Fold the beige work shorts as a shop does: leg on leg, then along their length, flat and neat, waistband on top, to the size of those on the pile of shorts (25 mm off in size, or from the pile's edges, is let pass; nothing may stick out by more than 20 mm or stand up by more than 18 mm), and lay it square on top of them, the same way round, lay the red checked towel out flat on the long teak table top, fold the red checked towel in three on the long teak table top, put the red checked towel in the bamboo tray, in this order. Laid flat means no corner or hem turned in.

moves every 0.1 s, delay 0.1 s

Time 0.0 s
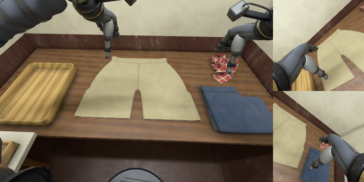C552 R574568338500600500513500599096t515488623i521606624m504606625r487607622l472604602e628559271 L480563350500600500486500401096t515512623i521394624m504394625r487393622l472396602e401542312 E508552

hold
E490500
E466499
E433497
E402496
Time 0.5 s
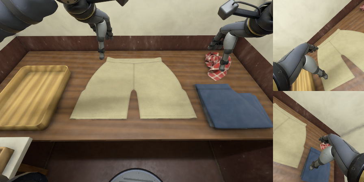C552 R566568343500600500506500600096t515488623i521606624m504606625r487607622l472604602e624559281 L471563348500600500494500400096t515512623i521394624m504394625r487393622l472396602e395543304 E503552

E383495
E382495
E398496
E429497
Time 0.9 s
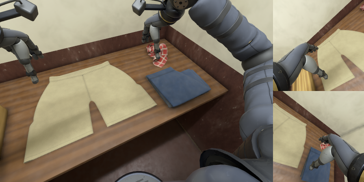C551 R507569360500600500459500591096t515488623i521606624m504606625r487607622l472604602e588560332 L420564321500600500541500409096t515512623i521394624m504394625r487393622l472396602e373543247 E476550

hold
hold
hold
hold
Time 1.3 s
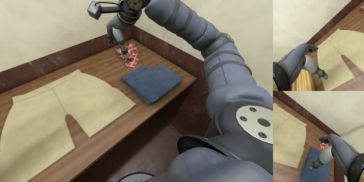C550 R483569359500600500443500582096t515488623i521606624m504606625r487607622l472604602e568560346 L405564304500600500557500418096t515512623i521394624m504394625r487393622l472396602e372543223 E465550

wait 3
E510503
E535510
E568520
E599530
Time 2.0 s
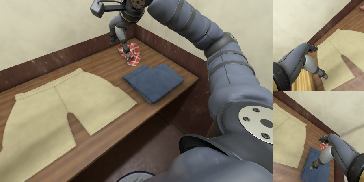C551 R489568360500600500446500584096t515488623i521606624m504606625r487607622l472604602e572560343 L408564309500600500553500415096t515512623i521394624m504394625r487393622l472396602e372543229 E467551

E618536
E620536
E603531
E571522
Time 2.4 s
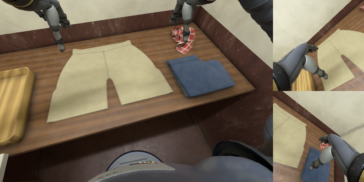C559 R547566354500600500489500599096t515488623i521606624m504606625r487607622l472604602e615557302 L452561343500600500510500401096t515512623i521394624m504394625r487393622l472396602e385540288 E494559

hold
hold
hold
hold
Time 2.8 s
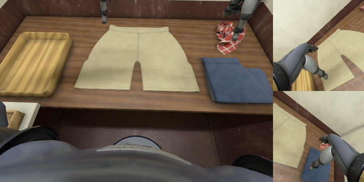C563 R575565340500600500514500599096t515488623i521606624m504606625r487607622l472604602e628556274 L480560353500600500486500401096t515512623i521394624m504394625r487393622l472396602e401539315 E508563

hold
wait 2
E510497
E534492
E567484
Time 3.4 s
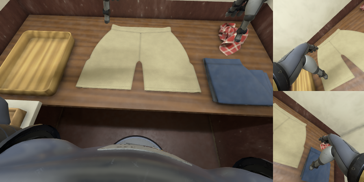C563 R577565338500600500516500599096t515488623i521606624m504606625r487607622l472604602e629556270 L483560354500600500484500401096t515512623i521394624m504394625r487393622l472396602e403539318 E509563

E599477
E620472
E625471
E614473
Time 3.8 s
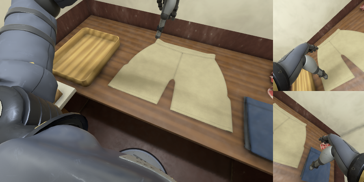C557 R613566297500600500555500584096t515488623i521606624m504606625r487607622l472604602e633557214 L533562349500600500445500416096t515512623i521394624m504394625r487393622l472396602e446541349 E533557

E588479
E553487
hold
hold
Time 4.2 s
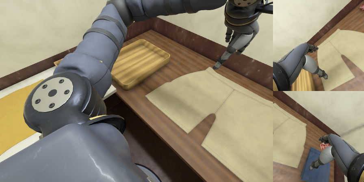C552 R629568251500600500581500559096t515488623i521606624m504606625r487607622l472604602e617559167 L572563329500600500419500441096t515512623i521394624m504394625r487393622l472396602e491542360 E554552

hold
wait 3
E498501
E482502
E455504
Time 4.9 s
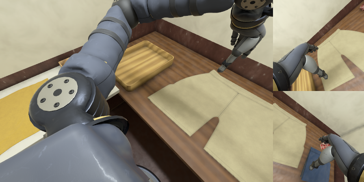C552 R629568249500600500582500557096t515488623i521606624m504606625r487607622l472604602e616559165 L574563327500600500418500443096t515512623i521394624m504394625r487393622l472396602e493542360 E555552

E422506
E391508
E368510
E355511
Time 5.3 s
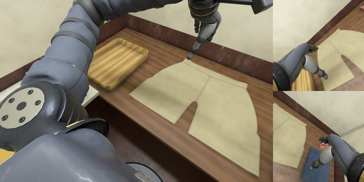C554 R619568284500600500563500578096t515488623i521606624m504606625r487607622l472604602e630559199 L545563344500600500437500423096t515512623i521394624m504394625r487393622l472396602e458542353 E539553

E355511
E367510
E390508
E423505
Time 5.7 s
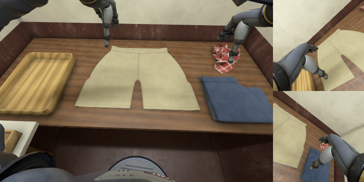C556 R567567343500600500507500600096t515488623i521606624m504606625r487607622l472604602e625558281 L472562349500600500493500400096t515512623i521394624m504394625r487393622l472396602e396541306 E504556

hold
hold
hold
hold
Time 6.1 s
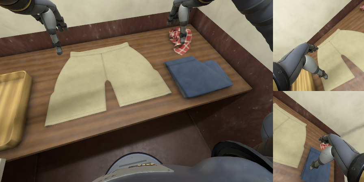C557 R536567357500600500480500598096t515488623i521606624m504606625r487607622l472604602e608558311 L442562338500600500519500402096t515512623i521394624m504394625r487393622l472396602e380541277 E489557

hold
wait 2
B503500500
B513500500
B528500500
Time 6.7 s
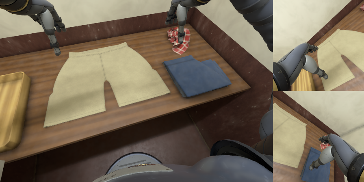C557 R535566357500600500480500598096t515488623i521606624m504606625r487607622l472604602e607558313 L441562338500600500520500402096t515512623i521394624m504394625r487393622l472396602e380541276 E488557

B542500500
B550500500
B550500500
B543500500
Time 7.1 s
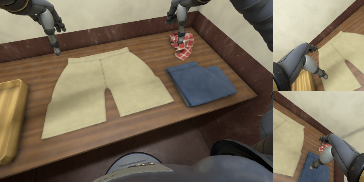C557 R535567357500600500480500598096t515488623i521606624m504606625r487607622l472604602e607558312 L441562338500600500520500402096t515512623i521394624m504394625r487393622l472396602e380541276 E488557

B530500500
B514500500
B502500506
B499500519
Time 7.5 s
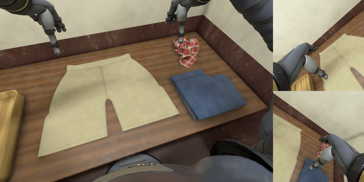C557 R535567357500600499480501598096t515488623i521606624m504606625r487607622l472604602e608557311 L442562337500600500520500402096t515512623i521394624m504394625r487393622l472396602e380541275 E488557

L499499497 B499500535
R497501502 B500500548
B500500559
R498500500 B500500567
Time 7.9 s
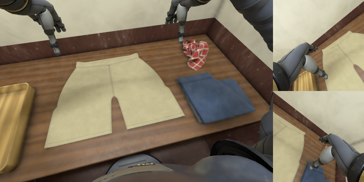C557 R535566357500600500480500598096t515488623i521606624m504606625r487607622l472604602e607558312 L441562338500600500520500402096t515512623i521394624m504394625r487393622l472396602e379541276 E488557

R499499498 L499500498 B500500571
B500500572
L500500499 B500500571
B500500567
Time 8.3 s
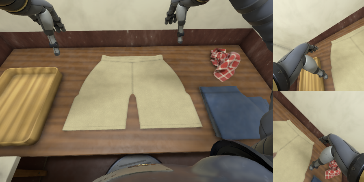C557 R534566357500600500480500598096t515488623i521606624m504606625r487607622l472604602e607558313 L441562338500600500520500402096t515512623i521394624m504394625r487393622l472396602e379541276 E488557

B500500559
B500500548
B500500535
R502501500 L502500501 B500500521
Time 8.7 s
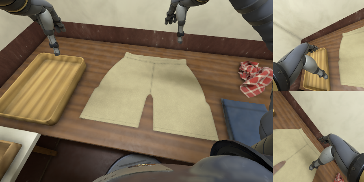C557 R534566357500600500480500598096t515488623i521606624m504606625r487607622l472604602e607558313 L441562337500600500520500402096t515512623i521394624m504394625r487393622l472396602e380541275 E488557

R503501500
hold
L502500500
hold
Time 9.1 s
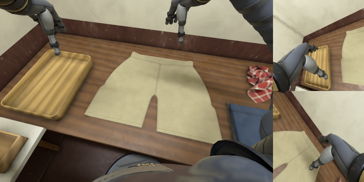C557 R535567357500600500480500598096t515488623i521606624m504606625r487607622l472604602e607558312 L441562338500600500520500402096t515512623i521394624m504394625r487393622l472396602e380541276 E488557

hold
R496506505500501500500t500501501i500499501m500498500r500498500l500499501 L500506498500501500500t500499500i500501500m500502500r500502500l500501501
R493512510500502500500t500510501i500490501m500490500r500490500l500493504 L501513497500502500500t500490501i500510501m500510500r500510500l500507504
R491516513500503500500t500512501i500487501m500488500r500488500l500492504 L500517496500503500500t500488501i500513501m500512500r500512500l500508504
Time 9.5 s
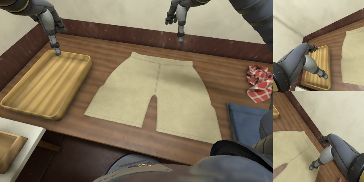C557 R534567358500600500480500598096t515488623i521605624m504606625r487606622l472604602e607558313 L442563337500600500520500402096t515512623i521395624m504394625r488394622l472396602e380541276 E488557

R489518514500503500500t500515501i500487500m500488500r500488500l501492504 L500519496500503500500t500485501i500513501m500512500r500512500l501508504
R487520516500504500500t500513500i500488500m500488500r500488500l501492503 L500522495500504500500t500487500i500512500m500512500r500512500l501508503
R486522518500504500500t500502500i500499500m500499500r500493500l500493503 L501523494500504500500t500498500i500501500m500501500r500506500
R486523520500504500500t500511500i500494500m500497500r500493500l500492502 L500525493500504500500t500490500i500505500m500503500r500506500l500507502
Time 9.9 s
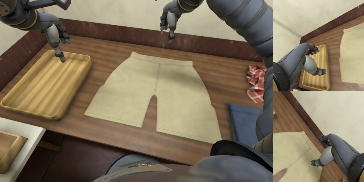C557 R530575364500600500485500599070t515505625i521588625m504591625r488591622l473594607e602561316 L442571336500600500514500401070t515495625i521411626m504409625r488409622l473406607e377546273 E488557

R485525521501505500500t500504500i500496500m500496500r500497500 L501527493500505500500t500496500i500503500m500504500l500505501
R484526521501505500500m500495500r500497500 L501528493500505500500i500504500m500505500r500504500
R483527522500505500500i500499500m500495500r500499500 L501529493500505500500i500502500m500505500r500502500
R483529523500505500500t500511499i500494500m500498500 L500531492500505499500t500488499i500505500
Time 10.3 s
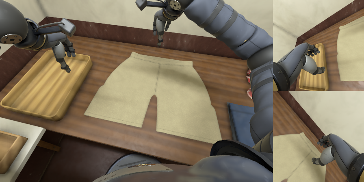C557 R523586373500600500492500600059t515511624i521583625m504586625r488584622l473586609e595566319 L442582333500600500508500400059t515489625i521416626m504414625r488415622l473414609e375552270 E488557

R482529524501506500500t500499500i501500500m500498500 L500531492500505499500t500501500i500501500e492511486
R482529524501506500500t500497500i500501500e477508508 L501531492500505500500t500503500
R482529524501505500500 L502531492500506500500
R483529525501505500500 L501532492500506500500
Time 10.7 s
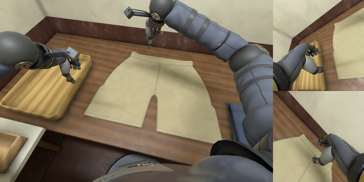C557 R515598384500600499500501600055t515513624i521582625m504584625r488584622l473586609e585571323 L443595329500600500500500400055t515487624i521418626m504417625r488416622l473414609e372557265 E488557

R483529524500506500500 L501531492500506500500
R482528523500506501500 L501530492500505500500
R483528523501505501500 L500530493500505500500
R484527522501505500500 L501529493500505500500
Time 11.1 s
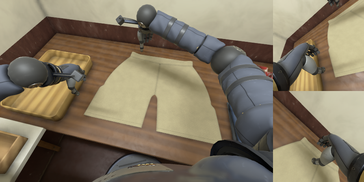C557 R508611394500600499509501600058t515510624i521583625m504583625r488584622l473586609e573575326 L443609326500600500491500400057t515490624i521417626m504417625r488416622l473414609e371563260 E488557

R485525521501505500500 L501527493500504500500
R485523520501504500500 L500526493500504500500
R486522519501504500500 L500524494500504500500
R487520518501504500500 L501522495500504500500
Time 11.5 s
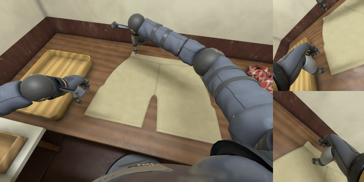C557 R501622404500600499516500599058t515510624i521583625m504583625r488584622l473586609e559577327 L443621323500600500484500401057t515490624i521417626m504417625r488416622l473414609e370568256 E488557

R489518516500504500500 L501520495500504500500
R490515514500503500500 L501517496500503500500
R492512511501503501500 L501514496500502500500e499503497
R496507506 L500508497e498499498
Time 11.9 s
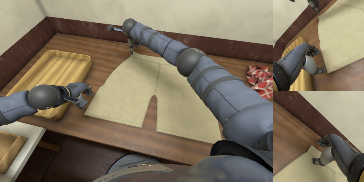C557 R496630411501600499521501598058t515510624i521583625m504583625r488584622l473586609e545577326 L444630321500600500479500402057t515490624i521417626m504417625r488416622l473414609e370572254 E488557

hold
R500500500
hold
L500501501
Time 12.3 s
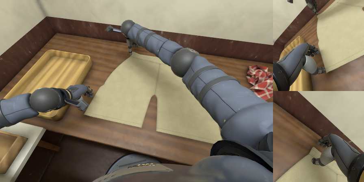C557 R495632413500600500523500597058t515510624i521583625m504583625r488584622l473586609e541577326 L444632320500600500478500402057t515490624i521417626m504417625r488416622l473414609e370572254 E488557

R500503498 L501503501
R501505496 L502505500
R501507494 L503507500
R501508494 L503509501
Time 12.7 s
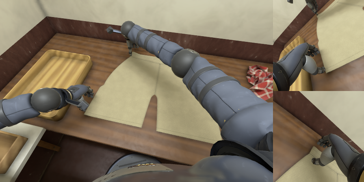C557 R495633412500600500523500597058t515510624i521583625m504583625r488584622l473586609e542578326 L444633320500600500478500402057t515490624i521417626m504417625r488416622l473414609e370572254 E488557

R501509495 L502510501
R501510496 L501511501
R500511498 L500511500
R500511499 L500511499
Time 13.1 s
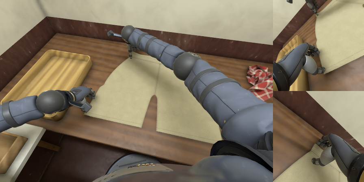C557 R495637410500600500523500597058t515510624i521583625m504583625r488584622l473586609e544580325 L445637321500600500478500402057t515490624i521417626m504417625r488416622l473414609e371575255 E488557

R500510500 L500510500
R500510500 L500509500
R500509500 L500508500
R500508500 L501507500
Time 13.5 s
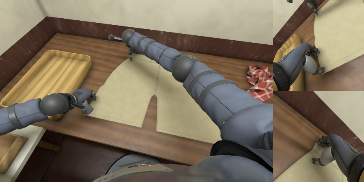C557 R495641410500600500523500597058t515510624i521583625m504583625r488584622l473586609e542582324 L445642321500600500478500402057t515490624i521417626m504417625r488416622l473414609e372577255 E488557

hold
hold
R500504500
Li501499500
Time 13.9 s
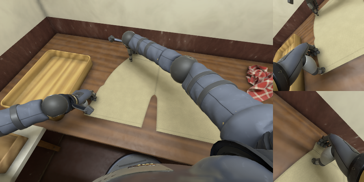C557 R495642410500600501523499597058t515510624i521583625m504583625r488584622l473586609e542582324 L445642321500600500478500402058t515490624i521418626m504417625r488416622l473414609e372577255 E488557

Rt500505500i500496500m500496500r500496500l500497500 Lt500495500i501504500m500504500r500504500l500504500
R500503499i500495500m500495500r500495500l500496500 L500504501m500505500r500505500
R499503498t500505500i500495500r500495500l500496500 L500503502i500505500m500505500r500505500l500504500
R500503498t500505500i500495500m500495500r500495500l500496500 L500503502t501495500i500505500m500505500r500505500l500504500
R500503497i500495500r500495500l500496500e504499501 L500503502500501500500i500505500m500505500r500505500l500504500
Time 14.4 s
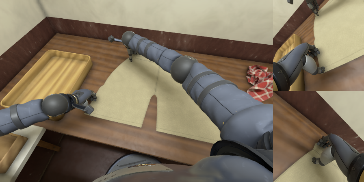C557 R495642409500600501523499597051t515513624i521579625m504580625r488579622l473582609e542582324 L445642322500600500478500402052t514488624i521420625m504421625r488421622l473418609e372577255 E488557

R500503497t500504500i500495500m500496500r500495500l500496500 L500503502t500495500i500505500m500505500r500505500l500504500
R500503497t500504500i500495500m500496500r500495500l500496500 L500503502i500505500m500505500r500505500l500504500
R500503497t500504500i500495500m500496500r500495500l500496500 L500503502t500495500i500505500m500505500r500505500l500504500
R500503498t500504500i500495500m500496501r500495500l500496500 L500503502t500495500i500505500m500505500r500505500l500504500
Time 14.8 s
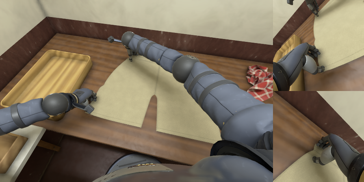C557 R494642408500600501523500597042t515517624i521574625m504575625r488573622l472577609e543582325 L445642323500600501477501403044t515485624i521424626m504427625r488427622l473423609e372577256 E488557

R500503498t500505500i500494500m500496501r500495500l500496500 L500503502t500495500i500506500m500505500r500505500l500504500
R500503497i500494500m500496500r500495500l500496500 L500503503t501495500i500506500m500505500r500505500l500504500
R500503497t500505500i500494500m500495500r500495500l500495500 L500503503t501495500i500506500m500505500r500505500l500505500
R499503497t500505500i500494500m500495500r500495500l500495500 L500503502t500494500i500507500m500505500r500505500l500505500
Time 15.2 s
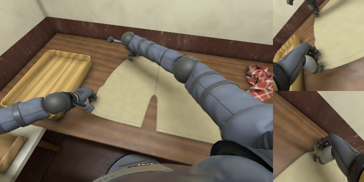C557 R494642407500600501523500597033t515521625i521567626m504571625r488567622l472572609e544583325 L446642324500600501477501403035t515481624i521429626m504434626r488433622l473428609e373578257 E488557

R499503497t500505500i500494500m500495500r500495500l500495500 L500504502t500494500i500507500m500506500r500505500l500505500
Rt500506500i500493500m500495500r500494500l500494500 L500504502t500494500i500508500m500506500r500505500l500505500
R500503498t500506500i500493500m500495500r500494500l500494500 L500504502t500494500i500508499m500506500r500505500l500505500
R500503497t500507500i500492499m500495500r500494500l500494500 L499504502t500494500i500509499m500506500r500505500l500505500
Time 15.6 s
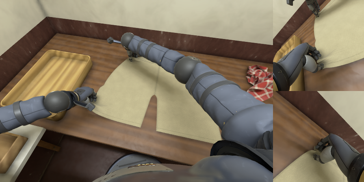C557 R494642406500600501523500597023t515525625i521562626m504565625r488561622l472565610e545583324 L446642325500600501477501403023t515476625i521434626m504440626r488439622l473435609e373578258 E488557

R499503497t501507500i500491499m500495500r500494500l500494500 L499504502t500493500i500509499m500506500r500505500l500505500
R499504497t501508499i500491499m500495500r500494500l500494500 L500504502t500493499m500506499r500505500l500505500
R499504497t501509499i500492499m500495500r500494499l501494500 L500504502t500493499i500508499m500506499r500505500l500505500
R500504497t501509499i500492498m500495500r500494499l501494500 L499504502t500493499i500508499m500506499r500506500l500506500
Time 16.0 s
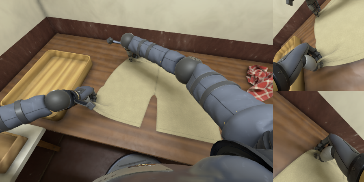C557 R494642405500600501523500597012t514530625i521554627m504559625r488553622l472557610e546584324 L446642326500600501477501403010t515470625i521442626m504448626r488446622l472441609e373578258 E488557

Rt501504499m500495500l500494500 Lt500494500i500508499r500506500l500506500
Rt501502499i500496499m500494500r500497500 L499504500t500496500i500502499l500506500
Rm500494499 Lt501485495i499510496m500505497l500505500
Rm500494499 Lt503472489i498518493m501509496
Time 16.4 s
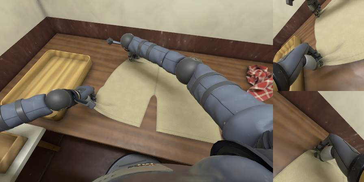C557 R494642405500600501523500597006t514531625i522550626m504554626r487548622l472550610e546584324 L446642327500600501477501403004t515467625i521446627m504450626r488453622l472448610e374578259 E488557

Rt501506499i499497499m500499499 Lt505463482i498523490m501512494
Rt502519495i498491497m500497498 Lt504465483
Rt504531488i498484493m501493496
Rt505538482i498479490m501490495
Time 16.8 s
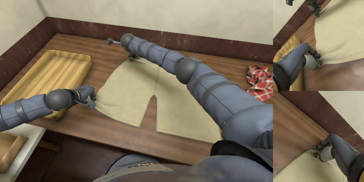C557 R494642404500600501523500597004t514532625i521550626m504551625r487547622l472549610e546584324 L446642327500600501477501403000t516464624i520447626m508451626r488453622l472451610e374578259 E488557

hold
Ri499479490 Lm497512493
R500503501 L499503500
R500500500t506537483 L499500500t504465483m498513493
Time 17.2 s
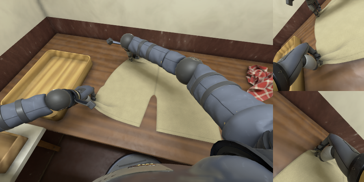C557 R493642404500600500523500597001t513535624i521550625m504551625r487547622l472549610e546584324 L446642327500600501477501403000t516464624i520447626m507451627r488453622l472451610e374578259 E488557

R500496500 L499495500i499523489
R500495500m500489495 L500492500
R501494500t506537482i497479489 L500490500
R501492500 L500488500
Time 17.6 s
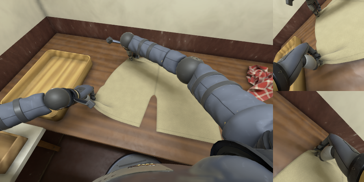C557 R494641404500600500523500597000t514535625i521550625m503551626r487547622l472549610e547584324 L446640326500600500477500403000t516464624i521447626m506451627r488453622l472451610e373577258 E488557

R500491500m503490495 L501486500e498490503
R500490500 L502485500
R502489500 L502483499
R503488500 L504480499
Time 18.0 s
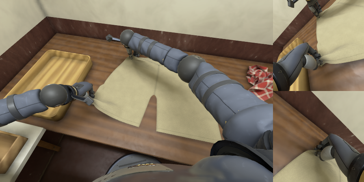C557 R494637404500600500523500597000t514536624i522550626m502549625r487547622l472549610e548582325 L446634326500600500477500403000t516464624i521447626m507451627r488453622l472451610e373574259 E488557

R503487499 L505478499
R504486499 L506478499
R504487499 L507478498
R505487499 L508479498
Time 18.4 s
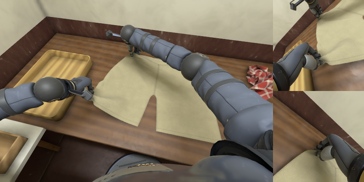C557 R495631403500600500523500597000t514536624i522550626m502549625r487547622l472549610e551581326 L448625326500600500477500403000t516463624i521447626m507451627r488453622l472451610e373571261 E488557

R505487499 L509479498
R505488499e508492503 L508481498
R505490499 L508483498
R505491499 L508485498
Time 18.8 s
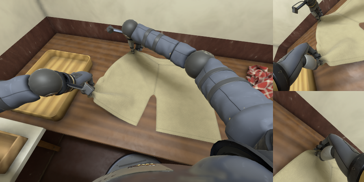C557 R497626403500600500523500597000t514536624i522550626m502549625r487547622l472549610e554578327 L452616325500600500477500403000t516463624i521447626m507451627r488453622l472451610e373568264 E488557

R504493499 L507488498
R503495499 L504493499
hold
R500500500 L500500500
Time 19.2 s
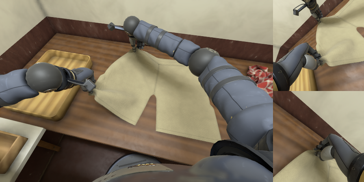C557 R499623402500600500523500597000t514537624i522550626m502549625r487547622l472549610e557577327 L455611324500600500477500403000t516463624i521447626m507451627r488453622l472451610e375566267 E488557

hold
hold
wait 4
R502497499 L504495499
R505493499501500501500 L507489498e502492507
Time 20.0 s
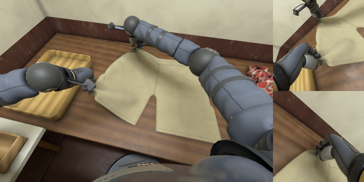C557 R499623402500600500523500597000t514537624i522550626m502549625r487547622l472549610e557577327 L455611324500600500477500403000t516463624i521447626m507451627r488453622l472451610e375566267 E488557

R507491499 L510485497500501500500
R508491498501500502500 L513484496499502500500
R509489498502500503500 L514483497499502500500
R510489497502500502500 L515482497500502500500
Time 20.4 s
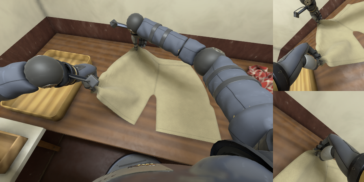C557 R502619402497600502523499597000t514537624i522550626m502549625r487547622l472549610e561577327 L460604323500600500475500403000t516463624i521447626m506451627r488453622l472451610e377563271 E488557

R512489497502500502500 L518481496500502500500
R513489497502500503500 L520481495500502500500
R514488497502500503500 L522481495500502500500
R514488496502500503500 L523481494500503500500
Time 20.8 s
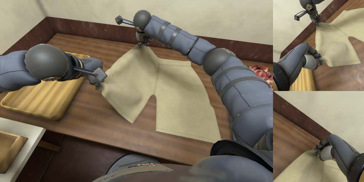C557 R507614401493600505523496597000t514537624i522551626m502549625r487547622l472549610e569577326 L468596321500600500472500404000t516463624i521447626m506451627r488453622l472451610e381560278 E488557

R515489496502500503500 L525482494500503500500
R517490496502500503500 L527483494500502500500
R518490496502500503500 L529483494500502499500e525486522
R519491495502500503500 L530484493500503499500e525484521
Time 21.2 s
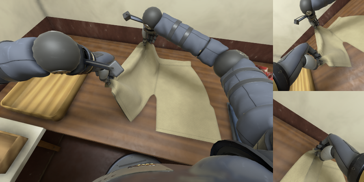C557 R514609399489599509523494597000t514537624i522551626m502549625r487547622l472549610e577577324 L479588319500600500469500405000t516463624i521447626m506451627r488453622l472451610e390555288 E488557

R520491495502500503500 L531485492500503500500e529487521
R520492495502500503500e513498496 L532486492500503500500e531489521
R520493495502500503500e523497490 L533489492e532489518
R521495494502500504500 L533491492500502500500
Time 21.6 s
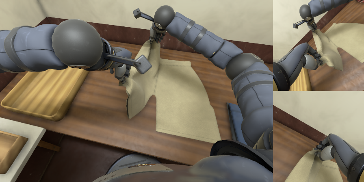C557 R522605397484598512524492597000t514537624i522551626m502549625r487547622l472549610e586577320 L493582315500600500465500406000t516463624i521447626m506451627r488453622l472451610e402550297 E488557

R521495495502500504500 L533492492500503500500
R521496495502500503500 L533493492500503500500
R520497495502500503500 L532495493500503499500
R520498495502501503500 L532496493500502499500
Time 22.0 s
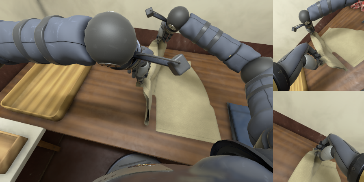C557 R531603395479597515524490596000t514537624i522551626m502549625r487547622l472549610e597576315 L507578312500600500461500408000t516463624i521447626m506451627r488453622l472451610e417545303 E488557

R519499495502501503500 L531498492500502500500
R518499495502500503500 L529499493500502500500
R517501496502500502500 L527500493500502500500e526494504
R516501496501500502500 L526501493500502500500e523487502
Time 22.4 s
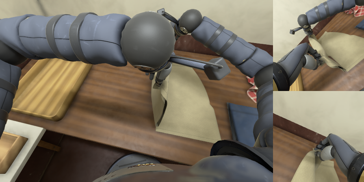C557 R539602393475595518526488596000t514537624i522551626m502549625r487547622l472549610e605576309 L520577309500600500458500409000t516463624i521447626m506451627r488453622l472451610e431543307 E488557

R515501496501500502500 L524502494500502499500e521480499
R513501496502500502500 L522502495500502499500e518480498
R512502496501500502500 L519502495e516480497
R510502498501500502500 L516503496500501500500e515480496
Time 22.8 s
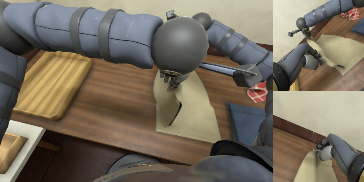C557 R545603392472594521526487596000t514537624i522551626m502549625r487547622l472549610e611575304 L531578307500600500456500410000t516463624i521447626m506451627r488453622l472451610e440536307 E488557

R506501499 L509502498e508487497
Le502496499
hold
hold
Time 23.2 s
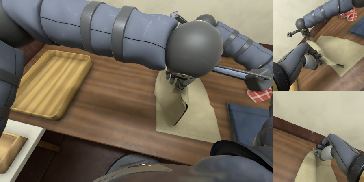C557 R547603391471593521526487596000t514537624i522551626m502549625r487547622l472549610e613575302 L534579306500600500455500411000t516463624i521447626m506451627r488453622l472451610e444530306 E488557

hold
hold
hold
hold
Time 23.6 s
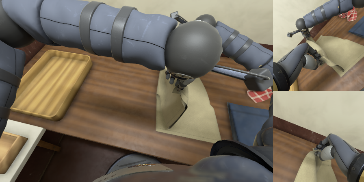C557 R547603391471593521526487596000t514537624i522551626m502549625r487547622l472549610e613575302 L534579306500600500455500411000t516463624i521447626m506451627r488453622l472451610e444530306 E488557

hold
hold
hold
hold
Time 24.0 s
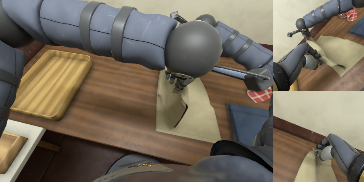C557 R548603391471593521526487596000t514537624i522551626m502549625r487547622l472549610e613575302 L534579306500600500455500411000t516463624i521447626m506451627r488453622l472451610e444530306 E488557

hold
hold
hold
hold
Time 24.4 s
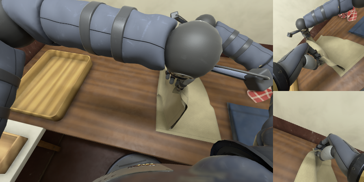C557 R547603391471593521526487596000t514537624i522551626m502549625r487547622l472549610e613575302 L534579306500600500455500411000t516463624i521447626m506451627r488453622l472451610e444530306 E488557

hold
hold
hold
hold
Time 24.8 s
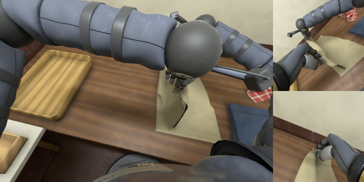C557 R547603391471593521526487596000t514537624i522551626m502549625r487547622l472549610e613575302 L534579306500600500455500411000t516463624i521447626m506451627r488453622l472451610e444530306 E488557

R498500500 L499500500 B500500499
B500500498
R497500501 L498500500 B500500496
R496500501 L498500500 B500500493
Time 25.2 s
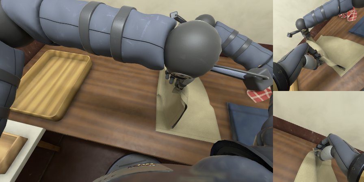C557 R547603391471593521526487596000t514537624i522551626m502549625r487547622l472549610e613575302 L534579306500600500455500411000t516463624i521447626m506451627r488453622l472451610e444530306 E488557

R495500501500499500500 L498500500500499500500 B500500491
R494500501 L497500500 B500500490
R491500502500498500500 L495500501500498500500 B500500489
R488500503 L494500502500498500500 B500500488
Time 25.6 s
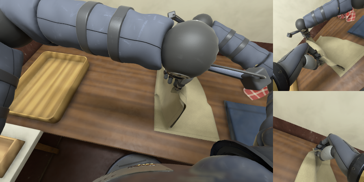C557 R544603392471593521525487596000t514537624i522551626m502549625r487547622l472549610e611575304 L532579306500600500456500410000t516463624i521447626m506451627r488453622l472451610e443530306 E488557

R486500503500498500500 L493500502500498500500 B500500486
R485500503500497500500 L492500502500497500500 B500500485
R484500503501497500500e491500508 L492500502500497500500 B500500484
R482500503501497500500e490499509 L491500502500497500500 B500500483
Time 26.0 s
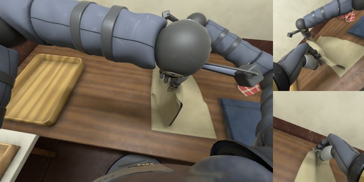C557 R538603393470593519522487597000t514537624i522551626m502549625r487547622l472549610e607577307 L529579307500600500460500408000t516463624i521447626m506451627r488453622l472451610e440530305 E488557

R480500504500497500500 L490500502500497500500 B500500481
R478500504500497500500 L489500503500497500500 B500500480
R477500503500496500500 L488500503500496500500 B500500479
R476500503500496500500 L487500502500496500500 B500500478
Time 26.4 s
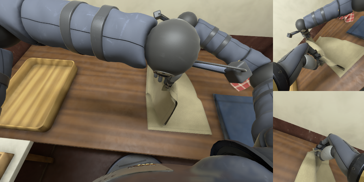C557 R529603395469593518517486598000t514537624i522551626m502549625r487547622l472549610e602577311 L525579309500600500464500407000t516463624i521447626m506451627r488453622l472451610e437530305 E488557

R475500503500496500500 L487500502500496500500 B500500477
R473500503500496500500 L487500502500496500500 B500500477
R472499502500495500500 L486500503500495500500 B500500477
R471500502500495500500 L485500502500495500500 B500500476
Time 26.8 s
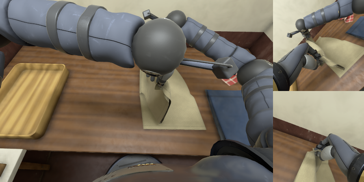C557 R518603396468593516511487599000t514537624i522551626m502549625r487547622l472549610e594579316 L519579310500600500470500404000t516463624i521447626m506451627r488453622l472451610e432531304 E488557

R471500501501495500500 L485500502500495500500 B500500476
R471500501501495500500 L485500501500495500500 B500500476
R470500500500495500500e480498510 L484500501500495500500 B500500476
R470500500500495500500e480498509 L484500501500495500500 B500500475
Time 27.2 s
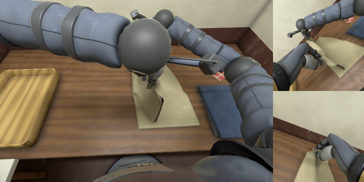C557 R505603397467593514503486599000t514537624i522551626m502549625r487547622l472549610e585580320 L513579311500600500478500402000t516463624i521447626m506451627r488453622l472451610e427531303 E488557

R470500499500495500500e480499508 L485500501500495500500 B500500476
R470500498500495500500e479499507 L485500500500496501500 B500500476
R470500498500496501500e480499506 L484500500500495501500 B500500477
R470499498500496501500 L485500500500495500500 B500500477
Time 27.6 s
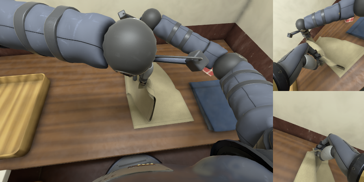C557 R492603396466593511495487599000t514537624i522551626m502549625r487547622l472549610e576579324 L506579311500600500485500401000t516463624i521447626m506451627r488453622l472451610e422531302 E488557

R471500497500495500500 L485500500500495500500 B500500478
R472500497501495500500 L485500500500496500500 B500500479
R473500496501496500500 L486500499500496500500 B500500480
R474499496500496500500 L487500498500496500500 B500500481
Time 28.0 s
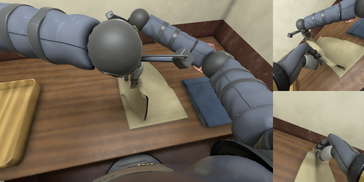C557 R479603395465593509489486598000t514537624i522551626m502549625r487547622l472549610e567579326 L499579311500600500492500400000t516463624i521447626m506451627r488453622l472451610e417531301 E488557

R475500496500496500500 L487500498500496500500 B500500482
R476500496500496500500 L488500499500496500500 B500500483
R478500495500496500500 L489500499500496500500e492495495 B500500484
R480500495500496500500 L489500498500496500500e492495495 B500500486
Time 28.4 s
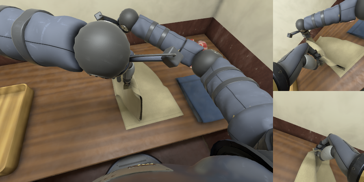C557 R468603394465593507483486598000t514537624i522551626m502549625r487547622l472549610e559578327 L494579311500600500498500400000t516463624i521447626m506451627r488453622l472451610e413531299 E488557

R481500496500497500500 L490500498500497500500e493499496 B500500487
R482500496500497500500 L491500499500497500500 B500500489
R484500496 L492500499500497500500 B500500490
R487500496501498500500 L493500498 B500500492
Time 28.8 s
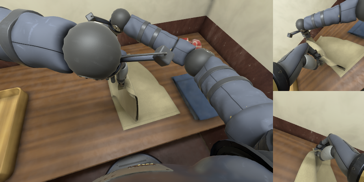C557 R460603392465593505478487597000t514537624i522551626m502549625r487547622l472549610e553577327 L489579310500600500503500400000t516463624i521447626m506451627r488453622l472451610e410530298 E488557

R489500497501498500500 L494500498500498500500 B500500493
R490500497500498500500 L495500498 B500500495
R491499498 L496500499500499500500 B500500497
R493499498500499500500 L496500499500499500500
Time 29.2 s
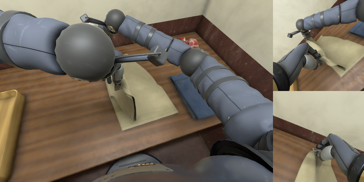C557 R455603390465593504475486596000t514537624i522551626m502549625r487547622l472549610e549577327 L487579310500600500506500400000t516463624i521447626m506451627r488453622l472451610e408530297 E488557

R495500499500499500500 L497500499
R497500499 L498500499500499500500
R498500499
hold
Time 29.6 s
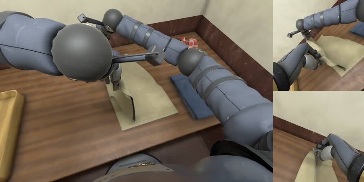C557 R453603390465593504474486596000t514537624i522551626m502549625r487547622l472549610e547577327 L486579309500600500507500400000t516463624i521447626m506451627r488453622l472451610e407530296 E488557

L500500500
hold
hold
hold
R501503500500500501500 L498504499500501500500
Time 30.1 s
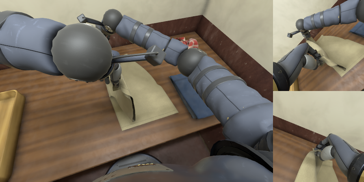C557 R453603390464593504474486596000t514537624i522551626m502549625r487547622l472549610e547577327 L486579309500600500507500400000t516463624i521447626m506451627r488453622l472451610e407530296 E488557

R502506500500500502500 L495508498
R503508501500501503500 L493511497500502500500
R503509501500501504500 L492512497500503500500
R504511500499501505500 L491513497500503500500
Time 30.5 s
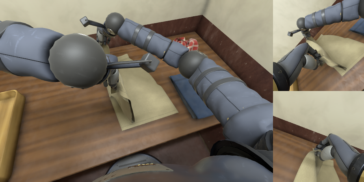C557 R454606390461592504475486596000t514537624i522551626m502549625r487547622l472549610e548579326 L483582309500600500505500400000t516463624i521447626m506451627r488453622l472451610e405532296 E488557

R504512500499501505500 L491514497500502500500
R504512501500500504500 L491514497500502500500
R503510501500500504500 L491513497500503500500
R503508501499501503500 L492511497
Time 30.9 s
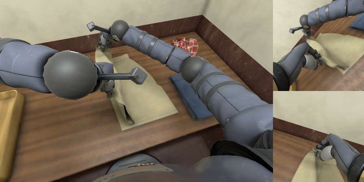C557 R455610390455589504477485596000t514537624i522551626m502549625r487547622l472549610e551583324 L479588307500600500501500400000t516463624i521447626m506451627r488453622l472451610e400536294 E488557

R502507500500501503500 L494509497500501500500
L497505498
hold
hold
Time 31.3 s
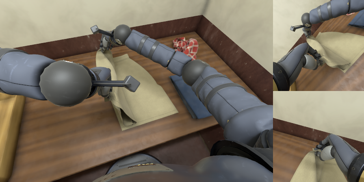C557 R456613390452588504478484596000t514537624i522551626m502549625r487547622l472549610e553586323 L477591306500600500499500400000t516463624i521447626m506451627r488453622l472451610e397539292 E488557

R500500500 L500500500
hold
hold
hold
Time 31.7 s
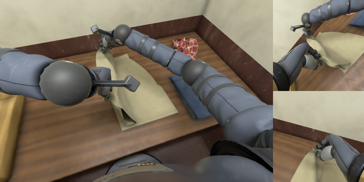C557 R456613390452588504478484596000t514537624i522551626m502549625r487547622l472549610e553586323 L477591307500600500499500400000t516463624i521447626m506451627r488453622l472451610e397539292 E488557

hold
hold
hold
hold
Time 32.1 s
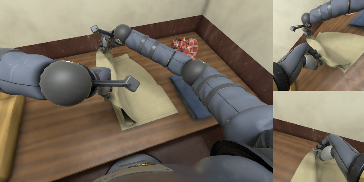C557 R456613390452588504478484596000t514537624i522551626m502549625r487547622l472549610e553586323 L477591307500600500499500400000t516463624i521447626m506451627r488453622l472451610e397539292 E488557

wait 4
R499499499 L500495499500500501500
R498499499 L499489499500500503500
R497498499 L498485498500499504500
R497497499 L496485497499498504500
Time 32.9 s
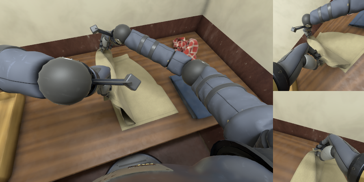C557 R455612390452588504478484596000t514537624i522551626m502549625r487547622l472549610e553586323 L477589306498600500499500400000t516463624i521447626m506451627r488453622l472451610e397537292 E488557

R497497499 L495486497499498505500
R497497499 L494488497500499506500e505484499
R496497499 L493491496500499506500e504482497
R496497498 L492494496500499506500e502483496
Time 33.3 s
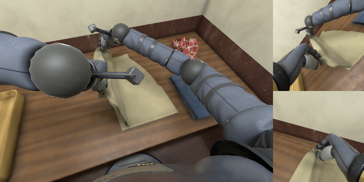C557 R454611390452588504478484596000t514537624i522551626m502549625r487547622l472549610e552586324 L475583305491600500502500400000t517463624i521447626m506451627r488453622l472451610e399531292 E488557

R496498498 L491497496500499505500e501483494
R496497499 L490498496500499505500e500485494
R497498499 L491498497500499504500e499485493
R498498499 L493499497499499503500e499488494
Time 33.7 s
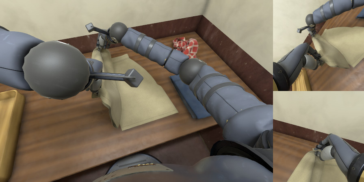C557 R452610389452588504478484596000t514537624i522551626m502549625r487547622l472549610e550585324 L470581304482598500503500400000t517463624i521447626m506451627r488453622l472451610e400524290 E488557

L496500498
L499500499500500501500
hold
L500500500
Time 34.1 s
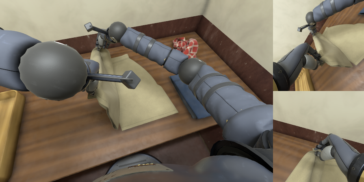C557 R452610389452588504478484596000t514537624i522551626m502549625r487547622l472549610e550585324 L468581303480598499504500400000t517463624i521447626m506451627r488453622l472451610e399521288 E488557

hold
hold
hold
hold
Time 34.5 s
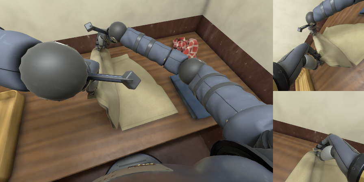C557 R452610389452588504478484596000t514537624i522551626m502549625r487547622l472549610e550585324 L468581303479598499504500400000t517463624i521447626m506451627r488453622l472451610e399521288 E488557

hold
hold
hold
hold
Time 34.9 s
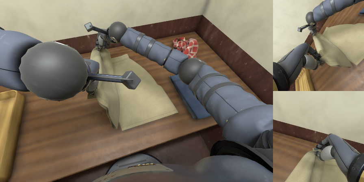C557 R452610389452588504478484596000t514537624i522551626m502549625r487547622l472549610e550585324 L468581303479598499504500400000t517463624i521447626m506451627r488453622l472451610e399521288 E488557

hold
R503501501500500501500 L505502501
R506502502500500502500 L510504502500501501500
R508503502500500502500 L515505504
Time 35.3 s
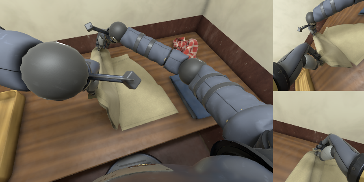C557 R452610389452588504479484596000t514537624i522551626m502549625r487547622l472549610e550585324 L469581303479598499504500400000t517463624i521447626m506451627r488453622l472451610e401521289 E488557

R510504502500501503500 L517506505
R511505503500501504500 L518508505500501501500
R510505503500500504500 L519509506
R510505503500500504500 L521510506500502501500
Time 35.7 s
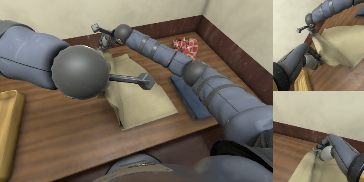C557 R456611390448585504480483597000t514537624i522551626m502549625r487547622l472549610e554587323 L476584305478597499503500400000t517463624i521447626m506451627r488453622l472451610e408522294 E488557

R512506503500501504500 L522510507
R512506503500501504500 L522511507500502500500
R512506503500501504500 L523512507e523505510
R511506503500501505500 L523513507501502501500e525505510
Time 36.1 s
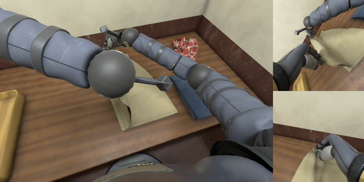C557 R461613392443582505482482597000t514537624i522551626m502549625r487547622l472549610e559590321 L485588308477597499500499400000t517463624i521447626m506451627r488453622l472451610e418524299 E488557

R512507503500501505500 L523514507501502501500e525506509
R512508503500501505500 L522515507500502500500e522507507
R511508504500501504500e511503497 L522515507500503499500
R511509504499501504500 L520514506
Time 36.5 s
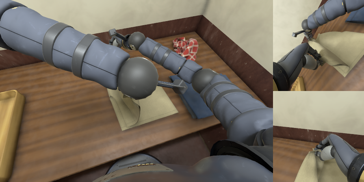C557 R465616393437578506485481597000t514537624i522551626m502549625r487547622l472549610e564593319 L495594312475597500497500400000t517463624i521447626m506451627r488453622l472451610e429526303 E488557

R510507503499501504500 L519514506500502500500e518517507
R509508502500500503500 L518514506500502500500e513526508
R508507502500500503500 L516513505500502500500e511529507
R507507502500501503500 L513512504500502500500e509527505
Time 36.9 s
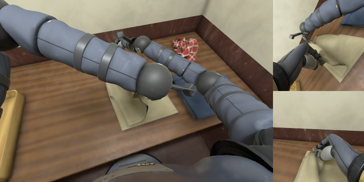C557 R470619395433574506487481597000t514537624i522551626m502549625r487547622l472549610e568595318 L503600315476597501494499400000t517463624i521447626m506451627r488453622l472451610e437534306 E488557

R505504502500501502500 L511510503e506525504
R503502500500500501500 L506505501501501499500e502516502
hold
hold
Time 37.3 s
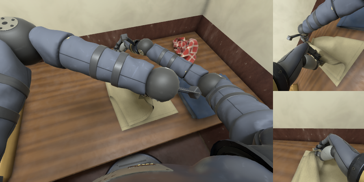C557 R472621395431572506488480597000t514537624i522551626m502549625r487547622l472549610e569596316 L508604316476597502492500400000t517463624i521447626m506451627r488453622l472451610e440544308 E488557

R499500500
hold
R500500500
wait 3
R496497499 L495496498500499500500
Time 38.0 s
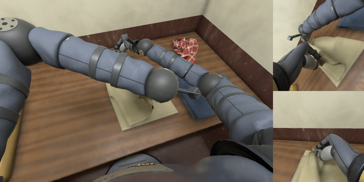C557 R472621395431572506488481597000t514537624i522551626m502549625r487547622l472549610e570596316 L508604316476597502492500400000t517463624i521447626m506451627r488453622l472451610e439544308 E488557

R492495497500500499500 L489492497
R489492496500499498500 L484489495500499501500
R487491496500499498500 L481487494500498501500e487481496
R485490495500499498500 L480485493e486469493
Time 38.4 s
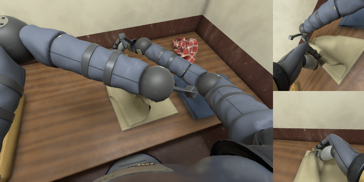C557 R469619394432573505487481597000t514537624i522551626m502549625r487547622l472549610e568595317 L504601315476597502493500400000t517463624i521447626m506451627r488453622l472451610e436542307 E488557

R484491495500499498500 L478484492500498500500e484464490
R483491495500499497500 L476484491500497501500e482471490
R481491494500500496500 L474484491499497501500
R480492494500500496500 L473484491499497501500e476484489
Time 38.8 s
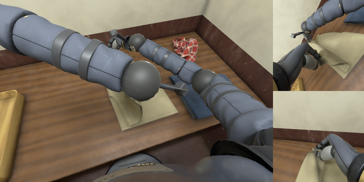C557 R462615392435575504485482597000t514537624i522551626m502549625r487547622l472549610e562593319 L494595311475597501496501400000t517463624i521447626m506451627r488453622l472451610e429529304 E488557

R479492495500499495500 L472484491500497502500e478474485
R479492495500499495500 L473484491500497503500e478475485
R480493495500499495500 L474484490500497503500e480475483
R481496495500499495500 L474487490500498503500e482474480
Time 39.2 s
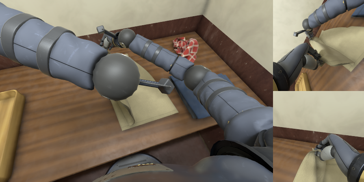C557 R454612390440580503483483597000t514537624i522551626m502549625r487547622l472549610e555590321 L482587308473596500501500400000t517463624i521447626m506451627r488453622l472451610e419520298 E488557

R481498495500499495500 L474491491499498503500e481481482
R482499495500499496500 L476494491499498502500
R485500496500499497500 L478496492
R487501497500500498500 L481498493
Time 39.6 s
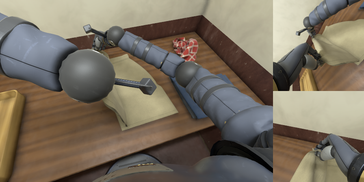C557 R446611388446584502480484597000t514537624i522551626m502549625r487547622l472549610e546587323 L471583303469595499504500400000t517463624i521447626m506451627r488453622l472451610e410513291 E488557

R489501497500500498500 L485499494
R494501498 L492500496
hold
hold
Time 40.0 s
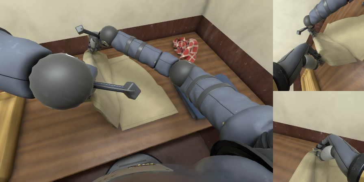C557 R441611387448586502479485597000t514537624i522551626m502549625r487547622l472549610e542586322 L464583301469595499504500400000t517463624i521447626m506451627r488453622l472451610e403513287 E488557

L501500500
hold
hold
hold
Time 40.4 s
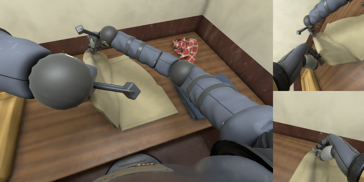C557 R441611387448585502479485597000t514537624i522551626m502549625r487547622l472549610e541586322 L464583301469595498504500400000t517463624i521447626m506451627r488453622l472451610e403513287 E488557

hold
hold
hold
hold
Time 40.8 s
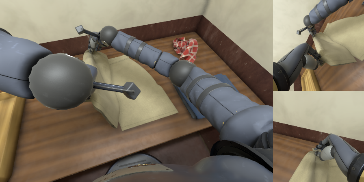C557 R441611387448585502479485597000t514537624i522551626m502549625r487547622l472549610e541586322 L464583301469595498504500400000t517463624i521447626m506451627r488453622l472451610e403513287 E488557

hold
hold
hold
hold
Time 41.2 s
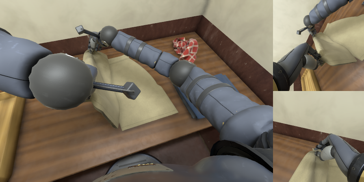C557 R441611387448585502479485597000t514537624i522551626m502549625r487547622l472549610e542586322 L464583301469595498504500400000t517463624i521447626m506451627r488453622l472451610e403513287 E488557

hold
hold
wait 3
R493501498501500499500 L498500499500500501500
R485501495502500497500 L496501498500500502500
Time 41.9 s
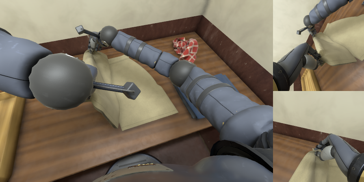C557 R441611387448586502479485597000t514537624i522551626m502549625r487547622l472549610e542586322 L464583301469595498504500400000t517463624i521447626m506451627r488453622l472451610e403513287 E488557

R478501493503500496500 L493501497500500503500
R474501492503501496500e476488500 L492501497500500504500
R473502491503501495500e475482501 L493501497500500504500e502493497
R475502492503501495500e474481499 L494501498500500504500e504489495
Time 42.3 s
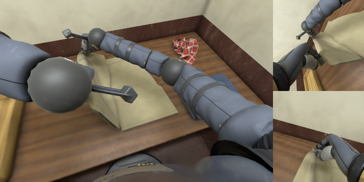C557 R431612384453588506479483596000t514537624i522551626m502549625r487547622l472549610e533583322 L461583300464593498504500400000t517463624i521447626m506451627r488453622l472451610e403513286 E488557

R478501493503501496500e476483498 L495500498500500504500e504488495
R482501495502500497500e480485497 L496500499499500503500e504490495
R490500497501500498500e489490498
L500500500
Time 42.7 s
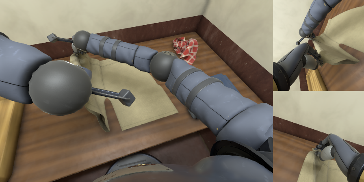C557 R423613381459591509478481596000t514537624i522551626m502549625r487547622l472549610e523575321 L459583300459591498504499400000t517463624i521447626m506451627r488453622l472451610e405508284 E488557

hold
hold
hold
hold
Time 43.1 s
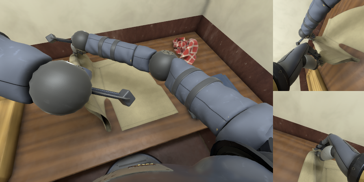C557 R423613381459591509479481596000t514537624i522551626m502549625r487547622l472549610e522575321 L459583300459591498504499400000t517463624i521447626m506451627r488453622l472451610e405508284 E488557

hold
hold
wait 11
R505500502500500501500 L504500500501500499500
R511499503500500502500e514498507 L507501501501500498500
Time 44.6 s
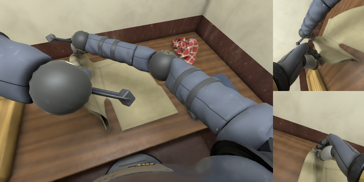C557 R423613381459591509479481596000t514537624i522551626m502549625r487547622l472549610e523575321 L459583300459591498504499400000t517463624i521447626m506451627r488453622l472451610e405508284 E488557

R516498505499500502500e519496509 L511501502500500497500
R517498505499500503500e520501507 L514501503500500497500
R518498505499500503500e521506505 L515501504500500496500
R520499506499500503500e522506505 L515502505500500496500
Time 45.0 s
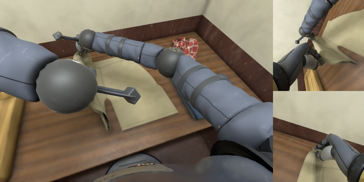C557 R429612383456589508479481596000t514537624i522551626m502549625r487547622l472549610e530574324 L463584301463593498504500400000t517463624i521447626m506451627r488453622l472451610e407508286 E488557

R521500506499500504500 L516504505500500496500
R522500506499500505500 L517505505500501496500
R523501507499500505500 L517508505501501496500
R523503506500500505500 L517512505501501497500
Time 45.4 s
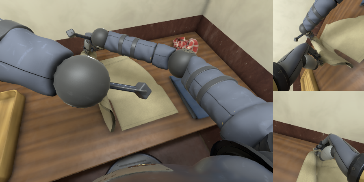C557 R437611385451587507481481596000t514537624i522551626m502549625r487547622l472549610e540577326 L470585303469595498503499400000t517463624i521447626m506451627r488453622l472451610e411510289 E488557

R522503506500500505500 L518514505500501497500
R522504506499500505500 L519514506500501497500
R522506506499501505500 L520514506500502498500
R521508506499501505500e521506498 L520515506500502499500
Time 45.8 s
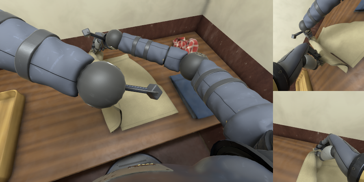C557 R447612388445583507482480596000t514537624i522551626m502549625r487547622l472549610e551581326 L478591305473596499502500400000t517463624i521447626m506451627r488453622l472451610e418514295 E488557

R519509506499500505500e519505497 L520516505500502499500
R518509506499500506500e517507496 L520516505500503499500
R517510505499501506500e516508496 L520516506500503499500
R516510505499501505500 L520517506501502500500
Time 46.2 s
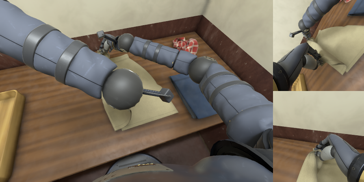C557 R455616391438578506485480597000t514537624i522551626m502549625r487547622l472549610e559584324 L487598308474597500498499400000t517463624i521447626m506451627r488453622l472451610e427519300 E488557

R515509504499500504500 L519516506501502500500
R514509504499500504500 L518515505500502500500e515517509
R511509503500500504500 L515514504500502500500e510523509
R508507503500501503500 L512511504500502500500e506525508
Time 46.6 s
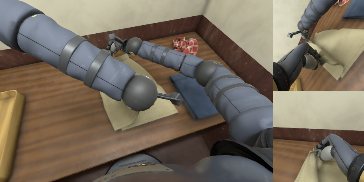C557 R462620393433574505487481597000t514537624i522551626m502549625r487547622l472549610e565587322 L495604311474597501495500400000t517463624i521447626m506451627r488453622l472451610e435525304 E488557

R504504501 L507507502e502516505
L502502500
hold
hold
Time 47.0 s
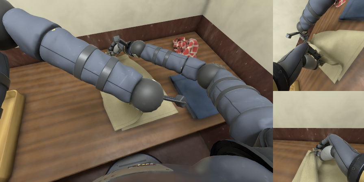C557 R464622393431572506488481597000t514537624i522551626m502549625r487547622l472549610e567588321 L499608312474596501494500400000t517463624i521447626m506451627r488453622l472451610e437532306 E488557

R500500500 L500500500
hold
hold
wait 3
Le496512502
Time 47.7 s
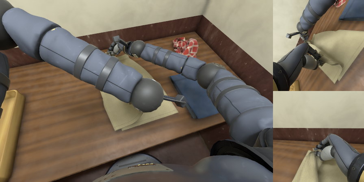C557 R464622393431572506488481597000t514537624i522551626m502549625r487547622l472549610e567588321 L499608312474597501494500400000t517463624i521447626m506451627r488453622l472451610e437532306 E488557

Le492525504
Le492530504
Le494531503
R501501500500500501500 L502501500e496529502
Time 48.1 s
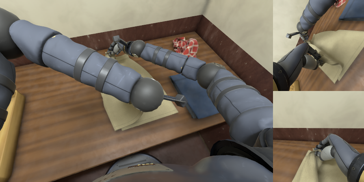C557 R464622393431572506488481597000t514537624i522551626m502549625r487547622l472549610e567588321 L499607312474597501494500400000t517463624i521447626m506451627r488453622l472451610e434540307 E488557

R503502500499500502500 L506503501500501500500e503523501
R505503502499499502500 L511505502501502501500e509518502
R507504503499499503500e502497501 L516507503501502502500e516516502
R509506502498500504500 L518509504500502503500e518513502
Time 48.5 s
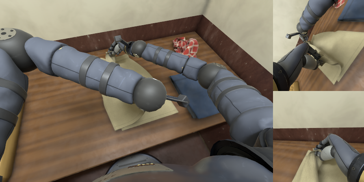C557 R465622394429571505488481597000t514537624i522551626m502549625r487547622l472549610e568588321 L501608312473596502492500400000t517463624i521447626m506451627r488453622l472451610e435550308 E488557

R510506502498500505500 L520509505500503503500e519514501
R510507503498499505500 L521510505501503503500e522521499
R511507504498499505500 L521512505501503503500e521522498
R510508503498499505500 L521514504501503503500e521522497
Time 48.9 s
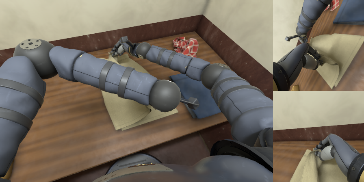C557 R469625395425566502489483598000t514537624i522551626m502549625r487547622l472549610e571588321 L510612315469595504489500401000t517463624i521447626m506451627r488453622l472451610e444558308 E488557

R510507503498499505500 L521513504501504503500e520522496
R510507503498499505500 L520513504501504504500e519521495
R508508502497499505500 L519514504501503503500e518520494
R508507503497499505500 L518514504501503503500e517520493
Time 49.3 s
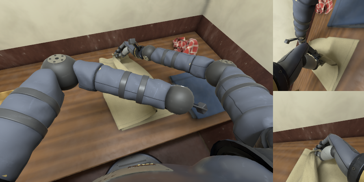C557 R473628396420560499488486598000t514537624i522551626m502549625r487547622l472549610e573584322 L518618317464593506483500401000t517463624i521447626m506451627r488453622l472451610e453567306 E488557

R509506504498500504500 L516513503501503503500e516521492
R509505504498500504500 L513512502500503502500e513519492
R507507501498499503500 L512511502500502501500e510513494
R505504502499499502500 L509508501501502501500e508509495
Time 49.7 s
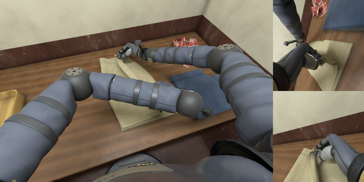C557 R477631397416554496488488599000t514537624i522551626m502549625r487547622l472549610e571572327 L525624319460591508479500402000t517463624i521447626m506451627r488453622l472451610e460576303 E488557

L505505500e504506497
hold
hold
R500500500
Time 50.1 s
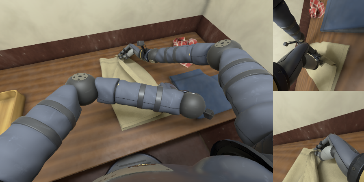C557 R478632398415552495488489599000t514537624i522551626m502549625r487547622l472549610e570570328 L528626319459591509478500402000t517463624i521447626m506451627r488453622l472451610e462579302 E488557

hold
hold
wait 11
R502501501499500503500
R504503502498500505500
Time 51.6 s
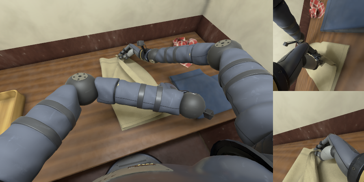C557 R478631398415552495488489599000t514537624i522551626m502549625r487547622l472549610e570570328 L528626319459591510478500402000t517463624i521447626m506451627r488453622l472451610e462579302 E488557

R505503503498499506500
R506504503498499507500
R507504503497499508500
R507505502497499508500
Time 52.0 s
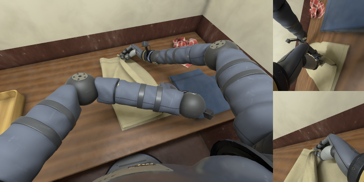C557 R480633399410543492487491599000t514537624i522551626m502549625r487547622l472549610e568571328 L528626319459591510478500402000t517463624i521447626m506451627r488453622l472451610e462579302 E488557

R506503503497499507500
R505503502498499505500
R502502501499499503500
hold
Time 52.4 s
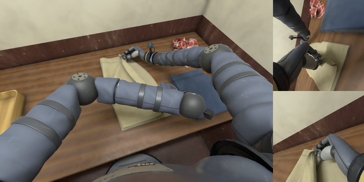C557 R483634399407534489486494599000t514537624i522551626m502549625r487547622l472549610e565574327 L528626319459591510478500402000t517463624i521447626m506451627r488453622l472451610e462579302 E488557

R500500500
hold
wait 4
Rt504525489i498486494m502496497r499506501l499505501
Rt502499499i499512502m502515501r499517502l497518502
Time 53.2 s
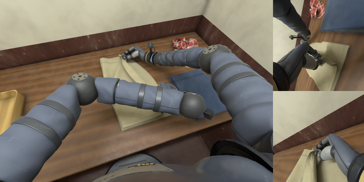C557 R483634400407534489486494599000t514537624i522551626m502549625r487547622l472550610e565574327 L528626319459591510478500402000t517463624i521447626m506451627r488453622l472451610e462579302 E488557

Rt501478501i500530502m501529501r499531501l500532500
Rt501471501i497530500m501529500r500530500l501526499
Rt500471500i498521498m501518499r501518498l502515498
Rt500488499m501509499r501508498l502508498
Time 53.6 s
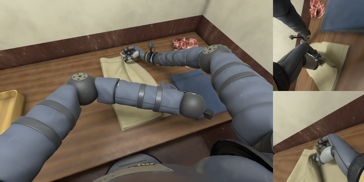C557 R483634400406534489486494599048t515516625i522578627m503578626r486579623l471580610e565574327 L528626319459591510478500402000t517463624i521447626m506451627r488453622l472451610e462579302 E488557

Rt500498500i499503499r501503499l501505499
Rt500502500
Rt500502500
hold
R501500500
R503500501
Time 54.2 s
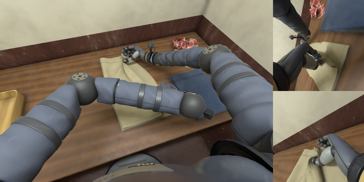C557 R483634400407534489486494599058t515510624i521583626m504584625r488584622l472586609e565574327 L528626319459591509478500402000t517463624i521447626m506451627r488453622l472451610e462579302 E488557

R504500502
R504500503500500501500e502505498
R503500503
R504501502
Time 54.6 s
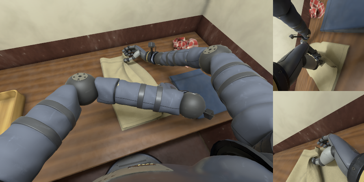C557 R484633400406533489486494599058t515510624i521583626m504584625r488584622l472586609e565575327 L528626319459591510478500402000t517463624i521447626m506451627r488453622l472451610e462579302 E488557

R503500502
R504500502499500501500
R503500502
R504501502
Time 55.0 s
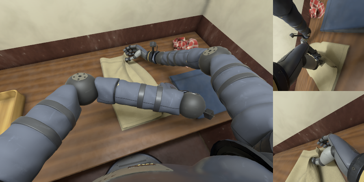C557 R486633402406532489486494599058t515510624i521583626m504584625r488584622l472586609e565576327 L528626319459591510478500402000t517463624i521447626m506451627r488453622l472451610e462579302 E488557

R504501502
R504500503
R503500503500501501500
R503500502
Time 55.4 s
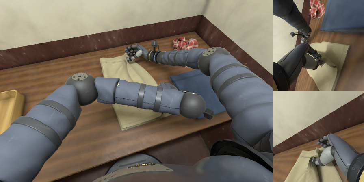C557 R487634403406532488486495599058t515510624i521583626m504584625r488584622l472586609e564576327 L528626319459591510478500402000t517463624i521447626m506451627r488453622l472451610e462579302 E488557

R504500502500500501500
R505500503
R508499504500500499500
R513496506501500497500e508497500
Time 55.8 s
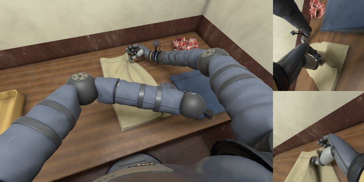C557 R489633404405531489487494599058t515510624i521583626m504584625r488584622l472586609e564577326 L528626319459591510478500402000t517463624i521447626m506451627r488453622l472451610e462579302 E488557

R518493507501500496500
R522492506501500496500
R523489506502500495500
R523488505502500494500
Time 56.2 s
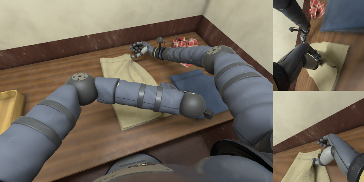C557 R497631407407535490487494599058t515510624i521583626m504584625r488584622l472586609e569574327 L528626319459591509478500402000t517463624i521447626m506451627r488453622l472451610e462579302 E488557

R523486504503500492500e521480500
R523485501503500490500e525477498
R521484498503500490500e525475497
R520483495503500490500e526475495
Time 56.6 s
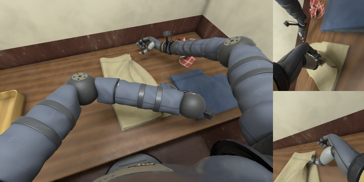C557 R507626408412547491486492599058t515510624i521583626m504584625r488584622l472586609e578565327 L528626319459591509478500402000t517463624i521447626m506451627r488453622l472451610e462579302 E488557

R518484492503499491500e525477493
R516484492503499492500
R512487492502500493500
R509488492501500494500
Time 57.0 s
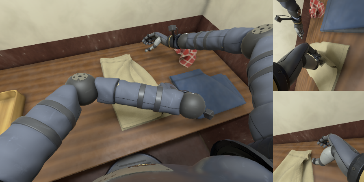C557 R515619406419559493484489598058t515510624i521583626m504584625r488584622l472586609e588555324 L528626319459591509478500402000t517463624i521447626m506451627r488453622l472451610e462579302 E488557

R505493494501500496500
R502497498
hold
hold
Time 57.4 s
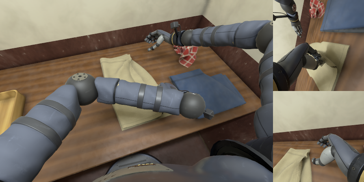C557 R518616403423563495484488598058t515510624i521583626m504584625r488584622l472586609e592550322 L528626319459591510478500402000t517463624i521447626m506451627r488453622l472451610e462579302 E488557

R500500498501497498500t500493500i500507500m500507500r500507500l500506499
R501500496502494496500t500485500i500515500m500515500r500514500l500513496
R501500495503493496500t500480499i500521499m500521500r500518500l500517493
R501500494504492495500t500484498l500511495e503500498
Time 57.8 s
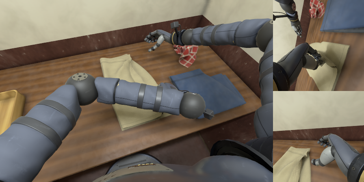C557 R518616403425566493480488597072t515504625i521591626m504591626r488591622l472593608e592549323 L528626319459591510478500402000t517463624i521447626m506451627r488453622l472451610e462579302 E488557

R501500493505491494500r500508500l500506497e503501499
R502500492505490494500r500505500e503499498
R501499491506490494500e502499500
R501500490506489493500e502497499
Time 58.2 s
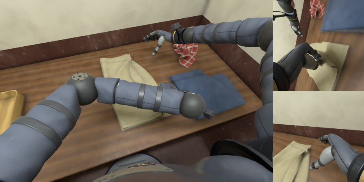C557 R519616399432572488466483592096t515488623i521605624m504606626r487606622l472604602e592549322 L528626319459591510478500403000t517463624i521447626m506451627r488453622l472451610e462579302 E488557

R502500490506488492500e501495499
R503500490506488492500e501497500
R502501490506487492500e501498499
R502500489507487492500e501497500
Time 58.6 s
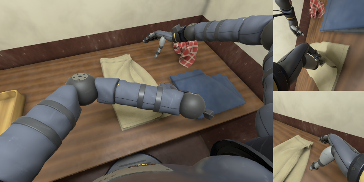C557 R521617395443581484448480583096t515488623i521606624m504606626r487607622l472604602e593547322 L528626319459591509478500402000t517463624i521447626m506451627r488453622l472451610e462579302 E488557

R502500489507487492500e502495498
R502500488507487491500e502496499
R501500489507486491500
R501500488507486491500
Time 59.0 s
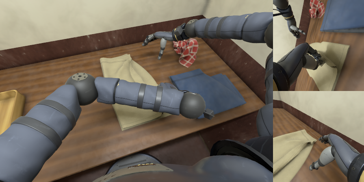C557 R522617390457589483430480569096t515488623i521606624m504606626r487607622l472604602e594545321 L528626319459591509478500402000t517463624i521447626m506451627r488453622l472451610e462579302 E488557

R501501488507487491500e501494499
R502501488507487492500e502497499
R502500489506487492500e501496499
R502500489506488492500e502497499
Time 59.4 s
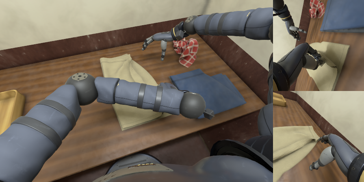C557 R523617385473595486416483551096t515488623i521606624m504606626r487607622l472604602e595543321 L528626319459591509478500402000t517463624i521447626m506451627r488453622l472451610e462578302 E488557

R501501489506488492500e501496499
R501501490506488493500
R501500490506489493500
R501500491505490493500e503499498
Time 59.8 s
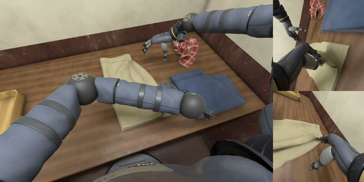C557 R525618381486599491406490533096t515488623i521606624m504606626r487607622l472604602e595541320 L528626319459591509478500402000t517463624i521447626m506451627r488453622l472451610e462579302 E488557

R501501491504491494500e502500499
R502502492504492495500
R501500493504493496500
R501500495503494496500
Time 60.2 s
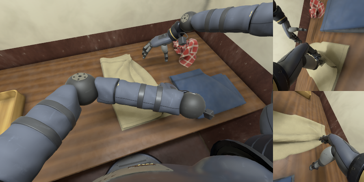C557 R526618377496600497402497519096t515488623i521606624m504606626r487607622l472604602e595539320 L528626319459591509478500402000t517463624i521447626m506451627r488453622l472451610e462579302 E488557

R500500497
hold
R500501500500500500500
hold
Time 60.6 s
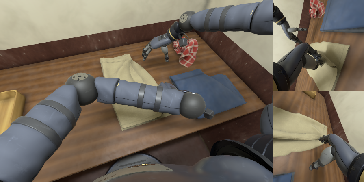C557 R526618376500600500401500514096t515488623i521606624m504606626r487607622l472604602e595538320 L528626319459591509478500402000t517463624i521447626m506451627r488453622l472451610e462579302 E488557

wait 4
R499500500 L499500500 B500500499
R498500500 B500500497
R497500500500499500500 L498500500500499500500 B500500495
R497500500 L498500500 B500500493
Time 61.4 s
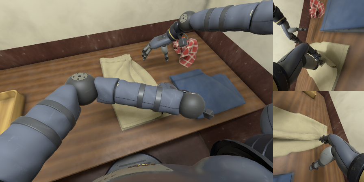C557 R526618376500600500401500514096t515488623i521606624m504606626r487607622l472604602e595538320 L527626319459591509478500402000t517463624i521447626m506451627r488453622l472451610e462579302 E488557

R495500500500499500500 L497500501500499500500 B500500491
R493500500500499500500 L496500501500499500500 B500500489
R491500501500498500500 L494500501500498500500 B500500488
R489500501500498500500 L493501501500498500500 B500500486
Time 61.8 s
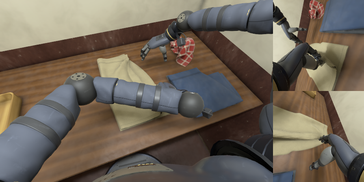C557 R523618376500600500401500512096t515488623i521606624m504606626r487607622l472604602e593538321 L526626319459591509479500402000t517463624i521447626m506451627r488453622l472451610e461579302 E488557

R487500501500498500500 L492501502500498500500 B500500484
R486500501500497500500 L491500502500497500500 B500500483
R484500501500497500500 L490500502500497500500 B500500482
R481501501500497500500 L488500502500497500500 B500500480
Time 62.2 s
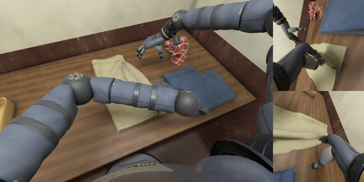C557 R518618377500600500400500508096t515488623i521606624m504606626r487607622l472604602e589539323 L523626320459591507483500401000t517463624i521447626m506451627r488453622l472451610e458579302 E488557

R480500501500497500500 L487500502500496500500 B500500479
R479500501501496500500 L487500501500496500500 B500500478
R478500501501496500500 L486500501500496500500 B500500478
R477500500500496500500 L485500502500496500500 B500500477
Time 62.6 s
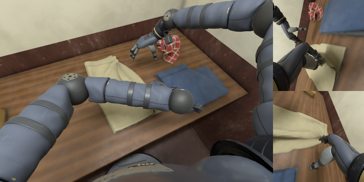C557 R510618377500600500400500503096t515488623i521606624m504606626r487607622l472604602e583540326 L517626321458591505488500401000t517463624i521447626m506451627r488453622l472451610e454580303 E488557

R476500500500496500500 L485500502500496500500e489497502 B500500477
R475500500500495500500 L485500501500495500500e490491504 B500500476
R475500499500495500500 L484500501500495500500e490490504 B500500476
R475501498500495500500 L484500501500496500500e488490504 B500500476
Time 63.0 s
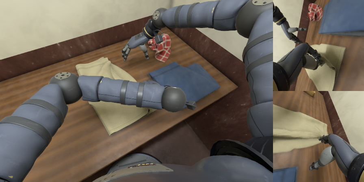C557 R499618378500600500400500496096t515488623i521606624m504606626r487607622l472604602e574541329 L511626322458591502495500400000t517463624i521447626m506451627r488453622l472451610e449579303 E488557

R474500498500496501500 L483500501500495500500e489491503 B500500476
R474500498500496501500 L483500501500495500500e489490503 B500500476
R475500497500495500500 L483500500499495501500e489492502 B500500477
R475501496500495500500 L484500500500496500500e488492502 B500500478
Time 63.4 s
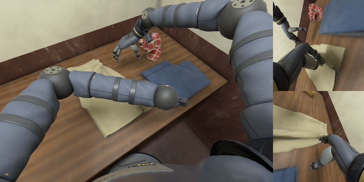C557 R488618377500600500401500490096t515488623i521606624m504606626r487607622l472604602e564544330 L503626322458591499502500400000t517463624i521447626m506451627r488453622l472451610e444575305 E488557

R475500496500495500500 L484500499500496500500e488494501 B500500479
R476500496500496500500 L484500499500495500500e489494501 B500500480
R477500496501496500500 L485500499500495500500e490494501 B500500481
R479501496501496500500 L486500499500496500500e490496500 B500500482
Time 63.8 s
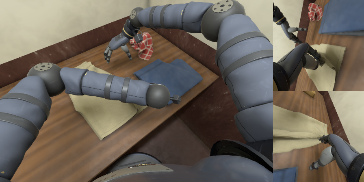C557 R477618375500600500402500482096t515488623i521606624m504606626r487607622l472604602e554546331 L496626322458591496509500400000t517463624i521447626m506451627r488453622l472451610e439572305 E488557

R480500496500496500500 L487500498500497500500e491496500 B500500484
R481500496500497500500 L488500499500497500500e492495500 B500500485
R482500495500497500500 L489500499500496500500e493496500 B500500487
R484500496500497500500 L490500498e493496500 B500500489
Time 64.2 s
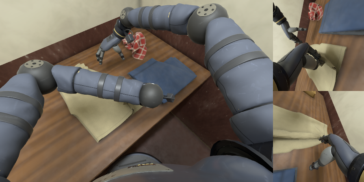C557 R468618374500600500403500477096t515488623i521606624m504606626r487607622l472604602e546548331 L490626321459591494514500401000t517463624i521447626m506451627r488453622l472451610e434570306 E488557

R486501496500497500500 L491500498500497501500 B500500491
R488500497500498500500 L492500499 B500500492
R490500497500498500500 L493500499500498500500 B500500494
R492500498 L495501499 B500500496
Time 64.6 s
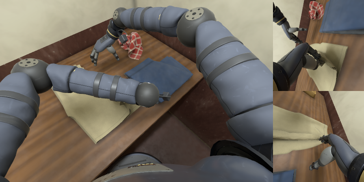C557 R462618372500600500404500473096t515488623i521606624m504606626r487607622l472604602e539549330 L486626320458591492519500402000t517463624i521447626m506451627r488453622l472451610e432569305 E488557

R493500498500499500500 L496500499500499500500
R495500498500499500500 L497500499500499500500
R496500498 L497500499
R497501499 L498501499500499500500
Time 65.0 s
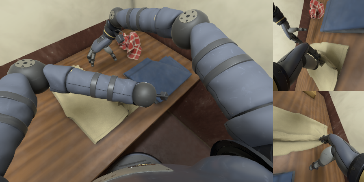C557 R459618371500600500404500471096t515488623i521606624m504606626r487607622l472604602e536550329 L484626320459591492521500402000t517463624i521447626m506451627r488453622l472451610e430569305 E488557

L499500500
hold
hold
R500500500
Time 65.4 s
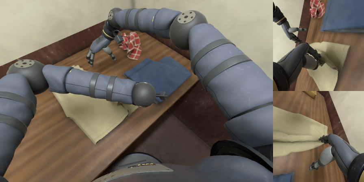C557 R458618371500600500404500471096t515488623i521606624m504606626r487607622l472604602e535551329 L484626320459591491521500402000t517463624i521447626m506451627r488453622l472451610e429569305 E488557

hold
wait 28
L502502501500500502500e506496502
L503503502499500505500e512491504
L504504502498500506500e517488505
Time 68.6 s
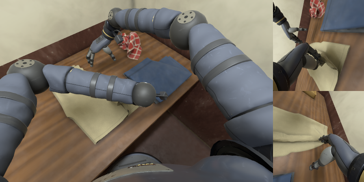C557 R458618371500600500404500471096t515488623i521606624m504606626r487607622l472604602e535551329 L484626320458590491522500402000t517463624i521447626m506451627r488453622l472451610e430568305 E488557

L505505503498500507500e519492504
L506505504498500508500e522495503
L506506504498500509500e525492503
L506506504498500509500e524494502
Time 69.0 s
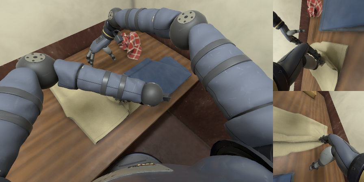C557 R458618371500600500404500471096t515488623i521606624m504606626r487607622l472604602e535551329 L485628321448585488522500402000t517463624i521447626m506451627r488453622l472451610e438565307 E488557

L506506503498501509500e523496501
L505506503498501509500e522497500
L504506503499500508500e521498499
L504505503499500507500e518498499
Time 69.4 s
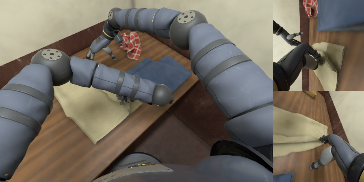C557 R458618371500600500404500471096t515488623i521606624m504606626r487607622l472604602e535550329 L487630323437576486521500402000t517463624i521447626m506451627r488453622l472451610e449562307 E488557

L504504502499500505500e514499499
hold
hold
hold
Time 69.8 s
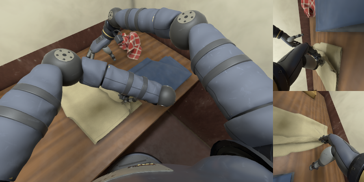C557 R458618371500600500404500471096t515488623i521606624m504606626r487607622l472604602e535550329 L489631324431571485521500402000t517463624i521447626m506451627r488453622l472451610e454562307 E488557

hold
hold
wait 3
L500500500500500501500
hold
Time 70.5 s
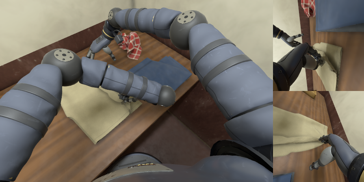C557 R458618371500600500404500471096t515488623i521606624m504606626r487607622l472604602e535551329 L489631324431571485521500402000t517463624i521447626m506451627r488453622l472451610e454562307 E488557

hold
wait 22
Lt502468484i498521490m499511493r500498500l500498500
Lt500486494i500505498m498496499r499491501l496489503
Lt498515501i500479501m499476502r498466502l497469502
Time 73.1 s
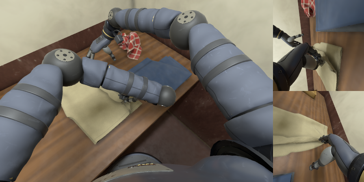C557 R458618371500600500404500471096t515488623i521606624m504606626r487607622l472604602e535550329 L489631324431570485521500402000t517463624i521447626m505452626r488453622l472451609e455562307 E488557

Lt498533501i499464500m501461501r499461500l500464499
Lt498538501i499469499m501467499r501474499l504472497
Lt500522499i499482497m501483497l503486497
Lt500507499i500495498m501494498r501494499l502494498
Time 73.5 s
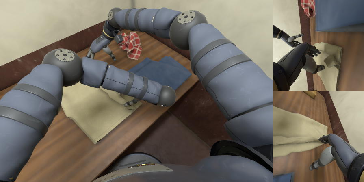C557 R458618371500600500404500471096t515488623i521606624m504606626r487607622l472604602e535550329 L488631324431570485521500402058t515489625i521415627m503417627r486416623l470414610e455562307 E488557

hold
hold
L502501501
L504501502
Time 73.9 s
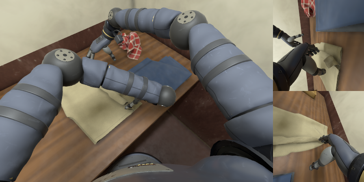C557 R458618371500600500404500471096t515488623i521606624m504606626r487607622l472604602e535550329 L489631324431570485521500402070t515496624i521411625m504411625r487410622l472409609e455562307 E488557

L505502502
L505501502
L504501502
L504501502
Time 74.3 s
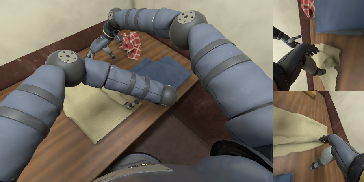C557 R458618371500600500404500471096t515488623i521606624m504606626r487607622l472604602e535551329 L490632325431570485521500402070t515496624i521411625m504411625r487410622l472409608e457563307 E488557

L504501502
L505501502e502504499
L505501501e502505499
L505501501e503503499
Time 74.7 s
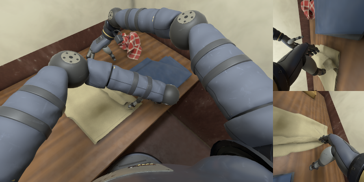C557 R458618371500600500404500471096t515488623i521606624m504606626r487607622l472604602e535550329 L492632326431570485521500402070t515496624i521411625m504411625r487410622l472409608e458563306 E488557

L504501502e503502499
L504502502e503504498
L504502502
L505501502
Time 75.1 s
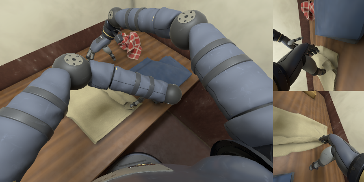C557 R458618371500600500404500471096t515488623i521606624m504606626r487607622l472604602e535551329 L494633326431570485521500402070t515496624i521411625m504411625r487410622l472409608e460565306 E488557

L505501502
L506500503500500499500
L509498505501500496500e498507499
L511495507502500492500e494509500
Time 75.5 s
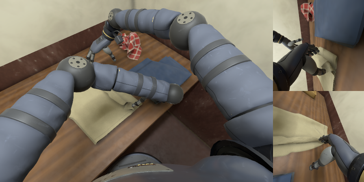C557 R458619371500600500404500471096t515488623i521606624m504606626r487607622l472604602e535551329 L497633328431571485521500402070t515496624i521411625m504411625r487410622l472409608e462566305 E488557

L511493509502500490500e490509500
L510490508502500489500e487508500
L506488505503500488500e483508501
L501486502504499487500e478505502
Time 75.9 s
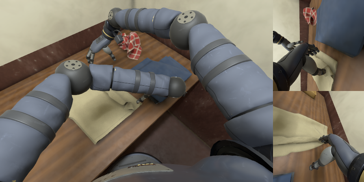C557 R458618371500600500404500471096t515488623i521606624m504606626r487607622l472604602e535551329 L502630331442580487521500402070t515496624i521411625m504411625r487410622l472409608e458570305 E488557

L492482499504497486500e471499503
L483477495504495486500e464490504
L474473492504494485500e455483503
L468473490504494485500e450476501
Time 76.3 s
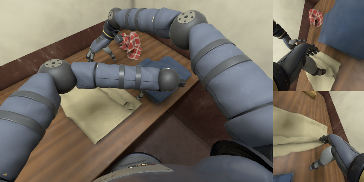C557 R458618371500600500404500471096t515488623i521606624m504606626r487607622l472604602e535550329 L500622331460591490525501403070t515496624i521411625m504411625r487410622l472409608e445569306 E488557

L464479488504494485500e445474496
L462486488504493486500e447472492
L461494488503492491500e456472490
L461499489502491495500e464472489
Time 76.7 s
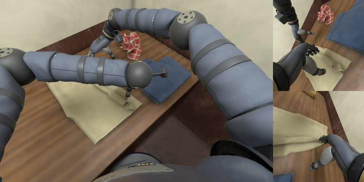C557 R458618371500600500404500471096t515488623i521606624m504606626r487607622l472604602e535551329 L485613326482598494534501406070t515496624i521411625m504411625r487410622l472409608e422558305 E488557

L459501490502491497500e465470486
L456504489501491497500e463476482
L453505488501491497500
L452507489501492497500e454507471
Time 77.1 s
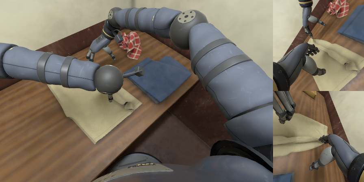C557 R458618371500600500404500471096t515488623i521606624m504606626r487607622l472604602e535550329 L467613322490599496547501412070t515496624i521411625m504411625r487410622l472409608e406546299 E488557

L452510489501493498500
L452512489502492498500
L453513490502492498500
L455515490501493498500e465505460
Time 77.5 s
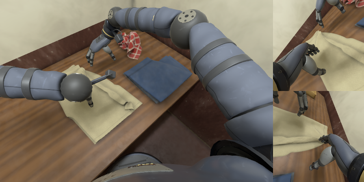C557 R458617371500600500404500471096t515488623i521606624m504606626r487607622l472604602e535550329 L447617317495600497557501418070t515496624i521411625m504411625r487410622l472409608e387549284 E488557

Re501500500 L457516491501494498500e470503459
L460517492502495498500e476504461
L465516492501496498500
L473513494501496499500
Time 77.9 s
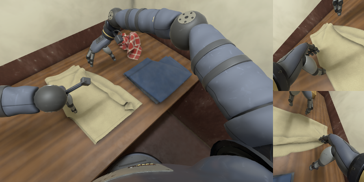C557 R458618371500600500404500471096t515488623i521606624m504606626r487607622l472604602e535551329 L428625313499600499565500424070t515496624i521411625m504411625r487410622l472409608e373552267 E488557

L486507497
hold
hold
hold
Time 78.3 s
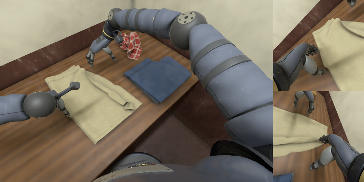C557 R458618371500600500404500471096t515488623i521606624m504606626r487607622l472604602e535551329 L421628312500600500567500426070t515496624i521411625m504411625r487410622l472409608e369553259 E488557

L500500500
hold
hold
hold
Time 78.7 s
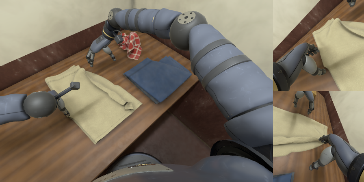C557 R458618371500600500404500471096t515488623i521606624m504606626r487607622l472604602e535551329 L421628312500600500567500426070t515496624i521411625m504411625r487410622l472409608e369553259 E488557

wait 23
R499500499500500501500
R495500499500500504500
R490499498500499508500
R483498497500500513500e504505501
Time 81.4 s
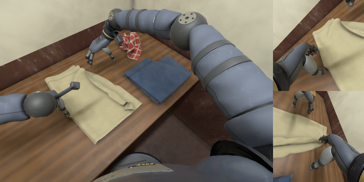C557 R456618371496600500404496471096t515488623i521606624m504606626r487607622l472604602e536551329 L421628312500600500567500426070t515496624i521411625m504411625r487410622l472409608e369553259 E488557

R478496496500501518500e508506501
R475492498502502521500e510510502
R474488502502505524500e513515501
R475484507503509526500e516518501
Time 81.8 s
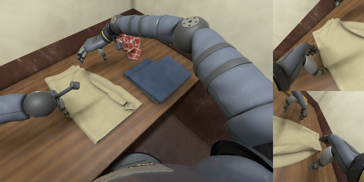C557 R445615370469595502408471472096t515488623i521606624m504606626r487607622l472604602e539554330 L421628312500600500567500426070t515496624i521411625m504411625r487410622l472409608e369553259 E488557

R479481513504514527500e518521502
R486480520503518525500e519522500
R496483527502522521500e521522498
R508488532501526516500e524523497
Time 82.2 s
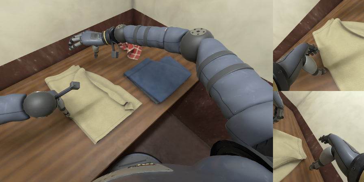C557 R436606377438577517421439490096t515488623i521606624m504606626r487607622l472604602e546563330 L421628312500600500567500426070t515496624i521411625m504411625r487410622l472409608e369553259 E488557

R519497534499528510500e524525496
R529507532496528504500e525526494
R537513530492527498500e524521494
R543510529487525494500e522511496
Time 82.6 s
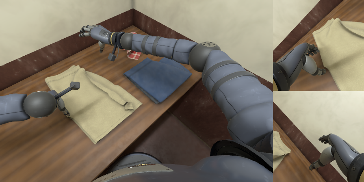C557 R446605392442571540432431523096t515488623i521606624m504606626r487607622l472604602e556573328 L421628312500600500567500426070t515496624i521411625m504411625r487410622l472409608e369553259 E488557

R546508524483523492500e521504497
R548508515481519490500e521501498
R552503510483515488500e523497498
R556496507485511487500e525495497
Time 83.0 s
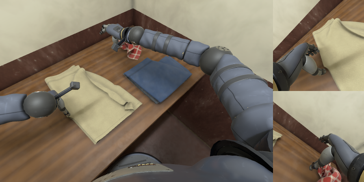C557 R467609401465587535437451560096t515488623i521606624m504606626r487607622l472604602e566575327 L421628312500600500567500426070t515496624i521411625m504411625r487410622l472409608e369553259 E488557

R556492502487508487500e525492497
R551491495488505488500e524491497
R546490490488503489500e522492496
R541490487488501490500e519493496
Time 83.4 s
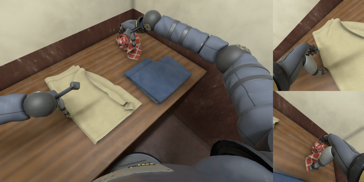C557 R491607400485597519437475574096t515488623i521606624m504606626r487607622l472604602e577573325 L421628312500600500567500426070t515496624i521411625m504411625r487410622l472409608e369553259 E488557

R535490486490499491500e516494496
R530490486491498493500e514495496
R524491487493498494500e511495497
R518493490495498495500e508496498
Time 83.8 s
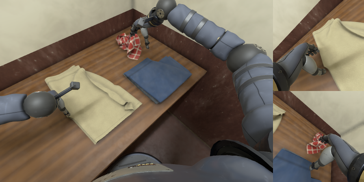C557 R507602393496600505434494575096t515488623i521606624m504606626r487607622l472604602e585571323 L421628312500600500567500426070t515496624i521411625m504411625r487410622l472409608e369553259 E488557

R512495493496498497500
R507498496
hold
hold
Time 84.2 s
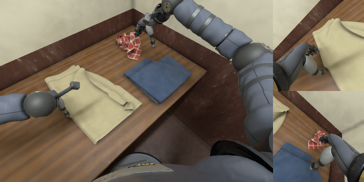C557 R511600390500600500433500574096t515488623i521606624m504606626r487607622l472604602e588569322 L421628312500600500567500426070t515496624i521411625m504411625r487410622l472409608e369553259 E488557

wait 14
L501500500m500499500
L508501502t500508500i500491500m500491500r500492500l500493497
L517501505t500516499i500487500m500483500r500485500l500487494
L524501507i500488500r500488500
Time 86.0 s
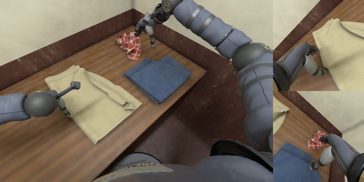C557 R511600391500600500433500574096t515488623i521606624m504606626r487607622l472604602e588569323 L422628312500600500567500426074t515498624i521408625m504408625r487408622l472407608e370554261 E488557

L527501507r500492499e517502530
L530501507i500497499r500496499e520502532
L533501508e524506533
L534502508r500499500e526508532
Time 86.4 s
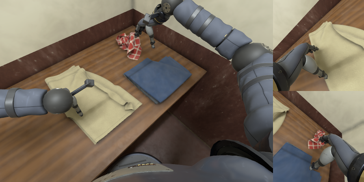C557 R511601390500600500433500574096t515488623i521606624m504606626r487607622l472604602e588569322 L434628315500600500567500426096t515512623i521398625m504394625r487394621l472396603e377556273 E488557

L535502508e528506531
L535503508
L534504507
L532509506
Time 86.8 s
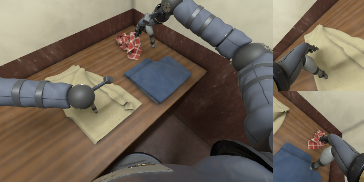C557 R511600390500600500433500574096t515488623i521606624m504606626r487607622l472604602e588569322 L449629319499600500567500426096t515512623i521397625m504394625r487393621l472396602e390559287 E488557

L530513505
L527516505e525513515
L523517504e524512512
L520517503e520512509
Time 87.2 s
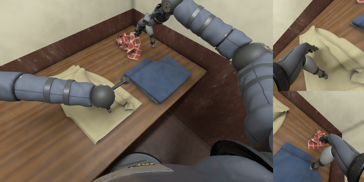C557 R511600390500600500433500574096t515488623i521606624m504606626r487607622l472604602e588569322 L462634321500600500567500426096t515512623i521397625m504394625r487393621l472396602e402565295 E488557

L516514502e517509507
L508508501e508505503
L502502500
hold
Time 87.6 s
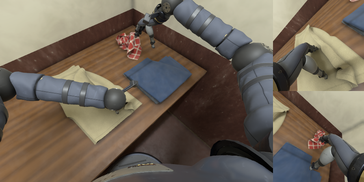C557 R511601390500600500433500574096t515488623i521606624m504606626r487607622l472604602e587569322 L469640322499600500567500426096t515512623i521397625m504394625r487393621l472396602e409569298 E488557

hold
hold
hold
hold
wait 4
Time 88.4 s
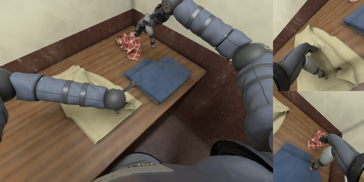C557 R511601390500600500433500574096t515488623i521606624m504606626r487607622l472604602e588569322 L469640322500600500567500426096t515512623i521397625m504394625r487393621l472396602e409569298 E488557

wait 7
L504501503
L509501505
L512500507
L514500508
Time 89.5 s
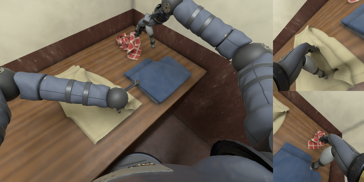C557 R511601390500600500433500574096t515488623i521606624m504606626r487607622l472604602e588569322 L471640324500600500567500426096t515512623i521397625m504394625r487393621l472396602e411569299 E488557

L515501509
L517501510
L518500511e518499507
L519500511
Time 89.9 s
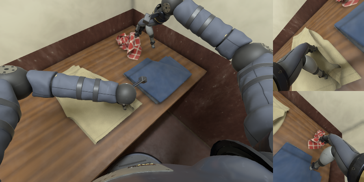C557 R511601390500600500433500574096t515488623i521606624m504606626r487607622l472604602e588569322 L478640328500600500567500426096t515512623i521397625m504394625r487393621l472396602e417571301 E488557

L520500511
L521501511
L520501511
L519501510
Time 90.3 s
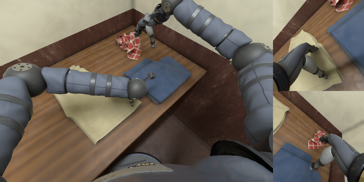C557 R511600390500600500433500574096t515488623i521606624m504606626r487607622l472604602e588569322 L487640333499600500567500426096t515512623i521397625m504394625r487393621l472396602e426571304 E488557

L519501509
L519501509
L517500508
L515500507e514509499
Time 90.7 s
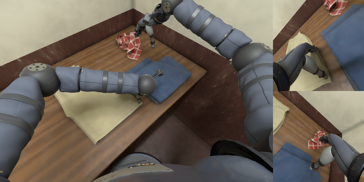C557 R511600390500600500433500574096t515488623i521606624m504606626r487607622l472604602e588569322 L495640337499600500567500426096t515512623i521397625m504394625r487393621l472396602e434572305 E488557

L513501506e510513497
L510501504e508511497
L505500502
hold
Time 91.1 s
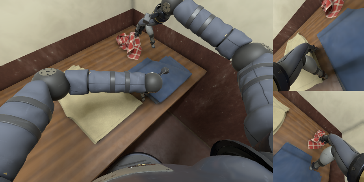C557 R511600390500600500433500574096t515488623i521606624m504606626r487607622l472604602e588569322 L500640339500600500567500426096t515512623i521397625m504394625r487393621l472396602e440576304 E488557

L500501500
hold
hold
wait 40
L497489501e495500500
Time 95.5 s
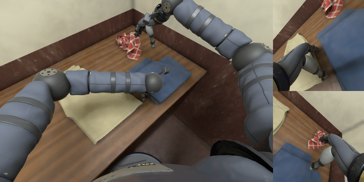C557 R511600390500600500433500574096t515488623i521606624m504606626r487607622l472604602e588569322 L500641339500600500567500426096t515512623i521397625m504394625r487393621l472396602e440577304 E488557

L494478502
L491474502
L488474502
L483480502
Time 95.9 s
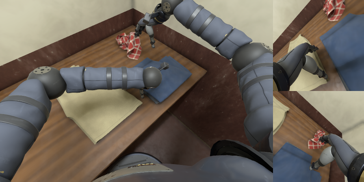C557 R511600390500600500433500574096t515488623i521606624m504606626r487607622l472604602e588569322 L498633340500600500567500426096t515512623i521397625m504394625r487393621l472396602e437574305 E488557

L479487502
L471491503
L463493502e465491494
L457494501e458490490
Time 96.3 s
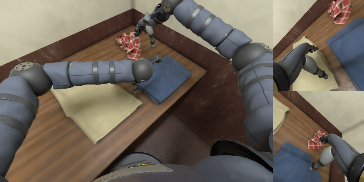C557 R511600390500600500433500574096t515488623i521606624m504606626r487607622l472604602e587569322 L488626341500600500567500426096t515512623i521397625m504394625r487393621l472396602e427571304 E488557

L452495501e456492486
L448496500e454492482
L447497500e455491479
L449498501e458491477
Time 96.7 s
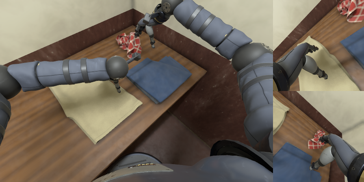C557 R511600390500600500433500574096t515488623i521606624m504606626r487607622l472604602e588569322 L468624341500600500567500426096t515512623i521397625m504394625r487393621l472396602e409567298 E488557

L451499502e461493475
L454500503e467493476
L457501504
L460502504
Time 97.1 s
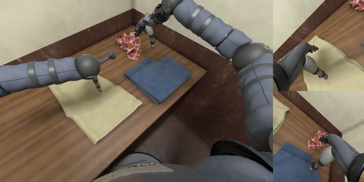C557 R511600390500600500433500574096t515488623i521606624m504606626r487607622l472604602e588569322 L446623342500600500567500426096t515512623i521397625m504394625r487393621l472396602e392564288 E488557

L462503504
L465504504
L469504503
L474504503
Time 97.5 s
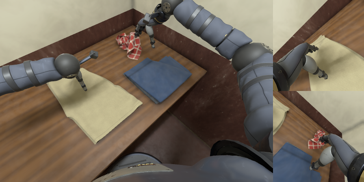C557 R511600390500600500433500574096t515488623i521606624m504606626r487607622l472604602e588569322 L430624344500600500567500426096t515512623i521397625m504394625r487393621l472396602e382563278 E488557

L478504503
L487502501
hold
hold
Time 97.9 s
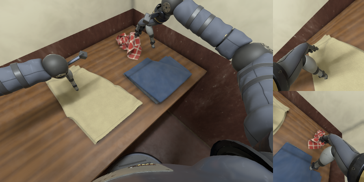C557 R511600390500600500433500574096t515488623i521606624m504606626r487607622l472604602e588569322 L420625345500600500567500426096t515512623i521397625m504394625r487393621l472396602e378563273 E488557

hold
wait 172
L500501501t500498501i500499500m500501500r500501500l500501500
L499501507500499500500t500487501i500508500m500510500r500510500l500507504
L499500513500498500500t500484501i500511500m500512500r500512500l500510505
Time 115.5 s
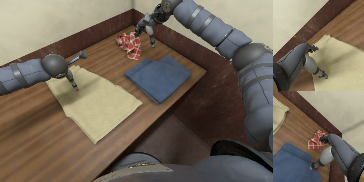C557 R511600390500600500433500574096t515488623i521606624m504606626r487607622l472604602e588569322 L421625345500600500567500426096t515512623i521397625m504394625r487393621l472397603e378563273 E488557

L499500518500497500500t500488501i500512500m500512500r500512500l500511505
L499500520500496500500i500511500m500512500r500512500l500511503
L498501522500496500500i500513500m500512500r500512500l500511502
L497501523500495500500t500499498i500512500m500512500r500512500l500505500
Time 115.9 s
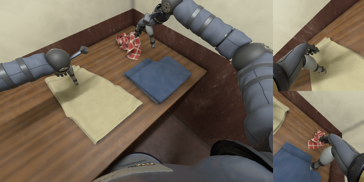C557 R511600390500600500433500574096t515488623i521606624m504606626r487607622l472604602e588569322 L420625352500600500570500429070t515496627i521411625m504409625r487409622l473411609e382563278 E488557

L497501523501495500500t500493499i500505500m500505500r500505500l500504500
L498501524501495500500t500491499i500503500m500505500r500505500l500504500
L498501524500495500500t500490500l500503500
L497502522500494500500i500506500m500504500
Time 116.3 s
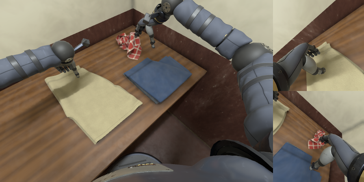C557 R511600390500600500433500574096t515488623i521606624m504606626r487607622l472604602e588569322 L419626363500600500575500434055t515490624i521421625m504420625r487419622l473419609e387565284 E488557

L497503521501494500500t500498500i500501500m500501500e515499513
L497503520501494500500t501493499i500503499m500503499
L496502519500494501500t500499500i500497500m499500500
L497504517500495500500i500498500m500499500
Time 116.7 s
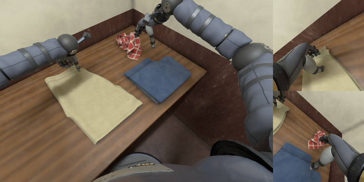C557 R511600390500600500433500574096t515488623i521606624m504606626r487607622l472604602e588569322 L418627372500600500581500441044t515484624i521425625m504423625r487422622l473420609e395565290 E488557

L497508515501496500500
L497513514501497500500
L498517511500497501500
L498520508
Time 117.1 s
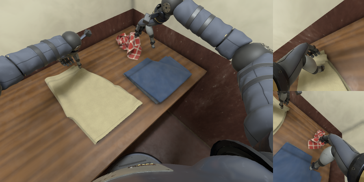C557 R511601390500600500433500574096t515488623i521606624m504606626r487607622l472604602e588569322 L416630379500600500585500447046t515483625i521423625m504422625r487422622l473420609e402567294 E488557

L499519504500499500500
L499516501
L499514500
L500512500
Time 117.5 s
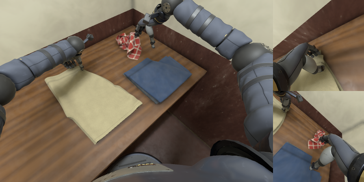C557 R511601390500600500433500574096t515488623i521606624m504606626r487607622l472604602e588569322 L416638382500600499586500449046t515484625i521423625m504422625r487422622l473420609e406571296 E488557

L501507499
L500503499
hold
L500501500
Lm499501501
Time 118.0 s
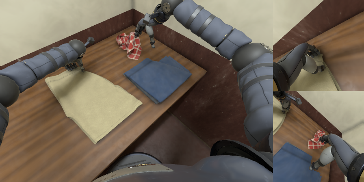C557 R511600391500600500433500574096t515488623i521606624m504606626r487607622l472604602e588569322 L416641382500600500586500448046t515484625i521423625m504422625r487422622l473420609e407573296 E488557

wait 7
Lm500500499
hold
Lt500501499
Lm501500500
hold
hold
hold
Lt500500501m500500501
hold
hold
hold
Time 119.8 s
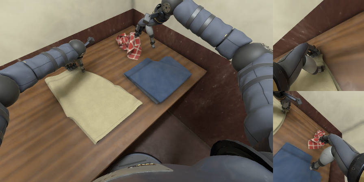C557 R511600391500600500433500574096t515488623i521606624m504606626r487607622l472604602e588569322 L416641382500600500586500448046t515484624i521423625m504423625r487422622l473420609e407573296 E488557

hold
Lm499500500
hold
hold
hold
hold
Lt500499500
hold
Lm500499500
hold
hold
Lm501500500
Lt501500500
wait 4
L499502501t500508500i500493500m499493500r500494500l500493500
L498502501t500514499i500489500m499487500r500490500l500491500
L497502501t500514499i500491500m499486500
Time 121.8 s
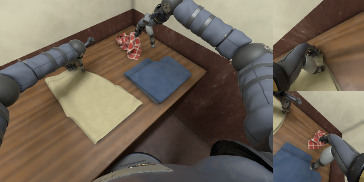C557 R511600391500600500433500574096t515488623i521606624m504606626r487607622l472604602e588569322 L415642382500600500586500448052t515487625i521419625m504420625r487419622l472415610e407573296 E488557

L496501502t500511499m500488500l500497499
L496501502
L497501502
L498501501t500494501i500503500m500501500r500504500l500502499
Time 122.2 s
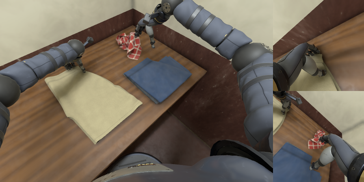C557 R511601390500600500433500574096t515488623i521606624m504606626r487607622l472604602e588569322 L414642383500600500586500448075t515500624i521413625m504407625r487412622l473413610e407573296 E488557

L498500501t500484501i500507500m500505500
Lt501475500i500511500m500508500
Lt501477498i500511499m500508500r500503500l499501500
Lt501486498m500508500r500506500l500505500
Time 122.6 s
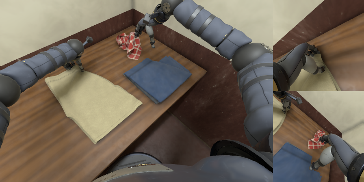C557 R511600391500600500433500574096t515488623i521606624m504606626r487607622l472604602e588569322 L413642383500600500586500448051t516483624i521421625m504412625r487416622l473415609e407573296 E488557

Lt500495499i500506500m500509500r500510500l500509500
Lt499500500r500510500l500509500
Lt499502501m500505500r500508500l500507500
Lm500504500r500506500l500505500
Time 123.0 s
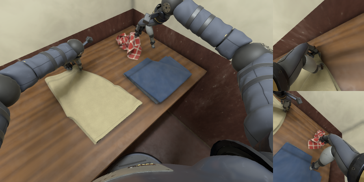C557 R511601390500600500433500574096t515488623i521606624m504606626r487607622l472604602e588569322 L413642383500600500586500448035t516475623i521429625m504421625r487426622l473424609e408573296 E488557

Lt500502501r500504500l500504500
L500501500i500501500r500503500l500503500
Lm500502500r500503500
L500497500l500502500
L500491500r500502500e497492501
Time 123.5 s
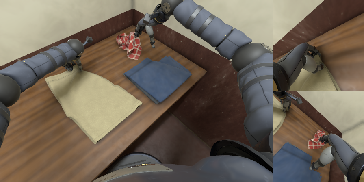C557 R511601390500600500433500574096t515488623i521606624m504606626r487607622l472604602e588569322 L413642383500600500586500448035t516477624i521430625m504425625r487431622l473430609e408573296 E488557

L500484500m500501500r500502500
L500481500i500501500l500501500
L501480499500502500500t499504500i500495500m500499500r500491500l500491500
L503480497500505500500t499513500i500486500m500490500r500485500l500484500
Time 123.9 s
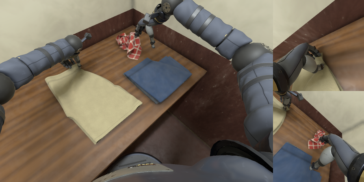C557 R511600390500600500433500574096t515488623i521606624m504606626r487607622l472604602e588569322 L413636383500600500586500448034t516478624i521430625m504426625r487433622l472431609e406569296 E488557

L505479495500506500500t500516500i500483500m500486500r501486500l500483500
L508480491500507500500t500512500r500487500l501490500
L511480487500507500500l501496500
L514481484500508500500
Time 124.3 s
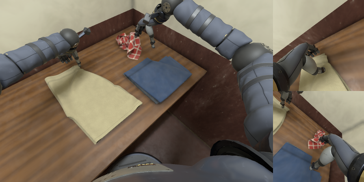C557 R511600390500600500433500574096t515488623i521606624m504606626r487607622l472604602e588569322 L415627381500600500581500441063t515492625i521414625m504414625r488417622l472413609e400565294 E488557

L517484481500508500500l500498499e486489492
L519486479500507500500
L520488478499506499500
L520491479499506499500l500500501
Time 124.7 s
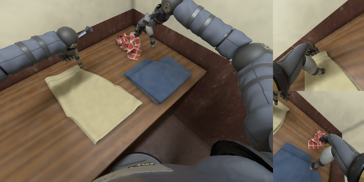C557 R511601390500600500433500574096t515488623i521606624m504606626r487607622l472604602e588569322 L423619373499600501574501433066t515494624i521413625m504412625r487412622l473411609e394561290 E488557

L519493480500506500500l500501501
L517495482500505500500l500500501
L512497487
hold
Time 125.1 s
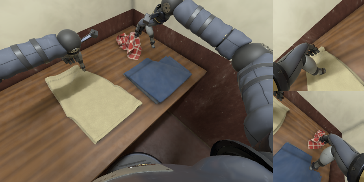C557 R511601390500600500433500574096t515488623i521606624m504606626r487607622l472604602e588569322 L431616364500600501568501426066t515494624i521413625m504412625r487412622l473411609e391561288 E488557

L501500499
hold
hold
hold
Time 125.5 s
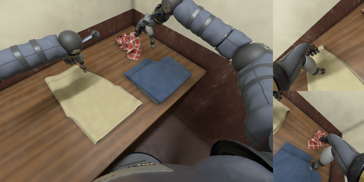C557 R511601390500600500433500574096t515488623i521606624m504606626r487607622l472604602e588569322 L432616362500600500568500426066t515494624i521413625m504412625r487412622l473411609e391561287 E488557

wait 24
B500500503
B500500514
B500500531
R498500499 L498501499 B500500547
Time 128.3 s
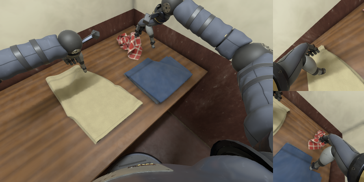C557 R511601390500600500433499574096t515488623i521606624m504606626r487607622l472604602e587569322 L432616362500600500567500426066t515494624i521413625m504412625r487412622l473411609e390561287 E488557

R496500499 L496501499 B500500558
B500500565
R499500500 B500500568
B500500565
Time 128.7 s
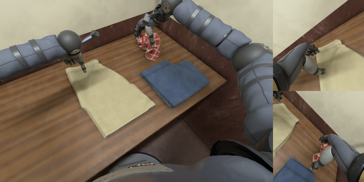C557 R511601390500600500433500574096t515488623i521606624m504606626r487607622l472604602e588569322 L432616362500600500568500426066t515494624i521413625m504412625r487412622l473411609e391561287 E488557

B500500558
B500500547
B500500533
R502500500 L502500500 B500500516
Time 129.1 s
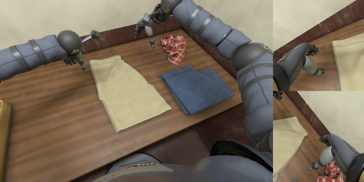C557 R511601390500600500433500574096t515488623i521606624m504606626r487607622l472604602e588569323 L432616362500600500567500426066t515494624i521413625m504412625r487412622l473411609e391561287 E488557

R504500500 L503500501
hold
hold
hold
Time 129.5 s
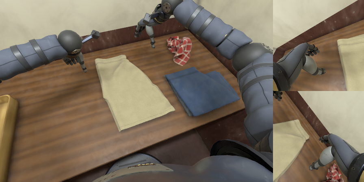C557 R511601391500600500433500574096t515488623i521606624m504606626r487607622l472604602e587569322 L432616363500600500567500426066t515494624i521413625m504412625r487412622l473411609e390561287 E488557

L499500499
hold
hold
hold
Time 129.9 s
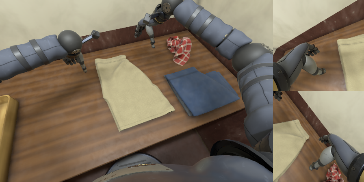C557 R511601391500600500433500574096t515488623i521606624m504606626r487607622l472604602e588569322 L432616362500600500567500426066t515494624i521413625m504412625r487412622l473411609e391561287 E488557

hold
hold
hold
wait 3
R501506492500502500500t500511502i500490502m500493500r500492500l500495503 L507503494500503500500t500507500i500493500m500493500r500493500l499493497
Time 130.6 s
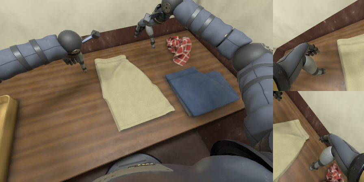C557 R511601390500600500433500574096t515488623i521606624m504606626r487607622l472604602e588569322 L432616362500600500567500426066t515494624i521413625m504412625r487412622l473411609e390561287 E488557

R502514484500505500500m500488500r500488500l500492504 L515507488500505500500
R503520477500508500500i500492501l500495502 L521510483500507500500t500505500m500495500
R503522473500509500500t500504500i500497500m500496500r500496500l500497501 L526511481500509500500
R503525470500510500500t500504501i500499500m500501500r500499500l500499501 L528512479500510500500
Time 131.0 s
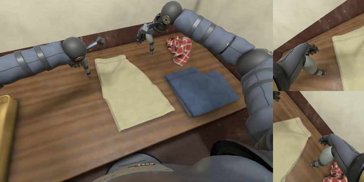C557 R512607383500600501439499580082t515498625i521595626m504595626r488596622l472597606e592572320 L439619357500600500561500421079t515500625i521406625m504406625r487406622l473408608e390562287 E488557

R503527468500510500500t500512501i500495501m500498500 L530513477500510500500
R504527467499510500500t500502500i500499500m500499500 L530514476500510500500e505506503
R504527468499510500500t500507500i500497500m500497500 L530513477500511500500e506505504
R503526470500510500500t500493499i500502499m500500499 L529512479500510500500e506506504
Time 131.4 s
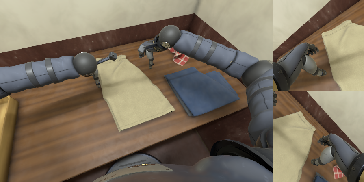C557 R514618369500600500452500588073t515505625i521592626m504594626r488595622l472596607e598578314 L452624347500600501548501412080t515501625i521406625m504406625r487405622l473408608e392566288 E488557

R503524472500510500500 L527512480499509500500
R502520476499508500500m500501500 L522510483499508500500
R501516481499506500500 L517508487500506499500
R500509490 L510504493500503499500
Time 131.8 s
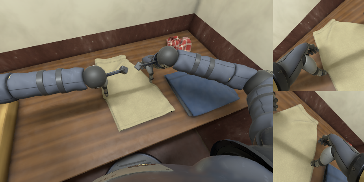C557 R515628358499600500464500593079t515500625i521594625m504594625r488595622l472596607e601584309 L463629339500600500536500407080t515501625i521406625m504406625r487405622l473408608e395569290 E488557

L503502497
R500501500
hold
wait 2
R501503500 L500503500
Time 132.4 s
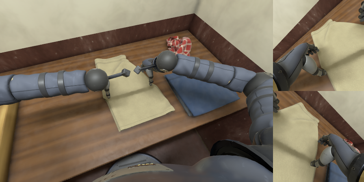C557 R515629356499600500466500594080t515499625i521594625m504594625r488595622l472596607e601585308 L464629338500600500535500406080t515501625i521406625m504406625r487405622l473408608e396570290 E488557

R501506500 L500506500
R501509500 L500509500
R500510500 L500511500
R500512500 L500512500
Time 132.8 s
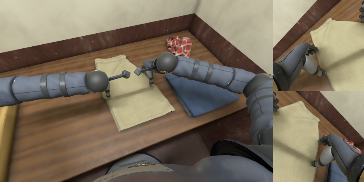C557 R515632356500600500466500594080t515499625i521594625m504594625r488595622l472596607e601586307 L464632338500600500535500406080t515501625i521406625m504406625r487405622l473408608e396571290 E488557

R501512500e500501499 L500512500
R501513500 L500512500
R500512500 L500512500
R500512500 L500512499
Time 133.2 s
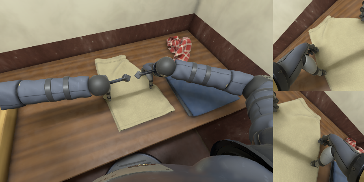C557 R515638356500600500466500594080t515499624i521594625m504594625r488595622l472596607e601587307 L464637338500600500535500406080t515501625i521406625m504406625r487405622l473408608e397574289 E488557

R500511500 L500511499e501502500
R500509500 L500509500
R500507500 L500508500
R500505500 L500506500500501500500
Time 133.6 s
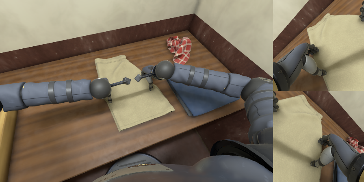C557 R515642356499600500466500594080t515499624i521594625m504594625r488595622l472596607e601589306 L464642338500600500535500406080t515501625i521406625m504406625r487405622l473408608e397576289 E488557

Lr501501500
hold
Lm500500501r502501499
Rt500504500i500495500m500496500r500497500l500498501 Lt500496500i500505500m500505501r501504500l500505501
Rt500505500m500495500r500496500l500497501 Li500506500r501506500l500506501
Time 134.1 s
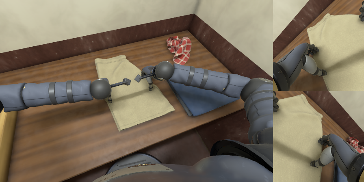C557 R515642357499600500466500594080t515499624i521594625m504594625r488595622l472596607e601589306 L464642338500600501534501406080t515501624i521406625m504406625r487405621l473408608e398576289 E488557

Ri500494500m500495500r500496500l500497501 Lt500495500i500506500m500505500r500506501
Rt500505500i500494500m500495500r500496500l500497501 Lt500495500i500506500m500505500r500506500l499500499
Rt500506500i500494500m500495500r500496500l500491501 Lt500495500i500506500m500505500r500505500l499498498
Ri500494500m500495500r500496500 Lt500495500i500506500m500505500r501505500
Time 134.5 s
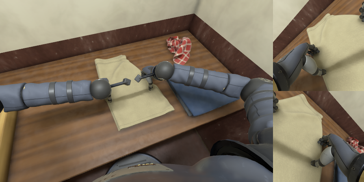C557 R515642357499600500466500594071t515502624i521589625m504588625r488590622l472592608e601589306 L464642338500600501534501406070t515497624i521414625m504410625r487412622l473417611e398576289 E488557

Rt500506500i500494500m500495500r500495500l500493501 Lt500495500i500506500m500505500r500505500l499493498
Rt500506500i500494500m500495500r500495500l500494500 Lt500494500i500505500m500505500r500505500
Rt500506500i500494500m500495500r500495500l500494500 Lt500494500i500505500m500505500r500505500
Rt500506500i500494500m500495500r500495500 Lt500494500i500505500m500505500r500505500
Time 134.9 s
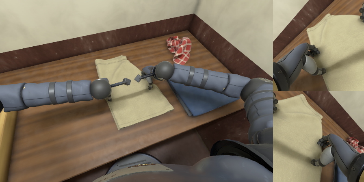C557 R515642357499600500466500594062t515506624i521584625m504583625r488584622l472580609e601589306 L464642338500600501534501406062t515494624i521419625m504414625r487417621l472409609e398576289 E488557

Rt500506500m500495500r500495500l500494500 Lt500494500i500505500r500505500
Rt500506500i500495500m500495500r500495500l500494500 Lt500494500i500505500m500505500r500505500
Rt501506500i500495500m500495500r500495500l500494500 Lt500494500i500505500r500505500
Rt501506500m500495500r500495500l500494500 Li500505500m500504501r500505500
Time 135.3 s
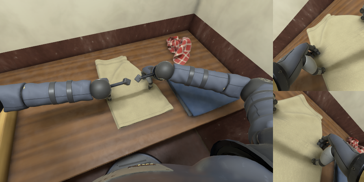C557 R515642357499600500466499594054t514509624i521579625m504577625r488578622l472573609e601589306 L464642338500600501534501406054t515490624i521423625m504418625r487423622l472409609e397576289 E488557

Rt500506500i500495500m500495500r500495500l500495500 Lt500495500i500505500m500504501r500505500
Rt500506500i500495500m500495500r500494500l501495500 Lt500495500i500505500m500504500r500505500
Rt500506500m500495500r500495500l501495500 Lt500495500i500505500m500505500r500505500
Rt500506500i500495500m500495500r500494500l500495500 Lt500495500i500505500m500505500r500505500
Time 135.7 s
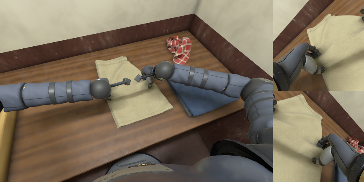C557 R515642357499600500466499594045t515513624i521575625m504572625r488571622l472567609e601589306 L464642338500600501534501406047t515487624i521427625m504422625r487428622l472409609e397576289 E488557

Rt500506500i500495500m500495500r500494500l500495500 Lt500495500i500506500r500505500
Rt500506500i500495500m500494500r500494500l500495500 Lt500495500i500506500m500505500r500506500
Rt500506500i500495500m500494500r500494500l500495500 Lt500495500i500506500r500506500
Rt500507500i500495500m500494499r500494500l500495500 Lt500495500i500507500m500504501r500506500
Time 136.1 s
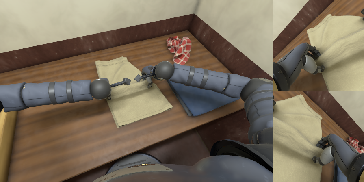C557 R515642357499600500466499594037t515516624i521571625m504566626r488564622l472560609e601589306 L464642338500600501534501406039t515484624i521432626m504427625r487434622l472409609e397576289 E488557

Rt500507500i500495500m500494499r500494500l500495500 Lt500495500i500507500m500504501r500506500
Rt500507500i500495500m500494500r500494500l500495500 Lt500495500i500508499m500505500r500506500
Rt501508500i500494500m500494500r500494500l500495500 Lt500494500i500508499m500505500r500506500
Rt501509500i500494500m500494500r500494500l500495500 Lt500494500i500508499m500505500r500506499
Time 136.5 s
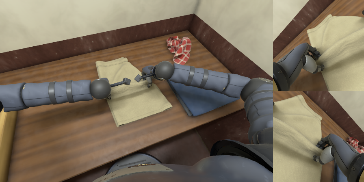C557 R515642357499600500466499594027t514521625i521566626m504560626r488556622l472554609e601589306 L464642338500600501534501406029t515481625i521439626m504433625r487441622l472409609e397576289 E488557

Rt500509499i500494499m500494499r500494499l500496500 Lt500494499i500507499m500505500r500507499
Rt500510499i500494499m500494499r500494499 Lt500493499i500507499m500505500r500506500
R500504500t500509500i500494500m500494500 Li500506499m500504500r500505500
Rt500508500m500495500r500497500 Li500506499m500504500r500505500
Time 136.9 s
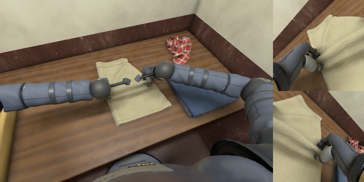C557 R515642357499600500466500594014t515527625i521559625m504554625r487549621l472549609e601589306 L464642338500600501534501406019t515476624i521445626m504439625r487448622l472410609e397576289 E488557

Rt501503499i500495500m500494499 Lt500494500i500506499m500504500
Ri500493500m500494499 Li500506499m500504500
Ri500493499m500498499 Lt500498500i500506499m500504501
Ri500492498 Lm500505500
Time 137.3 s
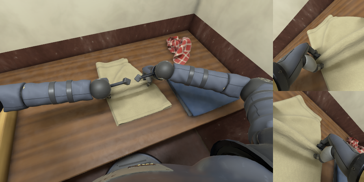C557 R515642357499600501466499594010t515527625i521554627m504551627r488547622l472549609e600589306 L464642338500600501534501406015t515476625i522449626m504443625r487452622l472409609e397576289 E488557

Rt501513498m501495498 Lm500506500
Rt503527492i499490495m501492496 Lt500494499i499501499m500501499
Rt504538485i498484492m501489495 Lt501481496i498507497m500504498l501501500
R501504499t505540482i498481491m501488494 Lt503468490i498514494m500507496l501502501
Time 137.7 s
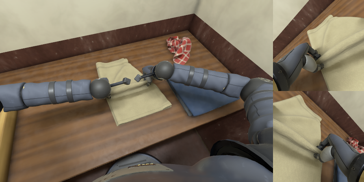C557 R515642357499600500466499594005t514530625i521549625m504549626r488547622l472549609e600589306 L464642338500600501534501406013t515476625i521450625m504445626r487453622l472410609e397576289 E488557

Lt504461484i498519491m500510495l501502501
Rm502487494 Li499521490l500502501
Rt505539483i498479490 Ll500501500
Rm503488494 Lt504466485m501507497
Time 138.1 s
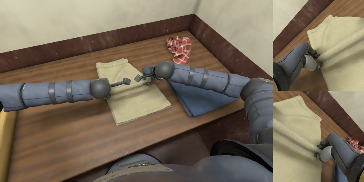C557 R515642357499600501466499594004t514531625i521551626m502549626r488547622l472549609e600589306 L464642338500600501534500406004t515469624i521450626m504449624r487453622l472412610e397576289 E488557

Rt505539482i498478490 Lt504466485i497522489m501508497
Rt505540482
Lt504465484
Lm501508496
Ll501497499
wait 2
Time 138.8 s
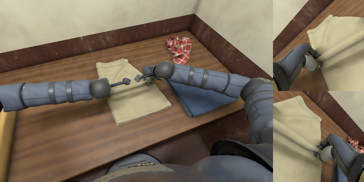C557 R515642357499600501466499594003t514531625i521550625m502549626r488547622l472549609e601589306 L464642338500600501534500406004t516469624i522450626m505449624r487453622l472414610e397576289 E488557

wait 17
R501504500 L500503500
R501502500 L500501500
R501499500 L500499500
R501497500 L500496500
R501495500 L500493500
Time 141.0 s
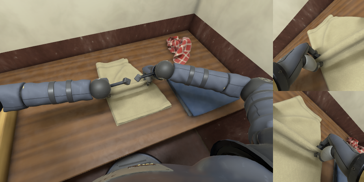C557 R515641356499600500466500594003t514532625i521550625m502549626r488547622l472549609e601589306 L464641338500600500534500406004t516469624i522450626m505449624r487453622l472413610e397576289 E488557

R501492500 L500491500
R501489500501500500500 L500489500
R500487500 L499488500501500501500
R500485500501500500500 L499486501502500501500
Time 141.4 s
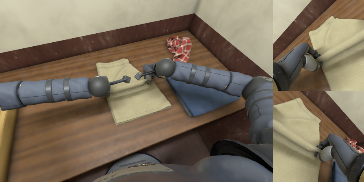C557 R515638356500600501466499594003t514532625i521550625m502549627r488547622l472549609e601588306 L464637338500600500534500406004t516468624i522450626m505449624r487452622l472413610e397574289 E488557

R500484501502500501500 L500484501502500501500
R500483501 L500483501e499489503
R500482501502500500500 L500482501501500500500e499487503
R500481501502500500500 L499481501502500500500
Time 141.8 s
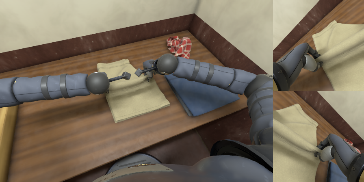C557 R515631356499600503466497594003t514532625i521550625m502549627r488547622l472549609e602586307 L464631338499600503534503406004t516468624i522450626m505449624r487452622l472413610e396571290 E488557

R499481501501500501500 L499481500502500501500
R499481501501500501500 L499482501
R500483501e501491504 L500483501501500500500
R500485501501500500500e501492504 L500485501
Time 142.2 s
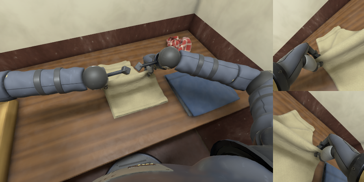C557 R515622357498600505466494594003t514532625i521550625m502549627r488547622l472549609e602583308 L464622339498600505534506406004t516468624i522450626m505449624r487452622l472413610e396566290 E488557

R499487501e500494503 L500488500501500501500
R499493500 L500493500
hold
hold
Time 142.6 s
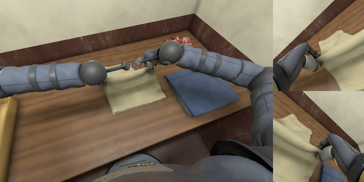C557 R515617358498600506466494594003t514532625i521550625m502549627r488547622l472549609e602581310 L464617339497600507534507406004t516468624i522450626m505449624r487452622l472413610e396564291 E488557

hold
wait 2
R500494500501500501500 L499494500501500500500
R500487501502500501500 L499487501
R500482502502500501500 L499482502502500500500
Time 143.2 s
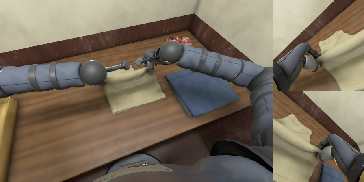C557 R515616358497600506466493594003t514532625i521550625m502549627r488547622l472549609e602580309 L464616339497600507534508406004t516468624i522450626m505449624r487452622l472413610e395563291 E488557

R499480501502500501500 L500480501502500501500
R499477502503500501500 L500478501502500501500
R499475502503500501500 L499475503503500501500e501486502
R499473502503500501500 L498473503503500501500e499483501
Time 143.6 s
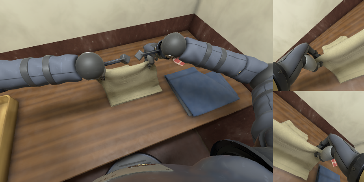C557 R514607359496599510466489593003t514532625i521550625m502549627r488547622l472549609e602578311 L464607340496599510534511406004t516468624i522450626m505449624r487452622l472413610e395560291 E488557

R499471503503500501500 L499471503503500501500e499482501
R499470503503500501500 L499471503503500501500
R499471503503500501500 L499471503503500501500
R499470504503500501500e497486506 L499470503503500501500
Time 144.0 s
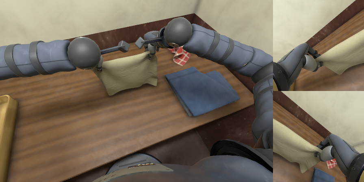C557 R514595360494599515466484593003t514532625i521550626m502549627r488547622l472549609e601573313 L463595342495599515534516407004t516468624i522450626m505449624r487452622l472413610e395552292 E488557

R498470504503500501500e498486506 L499469503503500501500
R499470504503500501500e497487506 L498470503503500501500
R499471503503500501500 L498472504503500502500
R499473503503500501500 L498473504503500502500
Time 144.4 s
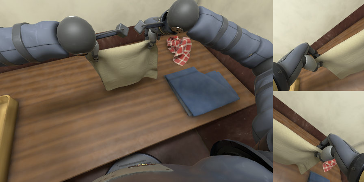C557 R513582362493598519467480592003t514532625i521550626m502549627r488547622l472549609e600568316 L462582343493598519533520408003t516468624i522450626m505449625r487452622l472413610e395546292 E488557

R499475504503500501500 L499474504503500501500
R498476504503500501500 L499476503503500500500
R499479503503500501500 L499479503503500501500
R499482502502500501500 L498482502e500487498
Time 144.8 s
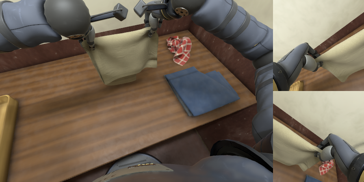C557 R513570364492597523467475591003t514532625i521550626m502550627r488547622l472549609e598563318 L462570345492597523533525409003t516468624i522450626m505449625r487452622l472413610e396540291 E488557

R499486502502500501500 L499486502502500501500
R500491501 L499492501
hold
hold
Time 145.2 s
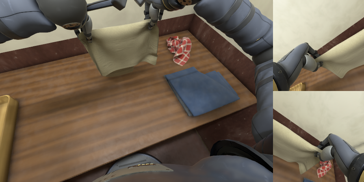C557 R512565365490596526467472590002t514532625i521550626m502550627r488547622l472549609e597561319 L461565347490596526533528410003t516468624i522450626m505449625r487452622l472413610e396537291 E488557

hold
hold
hold
hold
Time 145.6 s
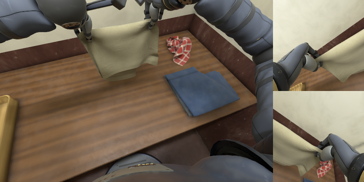C557 R512564365490596526467472590002t514532625i521550626m502550627r488547622l472549609e597561319 L461565346490596526533528410003t516468624i522450626m505449625r487452622l472413610e396537291 E488557

hold
hold
hold
hold
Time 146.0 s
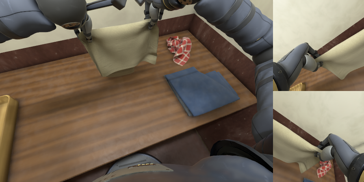C557 R512565365490596526467472590002t514532625i521550626m502550627r488547622l472549609e597561319 L461565346490596526533528410003t516468624i522450626m505449625r487452622l472413610e396537291 E488557

hold
hold
hold
hold
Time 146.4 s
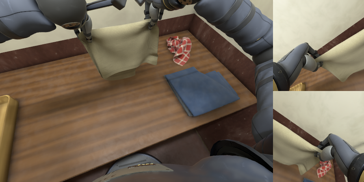C557 R512565365490596526467472590002t514532625i521550626m502550627r488547622l472549609e597561319 L461565346490596526533528410003t516468624i522450626m505449625r487452622l472413610e396537291 E488557

hold
hold
hold
hold
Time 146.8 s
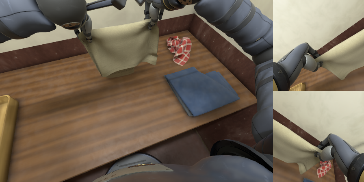C557 R512565365490596526467472590002t514532625i521550626m502550627r488547622l472549609e597561319 L461565346490596526533528410003t516468624i522450626m505449625r487452622l472413610e396537291 E488557

hold
hold
hold
hold
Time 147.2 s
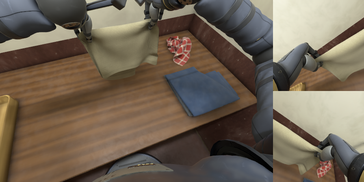C557 R512565365490596526467472590002t514532625i521550626m502550627r488547622l472549609e597561319 L461565346490596526533528410003t516468624i522450626m505449625r487452622l472413610e396537291 E488557

hold
hold
hold
hold
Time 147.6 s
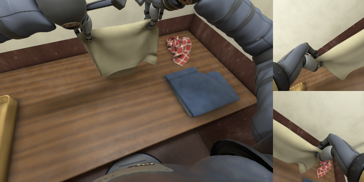C557 R512565365490596526467472590002t514532625i521550626m502550627r488547622l472549609e597561319 L461565346490596526533528410003t516468624i522450626m505449625r487452622l472413610e396537291 E488557

hold
hold
hold
hold
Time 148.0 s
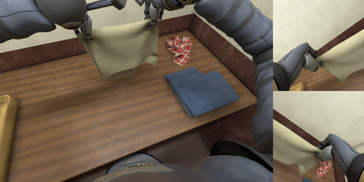C557 R512565365490596526467472590002t514532625i521550626m502550627r488547622l472549609e597561319 L461565346490596526533528410003t516468624i522450626m505449625r487452622l472413610e396537291 E488557

hold
hold
hold
hold
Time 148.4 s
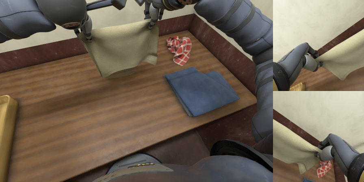C557 R512565365490596526467472590002t514532625i521550626m502550627r488547622l472549609e597561319 L461565346490596526533528410003t516468624i522450626m505449625r487452622l472413610e396537291 E488557

hold
hold
hold
R500498500 L500498500
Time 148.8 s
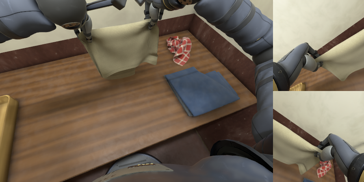C557 R512565365490596526467472590002t514532625i521550626m502550627r488547622l472549609e597561319 L461565346490596526533528410003t516468624i522450626m505449625r487452622l472413610e396537291 E488557

R500492500e500491500 L500492500e500492500
R500484499e500482500 L500483499e500483500
R500477499e500477500 L500476498e500478500
R500473499e499475501 L500474498e500476500
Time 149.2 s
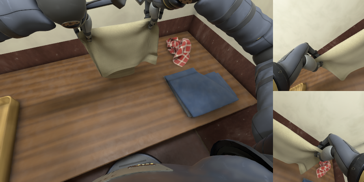C557 R512564365490596526467472590002t514532625i521550626m502550627r488547622l472549609e597561319 L461564347490596526533528410003t516468624i522450626m505449625r487452622l472413610e396536291 E488557

R500473499e499475501 L500474500e500476500
R500477500e500477500 L500477500e500477500
R500482500e501480499 L500482500e500480500
R501489499e501486499 L500489499e499486500
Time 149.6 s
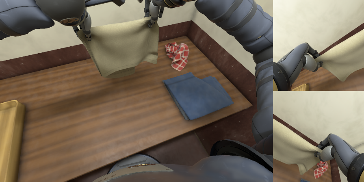C557 R512563365490596526467472590002t514532625i521550626m502550627r488547622l472549609e597560319 L461563347490596526533528410003t516468624i522450626m505449625r487452622l472413610e396536291 E488557

hold
R500500500 L500500500
hold
hold
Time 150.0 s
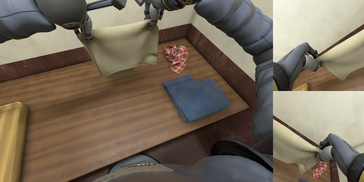C557 R512565365490596526467472590002t514532625i521550626m502550627r488547622l472549609e597561319 L461565346490596526533528410003t516468624i522450626m505449625r487452622l472413610e396537291 E488557

hold
hold
hold
hold
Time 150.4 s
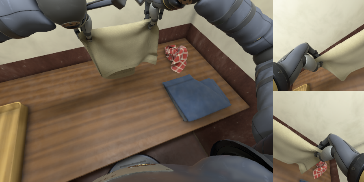C557 R512564365490596526467472590002t514532625i521550626m502550627r488547622l472549609e597561319 L461564347490596526533528410003t516468624i522450626m505449625r487452622l472413610e396537291 E488557

B500500502
B500500509
B500500521
B500500534
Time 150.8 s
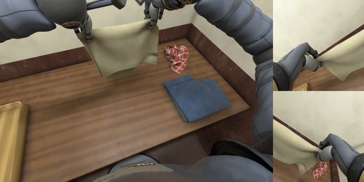C557 R512564365490596526467472590002t514532625i521550626m502550627r488547622l472549609e597561319 L461564347490596526533528410003t516468624i522450626m505449625r487452622l472413610e396536291 E488557

R497500499 L497500499 B500500544
B500500553
B500500561
R499499499i497478489 L499499498 B500500568
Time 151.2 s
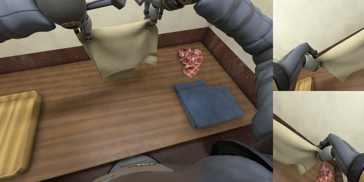C557 R512565365490596526467472590002t514533625i521550626m502550627r488547622l472549609e597561319 L461564346490596526533528410003t515468624i522450626m505449625r487452622l472413610e396537291 E488557

B500500573
B500500576
B500500577
B500500577
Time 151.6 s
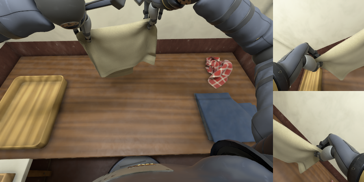C557 R512564365490596526467472590002t515533625i522551626m502550627r488547622l472549609e597561319 L461564346490596526533528410003t515468624i522450626m505449625r487452622l472413610e396537291 E488557

Rt504539481 B500500575
L500500499500499500500 B500500571
B500500566
L501500500 B500500559
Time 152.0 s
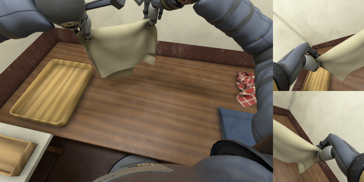C557 R512564365490596526467472590002t516533625i522551626m502549627r488547622l472549609e597561319 L461564346490596526533528410003t514468624i522450626m505449625r487452622l472413610e396537291 E488557

B500500550
B500500539
R502500500 B500500528
L502499499 B500500517
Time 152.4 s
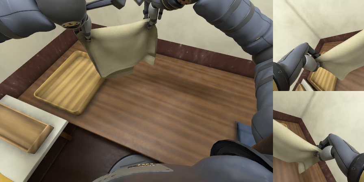C557 R512564365491596526467472590002t516533625i522551626m502549627r488547622l472549609e597561319 L461564346490596526533528410003t514468624i522450626m505449625r487452622l472413610e396537291 E488557

R503500500 L503499500500501500500 B499500507
B491500501
B478500499
B464500500
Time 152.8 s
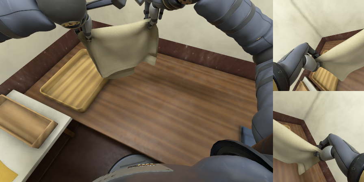C557 R512565365491596526468472590002t516533625i522551626m502549627r488547622l472549609e597561318 L461565346491596526533527410003t514468624i522450626m505449625r487452622l472413610e396536290 E488557

B452500500
B444500500
B441500500
B442500500
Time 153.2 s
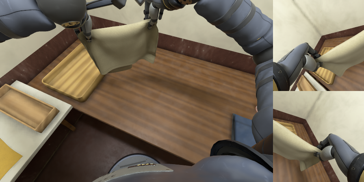C557 R512565365490596526467472590002t516533625i522551626m502549627r488547622l472549609e597561319 L461564346491596526533528410003t514468624i522450626m505449625r487452622l472413610e396537291 E488557

B447500500
B456500500
B468500500
B482500500
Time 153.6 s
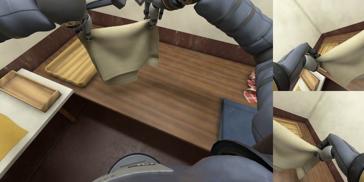C557 R512564365490596526468472590002t516533625i522551626m502549627r488547622l472549609e597561320 L461564347490596526533528410003t514468624i522450626m505449625r487452622l472413610e396537292 E488557

B494500498
B500500493
B501500485
B501500476
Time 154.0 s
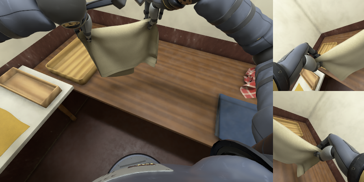C557 R512564365490596526468472590002t516533625i522551626m502549627r488547622l472549609e597561319 L461564347491596526533528410003t514468624i522450626m505449625r487452622l472413610e396537291 E488557

R503498496500500500500 B500500468
R503498497 B499500460
B500500453
L501501501 B500500447
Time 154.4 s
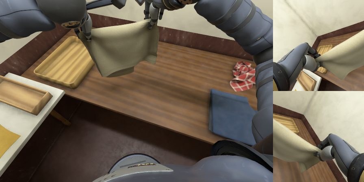C557 R512564365491596526468472590002t516533625i522551626m502549627r488547622l472549609e597561319 L461564347491596526533528410003t514468624i522450626m505449625r487452622l472413610e396537291 E488557

B500500441
B500500435
R502499498 B500500430
B500500426
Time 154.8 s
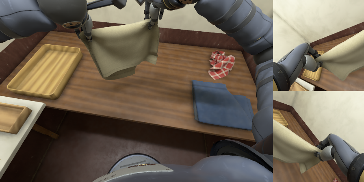C557 R513564365491596526467473590002t516533625i522551626m502549627r488547622l472549609e597561319 L461565347491596526533528410003t515468624i522450626m505449625r487452622l472413610e397537291 E488557

L501499499 B500500423
B500500421
B500500419
B500500417
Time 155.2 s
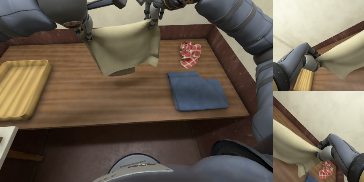C557 R513564365491596526467472590002t515533625i522551626m502549627r488547622l472549609e597561319 L462564347490596526533528410003t515468624i522450626m505449625r487452622l472413610e397537291 E488557

R501499499 B500500417
B500500418
B500500420
B500500423
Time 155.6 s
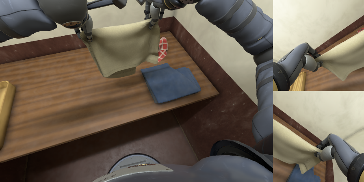C557 R513564365491596526467472590002t515533625i522551626m502549627r488547622l472549609e597561319 L462564347490596526533528410003t516468624i522450626m505449625r487452622l472413610e396537291 E488557

B500500426
B500500430
B500500435
B500500441
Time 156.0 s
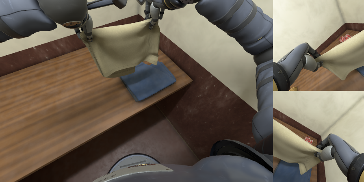C557 R513564365490596526467472590002t515533625i522551626m502550627r488547622l472549609e597561319 L462564347490596526533528410003t516468624i522450626m505449625r487452622l472413610e396537291 E488557

R499500499 B500500448
B500500454
L498500499 B500500461
B500500469
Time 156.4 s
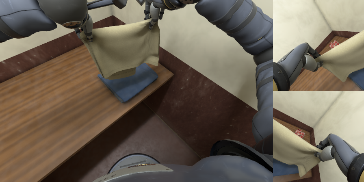C557 R513564365490596526467472590002t514533625i522551626m501550627r488547622l472549609e597561319 L462564347490596526533528410003t516468624i522450626m505449625r487452622l472413610e396537291 E488557

R499500499 B500500477
B500500485
R498500500 L498500499 B500500493
hold
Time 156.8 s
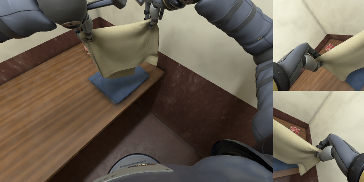C557 R513564365490596526467472590002t514533625i522551626m501550627r488547622l472549609e597561319 L461564347490596526533528410003t517468624i522450626m505449625r487452622l472413610e396537291 E488557

hold
hold
hold
hold
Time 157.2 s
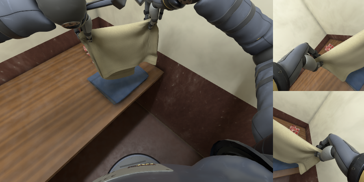C557 R512565365491596526467472590002t514533625i522551626m501550627r488547622l472549609e597561319 L461564347490596526533528410003t517468624i522450626m505449625r487452622l472413610e396537291 E488557

hold
hold
hold
E508493
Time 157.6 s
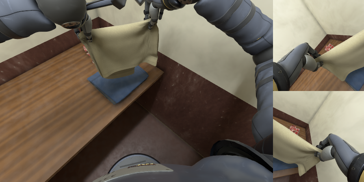C557 R512565365491596526467472590002t514533625i522551626m501550627r488547622l472549609e597561319 L461564347490596526533528410003t517468624i522450626m505449625r487452622l472413610e396537291 E488557

E523479
E534470
E530474
hold
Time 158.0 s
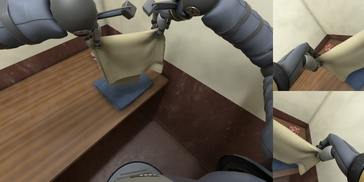C553 R522566363492596527474472593002t514533625i522551626m501550627r488547622l472549609e603562311 L469566348492596527526528408003t517468624i522450626m505449625r487452622l472413610e401538298 E492553

hold
hold
hold
hold
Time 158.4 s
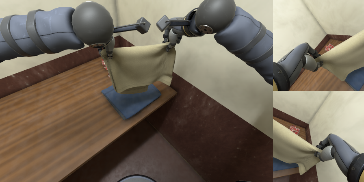C550 R530567361494596527480472594002t514533625i522551626m501550627r488547622l472549609e608563304 L477567349494596527520528406003t517468624i522450626m505449625r487452622l472413610e405539303 E496550

hold
hold
hold
hold
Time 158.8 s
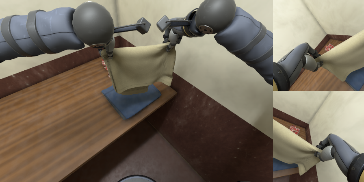C550 R530567361494596527480472594002t514533625i522551626m501550627r488547622l472549609e608563304 L477567349494596527520528406003t517468624i522450626m505449625r487452622l472413610e405539303 E496550

hold
R497500504500499500500 L498500502500499500500
R495500508501498500500 L495501505501498500500
R493501512501498500500 L493501508501498500500
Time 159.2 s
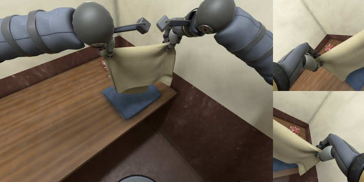C550 R530567362494596527479472594002t514533625i522551626m501550627r488547622l472549609e607563304 L477567350494596527521528406003t517468624i522450626m505449625r487452622l472413610e405539303 E496550

R491502515501498500500 L492502509501497500500
R489503517502497501500 L491502511502497500500
R489503519503496501500 L490503512502496501500
R488504521503496501500 L489504513503496501500
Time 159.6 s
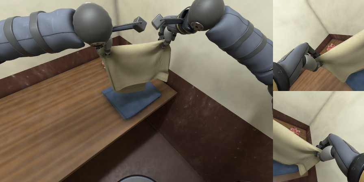C550 R526567368493596529476470592002t514533625i522551626m501550627r488547622l472549609e604564306 L473567354493595529525530408003t517468624i522450626m505449625r487452622l472413610e404540303 E496550

R486505523502495501500 L489505514503496501500
R485506525503495501500 L487506516503495501500
R484506526503495501500 L486506517503495501500
R483508526503495501500 L486508517503494501500
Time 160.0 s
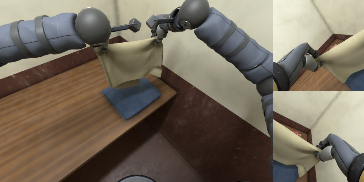C550 R520570378489594531470467589002t514533625i522551626m501550627r488547622l472549609e599566309 L468570361489594532530534411003t517468624i522450626m505449625r487452622l472413610e403542302 E496550

R483509527503495501500 L486509517503494501500e500501500
R483510528503494501500 L487510518503495501500e500501500
R482510529504494502500 L486510519503495501500e501505501
R482511529504494502500 L486511519503494501500
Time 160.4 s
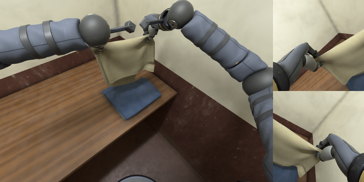C550 R512573390486593534463463585002t514533625i522551626m501550627r488547622l472549609e591568313 L462573369485593535537538415003t516467624i522450626m505449625r487452622l472413610e403543302 E496550

R482512529503494502500 L486511519503494501500
R482512529503494502500e479499508 L487512518503494502500
R482512528503495502500 L487513518503495502500
R482512527503495502500 L488513518503495501500
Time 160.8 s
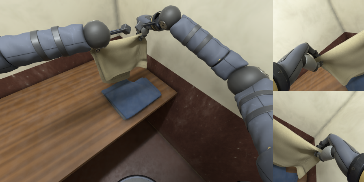C550 R504579403480591536456459580002t515533625i522551626m501550627r488547622l472549609e582570316 L456579377480591537544542420003t516467624i522450626m505449625r487452622l472413610e404547303 E496550

R483513526503495502500 L488513517503495501500
R484512525503495502500 L489513516502495502500
R485511523503495501500 L489512515502495502500
R486510521503496501500 L491511514502495501500
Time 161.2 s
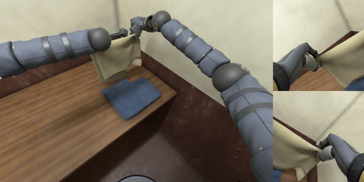C550 R496584415475589537451455575002t515533625i522551626m501550627r488547622l472549609e570570319 L450584385475589538549545425003t516467624i522450626m505448625r487452622l472413610e406550305 E496550

R487510519503496502500 L491510513502496501500e506502503
R488509517502496502500 L492509511502497501500
R490508516502497501500 L493508510502497501500
R492506513502498500500 L495507508502497501500
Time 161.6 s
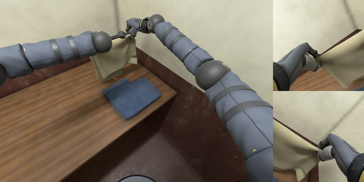C550 R490589424470588538448452570002t515533625i522551626m501550627r488547622l472549609e557568321 L446589391471588538553548430003t516467624i522450626m505448625r487452622l472413610e409552306 E496550

R494506509 L496506506
R497503504501499500500
R499501501 L500500500
hold
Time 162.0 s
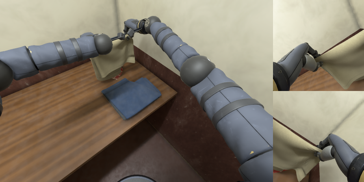C550 R487592428469587539446450568002t515533625i522551626m501550627r488547622l472549609e545564320 L445592394469587539554550432003t516467624i522450626m505448625r487452622l472413610e410554307 E496550

hold
hold
hold
R501499499
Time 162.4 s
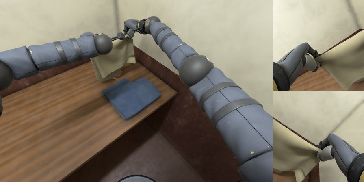C550 R487592428469587539446450568002t515533625i522551626m501550627r488547622l472549609e544564321 L445591395469587539554550432003t516467624i522450626m505448625r487452622l472413610e410554307 E496550

hold
hold
hold
hold
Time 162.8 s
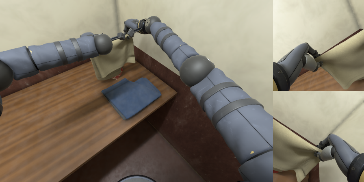C550 R487591428469587539446450568002t515533625i522551626m501550627r488547622l472549609e545564321 L445591395469587539554550432003t516467624i522450626m505448625r487452622l472413610e410554307 E496550

hold
hold
R501499500
hold
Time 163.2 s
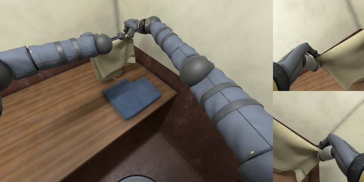C550 R487591428469587539446450568002t515533625i522551626m501550627r488547622l472549609e545564321 L445591395469587539554550432003t516467624i522450626m505448625r487452622l472413610e410554307 E496550

hold
hold
hold
hold
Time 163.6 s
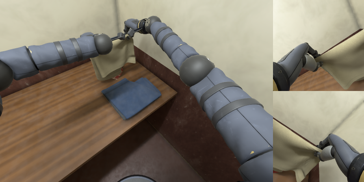C550 R487591429469587539446450568002t515533625i522551626m501550627r488547622l472549609e545564321 L445591395469587539554550432003t516467624i522450626m505448625r487452622l472413610e410554307 E496550

hold
hold
hold
hold
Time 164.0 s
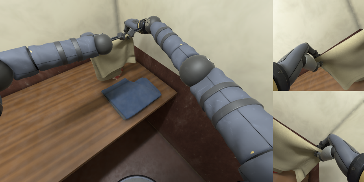C550 R487591429469587539446450568002t515533625i522551626m501550627r488547622l472549609e545564321 L445591395469587539554550432003t516467624i522450626m505448625r487452622l472413610e410554307 E496550

hold
R500505499 L500505499
R501511498501500501500 L500511498501500501500
R502515498 L501515498
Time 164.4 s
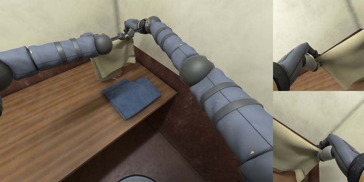C550 R487592429469587539446450568002t515533625i522551626m501550627r488547622l472549609e545564321 L445592395469587539554550432003t516467624i522450626m505448625r487452622l472413610e410554307 E496550

R503516497 L503516497
R504516496501500501500 L504517495501500501500
R505517494 L505516493
R507516491502500501500 L507516491502500501500
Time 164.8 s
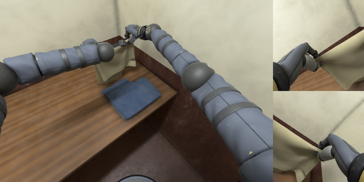C550 R488599427468586540447449567002t515533625i522551626m501550627r488547622l472549609e548571320 L445599393468586540553551433003t516467624i522450626m505448625r487452622l472413610e411558307 E496550

R510516488502500502500 L509516488502499502500e504505501
R512516485502500502500e533521493 L512515485502500502500
R513514484502500502500 L513513484502500502500
R513512483502499502500 L513513483502500502500
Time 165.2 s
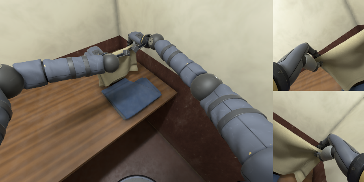C550 R492606423467584543448446566002t515533625i522551626m501550627r488547622l472549609e560580317 L449606389466584542552554434003t516467624i522450626m505448625r487452622l472413610e413561307 E496550

R512512483502499502500 L512513484502500502500
R512511484502500502500 L511512485502500501500
R511510485502500502500 L511510485502500501500
R511509486 L511509486
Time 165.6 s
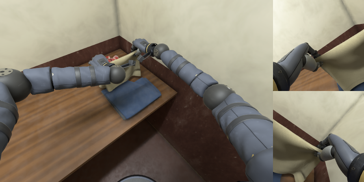C550 R497612416464582545449442564002t515534625i522551626m501550627r488547622l472549609e571588313 L454612382464582545551557436003t516467624i522450626m505448625r487452622l472413610e415566308 E496550

R510508487501500501500 L510508487501500501500
R508506489501500501500 L508506490
R506505491501500501500 L506505491501500501500
R504502495 L504503495
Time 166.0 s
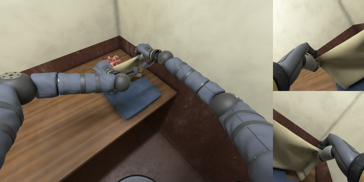C550 R501615411463580547450440563002t515534625i522551626m501550627r488547622l472549609e578593309 L459615377463580547550559437003t516467624i522450626m505448625r487452622l472413610e417569308 E496550

hold
R500500500
hold
hold
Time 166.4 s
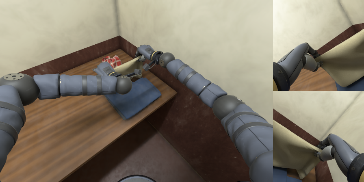C550 R502616409463580547451440563002t515534625i522551626m501550627r488547622l472549609e579594308 L460616376463580547550560437003t516467624i522450626m505448625r487452622l472413610e418570308 E496550

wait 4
L500500499
R501501498 L501501498
R503505495501500501500 L503505495501500501500
R506509493 L506509492
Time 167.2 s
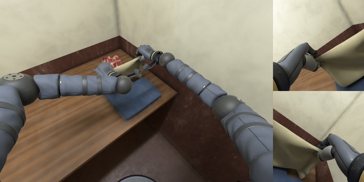C550 R502616409463580547451440563002t515534625i522551626m501550627r488547622l472549609e579594307 L460616375463580547550560437003t516467624i522450626m505448625r487452622l472413610e418570308 E496550

R508511491502500501500 L508511490502500501500e507505501
R509512489 L508513489502499502500
R510514488502500501500 L509514488502499502500
R510515487502500502500 L510515487502500502500
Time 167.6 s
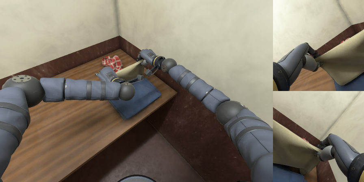C550 R506620406462578549451438562002t515534625i522551626m501550627r488547622l472549609e583598304 L463620372461578549549562439003t516467624i522449626m505448625r487452622l472413610e421573309 E496550

R510517486502499502500 L510516487502500502500
R511517486503499502500 L510517486502500502500
R510517486503500502500 L511518486502500502500
R510517487502500502500 L511517487502500502500e514509500
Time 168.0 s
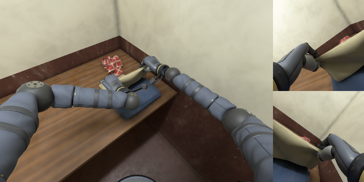C550 R510627400459575551453434559002t515534625i522551626m501550627r488547622l472549609e589602298 L467627366459575551547566441003t516467624i522449626m505448625r487452622l472413610e426579308 E496550

R510516488502500502500 L511517487502500501500e521493506
R509515488502500502500 L509515488502500501500e528479511
R509515489502500502500 L508513490502500502500e530479510
R507513490 L507512491e524490505
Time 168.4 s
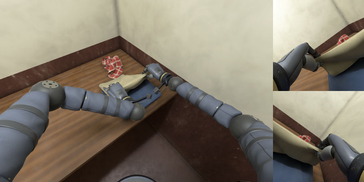C550 R514634395457573554455431557002t515534625i522551626m501550627r488547622l472549609e594603293 L472635361457573554546569443003t516467624i522449626m505448625r487452622l472413610e435577310 E496550

R506510492501500501500 L506510492501500501500e519495502
R503507494 L503507494e513498501
R501504497 Le507499501
L500501499
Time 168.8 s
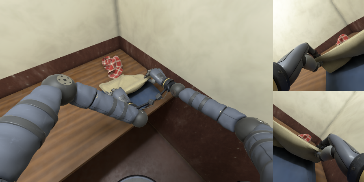C550 R517639391456571555456429556002t515534625i522551626m501550627r488547622l472549609e597604291 L474639358456571555544571445003t516467624i522449626m505448625r487452622l472413610e444574312 E496550

R500500500
hold
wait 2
L500501499
hold
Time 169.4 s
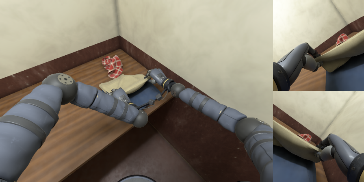C550 R517639391456571555456430556002t515534625i522551626m501550627r488547622l472549609e597604291 L474639357456571555544570444003t516467624i522449626m505448625r487452622l472413610e444573312 E496550

hold
hold
R502504498501500500500 L502504498
R504508495 L504508495501500501500e510503499
R505511493501500501500 L505511493e515502499
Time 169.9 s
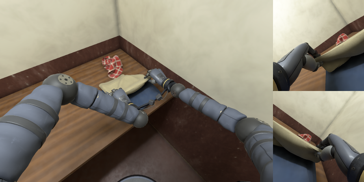C550 R517639391456571555456429555002t515534625i522551626m501550627r488547622l472549609e597603291 L475640357456571555544570444003t516467624i522449626m505448625r487452622l472413610e445574312 E496550

R506512492 L507511492e515504498
R508513490 L508512490501500500500e517503498
R508513489501500501500 L508513489501500501500e520503497
R509512488 L509512488501500501500e521505496
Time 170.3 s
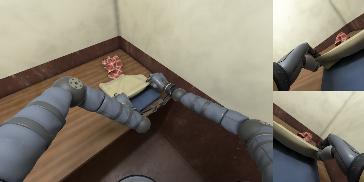C550 R520645387456570556457428555002t515534625i522551626m501550627r488547622l472549609e599604289 L477645353456570556544572446003t516467624i522449626m505448625r487452622l472413610e451576311 E496550

R510511488501500501500 L510511487e521503496
R510511487 L510511487501500501500e522503495
R510509487501500501500 L510509487e522503495
R510508487 L510508487e520502495
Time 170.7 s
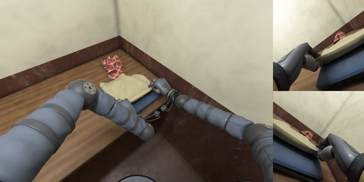C550 R524650382455569557458427554002t515534625i522551626m501550627r488547622l472549609e602604286 L481650348455568557543573447003t516467624i522449626m505448625r487452622l472413610e461577309 E496550

R510507488501500500500 L510507488e518502495
R509505490501500500500 L509505490500500500500e515502495
R506505491 L507505492e513503495
R504504495 L505504495
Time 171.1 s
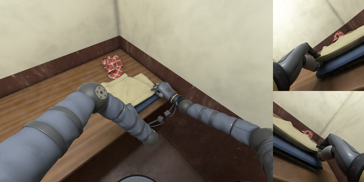C550 R528652378454567558458426553002t515534625i522552626m501550627r488547622l472549609e606604282 L485652344454567558542574448003t516467624i522449626m505448625r487452622l472413610e468578307 E496550

R503503498500500500500 L503504497499500500500
R502503499 Lm500510495
L501503499t503467485
hold
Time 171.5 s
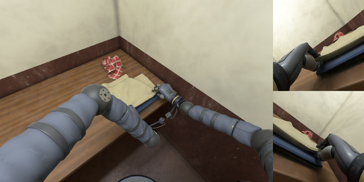C550 R529653376454566559459425552002t515534625i522552626m501550627r488547622l472549609e607604281 L486653343454567558542575448003t516466624i522448626m504448625r487452622l472413610e470578306 E496550

hold
R500503500
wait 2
R500501500498500499500 L500501499498500499500
R500500499497500498500 L500500498
R501499499496500497500 L500499498497500498500
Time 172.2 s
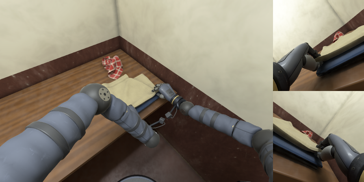C550 R529652376454567558458426553002t515534625i522552626m501550627r488547622l472549609e607604281 L486653343454568558542574447003t516467624i522448626m503448625r487452622l472413610e470578306 E496550

R501497499496500497500 L501497498496500497500e489496505
R501497499497500497500 L501496499496500497500
R500496500497499498500 L500497500496500497500e488498504
R500497500 L500498500
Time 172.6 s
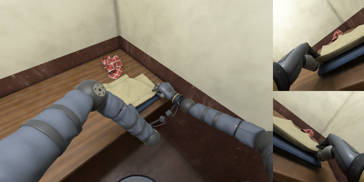C550 R529651376457572554455431556002t515534625i522552626m501550627r488547622l472549609e608604280 L487651342457572554545570444003t516466624i522448626m503448625r487452622l472413610e467576308 E496550

R500499500499500499500
hold
hold
hold
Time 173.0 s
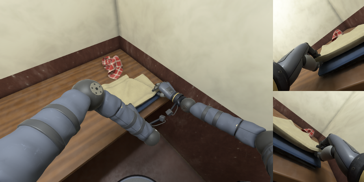C550 R529651376457573553454432557002t515534625i522552626m501550627r488547622l472549609e608604280 L486651342457573553546568443003t516466624i522448626m503448625r487452622l472413610e465576309 E496550

hold
R500500501 L500500501 B499500500
R500500504 L500500503 B497500500
R500500506 L500500506 B494500500
R500500508 L499500508 B491500500
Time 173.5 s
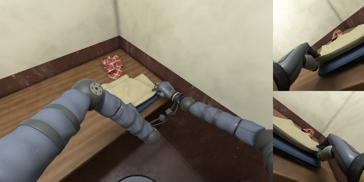C550 R529651377457573553454432557002t515534625i522551626m501550627r488547622l472549609e608603281 L486651343457573553546568443003t516466624i522448626m503448625r487452622l472413610e465576309 E496550

R499500510 L499500510 B489500500
R499500512 L499500512 B488500500
R499500514 L499500514 B486500500
R499500515 L499500515 B485500500
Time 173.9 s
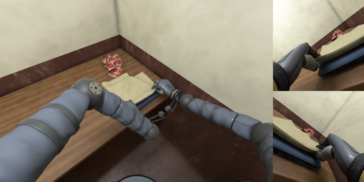C550 R529651382457573553454432557002t515534625i522551626m501550627r488547622l472549609e606601286 L486651348457573553546568443003t516466624i522448626m503448625r487452622l472413610e464576310 E496550

R499500515 L499500514 B485500500
R499500514 L499500514 B486500500
R499500514 L499501514 B486500500
R500501513 L499501513e502498500 B487500500
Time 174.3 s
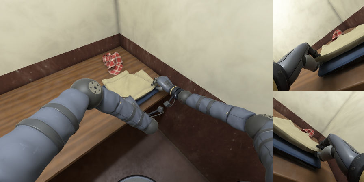C550 R528651388457573553454432557002t515534625i522552626m501550627r488547622l472549609e602598292 L486651354457573553546568443003t516466624i522448626m503448625r487452622l472413610e464575310 E496550

R500500510 L499500510e502497500 B489500500
R500500508 L499500508e501498500 B492500500
R499501506 L500501506 B494500500
R499501504 L500501504 B496500500
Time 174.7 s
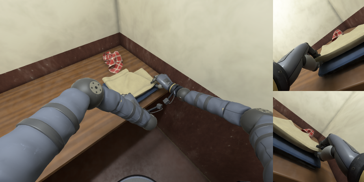C550 R528651393457573553454432557002t515534625i522552626m501550627r488547622l472549609e599596296 L485651359457573553546568443003t516466624i522448626m503448625r487452622l472413610e464575310 E496550

hold
hold
hold
R501501499 L501501499
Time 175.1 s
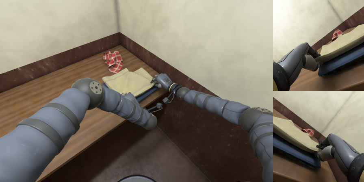C550 R528651393457573553454432557002t515534625i522552626m501550627r488547622l472549609e599596296 L485651359457573553546568443003t516466624i522448626m503448625r487452622l472413610e465575309 E496550

R502501497 L502500497e498505500
R503501496501500500500 L503500496e496507499
R504501495 L503501495e497508499
R504501495 L504501495501500501500e499507498
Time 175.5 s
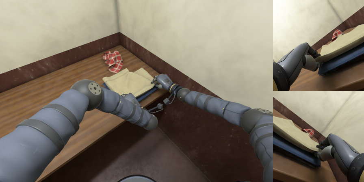C550 R529651392457573554455431557002t515534625i522552626m501550627r488547622l472549609e599597295 L486651358457573553546568443003t516466624i522448626m503448625r487452622l472413610e464577309 E496550

R504502495500500501500 L504501494e499507498
R504501496 L504501495e498506498
R503501496501500500500 L502502496e497506498
L501501498
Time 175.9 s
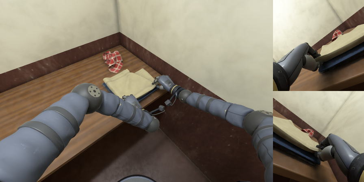C550 R530651390457572554455431557002t515534625i522552626m501550627r488547622l472549609e601597294 L488652356457572554545569444003t516466624i522448626m503448625r487452622l472413610e463579308 E496550

R501501499500500500500
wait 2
Rt504537483i496477489
Rt503528488i497485493m503493494r500505501l500504501 Lt502475490i498515493m501505497r500497500l500501500
Rt501509496i499501498m502505497r499513501l499511501 Lt500492497i499499498m501494499r499487501l502512501e496503500
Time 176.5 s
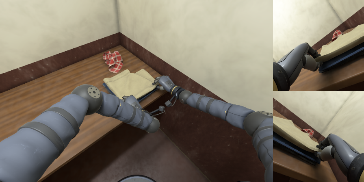C550 R531652390457572554455430556002t515534625i522552626m501550627r488547622l472549609e601597293 L488652356457572554545569444003t516466624i522448626m503448625r487452622l472413610e463581308 E496550

Rt501496500i500512500m502513499r500516500l500517500 Lt499504500i498488499m500488500r500485500l502517500
R500499500t501493500i503514500m501512499r501510499l500511500 L500500500t498506501i496488499m500488500r500487499l502514499
Rt500491501i502511499m502511500r501508499l501506499 L500499500t499508501i497488499m500490500l501506498
Rt500495500i501505499m501505500l501504499 Lt500504501i499494500m500497500r501496499l498499499
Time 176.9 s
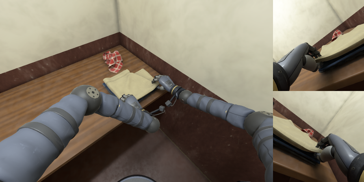C550 R531652390457572554455431556019t515530624i521565626m503563625r488562621l472565610e602597293 L488652356457572554545569444019t515470624i521437625m504436625r487436622l474432611e462581308 E496550

Rt500499500i500500499m500501500 Lt500501500i500499500l499500499
Ri499498500
hold
L500499500e495505499
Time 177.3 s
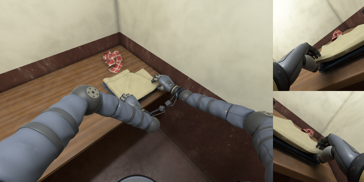C550 R531652390457572554455431556023t515527624i521566625m504566625r488566621l473568609e602597293 L488652356457572554545569444023t515472624i521434625m504434625r488434621l473432609e462581308 E496550

R500499499 Le494506499
hold
R500499500 L500500499e496504499
R501499500 L500499499t500499500e494506499
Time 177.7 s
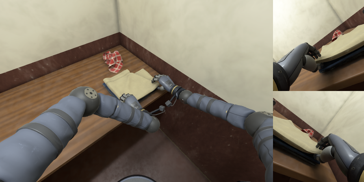C550 R531651390457572554455431556023t515528624i521565625m504566625r488566621l473568609e602597293 L488651356457572554545569444023t515472624i521434625m504434625r488434621l473432609e460583307 E496550

R501500499 L501500498e496506499
R502500497 L502500498e498505498
R503500496 L503500496e498505498
R504500495 L503500495e498506498
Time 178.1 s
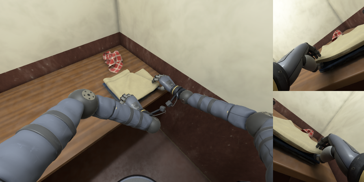C550 R531651389457572554455431556023t515528624i521565625m504566625r488566621l473568609e603597292 L489651355457572554545569444022t515472624i521434625m504434625r488434621l473432609e458585307 E496550

R504501494 L504500494e499507497
R505500494 L505500494e501505497
R505500492 L506501493e505500499
R507500491499500500500 L507500491e510494501
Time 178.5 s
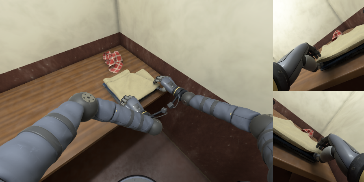C550 R533651387457572554455431556023t515528624i521565625m504566625r488566621l473568609e605597291 L491651352457572554545569444022t515472624i521434625m504434625r488434621l473432609e458588306 E496550

R509499490499500499500 L509499490499500499500e513488502
R509498488499500499500 L509499489e515486502
R508498488498500499500 L509498489499500499500e513488501
R507496491498500498500 L507496490498500498500e509489502
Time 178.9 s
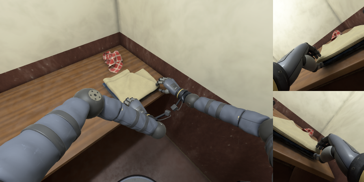C550 R537650382458573553454432558023t515528624i521565625m504566625r488566621l473568609e609596287 L494651348458573553546568443022t515472624i521434625m504434625r488434621l473432609e463583306 E496550

R505492494496500497500 L505491493495500497500e498488505
R503487496493500495500 L503486496493500495500e488486508
R501479498492500494500 L501480498492500494500
R500474498492500494500 L500475499492500494500
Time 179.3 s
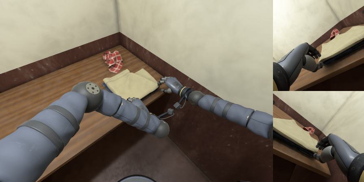C550 R539646379462580547451439563023t515528624i521565625m504566625r488566621l473568609e614593284 L496646345462579547549561438022t515472624i521434625m504434625r488434621l473432609e463578308 E496550

R500472499493499494500 L500472499493500494500
R500472500493499494500 L498472499493500494500
R496472502494500495500 L492472499493500495500
R492472503495500496500 L484473497494500496500
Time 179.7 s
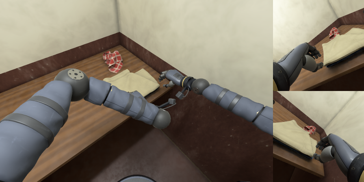C550 R539634379469587538445451568023t515528624i521565625m504566625r488566621l473568609e616591283 L496634344470587538554549431022t515471624i521434625m504434625r488434621l473432609e455569312 E496550

R489473505495500496500 L475474494495500496500e466475505
R486474506495500496500 L469475493496500496500e464476502
R485476507495500496500 L467476492496499497500e460479499
R485477507496500497500e488495517 L467478492496499497500e461481497
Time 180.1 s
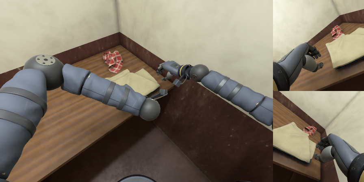C550 R535623381475592531443460572023t515528624i521565625m504566625r488566621l473568609e614588288 L485623341475592532557540428022t515471624i521434625m504434625r488434621l473432609e440560314 E496550

R487480506497500497500e494501509 L470481493496500497500e465478495
R489483506497500498500e490497513 L475483495497500498500e474473493
R494488504 L486489497e487478497
L495497498499500500500e497494498
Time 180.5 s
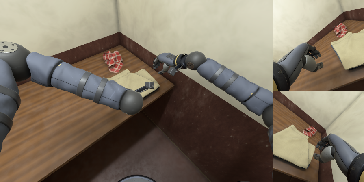C550 R530615383478594527441466573023t515528624i521565625m504566625r488566621l473568609e610586294 L474615339479594528559535427022t515471624i521434625m504434625r488434621l473432609e426549312 E496550

Re500501501
hold
R500499501
hold
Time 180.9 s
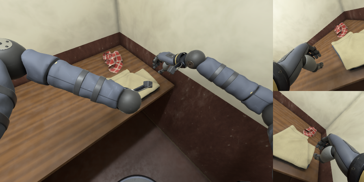C550 R529614383478594526442466574023t515528624i521565625m504566625r488566621l473568609e609585295 L473614338479594527558534426022t515471624i521434625m504434625r488434621l473432609e424547312 E496550

hold
R499501500
hold
hold
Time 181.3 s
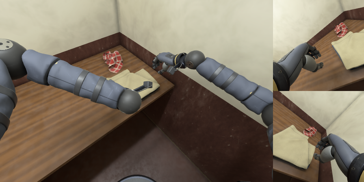C550 R529615383478594527442466573023t515528624i521565625m504566625r488566621l473568609e609585295 L473614338479594527558534426022t515471624i521434625m504434625r488434621l473432609e425547312 E496550

hold
R500503500 L500503500
R500509500e500509500 L500510500e500510500
R500517500e500517500 L500517500e500519500
R500522500e500521500 L500521500e500522500
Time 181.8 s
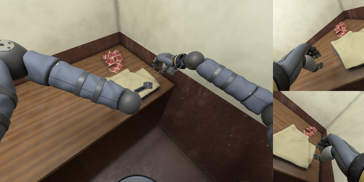C550 R529615383478594527441466573023t515528624i521565625m504566625r488566621l473568609e609584295 L473615338479594527558534426022t515471624i521434625m504434625r488434621l473432609e425546312 E496550

R499520500e500520500 L500519501e500519500
R500514500e500515501 L500514500e500514500
hold
hold
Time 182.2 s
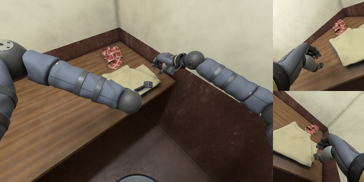C550 R529615383478594527442466574023t515528624i521565625m504566625r488566621l473568609e609585295 L473614338479594527558534426022t515471624i521434625m504434625r488434621l473432609e425547312 E496550

hold
R500501499
hold
B500500502
B500500512
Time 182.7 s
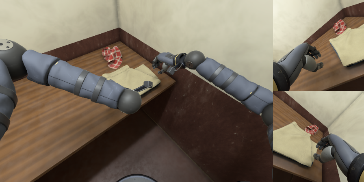C550 R529615383478594527442466573023t515528624i521565625m504566625r488566621l473568609e609585295 L473614338479594527558534426022t515471624i521434625m504434625r488434621l473432609e425547312 E496550

B500500528
R497500500 L498501500 B500500544
R496500501500500499500 L497501500 B500500557
B500500565
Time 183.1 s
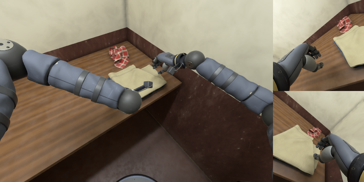C550 R529615383478594527442465573023t515528624i521565625m504566625r488566621l473568609e608585295 L473614338479594527558534426022t515471624i521434625m504434625r488434621l473432609e424547312 E496550

L499500499 B500500568
R499500499 B500500565
B500500558
B500500547
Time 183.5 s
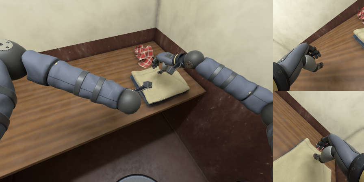C550 R529615383479594527441466574023t515528624i521565625m504566625r488566621l473568609e608585296 L473614338479594527558534426022t515471624i521434625m504434625r488434621l473432609e424547312 E496550

R502501500 B500500533
B500500516
R504500499 L502500500 B505500504
R503500499 B516500499
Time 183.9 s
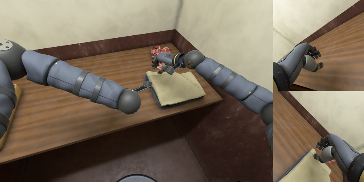C550 R529615383479594527441466574023t515528624i521565625m504566625r488566621l473568609e609585295 L473614338479594527558534426022t515471624i521434625m504434625r488434621l473432609e425547312 E496550

B530500499
B542500499
B552500499
B558500499
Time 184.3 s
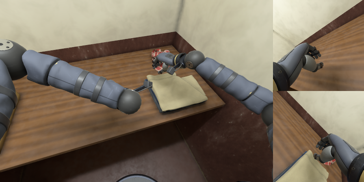C550 R529614384479594527441466573023t515528624i521565625m504566625r488566621l473568609e609585296 L473614339479594527558534426022t515471624i521434625m504434625r488434621l473432609e424547313 E496550

B560500500
B558500500
B553500500
L500500499 B544500500
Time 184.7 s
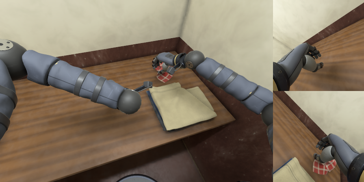C550 R529615383479594527441466574023t515528624i521565625m504566625r488566621l473568609e609585295 L473614338479594527558534426022t515471624i521434625m504434625r488434621l473432609e424547312 E496550

B532500500
B518500500
hold
hold
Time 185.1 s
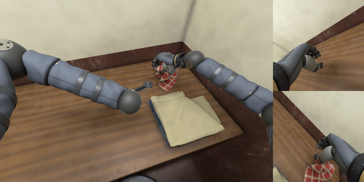C551 R529615383479594526441466574023t515528624i521565625m504566625r488566621l473568609e609585294 L473615338479594526558534426022t515471624i521434625m504434625r488434621l473432609e425547311 E496550

hold
hold
hold
hold
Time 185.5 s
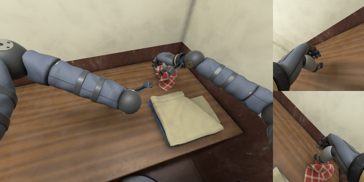C550 R529614383479594527441466573023t515528624i521565625m504566625r488566621l473568609e609585296 L473614339479594527558534426022t515471624i521434625m504434625r488434621l473432609e425547312 E496550

hold
hold
E493500
E473503
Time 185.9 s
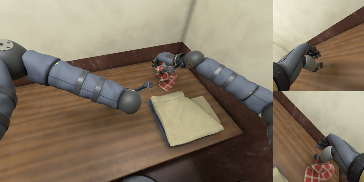C550 R529615383479594527441466573023t515528624i521565625m504566625r488566621l473568609e609585296 L473614338479594527558534426022t515471624i521434625m504434625r488434621l473432609e425547312 E496550

E447506
E431508
E437507
hold
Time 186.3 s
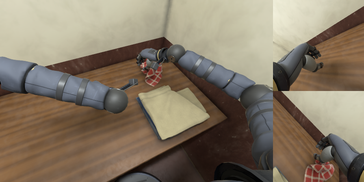C552 R502614386474594522429466562023t515528624i521565625m504566625r488566621l473568609e596585313 L455614332475594523570534438022t515471624i521434625m504434625r488434621l473432609e412547298 E486551

hold
hold
hold
hold
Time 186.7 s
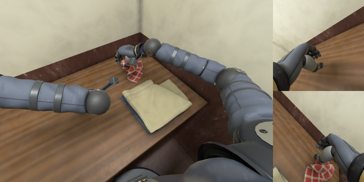C552 R481614385472594519422466552023t515528624i521565625m504566625r488566621l473568609e584584326 L441614325472594519578534448022t515471624i521434625m504434625r488434621l473432609e403547285 E478552

hold
hold
R502500494499502499500t500493500i500507500m500507500r500507500l500507500 L498499498500502500500t500508500i500493500m500493500r500493500l500492500e498494498
R504501487498504498500t500485500i500516500m500515500r500512501l501512500 L496497496499503499500t500516500i500484500m500485500r500488501l500485500e496488496
R505501482498505498500t500484500i500517500m500515500r500512501l500514500 L494496494499504499500t500523500i500477500m500479500r500482501l499479499e491485493
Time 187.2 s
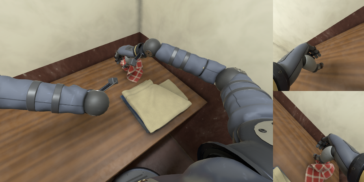C552 R481614383473595518422467554030t515524624i521569625m504569625r488570621l472572609e584584325 L441613324472594519577534446030t515475624i521431625m504430625r488430621l473427610e403545284 E478552

R505501480498505498500m500511500r500512500l500509500 L492495493499505499500t500522500i500479500m500482501r500478500l500481497e490484491
R505504478497506497500 L491495492498506499500m500486500r500485500e486486488
R506505478497507496500l500503500 L491494491498507499500i500494500r500491499e484489486
R506507477496507496500 L491494491498507498500l500498499e482490484
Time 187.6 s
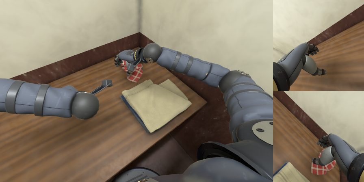C552 R484615374478596517426472561057t515511624i521583625m504583625r488584622l473584609e587586323 L437611321475595519573531439077t515499624i521407625m504408626r488407622l472406607e399539281 E478552

R506508476496507496500l500502500 L490494490498507498500e481490482
R505509476496508496500 L490493490498508498500l500499500e481490480
R505511477496508496500 L490493490498508499500
R505512478496508496500 L489493490498508499500e478497476
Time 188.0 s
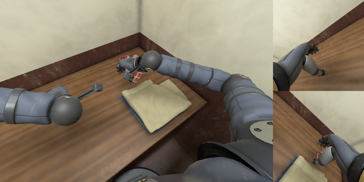C552 R487619364485598514433480571058t515510624i521583625m504583625r488584622l472586609e588588322 L433608317480596519566527430080t515501624i521405625m504406625r488405621l472404606e391535273 E478552

R505514479495508495500 L489493490498508498500
R503515480495508495500 L489493490498508498500
R503515481496508495500 L489493490498508498500
R503519482495505495500 L489494490498508498500
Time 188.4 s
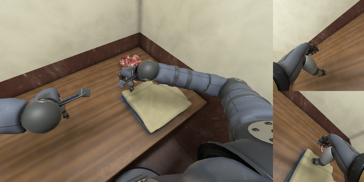C552 R489625355493599508441489580058t515510624i521583625m504583625r488584622l472586609e587592320 L429605313485597518558524422080t515501624i521405625m504406625r488405621l472404607e382533262 E478552

R503522484494501496500 L490494490498508498500
R502524490495500496500 L490494491498507499500
R501524495497500497500 L491494492498507499500
R500522499498500499500 L492495493499506499500
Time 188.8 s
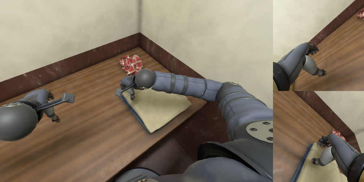C552 R490634349499600501443499582058t515510624i521583625m504583625r488584622l472586609e585595319 L425602309489598517549520415080t515501624i521405625m504406625r488405621l472404607e374532249 E478552

R500521500 L493496493499505498500
R500518500 L494496494499505499500
R500515500 L495496495499504499500e496498482
R500509500
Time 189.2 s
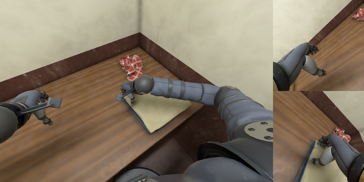C552 R490643349500600500443500582058t515510624i521583625m504583625r488584622l472586609e585598317 L422600306492598516542518411080t515501624i521405625m504406625r488405621l472404607e370532238 E478552

hold
L500501501
hold
Ri501500501
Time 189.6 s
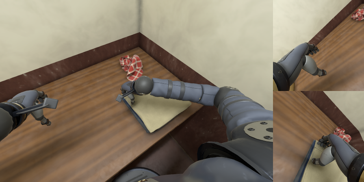C552 R490643349500600500443500582058t515510624i521583625m504583625r488584622l472586609e585599317 L421600306493598516542517411080t515501624i521405625m504406625r488405621l472404607e369532235 E478552

hold
hold
Ri500501500m501501501 L499501502
hold
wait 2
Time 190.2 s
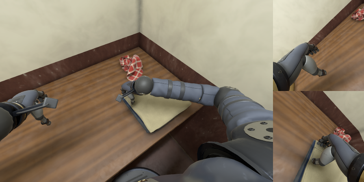C552 R490643349500600500443499582058t515510624i521583626m504583626r488584622l472586609e585599317 L421600306493598516542517411080t515501624i521405625m504406625r488405621l472404607e369532235 E478552

Rm500502501
Ri501502500
hold
Rt500501500m500502500
Ri500501500
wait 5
Rm500502501
hold
hold
hold
hold
R500497500t500509500i500492499m500492500r500492500l500491500
R500489500t500512500i500488500m500488500r500488500l500487500e500493505
R500482500t500511500i500488500m500488500r500488500
R500479500t501512498i500494499m500497499r500495500l500496500
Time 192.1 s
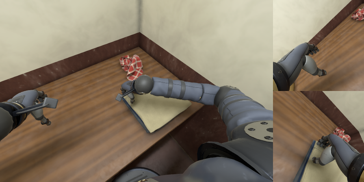C552 R490641349500600500443500582045t515517624i521577625m504577626r488577622l472578609e585598317 L421600306493598516542517411080t515501624i521405625m504406625r488405621l472404607e369532235 E478552

R500480501t502525493i499488497m500494498r500495500l500496500
R501483502500501500500t503532489i499484496m500491497r500496500l500496500
R502486509500502500500t500496501i500501501m500499500 L500500500
R503488518500503500500t498481506i501508503m500503502r500502500l500502500
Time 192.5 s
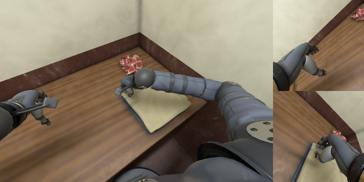C552 R490633349500600500444500583007t517543619i520562623m504567624r488569622l472571609e584595320 L421600306493598516542517411080t515501624i521405625m504406625r488405621l472404607e369532235 E478552

R505490527500503500500
R506491533500503500500
R506493537500503500500i500501500
R506495538500503500500
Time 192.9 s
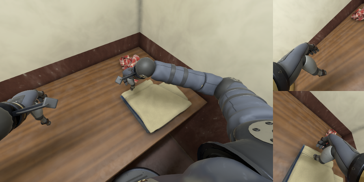C552 R492628360500600500447500585031t515524624i521570626m504570626r488571622l472573609e584592322 L421600306493598516542517411080t515501624i521405625m504406625r488405621l472404607e369532235 E478552

R506498535500503500500
R505500531501503500500
R505503528501503500500e494495505
R504504528500503500500
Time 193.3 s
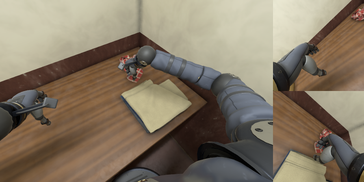C552 R495627375500600500451500587032t514524625i521570626m504570626r488571622l472573609e581590324 L421600306493598516542517411080t515501624i521405625m504406625r488405621l472404607e369532235 E478552

R504506526500503500500
R503507524501503500500
R503508523501503500500
R503508520
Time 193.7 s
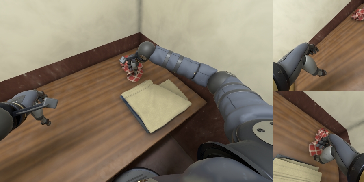C552 R496629387500600500455500589032t514524625i521570626m504570626r488571622l472573609e578589326 L421600306493598516542517411080t515501624i521405625m504406625r488405621l472404607e369532235 E478552

R503508517500502500500
R502507514
R501505508
hold
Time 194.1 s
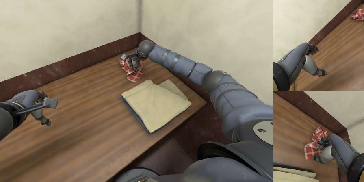C552 R498632395500600499458501591032t514524625i521570626m504570626r488571622l472573609e575589327 L421600306493598516542517411080t515501624i521405625m504406625r488405621l472404607e369532235 E478552

hold
hold
hold
L505502501499503500500t500496500i500504500m500504500r500504500l500503501
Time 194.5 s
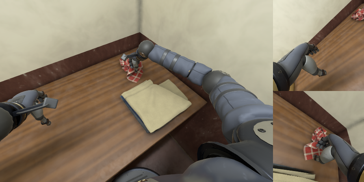C552 R498633395500600500458500591032t514524625i521570626m504570626r488571622l472573609e574589327 L421600306493598516542517411080t515501624i521405625m504406625r488405621l472404607e369532235 E478552

L512504503499506500500t500491501i500505501m500502500
L516505504499507500500t500497500i500503500m500503500
L518506504498508500500t500491500i500505500m500503500
L520507504498509500500t501482499i500510500m500506500
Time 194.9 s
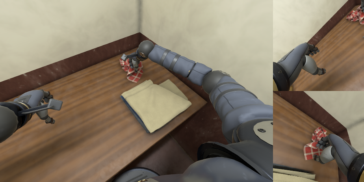C552 R498633395500600500458500591032t514524625i521570626m504570626r488571622l472573609e574589327 L425601307494599515535516408070t515495625i521410626m504409625r488409621l472407608e370532238 E478552

L521507505498510500500t500503500i500499500m501500500l500501501e507497517
L523507505498511500500m500498500e509496519
L525507505498511500500e510498520
L527508506498511500500l501500500e510500522
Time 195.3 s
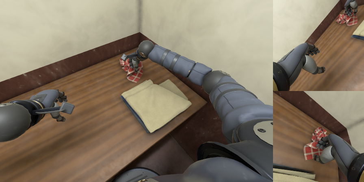C552 R498633395500600500458500591032t514524625i521570626m504570626r488571622l472573609e574589327 L435604309496599512521513403066t515492625i521412626m504411625r488409621l472408608e373531246 E478552

L529508506498512500500l500499500e511500523
L531508506498513500500e513500524
L532509506498513500500e515501525
L534509506497514500500e518501526
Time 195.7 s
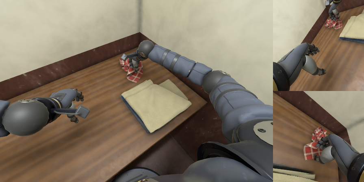C552 R498632395500600500458500591032t514524625i521570626m504570626r488571622l472573609e574589327 L448608311497599510503510401072t515497625i521410626m504410625r488409621l472408608e379530257 E478552

L535510506497514499500e518502525
L536510507497514499500e519503525
R500500500 L537509507498515500500e521503525
L538510506498515500500e524503525
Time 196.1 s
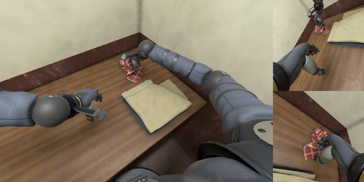C552 R498633395500600500458500591032t514524625i521570626m504570626r488571622l472573609e574589327 L463612314499600506482505402072t515497625i521410626m504410625r488409621l472408608e387531268 E478552

L539510506497515500500e524503524
L540509507497515500500e528503524
L540510506497515499500e528503522
L542510506498513499500e531504522
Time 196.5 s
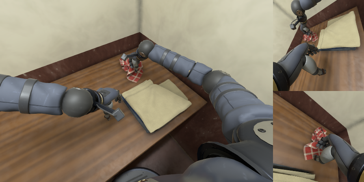C552 R498632395500600500458500591032t514524625i521570626m504570626r488571622l472573609e574589327 L480616317499600501460501408072t515497625i521410626m504410625r488409621l472408608e399532279 E478552

L545508506500511500500e536507523
L549507506501511500500e540508522
L552508506500511500500e541511520
L553507506500510499500e537524518
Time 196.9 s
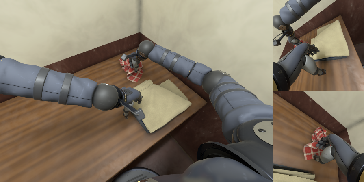C552 R498633395500600500458500591032t514524625i521570626m504570626r488571622l472573609e574589327 L500620319500600500443500418072t515497625i521410626m504410625r488409621l472408608e415535289 E478552

L552507505501510499500e530537515
L547507505501510500500e525544511
Re500501500 L544508504500510500500e525546507
L539508504500509499500e525542504
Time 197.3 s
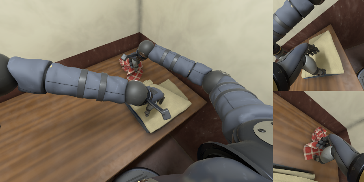C552 R498632395500600500458500591032t514524625i521570626m504570626r488571622l472573609e574589327 L522623322499600500431500428072t515497625i521410626m504410625r488409621l472408608e429548295 E478552

L534509503501509499500e523537501
L527510502501509500500e520531499
L520511502500508500500e515528497
L514514502500506499500e512527496
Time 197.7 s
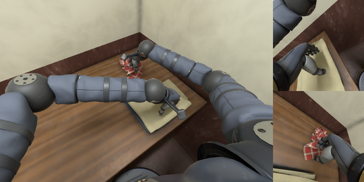C552 R498632395500600500458500591032t514524625i521570626m504570626r488571622l472573609e574589327 L537627323499600500422499438072t515497625i521410626m504410625r488409621l472408608e440564296 E478552

L509517501e507528494
L506520500501501500500e507528493
L504524500501501500500e506530491
L503525500e506530490
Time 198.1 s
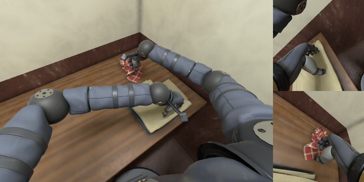C552 R498633395500600500458500591032t514524625i521570626m504570626r488571622l472573609e574589327 L542634324500600500418500443072t515497625i521410626m504410625r488409621l472408608e444576294 E478552

L502523500e504527489
L501514500r500503500l500501501e503516493
Lt500495500i500502500m500501500r500506500l500505501e501506498
Lt500491500i500505500m500503500
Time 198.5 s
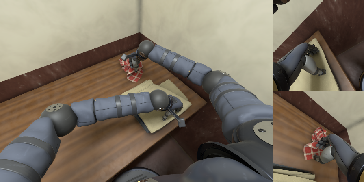C552 R498633395500600500458500591032t514524625i521570626m504570626r488571622l472573609e574589327 L544642324501600501418501443071t515497625i521410626m504410625r488410621l472409608e446587290 E478552

hold
Lt500494500r500503500l500502500
Lm500503500r500504500l500503500
Lt500498500
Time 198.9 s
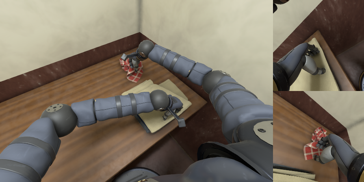C552 R498632395500600500458500591032t514524625i521570626m504570626r488571622l472573609e574589327 L544642324500600500418501443065t515493625i521414625m504412625r488415621l472414609e446587290 E478552

Ll500502500
Lt500499500
Lr500501500
Lt500499500
hold
Li501500500
L499501500
L498494500t500499500e499503498
L498485500e498504498
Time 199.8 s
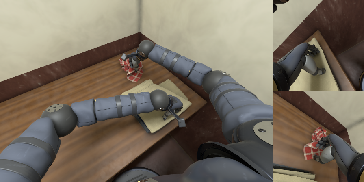C552 R498632395500600500458500591032t514524625i521570626m504570626r488571622l472573609e574589327 L544642324500600501418500443065t515494624i521414625m504413625r488419621l472417609e446587290 E478552

L498477500i499500500r500501500l500501500e498498501
L498474500
L497477500500499500500t500503500i500495500m500495501r500490500l500490499
L495481500500497500500
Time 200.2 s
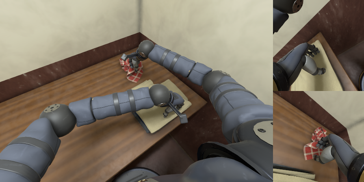C552 R498633395500600500458500591032t514524625i521570626m504570626r488571622l472573609e574589327 L543633324500600500418500443064t515493624i521414625m504414625r488419621l472418609e445586290 E478552

L490483499500495500500t500503500m500496500
L484485497500494500500i500499500e485488504
L477485495499494500500e478487503
L470486494499494500500e473491500
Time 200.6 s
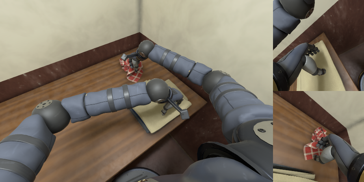C552 R498633395500600500458500591032t514524625i521570626m504570626r488571622l472573609e574589327 L539625323500600501422501438071t515496624i521410626m504410625r488409621l473409609e440582292 E478552

L464488493500493500500
L459489492500493500500
L453489491500493501500
L450489490500493501500
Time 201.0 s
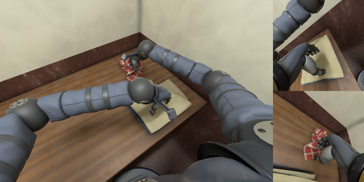C552 R498632395500600500458500591032t514524625i521570626m504570626r488571622l472573609e574589327 L523620320501600500428501430072t515497624i521410626m504409625r488409621l473409609e426580290 E478552

L448490489499492500500
L448491489499492500500
L450491490499493500500e459500475
L452490490500493500500
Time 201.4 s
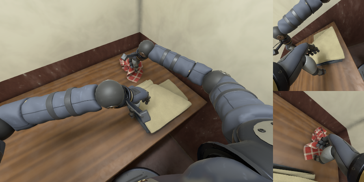C552 R498632395500600500458500591032t514524625i521570626m504570626r488571622l472573609e574589327 L501615316501600501437501422072t515497624i521410626m504409625r488409621l473409609e406579282 E478552

L455490490501492500500
L457490490502491500500
L458491490503491499500
L459491490503491499500
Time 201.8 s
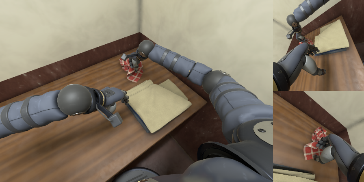C552 R498632395500600500458500591032t514524625i521570626m504570626r488571622l472573609e574589327 L481610312501600503447503415072t515497624i521410626m504409625r488409621l473409609e390578269 E478552

L460491491503491499500
L461492491503491499500
L462492491502492499500e476488462
L464492491502493499500e478487461
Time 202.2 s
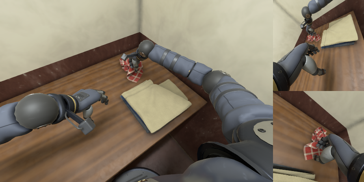C552 R498632395500600500458500591032t514524625i521570626m504570626r488571622l472573609e574589327 L463606308503600508459508409072t515497624i521410626m504409625r488409621l473409609e377576253 E478552

L465493492503493499500e482489460
L467494492503493499500e486491461
L469494492502493499500e488488463
L470495493502493499500
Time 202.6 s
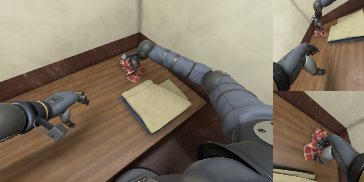C552 R498632395500600500458500591032t514524625i521570626m504570626r488571622l472573609e574589327 L448603304503599513470513406072t515497624i521410626m504409625r488409621l473409609e369571236 E478552

L473496494502494500500
L475497495501495500500
L478497496501496499500
L481497497502496499500
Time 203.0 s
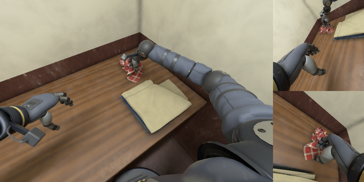C552 R498632395500600500458500591032t514524625i521570626m504570626r488571622l472573609e574589327 L436601302503599515479516404072t515497624i521410626m504409625r488409621l473409609e366566221 E478552

L489499498
L497500499
hold
hold
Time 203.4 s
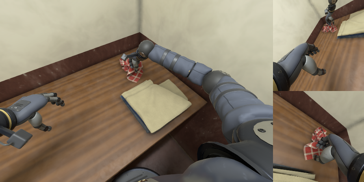C552 R498632395500600500458500591032t514524625i521570626m504570626r488571622l472573609e574589327 L431600301503598517482518403072t515497624i521410626m504409625r488409621l473409609e365564214 E478552

hold
R500504499500501500500
R501508499500502500500
R501511499500503500500
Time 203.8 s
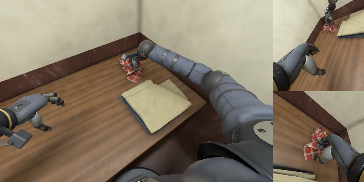C552 R498633395500600500458500591032t514524625i521570626m504570626r488571622l472573609e574589327 L431600301503598517482517403072t515497624i521410626m504409625r488409621l473409609e365564214 E478552

R501513500500503500500
R501515499500504500500
R501516499501504500500
R500516499500504500500
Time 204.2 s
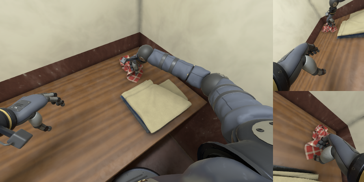C552 R498638395500600500463500593032t514524625i521570626m504570626r488571622l472573609e574592326 L431600301503598517482517403072t515497624i521410626m504409625r488409621l473409609e365564214 E478552

R500516500500504500500
R501516500
R501517500500501500500
R500515501e498502499
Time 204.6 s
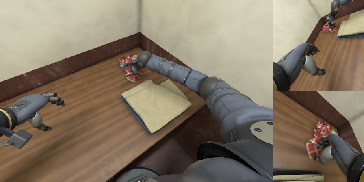C552 R498646395500600500467500595032t514524625i521570626m504570626r488571622l472573609e572595324 L431600301503598517482517403072t515497624i521410626m504409625r488409621l473409609e365564214 E478552

R499513501
R500511501
R500509500
R500505500
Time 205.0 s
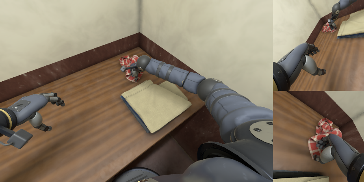C552 R498651395500600500468500595032t514524625i521570626m504570626r488571622l472573609e571596324 L431600301503598517482517403072t515497624i521410626m504409625r488409621l473409609e365564214 E478552

hold
Rt501500500
hold
Rt501505500i500495500m500495500r500496500l500496500
Ri500494500r500495500l500495500
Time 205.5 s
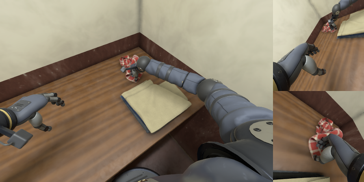C552 R498652396500600500468500595032t514523624i521570626m504570625r488571622l472573609e571597324 L431600301503598517482517403072t515497624i521410626m504409625r488409621l473409609e365564215 E478552

Rt501506500i500494500m500494500r500495500l500495500
Rt500506500i500494500m500494500r500495500l500495500
Ri500494500m500494500r500495500l500495500
Rt500505500i500494500m500494500r500495500l500495500
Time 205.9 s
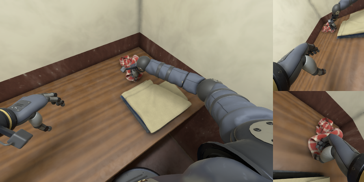C552 R498652396500600500468500595021t515528625i521563626m504563626r488565622l472567609e571597324 L431600301503598517482517403072t515497624i521410626m504409625r488409621l473409609e365564215 E478552

Rt500506500i500494500m500494500r500495500l501495500
Rt500506500i500494500m500494500r500495500l501495500
Rt500507499i500493499m500494499r500495500l500495500
Rt501507499i500493499m500494499r500495500l500495500
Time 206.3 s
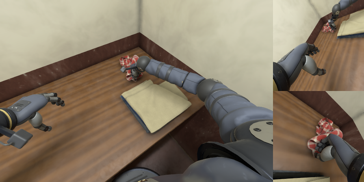C552 R498652396500600500468500595008t514533625i521556626m504556626r488559622l473560609e571596324 L431600301503598517482518403072t515497624i521410626m504409625r488409621l473409609e365564215 E478552

Rt501507500i500494499m500494500r500495500l500495500
Rt501503500i500495499m500495500r500495500l500495500
Ri499498499m500499499r500493500l500493500
Rt502518494i498489496m501494497
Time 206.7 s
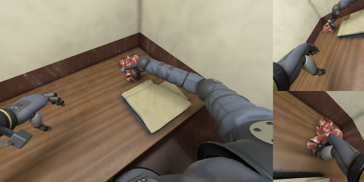C552 R498652396500600500468500595000t515536626i522552626m504551626r488553622l472554609e571596324 L431600301503598517482518403072t515497624i521410626m504409625r488409621l473409609e365564215 E478552

Rt504531487i498483493m501491495
Rt505538481i498478490m501488494
hold
hold
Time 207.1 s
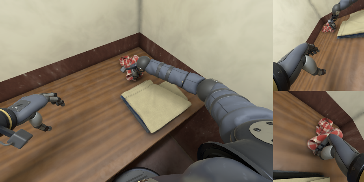C552 R498652396500600500468500595000t514539625i518551626m504550626r488547622l472549609e571597324 L431600301503598517482517403072t515497624i521410626m504409625r488409621l473409609e365564215 E478552

hold
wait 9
R500498500
R500492500
R500486500
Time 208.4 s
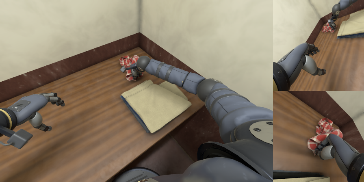C552 R498651395500600500468500595000t515541624i520551626m504549626r488547622l472549609e571596324 L431600301503598517482517403072t515497624i521410626m504409625r488409621l473409609e365564214 E478552

R500482500
R499479501501500500500
R498478502502500501500
R497478502503500501500
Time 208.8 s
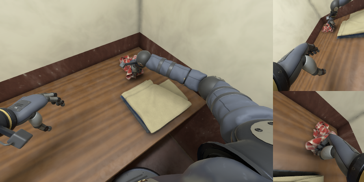C552 R498643396500600501468499595000t515541624i520551626m504549626r488547622l472549609e572594325 L431600301503598517482517403072t515497624i521410626m504409625r488409621l473409609e365564215 E478552

R496477503504500501500
R494476505504500501500
R494477506503500501500
R493479506503500502500
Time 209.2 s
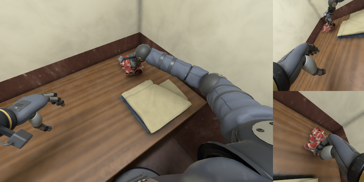C552 R496633398498600506468493594000t515541624i520551626m504549626r488547622l472549609e572592326 L431600301503598517482517403072t515497624i521410626m504409625r488409621l473409609e365564214 E478552

R493480507503500502500e497491506
R493481507503500501500
R493483507503500501500
R493486505502500501500
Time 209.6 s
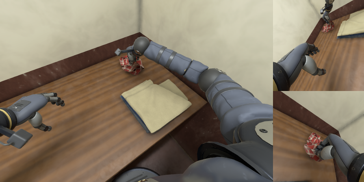C552 R493624401496599511468488594000t515541624i520551626m504549626r488547622l472549609e571588329 L431600301503598517482517403072t515497624i521410626m504409625r488409621l473409609e365564214 E478552

R495489505502500501500
R498494503
hold
hold
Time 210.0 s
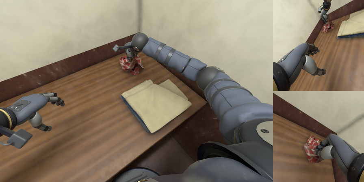C552 R491620403495599513468486594000t515541624i520551626m504549626r488547622l472549609e569587330 L431600301503598517482517403072t515497624i521410626m504409625r488409621l473409609e365564214 E478552

hold
hold
hold
R500501500
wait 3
R499492503501500500500
R497484505503500501500
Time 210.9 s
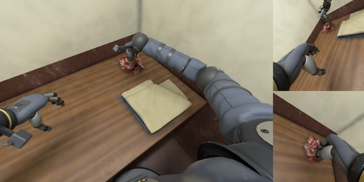C552 R491620403495599513468486594000t515541624i520551626m504549626r488547622l472549609e569587330 L431600301503598517482517403072t515497624i521410626m504409625r488409621l473409609e365564214 E478552

R495478506504499501500
R494476507503499501500
R494472507504499501500
R493470507504498502500
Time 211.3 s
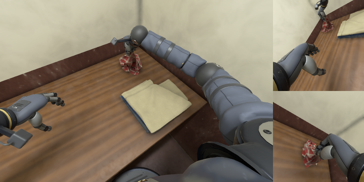C552 R489610406494598518467481593000t515541624i520551626m504549626r488547622l472549609e567584332 L431600301503598517482517403072t515497624i521410626m504409625r488409621l473409609e365564214 E478552

R492469507505498502500
R491467507505499502500
R490465505505499502500e494485506
R490463503506498502500
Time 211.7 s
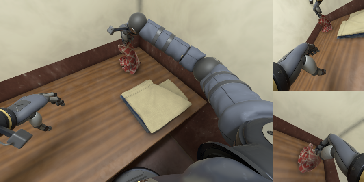C552 R485596409490596525466473590000t515541624i520551626m504549626r488547622l472549609e564580334 L431600301503598517482517403072t515497624i521410626m504409625r488409621l473409609e365564214 E478552

R491462502506498502500
R491461500506498503500
R491460498506498503500
R492459495507498503500
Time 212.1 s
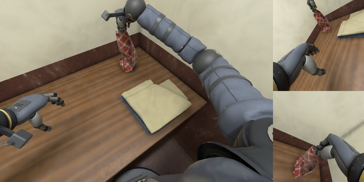C552 R480579410486593533464464586000t515540624i520551626m504549626r488547622l472549609e562573336 L431600301503598517482517403072t515497624i521410626m504409625r488409621l473409609e365564214 E478552

R491458493507497503500
R489457491507497504500e496484504
R487456490507497504500e493483504
R485456488507497504500e492485503
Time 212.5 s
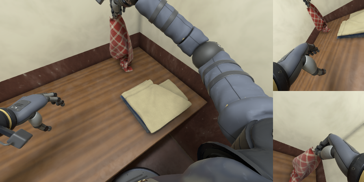C552 R476559407480589542463454580000t515540624i520550626m504549625r488547622l472549609e560567338 L431600301503598517482517403072t515497624i521410626m504409625r488409621l473409609e365564214 E478552

R483457487507497504500e489484503
R483459487507497503500
R482460486508497503500i498479490
R482462485508497504500
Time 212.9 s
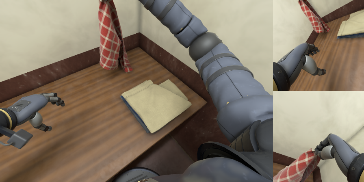C552 R468541402474583550462444573000t515540624i520550626m504549625r488547622l472549609e555561339 L431600301503598517482517403072t515497624i521410626m504409625r488409621l473409609e365564214 E478552

R481464484507496504500
R481467484506496503500
R481469482505496503500
R482471481504496503500
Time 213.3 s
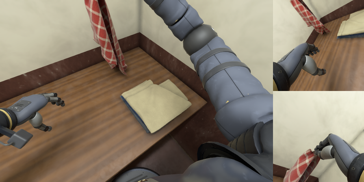C552 R460525395467576556461435565000t515541624i522550626m504549625r488547622l472549609e549555339 L431600301503598517482517403072t515497624i521410626m504409625r488409621l473409609e365564214 E478552

R482473479504496503500e490486499
R482475478504496503500
R483478477503496503500
R483479476503495503500
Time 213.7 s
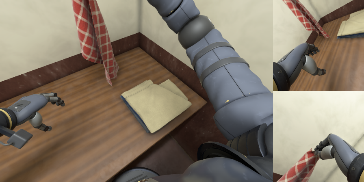C552 R451513386460571558460429559000t515541624i522550626m504549625r488547622l472549609e544549339 L431600301503598517482517403072t515497624i521410626m504409625r488409621l473409609e365564214 E478552

R483481476503496502500
R484483477503497502500t505535481i497479489m501489494
R485486478503497502500
R487487480503497502500
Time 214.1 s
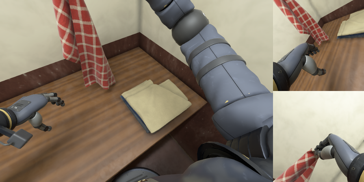C552 R444505376455567559459426553000t515541624i521550626m505549626r488547622l472549609e538545338 L431600301503598517482517403072t515497624i521410626m504409625r488409621l473409609e365564214 E478552

R488489482502497501500
R490491485501498501500
R494495491501499501500
R498498497
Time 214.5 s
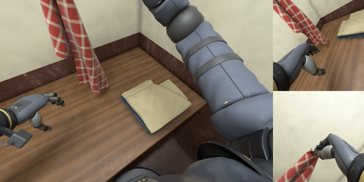C552 R439501369451565559459424550000t515541624i521550626m505549626r488547622l472549609e533542337 L431600301503598517482517403072t515497624i521410626m504409625r488409621l473409609e365564214 E478552

hold
hold
hold
hold
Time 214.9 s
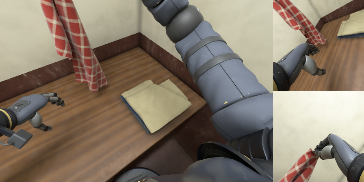C552 R439500369451564559459423549000t515541624i521550626m505549626r488547622l472549609e533542337 L431600301503598517482517403072t515497624i521410626m504409625r488409621l473409609e365564214 E478552

hold
E501498
E512483
E532456
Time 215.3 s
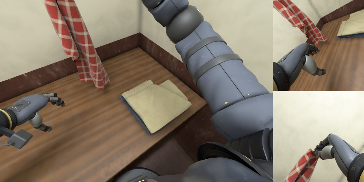C552 R439500369451564559459423550000t515541624i521550626m505549626r488547622l472549609e533542337 L431600301503598517482517403072t515497624i521410626m504409625r488409621l473409609e365564215 E478552

E553426
E566408
E564410
E548433
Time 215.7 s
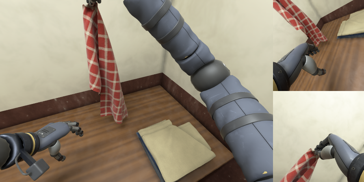C535 R470507376465564568471423557000t515541624i521550626m505549626r488547622l472549609e555548324 L448606312507598516461517409072t515497624i521410626m504409625r488409621l473409609e365570242 E491534

hold
hold
hold
hold
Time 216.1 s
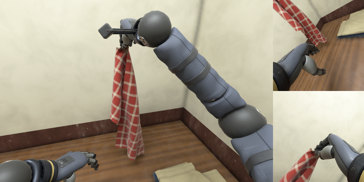C524 R489511378474564572478423560000t515541624i521550626m505549626r488547622l472549609e567552316 L459610317509598515450517415072t515497624i521410626m504409625r488409621l473409609e367574258 E498524

hold
hold
hold
hold
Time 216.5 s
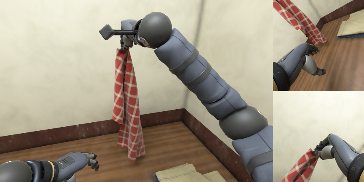C524 R489511378474564572478423560000t515541624i521550626m505549626r488547622l472549609e567552316 L459610317509598515450517415072t515497624i521410626m504409625r488409621l473409609e367574258 E498524

hold
hold
hold
hold
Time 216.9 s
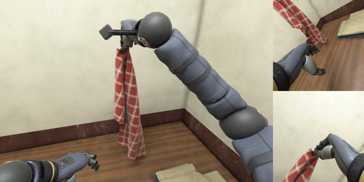C524 R489511378474564572478423560000t515541624i521550626m505549626r488547622l472549609e567552316 L459610317509598515450517415072t515497624i521410626m504409625r488409621l473409609e367574258 E498524

hold
hold
hold
hold
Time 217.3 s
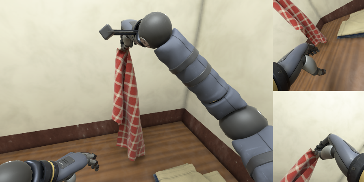C524 R489511378474564572478423560000t515541624i521550626m505549626r488547622l472549609e567552316 L459610317509598515450517415072t515497624i521410626m504409625r488409621l473409609e367574258 E498524

hold
hold
hold
hold
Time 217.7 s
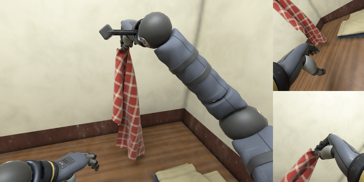C524 R489511378474564572478423560000t515541624i521550626m505549626r488547622l472549609e567552316 L459610317509598515450517415072t515497624i521410626m504409625r488409621l473409609e367574258 E498524

hold
hold
hold
hold
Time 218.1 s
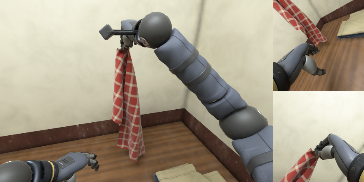C524 R489511378474564572478423560000t515541624i521550626m505549626r488547622l472549609e567552316 L459610317509598515450517415072t515497624i521410626m504409625r488409621l473409609e367574258 E498524

hold
hold
hold
hold
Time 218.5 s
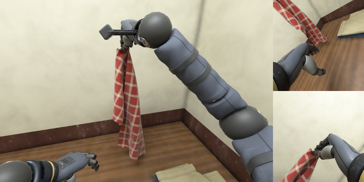C524 R489511378474564572478423560000t515541624i521550626m505549626r488547622l472549609e567552316 L459610317509598515450517415072t515497624i521410626m504409625r488409621l473409609e367574258 E498524

hold
hold
hold
hold
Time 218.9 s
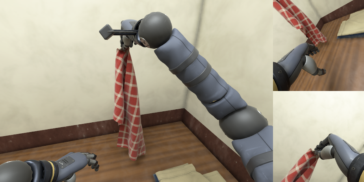C524 R489511378474564572478423560000t515541624i521550626m505549626r488547622l472549609e567552316 L459610317509598515450517415072t515497624i521410626m504409625r488409621l473409609e367574258 E498524

hold
hold
hold
hold
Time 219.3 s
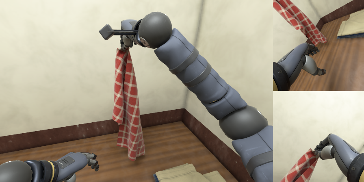C524 R489511378474564572478423560000t515541624i521550626m505549626r488547622l472549609e567552316 L459610317509598515450517415072t515497624i521410626m504409625r488409621l473409609e367574258 E498524

hold
hold
hold
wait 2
B497500500
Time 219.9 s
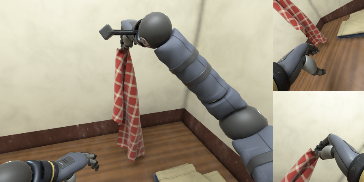C524 R489511378474564572478423560000t515541624i521550626m505549626r488547622l472549609e567552316 L459610317509598515450517415072t515497624i521410626m504409625r488409621l473409609e367574258 E498524

B486500500
B472500500
B461500500
B460500501
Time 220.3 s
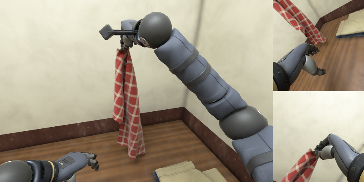C525 R489512378474565572478424561000t515541624i521550626m505549626r488547622l472549609e567552313 L459611316509599514450517415072t515497624i521410626m504409625r488409621l473409609e368574256 E498524

B469500501
B485500501
B497500509
B502500526
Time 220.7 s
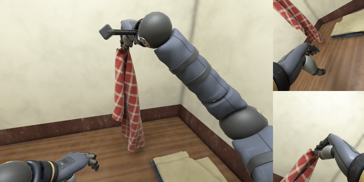C524 R489509378474563573479423560000t515541624i521550626m505549626r488547622l472549609e567552318 L459610318509598516450518415072t515497624i521410626m504409625r488409621l473409609e367575261 E498524

R498502503 L499501502 B501500544
L497499496 B500500555
R495496492 B500500557
L499500498 B500500550
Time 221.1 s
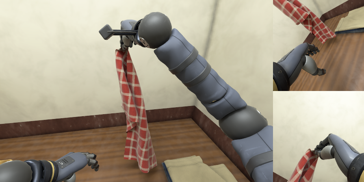C524 R489511378474564572479423561000t515541624i521550626m505549626r488547622l472549609e566552315 L458610317509599515450517415072t515497624i521410626m504409625r488409621l473409609e367574257 E498524

B500500535
R505502504 B500500515
R505500500 L503500500
hold
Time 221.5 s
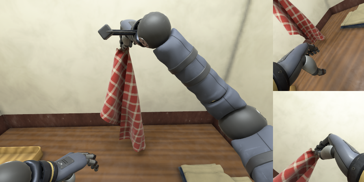C524 R489511378475564572478423561000t515541624i521550626m505549626r488547622l472549609e567552315 L459611317509598515450517415072t515497624i521410626m504409625r488409621l473409609e368574257 E498524

R501500499
hold
hold
hold
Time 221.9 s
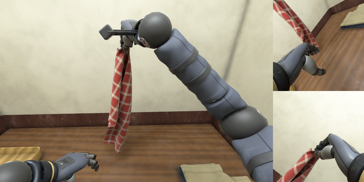C524 R489511378474564572479423560000t515541624i521550626m505549626r488547622l472549609e567552316 L459610317509598515450517415072t515497624i521410626m504409625r488409621l473409609e367574258 E498524

hold
hold
hold
hold
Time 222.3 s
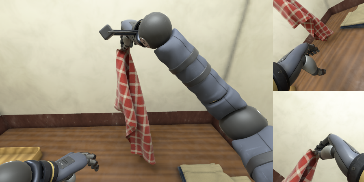C524 R489511378474564572479423560000t515541624i521550626m505549626r488547622l472549609e567552316 L459610317509598515450517415072t515497624i521410626m504409625r488409621l473409609e367574258 E498524

hold
hold
hold
R501500499500498500500
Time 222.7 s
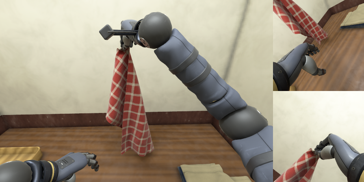C524 R489511378474564572479423560000t515541624i521550626m505549626r488547622l472549609e567552316 L459610317509598515450517415072t515497624i521410626m504409625r488409621l473409609e367574258 E498524

R502500499500497500500
R503500499500496500500
R503500499499495500500
R503500499499494499500
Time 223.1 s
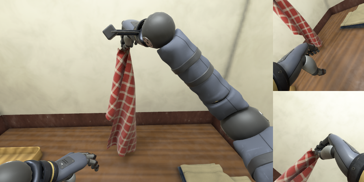C524 R490511378472564571476423560000t515541624i521550626m505549626r488547622l472549609e568553316 L459610317509598515450517415072t515497624i521410626m504409625r488409621l473409609e367574258 E498524

R503500499499493499500
R504500499500493499500
R504500499500493500500
R504500499499492500500t505534482
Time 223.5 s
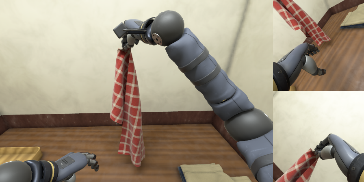C524 R491511377466565567469424558000t515541624i521550626m505549626r488547622l472549609e571554315 L459610317509598515450517415072t515497624i521410626m504409625r488409621l473409609e367574258 E498524

R504500499499492499500
R504500499499491499500
R504500499499491500500
R505500499499491500500
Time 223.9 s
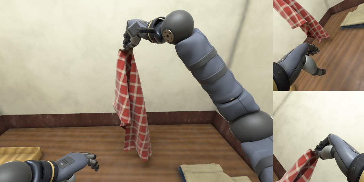C524 R492511377458567562462426555000t514541624i521550625m505549626r488547622l472549609e574555315 L459610317509598515450517415072t515497624i521410626m504409625r488409621l473409609e367574258 E498524

R505500499500491499500
R505500499500491499500
R504500498499491500500
R504500498499492500500
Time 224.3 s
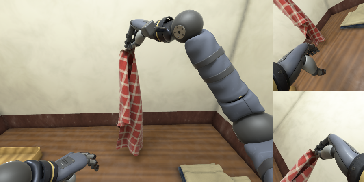C524 R494511376451568555454426549000t514541624i521550625m505549626r488547622l472549609e577556314 L459610317509598515450517415072t515497624i521410626m504409625r488409621l473409609e367574258 E498524

R504500499499492499500
R504500499499491499500
R504499499499491499500
R504500499499492499500
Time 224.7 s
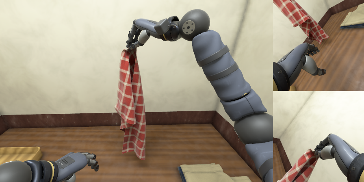C524 R495511375445569547447427544000t514541624i521550625m505549626r488547622l472549609e577557314 L459610317509598515450517415072t515497624i521410626m504409625r488409621l473409609e367574258 E498524

R503499499500493500500
R503500499500493500500
R503500499499493500500
R503500499499494500500
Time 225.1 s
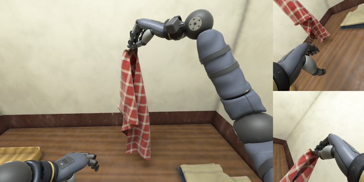C524 R497510375441570540442428538000t514541624i521550625m505550626r488547622l472549609e577557314 L459610317509598515450517415072t515497624i521410626m504409625r488409621l473409609e367574258 E498524

R502500499500495499500
R502500499500495499500
R502500499500496500500
R501500500500498500500i497479490
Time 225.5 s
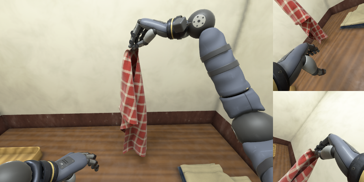C524 R498510374438570534438429534000t514541624i521550625m505550626r488547622l472549609e576556315 L459610317509598515450517415072t515497624i521410626m504409625r488409621l473409609e367574258 E498524

hold
hold
Rt505535482
hold
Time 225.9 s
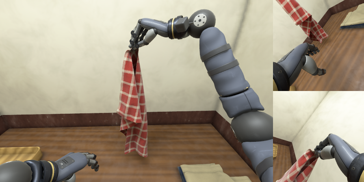C524 R498510374437570533438429533000t514541624i522549625m505550626r488547622l472549609e575556315 L459610317509598515450517415072t515497624i521410626m504409625r488409621l473409609e367574258 E498524

hold
hold
hold
hold
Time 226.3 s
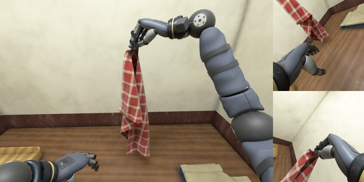C524 R498510374437570533438429533000t514541624i522549625m505550626r488547622l472549609e575556315 L459610317509598515450517415072t515497624i521410626m504409625r488409621l473409609e367574258 E498524

hold
hold
hold
hold
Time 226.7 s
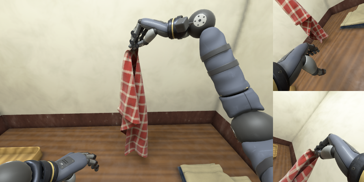C524 R498510374437570533438429533000t514541624i522549625m505550626r488547622l472549609e575556315 L459610317509598515450517415072t515497624i521410626m504409625r488409621l473409609e367574258 E498524

hold
hold
hold
hold
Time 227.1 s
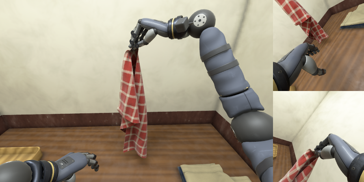C524 R498510374437570533438429533000t514541624i522549625m505550626r488547622l472549609e575556315 L459610317509598515450517415072t515497624i521410626m504409625r488409621l473409609e367574258 E498524

hold
hold
hold
hold
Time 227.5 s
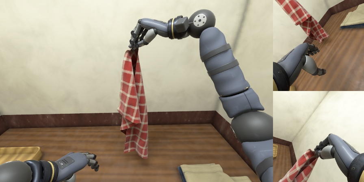C524 R498510374437570533438429533000t514541624i522549625m505550626r488547622l472549609e575556315 L459610317509598515450517415072t515497624i521410626m504409625r488409621l473409609e367574258 E498524

hold
hold
hold
hold
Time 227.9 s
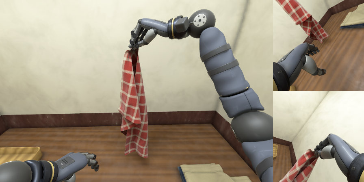C524 R498510374437570533438429533000t514541624i522549625m505550626r488547622l472549609e575556315 L459610317509598515450517415072t515497624i521410626m504409625r488409621l473409609e367574258 E498524

hold
hold
hold
hold
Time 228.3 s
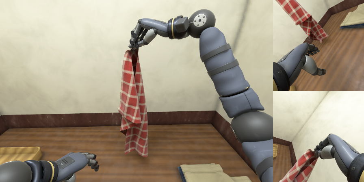C524 R498510374437570533438429533000t514541624i522549625m505550626r488547622l472549609e575556315 L459610317509598515450517415072t515497624i521410626m504409625r488409621l473409609e367574258 E498524

hold
R501500499500499500500 L499498503498500498500t500498500i500501500m500502500r500502500l500502501
R501500498500498500500 L497495507497500496500t500490500i500509500m500510500r500510500l500510501
R501500497500498500500 L496493510496500494500t500488500i500511500m500512500r500512500l500512500
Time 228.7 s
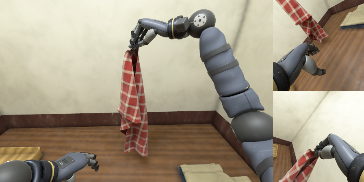C524 R498510374437570533437429532000t514541624i522549625m505550626r488547622l472549609e575556315 L459610317510599514450517415071t515496624i521410626m504410625r488409621l473409609e367574258 E498524

R501501497500498500500 L496492511496500493500t500489500i500511500m500511500r500511500
R502500497500497500500 L496491511495500493500t500496500i500502500m500501500r500505500l500501499
R502500496500496500500 L496491512494500492500t501485498i500507499m500504499l499500500
R502500496500496500500 L497491513494500491500t500499500i500502500m500501500
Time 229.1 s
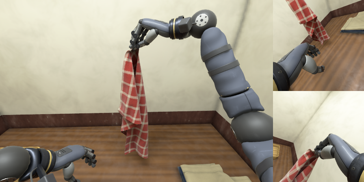C524 R498511373436571531436429530000t514541624i522549625m505550626r488547622l472549609e575556315 L457607322519598507452516414047t515484624i521421626m504422625r488422621l473421609e367572256 E498524

R501500496500496500500 L497490513494500491500t501489498i500509499m500506499
R501500496499496500500e502498499 L497489514494500491500t500506501i500499501m500500501l501500500
R502500495500496500500 L496489514493499490500i500498500l501500500
R503500496500496500500 L497489514493499490500
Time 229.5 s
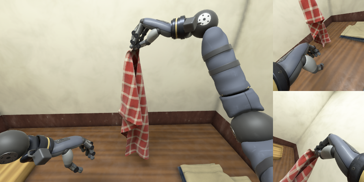C524 R499510371434571526434429527000t514541624i522549625m505550626r488547622l472549609e575556315 L456602327532595498454514412034t516476624i521427625m504425625r488423621l472421609e367572257 E498524

R502500496500496500500 L498489515493500489500
R502500495500496500500 L498490515492500489500
R502500495500495500500 L498490514492500489500
R502500495500495500500 L498490514492500488500
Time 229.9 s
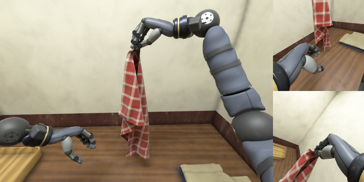C524 R500510369433571523433429523000t514542624i522549625m505550627r488547622l472549609e575556315 L456597333547587487456511411044t515483625i521424625m504423626r488423621l473421609e368573260 E498524

R502500494500495500500 L499490514492500488500
R502501495500495500500 L499490513492499488500
R502501495500495500500m500487493 L500491512492499488500
R502500495500495500500 L500492512493499488500
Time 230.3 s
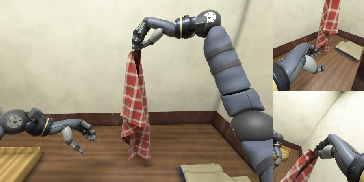C524 R501510366432571518431429517000t514542624i522549625m505550627r488547622l472549609e575556315 L456592339562575478458508409044t515483625i521424625m504423626r488423621l473421609e370575264 E498524

R502500494500495500500 L500492511494498487500
R502500494500495500500 L501492510494497487500
R502500494500495500500 L503492510494497487500e503505504
R502500495500495500500 L505493509494498487500
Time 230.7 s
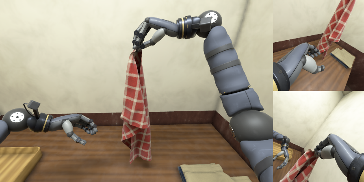C524 R501510364430571513430429512000t514542624i522549625m505550627r488547622l472549609e574556315 L456587344576559473462506408044t515483625i521424625m504423626r488423621l473421609e372579267 E498524

R502500495500495500500 L505493509494498487500
R502500496500496500500 L506493508495498488500
R502500496500496500500 L506494507495497488500
R502500495500495500500 L507495507495497488500
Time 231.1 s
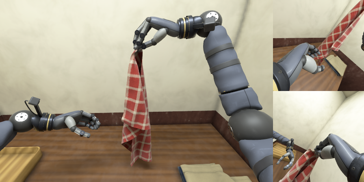C524 R502510362430571508430429507000t514542624i522549625m505550627r488547622l472549609e573555315 L459583348586541471466505406044t515483625i521424625m504423626r488423621l473421609e374582269 E498524

R501500495500495500500 L507495506495498489500
R501500495500496500500 L507495506495498489500
R502500496500497500500 L508495505495498490500
R502500496500497500500 L508496504496498491500
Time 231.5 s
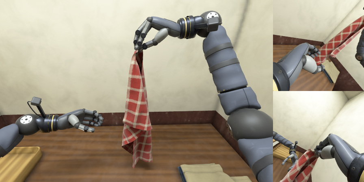C524 R503510359429571503429429503000t514542624i522549625m505550627r488547622l472549609e572555315 L462580351593523471470503405044t515483625i521424625m504423626r488423621l473421609e376586270 E498524

R501500496500496500500 L508496504497498491500
R501500496500496500500 L507497503496499492500
R501500497500497500500 L506498503496499492500
R501500497500498500500 L506498502497499493500
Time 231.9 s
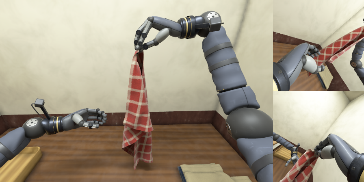C524 R503510358429571499429429499000t514542624i522549625m505550627r488547622l472549609e572554315 L465578353596509473472501404044t515483625i521424625m504423626r488423621l473421609e378590272 E498524

R501500498500498500500 L506498502498499495500e506511501
L503499501499499497500
L501500500
R500500499
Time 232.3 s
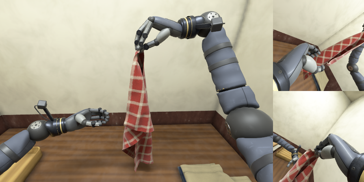C524 R504510357429571498429429497000t514542624i522549625m505550627r488547622l472549609e571554315 L467577354597500474474500403044t515483625i521424625m504423626r488423621l473421609e380594272 E498524

hold
hold
hold
L500500499
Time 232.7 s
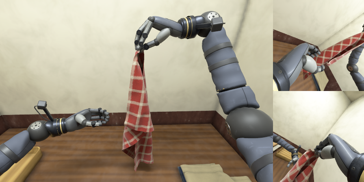C524 R504510357430571498429429497000t514542624i522549625m505550627r488547622l472549609e571554315 L468577353597500474474500403044t515483625i521424625m504423626r488423621l473421609e380594272 E498524

L501500499
hold
hold
hold
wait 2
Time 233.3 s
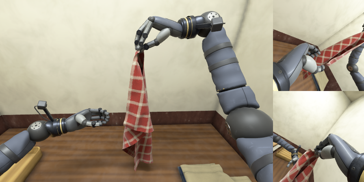C524 R504510357430571498429429497000t514542624i522549625m505550627r488547622l472549609e571554315 L468577353597500474474500403044t515483625i521424625m504423626r488423621l473421609e380594272 E498524

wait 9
L504500498t500495500i500505500m500505500r500505500l500505500
L508499497
L511499497t500498499i499500500m500501499
L513500496t500491498i500503499m500502499r500502500
L514501496t499500500i500499500m500501500
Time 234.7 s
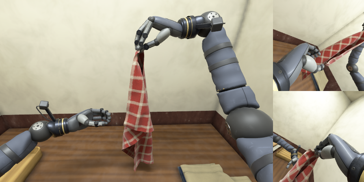C524 R504510357430571498429429497000t514542624i522549625m505550627r488547622l472549609e571554315 L471576352597500474474500403036t515479625i521427625m504427625r488427621l473426609e381594273 E498524

L515500496t500494499i500504500m500503500
L517499496t501489497i500507499m500504499
L518500495t500502500i500501500m500500501
L518500495m500499501
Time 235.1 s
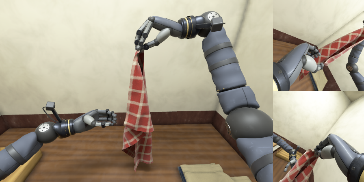C524 R504510357430571498429429497000t514542624i522549625m505550627r488547622l472549609e571554315 L477576351597500474474500403026t515472623i521431625m504430625r488428621l473426609e382595274 E498524

L517499495i500496501
L517499495
L516500496
L515500496
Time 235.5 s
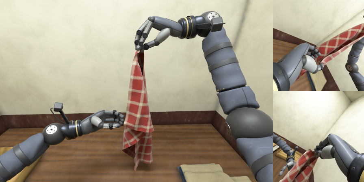C524 R504510357430571498429429497000t514542624i522549625m505550627r488547622l472549609e571554315 L485576349597500474474500403033t515477624i521429625m504429626r488428621l473426609e384595276 E498524

L513499496
L511500497e501495504
L509500497e501495504
hold
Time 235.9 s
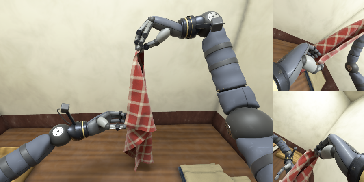C524 R504510357430571498429429497000t514542624i522549625m505550627r488547622l472549609e571554315 L491576347597500474474500403033t515477624i521429625m504429626r488428621l473426609e385594279 E498524

hold
hold
hold
hold
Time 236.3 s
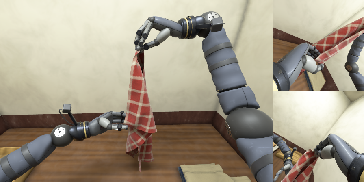C524 R504511357429571498429429497000t514542624i522549625m505550627r488547622l472549609e571554315 L492576347597500474474500403033t515477624i521429625m504429626r488428621l473426609e385593279 E498524

hold
hold
hold
hold
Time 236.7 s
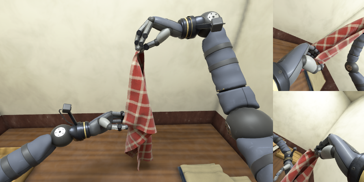C524 R504511357429571498429429497000t514542624i522549625m505550627r488547622l472549609e571554315 L492576347597500474474500403033t515477624i521429625m504429626r488428621l473426609e385593279 E498524

hold
hold
hold
hold
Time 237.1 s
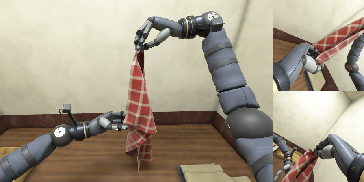C524 R504511357430571498429429497000t514542624i522549625m505550627r488547622l472549609e571554315 L492576347597500474474500403033t515477624i521429625m504429626r488428621l473426609e385593279 E498524

hold
hold
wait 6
Li500501500m500502500l500501500
Lt500496501i500505500m500506500r500505500l500505500
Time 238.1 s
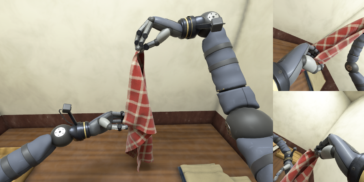C524 R504511357430571498429429497000t514542624i522549625m505550627r488547622l472549609e571554315 L492576347597500474474500403033t515477624i521429625m504429626r488428621l473426609e385593279 E498524

Ll500505500
Lt500496500i500505500m500506499r500505500l500505500
Lt500495500i500505500m500506500r500505500l500505500
Lt500495500i500505500m500506500r500505500l500505500
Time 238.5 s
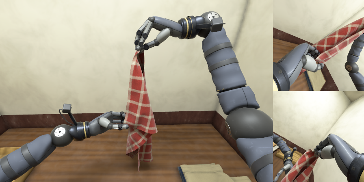C524 R504511357430571498429429497000t514542624i522549625m505550627r488547622l472549609e571554315 L492576347597500474474500403023t515473625i521434625m504436625r488434621l472432609e385593279 E498524

Lt500495500i500505500m500505500r500505500l500505500
Lt500495500i500505500m500506500r500505500l500505500
Lt500495500i500505500m500506500r500505500l500505500
Lt500495500i500506500m500506500r500505500l500505500
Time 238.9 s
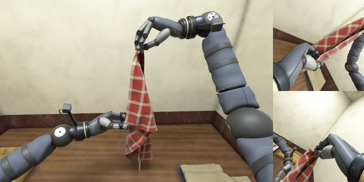C524 R504511357430571498429429497000t514542624i522549625m505550627r488547622l472549609e571554315 L492576347597500474474500403010t515467625i521441626m504443626r488440622l472438609e385593279 E498524

Lt500495500i500506500m500506500r500505500l500505500
Lt500495500i500506500m500506500r500505500l500505500
Lt500495500i500506500m500506500r500505500l500505500
Lt500494499i500507498m500504499r500505500l501505500
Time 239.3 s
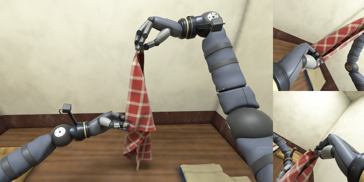C524 R504511357430571498429429497000t514542624i522549625m505550627r488547622l472549609e571554315 L492576347597500474474500403000t515463625i521447626m504450626r488446622l472445609e385593279 E498524

Lt500491499r500505500l501505500
Lt501487496i499507497m500504497r500504500l500504500
Lt503473490i498513495m501508496
Lt505461481i497519491m501511494l500501500
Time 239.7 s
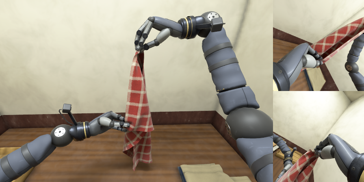C524 R504511357430571498429429497000t514542624i522549625m505550627r488547622l472549609e571554315 L492576347597500474474500403000t514464626i521450625m504452626r488452622l472450609e385593279 E498524

Lt506459479i498521490
hold
hold
hold
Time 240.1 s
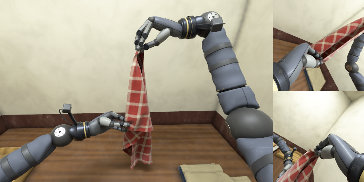C524 R504511357430571498429429497000t514542624i522549625m505550627r488547622l472549609e571554315 L492576347597500474474500403000t514463626i521450625m508452626r488453622l472451609e385593279 E498524

Li497521490
hold
hold
hold
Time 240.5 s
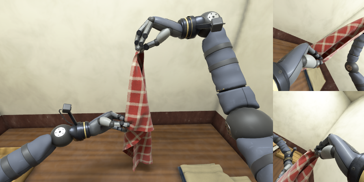C524 R504511357430571498429429497000t514542624i522549625m505550627r488547622l472549609e571554315 L492576347597500474474500403000t515463626i522450625m508452626r488453622l472451609e385593279 E498524

hold
hold
hold
hold
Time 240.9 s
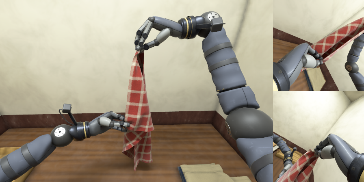C524 R504511357430571498429429497000t514542624i522549625m505550627r488547622l472549609e571554315 L492576347597500474474500403000t515463626i522450625m508452626r488453622l472451609e385593279 E498524

hold
hold
hold
hold
hold
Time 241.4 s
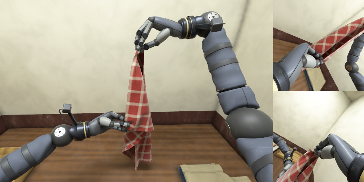C524 R504511357430571498429429497000t514542624i522549625m505550627r488547622l472549609e571554315 L492576347597500474474500403000t515463626i522450625m508452626r488453622l472451609e385593279 E498524

hold
hold
hold
hold
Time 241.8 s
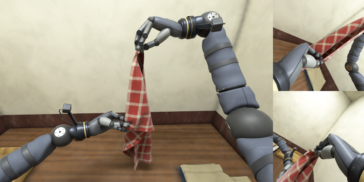C524 R504511357430571498429429497000t514542624i522549625m505550627r488547622l472549609e571554315 L492576347597500474474500403000t515463626i522450625m508452626r488453622l472451609e385593279 E498524

hold
hold
R502500501500501500500 L498497501501499502500
R504500502500503500500 L495493503502498504500
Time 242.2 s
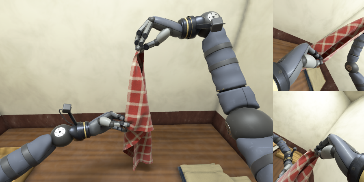C524 R504511357430571498429429497000t514542624i522549625m505550627r488547622l472549609e571554315 L492576347597501474474500403000t515463626i522450625m508452626r488453622l472451609e385593279 E498524

R505499502500504500500 L493491503503497506500
R505498503500505500500 L493491503503496507500
R506498504500505500500 L491490504504496507500
R506497504500505500500 L490489504504496507500
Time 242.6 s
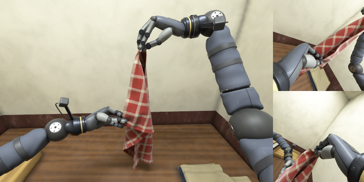C524 R506510359430571502429430502000t514542624i522549625m505550627r488547622l472549609e573555315 L489572349597510479479502402000t515463626i522450625m508452626r488453622l472451609e382585279 E498524

R507497504500506500500 L490489505504496508500
R507497504500506499500 L490488505504496509500
R508498504499507499500 L490487505504495510500
R508497504500507500500 L490487505505495510500
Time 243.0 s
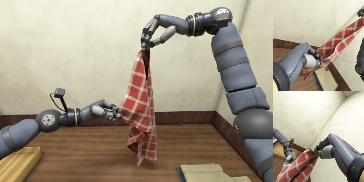C524 R509509361431572508429430509000t514542624i522549625m505550627r488547622l472549609e576554314 L484568351596524486485506401000t515463626i522450625m508452626r488453622l472451609e378575278 E498524

R507498505500507500500 L489486506505495510500e495471497
R507499505500507499500 L489486506505494510500e495473496
R507499505500508499500 L489484506506494511500e497478496
R507499505500508500500 L489484506506494512500e499478497
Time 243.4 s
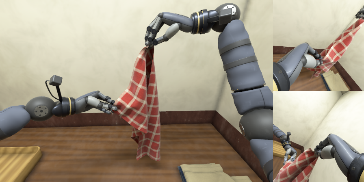C524 R512508363432572516430431517000t514542624i522549625m505550627r488547622l472549609e580554313 L479562354592539497492512401000t515463626i522450625m508452626r488453622l472451609e376563277 E498524

R507501506499508500500 L490485506506494512500
R508501506499509499500e511501496 L490484507506494511500
R507502505500509499500e513500496 L490484507506494511500
R506504505500509499500 L490485507506493512500
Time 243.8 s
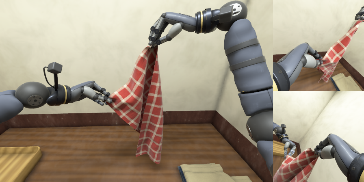C524 R515508366436573523432431526000t514542624i522549625m505550627r488547622l472549609e584555312 L474555358584554509498520402000t515463626i522450625m508452626r488453622l472451609e376554276 E498524

R506504506500509500500 L490485507506493513500
R506504506500508500500 L490484508506494512500
R506506506499508499500 L491485508506494512500
R505507506499509499500 L492486507506493512500
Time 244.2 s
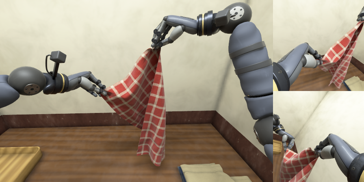C524 R518510369440573531436432535000t514542624i522550625m505550627r488547622l472549609e588556311 L469549362571567522503529404000t515463626i522450625m508453626r488453622l472451609e377548276 E498524

R505507505500509499500 L492486507506493512500
R505508505500509499500 L492487507506494512500
R504508505500509499500 L493487507506494512500
R503509505500508500500 L494488508506493512500
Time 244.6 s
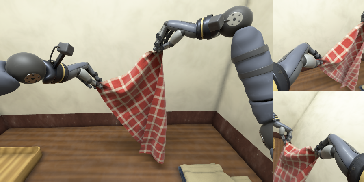C524 R520513372446574539440433544000t514542624i522550626m505550627r488547622l472549609e591558309 L465543365555576535506538408000t515463626i522450625m508453626r488453622l472451609e379543278 E498524

R503510505499508500500 L494489508506493512500
R503510505499508499500 L495489507506494511500
R502510505500508499500 L495489507506495511500
R501511505500508499500i496478489 L495490506505495511500
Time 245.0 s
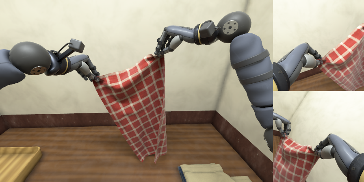C524 R522517374451575544445434552000t514542624i522550626m505550627r488547622l472549609e594560308 L462538369538580546507547412000t515463626i522450625m508453625r488453622l472451609e383538279 E498524

R501511505500507499500 L495491507505494510500
R502510504500507500500 L496491507505494510500
R502510504499507500500 L497491506505495510500
R501510504499507499500 L498491506505495509500
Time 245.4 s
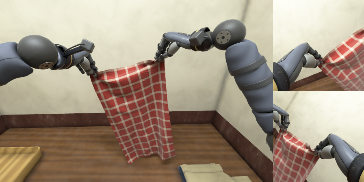C524 R523522377457575549451434557000t514542624i522550626m505550627r488547622l472549609e596562307 L459534373521581555506555417000t515463626i522450625m508453625r488453622l472451609e386534281 E498524

R500510503500506499500 L498493506504495508500e508489503
R499510503500506499500 L498494505504496508500
R499509503500505499500 L498494504504497507500
R500508503500505500500 L499495504503497507500
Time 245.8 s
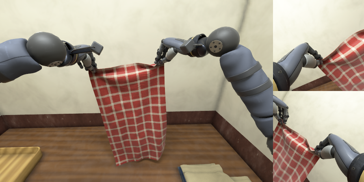C524 R523526379462576553456435562000t514542624i522550626m505550627r488547622l472549609e596564307 L458531375507579561504561421000t515463626i522450625m508453625r488453622l472451609e389530283 E498524

R500507502500504500500 L499494504503496506500
R499506502500504500500 L500495504503497505500
R500504501
hold
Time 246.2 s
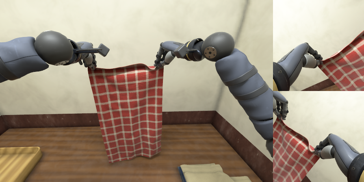C524 R523529380466576555460435565000t514542624i522550626m505550627r488547622l472549609e596565307 L457529377498577564503564423000t515463626i522450625m508453625r488453622l472451609e392528284 E498524

hold
hold
hold
R500500500 L500500500
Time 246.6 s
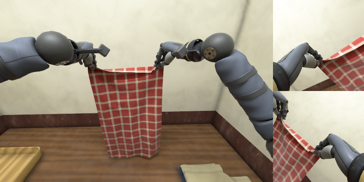C524 R523529380466576555460435565000t514542624i522550626m505550627r488547622l472549609e597566307 L457529377498577564503564423000t515463626i522450625m508453625r488453622l472451609e392528284 E498524

hold
hold
hold
hold
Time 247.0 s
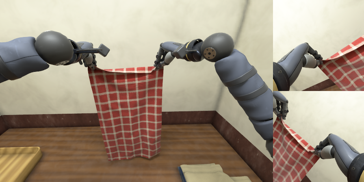C524 R523529380466576555460435565000t514542624i522550626m505550627r488547622l472549609e596566307 L457529377498577564503564423000t515463626i522450625m508453625r488453622l472451609e392528284 E498524

hold
hold
hold
hold
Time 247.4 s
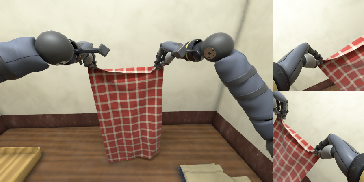C524 R523529380466576555460435565000t514542624i522550626m505550627r488547622l472549609e596566307 L457529377498577564503564423000t515463626i522450625m508453625r488453622l472451609e392528284 E498524

hold
hold
hold
hold
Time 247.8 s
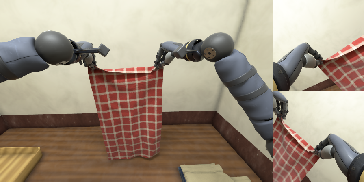C524 R523529380466576555460435565000t514542624i522550626m505550627r488547622l472549609e596566307 L457529377498577564503564423000t515463626i522450625m508453625r488453622l472451609e392528284 E498524

hold
hold
hold
hold
hold
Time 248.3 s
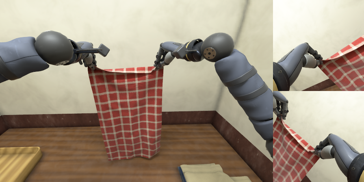C524 R523529380466576555460435565000t514542624i522550626m505550627r488547622l472549609e596566307 L457529377498577564503564423000t515463626i522450625m508453625r488453622l472451609e392528284 E498524

hold
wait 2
R500498504 L500499504501500501500
R500497509501501500500 L499497509502500501500
R499496514502502501500 L499496514503500500500
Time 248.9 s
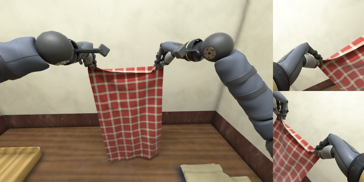C524 R523529381466576555460435565000t514542624i522550626m505550627r488547622l472549609e596565307 L457529378498576565502565424000t515463626i522450626m508453625r488453622l472451609e393528285 E498524

R499495516503502502500 L499495516503500500500
R500494517503502502500 L500495517503500500500
R500494518503502502500 L500495518504500500500
R500494520504502502500 L499494520504500500500e508499506
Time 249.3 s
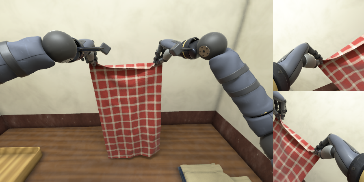C524 R523527387465573558463432563000t514542624i522550626m505550627r488547622l472549609e593565309 L457527385498574568502568426000t515463626i522450626m508453625r488453622l472451609e395529287 E498524

R499495522504502502500 L499494522504500500500
R499496523504502502500 L499495523505500500500
R499496524504503502500 L499497523505500500500
R499497524504503502500e490497504 L499498524505500500500
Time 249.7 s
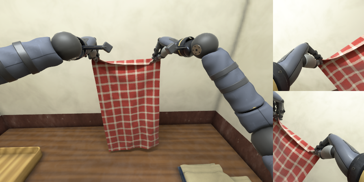C524 R522524397465569563466428560000t514542624i522550626m505550627r488547622l472549609e588564311 L457524395498569572502572431000t515463626i522450626m508453625r488453622l472451609e399529291 E498524

R499499524504502502500e490498505 L499498525505500501500
R500500525504502502500e488499505 L499500525505500501500
R500500525505503502500e487499505 L500500525505500500500
R499500524504503502500 L499501525505500500500
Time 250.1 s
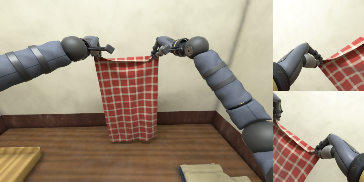C524 R522523408465565568470424557000t514542624i522550626m505550627r488547622l472549609e583562313 L456523406497564576502577436000t515463626i522450626m508453625r488453622l472451609e404531295 E498524

R498501524504503502500 L499501524504500500500
R499501524504503502500 L499501523504500500500
R499501523504502502500 L499501522504499500500
R499501521503502502500 L499502521504499500500
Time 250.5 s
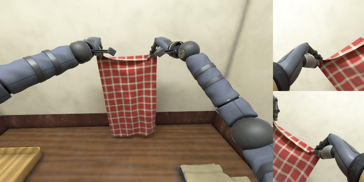C524 R521524419466559573475420554000t514542624i522550626m505550627r488547622l472549609e576561315 L456524417497560580502580440000t515463626i522450626m508453625r488453622l472451609e410535300 E498524

R500502520503503501500 L500501520504500500500e517504508
R500502518503502501500 L500502518504500500500
R499502516503502501500 L499501516503500500500
R499501514502502501500 L499502514502500500500
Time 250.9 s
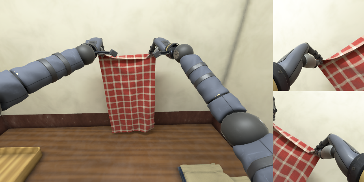C524 R521524428467555576478417551000t514542624i522550626m505550627r488547622l472549609e569558316 L456524426497555583502583445000t515463626i522450626m508453625r488453622l472451609e418537304 E498524

R499501511502501501500 L500501511502500500500
R500501506 L500501506
hold
hold
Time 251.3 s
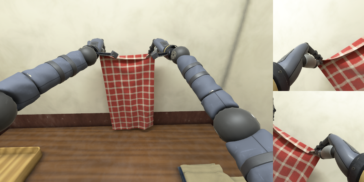C524 R521525433468553578480415549000t514542624i522550626m505550627r488547622l472549609e564555316 L455525431497554584502584446000t515463626i522450626m508453625r488453622l472451609e423538306 E498524

R500499499500501500500
hold
hold
hold
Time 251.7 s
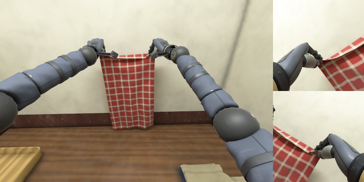C524 R521524433468553579480415549000t514542624i522550626m505550627r488547622l472549609e564555316 L455524431497553584502585447000t515463626i522450626m508453625r488453622l472451609e423538307 E498524

hold
hold
hold
hold
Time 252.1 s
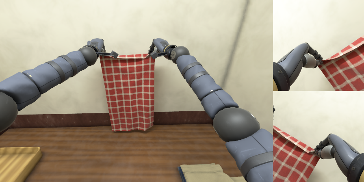C524 R521524433468553579480415549000t514542624i522550626m505550627r488547622l472549609e564555316 L455524431497553584502585447000t515463626i522450626m508453625r488453622l472451609e423538306 E498524

hold
hold
hold
hold
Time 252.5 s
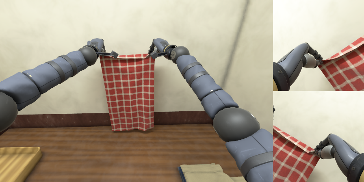C524 R521524433468553579480415549000t514542624i522550626m505550627r488547622l472549609e564555316 L455524431497553584502585447000t515463626i522450626m508453625r488453622l472451609e423538306 E498524

hold
hold
hold
R500501500 L500501500
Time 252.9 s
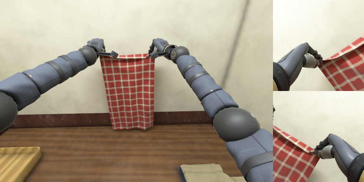C524 R521524433468553579480415549000t514542624i522550626m505550627r488547622l472549609e564555316 L455524431497553584502585447000t515463626i522450626m508453625r488453622l472451609e423538306 E498524

R500506499 L500506499
R500511497 L500511497
R500516496 L500515496
R500518495 L500518494
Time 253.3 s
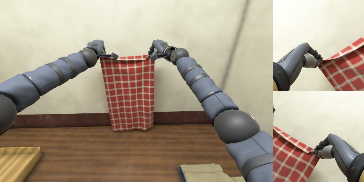C524 R521527433469553579480415549000t514542624i522550626m505550627r488547622l472549609e565557316 L455527430497553585502585447000t515463626i522450626m508453625r488453622l472451609e421540307 E498524

R500519493 L500520493
R501520491 L500520491e486508497
R501520489500499500500 L501520489
R501520488499499500500 L501519488
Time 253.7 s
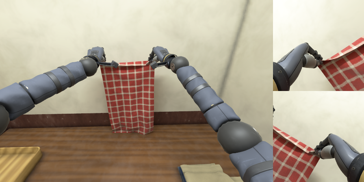C524 R521535430469553579480415549000t514542624i522550626m505550627r488547622l472549609e570567316 L456535427497553585502585447000t515463626i522450626m508453625r488453622l472451609e416544306 E498524

R501519486498499500500e515520494 L500519486
R500519484 L500519485
R500517483499499499500 L500517483
R501515483498499499500 L501516482499500500500
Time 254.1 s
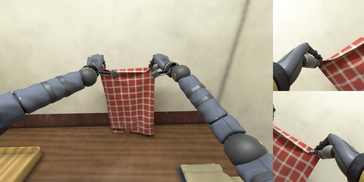C524 R521543424468554577480416550000t514542624i522550626m505550627r488547622l472549609e576576314 L456543421497553585502585447000t515463626i522450626m508453625r488453622l472451609e409548304 E498524

R500514483 L501514483e487502493
R501512484 L501512484
R501510486499499499500 L500510486
R500508488 L500508488
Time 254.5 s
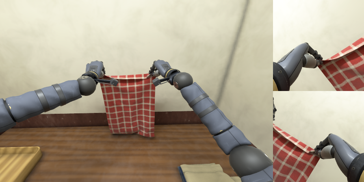C524 R521549417468556576478417551000t514542624i522550626m505550627r488547622l472549609e580584311 L456549414497554584502584446000t515463626i522450626m508453625r488453622l472451609e403550301 E498524

R500504493499500500500 L500504493
hold
R500500500
hold
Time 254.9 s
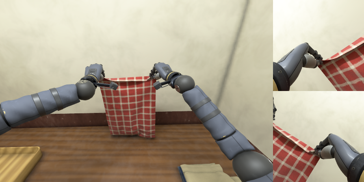C524 R522551414468557576478418552000t514542624i522550626m505550627r488547622l472549609e582587309 L456551411497554584502584446000t515463626i522450626m508453625r488453622l472451609e401552300 E498524

hold
hold
hold
hold
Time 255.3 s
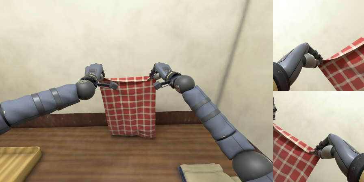C524 R522551414468557575478418553000t514542624i522550626m505550627r488547622l472549609e582587309 L456551411497554584502584446000t515463626i522450626m508453625r488453622l472451609e401552300 E498524

hold
hold
hold
hold
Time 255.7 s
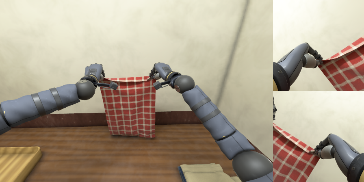C524 R522551414468557575478418553000t514542624i522550626m505550627r488547622l472549609e582587309 L456551411497554584502584446000t515463626i522450626m508453625r488453622l472451609e401551300 E498524

hold
hold
hold
hold
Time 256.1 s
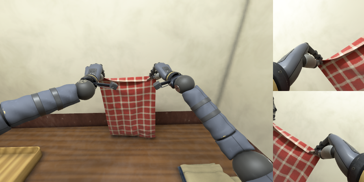C524 R522551414468557575478418553000t514542624i522550626m505550627r488547622l472549609e582587309 L456551411497554584502584446000t515463626i522450626m508453625r488453622l472451609e401551300 E498524

hold
hold
E500507
E502529
E505559
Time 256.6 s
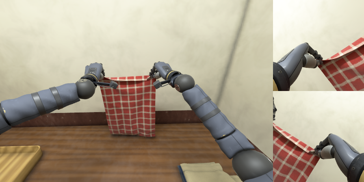C525 R522551414468557575478418553000t514542624i522550626m505550627r488547622l472549609e582586309 L456551411497554584502584446000t515463626i522450626m508453625r488453622l472451609e401551300 E498525

E507581
E507584
E505564
hold
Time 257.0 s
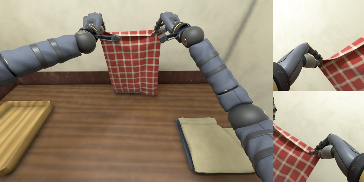C543 R527544415470557576479418553000t514542624i522550626m505550627r488547622l472549609e584579309 L461544414499554584501584446000t515463626i522450626m508453625r488453622l472451609e403544304 E500543

hold
hold
hold
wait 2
R500501499 L500501499
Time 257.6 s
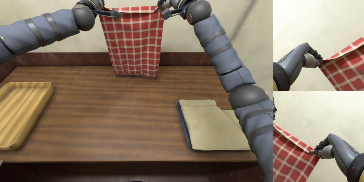C548 R528542416470557577480418553000t514542624i522550626m505550627r488547622l472549609e585578309 L462542415500554584500584446000t515463626i522450626m508453625r488453622l472451609e403543306 E500548

R500505495499500500500 L500505495499500500500
R500509491498499499500 L500510490
R500512488498499499500 L500512487
R501514486498499499500 L501513485
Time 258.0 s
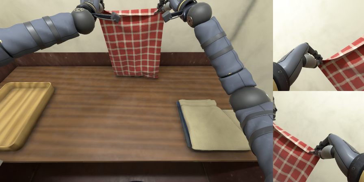C548 R528545413470559575478419555000t514542624i522550626m505550627r488547622l472549609e586579308 L462545412500555584500584445000t515463626i522450626m508453625r488453622l472451609e402543305 E500548

R500515484497498499500 L500515484499500500500
R500517484497498498500 L500517483
R500519483497499498500 L500518482499500500500e492504495
R500519481496499499500 L500520481498500500500
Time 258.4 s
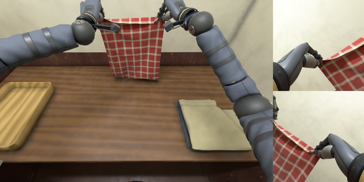C548 R528552406470562572475422557000t514542624i522550626m505550627r488547622l472549609e590584305 L462552405500556583500583444000t515463626i522450626m508453625r488453622l472451609e398547303 E500548

R501520480496498499500 L500521480
R500521479496498498500 L500522478
R500522479496498498500 L500522477499500500500
R500523478495498498500 L500523477498500500500e491507493
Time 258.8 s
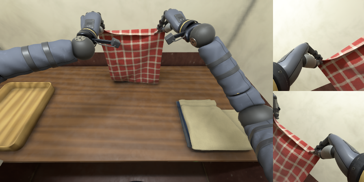C548 R528561397470567568472425561000t514542624i522550626m505550627r488547622l472549609e595589300 L462561396500557582500582443000t515463626i522450626m508453625r488453622l472451609e393550300 E500548

R500524477495498498500 L500524477498500500500e492507494
R500525476495498498500 L501524476498500501500e492509493
R500526476495497498500 L500526475498500501500e492509493
R500526476495497497500 L500526474498500500500
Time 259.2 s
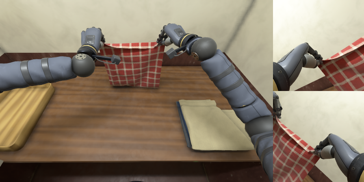C548 R528573387469572562468431565000t514542624i522550626m505550627r488547622l472549609e600594293 L462572386500559580500580441000t515463626i522450626m508453625r488453622l472451609e390555297 E500548

R500526475495497497500 L500526474498500500500
R500526475495498497500 L500526474498500500500
R500526475494498497500e513503485 L500527473498500500500
R500527475494497497500 L500527473498500500500
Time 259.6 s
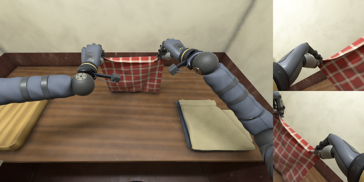C548 R528584376471578556463437568000t514542624i522550626m505550627r488547622l472549609e605598286 L463583374500562579500579438000t515463626i522450626m508453625r488453622l472451609e387560294 E500548

R500527474494497497500 L500527474498500500500e497511495
R499527474495497497500 L501527474498500500500e496511495
R500527475495497497500 L500527473498500500500e498512495
R500526475494497497500 L500527473498500500500
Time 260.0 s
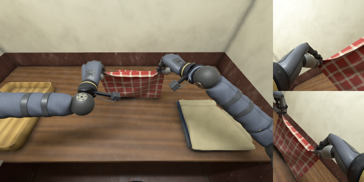C548 R528596364472583548457444571000t514543624i522550626m505550627r488547622l472549609e610599279 L463595362500564577500577436000t515463626i522450626m508453625r488453622l472451609e385565292 E500548

R499526475494497497500 L500526474498500500500
R500526476494497496500 L500526474498500500500
R500526476494497495500 L500525475497500500500
R500525477493497495500 L500525475497500501500e502512497
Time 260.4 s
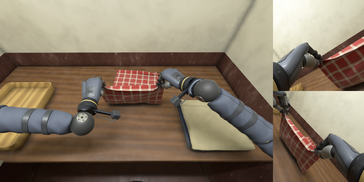C548 R528608353474588539452453574000t514543624i522550626m505551627r488547622l472549609e614601272 L463606351500566575500575434000t515463626i522450626m508453625r488453622l472451609e384572289 E500548

R499524477493497495500 L500524476497500500500e502511497
R499523478493496495500 L500523477e501513496
R500523479494496495500 L500522477498500500500e501514495
R500522480494497496500 L500521478497500501500e502513496
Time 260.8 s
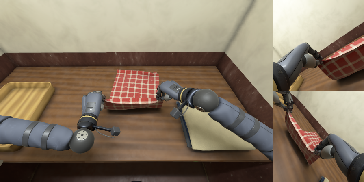C548 R528618343480594529445465575000t514543624i522550626m505551627r488547622l472549609e617600268 L462616340500569573500573431000t515463626i522450626m508453625r488453622l472451609e385577287 E500548

R500520480494497496500 L500520479e502512496
R499520481494497496500 L500520480498500500500e502512496
R499518483495498496500 L500519481498500500500
R499518484495498496500 L500518483498500500500
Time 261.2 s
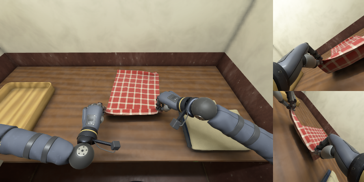C548 R528627334484597520440474575000t514543624i522550626m505551627r488547622l472549609e618601265 L462625331500571570500570429000t515463626i522450626m508453625r488453622l472451609e385583285 E500548

R500516485496497496500 L500516484498500500500
R500515486496498497500 L500514485498500500500
R500513488496498497500 L500512487
R500511490497498498500 L500511489499500500500
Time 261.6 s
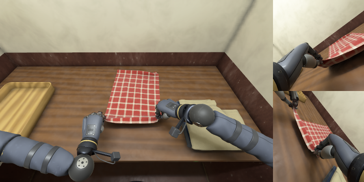C548 R528634327488598513436482575000t514544624i522550626m505551627r488547622l472549609e618601263 L462632324500573569500569427000t515463626i522450626m508453625r488453622l472451609e386588283 E500548

R500507494 L500507493
hold
hold
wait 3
R500502497499500499500 L500503497
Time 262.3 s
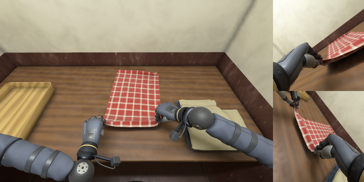C548 R528636325489599511435484574000t514544624i522550626m505551627r488547622l472549609e619602263 L463634322500573568500568427000t515463626i522450626m508453625r488453622l472451609e387590282 E500548

R500505495 L499505495499500500500
R499507492499499498500 L499506493e499506492
R500507491499499498500 L500507492499500500500e498509490
R500508489498499498500 L499508490e499509490
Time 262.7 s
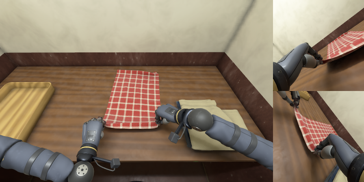C548 R528638323491599510434486574000t514544624i522550626m505551627r488547622l472549609e618602262 L462636320500574567500567426000t515463626i522450626m508453626r488453622l472451609e386591280 E500548

R499509488498498498500 L499509489499500500500e499509490
R499509488498498498500 L499509489
R499510487498499498500 L499509488499500500500
R499510486498499498500 L500509487499500500500e500508490
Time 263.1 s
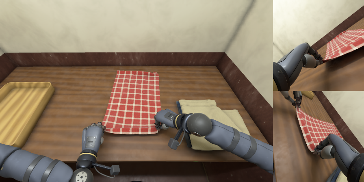C548 R527642318493600507432490573000t514544624i522550626m505551627r488547622l472549609e619603260 L462639315500575566500566425000t515463626i522450626m508453626r488453622l472451609e386595276 E500548

R499510485498498498500 L500510486499500500500e498510485
R499509486498498498500 L499509486498500500500e498509487
R499509485497498498500 L499508486e499506492
R499508485498499498500 L499508487499500500500e500505494
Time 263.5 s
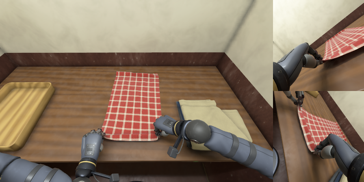C548 R527646312496600504430494571000t514544624i522550626m504551627r488547622l472549609e619604258 L462644309500576565500565424000t515463626i522450626m508453626r488453622l472451609e386599272 E500548

R499508486499500498500 L499508487499500500500e499506490
R499507486499500499500 L499507487498500500500e498507487
R499506486499500499500 L499506487e498506487
R499506488499500499500 L499505488499500500500
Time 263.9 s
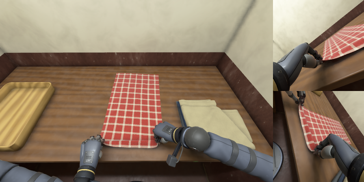C548 R527649305498600502429498571000t514544624i522550626m504552627r488547622l472549609e619605255 L461647303500578563500563422000t515463626i522450626m508453626r488453622l472451609e385602267 E500548

R499505489499500499500 L499505490499500500500
R499504491499500499500 L499505491
R500504492 L499504492499500500500
R500502495
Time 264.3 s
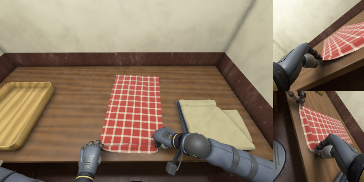C548 R526651301500600501429499571000t514544624i522550626m504552627r488547622l472549609e618606253 L461649299500578562500562422000t515463626i522450626m508453626r488453622l472451609e385603264 E500548

hold
hold
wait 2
Ri496478489 Li497520490
R500501499t504520490i498489495m500494495r499507501l498506501 L499500500499500501500t504471486i498512494m497504496r499496500l499496500
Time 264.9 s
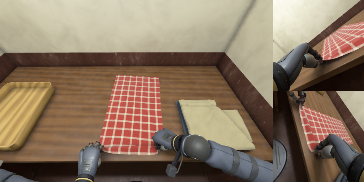C548 R526652299500600500429500571000t514544624i522550626m504552627r488547622l472549609e619606252 L461649298500579562500562421000t515463626i522450626m508453626r488453622l472451609e385604264 E500548

R501501499t502495499i499508500m499511500r499516501l498515501 L498500500498500501500t501491495i499497500m497494499r499490500l499490501
R501501499t501476501i499521500m500519498r499524500l499524500 L498500499498500500500t501507499i499488500m498486500r500486501l499484501
Rt502473502i499520500r501518500l501519500 L499500499498500500500t500510500i499487500m499488500r501490500l500489500
R501501499t501479501i499517499m500513498r501508499 L499499500497500500500t500512501i499488499m499488500r500492500l501495499
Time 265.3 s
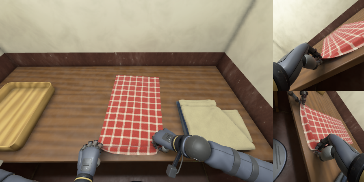C548 R526652299500600500429500571018t515532624i521564626m504565626r487567623l470568610e619606252 L460649297500580560500560420005t515463624i521442626m505443625r487441622l471438610e384603263 E500548

Rt500492500i500507499m500507500r501506499l502506499 L499499500t500506500i500495499m499495500l501496499
R501500499t500499500m500503500r500504499 L499500500498500500500t500501500i500499500r500497500
L499500500498500500500
L499500500i500501500
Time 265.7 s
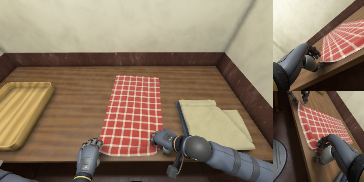C548 R527652299500600500429500571041t515519624i521575625m504574625r488575621l473576609e619606252 L460649297500582557500557418021t515471624i521435625m504435625r487436622l472433609e383602263 E500548

R500501499 L499500500499500500500i500501500
hold
L500500500
hold
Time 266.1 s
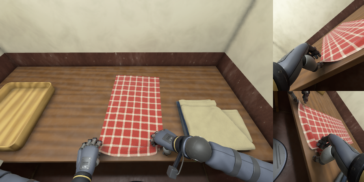C548 R527652299500600500429500571040t515519625i521575625m504574625r488575621l473577609e619606252 L460649297500583556500556417020t515471624i521436625m504436625r488435622l472433609e383601263 E500548

R500500500 L499501499t500504500i500496500m500496500r500496500l500496500
R500496500 L494500498t500506500i500494500m500494500r500494500l500494500
R501492501 L488499497499500500500
R502489501 L483499497498500500500
R502487501 L481498497497500500500
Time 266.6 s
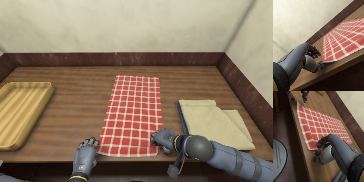C548 R527650299500600500429500571040t515519625i521575625m504574625r488575621l473577609e619605252 L456649296500584555500555416031t515476624i521430625m504430625r488430622l472427609e381599262 E500548

R503486502499501500500 L483497499496502500500
R505487502499502499500 L485497501496504500500e484473495
R506487502498504499500 L486497504495506500500e484470494
R508487504498505499500 L487496506495507501500
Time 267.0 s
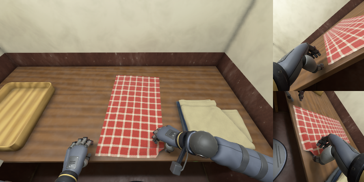C548 R529644299501600499431501572040t515519625i521575625m504574625r488575621l473577609e621603254 L449648296502587550496550413032t515477624i521430625m504430625r488429622l472427609e373589258 E500548

R510488504498505498500 L488496507494507501500
R512488504498505498500 L489494508494507501500
R514489505499504498500 L490494510495507501500
R515491505498504499500 L493494512495506500500
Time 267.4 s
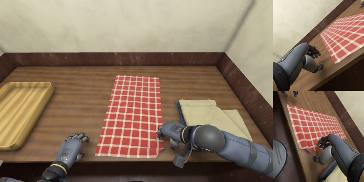C548 R534638301503600496437505577040t515519625i521575625m504574625r488575621l473577609e622600256 L444645299505591542486542410032t515477624i521430625m504430625r488429622l472427609e367576253 E500548

R515493505498504499500 L495495512495506500500
R515494504499504498500 L497495513496505500500
R513495504499503499500 L498495512497504501500
R510497503499502499500 L500496510498504500500
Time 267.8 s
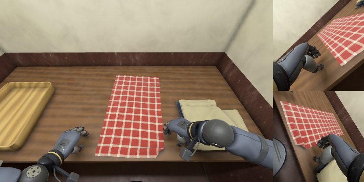C548 R540635303505600494441508581040t515519625i521575625m504574625r488575621l473577609e626595255 L442643304508593535478536409032t515477624i521430625m504430625r488429622l472427609e364568249 E500548

R506499502 L500497506499502500500
R502500501500501500500
hold
hold
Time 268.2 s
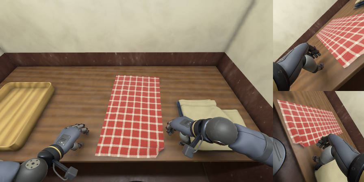C548 R542634304505600493443508582040t515519625i521575625m504574625r488575621l473577609e628592254 L442642306509594533476534409032t515477624i521430625m504430625r488429622l472427609e364566248 E500548

R499500507500501500500t500504500i500497500m500496500r500496500l500496500 L502499507499500500500
R498500514500502500500i500496500 L504498515
R497501520501503500500t500502500i500501500m499500500 L506497521498499500500
R497501523501504501500t500508499i500498500m500499500 L506497524498499501500
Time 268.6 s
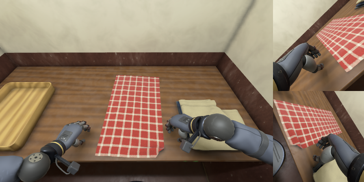C548 R542634308505600493445508583034t515522625i521572625m504571625r488572621l473573609e626594256 L443642310509594532476533409032t515477624i521430625m504430625r488429622l472427609e364566251 E500548

R497501525501504501500t500501500 L507496526498499501500
R496501526502505501500t500505499 L508496528497499501500e507501525
R496501528502505501500t500497500 L509496530497499501500
R496501531502505501500 L510497532498499500500
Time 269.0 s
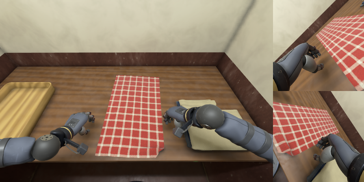C548 R540635319503600495450506587029t515526624i521570625m504570625r488571621l473573609e622598261 L446640322507596528477529407032t515477624i521430625m504430625r488429622l472427609e367568259 E500548

R496502533502506501500 L510498534497499500500
R495502534502506501500e485507519 L511498535497499501500
R495502535502506501500e485506519 L512497536497499501500e516499532
R495503536502506501500e483507518 L512498537497498501500e517497532
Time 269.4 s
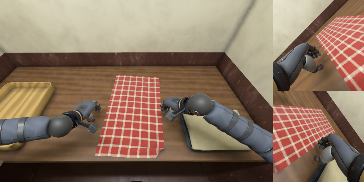C548 R538635334501600497458503591032t515523624i521570625m504570625r488571621l473573609e616602269 L451639337506597524478525406032t515477624i521430625m504430625r488429622l472427609e372569272 E500548

R495503536502506501500e481507518 L512499538497498501500e519497531
R494503537503507500500e480505518 L513500538496498501500e520498531
R494503538502506500500 L515501539496499501500e524497531
R493504539501506500500 L517502540496499501500e526496531
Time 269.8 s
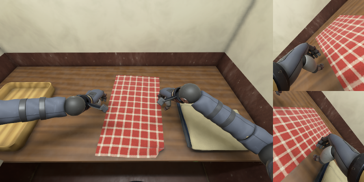C548 R536637350500600500467500594032t515523624i521570625m504570625r488571621l473573609e607605277 L457639353504598518480519404032t515477624i521430625m504430625r488429622l472427609e380568285 E500548

R493505539501506500500 L518503540496498501500
R493506539501505500500 L518503540496498501500
R493507538501505500500 L518504539496498501500
R494508536501505500500 L517505536496498500500e533498524
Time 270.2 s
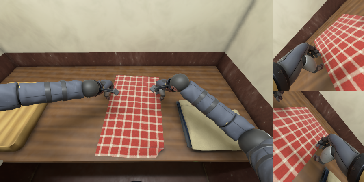C548 R533639367500600500475500597032t515523624i521570625m504570625r488571621l473573609e597605286 L464640371502599511482512402032t515477624i521430625m504430625r488429622l472427609e393567299 E500548

R495509533501505500500 L515507533496498500500
R495509530501505500500 L512507530497499501500
R496510525501505500500 L510507526497499501500
R498510521502504500500 L507508523497498501500
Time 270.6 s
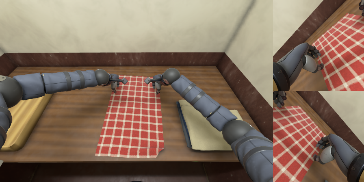C548 R530643381500600500482500598032t515523624i521570625m504570625r488571621l473573609e586604294 L471643385501600505484505401032t515477624i521430625m504430625r488429622l472427609e407567308 E500548

R499511517501503500500 L504509519
R500512514501502500500 L502511515499499500500
R499514511 L500514511
R500516508 L500516508500500500500
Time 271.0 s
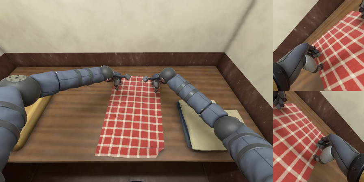C548 R530648389500600502486498599032t515523624i521570625m504570625r488571621l473573609e580604297 L472648392500600502486502401032t515477624i521430625m504430625r488429622l472427609e417570312 E500548

R500511504 L500512504
R500506501 L500506501
R500504499 L499503500
R500504499 L500504500
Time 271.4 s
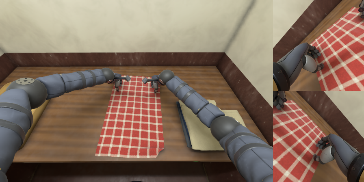C548 R530652390500600502486498599032t515523624i521570625m504570625r488571621l473573609e577604298 L472652394500600502486502401032t515477624i521430625m504430625r488429622l472427609e420573312 E500548

R500504500 L500505500
R500504500 L500504500
R499502501 L499502501e502498502
R499502503 L499502503
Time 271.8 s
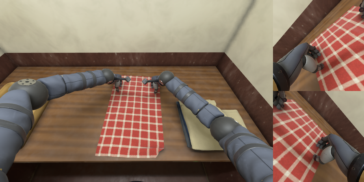C548 R530653391500600502486498599032t515523624i521570625m504570625r488571621l473573609e577604298 L472653394500600502486502401032t515477624i521430625m504430625r488429622l472427609e421574312 E500548

R498502505 L498502505
R497502507 L497502506
R497502507 L497502507
R497502507 L497502508
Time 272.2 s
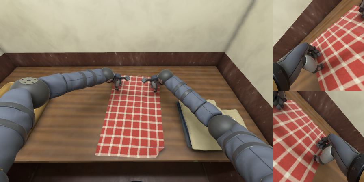C548 R529653393500600502486498599033t515522624i521570625m504570625r488571621l473573609e575603299 L471653396500600502486502401032t515477624i521430625m504430625r488429622l472427609e422573313 E500548

R497502508t500502500 L496502508
R497502509 L496502508
R496502509 L496502509
R496502509 L496502509
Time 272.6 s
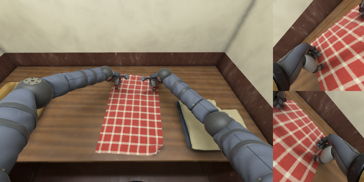C548 R528653396500600502486498599033t515523624i521570625m504570625r488571621l473573609e572602301 L470653400500600502486502401032t515477624i521430625m504430625r488429622l472427609e424574313 E500548

R496502509 L496502509t499499500
R497502509 L496502509
R497502509 L496502509
R497502508 L496502509
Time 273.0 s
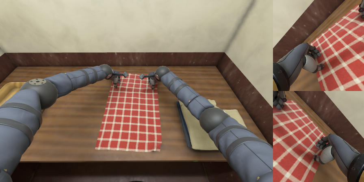C548 R526653400500600502486498599032t515523624i521570625m504570625r488571621l473573609e568599304 L468653403500600502486502401033t515478625i521430625m504430625r488429622l472427609e427575314 E500548

R497502508 L497502509t500498499
R497502508 L497502508
R497502508t501502500 L497502507
R497502506t501502501 L497502506
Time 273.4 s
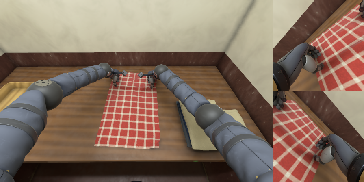C548 R525653403500600502486498599032t514523624i521570625m504570625r488571621l473573609e563597306 L467653406500600502486502401031t515476624i521430625m504430625r488429622l472427609e431577314 E500548

R498502505 L498502506
R498503505 L498502505
Rt502501500 Lt500500501
hold
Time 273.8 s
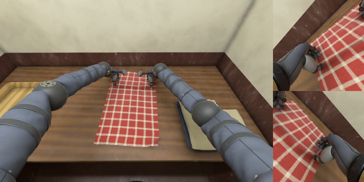C548 R524653405500600502486498599032t514523625i521570625m504570625r488571621l473573609e560595308 L466653409500600502486502401031t515476624i521430625m504430625r488429622l472427609e434578314 E500548

hold
Rt502501499 L500502501t499500500
R500502501 L500501501
R500496500 L500495500
R500488499t501500500 L501487499
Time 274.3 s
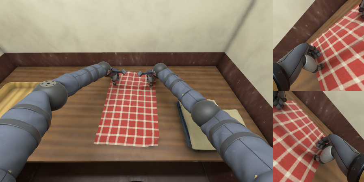C548 R524653405500600502486498599031t516524624i521570625m504570625r488571621l473573609e560594307 L466653408500600502486502401031t515476624i521430625m504430625r488429622l472427609e434578314 E500548

R501483497500501500500t499499500 L500483496
R501482494 L499483492t501500500e482483501
R502483488500502500500 L497483487500499500500
R502485482500502500500e523507493 L495484481
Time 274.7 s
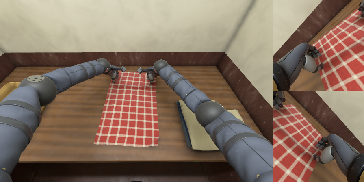C548 R524646403500600502487498599032t516524624i521570625m504570625r488571621l473573609e564595307 L466646406500600502486502401031t515476624i521430625m504430625r488429622l472427609e428573314 E500548

R504486475500503500500e527509489 L492485475500499500500
R504487469500503501500 L491486470500498500500
R504490466500503501500 L492490467
R504495466499503500500 L493495467499499500500
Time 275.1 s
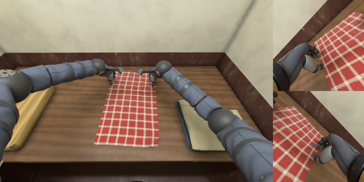C548 R526640391499600503491497600032t516524624i521570625m504570625r488571621l473573609e575599302 L463640395500600503489503401031t515476624i521430625m504430625r488429622l472427609e413565311 E500548

R503498467 L493498467
R502500468499501500500 L493500467499499500500
R502501467499502500500 L493501466
R502501465 L494501465e480496487
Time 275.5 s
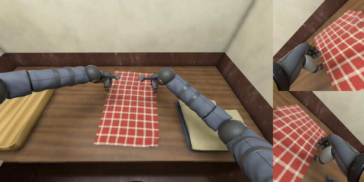C548 R527639377500600502495498600032t516524624i521570625m504570625r488571621l473573609e583605294 L459639380500600502490502400031t515476624i521430625m504430625r488429622l472427609e401563305 E500548

R502500464499501500500 L494501465499500500500
R503500465499502500500e516506485 L494500464499499500500
R503501465 L493501463
R501501463499501500500 L493501464
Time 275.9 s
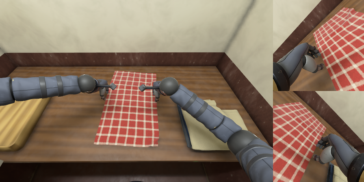C548 R528639361499600502497498600032t516524624i521570625m504570625r488571621l473573609e590609287 L457639364500600502491502400031t515476624i521430625m504430625r488429622l472427609e392562298 E500548

R501501463499502500500 L493501464499499500500
R502501464 L494501463e484498484
R501501464500501499500 L495501464
R501501465499502499500 L495501465
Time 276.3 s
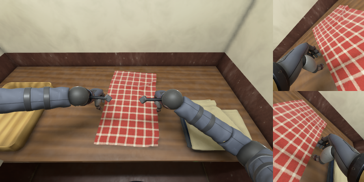C548 R529639345500600501499499600032t516524624i521570625m504570625r488571621l473573609e595612280 L454639348500600501493501400031t515476624i521430625m504430625r488429622l472427609e384562291 E500548

R501501466499502500500 L494502465499499500500
R501501466e509503486 L494502466
R500501467499501500500e508503487 L496502467
R500501469e505504488 L496501468
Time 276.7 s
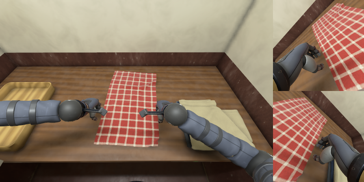C548 R529639330500600501502499600032t516524624i521570625m504570625r488571621l473573609e599614273 L451639333500600501493501400031t515476624i521430625m504430625r488429622l472427609e378564283 E500548

R500501470499501500500e504504488 L497501470499499500500
R500501472500502500500 L497502472
R500501475 L497502474
R500501476 L497502476
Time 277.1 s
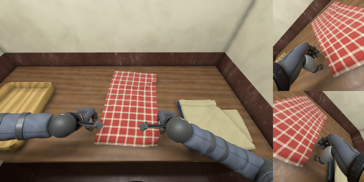C548 R529639317500600501504499600032t516524624i521570625m504570625r488571621l473573609e601616267 L450639320500600500494500400031t515476624i521430625m504430625r488429622l472427609e374565277 E500548

R499501479499501500500 L498501479e496500492
R500501483 L499501482e497498495
R500501490 L499501490e498500496
R500500497
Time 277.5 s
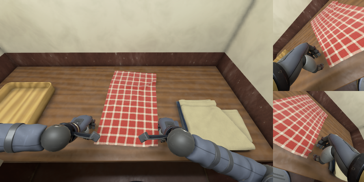C548 R529639309500600500505500600032t516524624i521570625m504570625r488571621l473573609e601618263 L449640312500600500494500400031t515476624i521430625m504430625r488429622l472427609e372565273 E500548

hold
hold
hold
hold
R498503501501500500500
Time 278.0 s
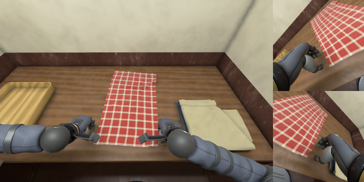C548 R529639309500600500505500600032t516524624i521570625m504570625r488571621l473573609e601618262 L449640312500600500494500400031t515476624i521430625m504430625r488429622l472427609e372565273 E500548

R495505501503500500500
R493508501504500499500
R493510501504500499500
R494511501505500500500
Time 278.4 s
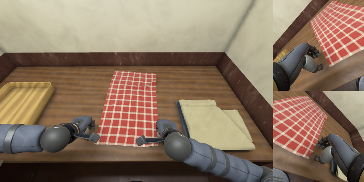C548 R527642309501600504505496600032t516524624i521570625m504570625r488571621l473573609e600619262 L449640312500600500494500400031t515476624i521430625m504430625r488429622l472427609e372565273 E500548

R494512501505500500500
R496513501505500500500
R497514500505500500500
R499514499
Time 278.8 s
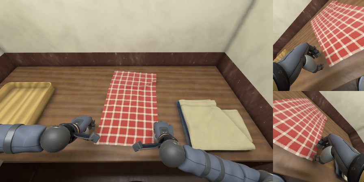C548 R524647310501599512505488599032t516524624i521570625m504570625r488571621l473573609e599621259 L449640312500600500494500400031t515476624i521430625m504430625r488429622l472427609e372565273 E500548

R500513500502500500500
R500512500e503498498
R500510499500500500500
R500505499
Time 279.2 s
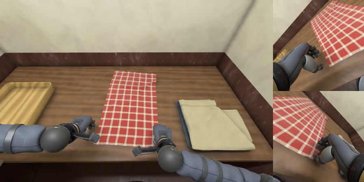C548 R524652310501599514505486599032t515524624i521570625m504570625r488571621l473573609e600621257 L449640312500600500494500400031t515476624i521430625m504430625r488429622l472427609e372565273 E500548

R499504498
R498503497
R498503496t500498501
R498503495t501497501
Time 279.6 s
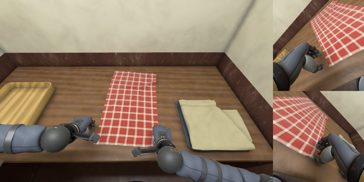C548 R524653309501599514505486599029t514526624i521570625m504570625r488571621l473573609e600621257 L449640312500600500494500400031t515476624i521430625m504430625r488429622l472427609e372565273 E500548

R497503494t501495501
R497503495t501493501
R497503495
R498503496t502492502
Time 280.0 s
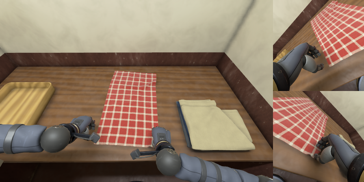C548 R523653308501599514505486599028t514527623i521570625m504570625r488571621l473573609e599622256 L449640312500600500494500400031t515476624i521430625m504430625r488429622l472427609e372565273 E500548

R498502496t502492502
R499498497t502491502
R501493498t502492501
R502488500498500500500
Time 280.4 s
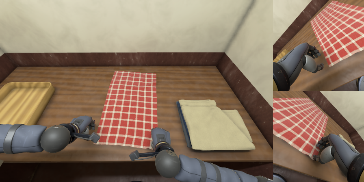C548 R522652306501599514505486599035t516520625i521570625m504570625r488571621l473573609e598623256 L449640312500600500494500400031t515476624i521430625m504430625r488429622l472427609e372565273 E500548

R503486501497500500500t500502499
R504486502496500500500t499505499
R506488502494500500500
R506490501495500501500
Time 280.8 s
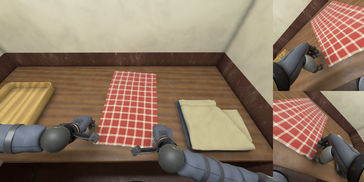C548 R523646307500600509505491599034t516521624i521570625m504570625r488571621l473573609e598622258 L449640312500600500494500400031t515476624i521430625m504430625r488429622l472427609e372565273 E500548

R506493501496500500500
hold
R501499501499500500500
R500500500
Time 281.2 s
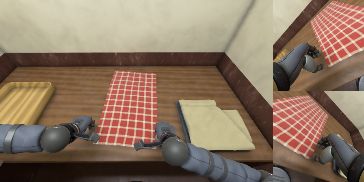C548 R525643307500600504505496600033t515523624i521570625m504570625r488571621l473573609e599621260 L449640312500600500494500400031t515476624i521430625m504430625r488429622l472427609e372565273 E500548

hold
hold
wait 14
R498502500 L503502500
R496504500 L506505500
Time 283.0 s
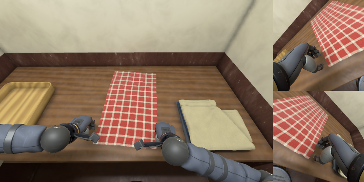C548 R525643307500600503505497600033t515523624i521570625m504570625r488571621l473573609e599621260 L449640312500600500494500400031t515476624i521430625m504430625r488429622l472427609e372565273 E500548

R495506500499501500500e495502504 L507507500
R494506500 L508508500500501500500
R494506500499501500500 L508509500
R494507500499501500500 L507510500500501500500
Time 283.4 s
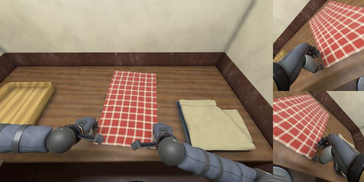C548 R523646307500600502506498600033t515523624i521570625m504570625r488571621l473573609e597622261 L452643312500600500493500400031t515476624i521430625m504430625r488429622l472427609e374568276 E500548

R495508500498501500500 L506511500
R497509500 L505511500500501500500
R499509500499501500500 L504511500
R500509499 L502511500500501500500
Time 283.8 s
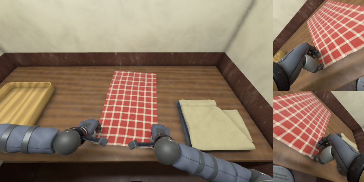C548 R521649307500600500508500600033t515523624i521570625m504570625r488571621l473573609e594623260 L455647312500600500492500400031t515476624i521430625m504430625r488429622l472427609e377571279 E500548

R500509500 L500511500
R500508500 L500511500
R500507500 L500509500
R500506500 L500507500e503501503
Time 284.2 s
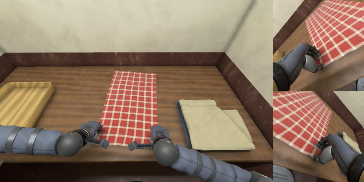C548 R521653307500600500508500600033t515523624i521570625m504570625r488571621l473573609e595624259 L455652312500600500491500400031t515476624i521430625m504430625r488429622l472427609e378573280 E500548

L500504500
hold
hold
Rt500504500i500496500m500495500r500496500l500495500 Lt500495500i500505500m500504500r500506500l500505500
hold
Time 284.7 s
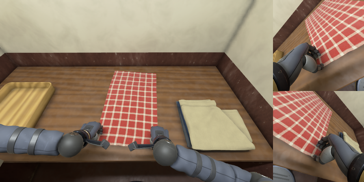C548 R521653307500600500508500600032t515523624i521570625m504570625r488571621l473573609e595624259 L455653312500600500491500400031t515476624i521430625m504430625r488430622l472427609e378574281 E500548

Rt500504500i500496500r500496500l500495500 Lt500495500i500505500m500504500r500506500l500505500
Rt500504500i500496500m500495500r500496500l500495500 Lt500495500i500505500m500504500r500506500l501505500
Rt500504500i500496500r500496500l500495500 Li500505500m500504500r500506500l501505500
Rt500505500i500496500m500495500r500496500l500495500 Lt500496500i500505500m500504500r500506500l500505500
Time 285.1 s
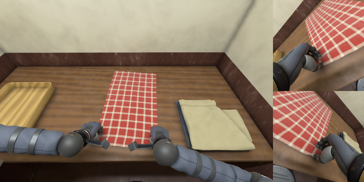C548 R521653307500600500508500600023t515526624i521565625m504564625r488565621l472565609e595624259 L455653312500600500491500400020t515471624i521436625m504435625r488438622l472434609e378574281 E500548

R501503500t500505500i500496500m500495500r500496500l500495500 Lt500495500i500505500m500504500r500506500l500505500
Rt500505500i500496500m500495500r500496500l500495500 Lt500495500i500505500m500504501r500506500l500505500
Rt500505500i500496500m500495500r500496500l500495500 Lt500495500i500506500m500504501r500506500l500505500
R500503500t500506500i500496500m500495500r500495500l500495500 Lt500495500i500506500m500505500r500506499l500505500
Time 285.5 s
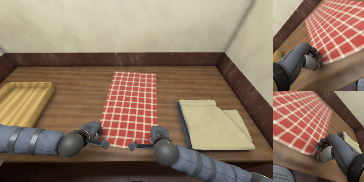C548 R521653307500600500508500600014t515530625i521560625m504558625r488560621l472559609e595624259 L455653312500600500491500400009t515465625i521442626m504440625r488446622l472441609e378574281 E500548

Rt500506500i500496500m500495500r500495500l500495500 Lt500495500i500506500m500506500r500506499l500505500
Rt500507500i500496500m500495500r500495500l500495500 Lt500495500i500507499m500505500r500505500l500505500
Rt500507499i500495500m500495500r500495500l500495500 Lt500494500i500507499m500505500l500505500
Rt500507499i500495500m500495500r500495500l501495500 Lt500492499m500506499l500505500
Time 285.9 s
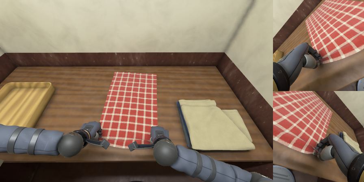C548 R521653307500600500508500600003t515535625i521555625m504552626r488554622l472553609e595624259 L455653312500600500491500400001t515462625i521447626m504446626r488452622l472447609e378574281 E500548

Rt500503499i500494499m500494499r500495500 Lt500497499i500506498m500504499
Ri500494499r500495500 Lt502482493i499511496m501505497
Rt500506499i499497499m500498499 Lt503469487i498517493m501508496
Rt502519494i499492497m501496498 Lt505459479i497522489m501511494
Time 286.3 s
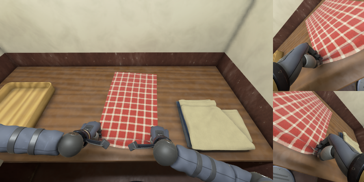C548 R521653307500600500508500600001t515534625i522552626m504549626r488548622l473549609e595624259 L455653312500600500491500400000t515462626i522449626m504448626r488453622l472451609e378574281 E500548

Rt504533486i498485493m501492495 Li498522490
Rt505541480i498481491m501489494
Lm501510495
Lt506462480
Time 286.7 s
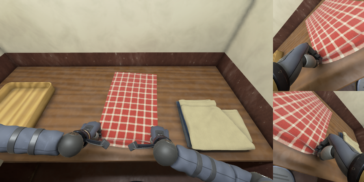C548 R521653307500600500508500600000t514536625i521551626m504549626r488547622l473549609e595624259 L455653312500600500491500400000t513460625i521448626m503449625r488453622l472451609e378574281 E500548

Ri498479490
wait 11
R501501502 L500499502
R501497505 L500496505
R501494507 L500493508
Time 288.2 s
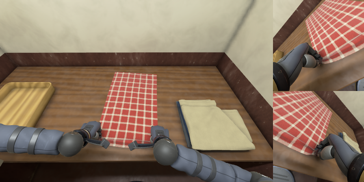C548 R521653307500600500508500600000t514537625i521552626m504550626r488547622l473549609e595623259 L455653313500600500491500400000t513460625i521448626m503449625r488453622l472451609e378573281 E500548

R501491508t505539480m501487493 L500490509
R501489509 L501489509
R501488510 L501489509
R501488512499500501500 L501488511499500500500
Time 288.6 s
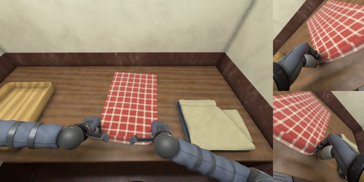C548 R521648311500600500508500600000t514539625i521552626m503550626r488547622l473549609e594623262 L456648316500600500491500400000t513460625i521448626m503449625r488453622l472451609e378571281 E500548

R501488512498500501500 L500487512498500500500
R501487512498500500500e497495516 L501486513498500501500
R501485513498500500500 L501486514498500501500
R502485515497500500500 L501486515497500500500e504488507
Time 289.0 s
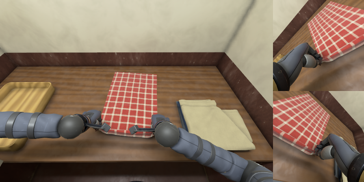C548 R522642316500600497508503600000t513539625i521552626m503550626r488547622l473549609e593621267 L456642322500600497492497400000t513460625i521448626m503449625r488453622l472451609e378567283 E500548

R502487514 L501487514e502486506
R501492509499500500500 L501491509499500500500e502492504
hold
hold
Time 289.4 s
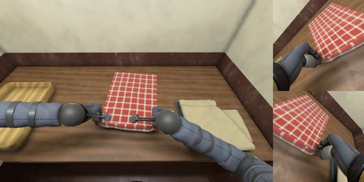C548 R522638321499600494508506600000t513539625i521552626m503550626r488547622l473549609e591619272 L457638326500600494492494401000t513460625i521448626m503449625r488453622l472451609e379563285 E500548

hold
hold
hold
R501495507498500500500 L500495507498500500500
R502490515497500500500 L501490515497500500500
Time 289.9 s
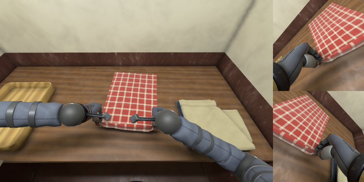C548 R522638321499600494508506600000t513539625i521552626m503550626r488547622l473549609e591619272 L456638326500600494492494401000t513460625i521448626m503449625r488453622l472451609e379563285 E500548

R502487521495500500500 L501487521495500501500
R503487522494500500500 L501488522494500501500
R502487522494500501500 L502487523494500501500
R502489522494500501500 L502488522493500501500
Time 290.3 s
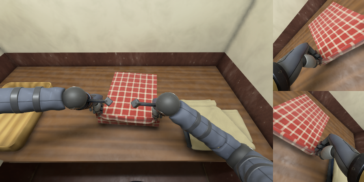C548 R523632330499599486508514599000t513539625i521552626m503550626r488547622l473549609e588617279 L457632335499599486492486401000t513460625i521448626m503449625r488453622l472451609e382559289 E500548

R502491523493500501500 L502491523493500500500e511488513
R503493524493500500500 L501494524494500500500
R503497524493500500500 L501498524493500501500
R502502523493500501500 L502501523493500501500
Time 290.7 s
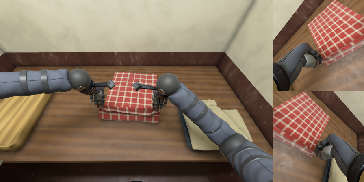C548 R524628339498597476508524597000t513539625i521551626m503550626r488547622l473549609e584613287 L458628345498597476492476403000t513460625i521448626m503449625r488453622l472451609e387554294 E500548

R502506523493500501500 L502504523493500501500
R502507523493500500500 L502507523492500501500
R503509523492500500500 L502510523492500500500
R502511522492500501500 L501511522493500500500
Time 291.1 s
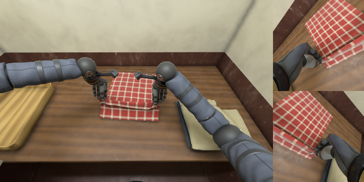C548 R525630349497594465508535593000t513539625i521551626m503550626r488547622l473549609e579609293 L459630355497593464492464407000t513460625i521448626m503448625r488453622l472451609e394555301 E500548

R502512521493500501500t506537481 L501511520493500501500
R502512519494500500500 L501511519494500501500
R503512518495501500500i498479490 L502512518495500501500
R502513517496500500500 L501513517495500500500
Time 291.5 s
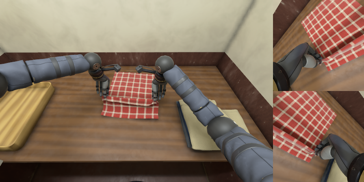C548 R525635358496589454507546589000t514539625i521551626m503550626r488547622l473549609e575605298 L459634363496589455493455411000t513459625i521448626m503448626r488453622l472451609e403559307 E500548

R502515516496500500500 L501514516496500500500e521507510
R501515515496500500500e495488509 L501514515496500501500
R501515514497500500500e498485510 L501514514496500501500
R503514514497500500500 L501514513497500500500
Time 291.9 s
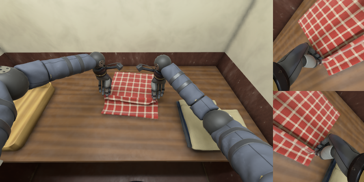C548 R526640364496586448507552585000t513539625i521552626m503550626r488547622l473549609e571601302 L460641370496585448493448415000t513459625i521448626m503448626r488453622l472451609e413562311 E500548

R502513512497500500500 L501512512498500500500
R501513510498500500500 L500512510498500501500
R501512510499500500500 L500511509498500501500
R501511509499501500500 L501511509498500500500
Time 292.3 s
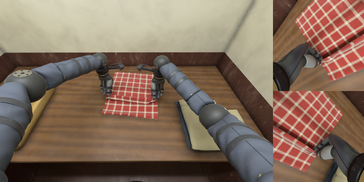C548 R526646369496583445507556583000t513539625i521552626m503550626r488547622l473549609e567597305 L461646375495583445493445417000t513459625i521448626m503448626r488453622l472451609e422567314 E500548

R501509508499500500500 L501509508
R501508506499500500500 L500508506499500500500
R500505503 L499505504
hold
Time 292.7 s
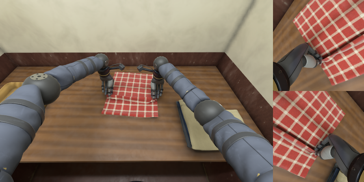C548 R526650372495582443507557582000t513539625i521552626m503550626r488547622l473549609e562594307 L461650378496582443493443418000t513459625i521448626m503448626r488453622l472451609e431571315 E500548

R501500500 L500500499
hold
hold
R500500500501500500500l500501500 L500500501501500500500t506464481i497522490r500499500
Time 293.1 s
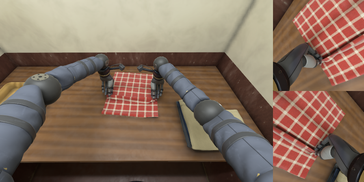C548 R527650373495582443507557582000t513539625i521552626m503550626r488547622l473549609e562594307 L461650378496582443493443418000t513459625i521448626m503448626r488453622l472451609e431572315 E500548

R500499500502500500500t504523490i499490496m501497497r499508501l498507501 L500499501502500500500t505477489i499511495m501501497r499491501l498493502
R501498500502500500500t502495499i500512501m500518501r499518502l497521502 L500498501502500500500t502505499i499489500m501489500r499477502l497481502
R501499500502500500500t502476500i500527500m501527500r500529502l499528501 L499498500502500500500t501526500i499475500m501478500r499470501l500469500
R501499500503500500500t501470500r500527500 L500499500503500500500t501531500i499476499m501480500r501479499
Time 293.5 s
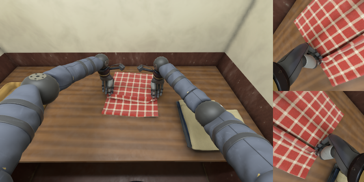C548 R527649373495584445507555583004t515540623i521557627m503559627r487559623l470562611e563595307 L461649378496583445493445417002t514459623i522443626m504441625r487438624l469438611e430571315 E500548

R499499501503500500500t500477500i500517498m501513498r501516498 L501499501503500500500t500524500i499481499m500486500r501491498
R499498501502500500500t500491500i500507499m500507499l502507498 L501498501503500500500t500509500i500492499m500491500r501494498l502494499
R500498500502500500500t500499500m500504499 L500498501i500497500
R500499500503500500500 L500499501502500499500r500497500
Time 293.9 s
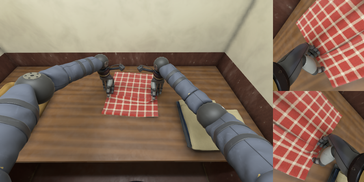C548 R527649373495586449507552585052t515512624i521580625m504579626r488580622l472580610e565596306 L461649379495586449493448415052t515488624i521420625m504422625r488421621l472418610e427570314 E500548

R500499500503500500500 L501499501503500499500
R500499500502500500500 L500498501503500500500
R500499501502500499500 L500499500503500500500
R500499501503500499500 L500499500
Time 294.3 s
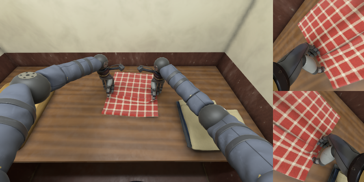C548 R527648374496588452507548587052t515513624i521580625m504581625r488581622l473582609e566597305 L461648379496588452493452413052t515487625i521420625m504420625r488419622l473417610e424569314 E500548

R500499500503500500500 L500499501502500500500
R500499500502500500500 L500499501503500500500
R500498501502500500500 L500499500503500500500
R500498501503500500500 L500499501502500499500
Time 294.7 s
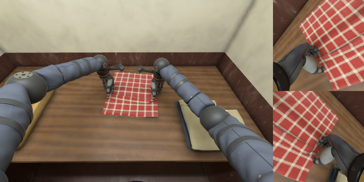C548 R527648374496589455508545589052t515513624i521580625m504581625r488581622l473582609e568598304 L461648380496589456493455411052t515487625i521420626m504420625r488419622l473417610e422569313 E500548

R500499500503500500500 L500499501502500499500
hold
hold
L500500500
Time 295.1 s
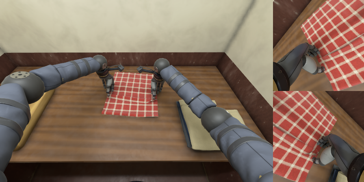C548 R527647374496591458508542590052t515513624i521580625m504581625r488581622l473582609e569599304 L461647380497590458493457410052t515487625i521420626m504420625r488419622l473417610e420568313 E500548

hold
Rt500505500i500496500m500496500r500496500l500495500 Lt500495500i500504500m500504500r500504500l500502500
R498499498501500500500t500506500i500490500m500490500r500495500l500494500 L501500498501501500500t500494500i500505500m500505500r500505500l500510500
R496499496502500500500i500495500m500495500r500495500l500494500 L502499497502502500500i500505500m500505500r500505500
R495499494503500500500t500504500i500494500m500495500r500495500l500495500 L502499496503502500500t500495500i500505500m500505500r500505500l500503499
R494498492504500499500t500504500m500497500r500495500l500496500 L502499495504502500500t500495500i500505500m500505500r500505500l500502500
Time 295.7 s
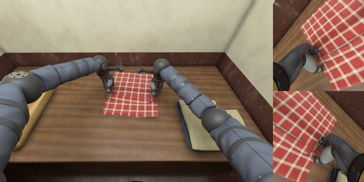C548 R526647373496591459508541591040t515518624i521573626m504573625r488576622l473577609e569600303 L461647379496591459491459409043t515482625i521424626m504425625r488424622l472425610e419568313 E500548

R493498491505500499500 L502500494504503499500t500499500i500501500m500501500l500501500
R493499491505500500500i500498500m500499500 L502499493504503499500t501491498i500505499m500503499
R492499490505500500500t500509498i500494498m500497499 L502500491504503499500t500498500i500501500m500501500
R492500489505500499500t500502500i500499500m500499500 L502500491505503499500t501492498i500504499m500502499e488493496
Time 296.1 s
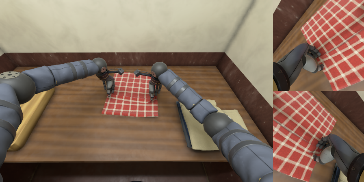C548 R523646370497594466508534594033t515522624i521570626m504571625r488571622l473573609e572603300 L462647377495593465487464407034t515478625i521429625m504428625r488429622l472427609e414567311 E500548

R493500489505500499500t500499500i500502500m500500501 L502500491505503499500t500502500i500499500m500500501
R493501489505500500500m500501501 L501499491504503500500
R493503488 L500501490504503500500
R493505487 L499502491503503499500
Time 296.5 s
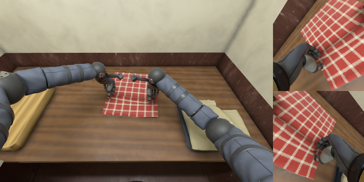C548 R520647366498596474508527596031t515524624i521570625m504570626r488571622l473573609e574607296 L463647374495596472483471406030t515475624i521430625m504429626r488429622l472427609e409565309 E500548

R494507490 L499506491
R496509493500500500500 L499510492
R498510497 L500511496500500500500
R499509500 L501510499
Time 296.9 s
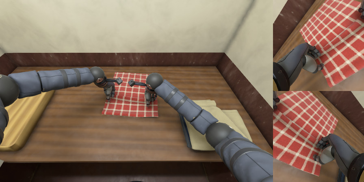C548 R517650361498597474508526596032t515523624i521570625m504570626r488571622l473573609e574610294 L463650370495597474480474406032t515476624i521430625m504429626r488429622l472427609e406566308 E500548

R500505502 L501506501
R501502503 L500502502
R501501505m500501500 L500501503m500499500
R501501507 L500501505i500499501
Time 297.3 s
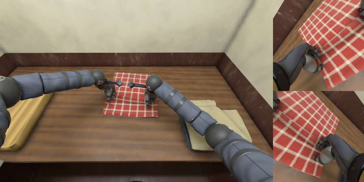C548 R517652362498597474508526596032t515523624i521570625m504570626r488571622l473573609e573610294 L463652370495597475480474406031t515476624i521430625m504430625r488429622l472427609e407567308 E500548

R501501508 L500501506
R501501508i500501501 L501501506
R500501508 L500501505
R500501508i501502501m500502500 L500501505
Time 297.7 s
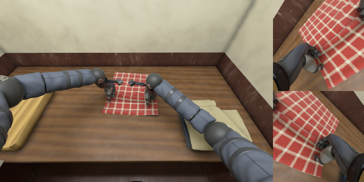C548 R518652365498597474508526596031t515523624i521569625m504570625r488571622l473573609e572609295 L463652372495597474480474406030t515476624i521431625m504430625r488429622l472427609e408568308 E500548

R501501507 L500501506i500498500
R501501507 L501502505i500497500m500499500
R500501506i500503500 L501502504
R500501505 L500501503
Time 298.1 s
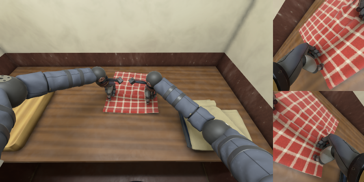C548 R518652368498597474508526596032t515523624i521569626m504571625r488571622l473573609e571608297 L463652375495597474480474406031t515476624i521431625m504430625r488429622l472427609e410568309 E500548

R501501503i500503500 L500501502m500498500
Ri500503500e503498502
hold
Rm500499500
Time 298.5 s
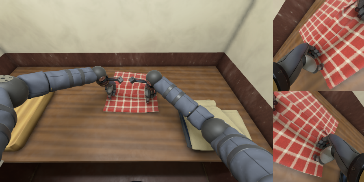C548 R518652370497597474508526596033t515523624i521570625m504571625r488571622l473573609e570607298 L463652375495597475480474406031t515476624i521430625m504429625r488429622l472427609e410568309 E500548

Li501497501
Lm499500501
Ri499502501
R500501498 L500502499
R499501496 L500502497
R500502494 L499502495i500498500
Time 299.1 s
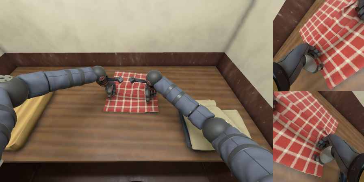C548 R518651369498597474508526596033t515523624i521571626m504570625r488571622l473573609e571606298 L463651375495597475480474406032t515476624i521430626m503429626r488429622l472427609e410568309 E500548

R500502493i501500500 L499502494m501500500
R499502491 L500502493
R499502491i500499500 L500502493
R499502491i500499500 L499502493i499500500e497497499
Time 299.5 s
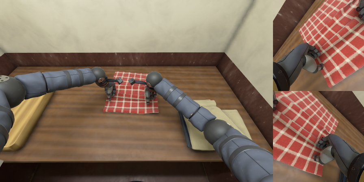C548 R518651366498597475508525596033t515523624i521572626m504570625r488571622l473573609e572608296 L463651373495597475480474405033t515476624i521428626m504429626r488429622l472427609e408568309 E500548

R499502491 L499502493m500501499e497497499
R499502491i500499500 L499502493i500501500e497499499
R499502491 L499502493e497500499
R499501493 L499502494e497499499
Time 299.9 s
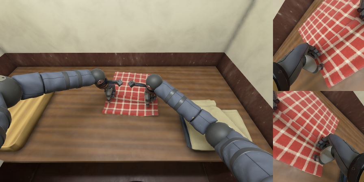C548 R517652363498597475508525596033t515523624i521571626m504570625r488571622l473573609e573609294 L463652371495597475480474405032t515476624i521428625m504430625r488429622l472427609e407567308 E500548

R500501495 L500501496500500500500i500501500
R500498497501500500500 L500498497502500500500
R500495498503500500500 L500495498503500500500
R500496499 L500495499
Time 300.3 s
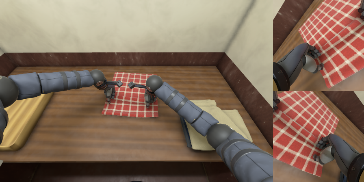C548 R517651360498597475508525597032t515523624i521570626m504570625r488571622l473573609e575610293 L462651369495597476480476405031t515476624i521430625m504430625r488429622l472427609e405566307 E500548

R500498499501500500500
hold
hold
hold
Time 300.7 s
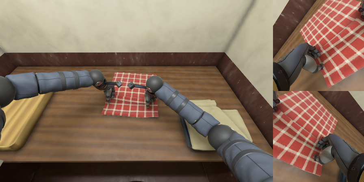C548 R517650360498597478508523597032t515523624i521570626m504570625r488571622l473573609e575610293 L462650369495597478480477405031t515476624i521430625m504430625r488429622l472427609e404565307 E500548

hold
R499500500505500499500t500507500i500494499m500495500r500495500l500495500 L500500500505500499500t500493501i500505500m500504501r500505500l500505500
R500500500510500499500t500509500 L500500500510500498500t500491501
R500500500511500499500t500503500i500494500m500495500r500495500l500495500 L499500500511500497500t500496500i500505500m500504500r500505500l500505500
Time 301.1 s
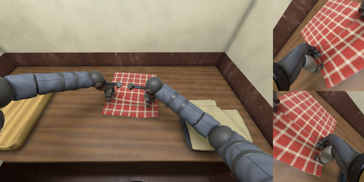C548 R517650360499598482508518598026t515526624i521567625m504568625r488568622l473570609e576611292 L463650369496598483480482404026t515473625i521432625m504432625r488431622l472429609e403565306 E500548

R500499501511500499500t500503500i500496500m500495500r500495500l500495500 L500500500511500497500t500496500i500505500m500506500r500505500l500505500
R500501502510500499500t500498500i500501500m500501500r500496500 L500501501509500498500t500493498i500504499m500503499r500504500
R500501502508500499500t500508498i500497499m500498499 L501501501507500499500t500498500i500503500m500503500r500503500l500503500
R500500501504500500500t500501500i500498500m500498500 L501501501504500499500t500493498i500504499m500502499
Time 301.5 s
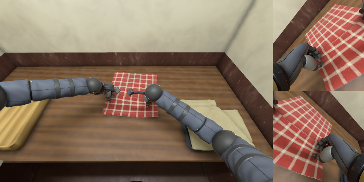C548 R517650362500600498509502600020t515529624i521564625m504564625r488563622l472565609e579613289 L463650370499600497479497402013t515466624i521438625m504437625r488437622l472435609e399568303 E500548

Rt500506499i500497500m500498500 L500500500t501487496i500508498m500504499
Rt502516494i500491497m500495498 Lt500502500i500499500m500501500
R500501500t500501500i500499500m500499500 L500500500m500499501
Rt501507498i500496499m500497499
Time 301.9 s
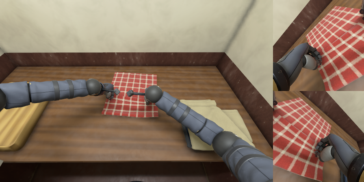C548 R517650362500600500509500600002t516542621i521557623m504560624r488562622l472564609e579613288 L463650370500600500479500402005t516461623i521442624m504440625r488438622l472436609e398569302 E500548

Rt499493503i500503501m500502501
Rt500500501i500499500m500499500 Lt500506501i500496501m500496500r500496500l500496500
R500501500501500500500t499496501i500502500m500501500r500501500l500501500 L500501501501500500500
Rt499494501i500505501m500503501r500502500l500502500 Li500497500
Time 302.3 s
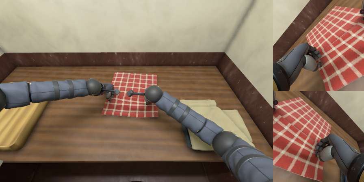C548 R517650362500600500509500600006t516538623i521558624m504560624r488562622l472564609e579613288 L463650370500600500479500402017t515469624i521437626m504437625r488436622l472434610e398569302 E500548

R500502500501500500500t499490502i500507501m500505501r500503500l500503500 L500502501502500500500
R500502500502500500500i500506501r500503500l500503500 L500503501
R500503500 L500504501501500500500
R500504500m500501500 L500504501
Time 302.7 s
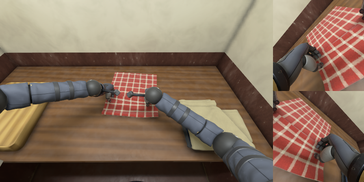C548 R517651362500600502508498600020t515529624i521565625m504565625r488566622l472567609e579614287 L463651371500600502479502402022t515472625i521435625m504435625r488434622l472432609e398570302 E500548

R500505500 L500505500
R500505500 L500505500
R500505499 L500505500
R500505499 L500504500
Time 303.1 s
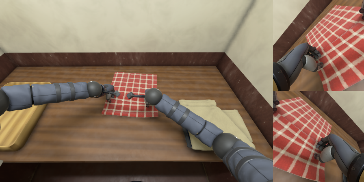C548 R517652362500600502509498600022t515528625i521565625m504565625r488566622l472568609e579614287 L463653371500600502479502402022t515472625i521435625m504435625r488434622l472432609e398571302 E500548

L500503499
hold
hold
R500503501t501491500i500509500m500509500r500508500l500508500 L500503501t500509499i500491500m500490500r500492500l500492500
R500503503t501480499i500520500m500518500r500511500l501513500 L500503502500500500500t500516499i500483500m500483500r500489500l500487500e502498502
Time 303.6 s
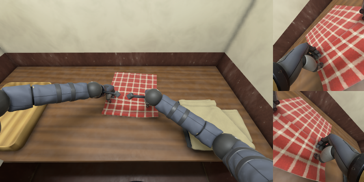C548 R517653362500600503509497600022t515529625i521565625m504565625r488566622l472568609e579615287 L463653371500600503479503402022t515472625i521435625m504435625r488434622l472432609e399572302 E500548

R501502504t501476499i500522499m500521499r500511500l500515500 L500502503t500517499i500482500m500482500r500489500
R501502503t501478499i500517499m500518499r500510500 L500502504t500514500i500485500m500486500
R500502503t500485499i500507499m500511499 L500502504t500510500
R500502503t500496500i500498501m500504500r500502500l500499500 L500502503t500501501i500498500m500498500r500499500l501501500
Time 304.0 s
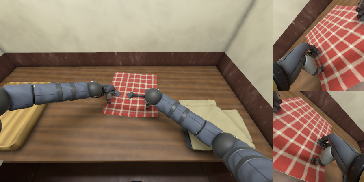C548 R517653363500600503508498600063t516508624i521587625m504586624r488579622l472584609e579614287 L463653372500600503479503402054t515486623i521417625m504417625r488423622l472419610e399571303 E500548

R500501503t500517500i500489501m500494501r500498500l500497500 L501502502t501487500i500507500m500505500r500501500
R500501503t501533497i500482500m500488500 L501502502t502472496i500515499m500509499
R500502504t502541492i500480498m500486499 L500502503t500497500i500505500m500505500r500499500l500499500
R501502504t502529493i500484497m500488499r500496500l500496500 L500502503t500498500i500502500r500503500l500503500
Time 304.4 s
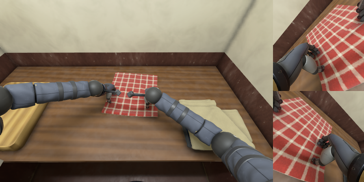C548 R517653365500600502509498600049t516518624i521579625m504584625r488580622l472582609e578614288 L463653373500600502479502402042t516478623i521422625m504419625r488422622l473420610e400571304 E500548

R501501503t500509498i500490498m500490499r500491500l500491500 Lt500493499i500506500m500504500r500505500l500505500
R501501503t499495503i500497500m500492500r500490500l500489500 Lt501487498i500508500m500505500
Rt498490504i500500501r500491500l500491500 Lt500492499i500505500m500503500l500503500
R500500501t499491504i500502501m500497501r500494500l500494500 Lt500499500i500503499m500503500r500504500l500504500
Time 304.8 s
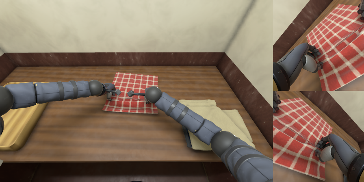C548 R518653366500600502509498600011t517542619i521564623m504571624r488571622l472573609e578614288 L463653374500600503479503402027t516469622i521428625m504424625r488427622l473424610e401571303 E500548

Rt499492503i500502501r500496500l500496500 Lt499503501i500501500r500505500l500505500
Rt499494502r500497500 Lt499504501
Rl500498500 L500501500t499504502i500499501
Rt500497501r500498500l500498500 Lt500504501
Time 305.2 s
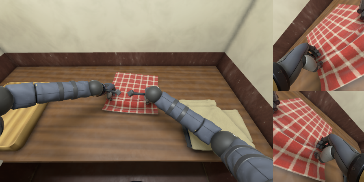C548 R518653366500600502509498600020t516532623i521566624m504569625r488565622l472567609e578614288 L463653374500600503479503402025t516468623i521430625m504427624r488431622l473429610e401571303 E500548

Rt500497501 Lm500500501r500501500l500501500
Ri500501501 Lm500501501
Lt500502501r500501500
Rt500497501 Lt500502501
R500499500t500496501i500502500m500501501r500503500l500503500 L500499500t500504501i500499500m500499500r500498500l500499500
R500496500t500492501i500505500m500504501r500508500l500508500 L500496500t500507501i500497500r500495500l500495500
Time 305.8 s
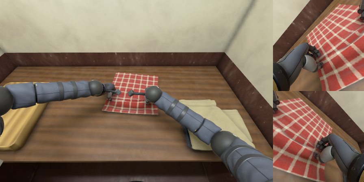C548 R518653366500600502509498600023t515530624i521566625m504568625r488563622l472565609e578614289 L463653374500600503479503402027t515471624i521430625m504427625r488433622l473431610e401571303 E500548

R500492501t500491500i500507500m500506500r500510500l500511500e503495504 L500492500t500508500i500496500m500498500r500493500l500493500
R500490500r500509500 L500490500t500506500r500494500
R500490497 L500490498
R500490495 L500490495
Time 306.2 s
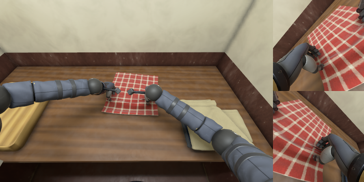C548 R518650366500600502509498600038t515521624i521573625m504574625r488573622l472575609e579612290 L463650374500600503479503402038t515479624i521426625m504426625r488426622l472424610e400569303 E500548

R500491494 L499490494
R499492493 L499492493
R499494492 L499494492
R500496493 L499495493
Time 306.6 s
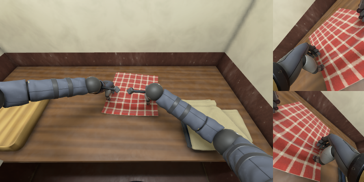C548 R517646364500600503508498600039t515520624i521574625m504574625r488575622l472576609e580612289 L463646371500600503479503402040t515480624i521426625m504425625r488425622l472424610e397567302 E500548

R500498496
R500499499
hold
hold
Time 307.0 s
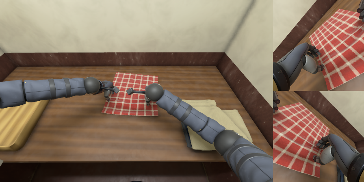C548 R517645362500600503509498600039t515520624i521574625m504574625r488575622l472576609e580612289 L463645370500600503479503402040t515480624i521426625m504425625r488425622l472424610e396567301 E500548

R499500496502496500500t500505500i500495500m500492500r500494500l501495500 L502500500498500500500t500494500i500508500m500505500r500505500l500507500
R496499491504493500500m500490500 L503500501496501501500i500510500l500509500
R494499487504490500500t500505500i500495500m500495500r500494500l500495500 L504500502494501502500t500494500i500505500m500505500r500505500l500504500
R492499486505488501500t500504500i500495500m500496500r500494500l500495500 L506500503493501502500t500495500i500504500m500505500r500505500l500504500e513492510
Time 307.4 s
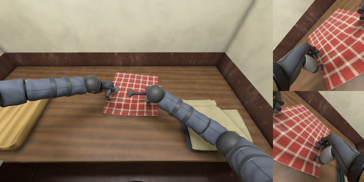C548 R517644360500600505503495600031t515523624i521570625m504568625r488571622l473573609e582613288 L463645370500600500479500402031t515476624i521432625m504429625r488429622l472429610e397566302 E500548

R490499487506487501500t500503500i500495500l500495500 L507500504493501502500t500496500m500505500r500505500e515492511
R488500488507486501500t500503500l500497500 L507500504492501502500t500493498i500506499m500502499e516493511
R485500491507485501500 L507500503491501502500t500498500i500501500m500502500
R484500494507485501500t501510497i500495498m500497499 L508499504491501502500t500493498i500504499m500502499
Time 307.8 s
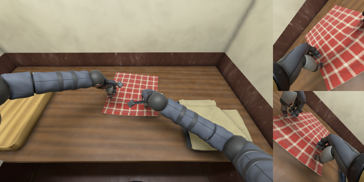C548 R512644355497599514484486598023t515527624i521565625m504564625r488565622l472567609e587614284 L466645371497599488478488403020t515471624i521436625m504434625r488434622l472433610e403563306 E500548

R482501497506484502500t500502500i500499500m500499500 L508500504491501502500t500502501i500498500m500501500
R480502500505484503500t500506498i500496499m500498499 L508500504491501502500
R479503502505484503500t499496502i500503501m500502501 L507500504491501502500
R477504502505485503500 L506501504492501502500
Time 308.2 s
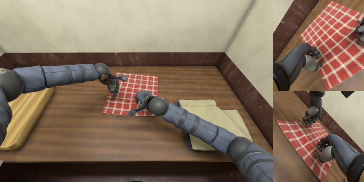C548 R504644354490597522462476589015t516532623i521562625m504563625r488565622l472567609e589613283 L469644372493597475477474406018t515469624i521437625m504436625r488435622l472433610e411563310 E500548

R476504503505486503500e496496508 L506501503492501502500
R477505503504487503500t500499500e495495509 L506500503493500502500
R480505504503490502500e493496508 L506500502494500502500
R483504503503492502500 L504500501495501501500
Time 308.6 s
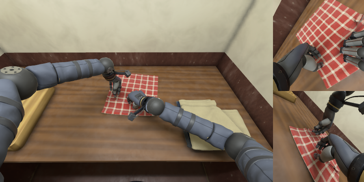C548 R494646355481595525445469577020t515529625i521564625m504564626r488565622l472567609e587611286 L472644373490592463477462411020t515470624i521436625m504435625r488435622l472433610e419564313 E500548

R490502501502495501500 L502500501
hold
R500500500
hold
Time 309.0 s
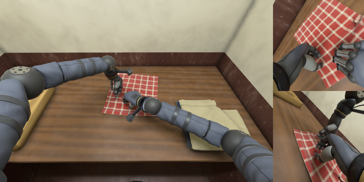C548 R489647356478594526439466572020t515529624i521564625m504564626r488565622l472567609e585611288 L473644373489591459476458413020t515470624i521436625m504435625r488435622l472433610e422565314 E500548

hold
R500503500
R500505500
R500506500
R500507500
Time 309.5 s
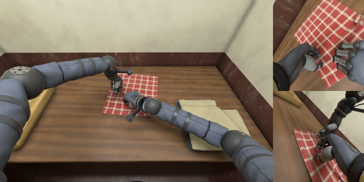C548 R489648356478594526440466572020t515529624i521564625m504564626r488565622l472567609e585611288 L473644373489591459476458412020t515470624i521436625m504435625r488435622l472433610e422565314 E500548

R500508499
R500508500
R500507500
R500506499
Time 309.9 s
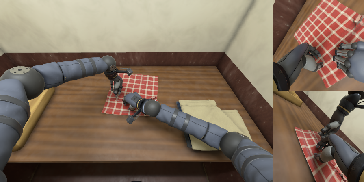C548 R489651356478594526440466572020t515529624i521564625m504564626r488565622l472567609e584612287 L473644373489591459476458412020t515470624i521436625m504435625r488435622l472433610e422565314 E500548

R500504498
R500503497
R500503497t501498501 L500501500
R500503496t501497501
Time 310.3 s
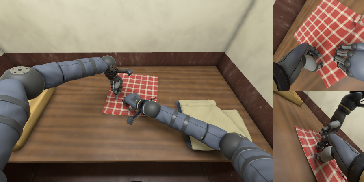C548 R488652356478594526440466572018t514532624i521564625m504564626r488565622l472567609e584613286 L473644373489591459476458412020t515470624i521436625m504435625r488435622l472433610e422565314 E500548

R500502494t502496501
R500502494t502495501
R500502495t502494502
R499502495
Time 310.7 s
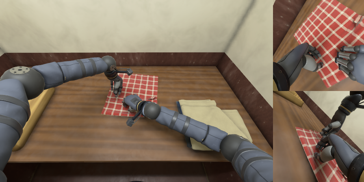C548 R488652354478594527440466572017t515532624i521564625m504564626r488565622l472567609e585614285 L473644373489591459476458412020t515470624i521436625m504435625r488435622l472433610e422565314 E500548

R499503495t501494502
R500503495t501493501
hold
Rt501493501
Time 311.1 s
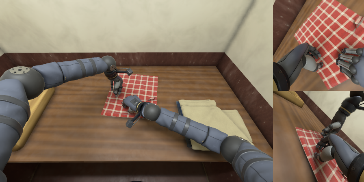C548 R488652352478594527440465572018t515531624i521564625m504564626r488565622l472567609e585614284 L473644373489591459476458412020t515470624i521436625m504435625r488435622l472433610e422565314 E500548

Rt501493501
Rt501493501
L500501500
Rt501493501 L500502498
L500504496
Rt500493501 L500506494
Rt500493501 L500507494
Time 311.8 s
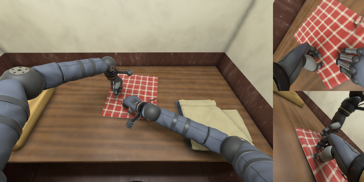C548 R488652352478594527440465572020t516530624i521564625m504564626r488565622l472567609e585614284 L473645372489591459476458412020t515470624i521436625m504435625r488435622l472433610e421565314 E500548

L500507495
L500508496
L500509497
Rt500493502 L500509498
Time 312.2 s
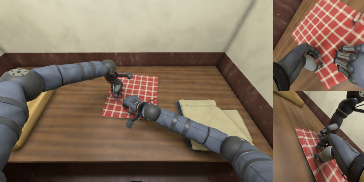C548 R488652352478594527440465572020t515529624i521564625m504564626r488565622l472567609e585614284 L473648370489591459476458412020t515470624i521436625m504435625r488435622l472433610e420566314 E500548

L500508499
L500506500
L500504502
L500502503
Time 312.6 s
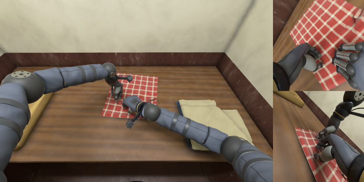C548 R488652352478594527440465572020t515529625i521564625m504564626r488565622l472567609e585614284 L473651370489591459476458412020t515470624i521436625m504435625r488435622l472433610e421568313 E500548

L501501504i500499501
L501500505
L501501506
Rt499493501 L500501506
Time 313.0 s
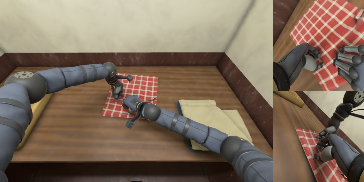C548 R488652352478594527440465572020t515529625i521564625m504564626r488565622l472567609e585614284 L473651371489591459476458412019t515470624i521437625m504436625r488435622l472433610e422569314 E500548

L500501506
L501501506i500497501
L501501506
L501501506
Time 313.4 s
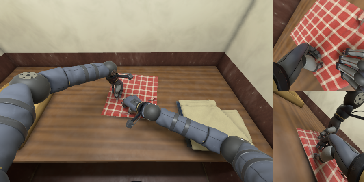C548 R488652352478594527440465572020t515529625i521564625m504564626r488565622l472567609e585614284 L473651374489591459476458412019t515470624i521437625m504436625r488435622l472433610e424569314 E500548

Rt500493500 L500501505i500496500
L500501503
L500501502
hold
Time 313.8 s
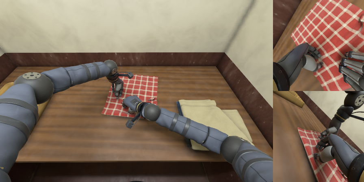C548 R488652352478594527440465572020t515529624i521564625m504564626r488565622l472567609e585614284 L474651376489591459476458413019t515471624i521437625m504436625r488435622l472433610e426570314 E500548

Li501496501
Rt500493502
hold
L500501499i500496501
L500501497e498495501
L500501495
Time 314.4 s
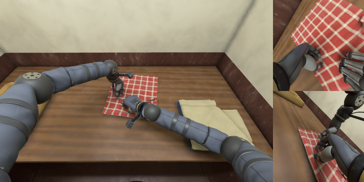C548 R488652352478594527440465572020t515529624i521564625m504564626r488565622l472567609e585614284 L474651376489591459476458412020t515471624i521436625m504436625r488435622l472433610e426570315 E500548

L499501495
L499500496
R501503500 L499499497
R501499500 L499497498
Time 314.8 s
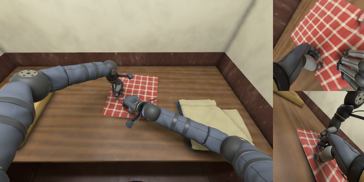C548 R488651352478594527440465572021t515529624i521564625m504564626r488565622l472567609e585614284 L474651374489591460476458412021t515471624i521434626m504435625r488435622l472433610e424568314 E500548

R501495499t500494501 L500495499i499500500
R501492500 L500494499i500502500
R500491500t500502500 L500495499i500503500
R500494500t500505499 L500497500
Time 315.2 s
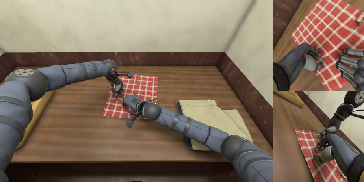C548 R488649351478594526440466572026t515523625i521564625m504564626r488565622l472567609e585613285 L473649373489591459476458412021t515471625i521433626m504435625r488435622l472433610e423566314 E500548

Rt500505499 L500499500
Rt500504499
hold
Rt500497500i500504500m500505500r500505500l500504500
R504499502500501500500t500488500i500513500m500513500r500513500l500513500 L498499500
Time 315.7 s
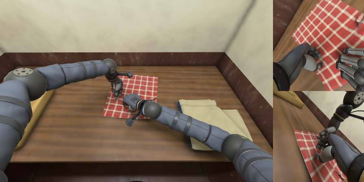C548 R488648352478594526440466572021t515529624i521564625m504564626r488565622l472567609e586613285 L473648373489591459476458412020t515471625i521436626m504435625r488435622l472433610e423566314 E500548

R509497505499502500500t500481500i500519500m500514500r500513500l499518500 L496499500
R513496507498502499500m500515500r500512500l500514500 L494498500
R515495509499503499500r500509500 L493498500
R517495510499503499500l501502500e510490504 L493497500
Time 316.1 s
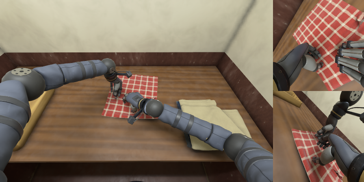C548 R492647353479594525441467574053t515513625i521582625m504580626r488579622l472585610e588612286 L472647373489591459476458412020t515471625i521436626m504435625r488435622l472433610e421566314 E500548

R518496511498504499500 L493497499
R521496512498504498500 L491497500
R521497512498504498500 L490497500
R522498513498504498500 L491496500
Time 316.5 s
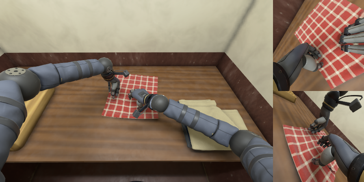C548 R500645358482595524445470578060t515509624i521584625m504585626r488584622l472587610e592608287 L468646373489591459476458412020t515471625i521436626m504435625r488435622l472433610e419565313 E500548

R522499514497504498500 L491496499
R524500514497505499500 L490496499
R525500514498505499500 L490497500
R525501514499505499500 L490497500
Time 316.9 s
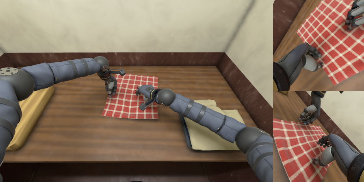C548 R510644364486597521449475582060t515509624i521584625m504585626r488584622l472587610e596605288 L464644373489591459476458412020t515471625i521436626m504435625r488435622l472433610e415564312 E500548

R526502514499505499500 L491496500
R522504513498505499500 L492496500
R517504511498505499500 L492497500
R510503506
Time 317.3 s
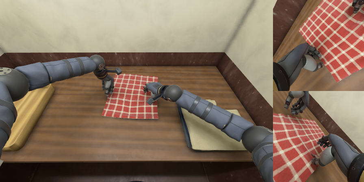C548 R521645370489597520455477586060t515509624i521584625m504585626r488584622l472587610e599602288 L460643373489591459476458412020t515471625i521436626m504435625r488435622l472433610e412563311 E500548

hold
hold
R500500500 L500500500
hold
R499503501
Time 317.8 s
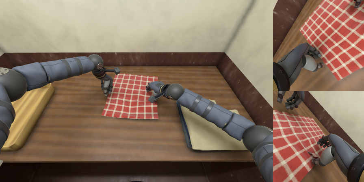C548 R523646372490598519457478588060t515509624i521584625m504585626r488584622l472587610e599602288 L459642373489591459476458412020t515471625i521436626m504435625r488435622l472433610e411563311 E500548

R500505502 L499500500
R500507503500501499500
R500507503 L499499499
R499507504499501500500
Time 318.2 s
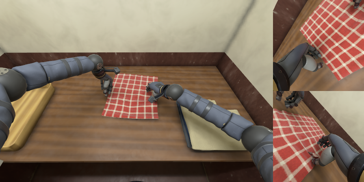C548 R523647373491598520458478588060t515509624i521584625m504585626r488584622l472587610e598603288 L458642373489591459476458412020t515471625i521436626m504435625r488435622l472433610e411563311 E500548

R499506506 L498500500
R499505508 L498500500
R499504508 L498500500
R498502509e495496507 L499499500
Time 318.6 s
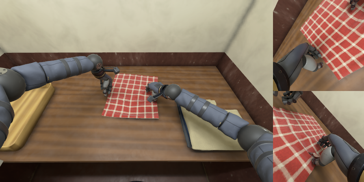C548 R523650375491598519458479589060t515509624i521584625m504585626r488584622l472587610e596603289 L458642373489591459476458412020t515471625i521436626m504435625r488435622l472433610e411563310 E500548

R497501510 L498499500
R498500510
R498501509 L498500500
R498500509
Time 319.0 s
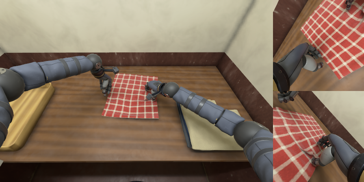C548 R522651379491598519458479589060t515509624i521584625m504585626r488584622l472587610e593602292 L457642373489591459476458412020t515471625i521436626m504435625r488435622l472433610e410563310 E500548

R498500509 L499500500
R499500508 L499499500
R499500507 L498499500
R498500506
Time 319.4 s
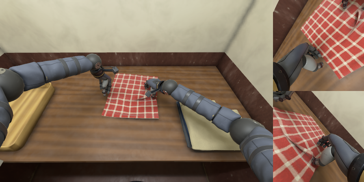C548 R521651383491598519458479589060t515509624i521584625m504585626r488584622l472587610e591601294 L457641373489591459476458412020t515471625i521436626m504435625r488435622l472433610e410563310 E500548

R498500505
hold
hold
R500500500
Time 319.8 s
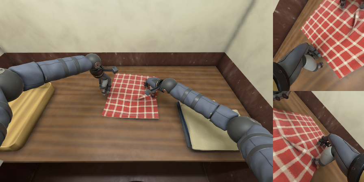C548 R521651385491598519458479589060t515509624i521584625m504585626r488584622l472587610e589601295 L456641373489591459476458412020t515471625i521436626m504435625r488435622l472433610e410562310 E500548

hold
L499500500
R497501500 L496500501501500500500
R494500499 L493499502502499500500
R492500499 L490498502503499499500
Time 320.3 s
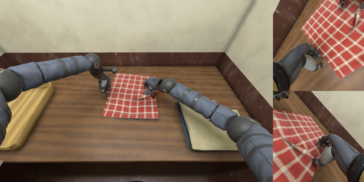C548 R520651385491598519458479589060t515509624i521584625m504585626r488584622l472587610e589601296 L455641373489591460476459412020t515471625i521436626m504435625r488435622l472433610e409562310 E500548

R491500499 L489497503504499499500e490494495
R490500500 L487497504504499499500
R490500500 L487497504504500499500
R489501500 L485498504504500499500
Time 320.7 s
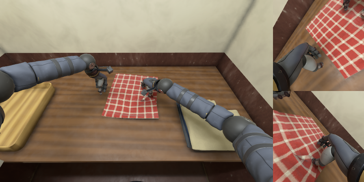C548 R516651385491598519458479589060t515509624i521584625m504585626r488584622l472587610e586601296 L450640375491593465477464410020t515471625i521436626m504435625r488435622l472433610e405561308 E500548

R487500499 L485497504505499499500
R487500499 L483497505505499499500
R486500500 L483496505505499499500
R486500500 L483497505506499498500
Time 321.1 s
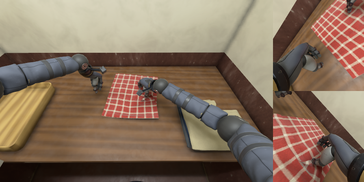C548 R510651385491598519458479589060t515509624i521584625m504585626r488584622l472587610e582602297 L443639377493596472477471407020t515471625i521436626m504435625r488435622l472433610e400561305 E500548

R486500500 L482498505506499498500
R486500500 L481498505506499499500
R485500501 L481497506506499499500
R485500501 L481498506506499499500
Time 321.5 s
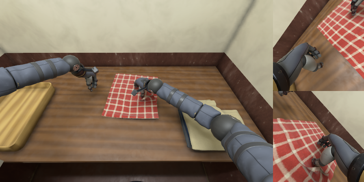C548 R504651385491598519458479589060t515509624i521584625m504585626r488584622l472587610e577603298 L436638380495598481478480404020t515471625i521436626m504435625r488435622l472433610e394561301 E500548

R486500500 L482498506505499499500e491499493
R486500500e490500504 L482498506505499499500e492498494
R486500501e489498504 L482498507504499499500
R486500501e488498504 L482499506504499499500
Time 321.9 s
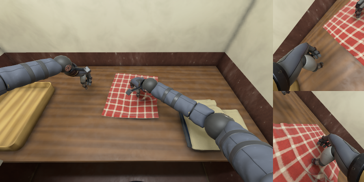C548 R498650385491598519458479589060t515509624i521584625m504585626r488584622l472587610e572603300 L427636383497599488479488403020t515471625i521436626m504435625r488435622l472433610e390560297 E500548

R486501501 L483500505504499499500
R487500501 L483499506503499499500
R488500501 L484499506503499500500
R489500501 L486499505503499500500
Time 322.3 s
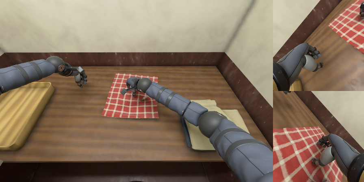C548 R492650386491598519458479588060t515509624i521584625m504585626r488584622l472587610e567602302 L420636386499600493481493402020t515471625i521436626m504435625r488435622l472433610e388561295 E500548

R489500502 L486500505503499499500
R490500502 L487500504503499499500
R491500501 L488500504503499500500
R492500501 L490500504
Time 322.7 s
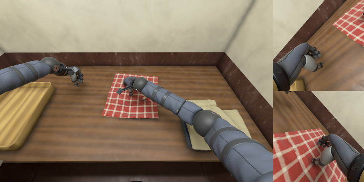C548 R487650387491598519458479589060t515509624i521584625m504585626r488584622l472587610e562602302 L414636388500600498482498402020t515471625i521436626m504435625r488435622l472433610e386562293 E500548

R494500501 L493500503502500500500
L497500502
R499500500
hold
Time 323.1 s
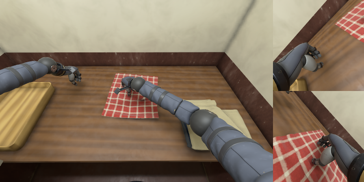C548 R485650387491598519458479589060t515509624i521584625m504585626r488584622l472587610e559601303 L411635390500600500482500402020t515471625i521436626m504435625r488435622l472433610e386563293 E500548

hold
R503495499
R505490499
R508487499
R510488498
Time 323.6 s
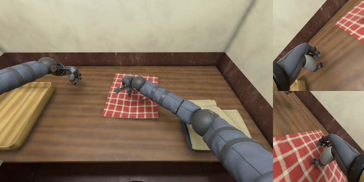C548 R486648387491598519458479589060t515509624i521584625m504585626r488584622l472587610e561601303 L412636390500600500482500402020t515471625i521436626m504435625r488435622l472433610e386563293 E500548

R513492497500498500500
R515495495500495500500
R519497494500494500500
R522498493500493500500
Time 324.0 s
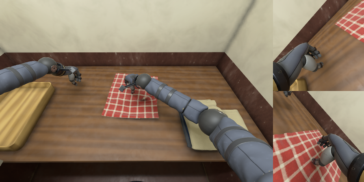C548 R491644386490598519456479587060t515509624i521584625m504585626r488584622l472587610e568600303 L412636390500600500482500402020t515471625i521436626m504435625r488435622l472433610e386563293 E500548

R525498491500492500500e530493497
R526498491500492500500
R525498492500493500500
R523500492499493500500
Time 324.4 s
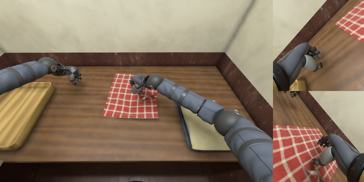C548 R502643382489598518446479581060t515509624i521584625m504585626r488584622l472587610e581599301 L412636390500600500482500402020t515471625i521436626m504435625r488435622l472433610e386563293 E500548

R520502493499492500500
R518503495500492500500
R516506496500493500500
R513508497500493500500
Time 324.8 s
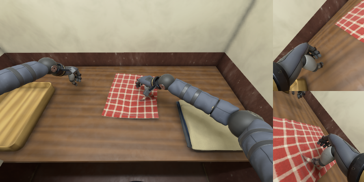C548 R511644379487598516437479575060t515509624i521584625m504585626r488584622l472587610e590596298 L412636390500600500482500402020t515471625i521436626m504435625r488435622l472433610e386563293 E500548

R508510499500495500500
R503511501500497500500
R498512502
R496511503499499500500
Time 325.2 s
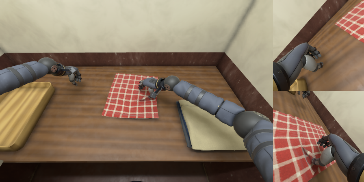C548 R514648378485598516431479570060t515509624i521584625m504585626r488584622l472587610e592596297 L411636390500600500482500402020t515471625i521436626m504435625r488435622l472433610e386563293 E500548

R495507502
R494502501
R493501500
R493500500
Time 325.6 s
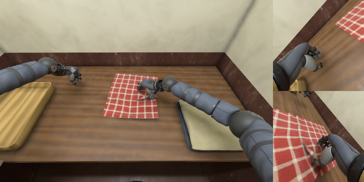C548 R512651379485598514431479569060t515509624i521584625m504585626r488584622l472587610e589597298 L412636390500600500482500402020t515471625i521436626m504435625r488435622l472433610e386563293 E500548

R492500500
R491500500
R490500499
R490500499
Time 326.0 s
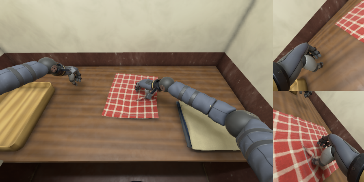C548 R509651379485598514431479569060t515509624i521584625m504585626r488584622l472587610e587597299 L411636390500600500482500402020t515471625i521436626m504435625r488435622l472433610e386563293 E500548

R489500500
R489500500
R489500499
R489501499
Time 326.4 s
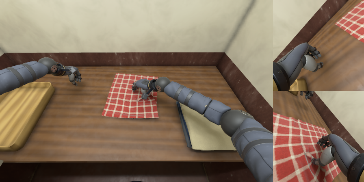C548 R504651379485598514431479569060t515509624i521584625m504585626r488584622l472587610e584598300 L412636390500600500482500402020t515471625i521436626m504435625r488435622l472433610e386563293 E500548

R488501499
R488500499
R488500500
R488500500
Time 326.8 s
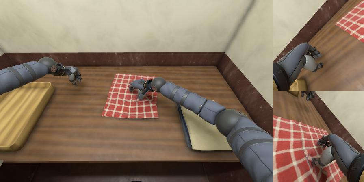C548 R499651379485598514431479569060t515509624i521584625m504585626r488584622l472587610e580598301 L412636390500600500482500402020t515471625i521436626m504435625r488435622l472433610e386563293 E500548

R490500500
R490500501
R490500501
R490500500
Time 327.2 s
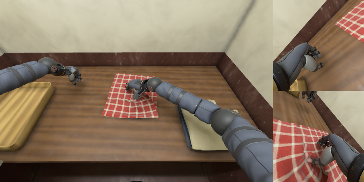C548 R494651379485598514431480569060t515509624i521584625m504585626r488584622l472587610e576599302 L412636390500600500482500402020t515471625i521436626m504435625r488435622l472433610e386563293 E500548

R491500500
R493500501
R494500501
R495500500
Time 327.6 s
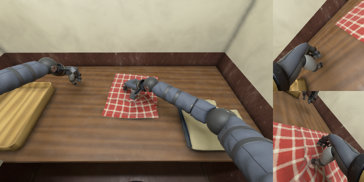C548 R490651379485598514431480569060t515509624i521584625m504585626r488584622l472587610e573599303 L412636390500600500482500402020t515471625i521436626m504435625r488435622l472433610e386563293 E500548

R497500500
hold
hold
hold
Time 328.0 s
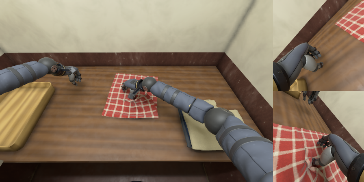C548 R489651380485598514431479569060t515509624i521584625m504585626r488584622l472587610e571599303 L412636390500600500482500402020t515471625i521436626m504435625r488435622l472433610e386563293 E500548

R500494504
R501487507e501491506
R501485505500503500500e503492505
R503487500500507500500e506497500
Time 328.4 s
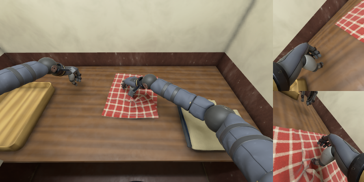C548 R489647381485598515431479570060t515509624i521584625m504585626r488584622l472587610e571597304 L412636390500600500482500402020t515471625i521436626m504435625r488435622l472433610e386563293 E500548

R507486497500509500500
R511486496500511500500 L500500499
R513489495500511500500
R516491494500512500500
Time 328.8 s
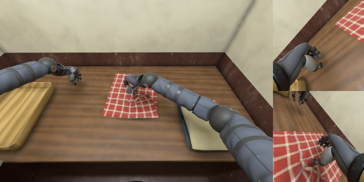C548 R492641380488598517442479579060t515509624i521584625m504585626r488584622l472587610e575597304 L411636390500600500482500402020t515471625i521436626m504435625r488435622l472433610e386563293 E500548

R518495492500512500500
R520497492500512500500 L500500500
R522499489500512500500
R525499488500512500500
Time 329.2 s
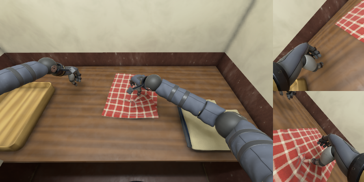C548 R501639377491598519458479588060t515509624i521584625m504585626r488584622l472587610e580600300 L411636390500600500482500402020t515471625i521436626m504435625r488435622l472433610e386563293 E500548

R527500486500511500500
R528500486500510500500
R527500486499510499500
R526500486499509499500e518501489
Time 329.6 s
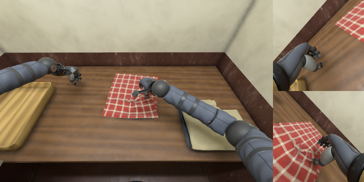C548 R513638371494598520473479594060t515509624i521584625m504585626r488584622l472587610e588604293 L411636390500600500482500402020t515471625i521436626m504435625r488435622l472433610e386563293 E500548

R523500487500507500500e518500489
R519501490500506500500
R511501494
hold
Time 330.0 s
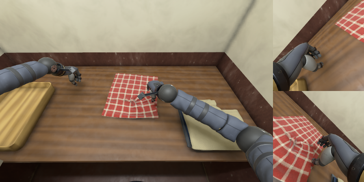C548 R522638366496598521483479596060t515509624i521584625m504585626r488584622l472587610e595604288 L411635390500600500482500402020t515471625i521436626m504435625r488435622l472433610e386563293 E500548

R500500500
hold
R500500501t500505500i500496500m500496500r500496500l500497500
R498500506498502500500t500513500i500488500m500488500r500488500l500489500
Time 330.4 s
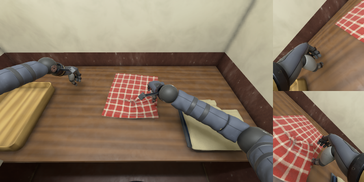C548 R522638366496598520483479596060t515509624i521584625m504585626r488584622l472586610e596604288 L411636390500600500482500402020t515471625i521436626m504435625r488435622l472433610e386563293 E500548

R495500511495503500500i500488500m500488500
R493501515494504500500t500505500i500498500m500499500r500495499l500495499
R493502517493505499500t501515497i500493499m500497499r500497499l500497500
R493502517491506499500t500500499i500498500l500498500
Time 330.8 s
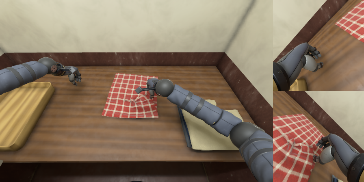C548 R520639371497599513488486598039t515521624i521574625m504576626r488574621l472576609e591604292 L411636390500600500482500402020t515471625i521436626m504435625r488435622l472433610e386563293 E500548

R494502516490507499500t501510498i500492499m500493499
R494504515490507500500t499495501i500501500m500498500
R494505514491507500500
R496506511491506499500
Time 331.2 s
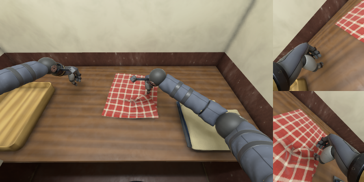C548 R517640377498600498498501600029t515526623i521569625m504570625r488572621l472574609e581601299 L411636390500600500482500402020t515471625i521436626m504435625r488435622l472433610e386563293 E500548

R497507508491506499500
R498508506492506500500
R499510503493505500500
R500513501496503500500
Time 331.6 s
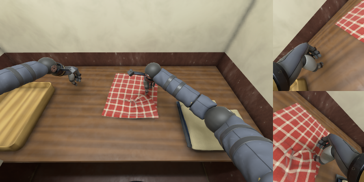C548 R516643380498599485507515599033t515523624i521571625m504571625r488572621l472574609e572598304 L411636390500600500482500402020t515471625i521436626m504435625r488435622l472433610e386563293 E500548

R500516500
R501512500
R501504500500500500500
hold
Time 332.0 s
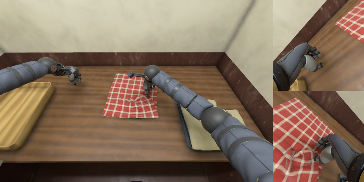C548 R516648380498599483508517598033t515523624i521571625m504571625r488572621l472574609e569599303 L411636390500600500482500402020t515471625i521436626m504435625r488435622l472433610e386563293 E500548

hold
R500502500
R500504500
R500506499
R500506500
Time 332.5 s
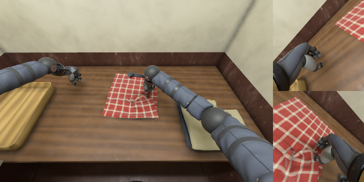C548 R516649380498598483509517598033t515523624i521571625m504571625r488572621l472574609e569599303 L411636390500600500482500402020t515471625i521436626m504435625r488435622l472433610e386563293 E500548

R500506500
R500505500
hold
hold
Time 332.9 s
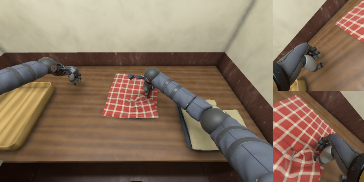C548 R516651380498598483508517598033t515523624i521571625m504571625r488572621l472574609e568600303 L411636390500600500482500402020t515471625i521436626m504435625r488435622l472433610e386563293 E500548

hold
R501500500t500504500i500496500m500496500r500496500l500495500
R502501500
R502501500m500496500r500496500l500495500
Rt500503500i500496500m500496500r500496500l500495500
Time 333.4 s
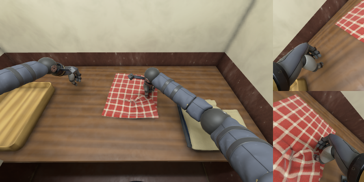C548 R517652380498598483508517598027t515526624i521568625m504568625r488568621l472570609e569600303 L411636390500600500482500402020t515471625i521436626m504435625r488435622l472433610e386563293 E500548

Rt500503500m500496500r500496500l500495500
R500501499i500496500m500496500r500496500l500494500
Rt500503500i500496500m500496500r500496500l500494500
Rt500503500i500496500m500496500r500496500l500494500
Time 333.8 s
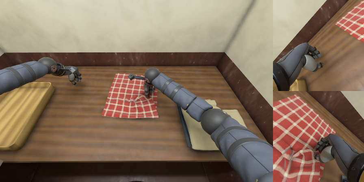C548 R517652380498598483508517598019t515529624i521564625m504563625r488564621l472563609e569600303 L411636390500600500482500402020t515471625i521436626m504435625r488435622l472433610e386563293 E500548

Rt500503500i500496500m500496500r500496500l500494500
R500501500t500503500i500496500m500496500r500496500l500494500
Rt500504500i500496500m500496500r500496500l501494500
R500501500t500504500i500496500m500495500r500496500
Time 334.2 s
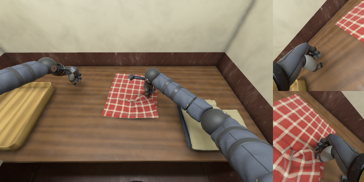C548 R517652380498598483509517598011t515532624i521559625m504558625r488559621l472556610e569600303 L411636390500600500482500402020t515471625i521436626m504435625r488435622l472433610e386563293 E500548

Rt500504500i500496500m500495500r500496500
Rt500504500i500496500m500495500r500496500l500496500
Rt500504500i500495500m500495500r500496500
Rt500504500i500495500m500495500r500496500
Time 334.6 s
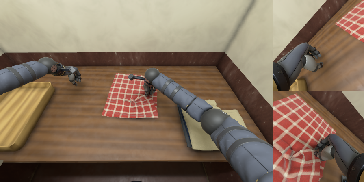C548 R517652380498598483508517598001t515537624i521554625m504552625r488554621l472551610e569600303 L411636390500600500482500402020t515471625i521436626m504435625r488435622l472433610e386563293 E500548

Rt500505500i500495499m500495500r500496500
Rt500506500i500494499r500495500
Rt500504499i500497499m500498499
R501500500t501518493i499489496m501494496
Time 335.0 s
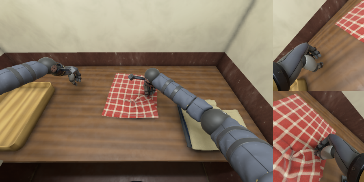C548 R517652380498598483508517598000t515537626i522552626m504549627r487548622l472549610e569600303 L411636390500600500482500402020t515471625i521436626m504435625r488435622l472433610e386563293 E500548

R502498500t503531486i498482493m501490495
R504496501t504537481i497478490m501488494e505495502
R506494501
R507493500
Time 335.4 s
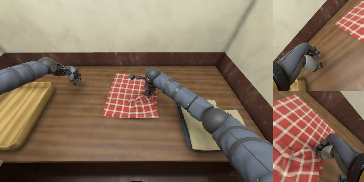C548 R518651381498599483508517598000t515542624i520550625m505549626r488547621l472549610e570600303 L411636390500600500482500402020t515471625i521436626m504435625r488435622l472433610e386563293 E500548

R507492500m500488493
R508491500499500500500
R509491499498500500500
R509491499497500500500
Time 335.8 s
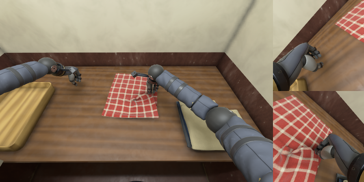C548 R521647380498598482508518598000t515542624i521550625m505549626r488547621l472549610e573598303 L411636390500600500482500402020t515471625i521436626m504435625r488435622l472433610e386563293 E500548

R509490499497500500500
R509490499498500500500
R509491498498500500500
R509492497497500500500
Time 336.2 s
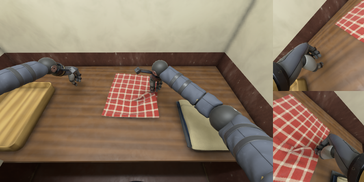C548 R525643380498598478508522597000t515542624i521550626m505549626r488547621l472549610e575596304 L411636390500600500482500402020t515471625i521436626m504435625r488435622l472433610e386563293 E500548

R508493497
R507493498498500500500
R506494498
R505495498498500500500
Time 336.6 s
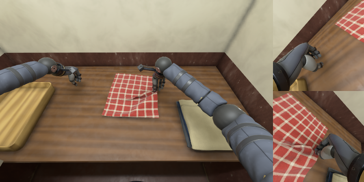C548 R529640379498597475508525597000t515542624i521550626m505549626r488547621l472549610e578595304 L411636390500600500482500402020t515471625i521436626m504435625r488435622l472433610e386563293 E500548

hold
hold
hold
hold
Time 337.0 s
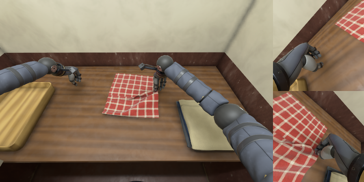C548 R529639378498597474508526596000t515543624i521550626m505549626r488547621l472549610e579595304 L411636390500600500482500402020t515471625i521436626m504435625r488435622l472433610e386563293 E500548

hold
hold
hold
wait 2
R500500499501500501500 L508500498t500502500i500498500m500498501r500498500l500498499
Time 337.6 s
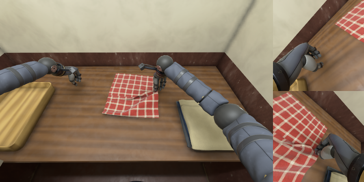C548 R529639378498597474508526596000t515543624i521550626m505549626r488547621l472549610e579595304 L411636390500600500482500402020t515471625i521436626m504435625r488435622l472433610e386563293 E500548

R501500499501500502500 L517500495501500499500t500511500i500490500m500490501r500490500l500490500
R501501500500500503500 L523500494502500499500t500515500i500485500m500486500r500486500l500487500e499494499
R501501500500500503500 L526500494503500500500l500488500
R501501499500500503500 L530500493503500500500
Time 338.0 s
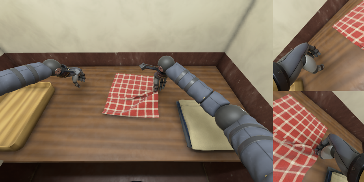C548 R529639378495597475507526596000t515542624i521550626m505549626r488547621l472549610e580595303 L419636388500600502483502402043t515482625i521424626m504424625r488423622l472422610e385562293 E500548

R501501499500500503500 L532502492503500499500m500498500
R500500500500500503500 L534502492503500499500
R500500500500500504500 L536502491503500499500
R501501500501500504500 L538501491503500499500
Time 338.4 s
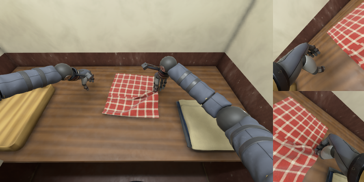C548 R529639378490596475506526596000t515542624i521550626m505549626r488547621l473549610e581596302 L433636385501600507483507402050t515486625i521420626m504421625r488421622l472418609e386563293 E500548

R501501499501500504500 L540502492503500499500e509507507
R501500499500500505500 L541503491504500500500e512507510
R501501500500501505500 L542502492504500500500
R501502500500501504500 L543503492504500499500
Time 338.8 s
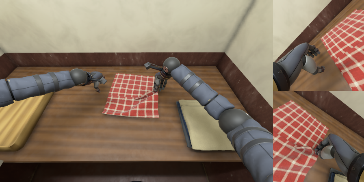C548 R529639378484596475504526597000t515542624i521550626m505549626r488547621l472549610e583597301 L451637381502599513483513402050t515486625i521420626m504421625r488420622l472418609e390566296 E500548

R500501500500500504500 L543503493503500499500
R500500500501500505500 L542504493502500499500
R500500499501500505500 L542503493502500500500e523508514
R501501499500500504500 L543504493e526506515
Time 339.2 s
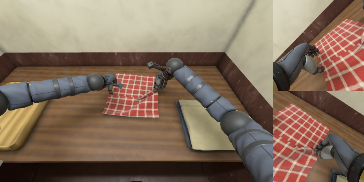C548 R529639378477594476503525597000t515542624i521550625m505549626r488547621l472549610e584599299 L469638378503599516483517403050t515486625i521420626m504421625r488420622l472418609e398571301 E500548

R501501500500500504500 L543503495
R501501500500500504500 L540505495
R500501499501500504500 L537505495
R500501499501500504500 L534506495e526507509
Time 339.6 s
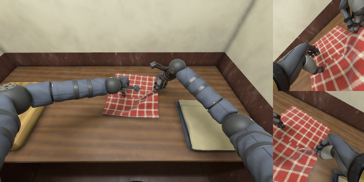C548 R529640378472593476502525597000t515542624i521550625m505549626r488547621l472549610e585600298 L487640376503598517483517403050t515486625i521420626m504421625r488420622l472418609e410575307 E500548

R501501500500500504500 L532507496e526505508
R501501500500500503500 L528507498
R500501500500500503500 L524509499
L519511500
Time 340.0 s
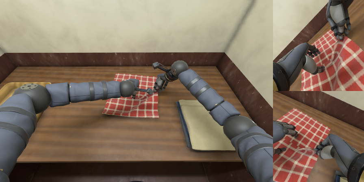C548 R529640378467592477500525597000t515542624i521550625m505549626r488547621l472549610e586601296 L501643374503598517483517403050t515486625i521420626m504421625r488420622l472418609e421578311 E500548

R500500500500500502500 L515512501
L508508501
L503503500
hold
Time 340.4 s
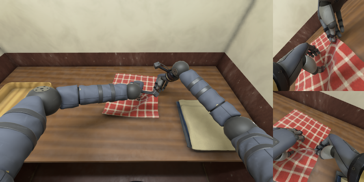C548 R529640378465591477500525597000t515542624i521550625m505549626r488547621l472549610e587601296 L506647374503598517483517403050t515486625i521420626m504421625r488420622l472418609e428582311 E500548

hold
hold
hold
L501502500
L502504500
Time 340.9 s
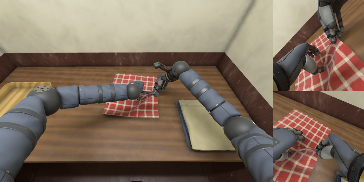C548 R529640378465591477500525597000t515542624i521550625m505549626r488547621l472549610e587601296 L506647374503598517483517403050t515486625i521420626m504421625r488420622l472418609e428582311 E500548

L502506501
L502506502
L502505503
L501504504
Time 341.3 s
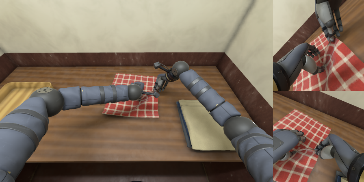C548 R529640378465591477500525597000t515542624i521550625m505549626r488547621l472549610e587601296 L507649375503598517483517403050t515486625i521420626m504421625r488420622l472418609e430583311 E500548

L500504506
L500503507
L499502508
L498501509e502496502
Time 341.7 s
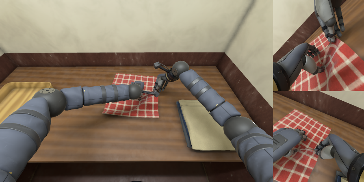C548 R529640378465591477500525597000t515542624i521550625m505549626r488547621l472549610e587601296 L507650378503598517483517403050t515486625i521420626m504421625r488420622l472418609e432584311 E500548

L496501509
L495500509
L494500508
L494500508
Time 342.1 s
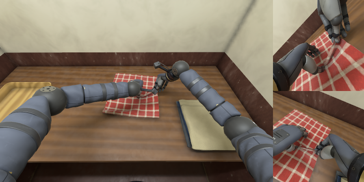C548 R529640378465591477500525597000t515542624i521550625m505549626r488547621l472549610e587601296 L506650382503598517483517403050t515486625i521420626m504421625r488420622l472418609e432582312 E500548

L494501508
L494500507
L494500507
L494500507
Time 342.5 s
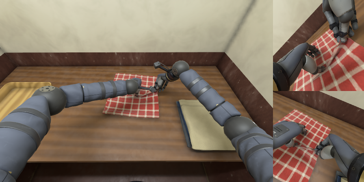C548 R529640378465591477500525597000t515542624i521550625m505549626r488547621l472549610e587601296 L503650385503598517483517403050t515486625i521420626m504421625r488420622l472418609e432582312 E500548

L494501505
L494500505
L494500505
L495500504
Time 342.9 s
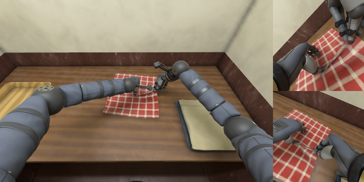C548 R529640378465591477500525597000t515542624i521550625m505549626r488547621l472549610e587601296 L500650388503598517483517403050t515486625i521420626m504421625r488420622l472418609e431582312 E500548

L496501503t499499500
L496501502
hold
hold
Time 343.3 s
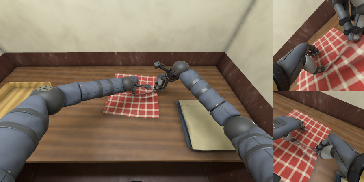C548 R529640378465591477500525597000t515542624i521550625m505549626r488547621l472549610e587601296 L498650389503598517483517403049t515485625i521420626m504421625r488420622l472418609e430582312 E500548

L500500500
Lt500501500
hold
R500500499
R500500497 L500500499
R500501496499500499500 L500500498
R500501495499501498500 L500501498
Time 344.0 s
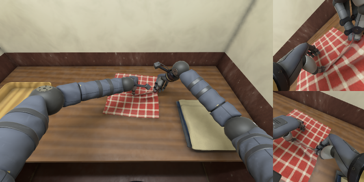C548 R529640377465591477500525597000t515542624i521550625m505549626r488547621l472549610e587602295 L498650389503598517483517403050t515486625i521420626m504421625r488420622l472418609e430581312 E500548

R500501494499501498500 L499501497
R500501494498500498500 L499500497
R501501494498500497500 L499500497
R500501494498501497500 L500500496
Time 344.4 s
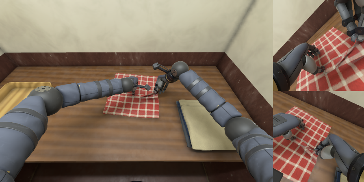C548 R529640374468591475501527596000t515542624i521550625m505549626r488547621l472549610e588602295 L498650388503598517483517403050t515486625i521420626m504421625r488420622l472418609e429582312 E500548

R500502495498501497500 L500500496
R500502497498500497500 L500500496
R500502499497500497500 L499501496
R500502500497500497500 L499501496e497497500
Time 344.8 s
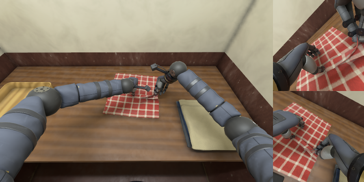C548 R530641373472592472503530595000t515542624i521550626m505549626r488547621l472549610e587601296 L498650386503598517483518403050t515486625i521420626m504421625r488420622l472418609e428582311 E500548

R500502501497500497500 L499500496
R500503500497500497500 L499500497
R500504500497499496500 L499501496
R500504501497499496500 L500500496
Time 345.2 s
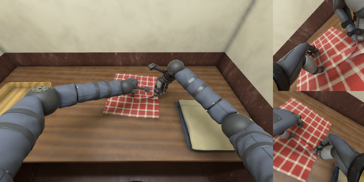C548 R530642372476592468505534594000t515543624i521550626m505549626r488547621l472549610e585600298 L498651384503598517483518403050t515486625i521420626m504421625r488420622l472418609e427581311 E500548

R500503501497500497500 L500500497
R500504501497500497500
R500505501497499496500 L499500498
R500505501497499496500 L499495498
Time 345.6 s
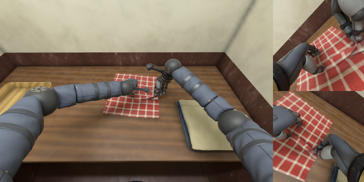C548 R530644373481591463506538592000t515543624i521550626m505549626r488547621l472549610e582599300 L498651383503598517483517403050t515486625i521420626m504421625r488420622l472418609e426582311 E500548

R499504501498500497500 L498491499
R500504500498500497500 L496490500499500500500
R501505500497500497500 L493491500498500500500
R500505502497499497500 L491492500496501500500
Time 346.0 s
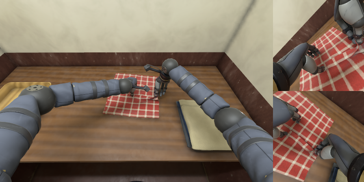C548 R530646373486591460507541591000t515543624i521550626m505549626r488547621l472549610e579597302 L496647383503599516483516403050t515486625i521420626m504421625r488420622l472418609e424580311 E500548

R499505502497499497500 L489493499495501501500
R500505503497500497500 L486494497495501501500
R500505503497500498500 L484494496496501501500
R500504503497500498500 L482495495496501501500e484489497
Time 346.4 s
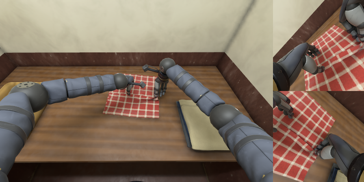C548 R531648374490589455508545589000t515543624i521550626m505549626r488547621l472549610e575596304 L491644382502600510481510402050t515486625i521420626m504421625r488420622l472418609e420576311 E500548

R500504503498500498500 L480496494495501501500e484488497
R500505503498500498500 L479497494495501501500
R500505503498500498500 L480499494496501501500
R500504503498500498500 L482500494497501501500
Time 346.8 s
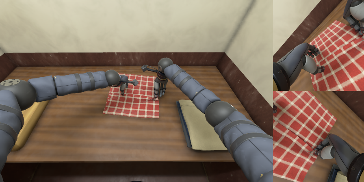C548 R531650375493587452510549587000t515543624i521550626m505549626r488547621l472549610e571594306 L482643379500600503480503402050t515486625i521420626m504421625r488420622l472418609e413572310 E500548

R500503502 L485499495497500500500
L491500497498500500500
hold
hold
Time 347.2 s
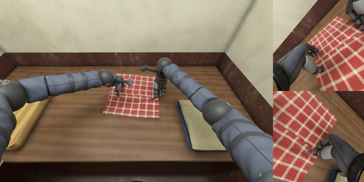C548 R531651376494587451510550586000t515543624i521550626m505549626r488547621l472549610e569593307 L477642377500600500479500402050t515486625i521420626m504421625r488420622l472418609e409571308 E500548

hold
R500500502 L499500500497500501500t500496500i500505500m500504500r500504500l500504500
R500499504 L498500500494501501500t500488500i500513500m500512500r500512500l500512500
R501498505 L498500501493501502500t500488500i500513500m500512500r500512500
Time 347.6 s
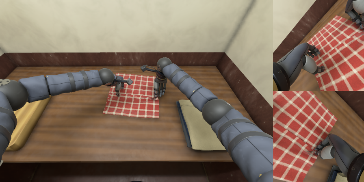C548 R531651377494587451510550586000t515543624i521550626m505549626r488547621l472549610e569593307 L477642377499600497479497402046t515484625i521423626m504423625r488423622l472421609e409571308 E500548

R501499506 L497501501491501502500t500489500i500508499m500507500r500506500l501510500
R501499507 L497500500489501503500t500496500i500505500m500505500r500505500
R501499508 L496500500489501503500t500501500i500502500m500501500
R501500508 L496500501489501503500t501494498i500505499m500503499
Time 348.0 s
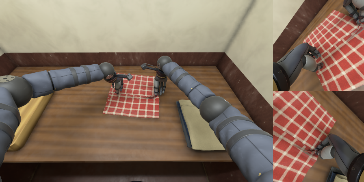C548 R531650379494587451510550586000t515543624i521550626m505549626r488547621l472549610e566591309 L475642377495598483478482404023t515472625i521435626m504434625r488433622l473433609e412569310 E500548

R501501507 L496500501489502503500t500498500i500501500m500501500e514496506
R501502507 L497500500489502502500e514495506
R501503506 L497501500490501502500i500498500
R501502505 L497501500492501502500
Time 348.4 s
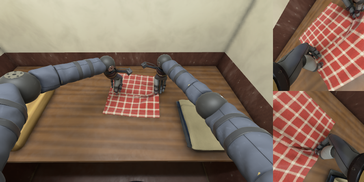C548 R532650382494587451510550586000t515543624i521550626m505549626r488547621l472549610e562587311 L473642376491594467476466409020t515471624i521436626m504435625r488435622l473433609e418567313 E500548

R501501504 L498500500493501502500
R500501502
hold
hold
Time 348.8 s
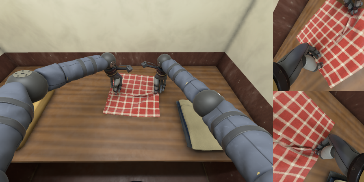C548 R532651384494587451510550586000t515543624i521550626m505549626r488547621l472549610e560586311 L472642376489591459476458412020t515471625i521436625m504435625r488435622l473433609e423568314 E500548

hold
R501499500503500499500t504532483m500488493
R501497501507500499500t503521490i499488495m499495496r499505501l499505500
R501497501509500499500t501500498i500504499m499511500r500510500l499512501
R501498501510500499500t500484501i500514500m501515500r500522502l500518500
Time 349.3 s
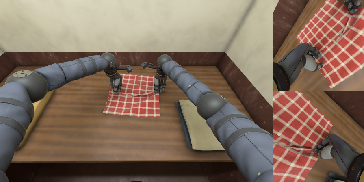C548 R532650384495590457511543590000t515544623i522551626m503549626r487549622l472552610e563588310 L472642376489591459476458412020t515471625i521436625m504435625r488435622l473433609e423568314 E500548

R500499501510500499500t500481501i499516499m501519500r500515500l500515500e519508493
R500500501509500499500t500483501i499514499m500511499r500510499l501508499
R500499502509500499500t500494500i500506500m500505499l501504499 L500501500
R500500502510500499500
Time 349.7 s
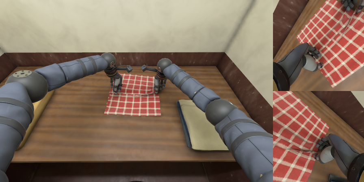C548 R533650386497596471511530595027t515526624i521568625m504568625r487567621l472568610e571592307 L472642376489591459476458412020t515471625i521436625m504435625r488435622l473433609e423568314 E500548

R500500502510500499500l500501500
R500500502509500499500i500499500
R501500502509500499500t500503500r500495500l500495500
R500500502509500499500t501508499i500497499m500499500
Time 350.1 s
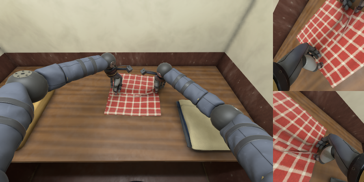C548 R533650387498599485512515598027t515526624i521568625m504568625r487568621l472570609e576596304 L472642376489591459476458412020t515471625i521436625m504435625r488435622l473433609e423568314 E500548

R501500504509500499500t501512498i499495499m500497500
R501499507508499499500t501509498
R501497508508498499500t499494501i500502501m500501500r500505500l500505500
R501495506510498499500t499490502
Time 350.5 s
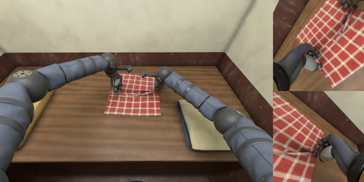C548 R533649390500600498511502599013t516537622i520563624m504565625r487563621l473565609e579598302 L472642376489591459476458412020t515471625i521436625m504435625r488435622l473433609e423568314 E500548

R500493502510496500500
R500491498508493500500
R500488495507491500500
R499487492506491500500
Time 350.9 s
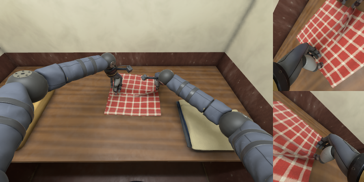C548 R533645391500599511503489599026t515527624i521567626m504568625r487568621l473570609e583599299 L472642376489591459476458412020t515471625i521436625m504435625r488435622l473433609e423568314 E500548

R499487490504492500500
R499488490503493500500
R499493494
hold
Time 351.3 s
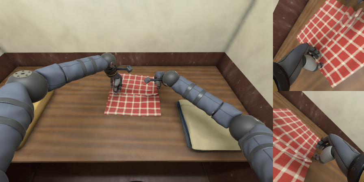C548 R533640387499598517492482598026t515526624i521567626m504568625r487568621l473570609e590599296 L472642376489591459476458412020t515471625i521436625m504435625r488435622l473433609e423568314 E500548

hold
hold
hold
hold
R498500491501497500500 L501500500
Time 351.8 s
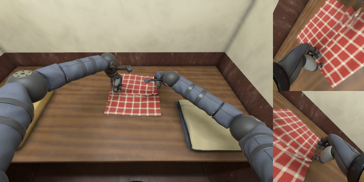C548 R532640387498599517492483598026t515526624i521567626m504568625r487568621l473570609e591599296 L472642376489591459476458412020t515471625i521436625m504435625r488435622l473433609e423568314 E500548

R496500483502494500500 L502500500
R494501477502492501500e516501489 L503500499
R492500475502491501500 L503501499
R489500474502490501500 L504501499
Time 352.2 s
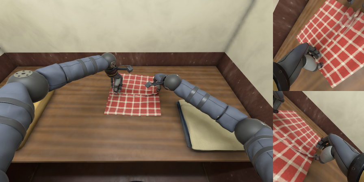C548 R531640381497598519484480597026t515526624i521567626m504568625r487568621l473570609e595600292 L473642376489591459477458412020t515471625i521436625m504435625r488435622l473433609e423568314 E500548

R486501473502489501500 L504501499
R484501474503487501500 L504501499
R482501476503487501500 L504501499
R480501479503487501500 L504501499
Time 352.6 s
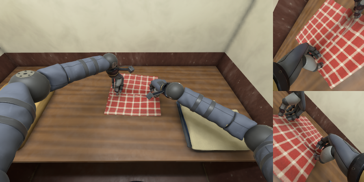C548 R525640370492597522469476592026t515526624i521567626m504568625r487568621l473570609e601601287 L475643376489591459476458412020t515471625i521436625m504435625r488435622l473433609e424568314 E500548

R479503481503488501500 L504501499
R476506484503488502500 L504501499
R474508487503488502500 L505501499
R474510490503489502500e493504502 L505501499
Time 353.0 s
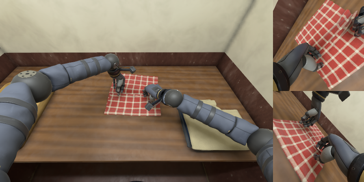C548 R515641362486596525452471583026t515526624i521567626m504568625r487568621l473570609e601603285 L477643376489591459477458412020t515471625i521436625m504435625r488435622l473433609e425569314 E500548

R475511492503491502500e491504504 L505501499
R477510494502492502500 L505501498
R481509496501493502500 L505501498
R489507498 L505501499
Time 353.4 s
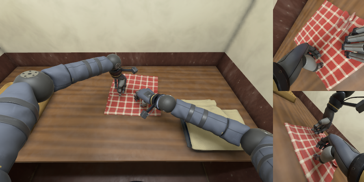C548 R504645358480594526442467574026t515526624i521567626m504568625r487568621l473570609e597604287 L479643375489591459476458412020t515471625i521436625m504435625r488435622l473433609e427569315 E500548

R496506500 L506501499
R500507500 L506501499
R501507500 L505501499
R500507499 L505501499
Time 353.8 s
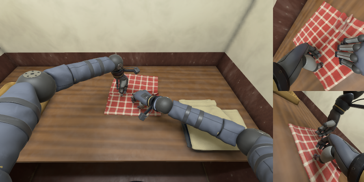C548 R501648358478594526440466572026t515526624i521567626m504568625r487568621l473570609e595606287 L481644375489591459476458412020t515471625i521436625m504435625r488435622l473433609e428569315 E500548

R500508500 L505501499
R500507500 L505501499
R500505500 L504501499
R500504499 L504501499
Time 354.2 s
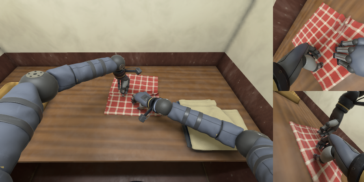C548 R501651358478594526440466572026t515527624i521567626m504568625r487568621l473570609e595607286 L484644374489591459476458412020t515471625i521436625m504435625r488435622l473433609e430569315 E500548

R499504498 L504501499
R498504497 L504501500
R498503495t501497501 L504501500
R498503495500500500500 L504501500
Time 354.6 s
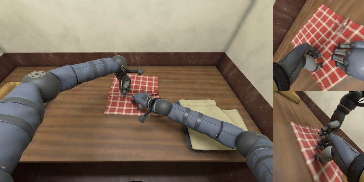C548 R501651357478594526440466572024t514529624i521567626m504568625r487568621l473570609e595607286 L485644374489591459477458412020t515471625i521436625m504435625r488435622l473433609e431570316 E500548

R498503495t502496501 L504501499
R498503494t502495501 L504501499
R499503495t503494501 L503501499
R499503496t503493501 L502501500
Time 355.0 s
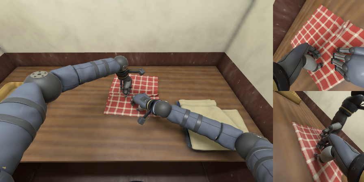C548 R500652355478594526440466572023t514529624i521567626m504568625r487568621l473570609e595608285 L487644373489591459476458412020t515471625i521436625m504435625r488435622l473433609e432570316 E500548

R499503496 L502501500
Rt502493501
Rt502493502
Rt502493502 L500500500
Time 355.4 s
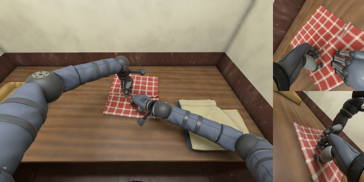C548 R499651354478594526440465572024t515528624i521567626m504568625r487568621l473570609e595609284 L488645373489591459476458412020t515471625i521436625m504435625r488435622l473433609e433570316 E500548

Rt502492502
hold
L498502500
Rt501492501 L495504500
L494506501
Rt501491501 L494507501
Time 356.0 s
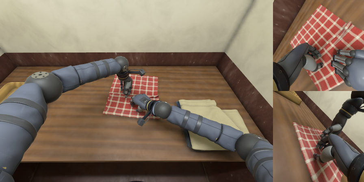C548 R499651354478594526440465572025t516527625i521567626m504568625r487568621l473570609e595609284 L487645373489591459476458412020t515471625i521436625m504435625r488435622l473433609e432571316 E500548

L496508501
L497509500
L499509500
L499509500
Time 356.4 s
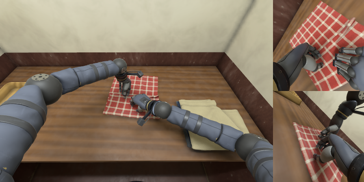C548 R499651354478594526440465572026t515527624i521567626m504568625r487568621l473570609e595609284 L485648374489591459476458412020t515471625i521436625m504435625r488435622l473433609e432572315 E500548

L500508500
L500506500
Rt500491501 L500504501
L501503502
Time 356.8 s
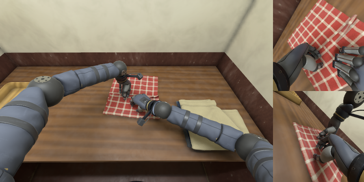C548 R499651354478594526440465572026t516526624i521567626m504568625r487568621l473570609e595609284 L485651374489591460476458412020t515471625i521436625m504436625r488435622l473433609e432574315 E500548

L501503503
L501502504i500498501
Rt500492501 L501502505i500497501
L501502506m499497501
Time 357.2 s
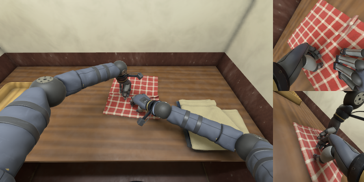C548 R499651354478594526440465572026t515526624i521567626m504568625r487568621l473570609e595609284 L485652375489591460476458412018t515471625i521438625m504438625r488435622l473433609e434574315 E500548

L501502506i500496501
L500502506i500495501m499496501
L501502506i500495502
L501502506i500494502
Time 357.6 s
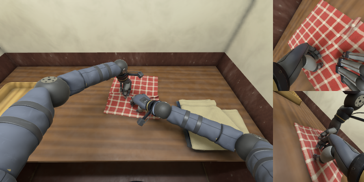C548 R499651354478594526440465572026t515526624i521567626m504568625r487568621l473570609e595609284 L486652377489591459476458412018t515471625i521438625m504437625r488435622l473433609e437575315 E500548

L500502506m500496502
L500502506
L500503505i500493501
Rt500493501 L500503504m500496501
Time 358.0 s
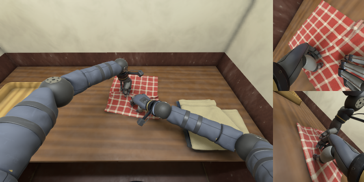C548 R499651354478594526440465572026t515526624i521567626m504568625r487568621l473570609e595609284 L486651379489591459476458412019t515471625i521438625m504436625r488435622l473433609e440575316 E500548

Li500492501
Li501492501
hold
Li501492502m500495502
hold
L500502502i500492502
hold
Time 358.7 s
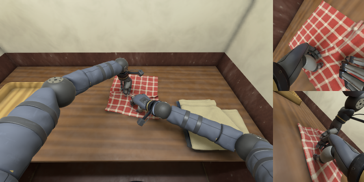C548 R499651354478594526440465572026t515526624i521567626m504568625r487568621l473570609e595609284 L486651380489591459476458412020t515471625i521437625m504436625r488435622l473433609e441575316 E500548

hold
hold
hold
hold
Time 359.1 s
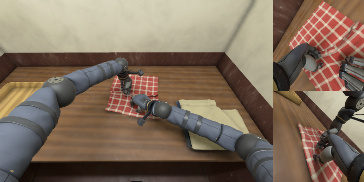C548 R499651354478594526440465572026t515526624i521567626m504568625r487568621l473570609e595609284 L486651380489591459476458412020t515471625i521436625m504436626r488435622l473433609e441575316 E500548

Li500492502
hold
Lm500496501
hold
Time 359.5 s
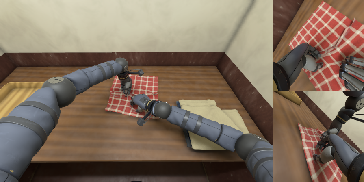C548 R499651354478594526440465572026t515526624i521567626m504568625r487568621l473570609e595609284 L487651380489591459476458412020t515471625i521436626m504435626r488435622l473433609e441575316 E500548

hold
hold
L498504500i501491501
L498503498
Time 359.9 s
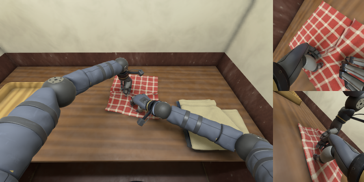C548 R499651354478594526440465572026t515526624i521567626m504568625r487568621l473570609e595609284 L487651380489591460476458412020t515471625i521436626m504435626r488435622l473433609e441575316 E500548

L497503496
L497504494m499498500e491496500
L497504493i500494501
L497504492i500495501m499500500
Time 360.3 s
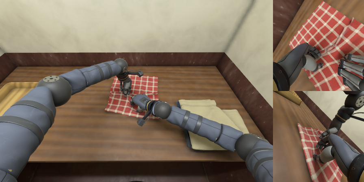C548 R499651354478594526440465572026t515526624i521567626m504568625r487568621l473570609e595609284 L486651378489591460476459412023t515471625i521433626m504433626r488435622l473433609e438574316 E500548

L496505492i500496501m500501500
L497505492i500497501
L497505493i500498501m501502500
L497504494
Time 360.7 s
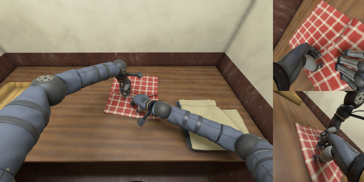C548 R499651354478594526440465572026t515526624i521567626m504568625r487568621l473570609e595609284 L485651376489591460476459412023t515471625i521433626m504434626r488435622l473433609e434573315 E500548

L498499496i500498501
L498494497i500499500
L497490499
L496487501i500503499
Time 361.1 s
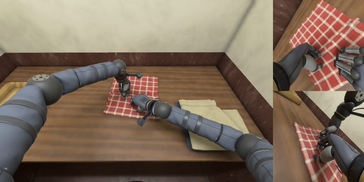C548 R499651354478594526440465572026t515526624i521567626m504568625r487568621l473570609e595609284 L484649374489591460476458412022t515471625i521432626m504435626r488435622l473433609e432572315 E500548

L492487501
L488489501i500503500
L484491502i500502500
L482493502
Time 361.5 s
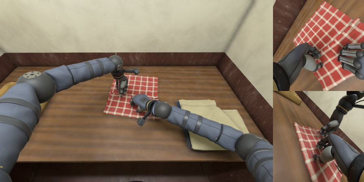C548 R499651354478594526440465572026t515526624i521567626m504568625r487568621l473570609e595609284 L480644374489591460476458412021t515471625i521435626m504435626r488435622l473433609e428570315 E500548

L481495502
L483498501
L491500501
hold
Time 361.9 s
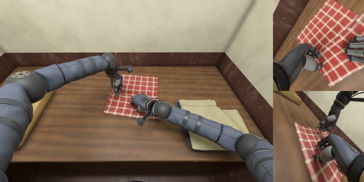C548 R499651354478594526440465572026t515526624i521567626m504568625r487568621l473570609e595609284 L473642375489591460476458412020t515471625i521436626m504435626r488435622l473433609e422568314 E500548

Rt500494501
L500501500
R501503499
R501497499 L498500500
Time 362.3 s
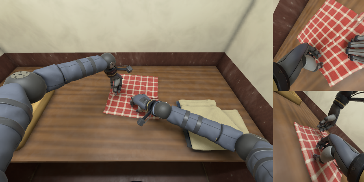C548 R499651354478594526440466572026t515526624i521567626m504568625r487568621l473570609e595609284 L472642375489591459476458412020t515471625i521436626m504435626r488435622l473433609e421568314 E500548

R501491500 L497500500
R503488502500503500500t500497500 L495499500
R505489503499505499500t500504499 L494499500
R503494501499504499500t500505499
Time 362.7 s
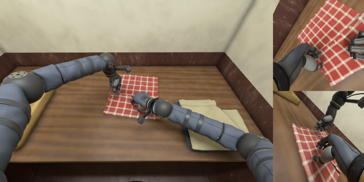C548 R500648354479594526442466574032t515521625i521567626m504568625r487568621l473570609e595608284 L471641375489591459476458412020t515471625i521436626m504435626r488435622l473433609e420568313 E500548

hold
Rt500503500
hold
R502500501t500496500i500505500m500505500r500505500l500505500
R510497506499504499500t500487500i500514500m500513500r500512500l500513500 L496500499
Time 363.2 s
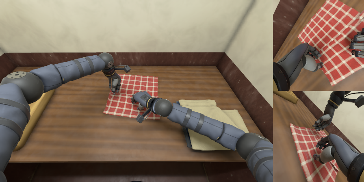C548 R501646354480594526443467575026t515526624i521567626m504568625r487568621l473570609e595608284 L470641375489591459476458412020t515471625i521436626m504435626r488435622l473433609e420568313 E500548

R519494511498508499500t500486500i500514500m500514500r500513500l501511500 L493500499
R526493515497509499500m500509500r500509500 L492499500
R531494518497509498500l500504500 L493499500
R530496519497510498500e508490504 L492499500e495496499
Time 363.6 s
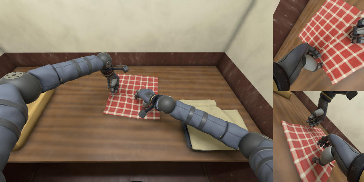C548 R508644359484595525450470581053t515513625i521581626m504582625r487581621l473582609e598607284 L468641375489591459477458412020t515471625i521436626m504435626r488435622l473433609e418568312 E500548

R527499518497511498500 L491499500
R523500516498511498500 L491499500
R519501514498510499500 L491500499
R516503512498510499500 L492499499
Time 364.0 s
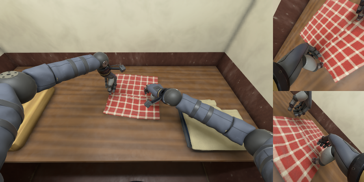C548 R521643366490597523463475589055t515512624i521582626m504582625r487582621l473585609e600604285 L464641375489591459476458412020t515471625i521436626m504435626r488435622l473433609e415567312 E500548

R514503512498509499500 L492499500
R512505511498508499500 L493499500
R511505510499508500500 L494500500
R509505508499507500500 L495500500
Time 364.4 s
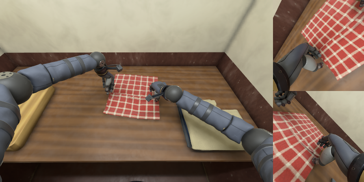C548 R527645372494598521475478594055t515512624i521582626m504582625r487582621l473585609e598604286 L461640375489591459477458412020t515471625i521436626m504435626r488435622l473433609e413567311 E500548

R507504506499505500500 L496500500
R503502503500503499500 L497500500
R501501501
L500500499
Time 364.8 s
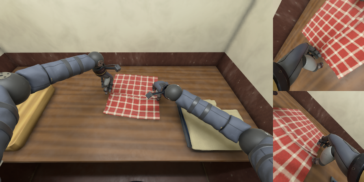C548 R530646374496598520483479596055t515512624i521582626m504582625r487582621l473585609e597605287 L459640375489591459476458412020t515471625i521436626m504435626r488435622l473433609e412567310 E500548

hold
hold
R500502500
R501504501
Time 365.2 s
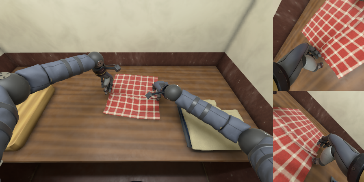C548 R530646374497598521483479596055t515512624i521582626m504582625r487582621l473585609e597605287 L459640375489591459476458412020t515471625i521436626m504435626r488435622l473433609e412567310 E500548

R501506502
R501506503
R500506504
R500505506
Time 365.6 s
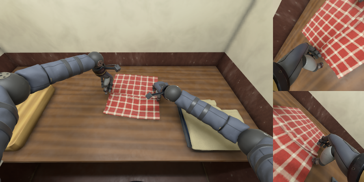C548 R531648375497598521483479596055t515512624i521582626m504582625r487582621l473585609e596605286 L459640375489591459476458412020t515471625i521436626m504435626r488435622l473433609e412567310 E500548

R500504507
R499503508
R500502508
R500501509
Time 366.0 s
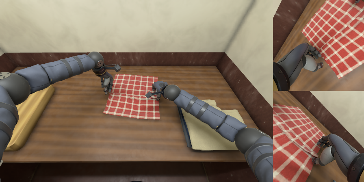C548 R531650378497598521483479596055t515512624i521582626m504582625r487582621l473585609e594606288 L459640375489591459476458412020t515471625i521436626m504435626r488435622l473433609e412567310 E500548

R500500509
R500500510
R500500510
R500501510e496495507
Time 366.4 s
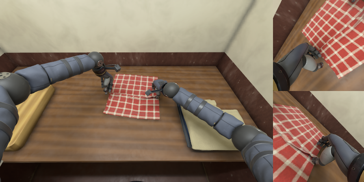C548 R531650382497598521483479596055t515512624i521582626m504582625r487582621l473585609e592605290 L459640375489591459476458412020t515471625i521436626m504435626r488435622l473433609e412567310 E500548

R500501509
R500500509
R500500508
R500500508
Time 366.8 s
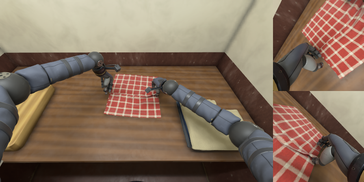C548 R531651386497598521483479596055t515512624i521582626m504582625r487582621l473585609e590603292 L459640375489591459476458412020t515471625i521436626m504435626r488435622l473433609e412567310 E500548

R500500508
R500500507
R500501505
R500500504
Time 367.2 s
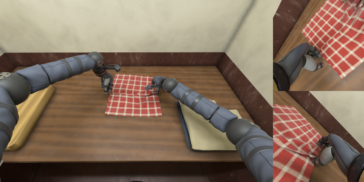C548 R531650390497598521483479596055t515512624i521582626m504582625r487582621l473585609e588602294 L459640375489591459476458412020t515471625i521436626m504435626r488435622l473433609e412567310 E500548

R500495504 L500500500
R499489503
R498487500
R496488498
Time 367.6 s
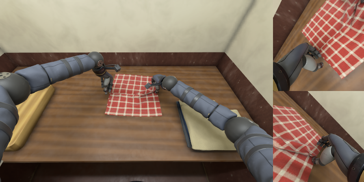C548 R530648392496598521483479596055t515512624i521582626m504582625r487582621l473585609e588601295 L459640375489591459476458412020t515471625i521436626m504435626r488435622l473433609e412567310 E500548

R493489492
R489490486
R487493481
R485495479
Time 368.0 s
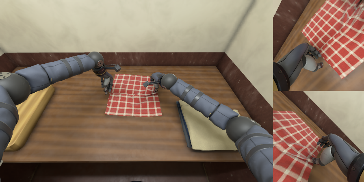C548 R528643388497598521483479596055t515512624i521582626m504582625r487582621l473585609e589601295 L459640375489591459476458412020t515471625i521436626m504435626r488435622l473433609e412567310 E500548

R485498480
R486501482
R486502485e498503498
R487502486
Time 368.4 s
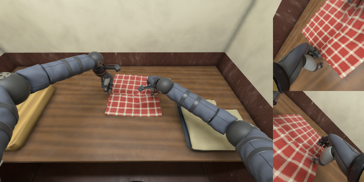C548 R521642380496598521483479596055t515512624i521582626m504582625r487582621l473585609e588604293 L459640375489591459476458412020t515471625i521436626m504435626r488435622l473433609e412567310 E500548

R489502488
R492504490
R495502495
hold
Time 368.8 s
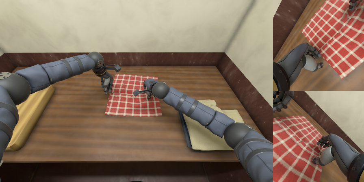C548 R516643375496598521483479596055t515512624i521582626m504582625r487582621l473585609e587606292 L459640375489591459476458412020t515471625i521436626m504435626r488435622l473433609e412567310 E500548

hold
hold
B496500500
B483500500
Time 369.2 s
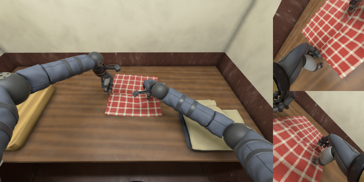C548 R516643374496598521483479596055t515512624i521582626m504582625r487582621l473585609e587606292 L459640375489591459476458412020t515471625i521436626m504435626r488435622l473433609e412567310 E500548

B467500500
B457500500
B455500499
B461500499
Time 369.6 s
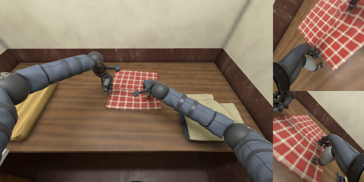C549 R516644373497598520483479596055t515512624i521582626m504582625r487582621l473585609e587606292 L459640373489591459477458413020t515471625i521436626m504435626r488435622l473433609e411566310 E500548

R500501501 B474500500
hold
hold
hold
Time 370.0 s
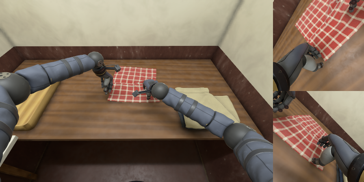C548 R516643374497598521483479596055t515512624i521582626m504582625r487582621l473585609e587606292 L459640375489591460476458412020t515471625i521436626m504435626r488435622l473433609e412567310 E500548

hold
hold
hold
hold
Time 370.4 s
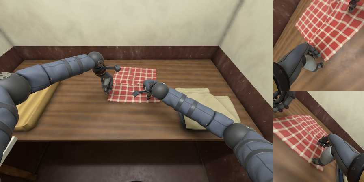C548 R516643375496598521483479596055t515512624i521582626m504582625r487582621l473585609e587606293 L459640375489591460476458412020t515471625i521436626m504435626r488435622l473433609e412567311 E500548

R503503503499501500500t500504500i500497500m500498500r500497500l500498500 L501503503503498500500t500501500i500498500m500499500r500498500l500498500
R505502504497502500500t500506500i500495500m500495500r500495500l500495500 L503504504506497499500t500510500i500490500m500490500r500490500l500490500
R508502505496503500500i500495500 L505505504508496499500
R509504506496504500500t500505500i500495500m500495500r500495500l500496500 L506506505510494499500
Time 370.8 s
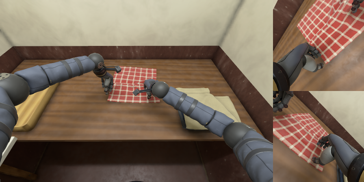C548 R518644375497598518485482597048t515516625i521578626m504579625r487579621l473581609e587605293 L460641376491593465479463409031t515476625i521430626m504430626r488429622l473427610e411567310 E500548

R510506508495505499500i500498500m500499500l500496500 L506508507511493498500
R510505509495505499500t501513498i500493499m500497500l500497500 L506509508512493498500
R510505509495505500500t500503499i500497499m500499500 L507509507512493498500
R511505508495505500500t500498500i500501500m500498500 L508508507512493498500
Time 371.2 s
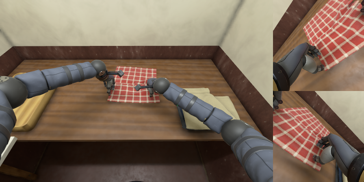C548 R522646379499599511492489599034t516524624i521572625m504575625r487575621l473577609e585604294 L463645380496598480488480403040t515481625i521426626m504425626r488425622l473424609e409569309 E500548

R511505507495504499500t499494501 L507508507512494499500
R510504507496504499500i500502501 L506508506511494499500
R508504506496503500500 L505507505509495499500
R506503505497503500500 L504505504507496499500
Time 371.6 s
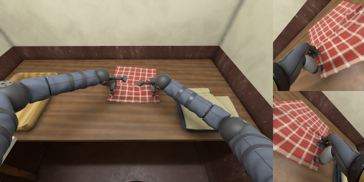C548 R527648382500600504498496600040t515520624i521575626m504574625r487575621l473577609e584603296 L466648383499600497497497400040t515481625i521426626m504425626r488425622l473424609e409572308 E500548

L503503502e502500501
hold
hold
hold
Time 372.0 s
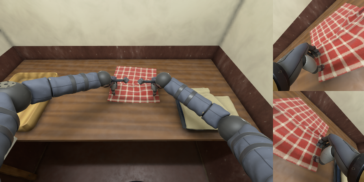C548 R528648382500600502500498600040t515520624i521574626m504574625r487575621l473577609e583602297 L467649384500600501500501400040t515481625i521426626m504425626r488425622l473424609e410573308 E500548

hold
R500501500
hold
L499500500
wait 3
R500502500 L500502500
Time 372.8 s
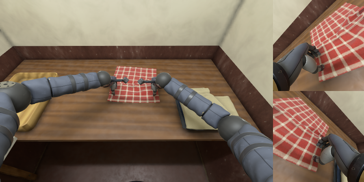C548 R528649382500600502500498600040t515520624i521574626m504574625r487575621l473577609e583602297 L467649384500600501500501400040t515481625i521426626m504425626r488425622l473424609e410573308 E500548

R501504500 L500505500
R501506500 L500507500
R500507500 L500507500
R500508500 L500507500
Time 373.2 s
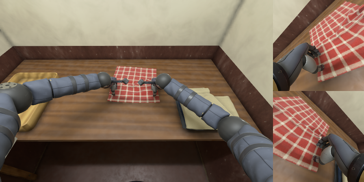C548 R528650383500600502500498600040t515520624i521574626m504574625r487575621l473577609e583603297 L467651385500600501499501400040t515481625i521426626m504425626r488425622l473424609e410574308 E500548

R500508500 L500507500
R500506500 L500507500
R500505500 L501506500
R500504497 L500505496
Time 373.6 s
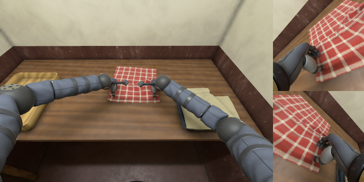C548 R528653383500600502500498600040t515520624i521574626m504574625r487575621l473577609e582604297 L467653385500600501500501400040t515481625i521426626m504425625r488425622l473424609e411576308 E500548

R500504493 L500505492500500500500t501499500
R500504490 L500505490m500501500
R500504488t501497500 L500505487t501502500
R501504487t501496500e508501495 L499505485i500500499
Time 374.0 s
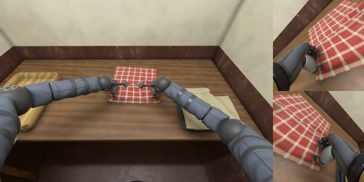C548 R528653380500600502500498600037t515522624i521574626m504574625r487575621l473577609e583605295 L467653382500600502500502400038t515478624i521426626m504425625r488425622l473424609e410576307 E500548

R501504486 L499505485t501504500
R500504485t500495501m500501501 L499505484
R500504483 L500505482t500505500
R500504482i500500499 L500505481m499501500
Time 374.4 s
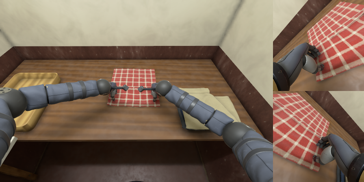C548 R528653374500600503500497600039t515520624i521575626m504575625r487575621l473577609e586606293 L467653376500600502500502400038t515479624i521426625m504425625r488425622l473424609e406576305 E500548

R501504482t500496501 L499505481t500504501i500500501e491500495
R500504481 L499504480t500502501i500499501r500502500l500502500e491499495
R500504481m500499500 L499504480t500496500i500501500m500502500r500505500l500505500e491501494
R500504480 L499505479t501491499i500505499m501503499r500505500e492502494
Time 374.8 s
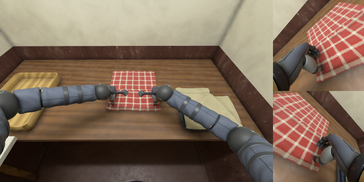C548 R528653367500600503500497600040t515519625i521574625m504575626r487575621l473577609e590607289 L467653368500600502500502400039t515480624i521425626m503426625r488426622l473425609e402576303 E500548

R500504479m499499499 L500505478t500494499i500504499r500504500l500504500
R500504479t499496500 L500504478t500499500m500502500r500503500l500503500
R501504479 L500504477t500503501i500501500
R500504478m500501500 L499504477t500504501r500502500
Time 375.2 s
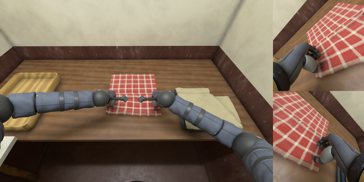C548 R528653358500600502500498600040t515519625i521574625m503574625r487575621l473577609e593609285 L467653359500600502500502400028t515472623i521428625m504428625r488432622l473430609e399577301 E500548

R500504478m501501500 L499504477m500501500l500501500
R500504478 L499504477l500501500
R500504478 L499504477t500504501r500501500e494501495
R501504479e508501492 L500504478l500501500e495500495
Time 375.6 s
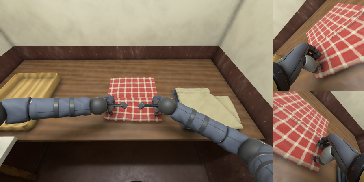C548 R528653350500600502500498600040t514519624i521575625m504575625r487575621l473577609e596611281 L467653350500600502500502400029t515473623i521428625m504429625r488433622l473431609e395578297 E500548

R501504479t501497500 L500504478
R500504479 L499504478
R500504479t501498500i500501500r500498500l500498500 L499504478t500504501i500500501
R500503479t500504500i500499500m500499500r500495500l500495500 L499504478
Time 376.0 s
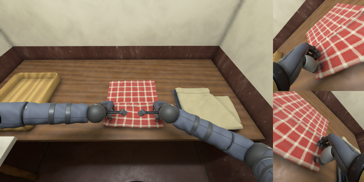C548 R528653341500600502500498600040t515520624i521575625m504575625r487575621l473577609e599611277 L467653341500600502500502400029t515473623i521428625m504429625r488434622l473432609e393578295 E500548

R500503480t501509499i500496500m500498500 L500504479
R500503481t501511499i500494500m500497500 L500504479m500501501l500501500
R500503482t500506500m500497500r500498500l500498500 L499504480t500502500r500501500e497502496
R500503482t500501500m500497500r500497500l500497500 L499504481e497501497
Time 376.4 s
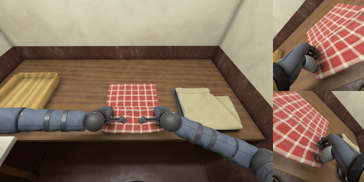C548 R528653333500600502500498600027t516530623i521571625m504573625r487570621l473572609e601613273 L467653333500600502500502400031t515475624i521427626m504429625r488434622l472432609e391580292 E500548

R500503483t499498501m500497500r500496500l500496500 L499504482i500502500m500501500e498502497
R500503484t499496501r500496500l500496500 L499504483
R501503485 L499504484
R501503486t500496501 L499504485
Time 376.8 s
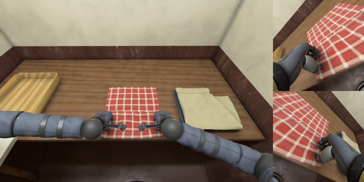C548 R528653326500600503500497600024t515531623i521569625m504570625r487565621l472568609e603613270 L467653326500600502500502400032t515475624i521427626m504430625r488435622l472433610e389581291 E500548

R500503487t500495501 L500504486
R500503489 L500504487
R500503490 L499504489
L499504493
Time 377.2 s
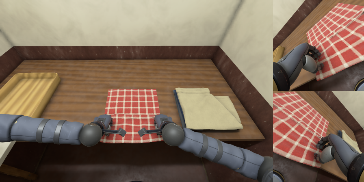C548 R528653322500600503500497600025t515529623i521569625m504570625r487565621l472567609e604614268 L467653321500600502500502400032t515475624i521427626m504430625r488435622l472433610e389582290 E500548

R500503497t500496501 L499504496
hold
Ri500501501
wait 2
R500503498r500499500l500499500 L499504497
R500503496m500499501e502498501
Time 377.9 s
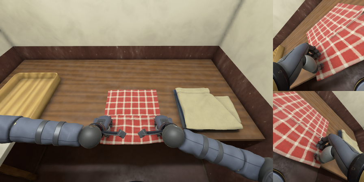C548 R528653321500600502500498600026t515529624i521569626m504570625r487565621l472567609e604614267 L467653320500600502500502400032t515475624i521427626m504430625r488435622l472433610e388582289 E500548

R500503494i500500499 L499504496
R500503494 L499504495
R500503494t500498501i500499500m500499500 L499504494
R501503494 L499504494
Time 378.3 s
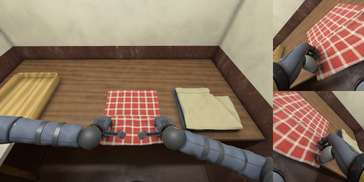C548 R527653319500600502500498600027t515528624i521569625m504570625r487564621l472566609e604614267 L467653319500600502500502400032t515475624i521427626m504430625r488435622l472433610e388583289 E500548

R501504494 L499504495
R500502495t500498500i500499500m500498500r500499500l500499500 L499503496
R500496497t500498500 L500497498
R500489499l500499500 L500490499e499493503
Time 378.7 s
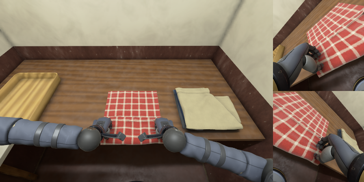C548 R528653317500600502500498600026t515529624i521569626m504569625r487564621l472566609e605614266 L466653318500600502500502400032t515476624i521427626m504430625r488435622l472433610e388583288 E500548

R500486499503500500500 L499486499503500500500e498493501
R501488498505500500500t500492500i500506500m500507500r500511500l500511500 L499488498505500500500t500505501i500497500m500495500r500490500l500490500
R500493498 L500493498504500500500
R500498499501500500500r500510500l500510500
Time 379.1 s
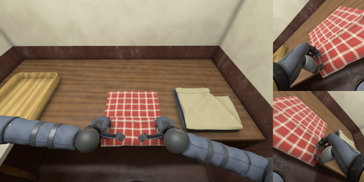C548 R528648316500600506500494600029t515525624i521570626m504569625r487565621l472567610e605613266 L466648317500600505500505400033t515477624i521428626m504429625r488433622l472430610e387581288 E500548

hold
Rl500501500
hold
hold
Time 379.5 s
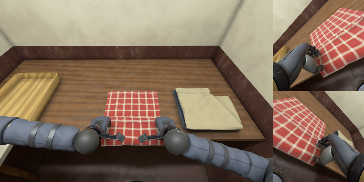C548 R528647316500600507500493600040t515519624i521574626m504575625r487575621l472577610e605613266 L466648317500600507500507400040t515481625i521426626m504425625r488425622l472423610e387581288 E500548

hold
R501497496504500500500t500499501i500501500m500501500r500501500l500501500 L499496495504500500500t500501500i500499500m500499500r500499500l500499500
R501493491509500500500 L498492490508500500500
R502491487511500500500 L497491486510500500500
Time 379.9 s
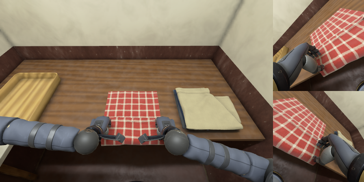C548 R528647316500600509500491600041t515519624i521575626m504575625r487575621l472577609e606613265 L466647316500600509500509400040t515481625i521425626m504425625r488425622l472423610e387582288 E500548

R502492486511500500500 L497493484511500500500
R502495485511500500500 L498496484511500500500
R502498485511500500500 L498498485512500500500e503512495
R501500486511500500500 L498500485512500500500
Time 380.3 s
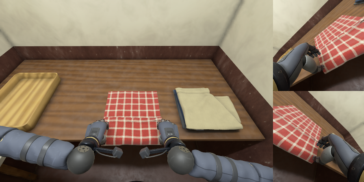C548 R529643311500597525500475597042t515518625i521575626m504576625r487576621l472578609e608614259 L465643311500597525500525403042t515482625i521425626m504425625r488424622l472422610e386586284 E500548

R501502486512500500500 L499501485511500500500
R501504486512500500500e504501486 L499503486511500500500e503520488
R501505487511500500500 L499505486511500500500e501522483
R500505487510500500500 L499506487510500500500e500521479
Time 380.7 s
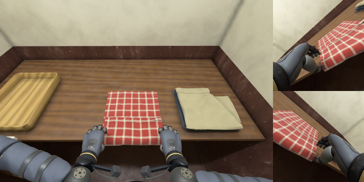C548 R529643305500591542500458591042t515518625i521575626m504576625r487576621l472578609e610615252 L464643305500591541500541409042t515482625i521425626m504424625r488424622l472422610e387592281 E500548

R500506487509500500500 L499506488510500500500e500519479
R500508488509500500500 L499507489509500500500e501516482
R501509490508500500500 L500508489508500500500e502514485
R501508492507500500500 L500508491507500500500e502512487
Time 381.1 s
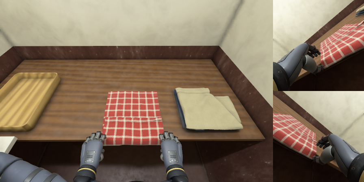C548 R529646300500584555500445584042t515518625i521575626m504576625r487576621l472578609e611616247 L464645300500584554500554416042t515482625i521425626m504424625r488424622l472422610e387601272 E500548

R500507493506500500500 L500507493506500500500e501509489
R500504496 L499504496
hold
R500500500 L500501500
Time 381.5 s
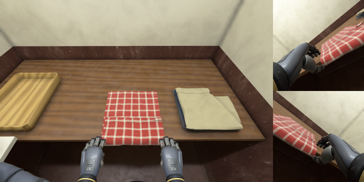C548 R529648297500579562500438579042t515518625i521575626m504576625r487576621l472578609e610616244 L464648297500579561500561421042t515482625i521425626m504424625r488424622l472422610e388605268 E500548

hold
hold
hold
R500502501501500500500t500493500i500507500m500507500r500507500l500508500 L500502501501500500500t500507500i500493500m500493500r500493500l500494500
R500505502503500500500t500487500i500513500m500513500r500513500l501511500 L499503502503500500500t500513500i500487500m500487500r500487500l501490500e498503493
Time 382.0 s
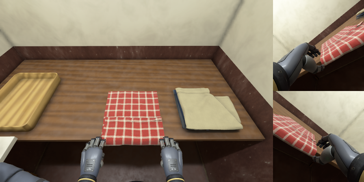C548 R529648297500579561500439579042t515518625i521575626m504576625r487576621l472578609e610616244 L464648297500579561500561421042t515482625i521425626m504424625r488424622l472422610e388605268 E500548

R499506503504500500500 L499504502504500500500e498504490
R499507504504500500500 L499505503504500500500i500494499e499504492
R500508505504500500500l500502499 L499506504504500500500l500497499e500504493
R500509507505500500500 L499508506505500500500e500504493
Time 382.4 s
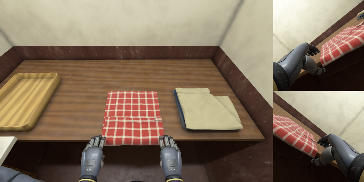C548 R529650299500576565500435576067t515506625i521588626m504588625r487588621l473589609e609617244 L463649298500576565500565424066t514494625i521412626m504412625r488412622l473412610e388606265 E500548

R500510508506500500500 L499509506505500500500e501504494
R500511508506500500500 L499509507505500500500e502505495
R500513509505500500500 L500511508505500500500
R500515511505500500500 L500513510506500500500
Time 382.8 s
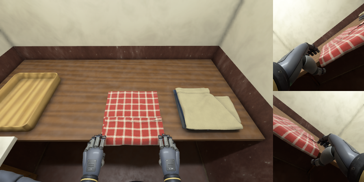C548 R529654302500570571500429570068t515505625i521588626m504588625r487589621l473587610e608618245 L463653301500571570500570429067t514495625i521412625m504412625r488411622l473409609e388608262 E500548

R500513513505500500500 L500512511505500500500
R500511513504500500500 L500510512504500500500
R500506513 L500506513503500500500
R500502513 L500502514
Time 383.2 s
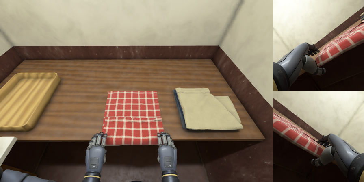C548 R529659308500565576500424565068t515505625i521588626m504588625r487589621l473587610e605620247 L463657306500565576500576435068t514495625i521412625m504412625r488411622l473409609e391610263 E500548

R500499513 L500500513
R500499513 L500499512
R500499512 L500499511
R500499510 L500499509
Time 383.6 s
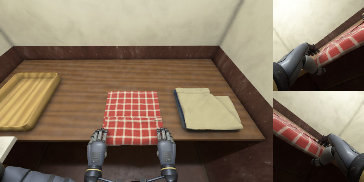C548 R529660313500564576500424564068t515505625i521588626m504588625r487589621l473587610e605620249 L463658312500565576500576435068t514495625i521412625m504412625r488411622l473409609e391610265 E500548

L500500505
hold
hold
L500500500
hold
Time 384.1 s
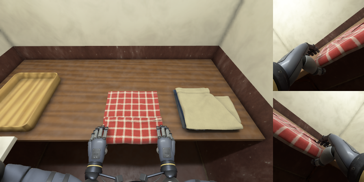C548 R529659316500564576500424564068t515505625i521588626m504588625r487589621l473587610e604620250 L463657315500565576500576435068t514495625i521412625m504412625r488411622l473409609e391609265 E500548

R500500499 L500500499
R500499498 L500499497
R500498496 L500498496
R500497495 L500497496e499498502
R500496495 L500497497
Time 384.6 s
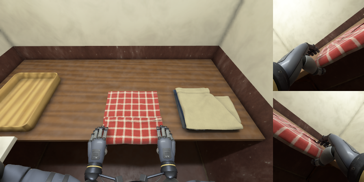C548 R529659315500565576500424565068t515505625i521588626m504588625r487589621l473587610e605620250 L463657314500565576500576435068t514495625i521412625m504412625r488411622l473409609e391609265 E500548

R500495496 L500496497
R500495496 L500496497
R500494495 L500495497
R500493496e502498502 L500495497
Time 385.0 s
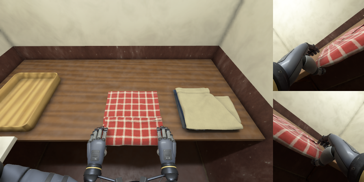C548 R529657313500565576500424565068t515505625i521588626m504588625r487589621l473587610e605619249 L463655312500565576500576435068t514495625i521412625m504412625r488411622l473409609e390609265 E500548

R500494497 L500495498
R500494498 L500495499
R500494498 L500494499
R500494498 L500495499
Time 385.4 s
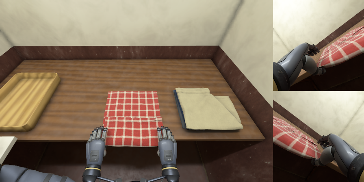C548 R529654312500565576500424565068t515505625i521588626m504588625r487589621l473587610e606619249 L463653311500565576500576435068t514495625i521412625m504412625r488411622l473409609e390608265 E500548

R500494499 L500496500
R500495500 L500496500
R500497500 L500497500
R500498500
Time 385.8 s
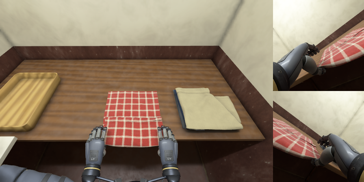C548 R529651311500565576500424565068t515505625i521588626m504588625r487589621l473587610e607618249 L463651311500565576500576435068t514495625i521412625m504412625r488411622l473409609e389607265 E500548

hold
L500500500
hold
Rt500502500i500497500m500496500r500495500l499500499 Lt501497500i500505500m500504500r500504500l500505501
Ri500496500m500495500l499499499 Li500506500m500505500l500506501
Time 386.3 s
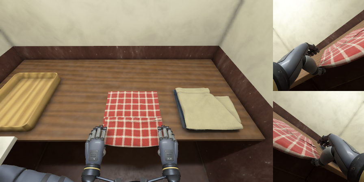C548 R529650311500564576500424564068t515505625i521588626m504588625r487589621l473587610e607618249 L463650311500565576500576435067t515495625i521412625m504412625r488411622l473410609e389607265 E500548

R500501499i500496500m500495500r500495500l499500499 Lt500497500i500506500m500505500r500505500l500505500
Rt500503500i500496500m500495500r500495500l499502499 Lt500497500i500505500m500505500r500505500l500504500
Ri500495500m500495500r500495500l499503498 Lt500497500i500505500m500505500r500505500l500504500
R500500500i500495500m500495500r500495500l499503498 Lt500497500i500505500m500505500r500505500l500504500
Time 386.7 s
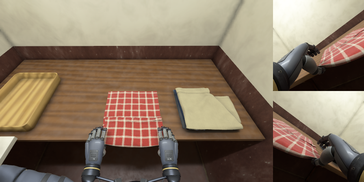C548 R529651311500564576500424564060t515508625i521583626m504582626r487582621l473583611e607618249 L463650311500565576500576435057t515491625i521420625m504418626r488418622l473417609e389607265 E500548

Rt500503500i500495500m500495500r500495500l499508498 Lt500496500i500505500m500505500r500505500l500504500
Ri500495500m500495500r500495500 Lt500496500i500505500m500505500r500505500l500504500
Rt500503500i500495500m500495500r500495500 Lt500496500i500505500m500505500r500505500l500504500
Rt500503500i500495500m500495500r500495500 Lt500495500i500504500m500505500r500506500l500504500
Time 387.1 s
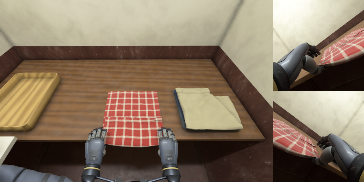C548 R529651311500564576500424564050t515511625i521576626m504575626r487575621l472589609e607618249 L463650311500565576500576435046t515487625i521426625m504425626r488424622l473422609e389607265 E500548

Rt500504500i500494500m500495500r500495500 Lt500495500i500504500m500505500r500506500l500504500
Rt500505500i500494500m500495500r500495500 Lt500495500i500504500m500506500r500506500l500504500
Rt500505500i500494500m500495500r500495500 Lt500494500i500504500m500506500r500506500l500504500
Rt500505500i500494500m500494500r500495500 Lt500494500i500504500m500506500r500506500l500504500
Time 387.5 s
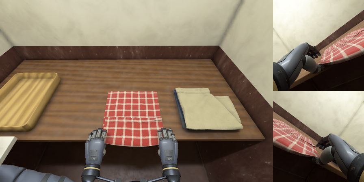C548 R529651311500564576500424564039t515515625i521569626m504569626r487569621l472590609e607618249 L463650311500565576500576435034t515481625i521431625m504432626r488432622l473427609e389607265 E500548

Rt500505500i500494500m500494500r500495500 Lt500494500i500504500m500506500r500506500l500505500
Rt500506500i500494500m500494500r500495500 Lt500494500i500504500m500506500r500506500l500505500
Rt500506500i500494500m500494500r500495500 Lt500494500i500504500m500506500r500506500l500505500
Rt500506500i500494500m500494500r500495500 Lt500494499i500504500m500506499r500506500l500506500
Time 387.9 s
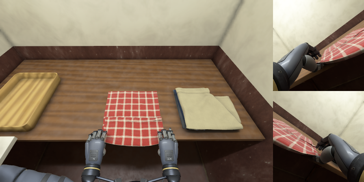C548 R529651311500564576500424564025t516522625i521562626m504562626r487563622l472590609e607618249 L463650311500565576500576435021t515474625i521436625m504439626r488439622l472433609e389607265 E500548

Rt499507500i500494500m500494500r500495500 Lt500499499i500505500m500506499r500506500l500506500
Rt499507500i500494500m500494500r500495500 L500500500i500505500m500505500r500506500l500506500
Rt500506499i500493499m500494499r500495500 Li500505500m500504500r500506499l500506500
Rt500507499i500493499m500494499r500495500 Li500505500m500505500r500506499l500506500
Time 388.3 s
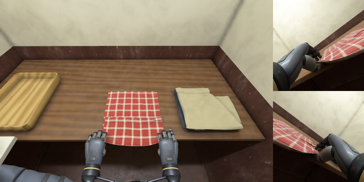C548 R529651311500565576500424565011t515529625i521554626m504554626r487557622l472590609e607618249 L463650311500565576500576435013t515472624i521442625m504446625r488447622l472441610e389607265 E500548

Rt500507499i500494499m500495500r500495500 Li500505500m500505500r500505500l500506500
Ri500496499m500496500r500495500 Li500505500m500505500l500506500
Rt500505500m500497500r500495500 Li500505499m500504500r500502500l501506500
Rt500506499r500495500 Li500506499
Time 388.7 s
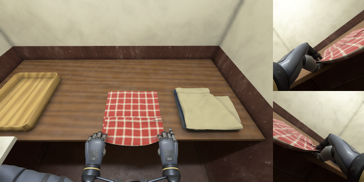C548 R529651311500564576500424564002t515532625i521549625m504549626r487551622l472590609e607618249 L463650311500565576500576435007t515473624i521448626m504452625r488452622l472448610e389607265 E500548

Rt500503499i500499500m500499499 Lt500492499i500503499m500501499
Rt501516495i499492497m500494497 Lt501479494i499509496m501504497
Rt503528488i498485493m501491495l501499500 Lt503467488i498515493m501508496
Rt504537482i497480490m501489494 Lt504466485i498516492m501509495
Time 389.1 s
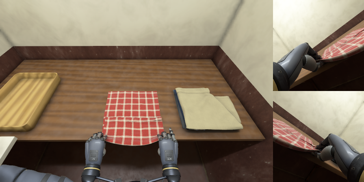C548 R529651311500564576500424564000t515534625i521550625m504548626r487547622l472590609e607618249 L463650311500565576500576435000t516468624i521453624m504454624r487453622l473452610e389607265 E500548

Rl500498501 Lt504466485
Rl500498501 Li498520490
L500501499t503467485
R500500499l501500500
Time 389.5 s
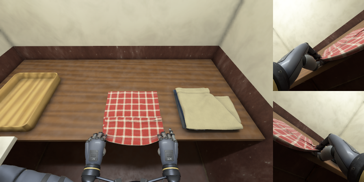C548 R529651311500564576500424564000t515535625i521550625m506549626r487546622l472588610e607618249 L463650311500565576500576435000t516465624i521451625m506453625r487453622l473452610e389607265 E500548

Rl500501500
R500501499 L500500499t503467484
R500501499
hold
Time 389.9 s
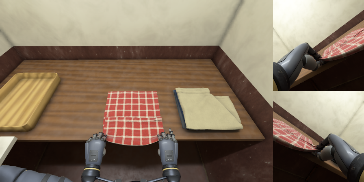C548 R529651311500564576500424564000t515535625i522550625m506549626r487546622l472588610e607618249 L463650310500565576500576435000t517465624i521451625m506453625r487453622l473452610e389607265 E500548

R500500499 L500501499
hold
R500501499
L500500499
R500501499
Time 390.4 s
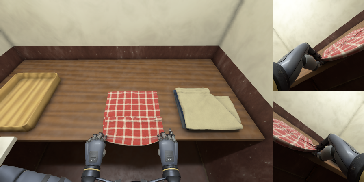C548 R529651310500564576500424564000t515535625i522550625m506549626r487546622l472588610e607618248 L463651310500564576500576436000t517465624i521451625m506453625r487453622l473452610e389607264 E500548

hold
R500500499 L500501499
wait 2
R500501499 L500500499
hold
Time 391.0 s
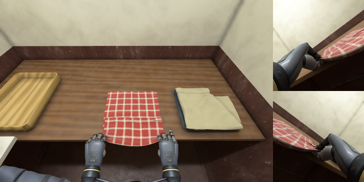C548 R529651310500564576500424564000t515535625i522550625m506549626r487546622l472588610e607618248 L463651310500564576500576436000t517465624i521451625m506453625r487453622l473452610e389608264 E500548

L500501499
R500500499 L500501499
hold
R500501499 L500500499
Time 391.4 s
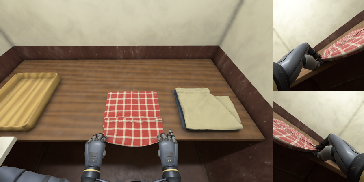C548 R529651309500564576500424564000t515535625i522550625m506549626r487546622l472588610e607618248 L463651309500564576500576436000t517465624i521451625m506453625r487453622l473452610e389608264 E500548

hold
L500501499
R500500499
hold
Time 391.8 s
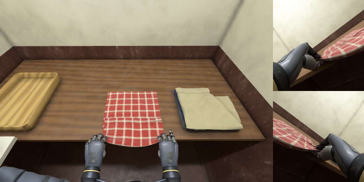C548 R529651309500564576500424564000t515535625i522550625m506549626r487546622l472588610e607618248 L463651309500565576500576435000t517465624i521451625m506453625r487453622l473452610e389608264 E500548

hold
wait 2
R500498501498500500500 L500498500498500500500
R500496502496500500500 L500496501496500500500
R501494502495500500500 L499494503495500500500
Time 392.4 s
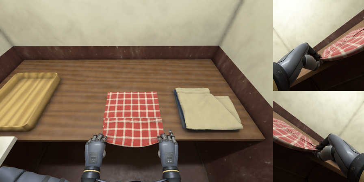C548 R529651309500565576500424565000t515535625i522550625m506549626r487546622l472588610e607618248 L463651309500565576500576435000t517465624i521451625m506453625r487453622l473452610e389607264 E500548

R501494502494499500500 L499494503494500500500
R500493503494499500500 L499493503494499500500
R500492504493500500500 L500492504494499500500e496492506
R500492505493500500500 L500492505493500500500e496491507
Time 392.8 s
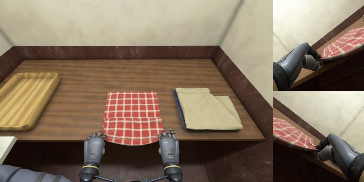C548 R529648310499572570500430572000t515535625i522550625m506549626r487546622l472588610e609616249 L463648310499572570500570428000t517465624i521451625m506453625r487453622l473452610e387605265 E500548

R500491506492500500500 L499492506492500500500
R501490507492500499500 L499491506491499500500
R500490506492499499500 L500490506491499500500
R500489507491499500500e503494513 L500489507491500500500
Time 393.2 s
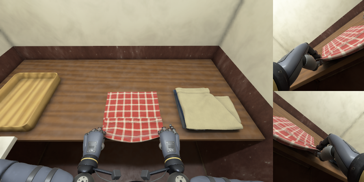C548 R529644312500579561499439579000t515535625i522550625m506549626r487546622l472588610e610615251 L462645312499579561501561421000t516465624i521451625m506453625r487453622l473452610e385601267 E500548

R500488508490500500500 L500488508491500500500
R501487510490500500500 L500488510491500499500
R500487510490500500500 L499488511490500499500
R500486512490500500500 L499486512490500500500
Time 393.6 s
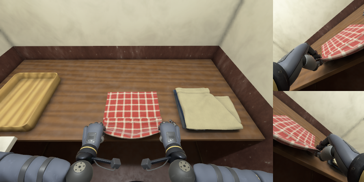C548 R530640315499587549499451587000t515535625i522550625m506549626r487546622l472588610e611613257 L462640315499587549501549413000t516465624i521451625m506453625r487453622l473452610e383597270 E500548

R500485513489500500500 L500485513489500500500
R500485515489500500500 L500485514489500500500
R500485516489500500500 L500485516489500500500e500483515
R500486518489500499500 L500486517489500500500e501482516
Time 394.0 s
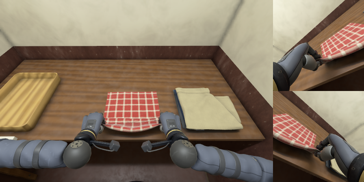C548 R529633320499594534499466594000t515535624i522550625m506549626r487546622l472588610e609611265 L462634320500594535501535406000t516465624i521451625m506453625r487453622l473452610e382591275 E500548

R499487519489500499500 L500487518489499500500e502483516
R500488520489500500500 L500488520489499500500
R500489522489500500500e493489524 L500489522489500500500
R500490526488500500500 L500490525488500500500
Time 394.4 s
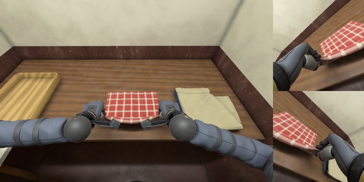C548 R529628328500598518498482598000t515535624i522550625m506549626r487546622l472588610e606608275 L462628328499598519502519402000t516465624i521451625m506453625r487453622l473452610e383583281 E500548

R500491529488500500500 L500490529488500499500
R500492531489500500500 L500492531489500499500
R500494532489500500500 L500494531489500500500
R500498532490500500500 L500497531489500500500
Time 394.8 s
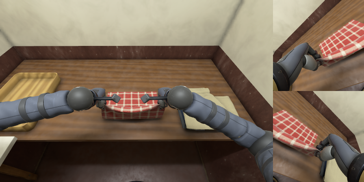C548 R529624340500600501498499600000t515535624i522550625m506549626r487546622l472588610e601603285 L462624339500600501502501400000t516465624i521451625m506453625r487453622l473452610e385578288 E500548

R499502532491500500500 L500502531490500499500
R499507532491500500500 L499507531491500499500e514495515
R499511532492500500500 L499511531491500500500
R499513531492500500500 L499513530492500500500
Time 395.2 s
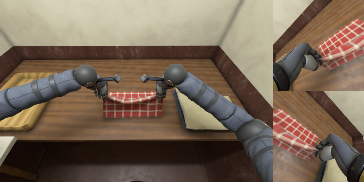C548 R529624353500599485498515599000t515535624i522550625m506549626r487546622l472588610e593599294 L462624352501599485501485401000t516465624i521451625m506453625r487453622l473452610e391576295 E500548

R500514529492500500500 L499515529492500500500
R500514527494500500500 L499516527493500500500
R500515524495500499500 L500516524495500500500
R500516523495500499500 L500516522496500500500
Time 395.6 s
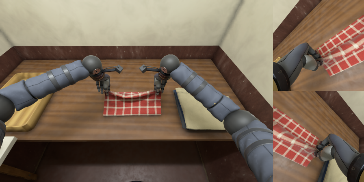C548 R529630366500596473498527596000t515535624i522550625m506549626r487546622l472588610e585597300 L462630365501596473501473404000t516465624i521451625m506453625r487453622l473452610e400577301 E500548

R500517521496500500500 L499517521496500500500
R500518520496500500500 L499517519496500500500
R500518518496501500500 L500517518496499500500
R500517516497501500500 L500517516496499500500
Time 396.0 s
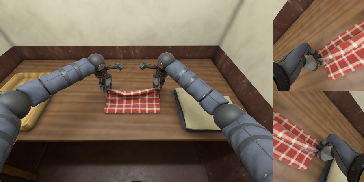C548 R529637375501594466498534594000t515535624i522550625m506549626r487546622l472588610e577594304 L462638374501594466501466406000t517465624i521451625m506453625r487453622l473452610e409579306 E500548

R500516514498500500500 L500516513497500500500
R500515512498500500500 L500515511498500500500
R500515510498500500500 L500515510498500501500
R500514508498500500500 L500514509
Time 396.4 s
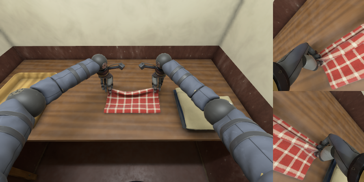C548 R529644381501592461498539592000t515535624i522550625m506549626r487546622l472588610e569592307 L462644380501592461501461408000t516465624i521451625m506453625r487453622l473452610e418581309 E500548

R500511507 L500512507499500500500
R500507504 L500507504
hold
hold
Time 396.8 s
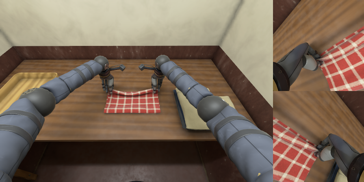C548 R529649384500591459498541591000t515535624i522550625m506549626r487546622l472588610e564590309 L462649383501591459502459409000t516465624i521451625m506453625r487453622l473452610e424582310 E500548

hold
R500497498 L499497498
R501494496 L499494496
R501491495 L499491495501500500500
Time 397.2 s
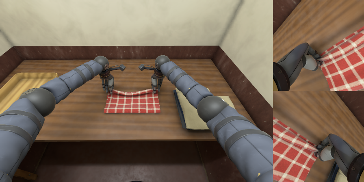C548 R529649384501591460498540591000t515535624i522550625m506549626r487546622l472588610e565591309 L462649382501591459502459409000t516465624i521451625m506453625r487453622l473452610e423582310 E500548

R501490494501500500500 L499490494
R500490493e513500498 L499490493e488494498
R501490492501500500500 L499490492501500500500
R501490491 L499490491
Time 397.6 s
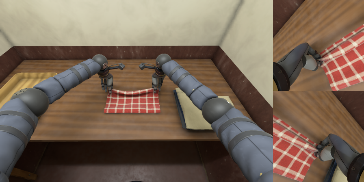C548 R529645381501592461498539592000t515535624i522550625m506549626r487546622l472588610e569591308 L461645380501592460502460408000t516465624i521451625m506453625r487453622l473452610e418580309 E500548

R501491489501500500500 L499490490501500500500
R500491488 L499490489
R501491486 L499491486
R501491483 L499492483
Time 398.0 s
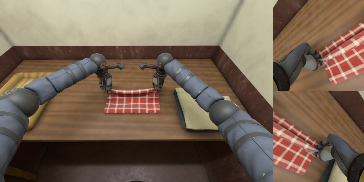C548 R529640377501593462498538593000t515535624i522550625m506549626r487546622l472588610e575593306 L461640376501593462501462407000t517465624i521451625m506453625r487453622l473452610e412579307 E500548

R500493481 L500493482
R500495485 L500495485
R500497491499500500500 L500497490498500500500
R500502497496500500500 L501502496496500500500
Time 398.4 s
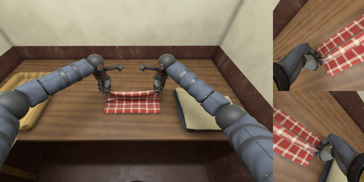C548 R529637370501593463498538593000t515535624i522550625m506549626r487546622l472588610e580595303 L461637369501593462502462407000t516465624i521451625m506453625r487453622l473452610e406579304 E500548

R500506501494500500500 L501505501495500500500
R500508504494500500500 L500509505494500500500
R500510505494500500500 L500510505494500500500
R500511506494500500500 L500511505494500500500
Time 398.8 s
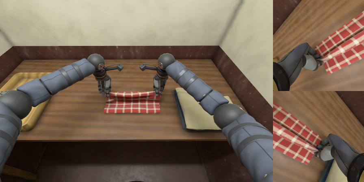C548 R530639369501590456499544590000t515535624i522550625m506549626r487546622l472588610e578594304 L461639368501590456502456410000t516465624i521451625m506453625r487453622l473452610e409579305 E500548

R499511506495500500500 L500511506495500500500
R500510507496500499500 L500510507495500500500
R500509507496500500500 L500510507496500500500
R500509509496500500500 L500509509496500500500
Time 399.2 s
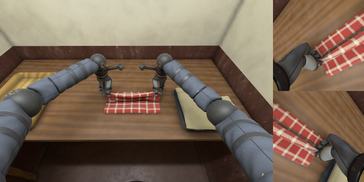C548 R529643372501586449499551586000t515535624i522550625m506549626r487546622l472588610e572592307 L461643371501586448502448414000t516465624i521451625m506453625r487453622l473452610e416580308 E500548

R500509510496500500500 L500509510497500500500
R500508510497500500500 L500508510497500500500
R500508510497500500500 L500508510497500500500
R500507509 L500507509498500500500
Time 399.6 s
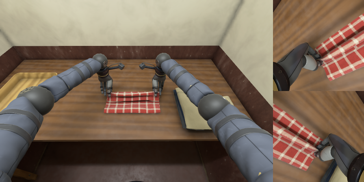C548 R530647376501583444499556583000t515535624i522550625m506549626r487546622l472588610e564588310 L461647375501583444501444417000t516465624i521451625m506453625r487453622l473452610e424581311 E500548

R500506507498500499500 L500506507498500500500
R500504504 L500503504
hold
hold
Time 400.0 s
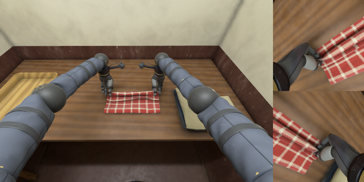C548 R529649379501581441499559580000t515535624i522550625m506549626r487546622l472588610e554582313 L461649378501581441501441419000t516465624i521451625m506453625r487453622l473452610e433580313 E500548

hold
hold
hold
hold
R500496499502500500500 L500496499501500500500
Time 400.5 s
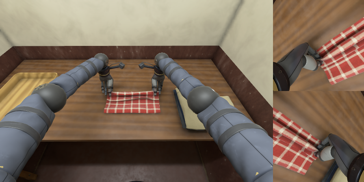C548 R529649379501581441499559581000t515535624i522550625m506549626r487546622l472588610e554583313 L461649378501581441501441419000t516465624i521451625m506453625r487453622l473452610e433580313 E500548

R500492498503500500500 L500492498503500500500
R501490497504500501500 L500489497504500500500
R500488496504500501500 L500488496504500500500
R500487495504500500500 L500488496504500500500e481493497
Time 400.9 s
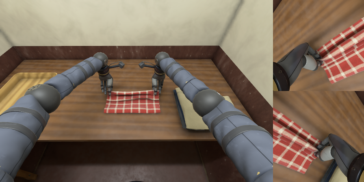C548 R529647378501583445499555583000t515535624i522550625m506549626r487546622l472588610e561586311 L461646377501583444501444417000t516465624i521451625m506453625r487453622l473452610e427580312 E500548

R500487495504500500500 L500487495505500500500e480493497
R500487494505500500500 L500486493505500500500
R500486492505500500500 L500486492505500500500
R500484491505500500500 L500485492505500500500
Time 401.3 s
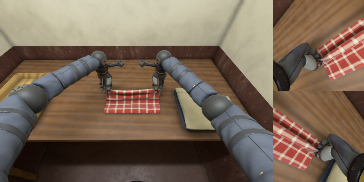C548 R529641376501587451499549587000t515535624i522550625m506549626r487546622l472588610e569590309 L461641375501587451501451413000t516465624i521451625m506453625r487453622l473452610e418578310 E500548

R500485490505500500500 L500484491505500500500
R500484489506500501500 L500483489506500500500
R500483487506500501500 L500483487506500500500
R501483485506500500500e520502493 L500483484506500500500
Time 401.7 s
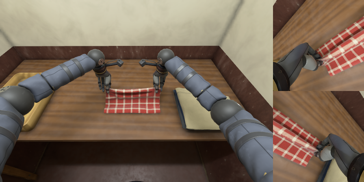C548 R529634372501591459499541591000t515535624i522550625m506549626r487546622l472588610e577592306 L461634371501591458501458409000t516465624i521451625m506453625r487453622l473452610e409576307 E500548

R500483483506500500500 L500483483506500500500
R500484481506500500500 L500484482506500500500
R500485480506500500500 L500485481506500500500
R500487480506500500500 L500488479507500500500
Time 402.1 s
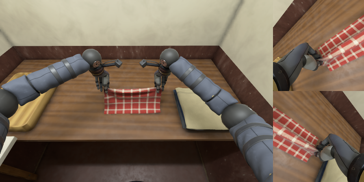C548 R529627365501595468499532595000t515535624i522550625m506549626r487546622l472588610e585593302 L461627365501595468502468405000t517465624i521451625m506453625r487453622l473452610e401574302 E500548

R500489479507500500500 L500490478507500500500
R500492477507500500500 L500491477507500500500
R500492476507500501500 L500492476507500500500e485496488
R500493474507500501500 L500493474507500500500e486496488
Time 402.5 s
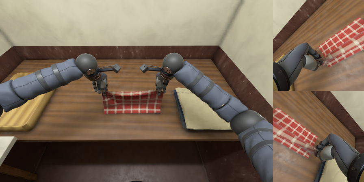C548 R530622357501598479499522598000t515535624i522550625m506549626r487546622l472588610e591596298 L461622356501598478502478402000t517464624i521451625m506453625r487453622l473452610e393574297 E500548

R501494473507500500500 L500495473507500500500e486499487
R500498473507500500500 L500498473507500500500e487501487
R500501474507500500500 L500501474507500500500
R500507477508500500500 L500506476507500501500
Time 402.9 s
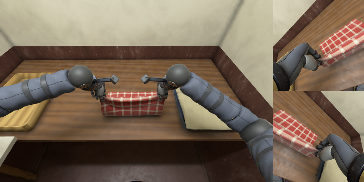C548 R530620345500599490499510599000t515535624i522550625m506549626r487546622l472588610e597599292 L461620345501599490502490401000t517464624i521451625m506453625r487453622l473452610e387573291 E500548

R500511481507499500500 L500510481506500501500
R500508495500499500500 L500508495501500500500
R500504510494500500500 L501505510494500499500
R499502521491500500500 L500503521491500500500
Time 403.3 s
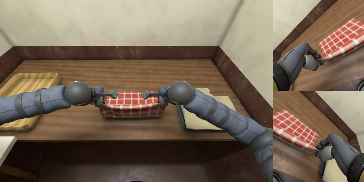C548 R530623339500600498498502600000t515535624i522550625m506549626r487546622l472588610e601602287 L461623338500600497502497400000t517464624i521451625m506453625r487453622l473452610e384576288 E500548

R499503524491500500500 L500502525491500500500
R500503524491500500500 L500503524492500500500
R500504521492500500500 L500504521492500500500
R500506520492500500500 L500506520492500500500
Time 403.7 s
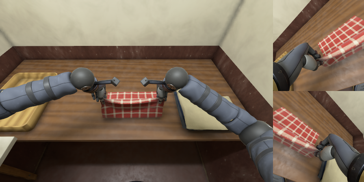C548 R529624347500599484498516599000t515535624i522550625m506549626r487546622l472588610e596599292 L461624346500599484502484401000t517464624i521451625m506453625r487453622l473452610e389575292 E500548

R500509521492500500500 L500509521492500499500
R500511521492500500500 L500511521492500499500
R501511520493500499500 L500511520492500500500e515499512
R501511519493500499500 L500511519493500500500e515498512
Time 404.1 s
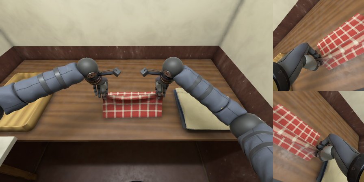C548 R529627356500596471498529596000t515535624i522550625m506549626r487546622l472588610e590597297 L461627355501596471502471404000t517464624i521451625m506453625r487453622l473452610e395576298 E500548

R500512518493500500500 L500512518493500500500
R500513517493500500500 L500513516493500500500
R500513516493500500500 L500513516493500500500
R500513515493500500500 L500514515493500500500
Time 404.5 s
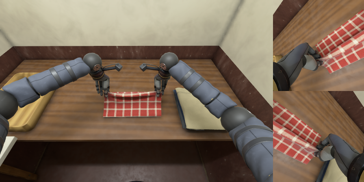C548 R530632364501592461498539592000t515535624i522550625m506549626r487546622l472588610e583595302 L461632363501592460502460408000t517464624i521451625m506453625r487453622l473452610e402576303 E500548

R500514514494500500500 L500514514494500500500
R500514513494500500500 L500514513494500500500
R500515512494500499500 L500515513494500500500
R500514512495500499500 L500515512495500500500
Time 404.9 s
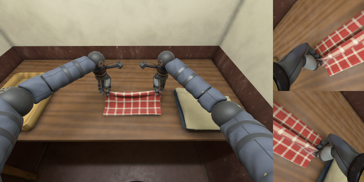C548 R530638370501587451498549587000t515535624i522550625m506549626r487546622l472588610e575592306 L461638369501587451501451413000t517464624i521451625m506453625r487453622l473452610e411577307 E500548

R500514512495500500500 L500514511495500500500
R500512511496500500500 L499512510496500500500
R500512510497500500500 L500511510497500500500
R500511509497501500500 L500511509497500501500
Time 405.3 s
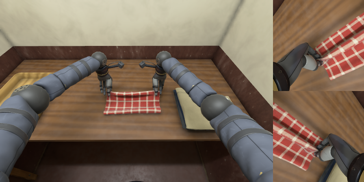C548 R530644375501583444498556583000t515535624i522550625m506549626r487546622l472588610e566589310 L461644373501583444501444417000t517464624i521451625m506453625r487453622l473452610e421579311 E500548

R500511508497501500500 L500511508497500501500
R500510508498500500500 L500510508498500500500
R500509506499500499500 L500509506498500500500
R500505503499500499500 L500505503
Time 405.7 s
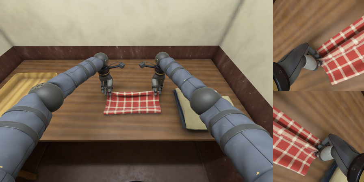C548 R529649378501580440498560580000t515535624i522550625m506549626r487546622l472588610e555583313 L461649377501580440501440420000t517464624i521451625m506453625r487453622l473452610e432579313 E500548

hold
R500500500
hold
hold
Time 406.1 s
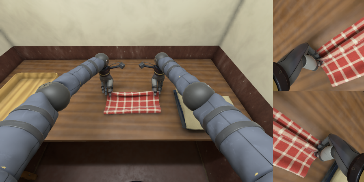C548 R529650379501580439499561580000t515535624i522550625m506549626r487546622l472588610e550579314 L461650378501580439501439420000t517464624i521451625m506453625r487453622l473452610e436579314 E500548

hold
hold
R500500500504500500500t504535483r500501500 L499500500503500500500t503469485l499499500
R500500499507500500500t503523490i498491496m498498497r500504500l500502499 L500500499507500500500t501479492i499509496m499500498r499492501l498492501
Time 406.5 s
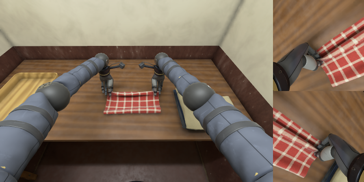C548 R529650379501580440499560580000t515535624i522550625m506549626r487546622l472588610e550579313 L461650378501580440501440420000t517465624i521451625m506453625r487453622l473452610e436579314 E500548

R501501498508500500500t500499498i500513501m498514500r499520502l500496500 L500500499508500500500t499503500i500486502m498486501r499481502l497478502
R500500500507500501500t500481500i500527500m499528499r499533502l501490500 L500501500508500500500t498520501i500475501m499470501r499469501l499473500
R500501502507500501500t500476501m500526500r500527500l501496499 L499501502508500500500t498526501i499472499m499472500r500480500l502477499
R499501503508500500500i500518499r500515499l500500499 L500501502507500500500t499519500i500481498m500484499r502491498
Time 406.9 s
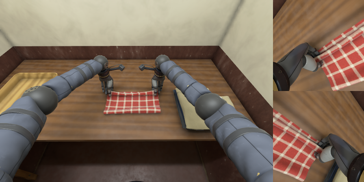C548 R530650380501587450498550587026t515527624i521567626m504569626r487571624l473580611e562588310 L461650379501587450501450413026t515474624i521434627m504432626r486429623l470428611e426581311 E500548

R500500502508500500500t500492500r501505498l500503499e516506495 L500500502507500500500t500507500i500492499m500493499r501494498l502494499
R501501502508500500500i500505500m500503500 L500501502508500500500i500495500m500497500
R500501502508500501500m500501500 L500501502508500500500r500496500
R499500502507500501500 L500500502508500500500e487497497
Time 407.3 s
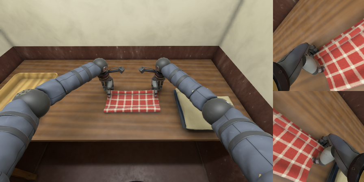C548 R529651381501592461498539592050t515514624i521579625m504579625r488580622l473582609e568592308 L461650380500592461501461408050t515486624i521422625m504421625r487420621l473419610e420582309 E500548

R500500503507500500500 L500500503508500500500
R500499503508500500500t500501500i500499500 L499499503507500500500
R500499502508500500500i500499500 L500500502507500500500i500501500
R501500501507500500500 L500499502508500500500
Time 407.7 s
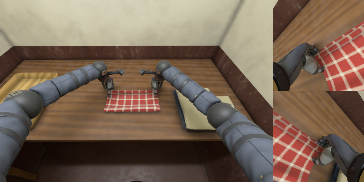C548 R529650383501596472498528596051t515514624i521580625m504579625r488580621l473582609e573595305 L461650381500596471501471404051t515486625i521419625m504421625r488420622l473419610e415581307 E500548

R500499502508500500500 L500499501508500500500
R500499501508500500500 L500498501508500500500
R500499500508500501500 L500499500508500500500
R500498499508500501500 L500499499508500500500
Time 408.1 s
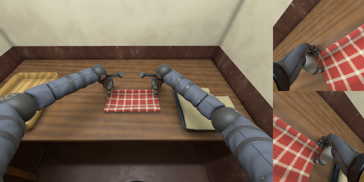C548 R529650384501599483498517599050t515514624i521579625m504579625r488580621l473582609e577597302 L461649383500599483501483401050t515486625i521420625m504421625r488420622l473419610e411582305 E500548

R500498499507500500500 L499499499507499500500
R500498499507500500500 L500498499507500500500
R500499501505500500500 L500499501505500500500
R500501502502500500500 L501500502503500500500
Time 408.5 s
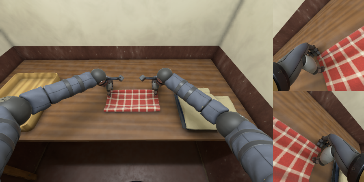C548 R530649384500600495498505600050t515514624i521579625m504579625r488580621l473582609e581600300 L461649383500600494502494400050t515486625i521420625m504421625r488420622l473419610e407583303 E500548

R500501504502500500500 L501501504
R500501505502500500500 L500501505501500500500
R500501505502500500500 L500501506502500500500
R500500506502500500500 L500500506503500500500
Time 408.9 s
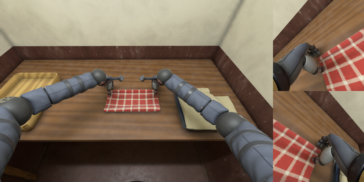C548 R529649386500600497498503600050t515514624i521579625m504579625r488580621l473582609e581600299 L461649385500600497502497400050t515486625i521420625m504421625r488420622l473419610e407584303 E500548

R500501506502500500500 L500501506503500500500
R499501507503500500500 L500501506
R500501507503500500500 L500502506502500500500
R501501506502500500500 L500501507503500500500
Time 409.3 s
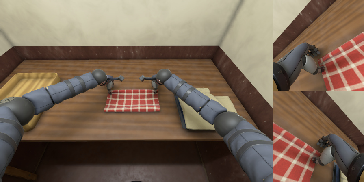C548 R529649389500600501498499600050t515514624i521579625m504579625r488580621l473582609e580600300 L461649388500600500502500400050t515486625i521420625m504421625r488420622l473419610e408584303 E500548

R500502505502500500500 L500501506503500500500
R500502505502500500500 L500501505
R500502505502500500500 L500502504502500500500
R500501504 L500501504
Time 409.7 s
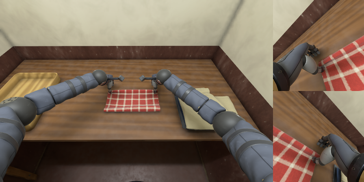C548 R530650391500600504498496600050t515514624i521579625m504579625r488580621l473582609e579600300 L461650390500600504502504400050t515486625i521420625m504421625r488420622l473419610e410585303 E500548

R500500502501500500500
L500500501
hold
hold
R500495499t500504500i500496500m500496500r500496500l500497500 L500494499t500496500i500504500m500504500r500504500l500502500
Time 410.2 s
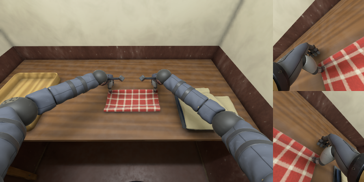C548 R529650392500600505498495600050t515514624i521579625m504579625r488580621l473582609e578600300 L461650391500600505502505400050t515486625i521420625m504421625r488420622l473419610e410585304 E500548

R500488499499500500500t500505500i500490500m500495500r500490500l500490500 L500488499499500500500t500493500i500507500m500507500r500507500l500506500
R500486498498500500500i500495500m500495500r500495500 L499486498t501490499i500504500m500502500r500505500
R500488495t500504500i500495500m500495500r500495500l500496500 L499489495498500500500t500498500i500502500m500502500l500501500
R502489490499501500500t500504500i500497500m500495500r500497500l500498500e511496499 L497490490t500496500i500505500m500505500r500504500l500503500
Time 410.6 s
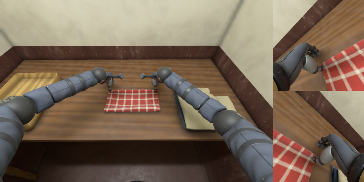C548 R529646392500600504498496600040t515519624i521572625m504575625r488573621l473574609e579599301 L461646391500600504501504400039t515480624i521426625m504426625r488426622l473424610e409584304 E500548

R504490485t500504500m500496500 L496490485m500505500l500503500
R505491480499500500500t499500500i500499500m500499500 L494491479499501500500t500498500i500501500m500501500l500504500e482494492
R506492474498500500500t500506499i500496499m500498499 L493493474t501485496i500507498m500503499e479492490
R507493470t500502500i500499500m500499500 L491494471498501500500t500499500i501500500m500500501r500501500e478494487
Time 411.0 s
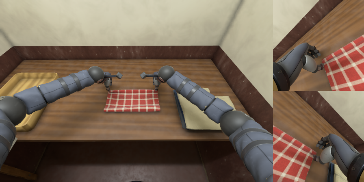C548 R531642385500600503499497600032t515522624i521569625m504570625r488570621l473572609e585599299 L459642384500600502501502400032t515477624i521430625m504429625r488429622l473427610e403582301 E500548

R507495468498501500500t500505499i500497499m500498499 L491495469t500493499i500504500m500503500
R507496469t500499500i500502500m500500501 L492497470t499507501i500498501m500500501
R506498470 L493499472499500500500t500505501
R505500473499500500500t500498501 L494500473
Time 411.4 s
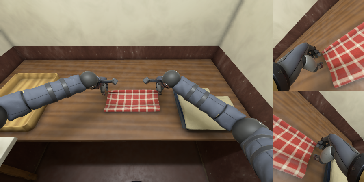C548 R534639372500600501500499600027t515526624i521567625m504568625r488570621l473572609e593601293 L455640372500600501500501400023t515470623i521433625m504431625r488430622l473427610e393580295 E500548

R504501475 L495501475
R504501475 L495502476
R503501476 L496503477
R503502479 L496503480e490496491
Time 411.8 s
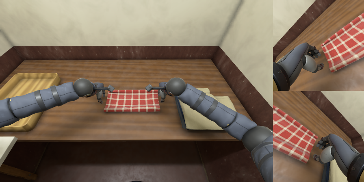C548 R536639360500600500500500600030t515524625i521569625m504569626r488570621l473572609e600602287 L453640360500600500500500400030t515476624i521431625m504431626r488430622l473428610e387580288 E500548

R502503481 L496503482e491496492
R502504484 L497503484
R501503487 L498503487
R501502492 L499502492
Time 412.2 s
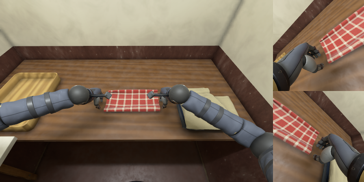C548 R537640352500600500500500600030t515524625i521569625m504569626r488570621l473572609e603604282 L451641352500600500500500400030t515476624i521431625m504431626r488430622l473428610e383579284 E500548

L500501497
hold
hold
hold
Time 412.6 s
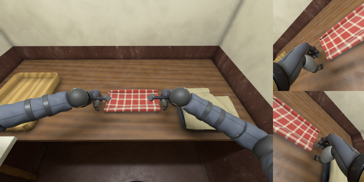C548 R537640350500600500500500600030t515524625i521569625m504569626r488570621l473572609e604604281 L451641350500600500500500400030t515476624i521431625m504431626r488430622l473428610e382579283 E500548

E502500
E517498
E545495
E579491
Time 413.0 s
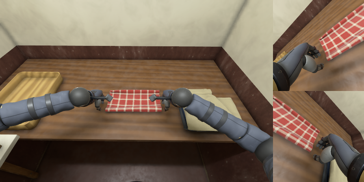C548 R541640349500600500503500600030t515524625i521569625m504569626r488570621l473572609e606604277 L455641352500600500497500400030t515476624i521431625m504431626r488430622l473428610e384580288 E502548

E609488
E629486
E635485
E627486
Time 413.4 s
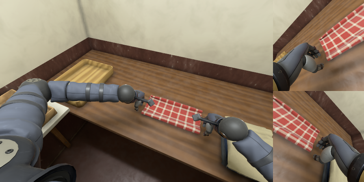C545 R590641317500600500548500588030t515524625i521569625m504569626r488570621l473572609e616605225 L514642359500600500452500412030t515476624i521431625m504431626r488430622l473428610e422581333 E529545

E604489
E570493
hold
hold
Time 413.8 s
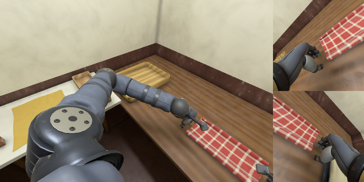C543 R618642272500600500580500560030t515524625i521569625m504569626r488570621l473572609e603606177 L567643341500600500420500440030t515476624i521431625m504431626r488430622l473428610e472581356 E553542

hold
hold
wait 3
E491501
E467505
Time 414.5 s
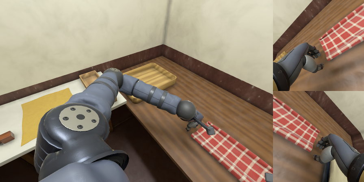C542 R620642268500600500582500557030t515524625i521569625m504569626r488570621l473572609e602606174 L570643339500600500418500443030t515476624i521431625m504431626r488430622l473428610e476582357 E555542

E434512
E402518
E377522
E365524
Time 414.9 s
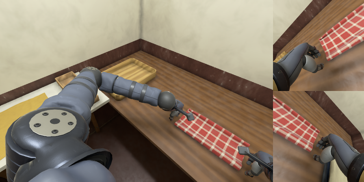C545 R608641294500600500567500574030t515524625i521569625m504569626r488570621l473572609e612605198 L544642352500600500433500426030t515476624i521431625m504431626r488430622l473428610e448581348 E542544

E368524
E386521
E416516
E451509
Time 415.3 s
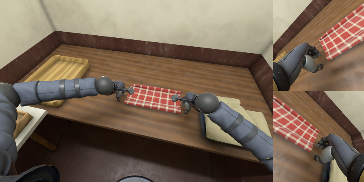C551 R557639343500600500517500599030t515524625i521569625m504569626r488570621l473572609e611603263 L472640357500600500483500401030t515476624i521431625m504431626r488430622l473428610e393579303 E510550

hold
hold
hold
hold
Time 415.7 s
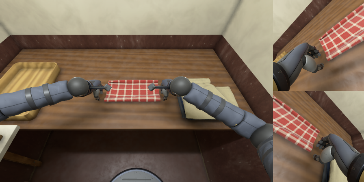C552 R537639351500600500500500600030t515524625i521569625m504569626r488570621l473572609e604602282 L451640351500600500500500400030t515476624i521431625m504431626r488430622l473428610e382578284 E500552

hold
hold
R497500504t500495500i500505501m500505500r500505500l500505500 L503501504t500505500i500494500m500495499r500495500l500496500
R494500508 L507501507
R491501510i500504500 L510501510i500496500m500496500
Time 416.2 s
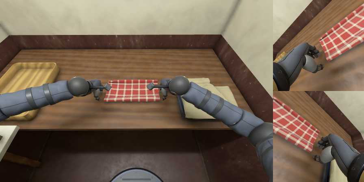C552 R536639352500600500500500600035t515522625i521572626m504572626r488573622l473574610e604603283 L452640352500600500500500400035t515478624i521428625m504428625r488428622l473425610e383578285 E500552

R491502512 L511501511
R490503513 L512502512
R489503514e488498511 L512503513
R489504514 L513504514
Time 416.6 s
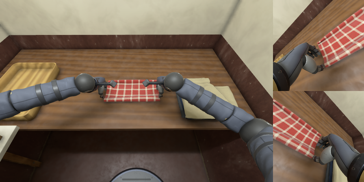C552 R532640357500600500500500600040t515519625i521574625m504574626r488575622l473577609e599603286 L457641357500600500500500400040t515481624i521426625m504425626r488425622l473424610e387580289 E500552

R489505514 L513504514
R490506514 L513504514
R489505514 L512505514
R489507513 L511506514
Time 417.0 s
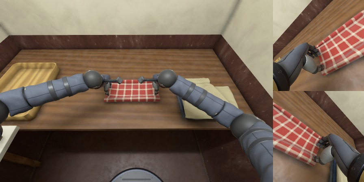C552 R527642364500600500500500600040t515519625i521574625m504574626r488575622l473577609e593603291 L462642363500600500500500400040t515481624i521426625m504425626r488425622l473424610e394582294 E500552

R490509513 L511507514
R491511513 L511510513
R493513511 L509512512
R495513507 L506513508
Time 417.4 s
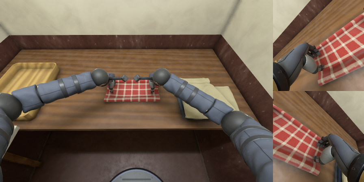C552 R523646369500600499500501600040t515519625i521574625m504574626r488575622l473577609e587604294 L467646369500600500500500400040t515481624i521426625m504425626r488425622l473424610e400584298 E500552

R497512503 L503513503
R499511501 L501512500e503502501
R500510500 L500510500
R500507500 L500506501
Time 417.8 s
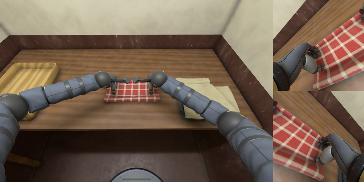C552 R522651371500600500500500600040t515519625i521574625m504574626r488575622l473577609e584605294 L468651371500600500500500400040t515481624i521426625m504426626r488425622l473424610e404586299 E500552

hold
Rm500501500
hold
R500503499 L500504499t500499500i500499500
R500504497m500501500 L500504497m500499500
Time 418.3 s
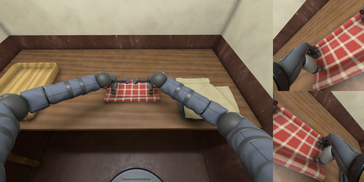C552 R522652371500600500500500600040t515519625i521574625m504574625r488575622l473577609e583606294 L468652371500600500500500400040t515481624i521426625m504426625r488425622l473424610e404587300 E500552

R500504494 L500505494
R501504491 L500505490
R501504489 L499505488
R501504487t501498500 L499505487t500502500
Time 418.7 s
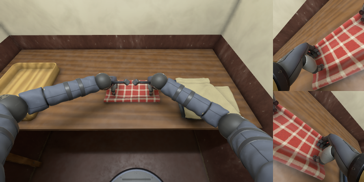C552 R522652369500600500500500600039t515521624i521575625m504575625r488575622l473577609e584606293 L469652369500600501500501400038t515478624i521425625m504425625r488425622l473424610e403587299 E500552

R500504486 L500505486t500503500
R500504485 L500505484
R501504484t500497500m500499500e508502494 L499504483t501504501i500501501
R501504484e508501494 L499504483
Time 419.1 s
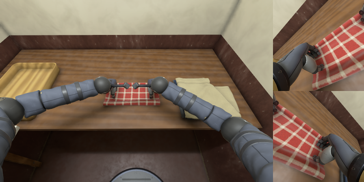C552 R521652363500600501500499600039t515521624i521575625m504575625r488575622l473577609e587608290 L468652363500600501500501400039t515479624i521425625m504425625r488425622l473424610e400588297 E500552

R501504484t500497500 L500505483t500504501
R500504483t500497500 L500505483m500501501
R500504483 L499505482m500501500
R501504483t500497501 L499505482i500501499
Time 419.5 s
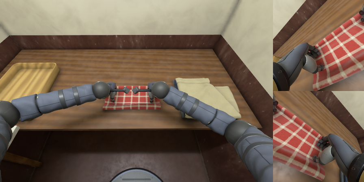C552 R521652357500600501500499600041t515519624i521575625m504575625r488575622l473577609e589609288 L468652357500600501500501400040t515480625i521425626m504425626r488425622l473424610e398589294 E500552

R501504484t500499501r500497500l500498500 L499505484i500501499m500501500
R500504485t500504500i500497500m500499500r500495500l500495500 L499505485t500503500
R500504487t500509499i500495500m500497500r500495500l500495500 L500505486e496500497
R501504488t500506499r500496500l500496500 L500505488
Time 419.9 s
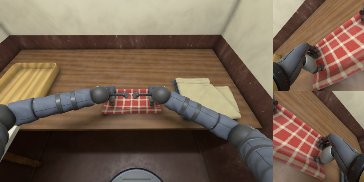C552 R521652351500600501500499600036t515523624i521574625m504574625r488571621l472573609e591610285 L468652351500600501500501400039t515480624i521426625m504426625r488425622l473424610e396589292 E500552

R501504490m500497500r500497500l500497500 L499505490
Rt500499500r500497500l500496500 L499505493
R501504497m500498500r500497500 Lm501501500
Rt500498501
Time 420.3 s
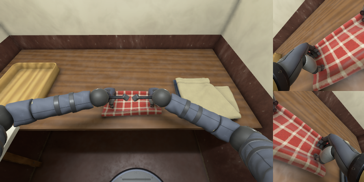C552 R522652348500600501500499600030t515527623i521572625m504571625r488567621l472569609e592611283 L468652348500600501500501400040t515481624i521426625m504426625r488425622l473424610e395589291 E500552

Rt500498501
hold
Rr500499500l500499500
Lm499500500
R500504498 L499504497
R500504495 L499504494
R500504491 L499505491i501500500
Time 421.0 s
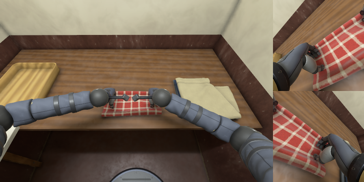C552 R522652348500600501500499600030t515526624i521571625m504571625r488565621l472567610e593611283 L468652347500600500500500400040t515481624i521426625m504426625r488425622l473424610e394589291 E500552

R501504488t500498500 L499504489
R501504486 L500504486t499503500
R501504484 L500504485
R501504483e506501494 L500504483
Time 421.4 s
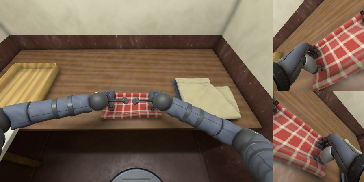C552 R522652343500600501500499600031t515525624i521571625m504571625r488565621l472567610e594612281 L468652343500600501500501400040t515481624i522426625m504426625r488425622l473424610e393590290 E500552

R501504482e506500494 L499504482t500502501i500501501m500499500
R500503481 L499504481
R500503480 L499504481i499501500
R501503480 L500504481
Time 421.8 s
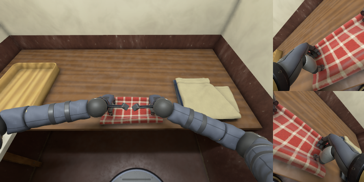C552 R522652336500600501500499600031t515525624i521571625m504570625r488565621l472567610e596612278 L468652336500600501500501400040t515481625i522426626m504425625r488425622l473424610e392590287 E500552

R501503481 L500504481e497501496
R501503481 L499504481m500501500
R500503482 L499504482
R500503482 L499504483
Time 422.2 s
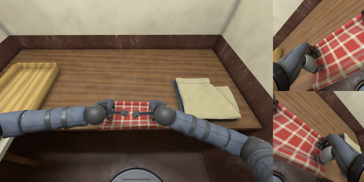C552 R522652328500600501500499600031t515525624i521571625m504570625r488565621l472567610e597613275 L468652329500600500500500400039t515480625i521426625m504425625r488425622l473424610e390591285 E500552

R500503484 L499504484
R501503486 L500504485t501503500i501500500
R501503487 L500504487
R501502489 L499503490
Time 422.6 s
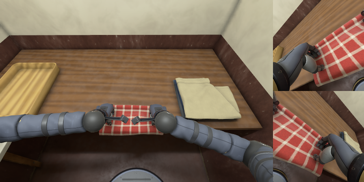C552 R522652322500600501500499600031t515525624i521571625m504570625r488565621l472567610e598615272 L469652323500600500500500400039t515480625i521426625m504426625r488425622l473424610e389592283 E500552

R501499493 L499500493m501500501
R500495497 L499495497i499500500
R500491499501500500500e502497504 L499491499501500500500
R501489499503500500500t500495500i500504500m500504500r500510500l500510500 L500489499503500500500t500499500
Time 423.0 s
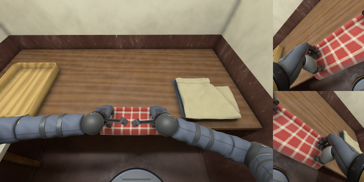C552 R522650319500600500500500600031t515524624i521570625m504570625r488565621l472567610e599615271 L468650321500600500500500400042t515483625i521426625m505426626r488425622l473424610e388592282 E500552

R502489498505500500500 L499489497505500500500t500498500m499500499
R502489497505500500500 L498489496505500500500
R503490495505500500500 L497491494505500500500e496496498
R505491494506500500500 L497492494506500500500
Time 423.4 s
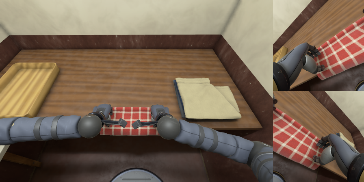C552 R523645319500600507500493600039t515520624i521574625m504574625r488574621l472576610e600614271 L468645320500600507500507400040t516481625i521426625m504426625r488425622l473424610e387591281 E500552

R506493493505500500500 L496493493506500501500
R506495493505500500500 L496494492505500501500
R505497494504500500500 L496496493504500500500
R504498495503500500500 L496498495
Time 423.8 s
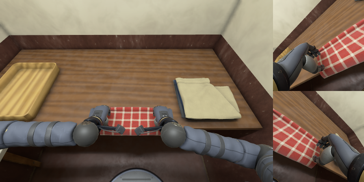C552 R525642316500599515500485599040t515519624i521574625m504574625r488575621l472577610e603613268 L466642317500599515500515401040t516481625i521426625m504426625r488425622l473424610e385591279 E500552

R502499497 L498500497501500500500
hold
hold
hold
hold
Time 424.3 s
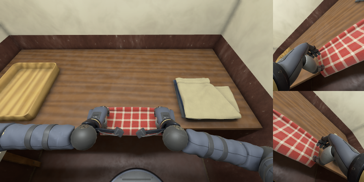C552 R526641315500599517500483599040t515519624i521574625m504574625r488575621l472577610e604613267 L465642316500599517500517401040t516481625i521426625m504426625r488425622l473424610e384591278 E500552

R501501497503500500500t500495500i500505500m500505500r500505500l500505500 L499500497503500500500t499503500i500496500m500496500r500496500l500495500
R501501494505500500500t500487500i500513500m500513500r500513500l500513499 L498501494505500500500t499512500i500488500m500488500r500487500l500487499
R502501492507500500500t500487500i500513500m500513500r500513500l501510500 L498501491506500500500t500513500i500487500m500487500r500487500l500487499
R502501491508500500500 L498501489508500500500r500491500
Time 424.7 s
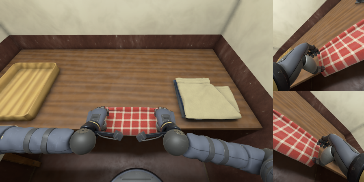C552 R526642314500598522500478598056t515512624i521583626m504583625r488583622l472586609e605613265 L465642314500598522500522402055t515488625i521418626m504418625r488417622l472414609e384592276 E500552

R502501490509500500500 L498501489509500500500
R501500489509500500500l500502499e505500490 L498501489509500500500
R502501489510500500500e505500490 L498501489510500500500
R502502490511500500500 L498502488511500500500
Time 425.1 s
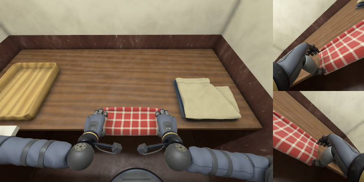C552 R527642310500594535500465594067t515506624i521588625m504588625r488589621l473588609e607614260 L464642310500594535500535406067t515494625i521412625m504412625r488412622l472409609e383595272 E500552

R502502490511500500500 L499502488511500500500
R501502490511500500500 L499502489512500500500
R501503490512500500500 L499503490512500500500e502507493
R500504491512500500500 L499504491511500500500e503507495
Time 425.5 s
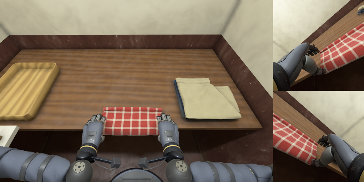C552 R528642306500586550500450586068t515505624i521588625m504588625r488589621l473587610e609614254 L463642306500586550500550414067t515495625i521412625m504412625r488412622l472409609e383599267 E500552

R500506492511500500500 L500506492511500500500
R500509493511500500500 L500509493511500500500
R500512493510500500500 L500511493511500500500
R500513494509500500500 L500513494510500500500
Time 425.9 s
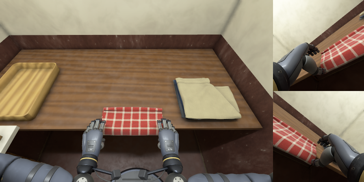C552 R528644303500576565500435576068t515505624i521588625m504588625r488589621l473587610e609615250 L463644303500577564500564423067t515495625i521412625m504412625r488412622l472409609e385603264 E500552

R500513495509500500500 L500513495509500500500
R500512496508500500500 L500512496508500500500
R500511497507500500500 L501511497506500500500
R500509497506500500500 L500509497505500500500
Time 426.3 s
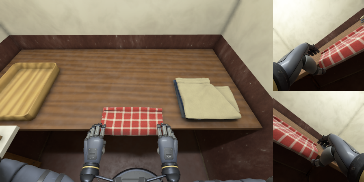C552 R528649301500567574500426567068t515505624i521588625m504588625r488589621l473587610e607617247 L463649301500567574500574433067t515495625i521412625m504412625r488412622l472409609e388607262 E500552

R500505498 L500505498
R500502499e499500503
hold
hold
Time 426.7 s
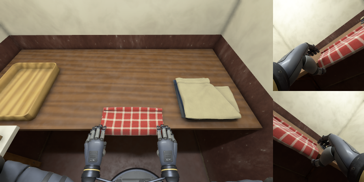C552 R528651301500564577499423564068t515505624i521588625m504588625r488589621l473587610e606618247 L463651300500565576500576435067t515495625i521412625m504412625r488412622l472409609e390609261 E500552

R500502501501500501500 L500502501501500500500e499502494
R500504501502500501500 L500504501503500500500e500504491
R500505500503500500500 L500505500503500500500e501504492
R500505500503500500500 L500505500503500500500e502504493
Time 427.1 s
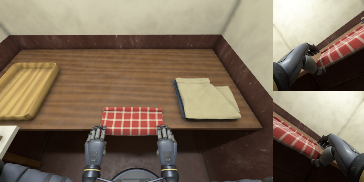C552 R528652301500563578500422563068t515505624i521588625m504588625r488589621l473587610e606618247 L463652301500563578500578437067t515495625i521412625m504412625r488412622l472409609e390610259 E500552

R500506501503500500500 L500506501503500500500e502504496
R500507502504500500500 L500507501504500501500
R500506502504500500500 L500507502504500500500
R500506502504500500500 L501506503504500500500
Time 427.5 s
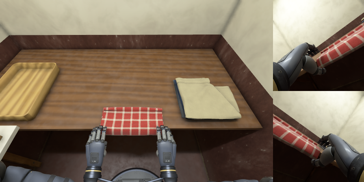C552 R528654302500558581500419558068t515505624i521588625m504588625r488589621l473587610e604619247 L463654301500559581500581441067t515495625i521412625m504412625r488412622l472409609e391612257 E500552

R500506502504500500500 L501506503505500500500
R500506503505500500500 L500506503505500500500
R500505504505500500500 L500505503505500500500
R500505504505500500500 L500504503505500500500e504504495
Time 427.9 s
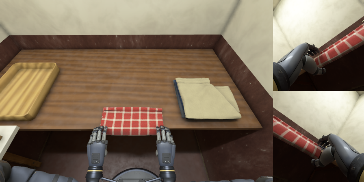C552 R528657303500552585500415552068t515505624i521588625m504588625r488589621l473587610e602621247 L463656303500553585500585447067t515495625i521412625m504412625r488412622l472409609e393614258 E500552

R500504504505500500500 L500504504505500500500e503505493
R500504504505500500500 L500505505505500500500e504505494
R500504506506500500500 L500504506505500500500
R500504507506500500500 L500503506506500500500
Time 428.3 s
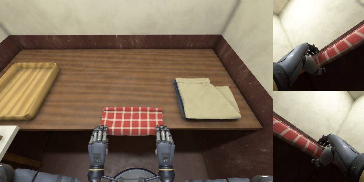C552 R528658305500546589500411546068t515505624i521588625m504588625r488589621l473587610e600622248 L463658305500546589500589454067t515495625i521412625m504412625r488412622l472409609e395616255 E500552

R500503508505500500500 L500502508506500500500
R500502509505500500500 L500502510505500500500e504504498
R500500513 L500501513503500500500e501503496
R500498516 L500499515e500500499
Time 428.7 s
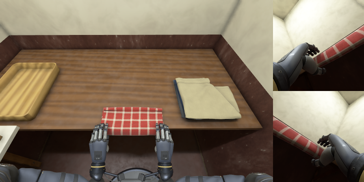C552 R528659309499538592500408538068t515505624i521588625m504588625r488589621l473587610e598623250 L463659309500539592500592461067t515495625i521412625m504412625r488412622l472409609e397617255 E500552

R500495513 L500495513499500500500
R500492507498500500500 L500492507498500500500
R500490501496500500500 L500489501496500500500
R500488498495500500500 L500488498495500500500
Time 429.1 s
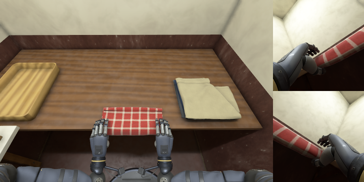C552 R528656313500540592500408540068t515505624i521588625m504588625r488589621l473587610e598622252 L463656313500540592500592460067t515495625i521412625m504412625r488412622l472409609e396617255 E500552

R500489497495500500500 L500489498495500500500
R500492498495500500500 L500492498495500500500
R500494499495500500500t500500501 L500494499495500500500
R500495499495500500500 L500495499495500500500
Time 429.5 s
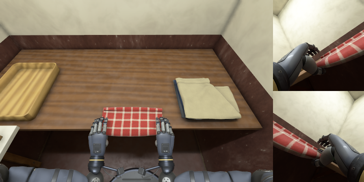C552 R527652313500547588500412547068t515505624i521588625m504588625r488589621l473587610e602620252 L463652312500547588500588453067t515495625i521412625m504412625r488412622l472409609e393614255 E500552

R501495499495500500500 L500495499496500500500
R500496500496500499500 L500496500496500500500
R500497500496500500500 L500496500496500500500
R500497500496500500500 L500497500496500500500
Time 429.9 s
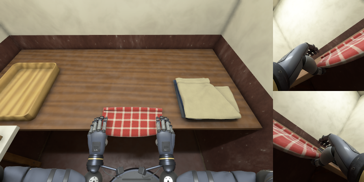C552 R528650312500553585499415553068t515505625i521588625m504588625r488589621l473587610e604619251 L463650312500553585500585447067t515495625i521412625m504412625r488412622l472409609e390612255 E500552

R500497500497500500500 L500497500497500500500
R500497500497500500500 L500498500497500500500
R500498500497500500500 L500498500497500500500
R500499500498500500500 L500499500497500500500
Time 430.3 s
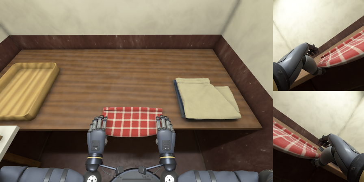C552 R528649312500558582500418558068t515505625i521588625m504588625r488589621l473587610e605618251 L463649312500558582500582442067t515495625i521412625m504412625r488412622l472409609e389611255 E500552

R500499500 L500499500
hold
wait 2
Rt500503500i500495500m500495500r500495500l499499499 Lt500496500i500504500m500505500r500504500l500506501
hold
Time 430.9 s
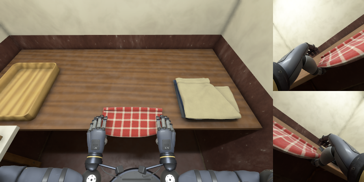C552 R528649312500559581500419559068t515505625i521588625m504588625r488589621l473587610e605618251 L463649312500559581500581441067t515495625i521412625m504412625r488412622l472409609e389610255 E500552

Rt500503500i500495500m500495500r500495500l499500499 Li500505500m500505500r500505500l500505500
Rt500503500i500495500m500495500r500495500l499502499 L500501500t499496500i500505500m500505500r500505500l500503500
Rt500503500i500495500m500495500r500495500l499503498 Li500505500m500505500r500505500l500503500
Rt500503500i500495500m500495500r500495500l499505498 Lt500496500i500505500m500505500r500505500l500504500
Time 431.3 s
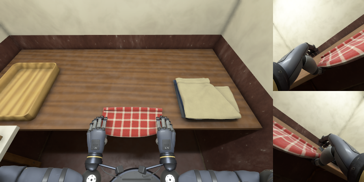C552 R528649312500559581500419559059t515508625i521582625m504582625r488582622l473583611e605618251 L463649312500559581500581441058t515491625i521418625m504418625r488417622l472417609e389610255 E500552

Rt500504500i500495500m500495500r500495500l499508498 Lt500496500i500505500m500505500r500505500
Rt500504500i500495500m500495500r500495500 Lt500496500i500505500m500505500r500505500l500503500
Rt500504500i500495500m500495500r500495500 Lt500496500i500505500m500505500r500505500l500504500
Rt500505500i500495500m500495500r500495500 Lt500495500i500505500m500505500r500505500
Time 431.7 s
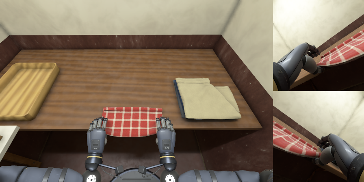C552 R528649312500559581500419559048t515512625i521575625m504575625r488576622l473588609e605618251 L463649312500559581500581441046t515486625i521424625m504425625r488424622l472421609e389610255 E500552

Rt500505500i500495500m500495500r500495500 Lt500495500i500505500m500505500r500506500l500504500
Rt500505500i500495500m500495500r500495500 Lt500495500i500505500m500505500r500506500l500504500
Rt500505500i500495500m500495500r500495500 Lt500495500i500505500m500505500r500506500l500504500
Rt499505500i500495500m500495500r500495500 Lt500494500i500505500m500505500r500506500l500505500
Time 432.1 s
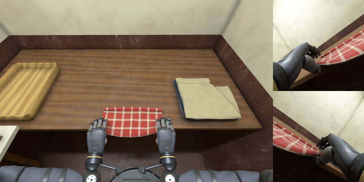C552 R528649312500559581500419559036t516518625i521569625m504569625r488570622l472590609e605618251 L463649312500559581500581441035t515481625i521431626m504431625r488431622l472426609e389610255 E500552

Rt499505500i500495500m500495500r500495500 Lt500494500i501506500m500505500r500506500l500505500
Rt500505500i500495500m500495500r500495500 Lt500494500i501506500m500505500r500506500l500505500
Rt500506500i500495500m500495500r500495500 Lt500493500i500506500m500505500r500506500l500505500
Rt500503500i500495500m500495500r500495500 Lt500499499i500506500m500505500r500506500l500506500
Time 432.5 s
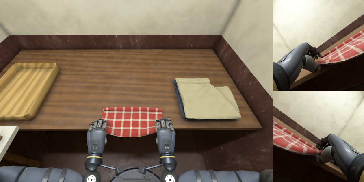C552 R528649312500559581500419559024t515523625i521563625m504563625r488563622l472590609e605618251 L463649312500559581500581441023t515476625i521437626m504437625r488438622l472432610e389610255 E500552

Rt500501499i500495500m500495500r500495500 Lt500499499i500506500m500505500r500506500l500506500
Ri500494500m500495500r500495500 Li500506500m500505500r500506500l500506500
Ri500494500m500495500r500495500 Li500506500m500505500r500506500l500506500
Ri500494500m500495500r500495500 Li500506499m500505500r500506499l501506500
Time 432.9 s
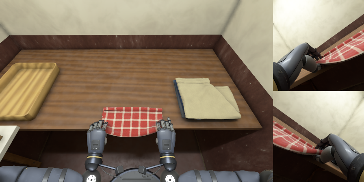C552 R528649312500559581500419559017t515524624i521556626m504557625r488557622l472590609e605618251 L463649312500559580500580441016t515476625i521445626m504443625r488446622l472439610e389610255 E500552

Ri500494499m500495500r500495500 Li500507499m500505500r500506499l501506500
Ri500494498m500495500r500495500 Lm500505500l500506500
Rm500495500r500495500 Lm500505500l500506500
Rt501508499i500497499m500499499r500496500 Lt500488498i499502499m500502499
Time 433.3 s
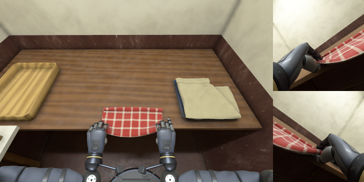C552 R528649312500559581500419559010t515524624i521549625m504550626r488551622l472590609e605618251 L463649312500559581500581441010t515476625i521452625m504450626r488453621l472447610e389610255 E500552

Rt502521495i499491497m500496497l500499500 Lt500487498i499502499
Rt503533488i498485493m501493495 Lm500500499
Rt503533486i497483491m501491495l500498500 Lt501489498i500501500
R500501500t504533486i497482491m501490496l500498501 Lt501490498i500503499m500502499
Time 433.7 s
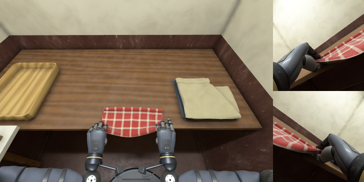C552 R528649312500558581500419558002t515530624i521546624m504549624r488547622l472589609e605618251 L463649312500559580500580441002t515470624i520453624m504452625r488453621l472451610e389610255 E500552

Rl500497501e500500504 L500501499t501490497i500505498
Rt504533486m500489495 Lt501489497i499507497m501503499
Rt504534485m499489494l501500500 Lt501488497m501504499
Rt504535485l500501500 Lt501487496i499508497
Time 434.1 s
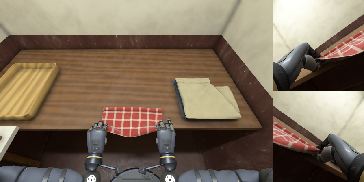C552 R528649312500558581500419558002t515530624i521546624m505548626r488547622l472586610e605618252 L463649312500559581500581441001t515468624i521452625m504451625r488453621l472451610e388610255 E500552

R500501499 L500500499t501486496m500504498
Rl500501500 Lt501484495i499510496m500505498
Lt501483495
L500501499t502481494i499510495
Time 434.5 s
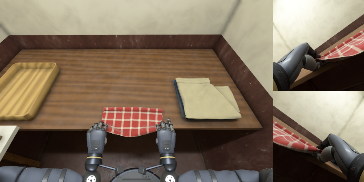C552 R528649312500559581500419559002t515530624i521546624m503548625r488547622l472587610e605618252 L463649312500559581500581441001t515468624i521452625m504452625r488453621l472451610e388610255 E500552

Lt502480493i500511495m501506497
R500501499 Lt502479493i500512495
Lt502478492
R500500499 L500500499t502477491m500507496
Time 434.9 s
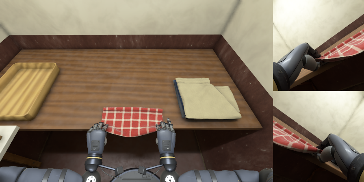C552 R528649311500559581500419559002t515531624i521546624m503548625r488547622l472588610e605618252 L463649311500559581500581441000t516467624i524452625m504452626r488453621l472451610e388610255 E500552

R500500499 Lt502475491m500508496
L500501499i494511495
Lt502473490
Lt503472489i494512494m502509495
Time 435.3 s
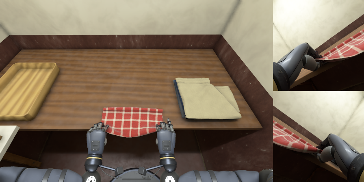C552 R527649311500559581500419559002t515531624i521546624m503548625r488547622l472588610e605618252 L463649311500559581500581441000t515468624i525454624m503452626r488453621l472451610e388610254 E500552

R501501499 Lt503471488
L500500499t503470488i495515493
Lt504470487i498518491
Lt504469487
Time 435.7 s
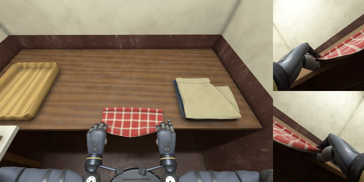C552 R528649311500559581500419559002t515531624i521546624m503548625r488547622l472588610e605618252 L463649311500559581500581441000t515466624i520451625m508452626r488453621l472451610e388610254 E500552

L500501500t504468486i498519491m497510495
R500500499 Lt504467485m497510494
Lt504466484i497520490m497511494
L500500499t504465483
hold
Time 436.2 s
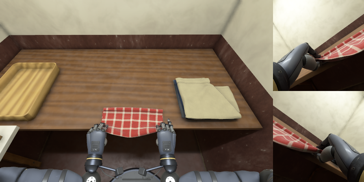C552 R528649311500559581500419559002t515531624i521546624m503548625r488547622l472588610e605618251 L463649311500559581500581441000t515466624i522452625m507452626r488453621l472451610e389610254 E500552

hold
hold
hold
R500496501498500500500 L500496501499500500500
R500491502497500500500 L500491502498500500500
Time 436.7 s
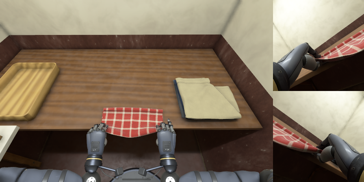C552 R528649311500559581500419559002t515531624i521546624m503548625r488547622l472588610e605618251 L463649310500559580500580441000t516466624i522452625m508452626r488453621l472451610e388610254 E500552

R500487503497500500500 L500487504497500500500e495493505
R500486504497500500500 L500486504497500500500e494492506
R500485506497500500500 L499485505497500500500
R500483506496500500500 L499483506496500500500
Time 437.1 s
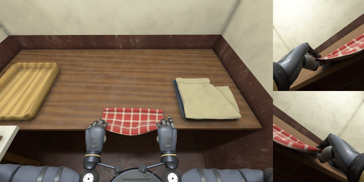C552 R528643312500563578500422563002t515531624i521546624m503548625r488547622l472588610e607616252 L463643312500563578500578437000t516466624i522452625m508452626r488453621l472451610e387608256 E500552

R500482507495500500500 L500482507495500500500
R500482508495500500500 L500482509495500500500
R501482511494500500500 L499482511494500500500
R501482512493500500500 L499482512493500500500
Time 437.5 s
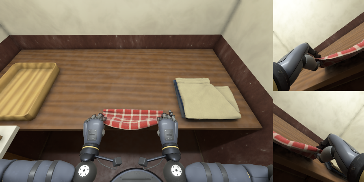C552 R528636315500568573500427568002t515531624i521546624m503548625r488547622l472588610e608615254 L463636315500568573500573432000t516466624i522452625m508452626r488453621l472451610e384605258 E500552

R501481514493500500500e501494515 L500481514493500500500
R501480515493500500500e500493518 L500481515492500500500
R500481516492500500500 L500481516492500500500
R500481516492500500500 L500481516493500500500e498487517
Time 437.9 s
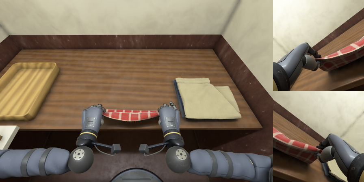C552 R528628321500576565500435576002t515531624i521546624m503548625r488547622l472588610e609612260 L463628321500577564500564423000t516466624i522452625m508452626r488453621l472451610e382601262 E500552

R500481517493500500500 L499481517493500500500e499487518
R500482517493500500500 L499481518493500500500
R500482517493500500500 L500482517493500500500
R500482517493500500500 L500482516493500500500
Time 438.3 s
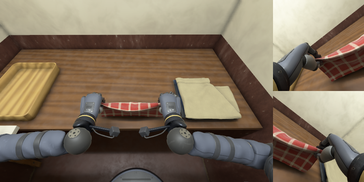C552 R528620328500583556500444583001t515531624i521546624m503548625r488547622l472588610e608609268 L463619328500583556500556417000t516466624i522452625m508452626r488453621l472451610e382595269 E500552

R500482515494500500500 L500482515494500500500
R500482514496500500500 L501482514496500500500
R500483513497500500500 L500483513497500500500
R500484512497500500500e495491516 L500483512497500500500
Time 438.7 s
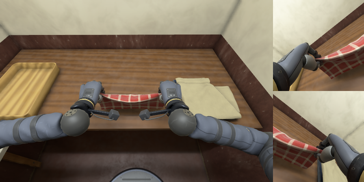C552 R528612335500587549500451587002t515530624i521546624m503548625r488547622l472588610e605606276 L463612335500587549500549413000t516466624i522452625m508452626r488453621l472451610e383591275 E500552

R500484511497500500500e495491515 L500484512497500500500
R500485510498500500500e495492513 L500485511
R500486509498500500500e495493512 L500486509498500500500
R500487507e496494510 L500487507
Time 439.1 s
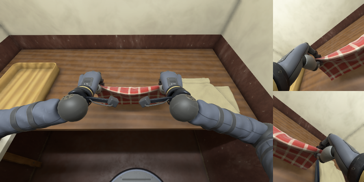C552 R528605339500589546500454589002t515530624i521546624m503548625r488547622l472588610e604603282 L463605339500589546500546411000t516466624i522452625m508452626r488453621l472451610e384588280 E500552

R500488506499500500500e496494509 L500489506499500500500
R500491505499500500500 L500491505499500499500
R500495503499500500500 L500494503
L499498501499500500500
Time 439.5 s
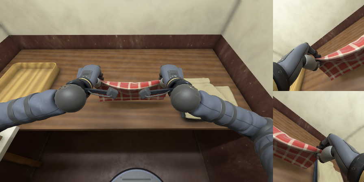C552 R528601342500590544499456590002t515530624i521546624m503547625r488547622l472588610e602601286 L463601342501590544500544410000t516466624i522452625m508452626r488453621l472451610e384585282 E500552

hold
L500501499
R500500500
hold
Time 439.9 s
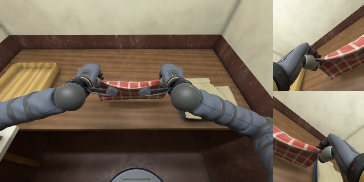C552 R528600342500590544499456590002t515530624i521546624m503547625r488547622l472588610e602600286 L463600342500590543500543410000t516466624i522452625m508452626r488453621l472451610e384585283 E500552

L500500500
hold
hold
hold
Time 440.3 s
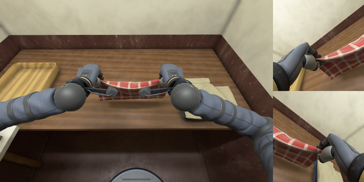C552 R528600342500590544499456590002t515530624i521546624m503547625r488547622l472588610e602600286 L463600342500590543500543410000t516466624i522452625m508452626r488453621l472451610e384585283 E500552

hold
hold
hold
hold
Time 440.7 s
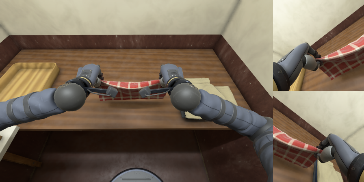C552 R528600342500590544499456590002t515530624i521546624m503547625r488547622l472588610e602600286 L463600342500590543500543410000t516466624i522452625m508452626r488453621l472451610e384585283 E500552

hold
R503500507500499500500 L503500505500498500500
R506500515500497500500 L506500509500496500500e511502513
R508501521500496500500 L509501512500495500500
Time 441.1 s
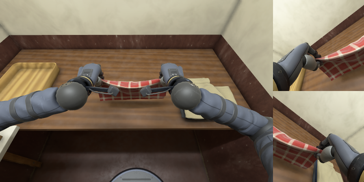C552 R529600344499590544498456590001t515530624i521546624m503547625r488547622l472588610e603600286 L464600343500590543502543410000t516466624i522452625m508452626r488453621l472451610e386585284 E500552

R509501524500496500500 L510501515500495501500
R509500527500495500500 L511500516500495500500
R510500529500494500500 L511499517500494500500
R510500531500494501500e511487499 L512500518500493500500
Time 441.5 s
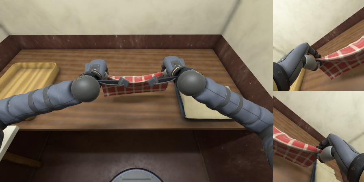C552 R532600355497590543492456590001t516530624i521546624m503547625r488547622l472588610e607597285 L468600350496590543508543410000t516466624i522452625m508452626r488453621l472451610e393587291 E500552

R511500533500493501500 L514501519500493500500
R512500535500493500500 L515500520501493500500
R512500536500493500500 L515500521501492500500
R511500537501492500500 L515500522500492500500
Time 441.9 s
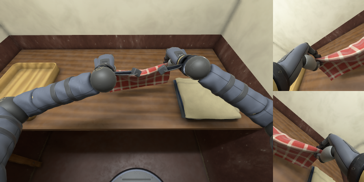C552 R537601370492590542483457589001t516530624i521546624m503547625r488547622l472588610e611592285 L474601358491590543518544412000t516466624i522452625m508451626r488453621l472451610e404589298 E500552

R511500538501492500500 L516500522500492500500e528497516
R511501539500492500500 L516500522500492500500e527496515
R510500539500492500500 L516501521500493500500e528495514
R510500538500492500500 L516500521500493500500e528496512
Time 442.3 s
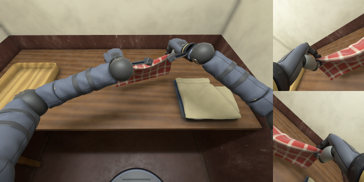C552 R542601387487590541472457586001t516530624i521546624m503547625r488547622l472588610e610587289 L480601368486590541529543414000t516466624i522452625m508451626r488453621l472451610e417588305 E500552

R510500537500493500500 L515500520500493500500
R509501536500493500500 L515500520501493500500
R508501534501493500500 L515500519501493500500
R508500532501493500500 L514500518500494500500
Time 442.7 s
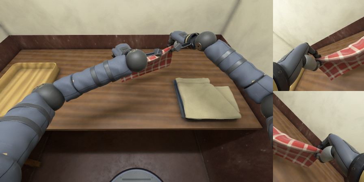C552 R546601403482590539463457582001t516531624i521546624m503547625r488547622l472588610e606581296 L487601377482590540538544418000t516466624i522452625m508451626r488453621l472451610e429587310 E500552

R508499531500494500500 L513499517500494500500
R507499528500494500500 L512499515501495500500
R506500525501495500500 L510500513501496500500
R506500522501496500500 L509501512500496500500
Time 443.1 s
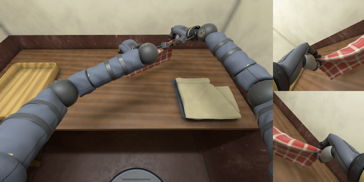C552 R549601416478590537456457578001t516531624i521546624m503547625r488547622l472588610e597577304 L492601384478590538544544422000t516466624i522452625m508451626r488453621l472451610e441584312 E500552

R504501518500496500500 L508500510500496500500
R502500510
L501500501
hold
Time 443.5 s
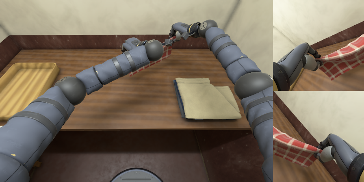C552 R550601422476590537452456576001t516531624i521546624m503547625r488547622l472588610e588574309 L495601387476590537548544424000t516466624i522452625m508451626r488453621l472451610e448582313 E500552

hold
hold
hold
hold
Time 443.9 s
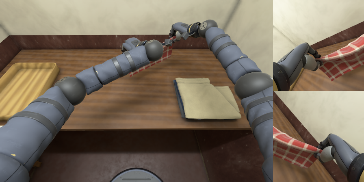C552 R550601422476590537452456576001t516531624i521546624m503547625r488547622l472588610e588574309 L495601388476590537547544424000t516466624i522452625m508451626r488453621l472451610e448583313 E500552

hold
B500500505
B501500513
B501500524
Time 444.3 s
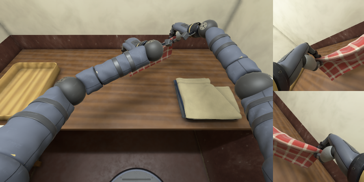C552 R550601422476590537453456576001t516531624i521546624m503547625r488547622l472588610e588574309 L495601388476590537547544424000t516466624i522452625m508451626r488453621l472451610e448583313 E500552

R497501501 L498500500 B501500534
R497500500500500499500 L497500500 B502500544
B502500552
R499500500 B502500559
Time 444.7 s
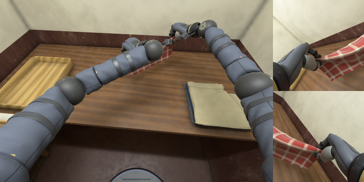C552 R550601422477590537452456576001t517531624i521547624m503547625r488547622l472588610e590574308 L495601388476590537547544424000t515466624i522452625m508451626r488453621l472451610e449583314 E500552

B503500565
R498500500 L499500499 B503500571
B503500575
B503500578
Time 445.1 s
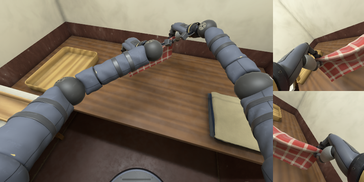C552 R550601422477590537452456576001t517531624i521547624m503547625r488547622l472588610e590574307 L494601387476590537547544424000t515466624i522452625m508451626r488453621l472451610e450583314 E500552

L499500499 B504500580
B504500580
Rt502535484 B503500578
B503500576
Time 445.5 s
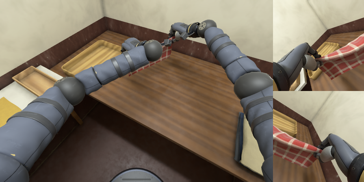C552 R550601422477590537452457576001t517531624i521547624m503547625r488547622l472588610e590574307 L494601387477590537547544424000t515466624i522452625m508451627r488453621l472451610e450583314 E500552

B503500572
R500499499 B503500567
Lm497512493 B503500560
B502500552
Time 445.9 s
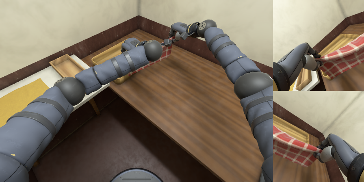C552 R550601422477590537452457576001t517531624i521547625m503547625r488547622l472588610e590574307 L494601387477590537547544424000t515466624i522452625m508451627r488453621l472451610e449583314 E500552

R502500499 B502500544
L502499499 B502500535
B501500526
B500500516
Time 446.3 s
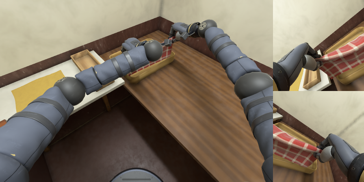C552 R550601422477590537452457576001t518531624i521547625m503547625r488547622l472588610e589574309 L495601387477590537547544424000t515466624i522451625m503451626r488453621l472451610e448583314 E500552

R503500499 L502500500 B502500506
B508500502
B519500504
B532500508
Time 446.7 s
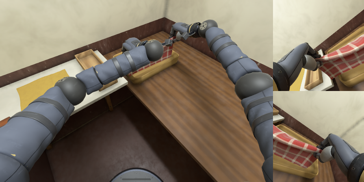C552 R551600422477590537452456576001t518531624i521547625m503547625r488547622l472588610e588574310 L495600388477590537547544424000t515466624i522451625m503451626r488453621l472451610e448583313 E500552

B543501512
B551501515
R498502502 B557501515
B559501514
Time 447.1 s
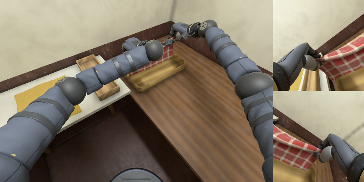C552 R551601422477590537452456576001t518531624i521547625m503547625r488547622l472588610e589574306 L495601388477590537547544424000t514466624i522451625m503451626r488453621l472451610e448583310 E500552

L500500499 B558501515
B555501514
B549501512
B539500509
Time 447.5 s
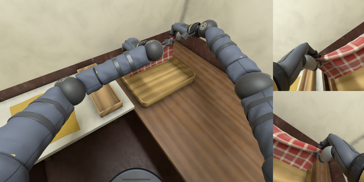C552 R550601422477590537452457576001t518531624i521547625m503547625r488547622l472588610e589574306 L495601387477590537547544424000t514466624i522451625m503451626r488453621l472451610e448583310 E500552

B528500506
B516500505
hold
hold
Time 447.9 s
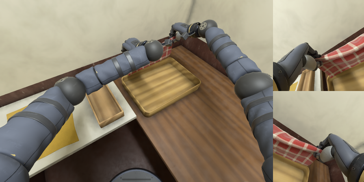C552 R550601422477590537452457576001t518531624i521547625m503547625r488547622l472588610e588574308 L495601387476590537547544423000t514466624i522451625m503451626r488453621l472451610e447583312 E500552

hold
hold
hold
hold
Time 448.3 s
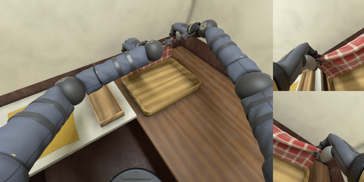C552 R550601422477590537452456576001t518531624i521547625m503547625r488547622l472588610e588574310 L495601387477590537547544424000t514466624i522451625m503451626r488453621l472451610e447583313 E500552

hold
hold
hold
hold
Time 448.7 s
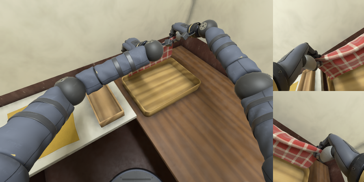C552 R550601422477590537452456576001t518531624i521547625m503547625r488547622l472588610e588574310 L495601387477590537547544424000t514466624i522451625m503451626r488453621l472451610e448583313 E500552

hold
hold
hold
hold
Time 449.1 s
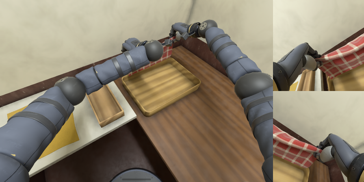C552 R550601422477590537452456576001t518531624i521547625m503547625r488547622l472588610e588574309 L495601387477590537547544424000t514466624i522451625m503451626r488453621l472451610e448583313 E500552

hold
hold
R500503501 L500503501
R500505502 L499505502
R499507502 L499507503
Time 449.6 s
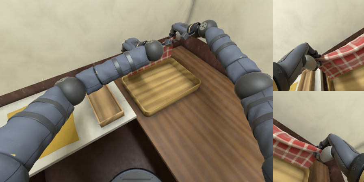C552 R550601422477590537452456576001t518531624i521547625m503547625r488547622l472588610e588574310 L495601388476590537547544424000t514466624i522451625m503451626r488453621l472451610e448583313 E500552

R500508502500501500500 L498508504500501500500
R499509502 L499508504
R499509503 L499509504
R499510502 L499510503
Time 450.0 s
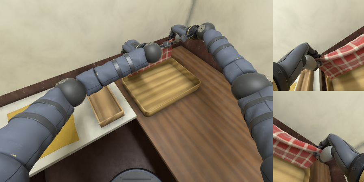C552 R550604423477590537453456577001t518531624i521547625m503547625r488547622l472588610e586575310 L494604389477590537547544423000t514466624i522451625m503451626r488453621l472451610e447584312 E500552

R500511501500501500500 L499511502
R500513501 L499512501
R500513500 L500513500
R500513500 L500513500
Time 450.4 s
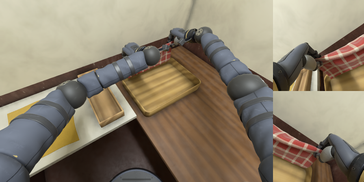C552 R550609424477590537454456577001t518531624i521547625m503547625r488547622l472588610e584577310 L494609390477590537547544423000t514466624i522451625m503451626r488453621l472451610e448586312 E500552

R500514500 L500513500501501500500
R500513500 L500514499
R501513499 L500514498
R502511495501500500500 L502511496
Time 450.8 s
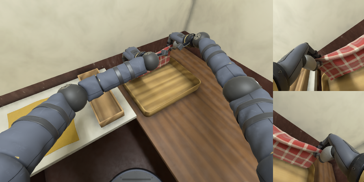C552 R550615424477590537454456577001t518531624i521547625m503547625r488547622l472588610e581579310 L494615390477590538546544423000t514466624i522451625m503451626r488453621l472451610e448589310 E500552

R504510491 L505510493501500500500
R507509489501500501500 L507509490
R508508489502500501500 L507508488501500501500e502504498
R507507489502500501500 L507507488e502503498
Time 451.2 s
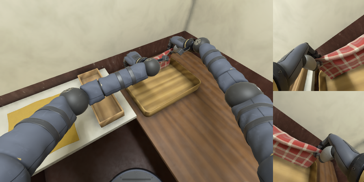C552 R552620421477589538454455577001t518531624i521547625m503547625r488547622l472588610e585584307 L496620388477589539546545423000t514466624i522451625m503451626r488453621l472451610e448592309 E500552

R506506489 L507507488501500501500e503504497
R506506489501500501500 L506507489502500501500
R506506488501499501500 L506506489
R506506489501499501500 L507506489501500501500
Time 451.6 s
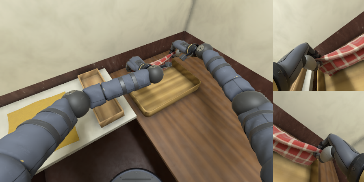C552 R555623417476588541455453576001t518531624i521547625m503547625r488547622l472588610e592588302 L499623383475588541545548425000t514466624i522451625m503451626r488453621l472451610e449594308 E500552

R506506490502500501500 L507506490501500501500
R505506491 L505506490501499501500
R506506491501500501500 L504506491502499501500
R505505491501500501500 L505506492
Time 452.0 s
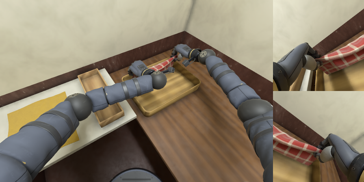C552 R557625412475587542455451574001t518531624i521547625m503547625r488547622l472588610e596592297 L501625378474587542545549426000t514466624i522451625m503451626r488453621l472451610e451596306 E500552

R505506492502500501500 L505506492501500500500
R504505493 L504505493501500501500e501500500
R503505494501500501500e507503494 L503505494501500501500e500498502
R503504495 L503504495501500501500e501497502
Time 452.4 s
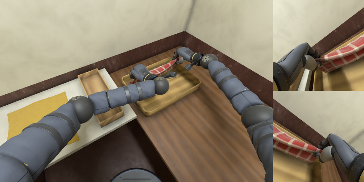C552 R559627409474586544456448573001t518531624i521547625m503547625r488547622l472588610e599595293 L503628375473586544544552427000t514466624i522451625m503451626r488453621l472451610e452597305 E500552

R503504495 L503503495501500500500e501497502
Le500497501
L500501499
hold
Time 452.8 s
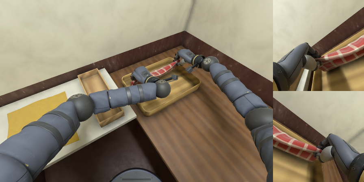C552 R560629407473585545456448573001t518531624i521547625m503547625r488547622l472588610e601595292 L505629373473585545544553427000t514466624i522451625m503451626r488453621l472451610e453596306 E500552

hold
hold
R500500499501500500500
hold
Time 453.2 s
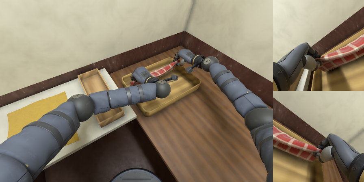C552 R560629407473585545456448573001t518531624i521547625m503547625r488547622l472588610e601595292 L505629373473585545544553427000t514466624i522451625m503451626r488453621l472451610e453596306 E500552

hold
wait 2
R501502498 L501501498
R503503496 L502503496501500501500
R504504495501500501500 L504505494
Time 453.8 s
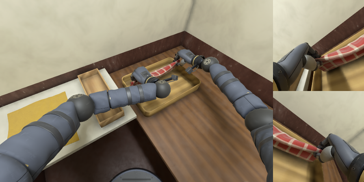C552 R561629407473585546456447573001t518531624i521547625m503547625r488547622l472588610e601596291 L505629373473585545544553427000t514466624i522451625m503451626r488453621l472451610e453596306 E500552

R505505494 L505505493
R505506493 L505506493501500500500
R505507492501500500500 L505507492
R505507491501500501500 L505507491501500501500
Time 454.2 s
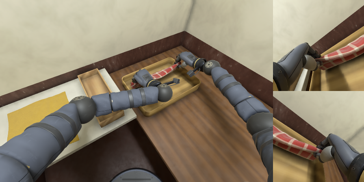C552 R563631404472584546457446572001t518531624i521547625m503547625r488547622l472588610e603598288 L507631370472584547543554428000t514466624i522451625m503451626r488453621l472451610e454598305 E500552

R506508491501500501500 L505507491
R506508491 L506508491501500501500
R506508491501499501500 L506509491
R505508491502499501500 L506509490502500500500
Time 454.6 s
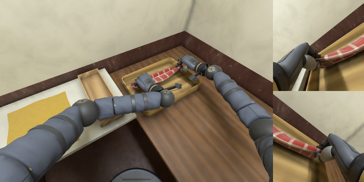C552 R565634400472583548457444571001t518531624i521547625m503547625r488547622l472588610e604600284 L509634367471583548543556429000t514466624i522451625m503451626r488453621l472451610e457600303 E500552

R505509491502500501500 L505508490502500501500
R505509490 L505508491501500501500
R505508491501500501500 L505508492501500501500
R505507492502500501500 L505508492502500501500
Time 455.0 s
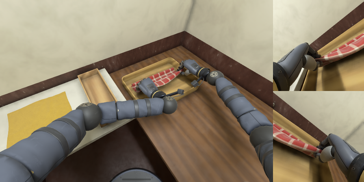C552 R567638396470582549458442570001t518531624i521547625m503547625r488547622l472588610e605604279 L511638363470582549542558430000t514466624i522451625m503451626r488453621l472451610e459602300 E500552

R504509492502500501500 L505508492502500501500
R504508493 L504508492
R504506494501500501500 L503507493501500501500
R503505495501500501500 L503506495502500501500
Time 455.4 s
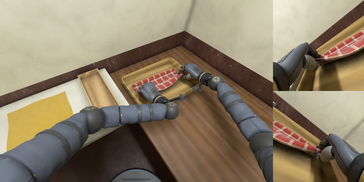C552 R569641393469580551459440569001t518531624i521547625m503547625r488547622l472588610e604608275 L513641359469580551541560431000t514466624i522451625m503451626r488453621l472451610e461604298 E500552

R502505495501500501500 L503504496
R501503497 L501502497
L500501499
hold
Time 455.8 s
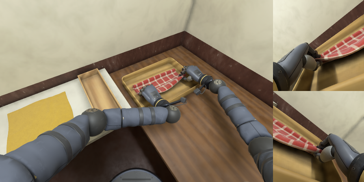C552 R570643391468579553460438568001t518531624i521547625m503547625r488547622l472588610e604610273 L515643358468579553540562432000t514466624i522451625m503451626r488453621l472451610e463605297 E500552

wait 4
R499500500
hold
hold
hold
Rt501531487i498485492m501494496r499502500 Lt504469486i497516492m501509494r500497501l499498500
Rt499515495i500501499m501507499r499509501l500497500 Lt502486495i499499500m500494499r500492501l499492501
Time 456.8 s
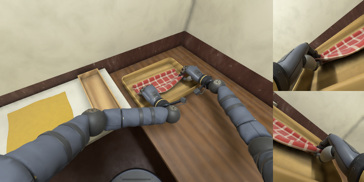C552 R570643391468579553460439568001t518531624i521547625m503547625r488547622l472588610e604610273 L515643358468579553541562432000t514466624i522451625m503451626r488453621l472451610e463605297 E500552

Rt498496500i500519502m500518501r498521501l500492500 Lt501506500i500481502m500479502r499475502l498479501
Rt497488501i500521501m500522501r499521500l501491500 Lt501515501i499482500m502478500r499480500l500477500
Rt498483502i499519500m501519500r500516499l501492499 Lt500520502i499479499m502485499r501487499
Rt499490501i500511499l500497499 Lt500512501i499489499m501492498r501493499l501492498
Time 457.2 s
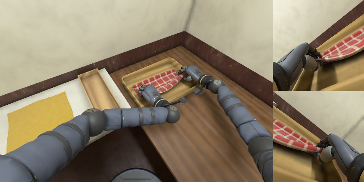C552 R570643391468579553460439568018t516530624i521563626m503563626r486565622l472579611e604610273 L515643358468579553541562432018t515469624i521437627m503434627r487433623l471432611e463605297 E500552

Rt500497500m501504500r501505500 Lt500503500l501497499
Rl500500499 Lm500498500
hold
hold
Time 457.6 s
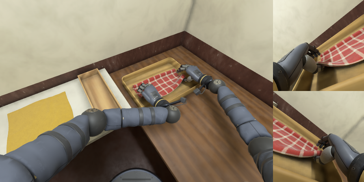C552 R570643391468579553460439568039t515520625i521574625m504574625r487574622l472576609e604610273 L515643358468579553541562432038t515480624i520426626m504426625r488426622l472424609e463605297 E500552

hold
L500501499
hold
R500500499
hold
R501501499
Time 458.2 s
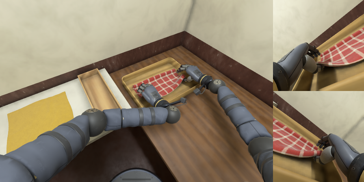C552 R570643391468579553460439568039t515520625i521574625m504574625r487574622l472576609e604610273 L515643357468579553541562432038t515480624i520426626m504426625r488426622l472424609e463606297 E500552

hold
L500501499
hold
hold
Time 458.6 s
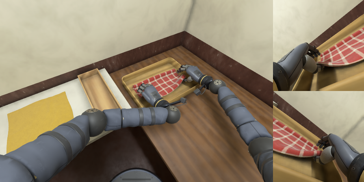C552 R570643391468579553460439568039t515520625i521574625m504574625r487574622l472576609e604610273 L515643357468579553541562432038t515480624i520426626m504426625r488426622l472424609e463606297 E500552

R501500498 L501499498
R502499496 L503498496
R503498494 L504498494
R504496493 L504497492e503505495
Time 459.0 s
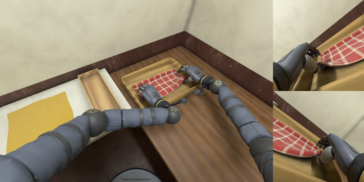C552 R571643390468579552460439568039t515520625i521574625m504574625r487574622l472576609e605610272 L515643356468579553541561432038t515480624i520426626m504426625r488426622l472424609e463606296 E500552

R505496493 L505496492e503505495
R504496492 L505495492
R505495492 L505494491
R505493492 L505493491500501500500
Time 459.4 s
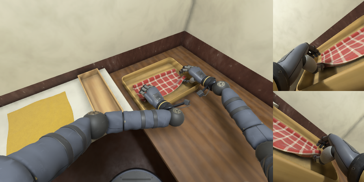C552 R573641387468579553459439568039t515520625i521574625m504574625r487574622l472576609e608609269 L517641353468579553541562432038t515480624i520426626m504426625r488426622l472424609e464607295 E500552

R505492492 L505491491500503500500
R505491492500500499500e513490494 L505489491499503500500
R504490492499500499500 L505488492499503499500
R504489493 L504488492499504499500
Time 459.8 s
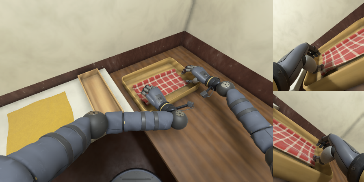C552 R575638384469579553459439568039t515520625i521574625m504574625r487574622l472576609e612606266 L520637349470579553539561431038t515480624i520426626m504426625r488426622l472424609e464607295 E500552

R504489493 L502489493499504500500
R503489494499501499500 L502489494499504500500e495502500
R502488494498501499500 L502488495498504499500e494503499
R502487495498502499500 L502488495498505499500e494502501
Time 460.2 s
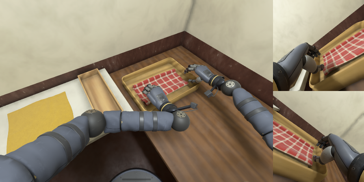C552 R577633380470580552459440569039t515520625i521574625m504574625r487574622l472576609e618601263 L521632346474580554535560428038t515480624i520426626m504426625r488426622l472424609e462606296 E500552

R502488495498502499500 L502489495499505499500
R502489495498502499500 L501490496499504500500
R501489496499502499500 L501490496498504500500
R501489496499502500500 L501491497498504499500
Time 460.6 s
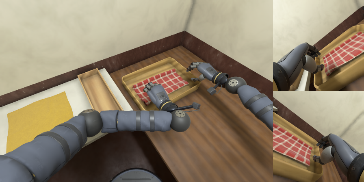C552 R578628378473582550460443572039t515520625i521574625m504574625r487574622l472576609e624593262 L522627344478582553530558424038t515480624i520426626m504426625r488426622l472424609e460606297 E500552

R500490496498502500500 L500491498499504499500
R501490497499502499500e508482501 L500492498499503500500
R500492498499502499500 L500494498499503500500
R500493498 L500495499499502499500
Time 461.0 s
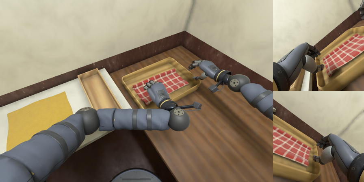C552 R578623377475583549462445574039t515520625i521574625m504574625r487574622l472576609e628586262 L523623343482583553526556421038t515480624i520426626m504426625r488426622l472424609e457605298 E500552

R500495499499501500500 L500496499
L500498500500501500500
hold
L499500500
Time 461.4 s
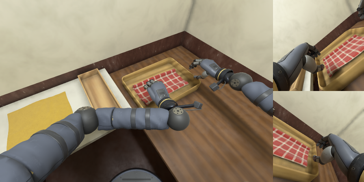C552 R579621376476584549463446575039t515520625i521574625m504574625r487574622l472576609e629584262 L523621342484584552525555420038t515480624i520426626m504426625r488426622l472424609e456605299 E500552

hold
R499499497500501500500 L498498499
R499498492500502500500 L495493497499502500500
R498496488499503500500e503501490 L491488495499503500500e489502501
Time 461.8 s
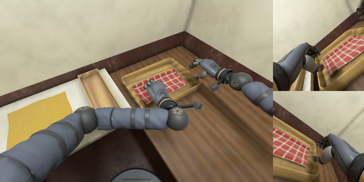C552 R578621376476584549464446576039t515520625i521574625m504574625r487574622l472576609e629584261 L522621342484584552524555420038t515480624i520426626m504426625r488426622l472424609e456605299 E500552

R497495486499504499500e502504487 L488486494499504500500e487505498
R497494484499505499500 L487485493499504499500e486506496
R497493482499506500500 L485484493498505499500e485506496
R497493480499507500500 L484483492498505500500e483506497
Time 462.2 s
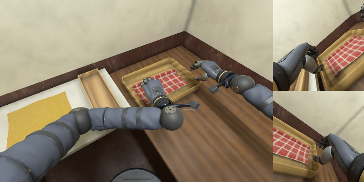C552 R578619370480585549468447578039t515520625i521574625m504574625r487574622l472576609e630586256 L518615340488585552520553418038t515480624i520426626m504426625r488426622l472424609e451606298 E500552

R497492479499507500500 L482483492499505500500e482504497
R496492479498507500500 L481484491499506500500e480503497
R496492478498507499500 L480486490498506500500e479502497
R496492478499507499500 L478488490498505500500e479501497
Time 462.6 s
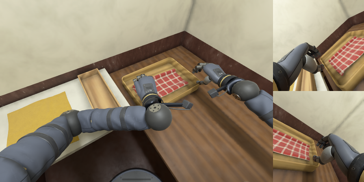C552 R576615361485586549476448582039t515520625i521574625m504574625r487574622l472576609e629590248 L511608336492586551513551415038t515480624i520426626m504426625r488426622l472424609e442608297 E500552

R496492478499507499500 L477488492499504500500e478501497
R496492478498507500500 L477489492499504500500e478503494
R497491478498507500500 L476490493499504500500e479507489
R497492479498506500500 L475492494499504500500e478507488
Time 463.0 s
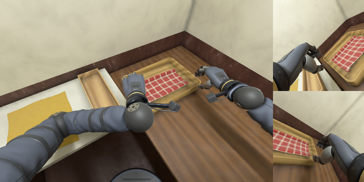C552 R575612351491587549485450585039t515520625i521574625m504574625r487574622l472576609e629593241 L501602332496587549507549413038t515480624i520426626m504426625r488426622l472424609e433609295 E500552

R496493480499506499500 L476493495499504500500
R497494482499506499500 L477494496499503500500
R497494483499505500500 L478495497499503500500
R498495485499505500500 L481497497499503500500
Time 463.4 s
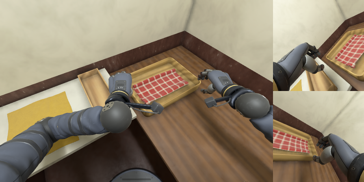C552 R574608342496587548493451587039t515520625i521574625m504574625r487574622l472576609e628595236 L491599330499588548502548412038t515480624i520426626m504426625r488426622l472424609e423610291 E500552

R498496488499504500500 L484498498
R498497492499502499500 L489499499500501500500
R500499496499501499500 L495500499
hold
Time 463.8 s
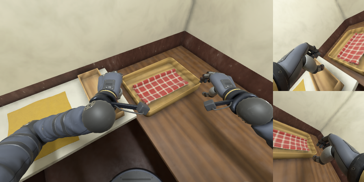C552 R573606337499588547498452588039t515520625i521574625m504574625r487574622l472576609e627596235 L484597329501588547499547412038t515480624i520426626m504426625r488426622l472424609e415610288 E500552

hold
hold
E494499
E476494
E447487
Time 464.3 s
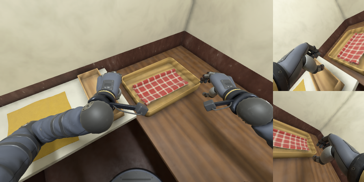C552 R573606337499588547498453588039t515520625i521574625m504574625r487574622l472576609e627596235 L483597329501588547499547412038t515480624i520426626m504426625r488426622l472424609e414610287 E500552

E416480
E387473
E364468
E348465
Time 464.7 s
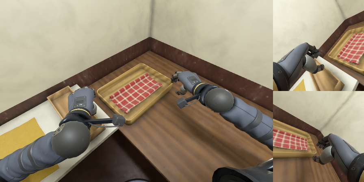C548 R538607353485588545471453583039t515520625i521574625m504574625r487574622l472576609e620597272 L454599318486588545526547416038t515480624i520426626m504426625r488426622l472424609e401611258 E482548

L500500500 E342463
E345464
E357466
E378471
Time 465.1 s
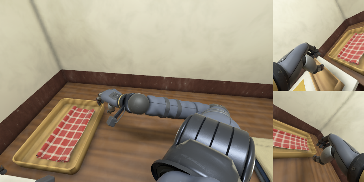C539 R454611348461588526426453548039t515520625i521574625m504574625r487574622l472576609e569600336 L410602269461588527572547450038t515480624i520426626m504426625r488426622l472424609e406614188 E444539

E406478
E439486
hold
hold
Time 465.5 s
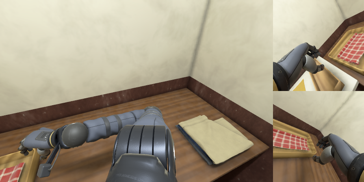C533 R406613314453588506412453510039t515520625i521574625m504574625r487574622l472576609e514602354 L402604224453588507587547487038t515480624i520426626m504426625r488426622l472424609e433616150 E418533

hold
hold
hold
hold
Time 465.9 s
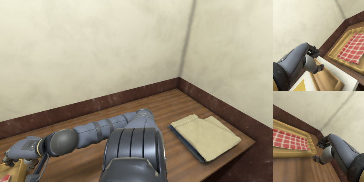C532 R402613310453588504412453506039t515520625i521574625m504574625r487574622l472576609e509603355 L402605219453588505588547491038t515480624i520426626m504426625r488426622l472424609e437617147 E415532

hold
hold
hold
hold
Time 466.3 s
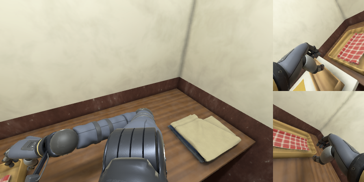C532 R402613310453588503412453506039t515520625i521574625m504574625r487574622l472576609e509603355 L402605219453588505588547491038t515480624i520426626m504426625r488426622l472424609e437617147 E415532

hold
hold
hold
hold
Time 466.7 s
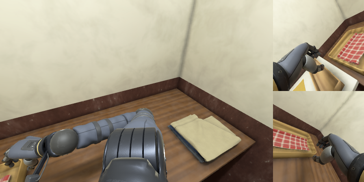C532 R402613310453588503412453506039t515520625i521574625m504574625r487574622l472576609e509603355 L402605219453588505588547491038t515480624i520426626m504426625r488426622l472424609e437617147 E415532

done
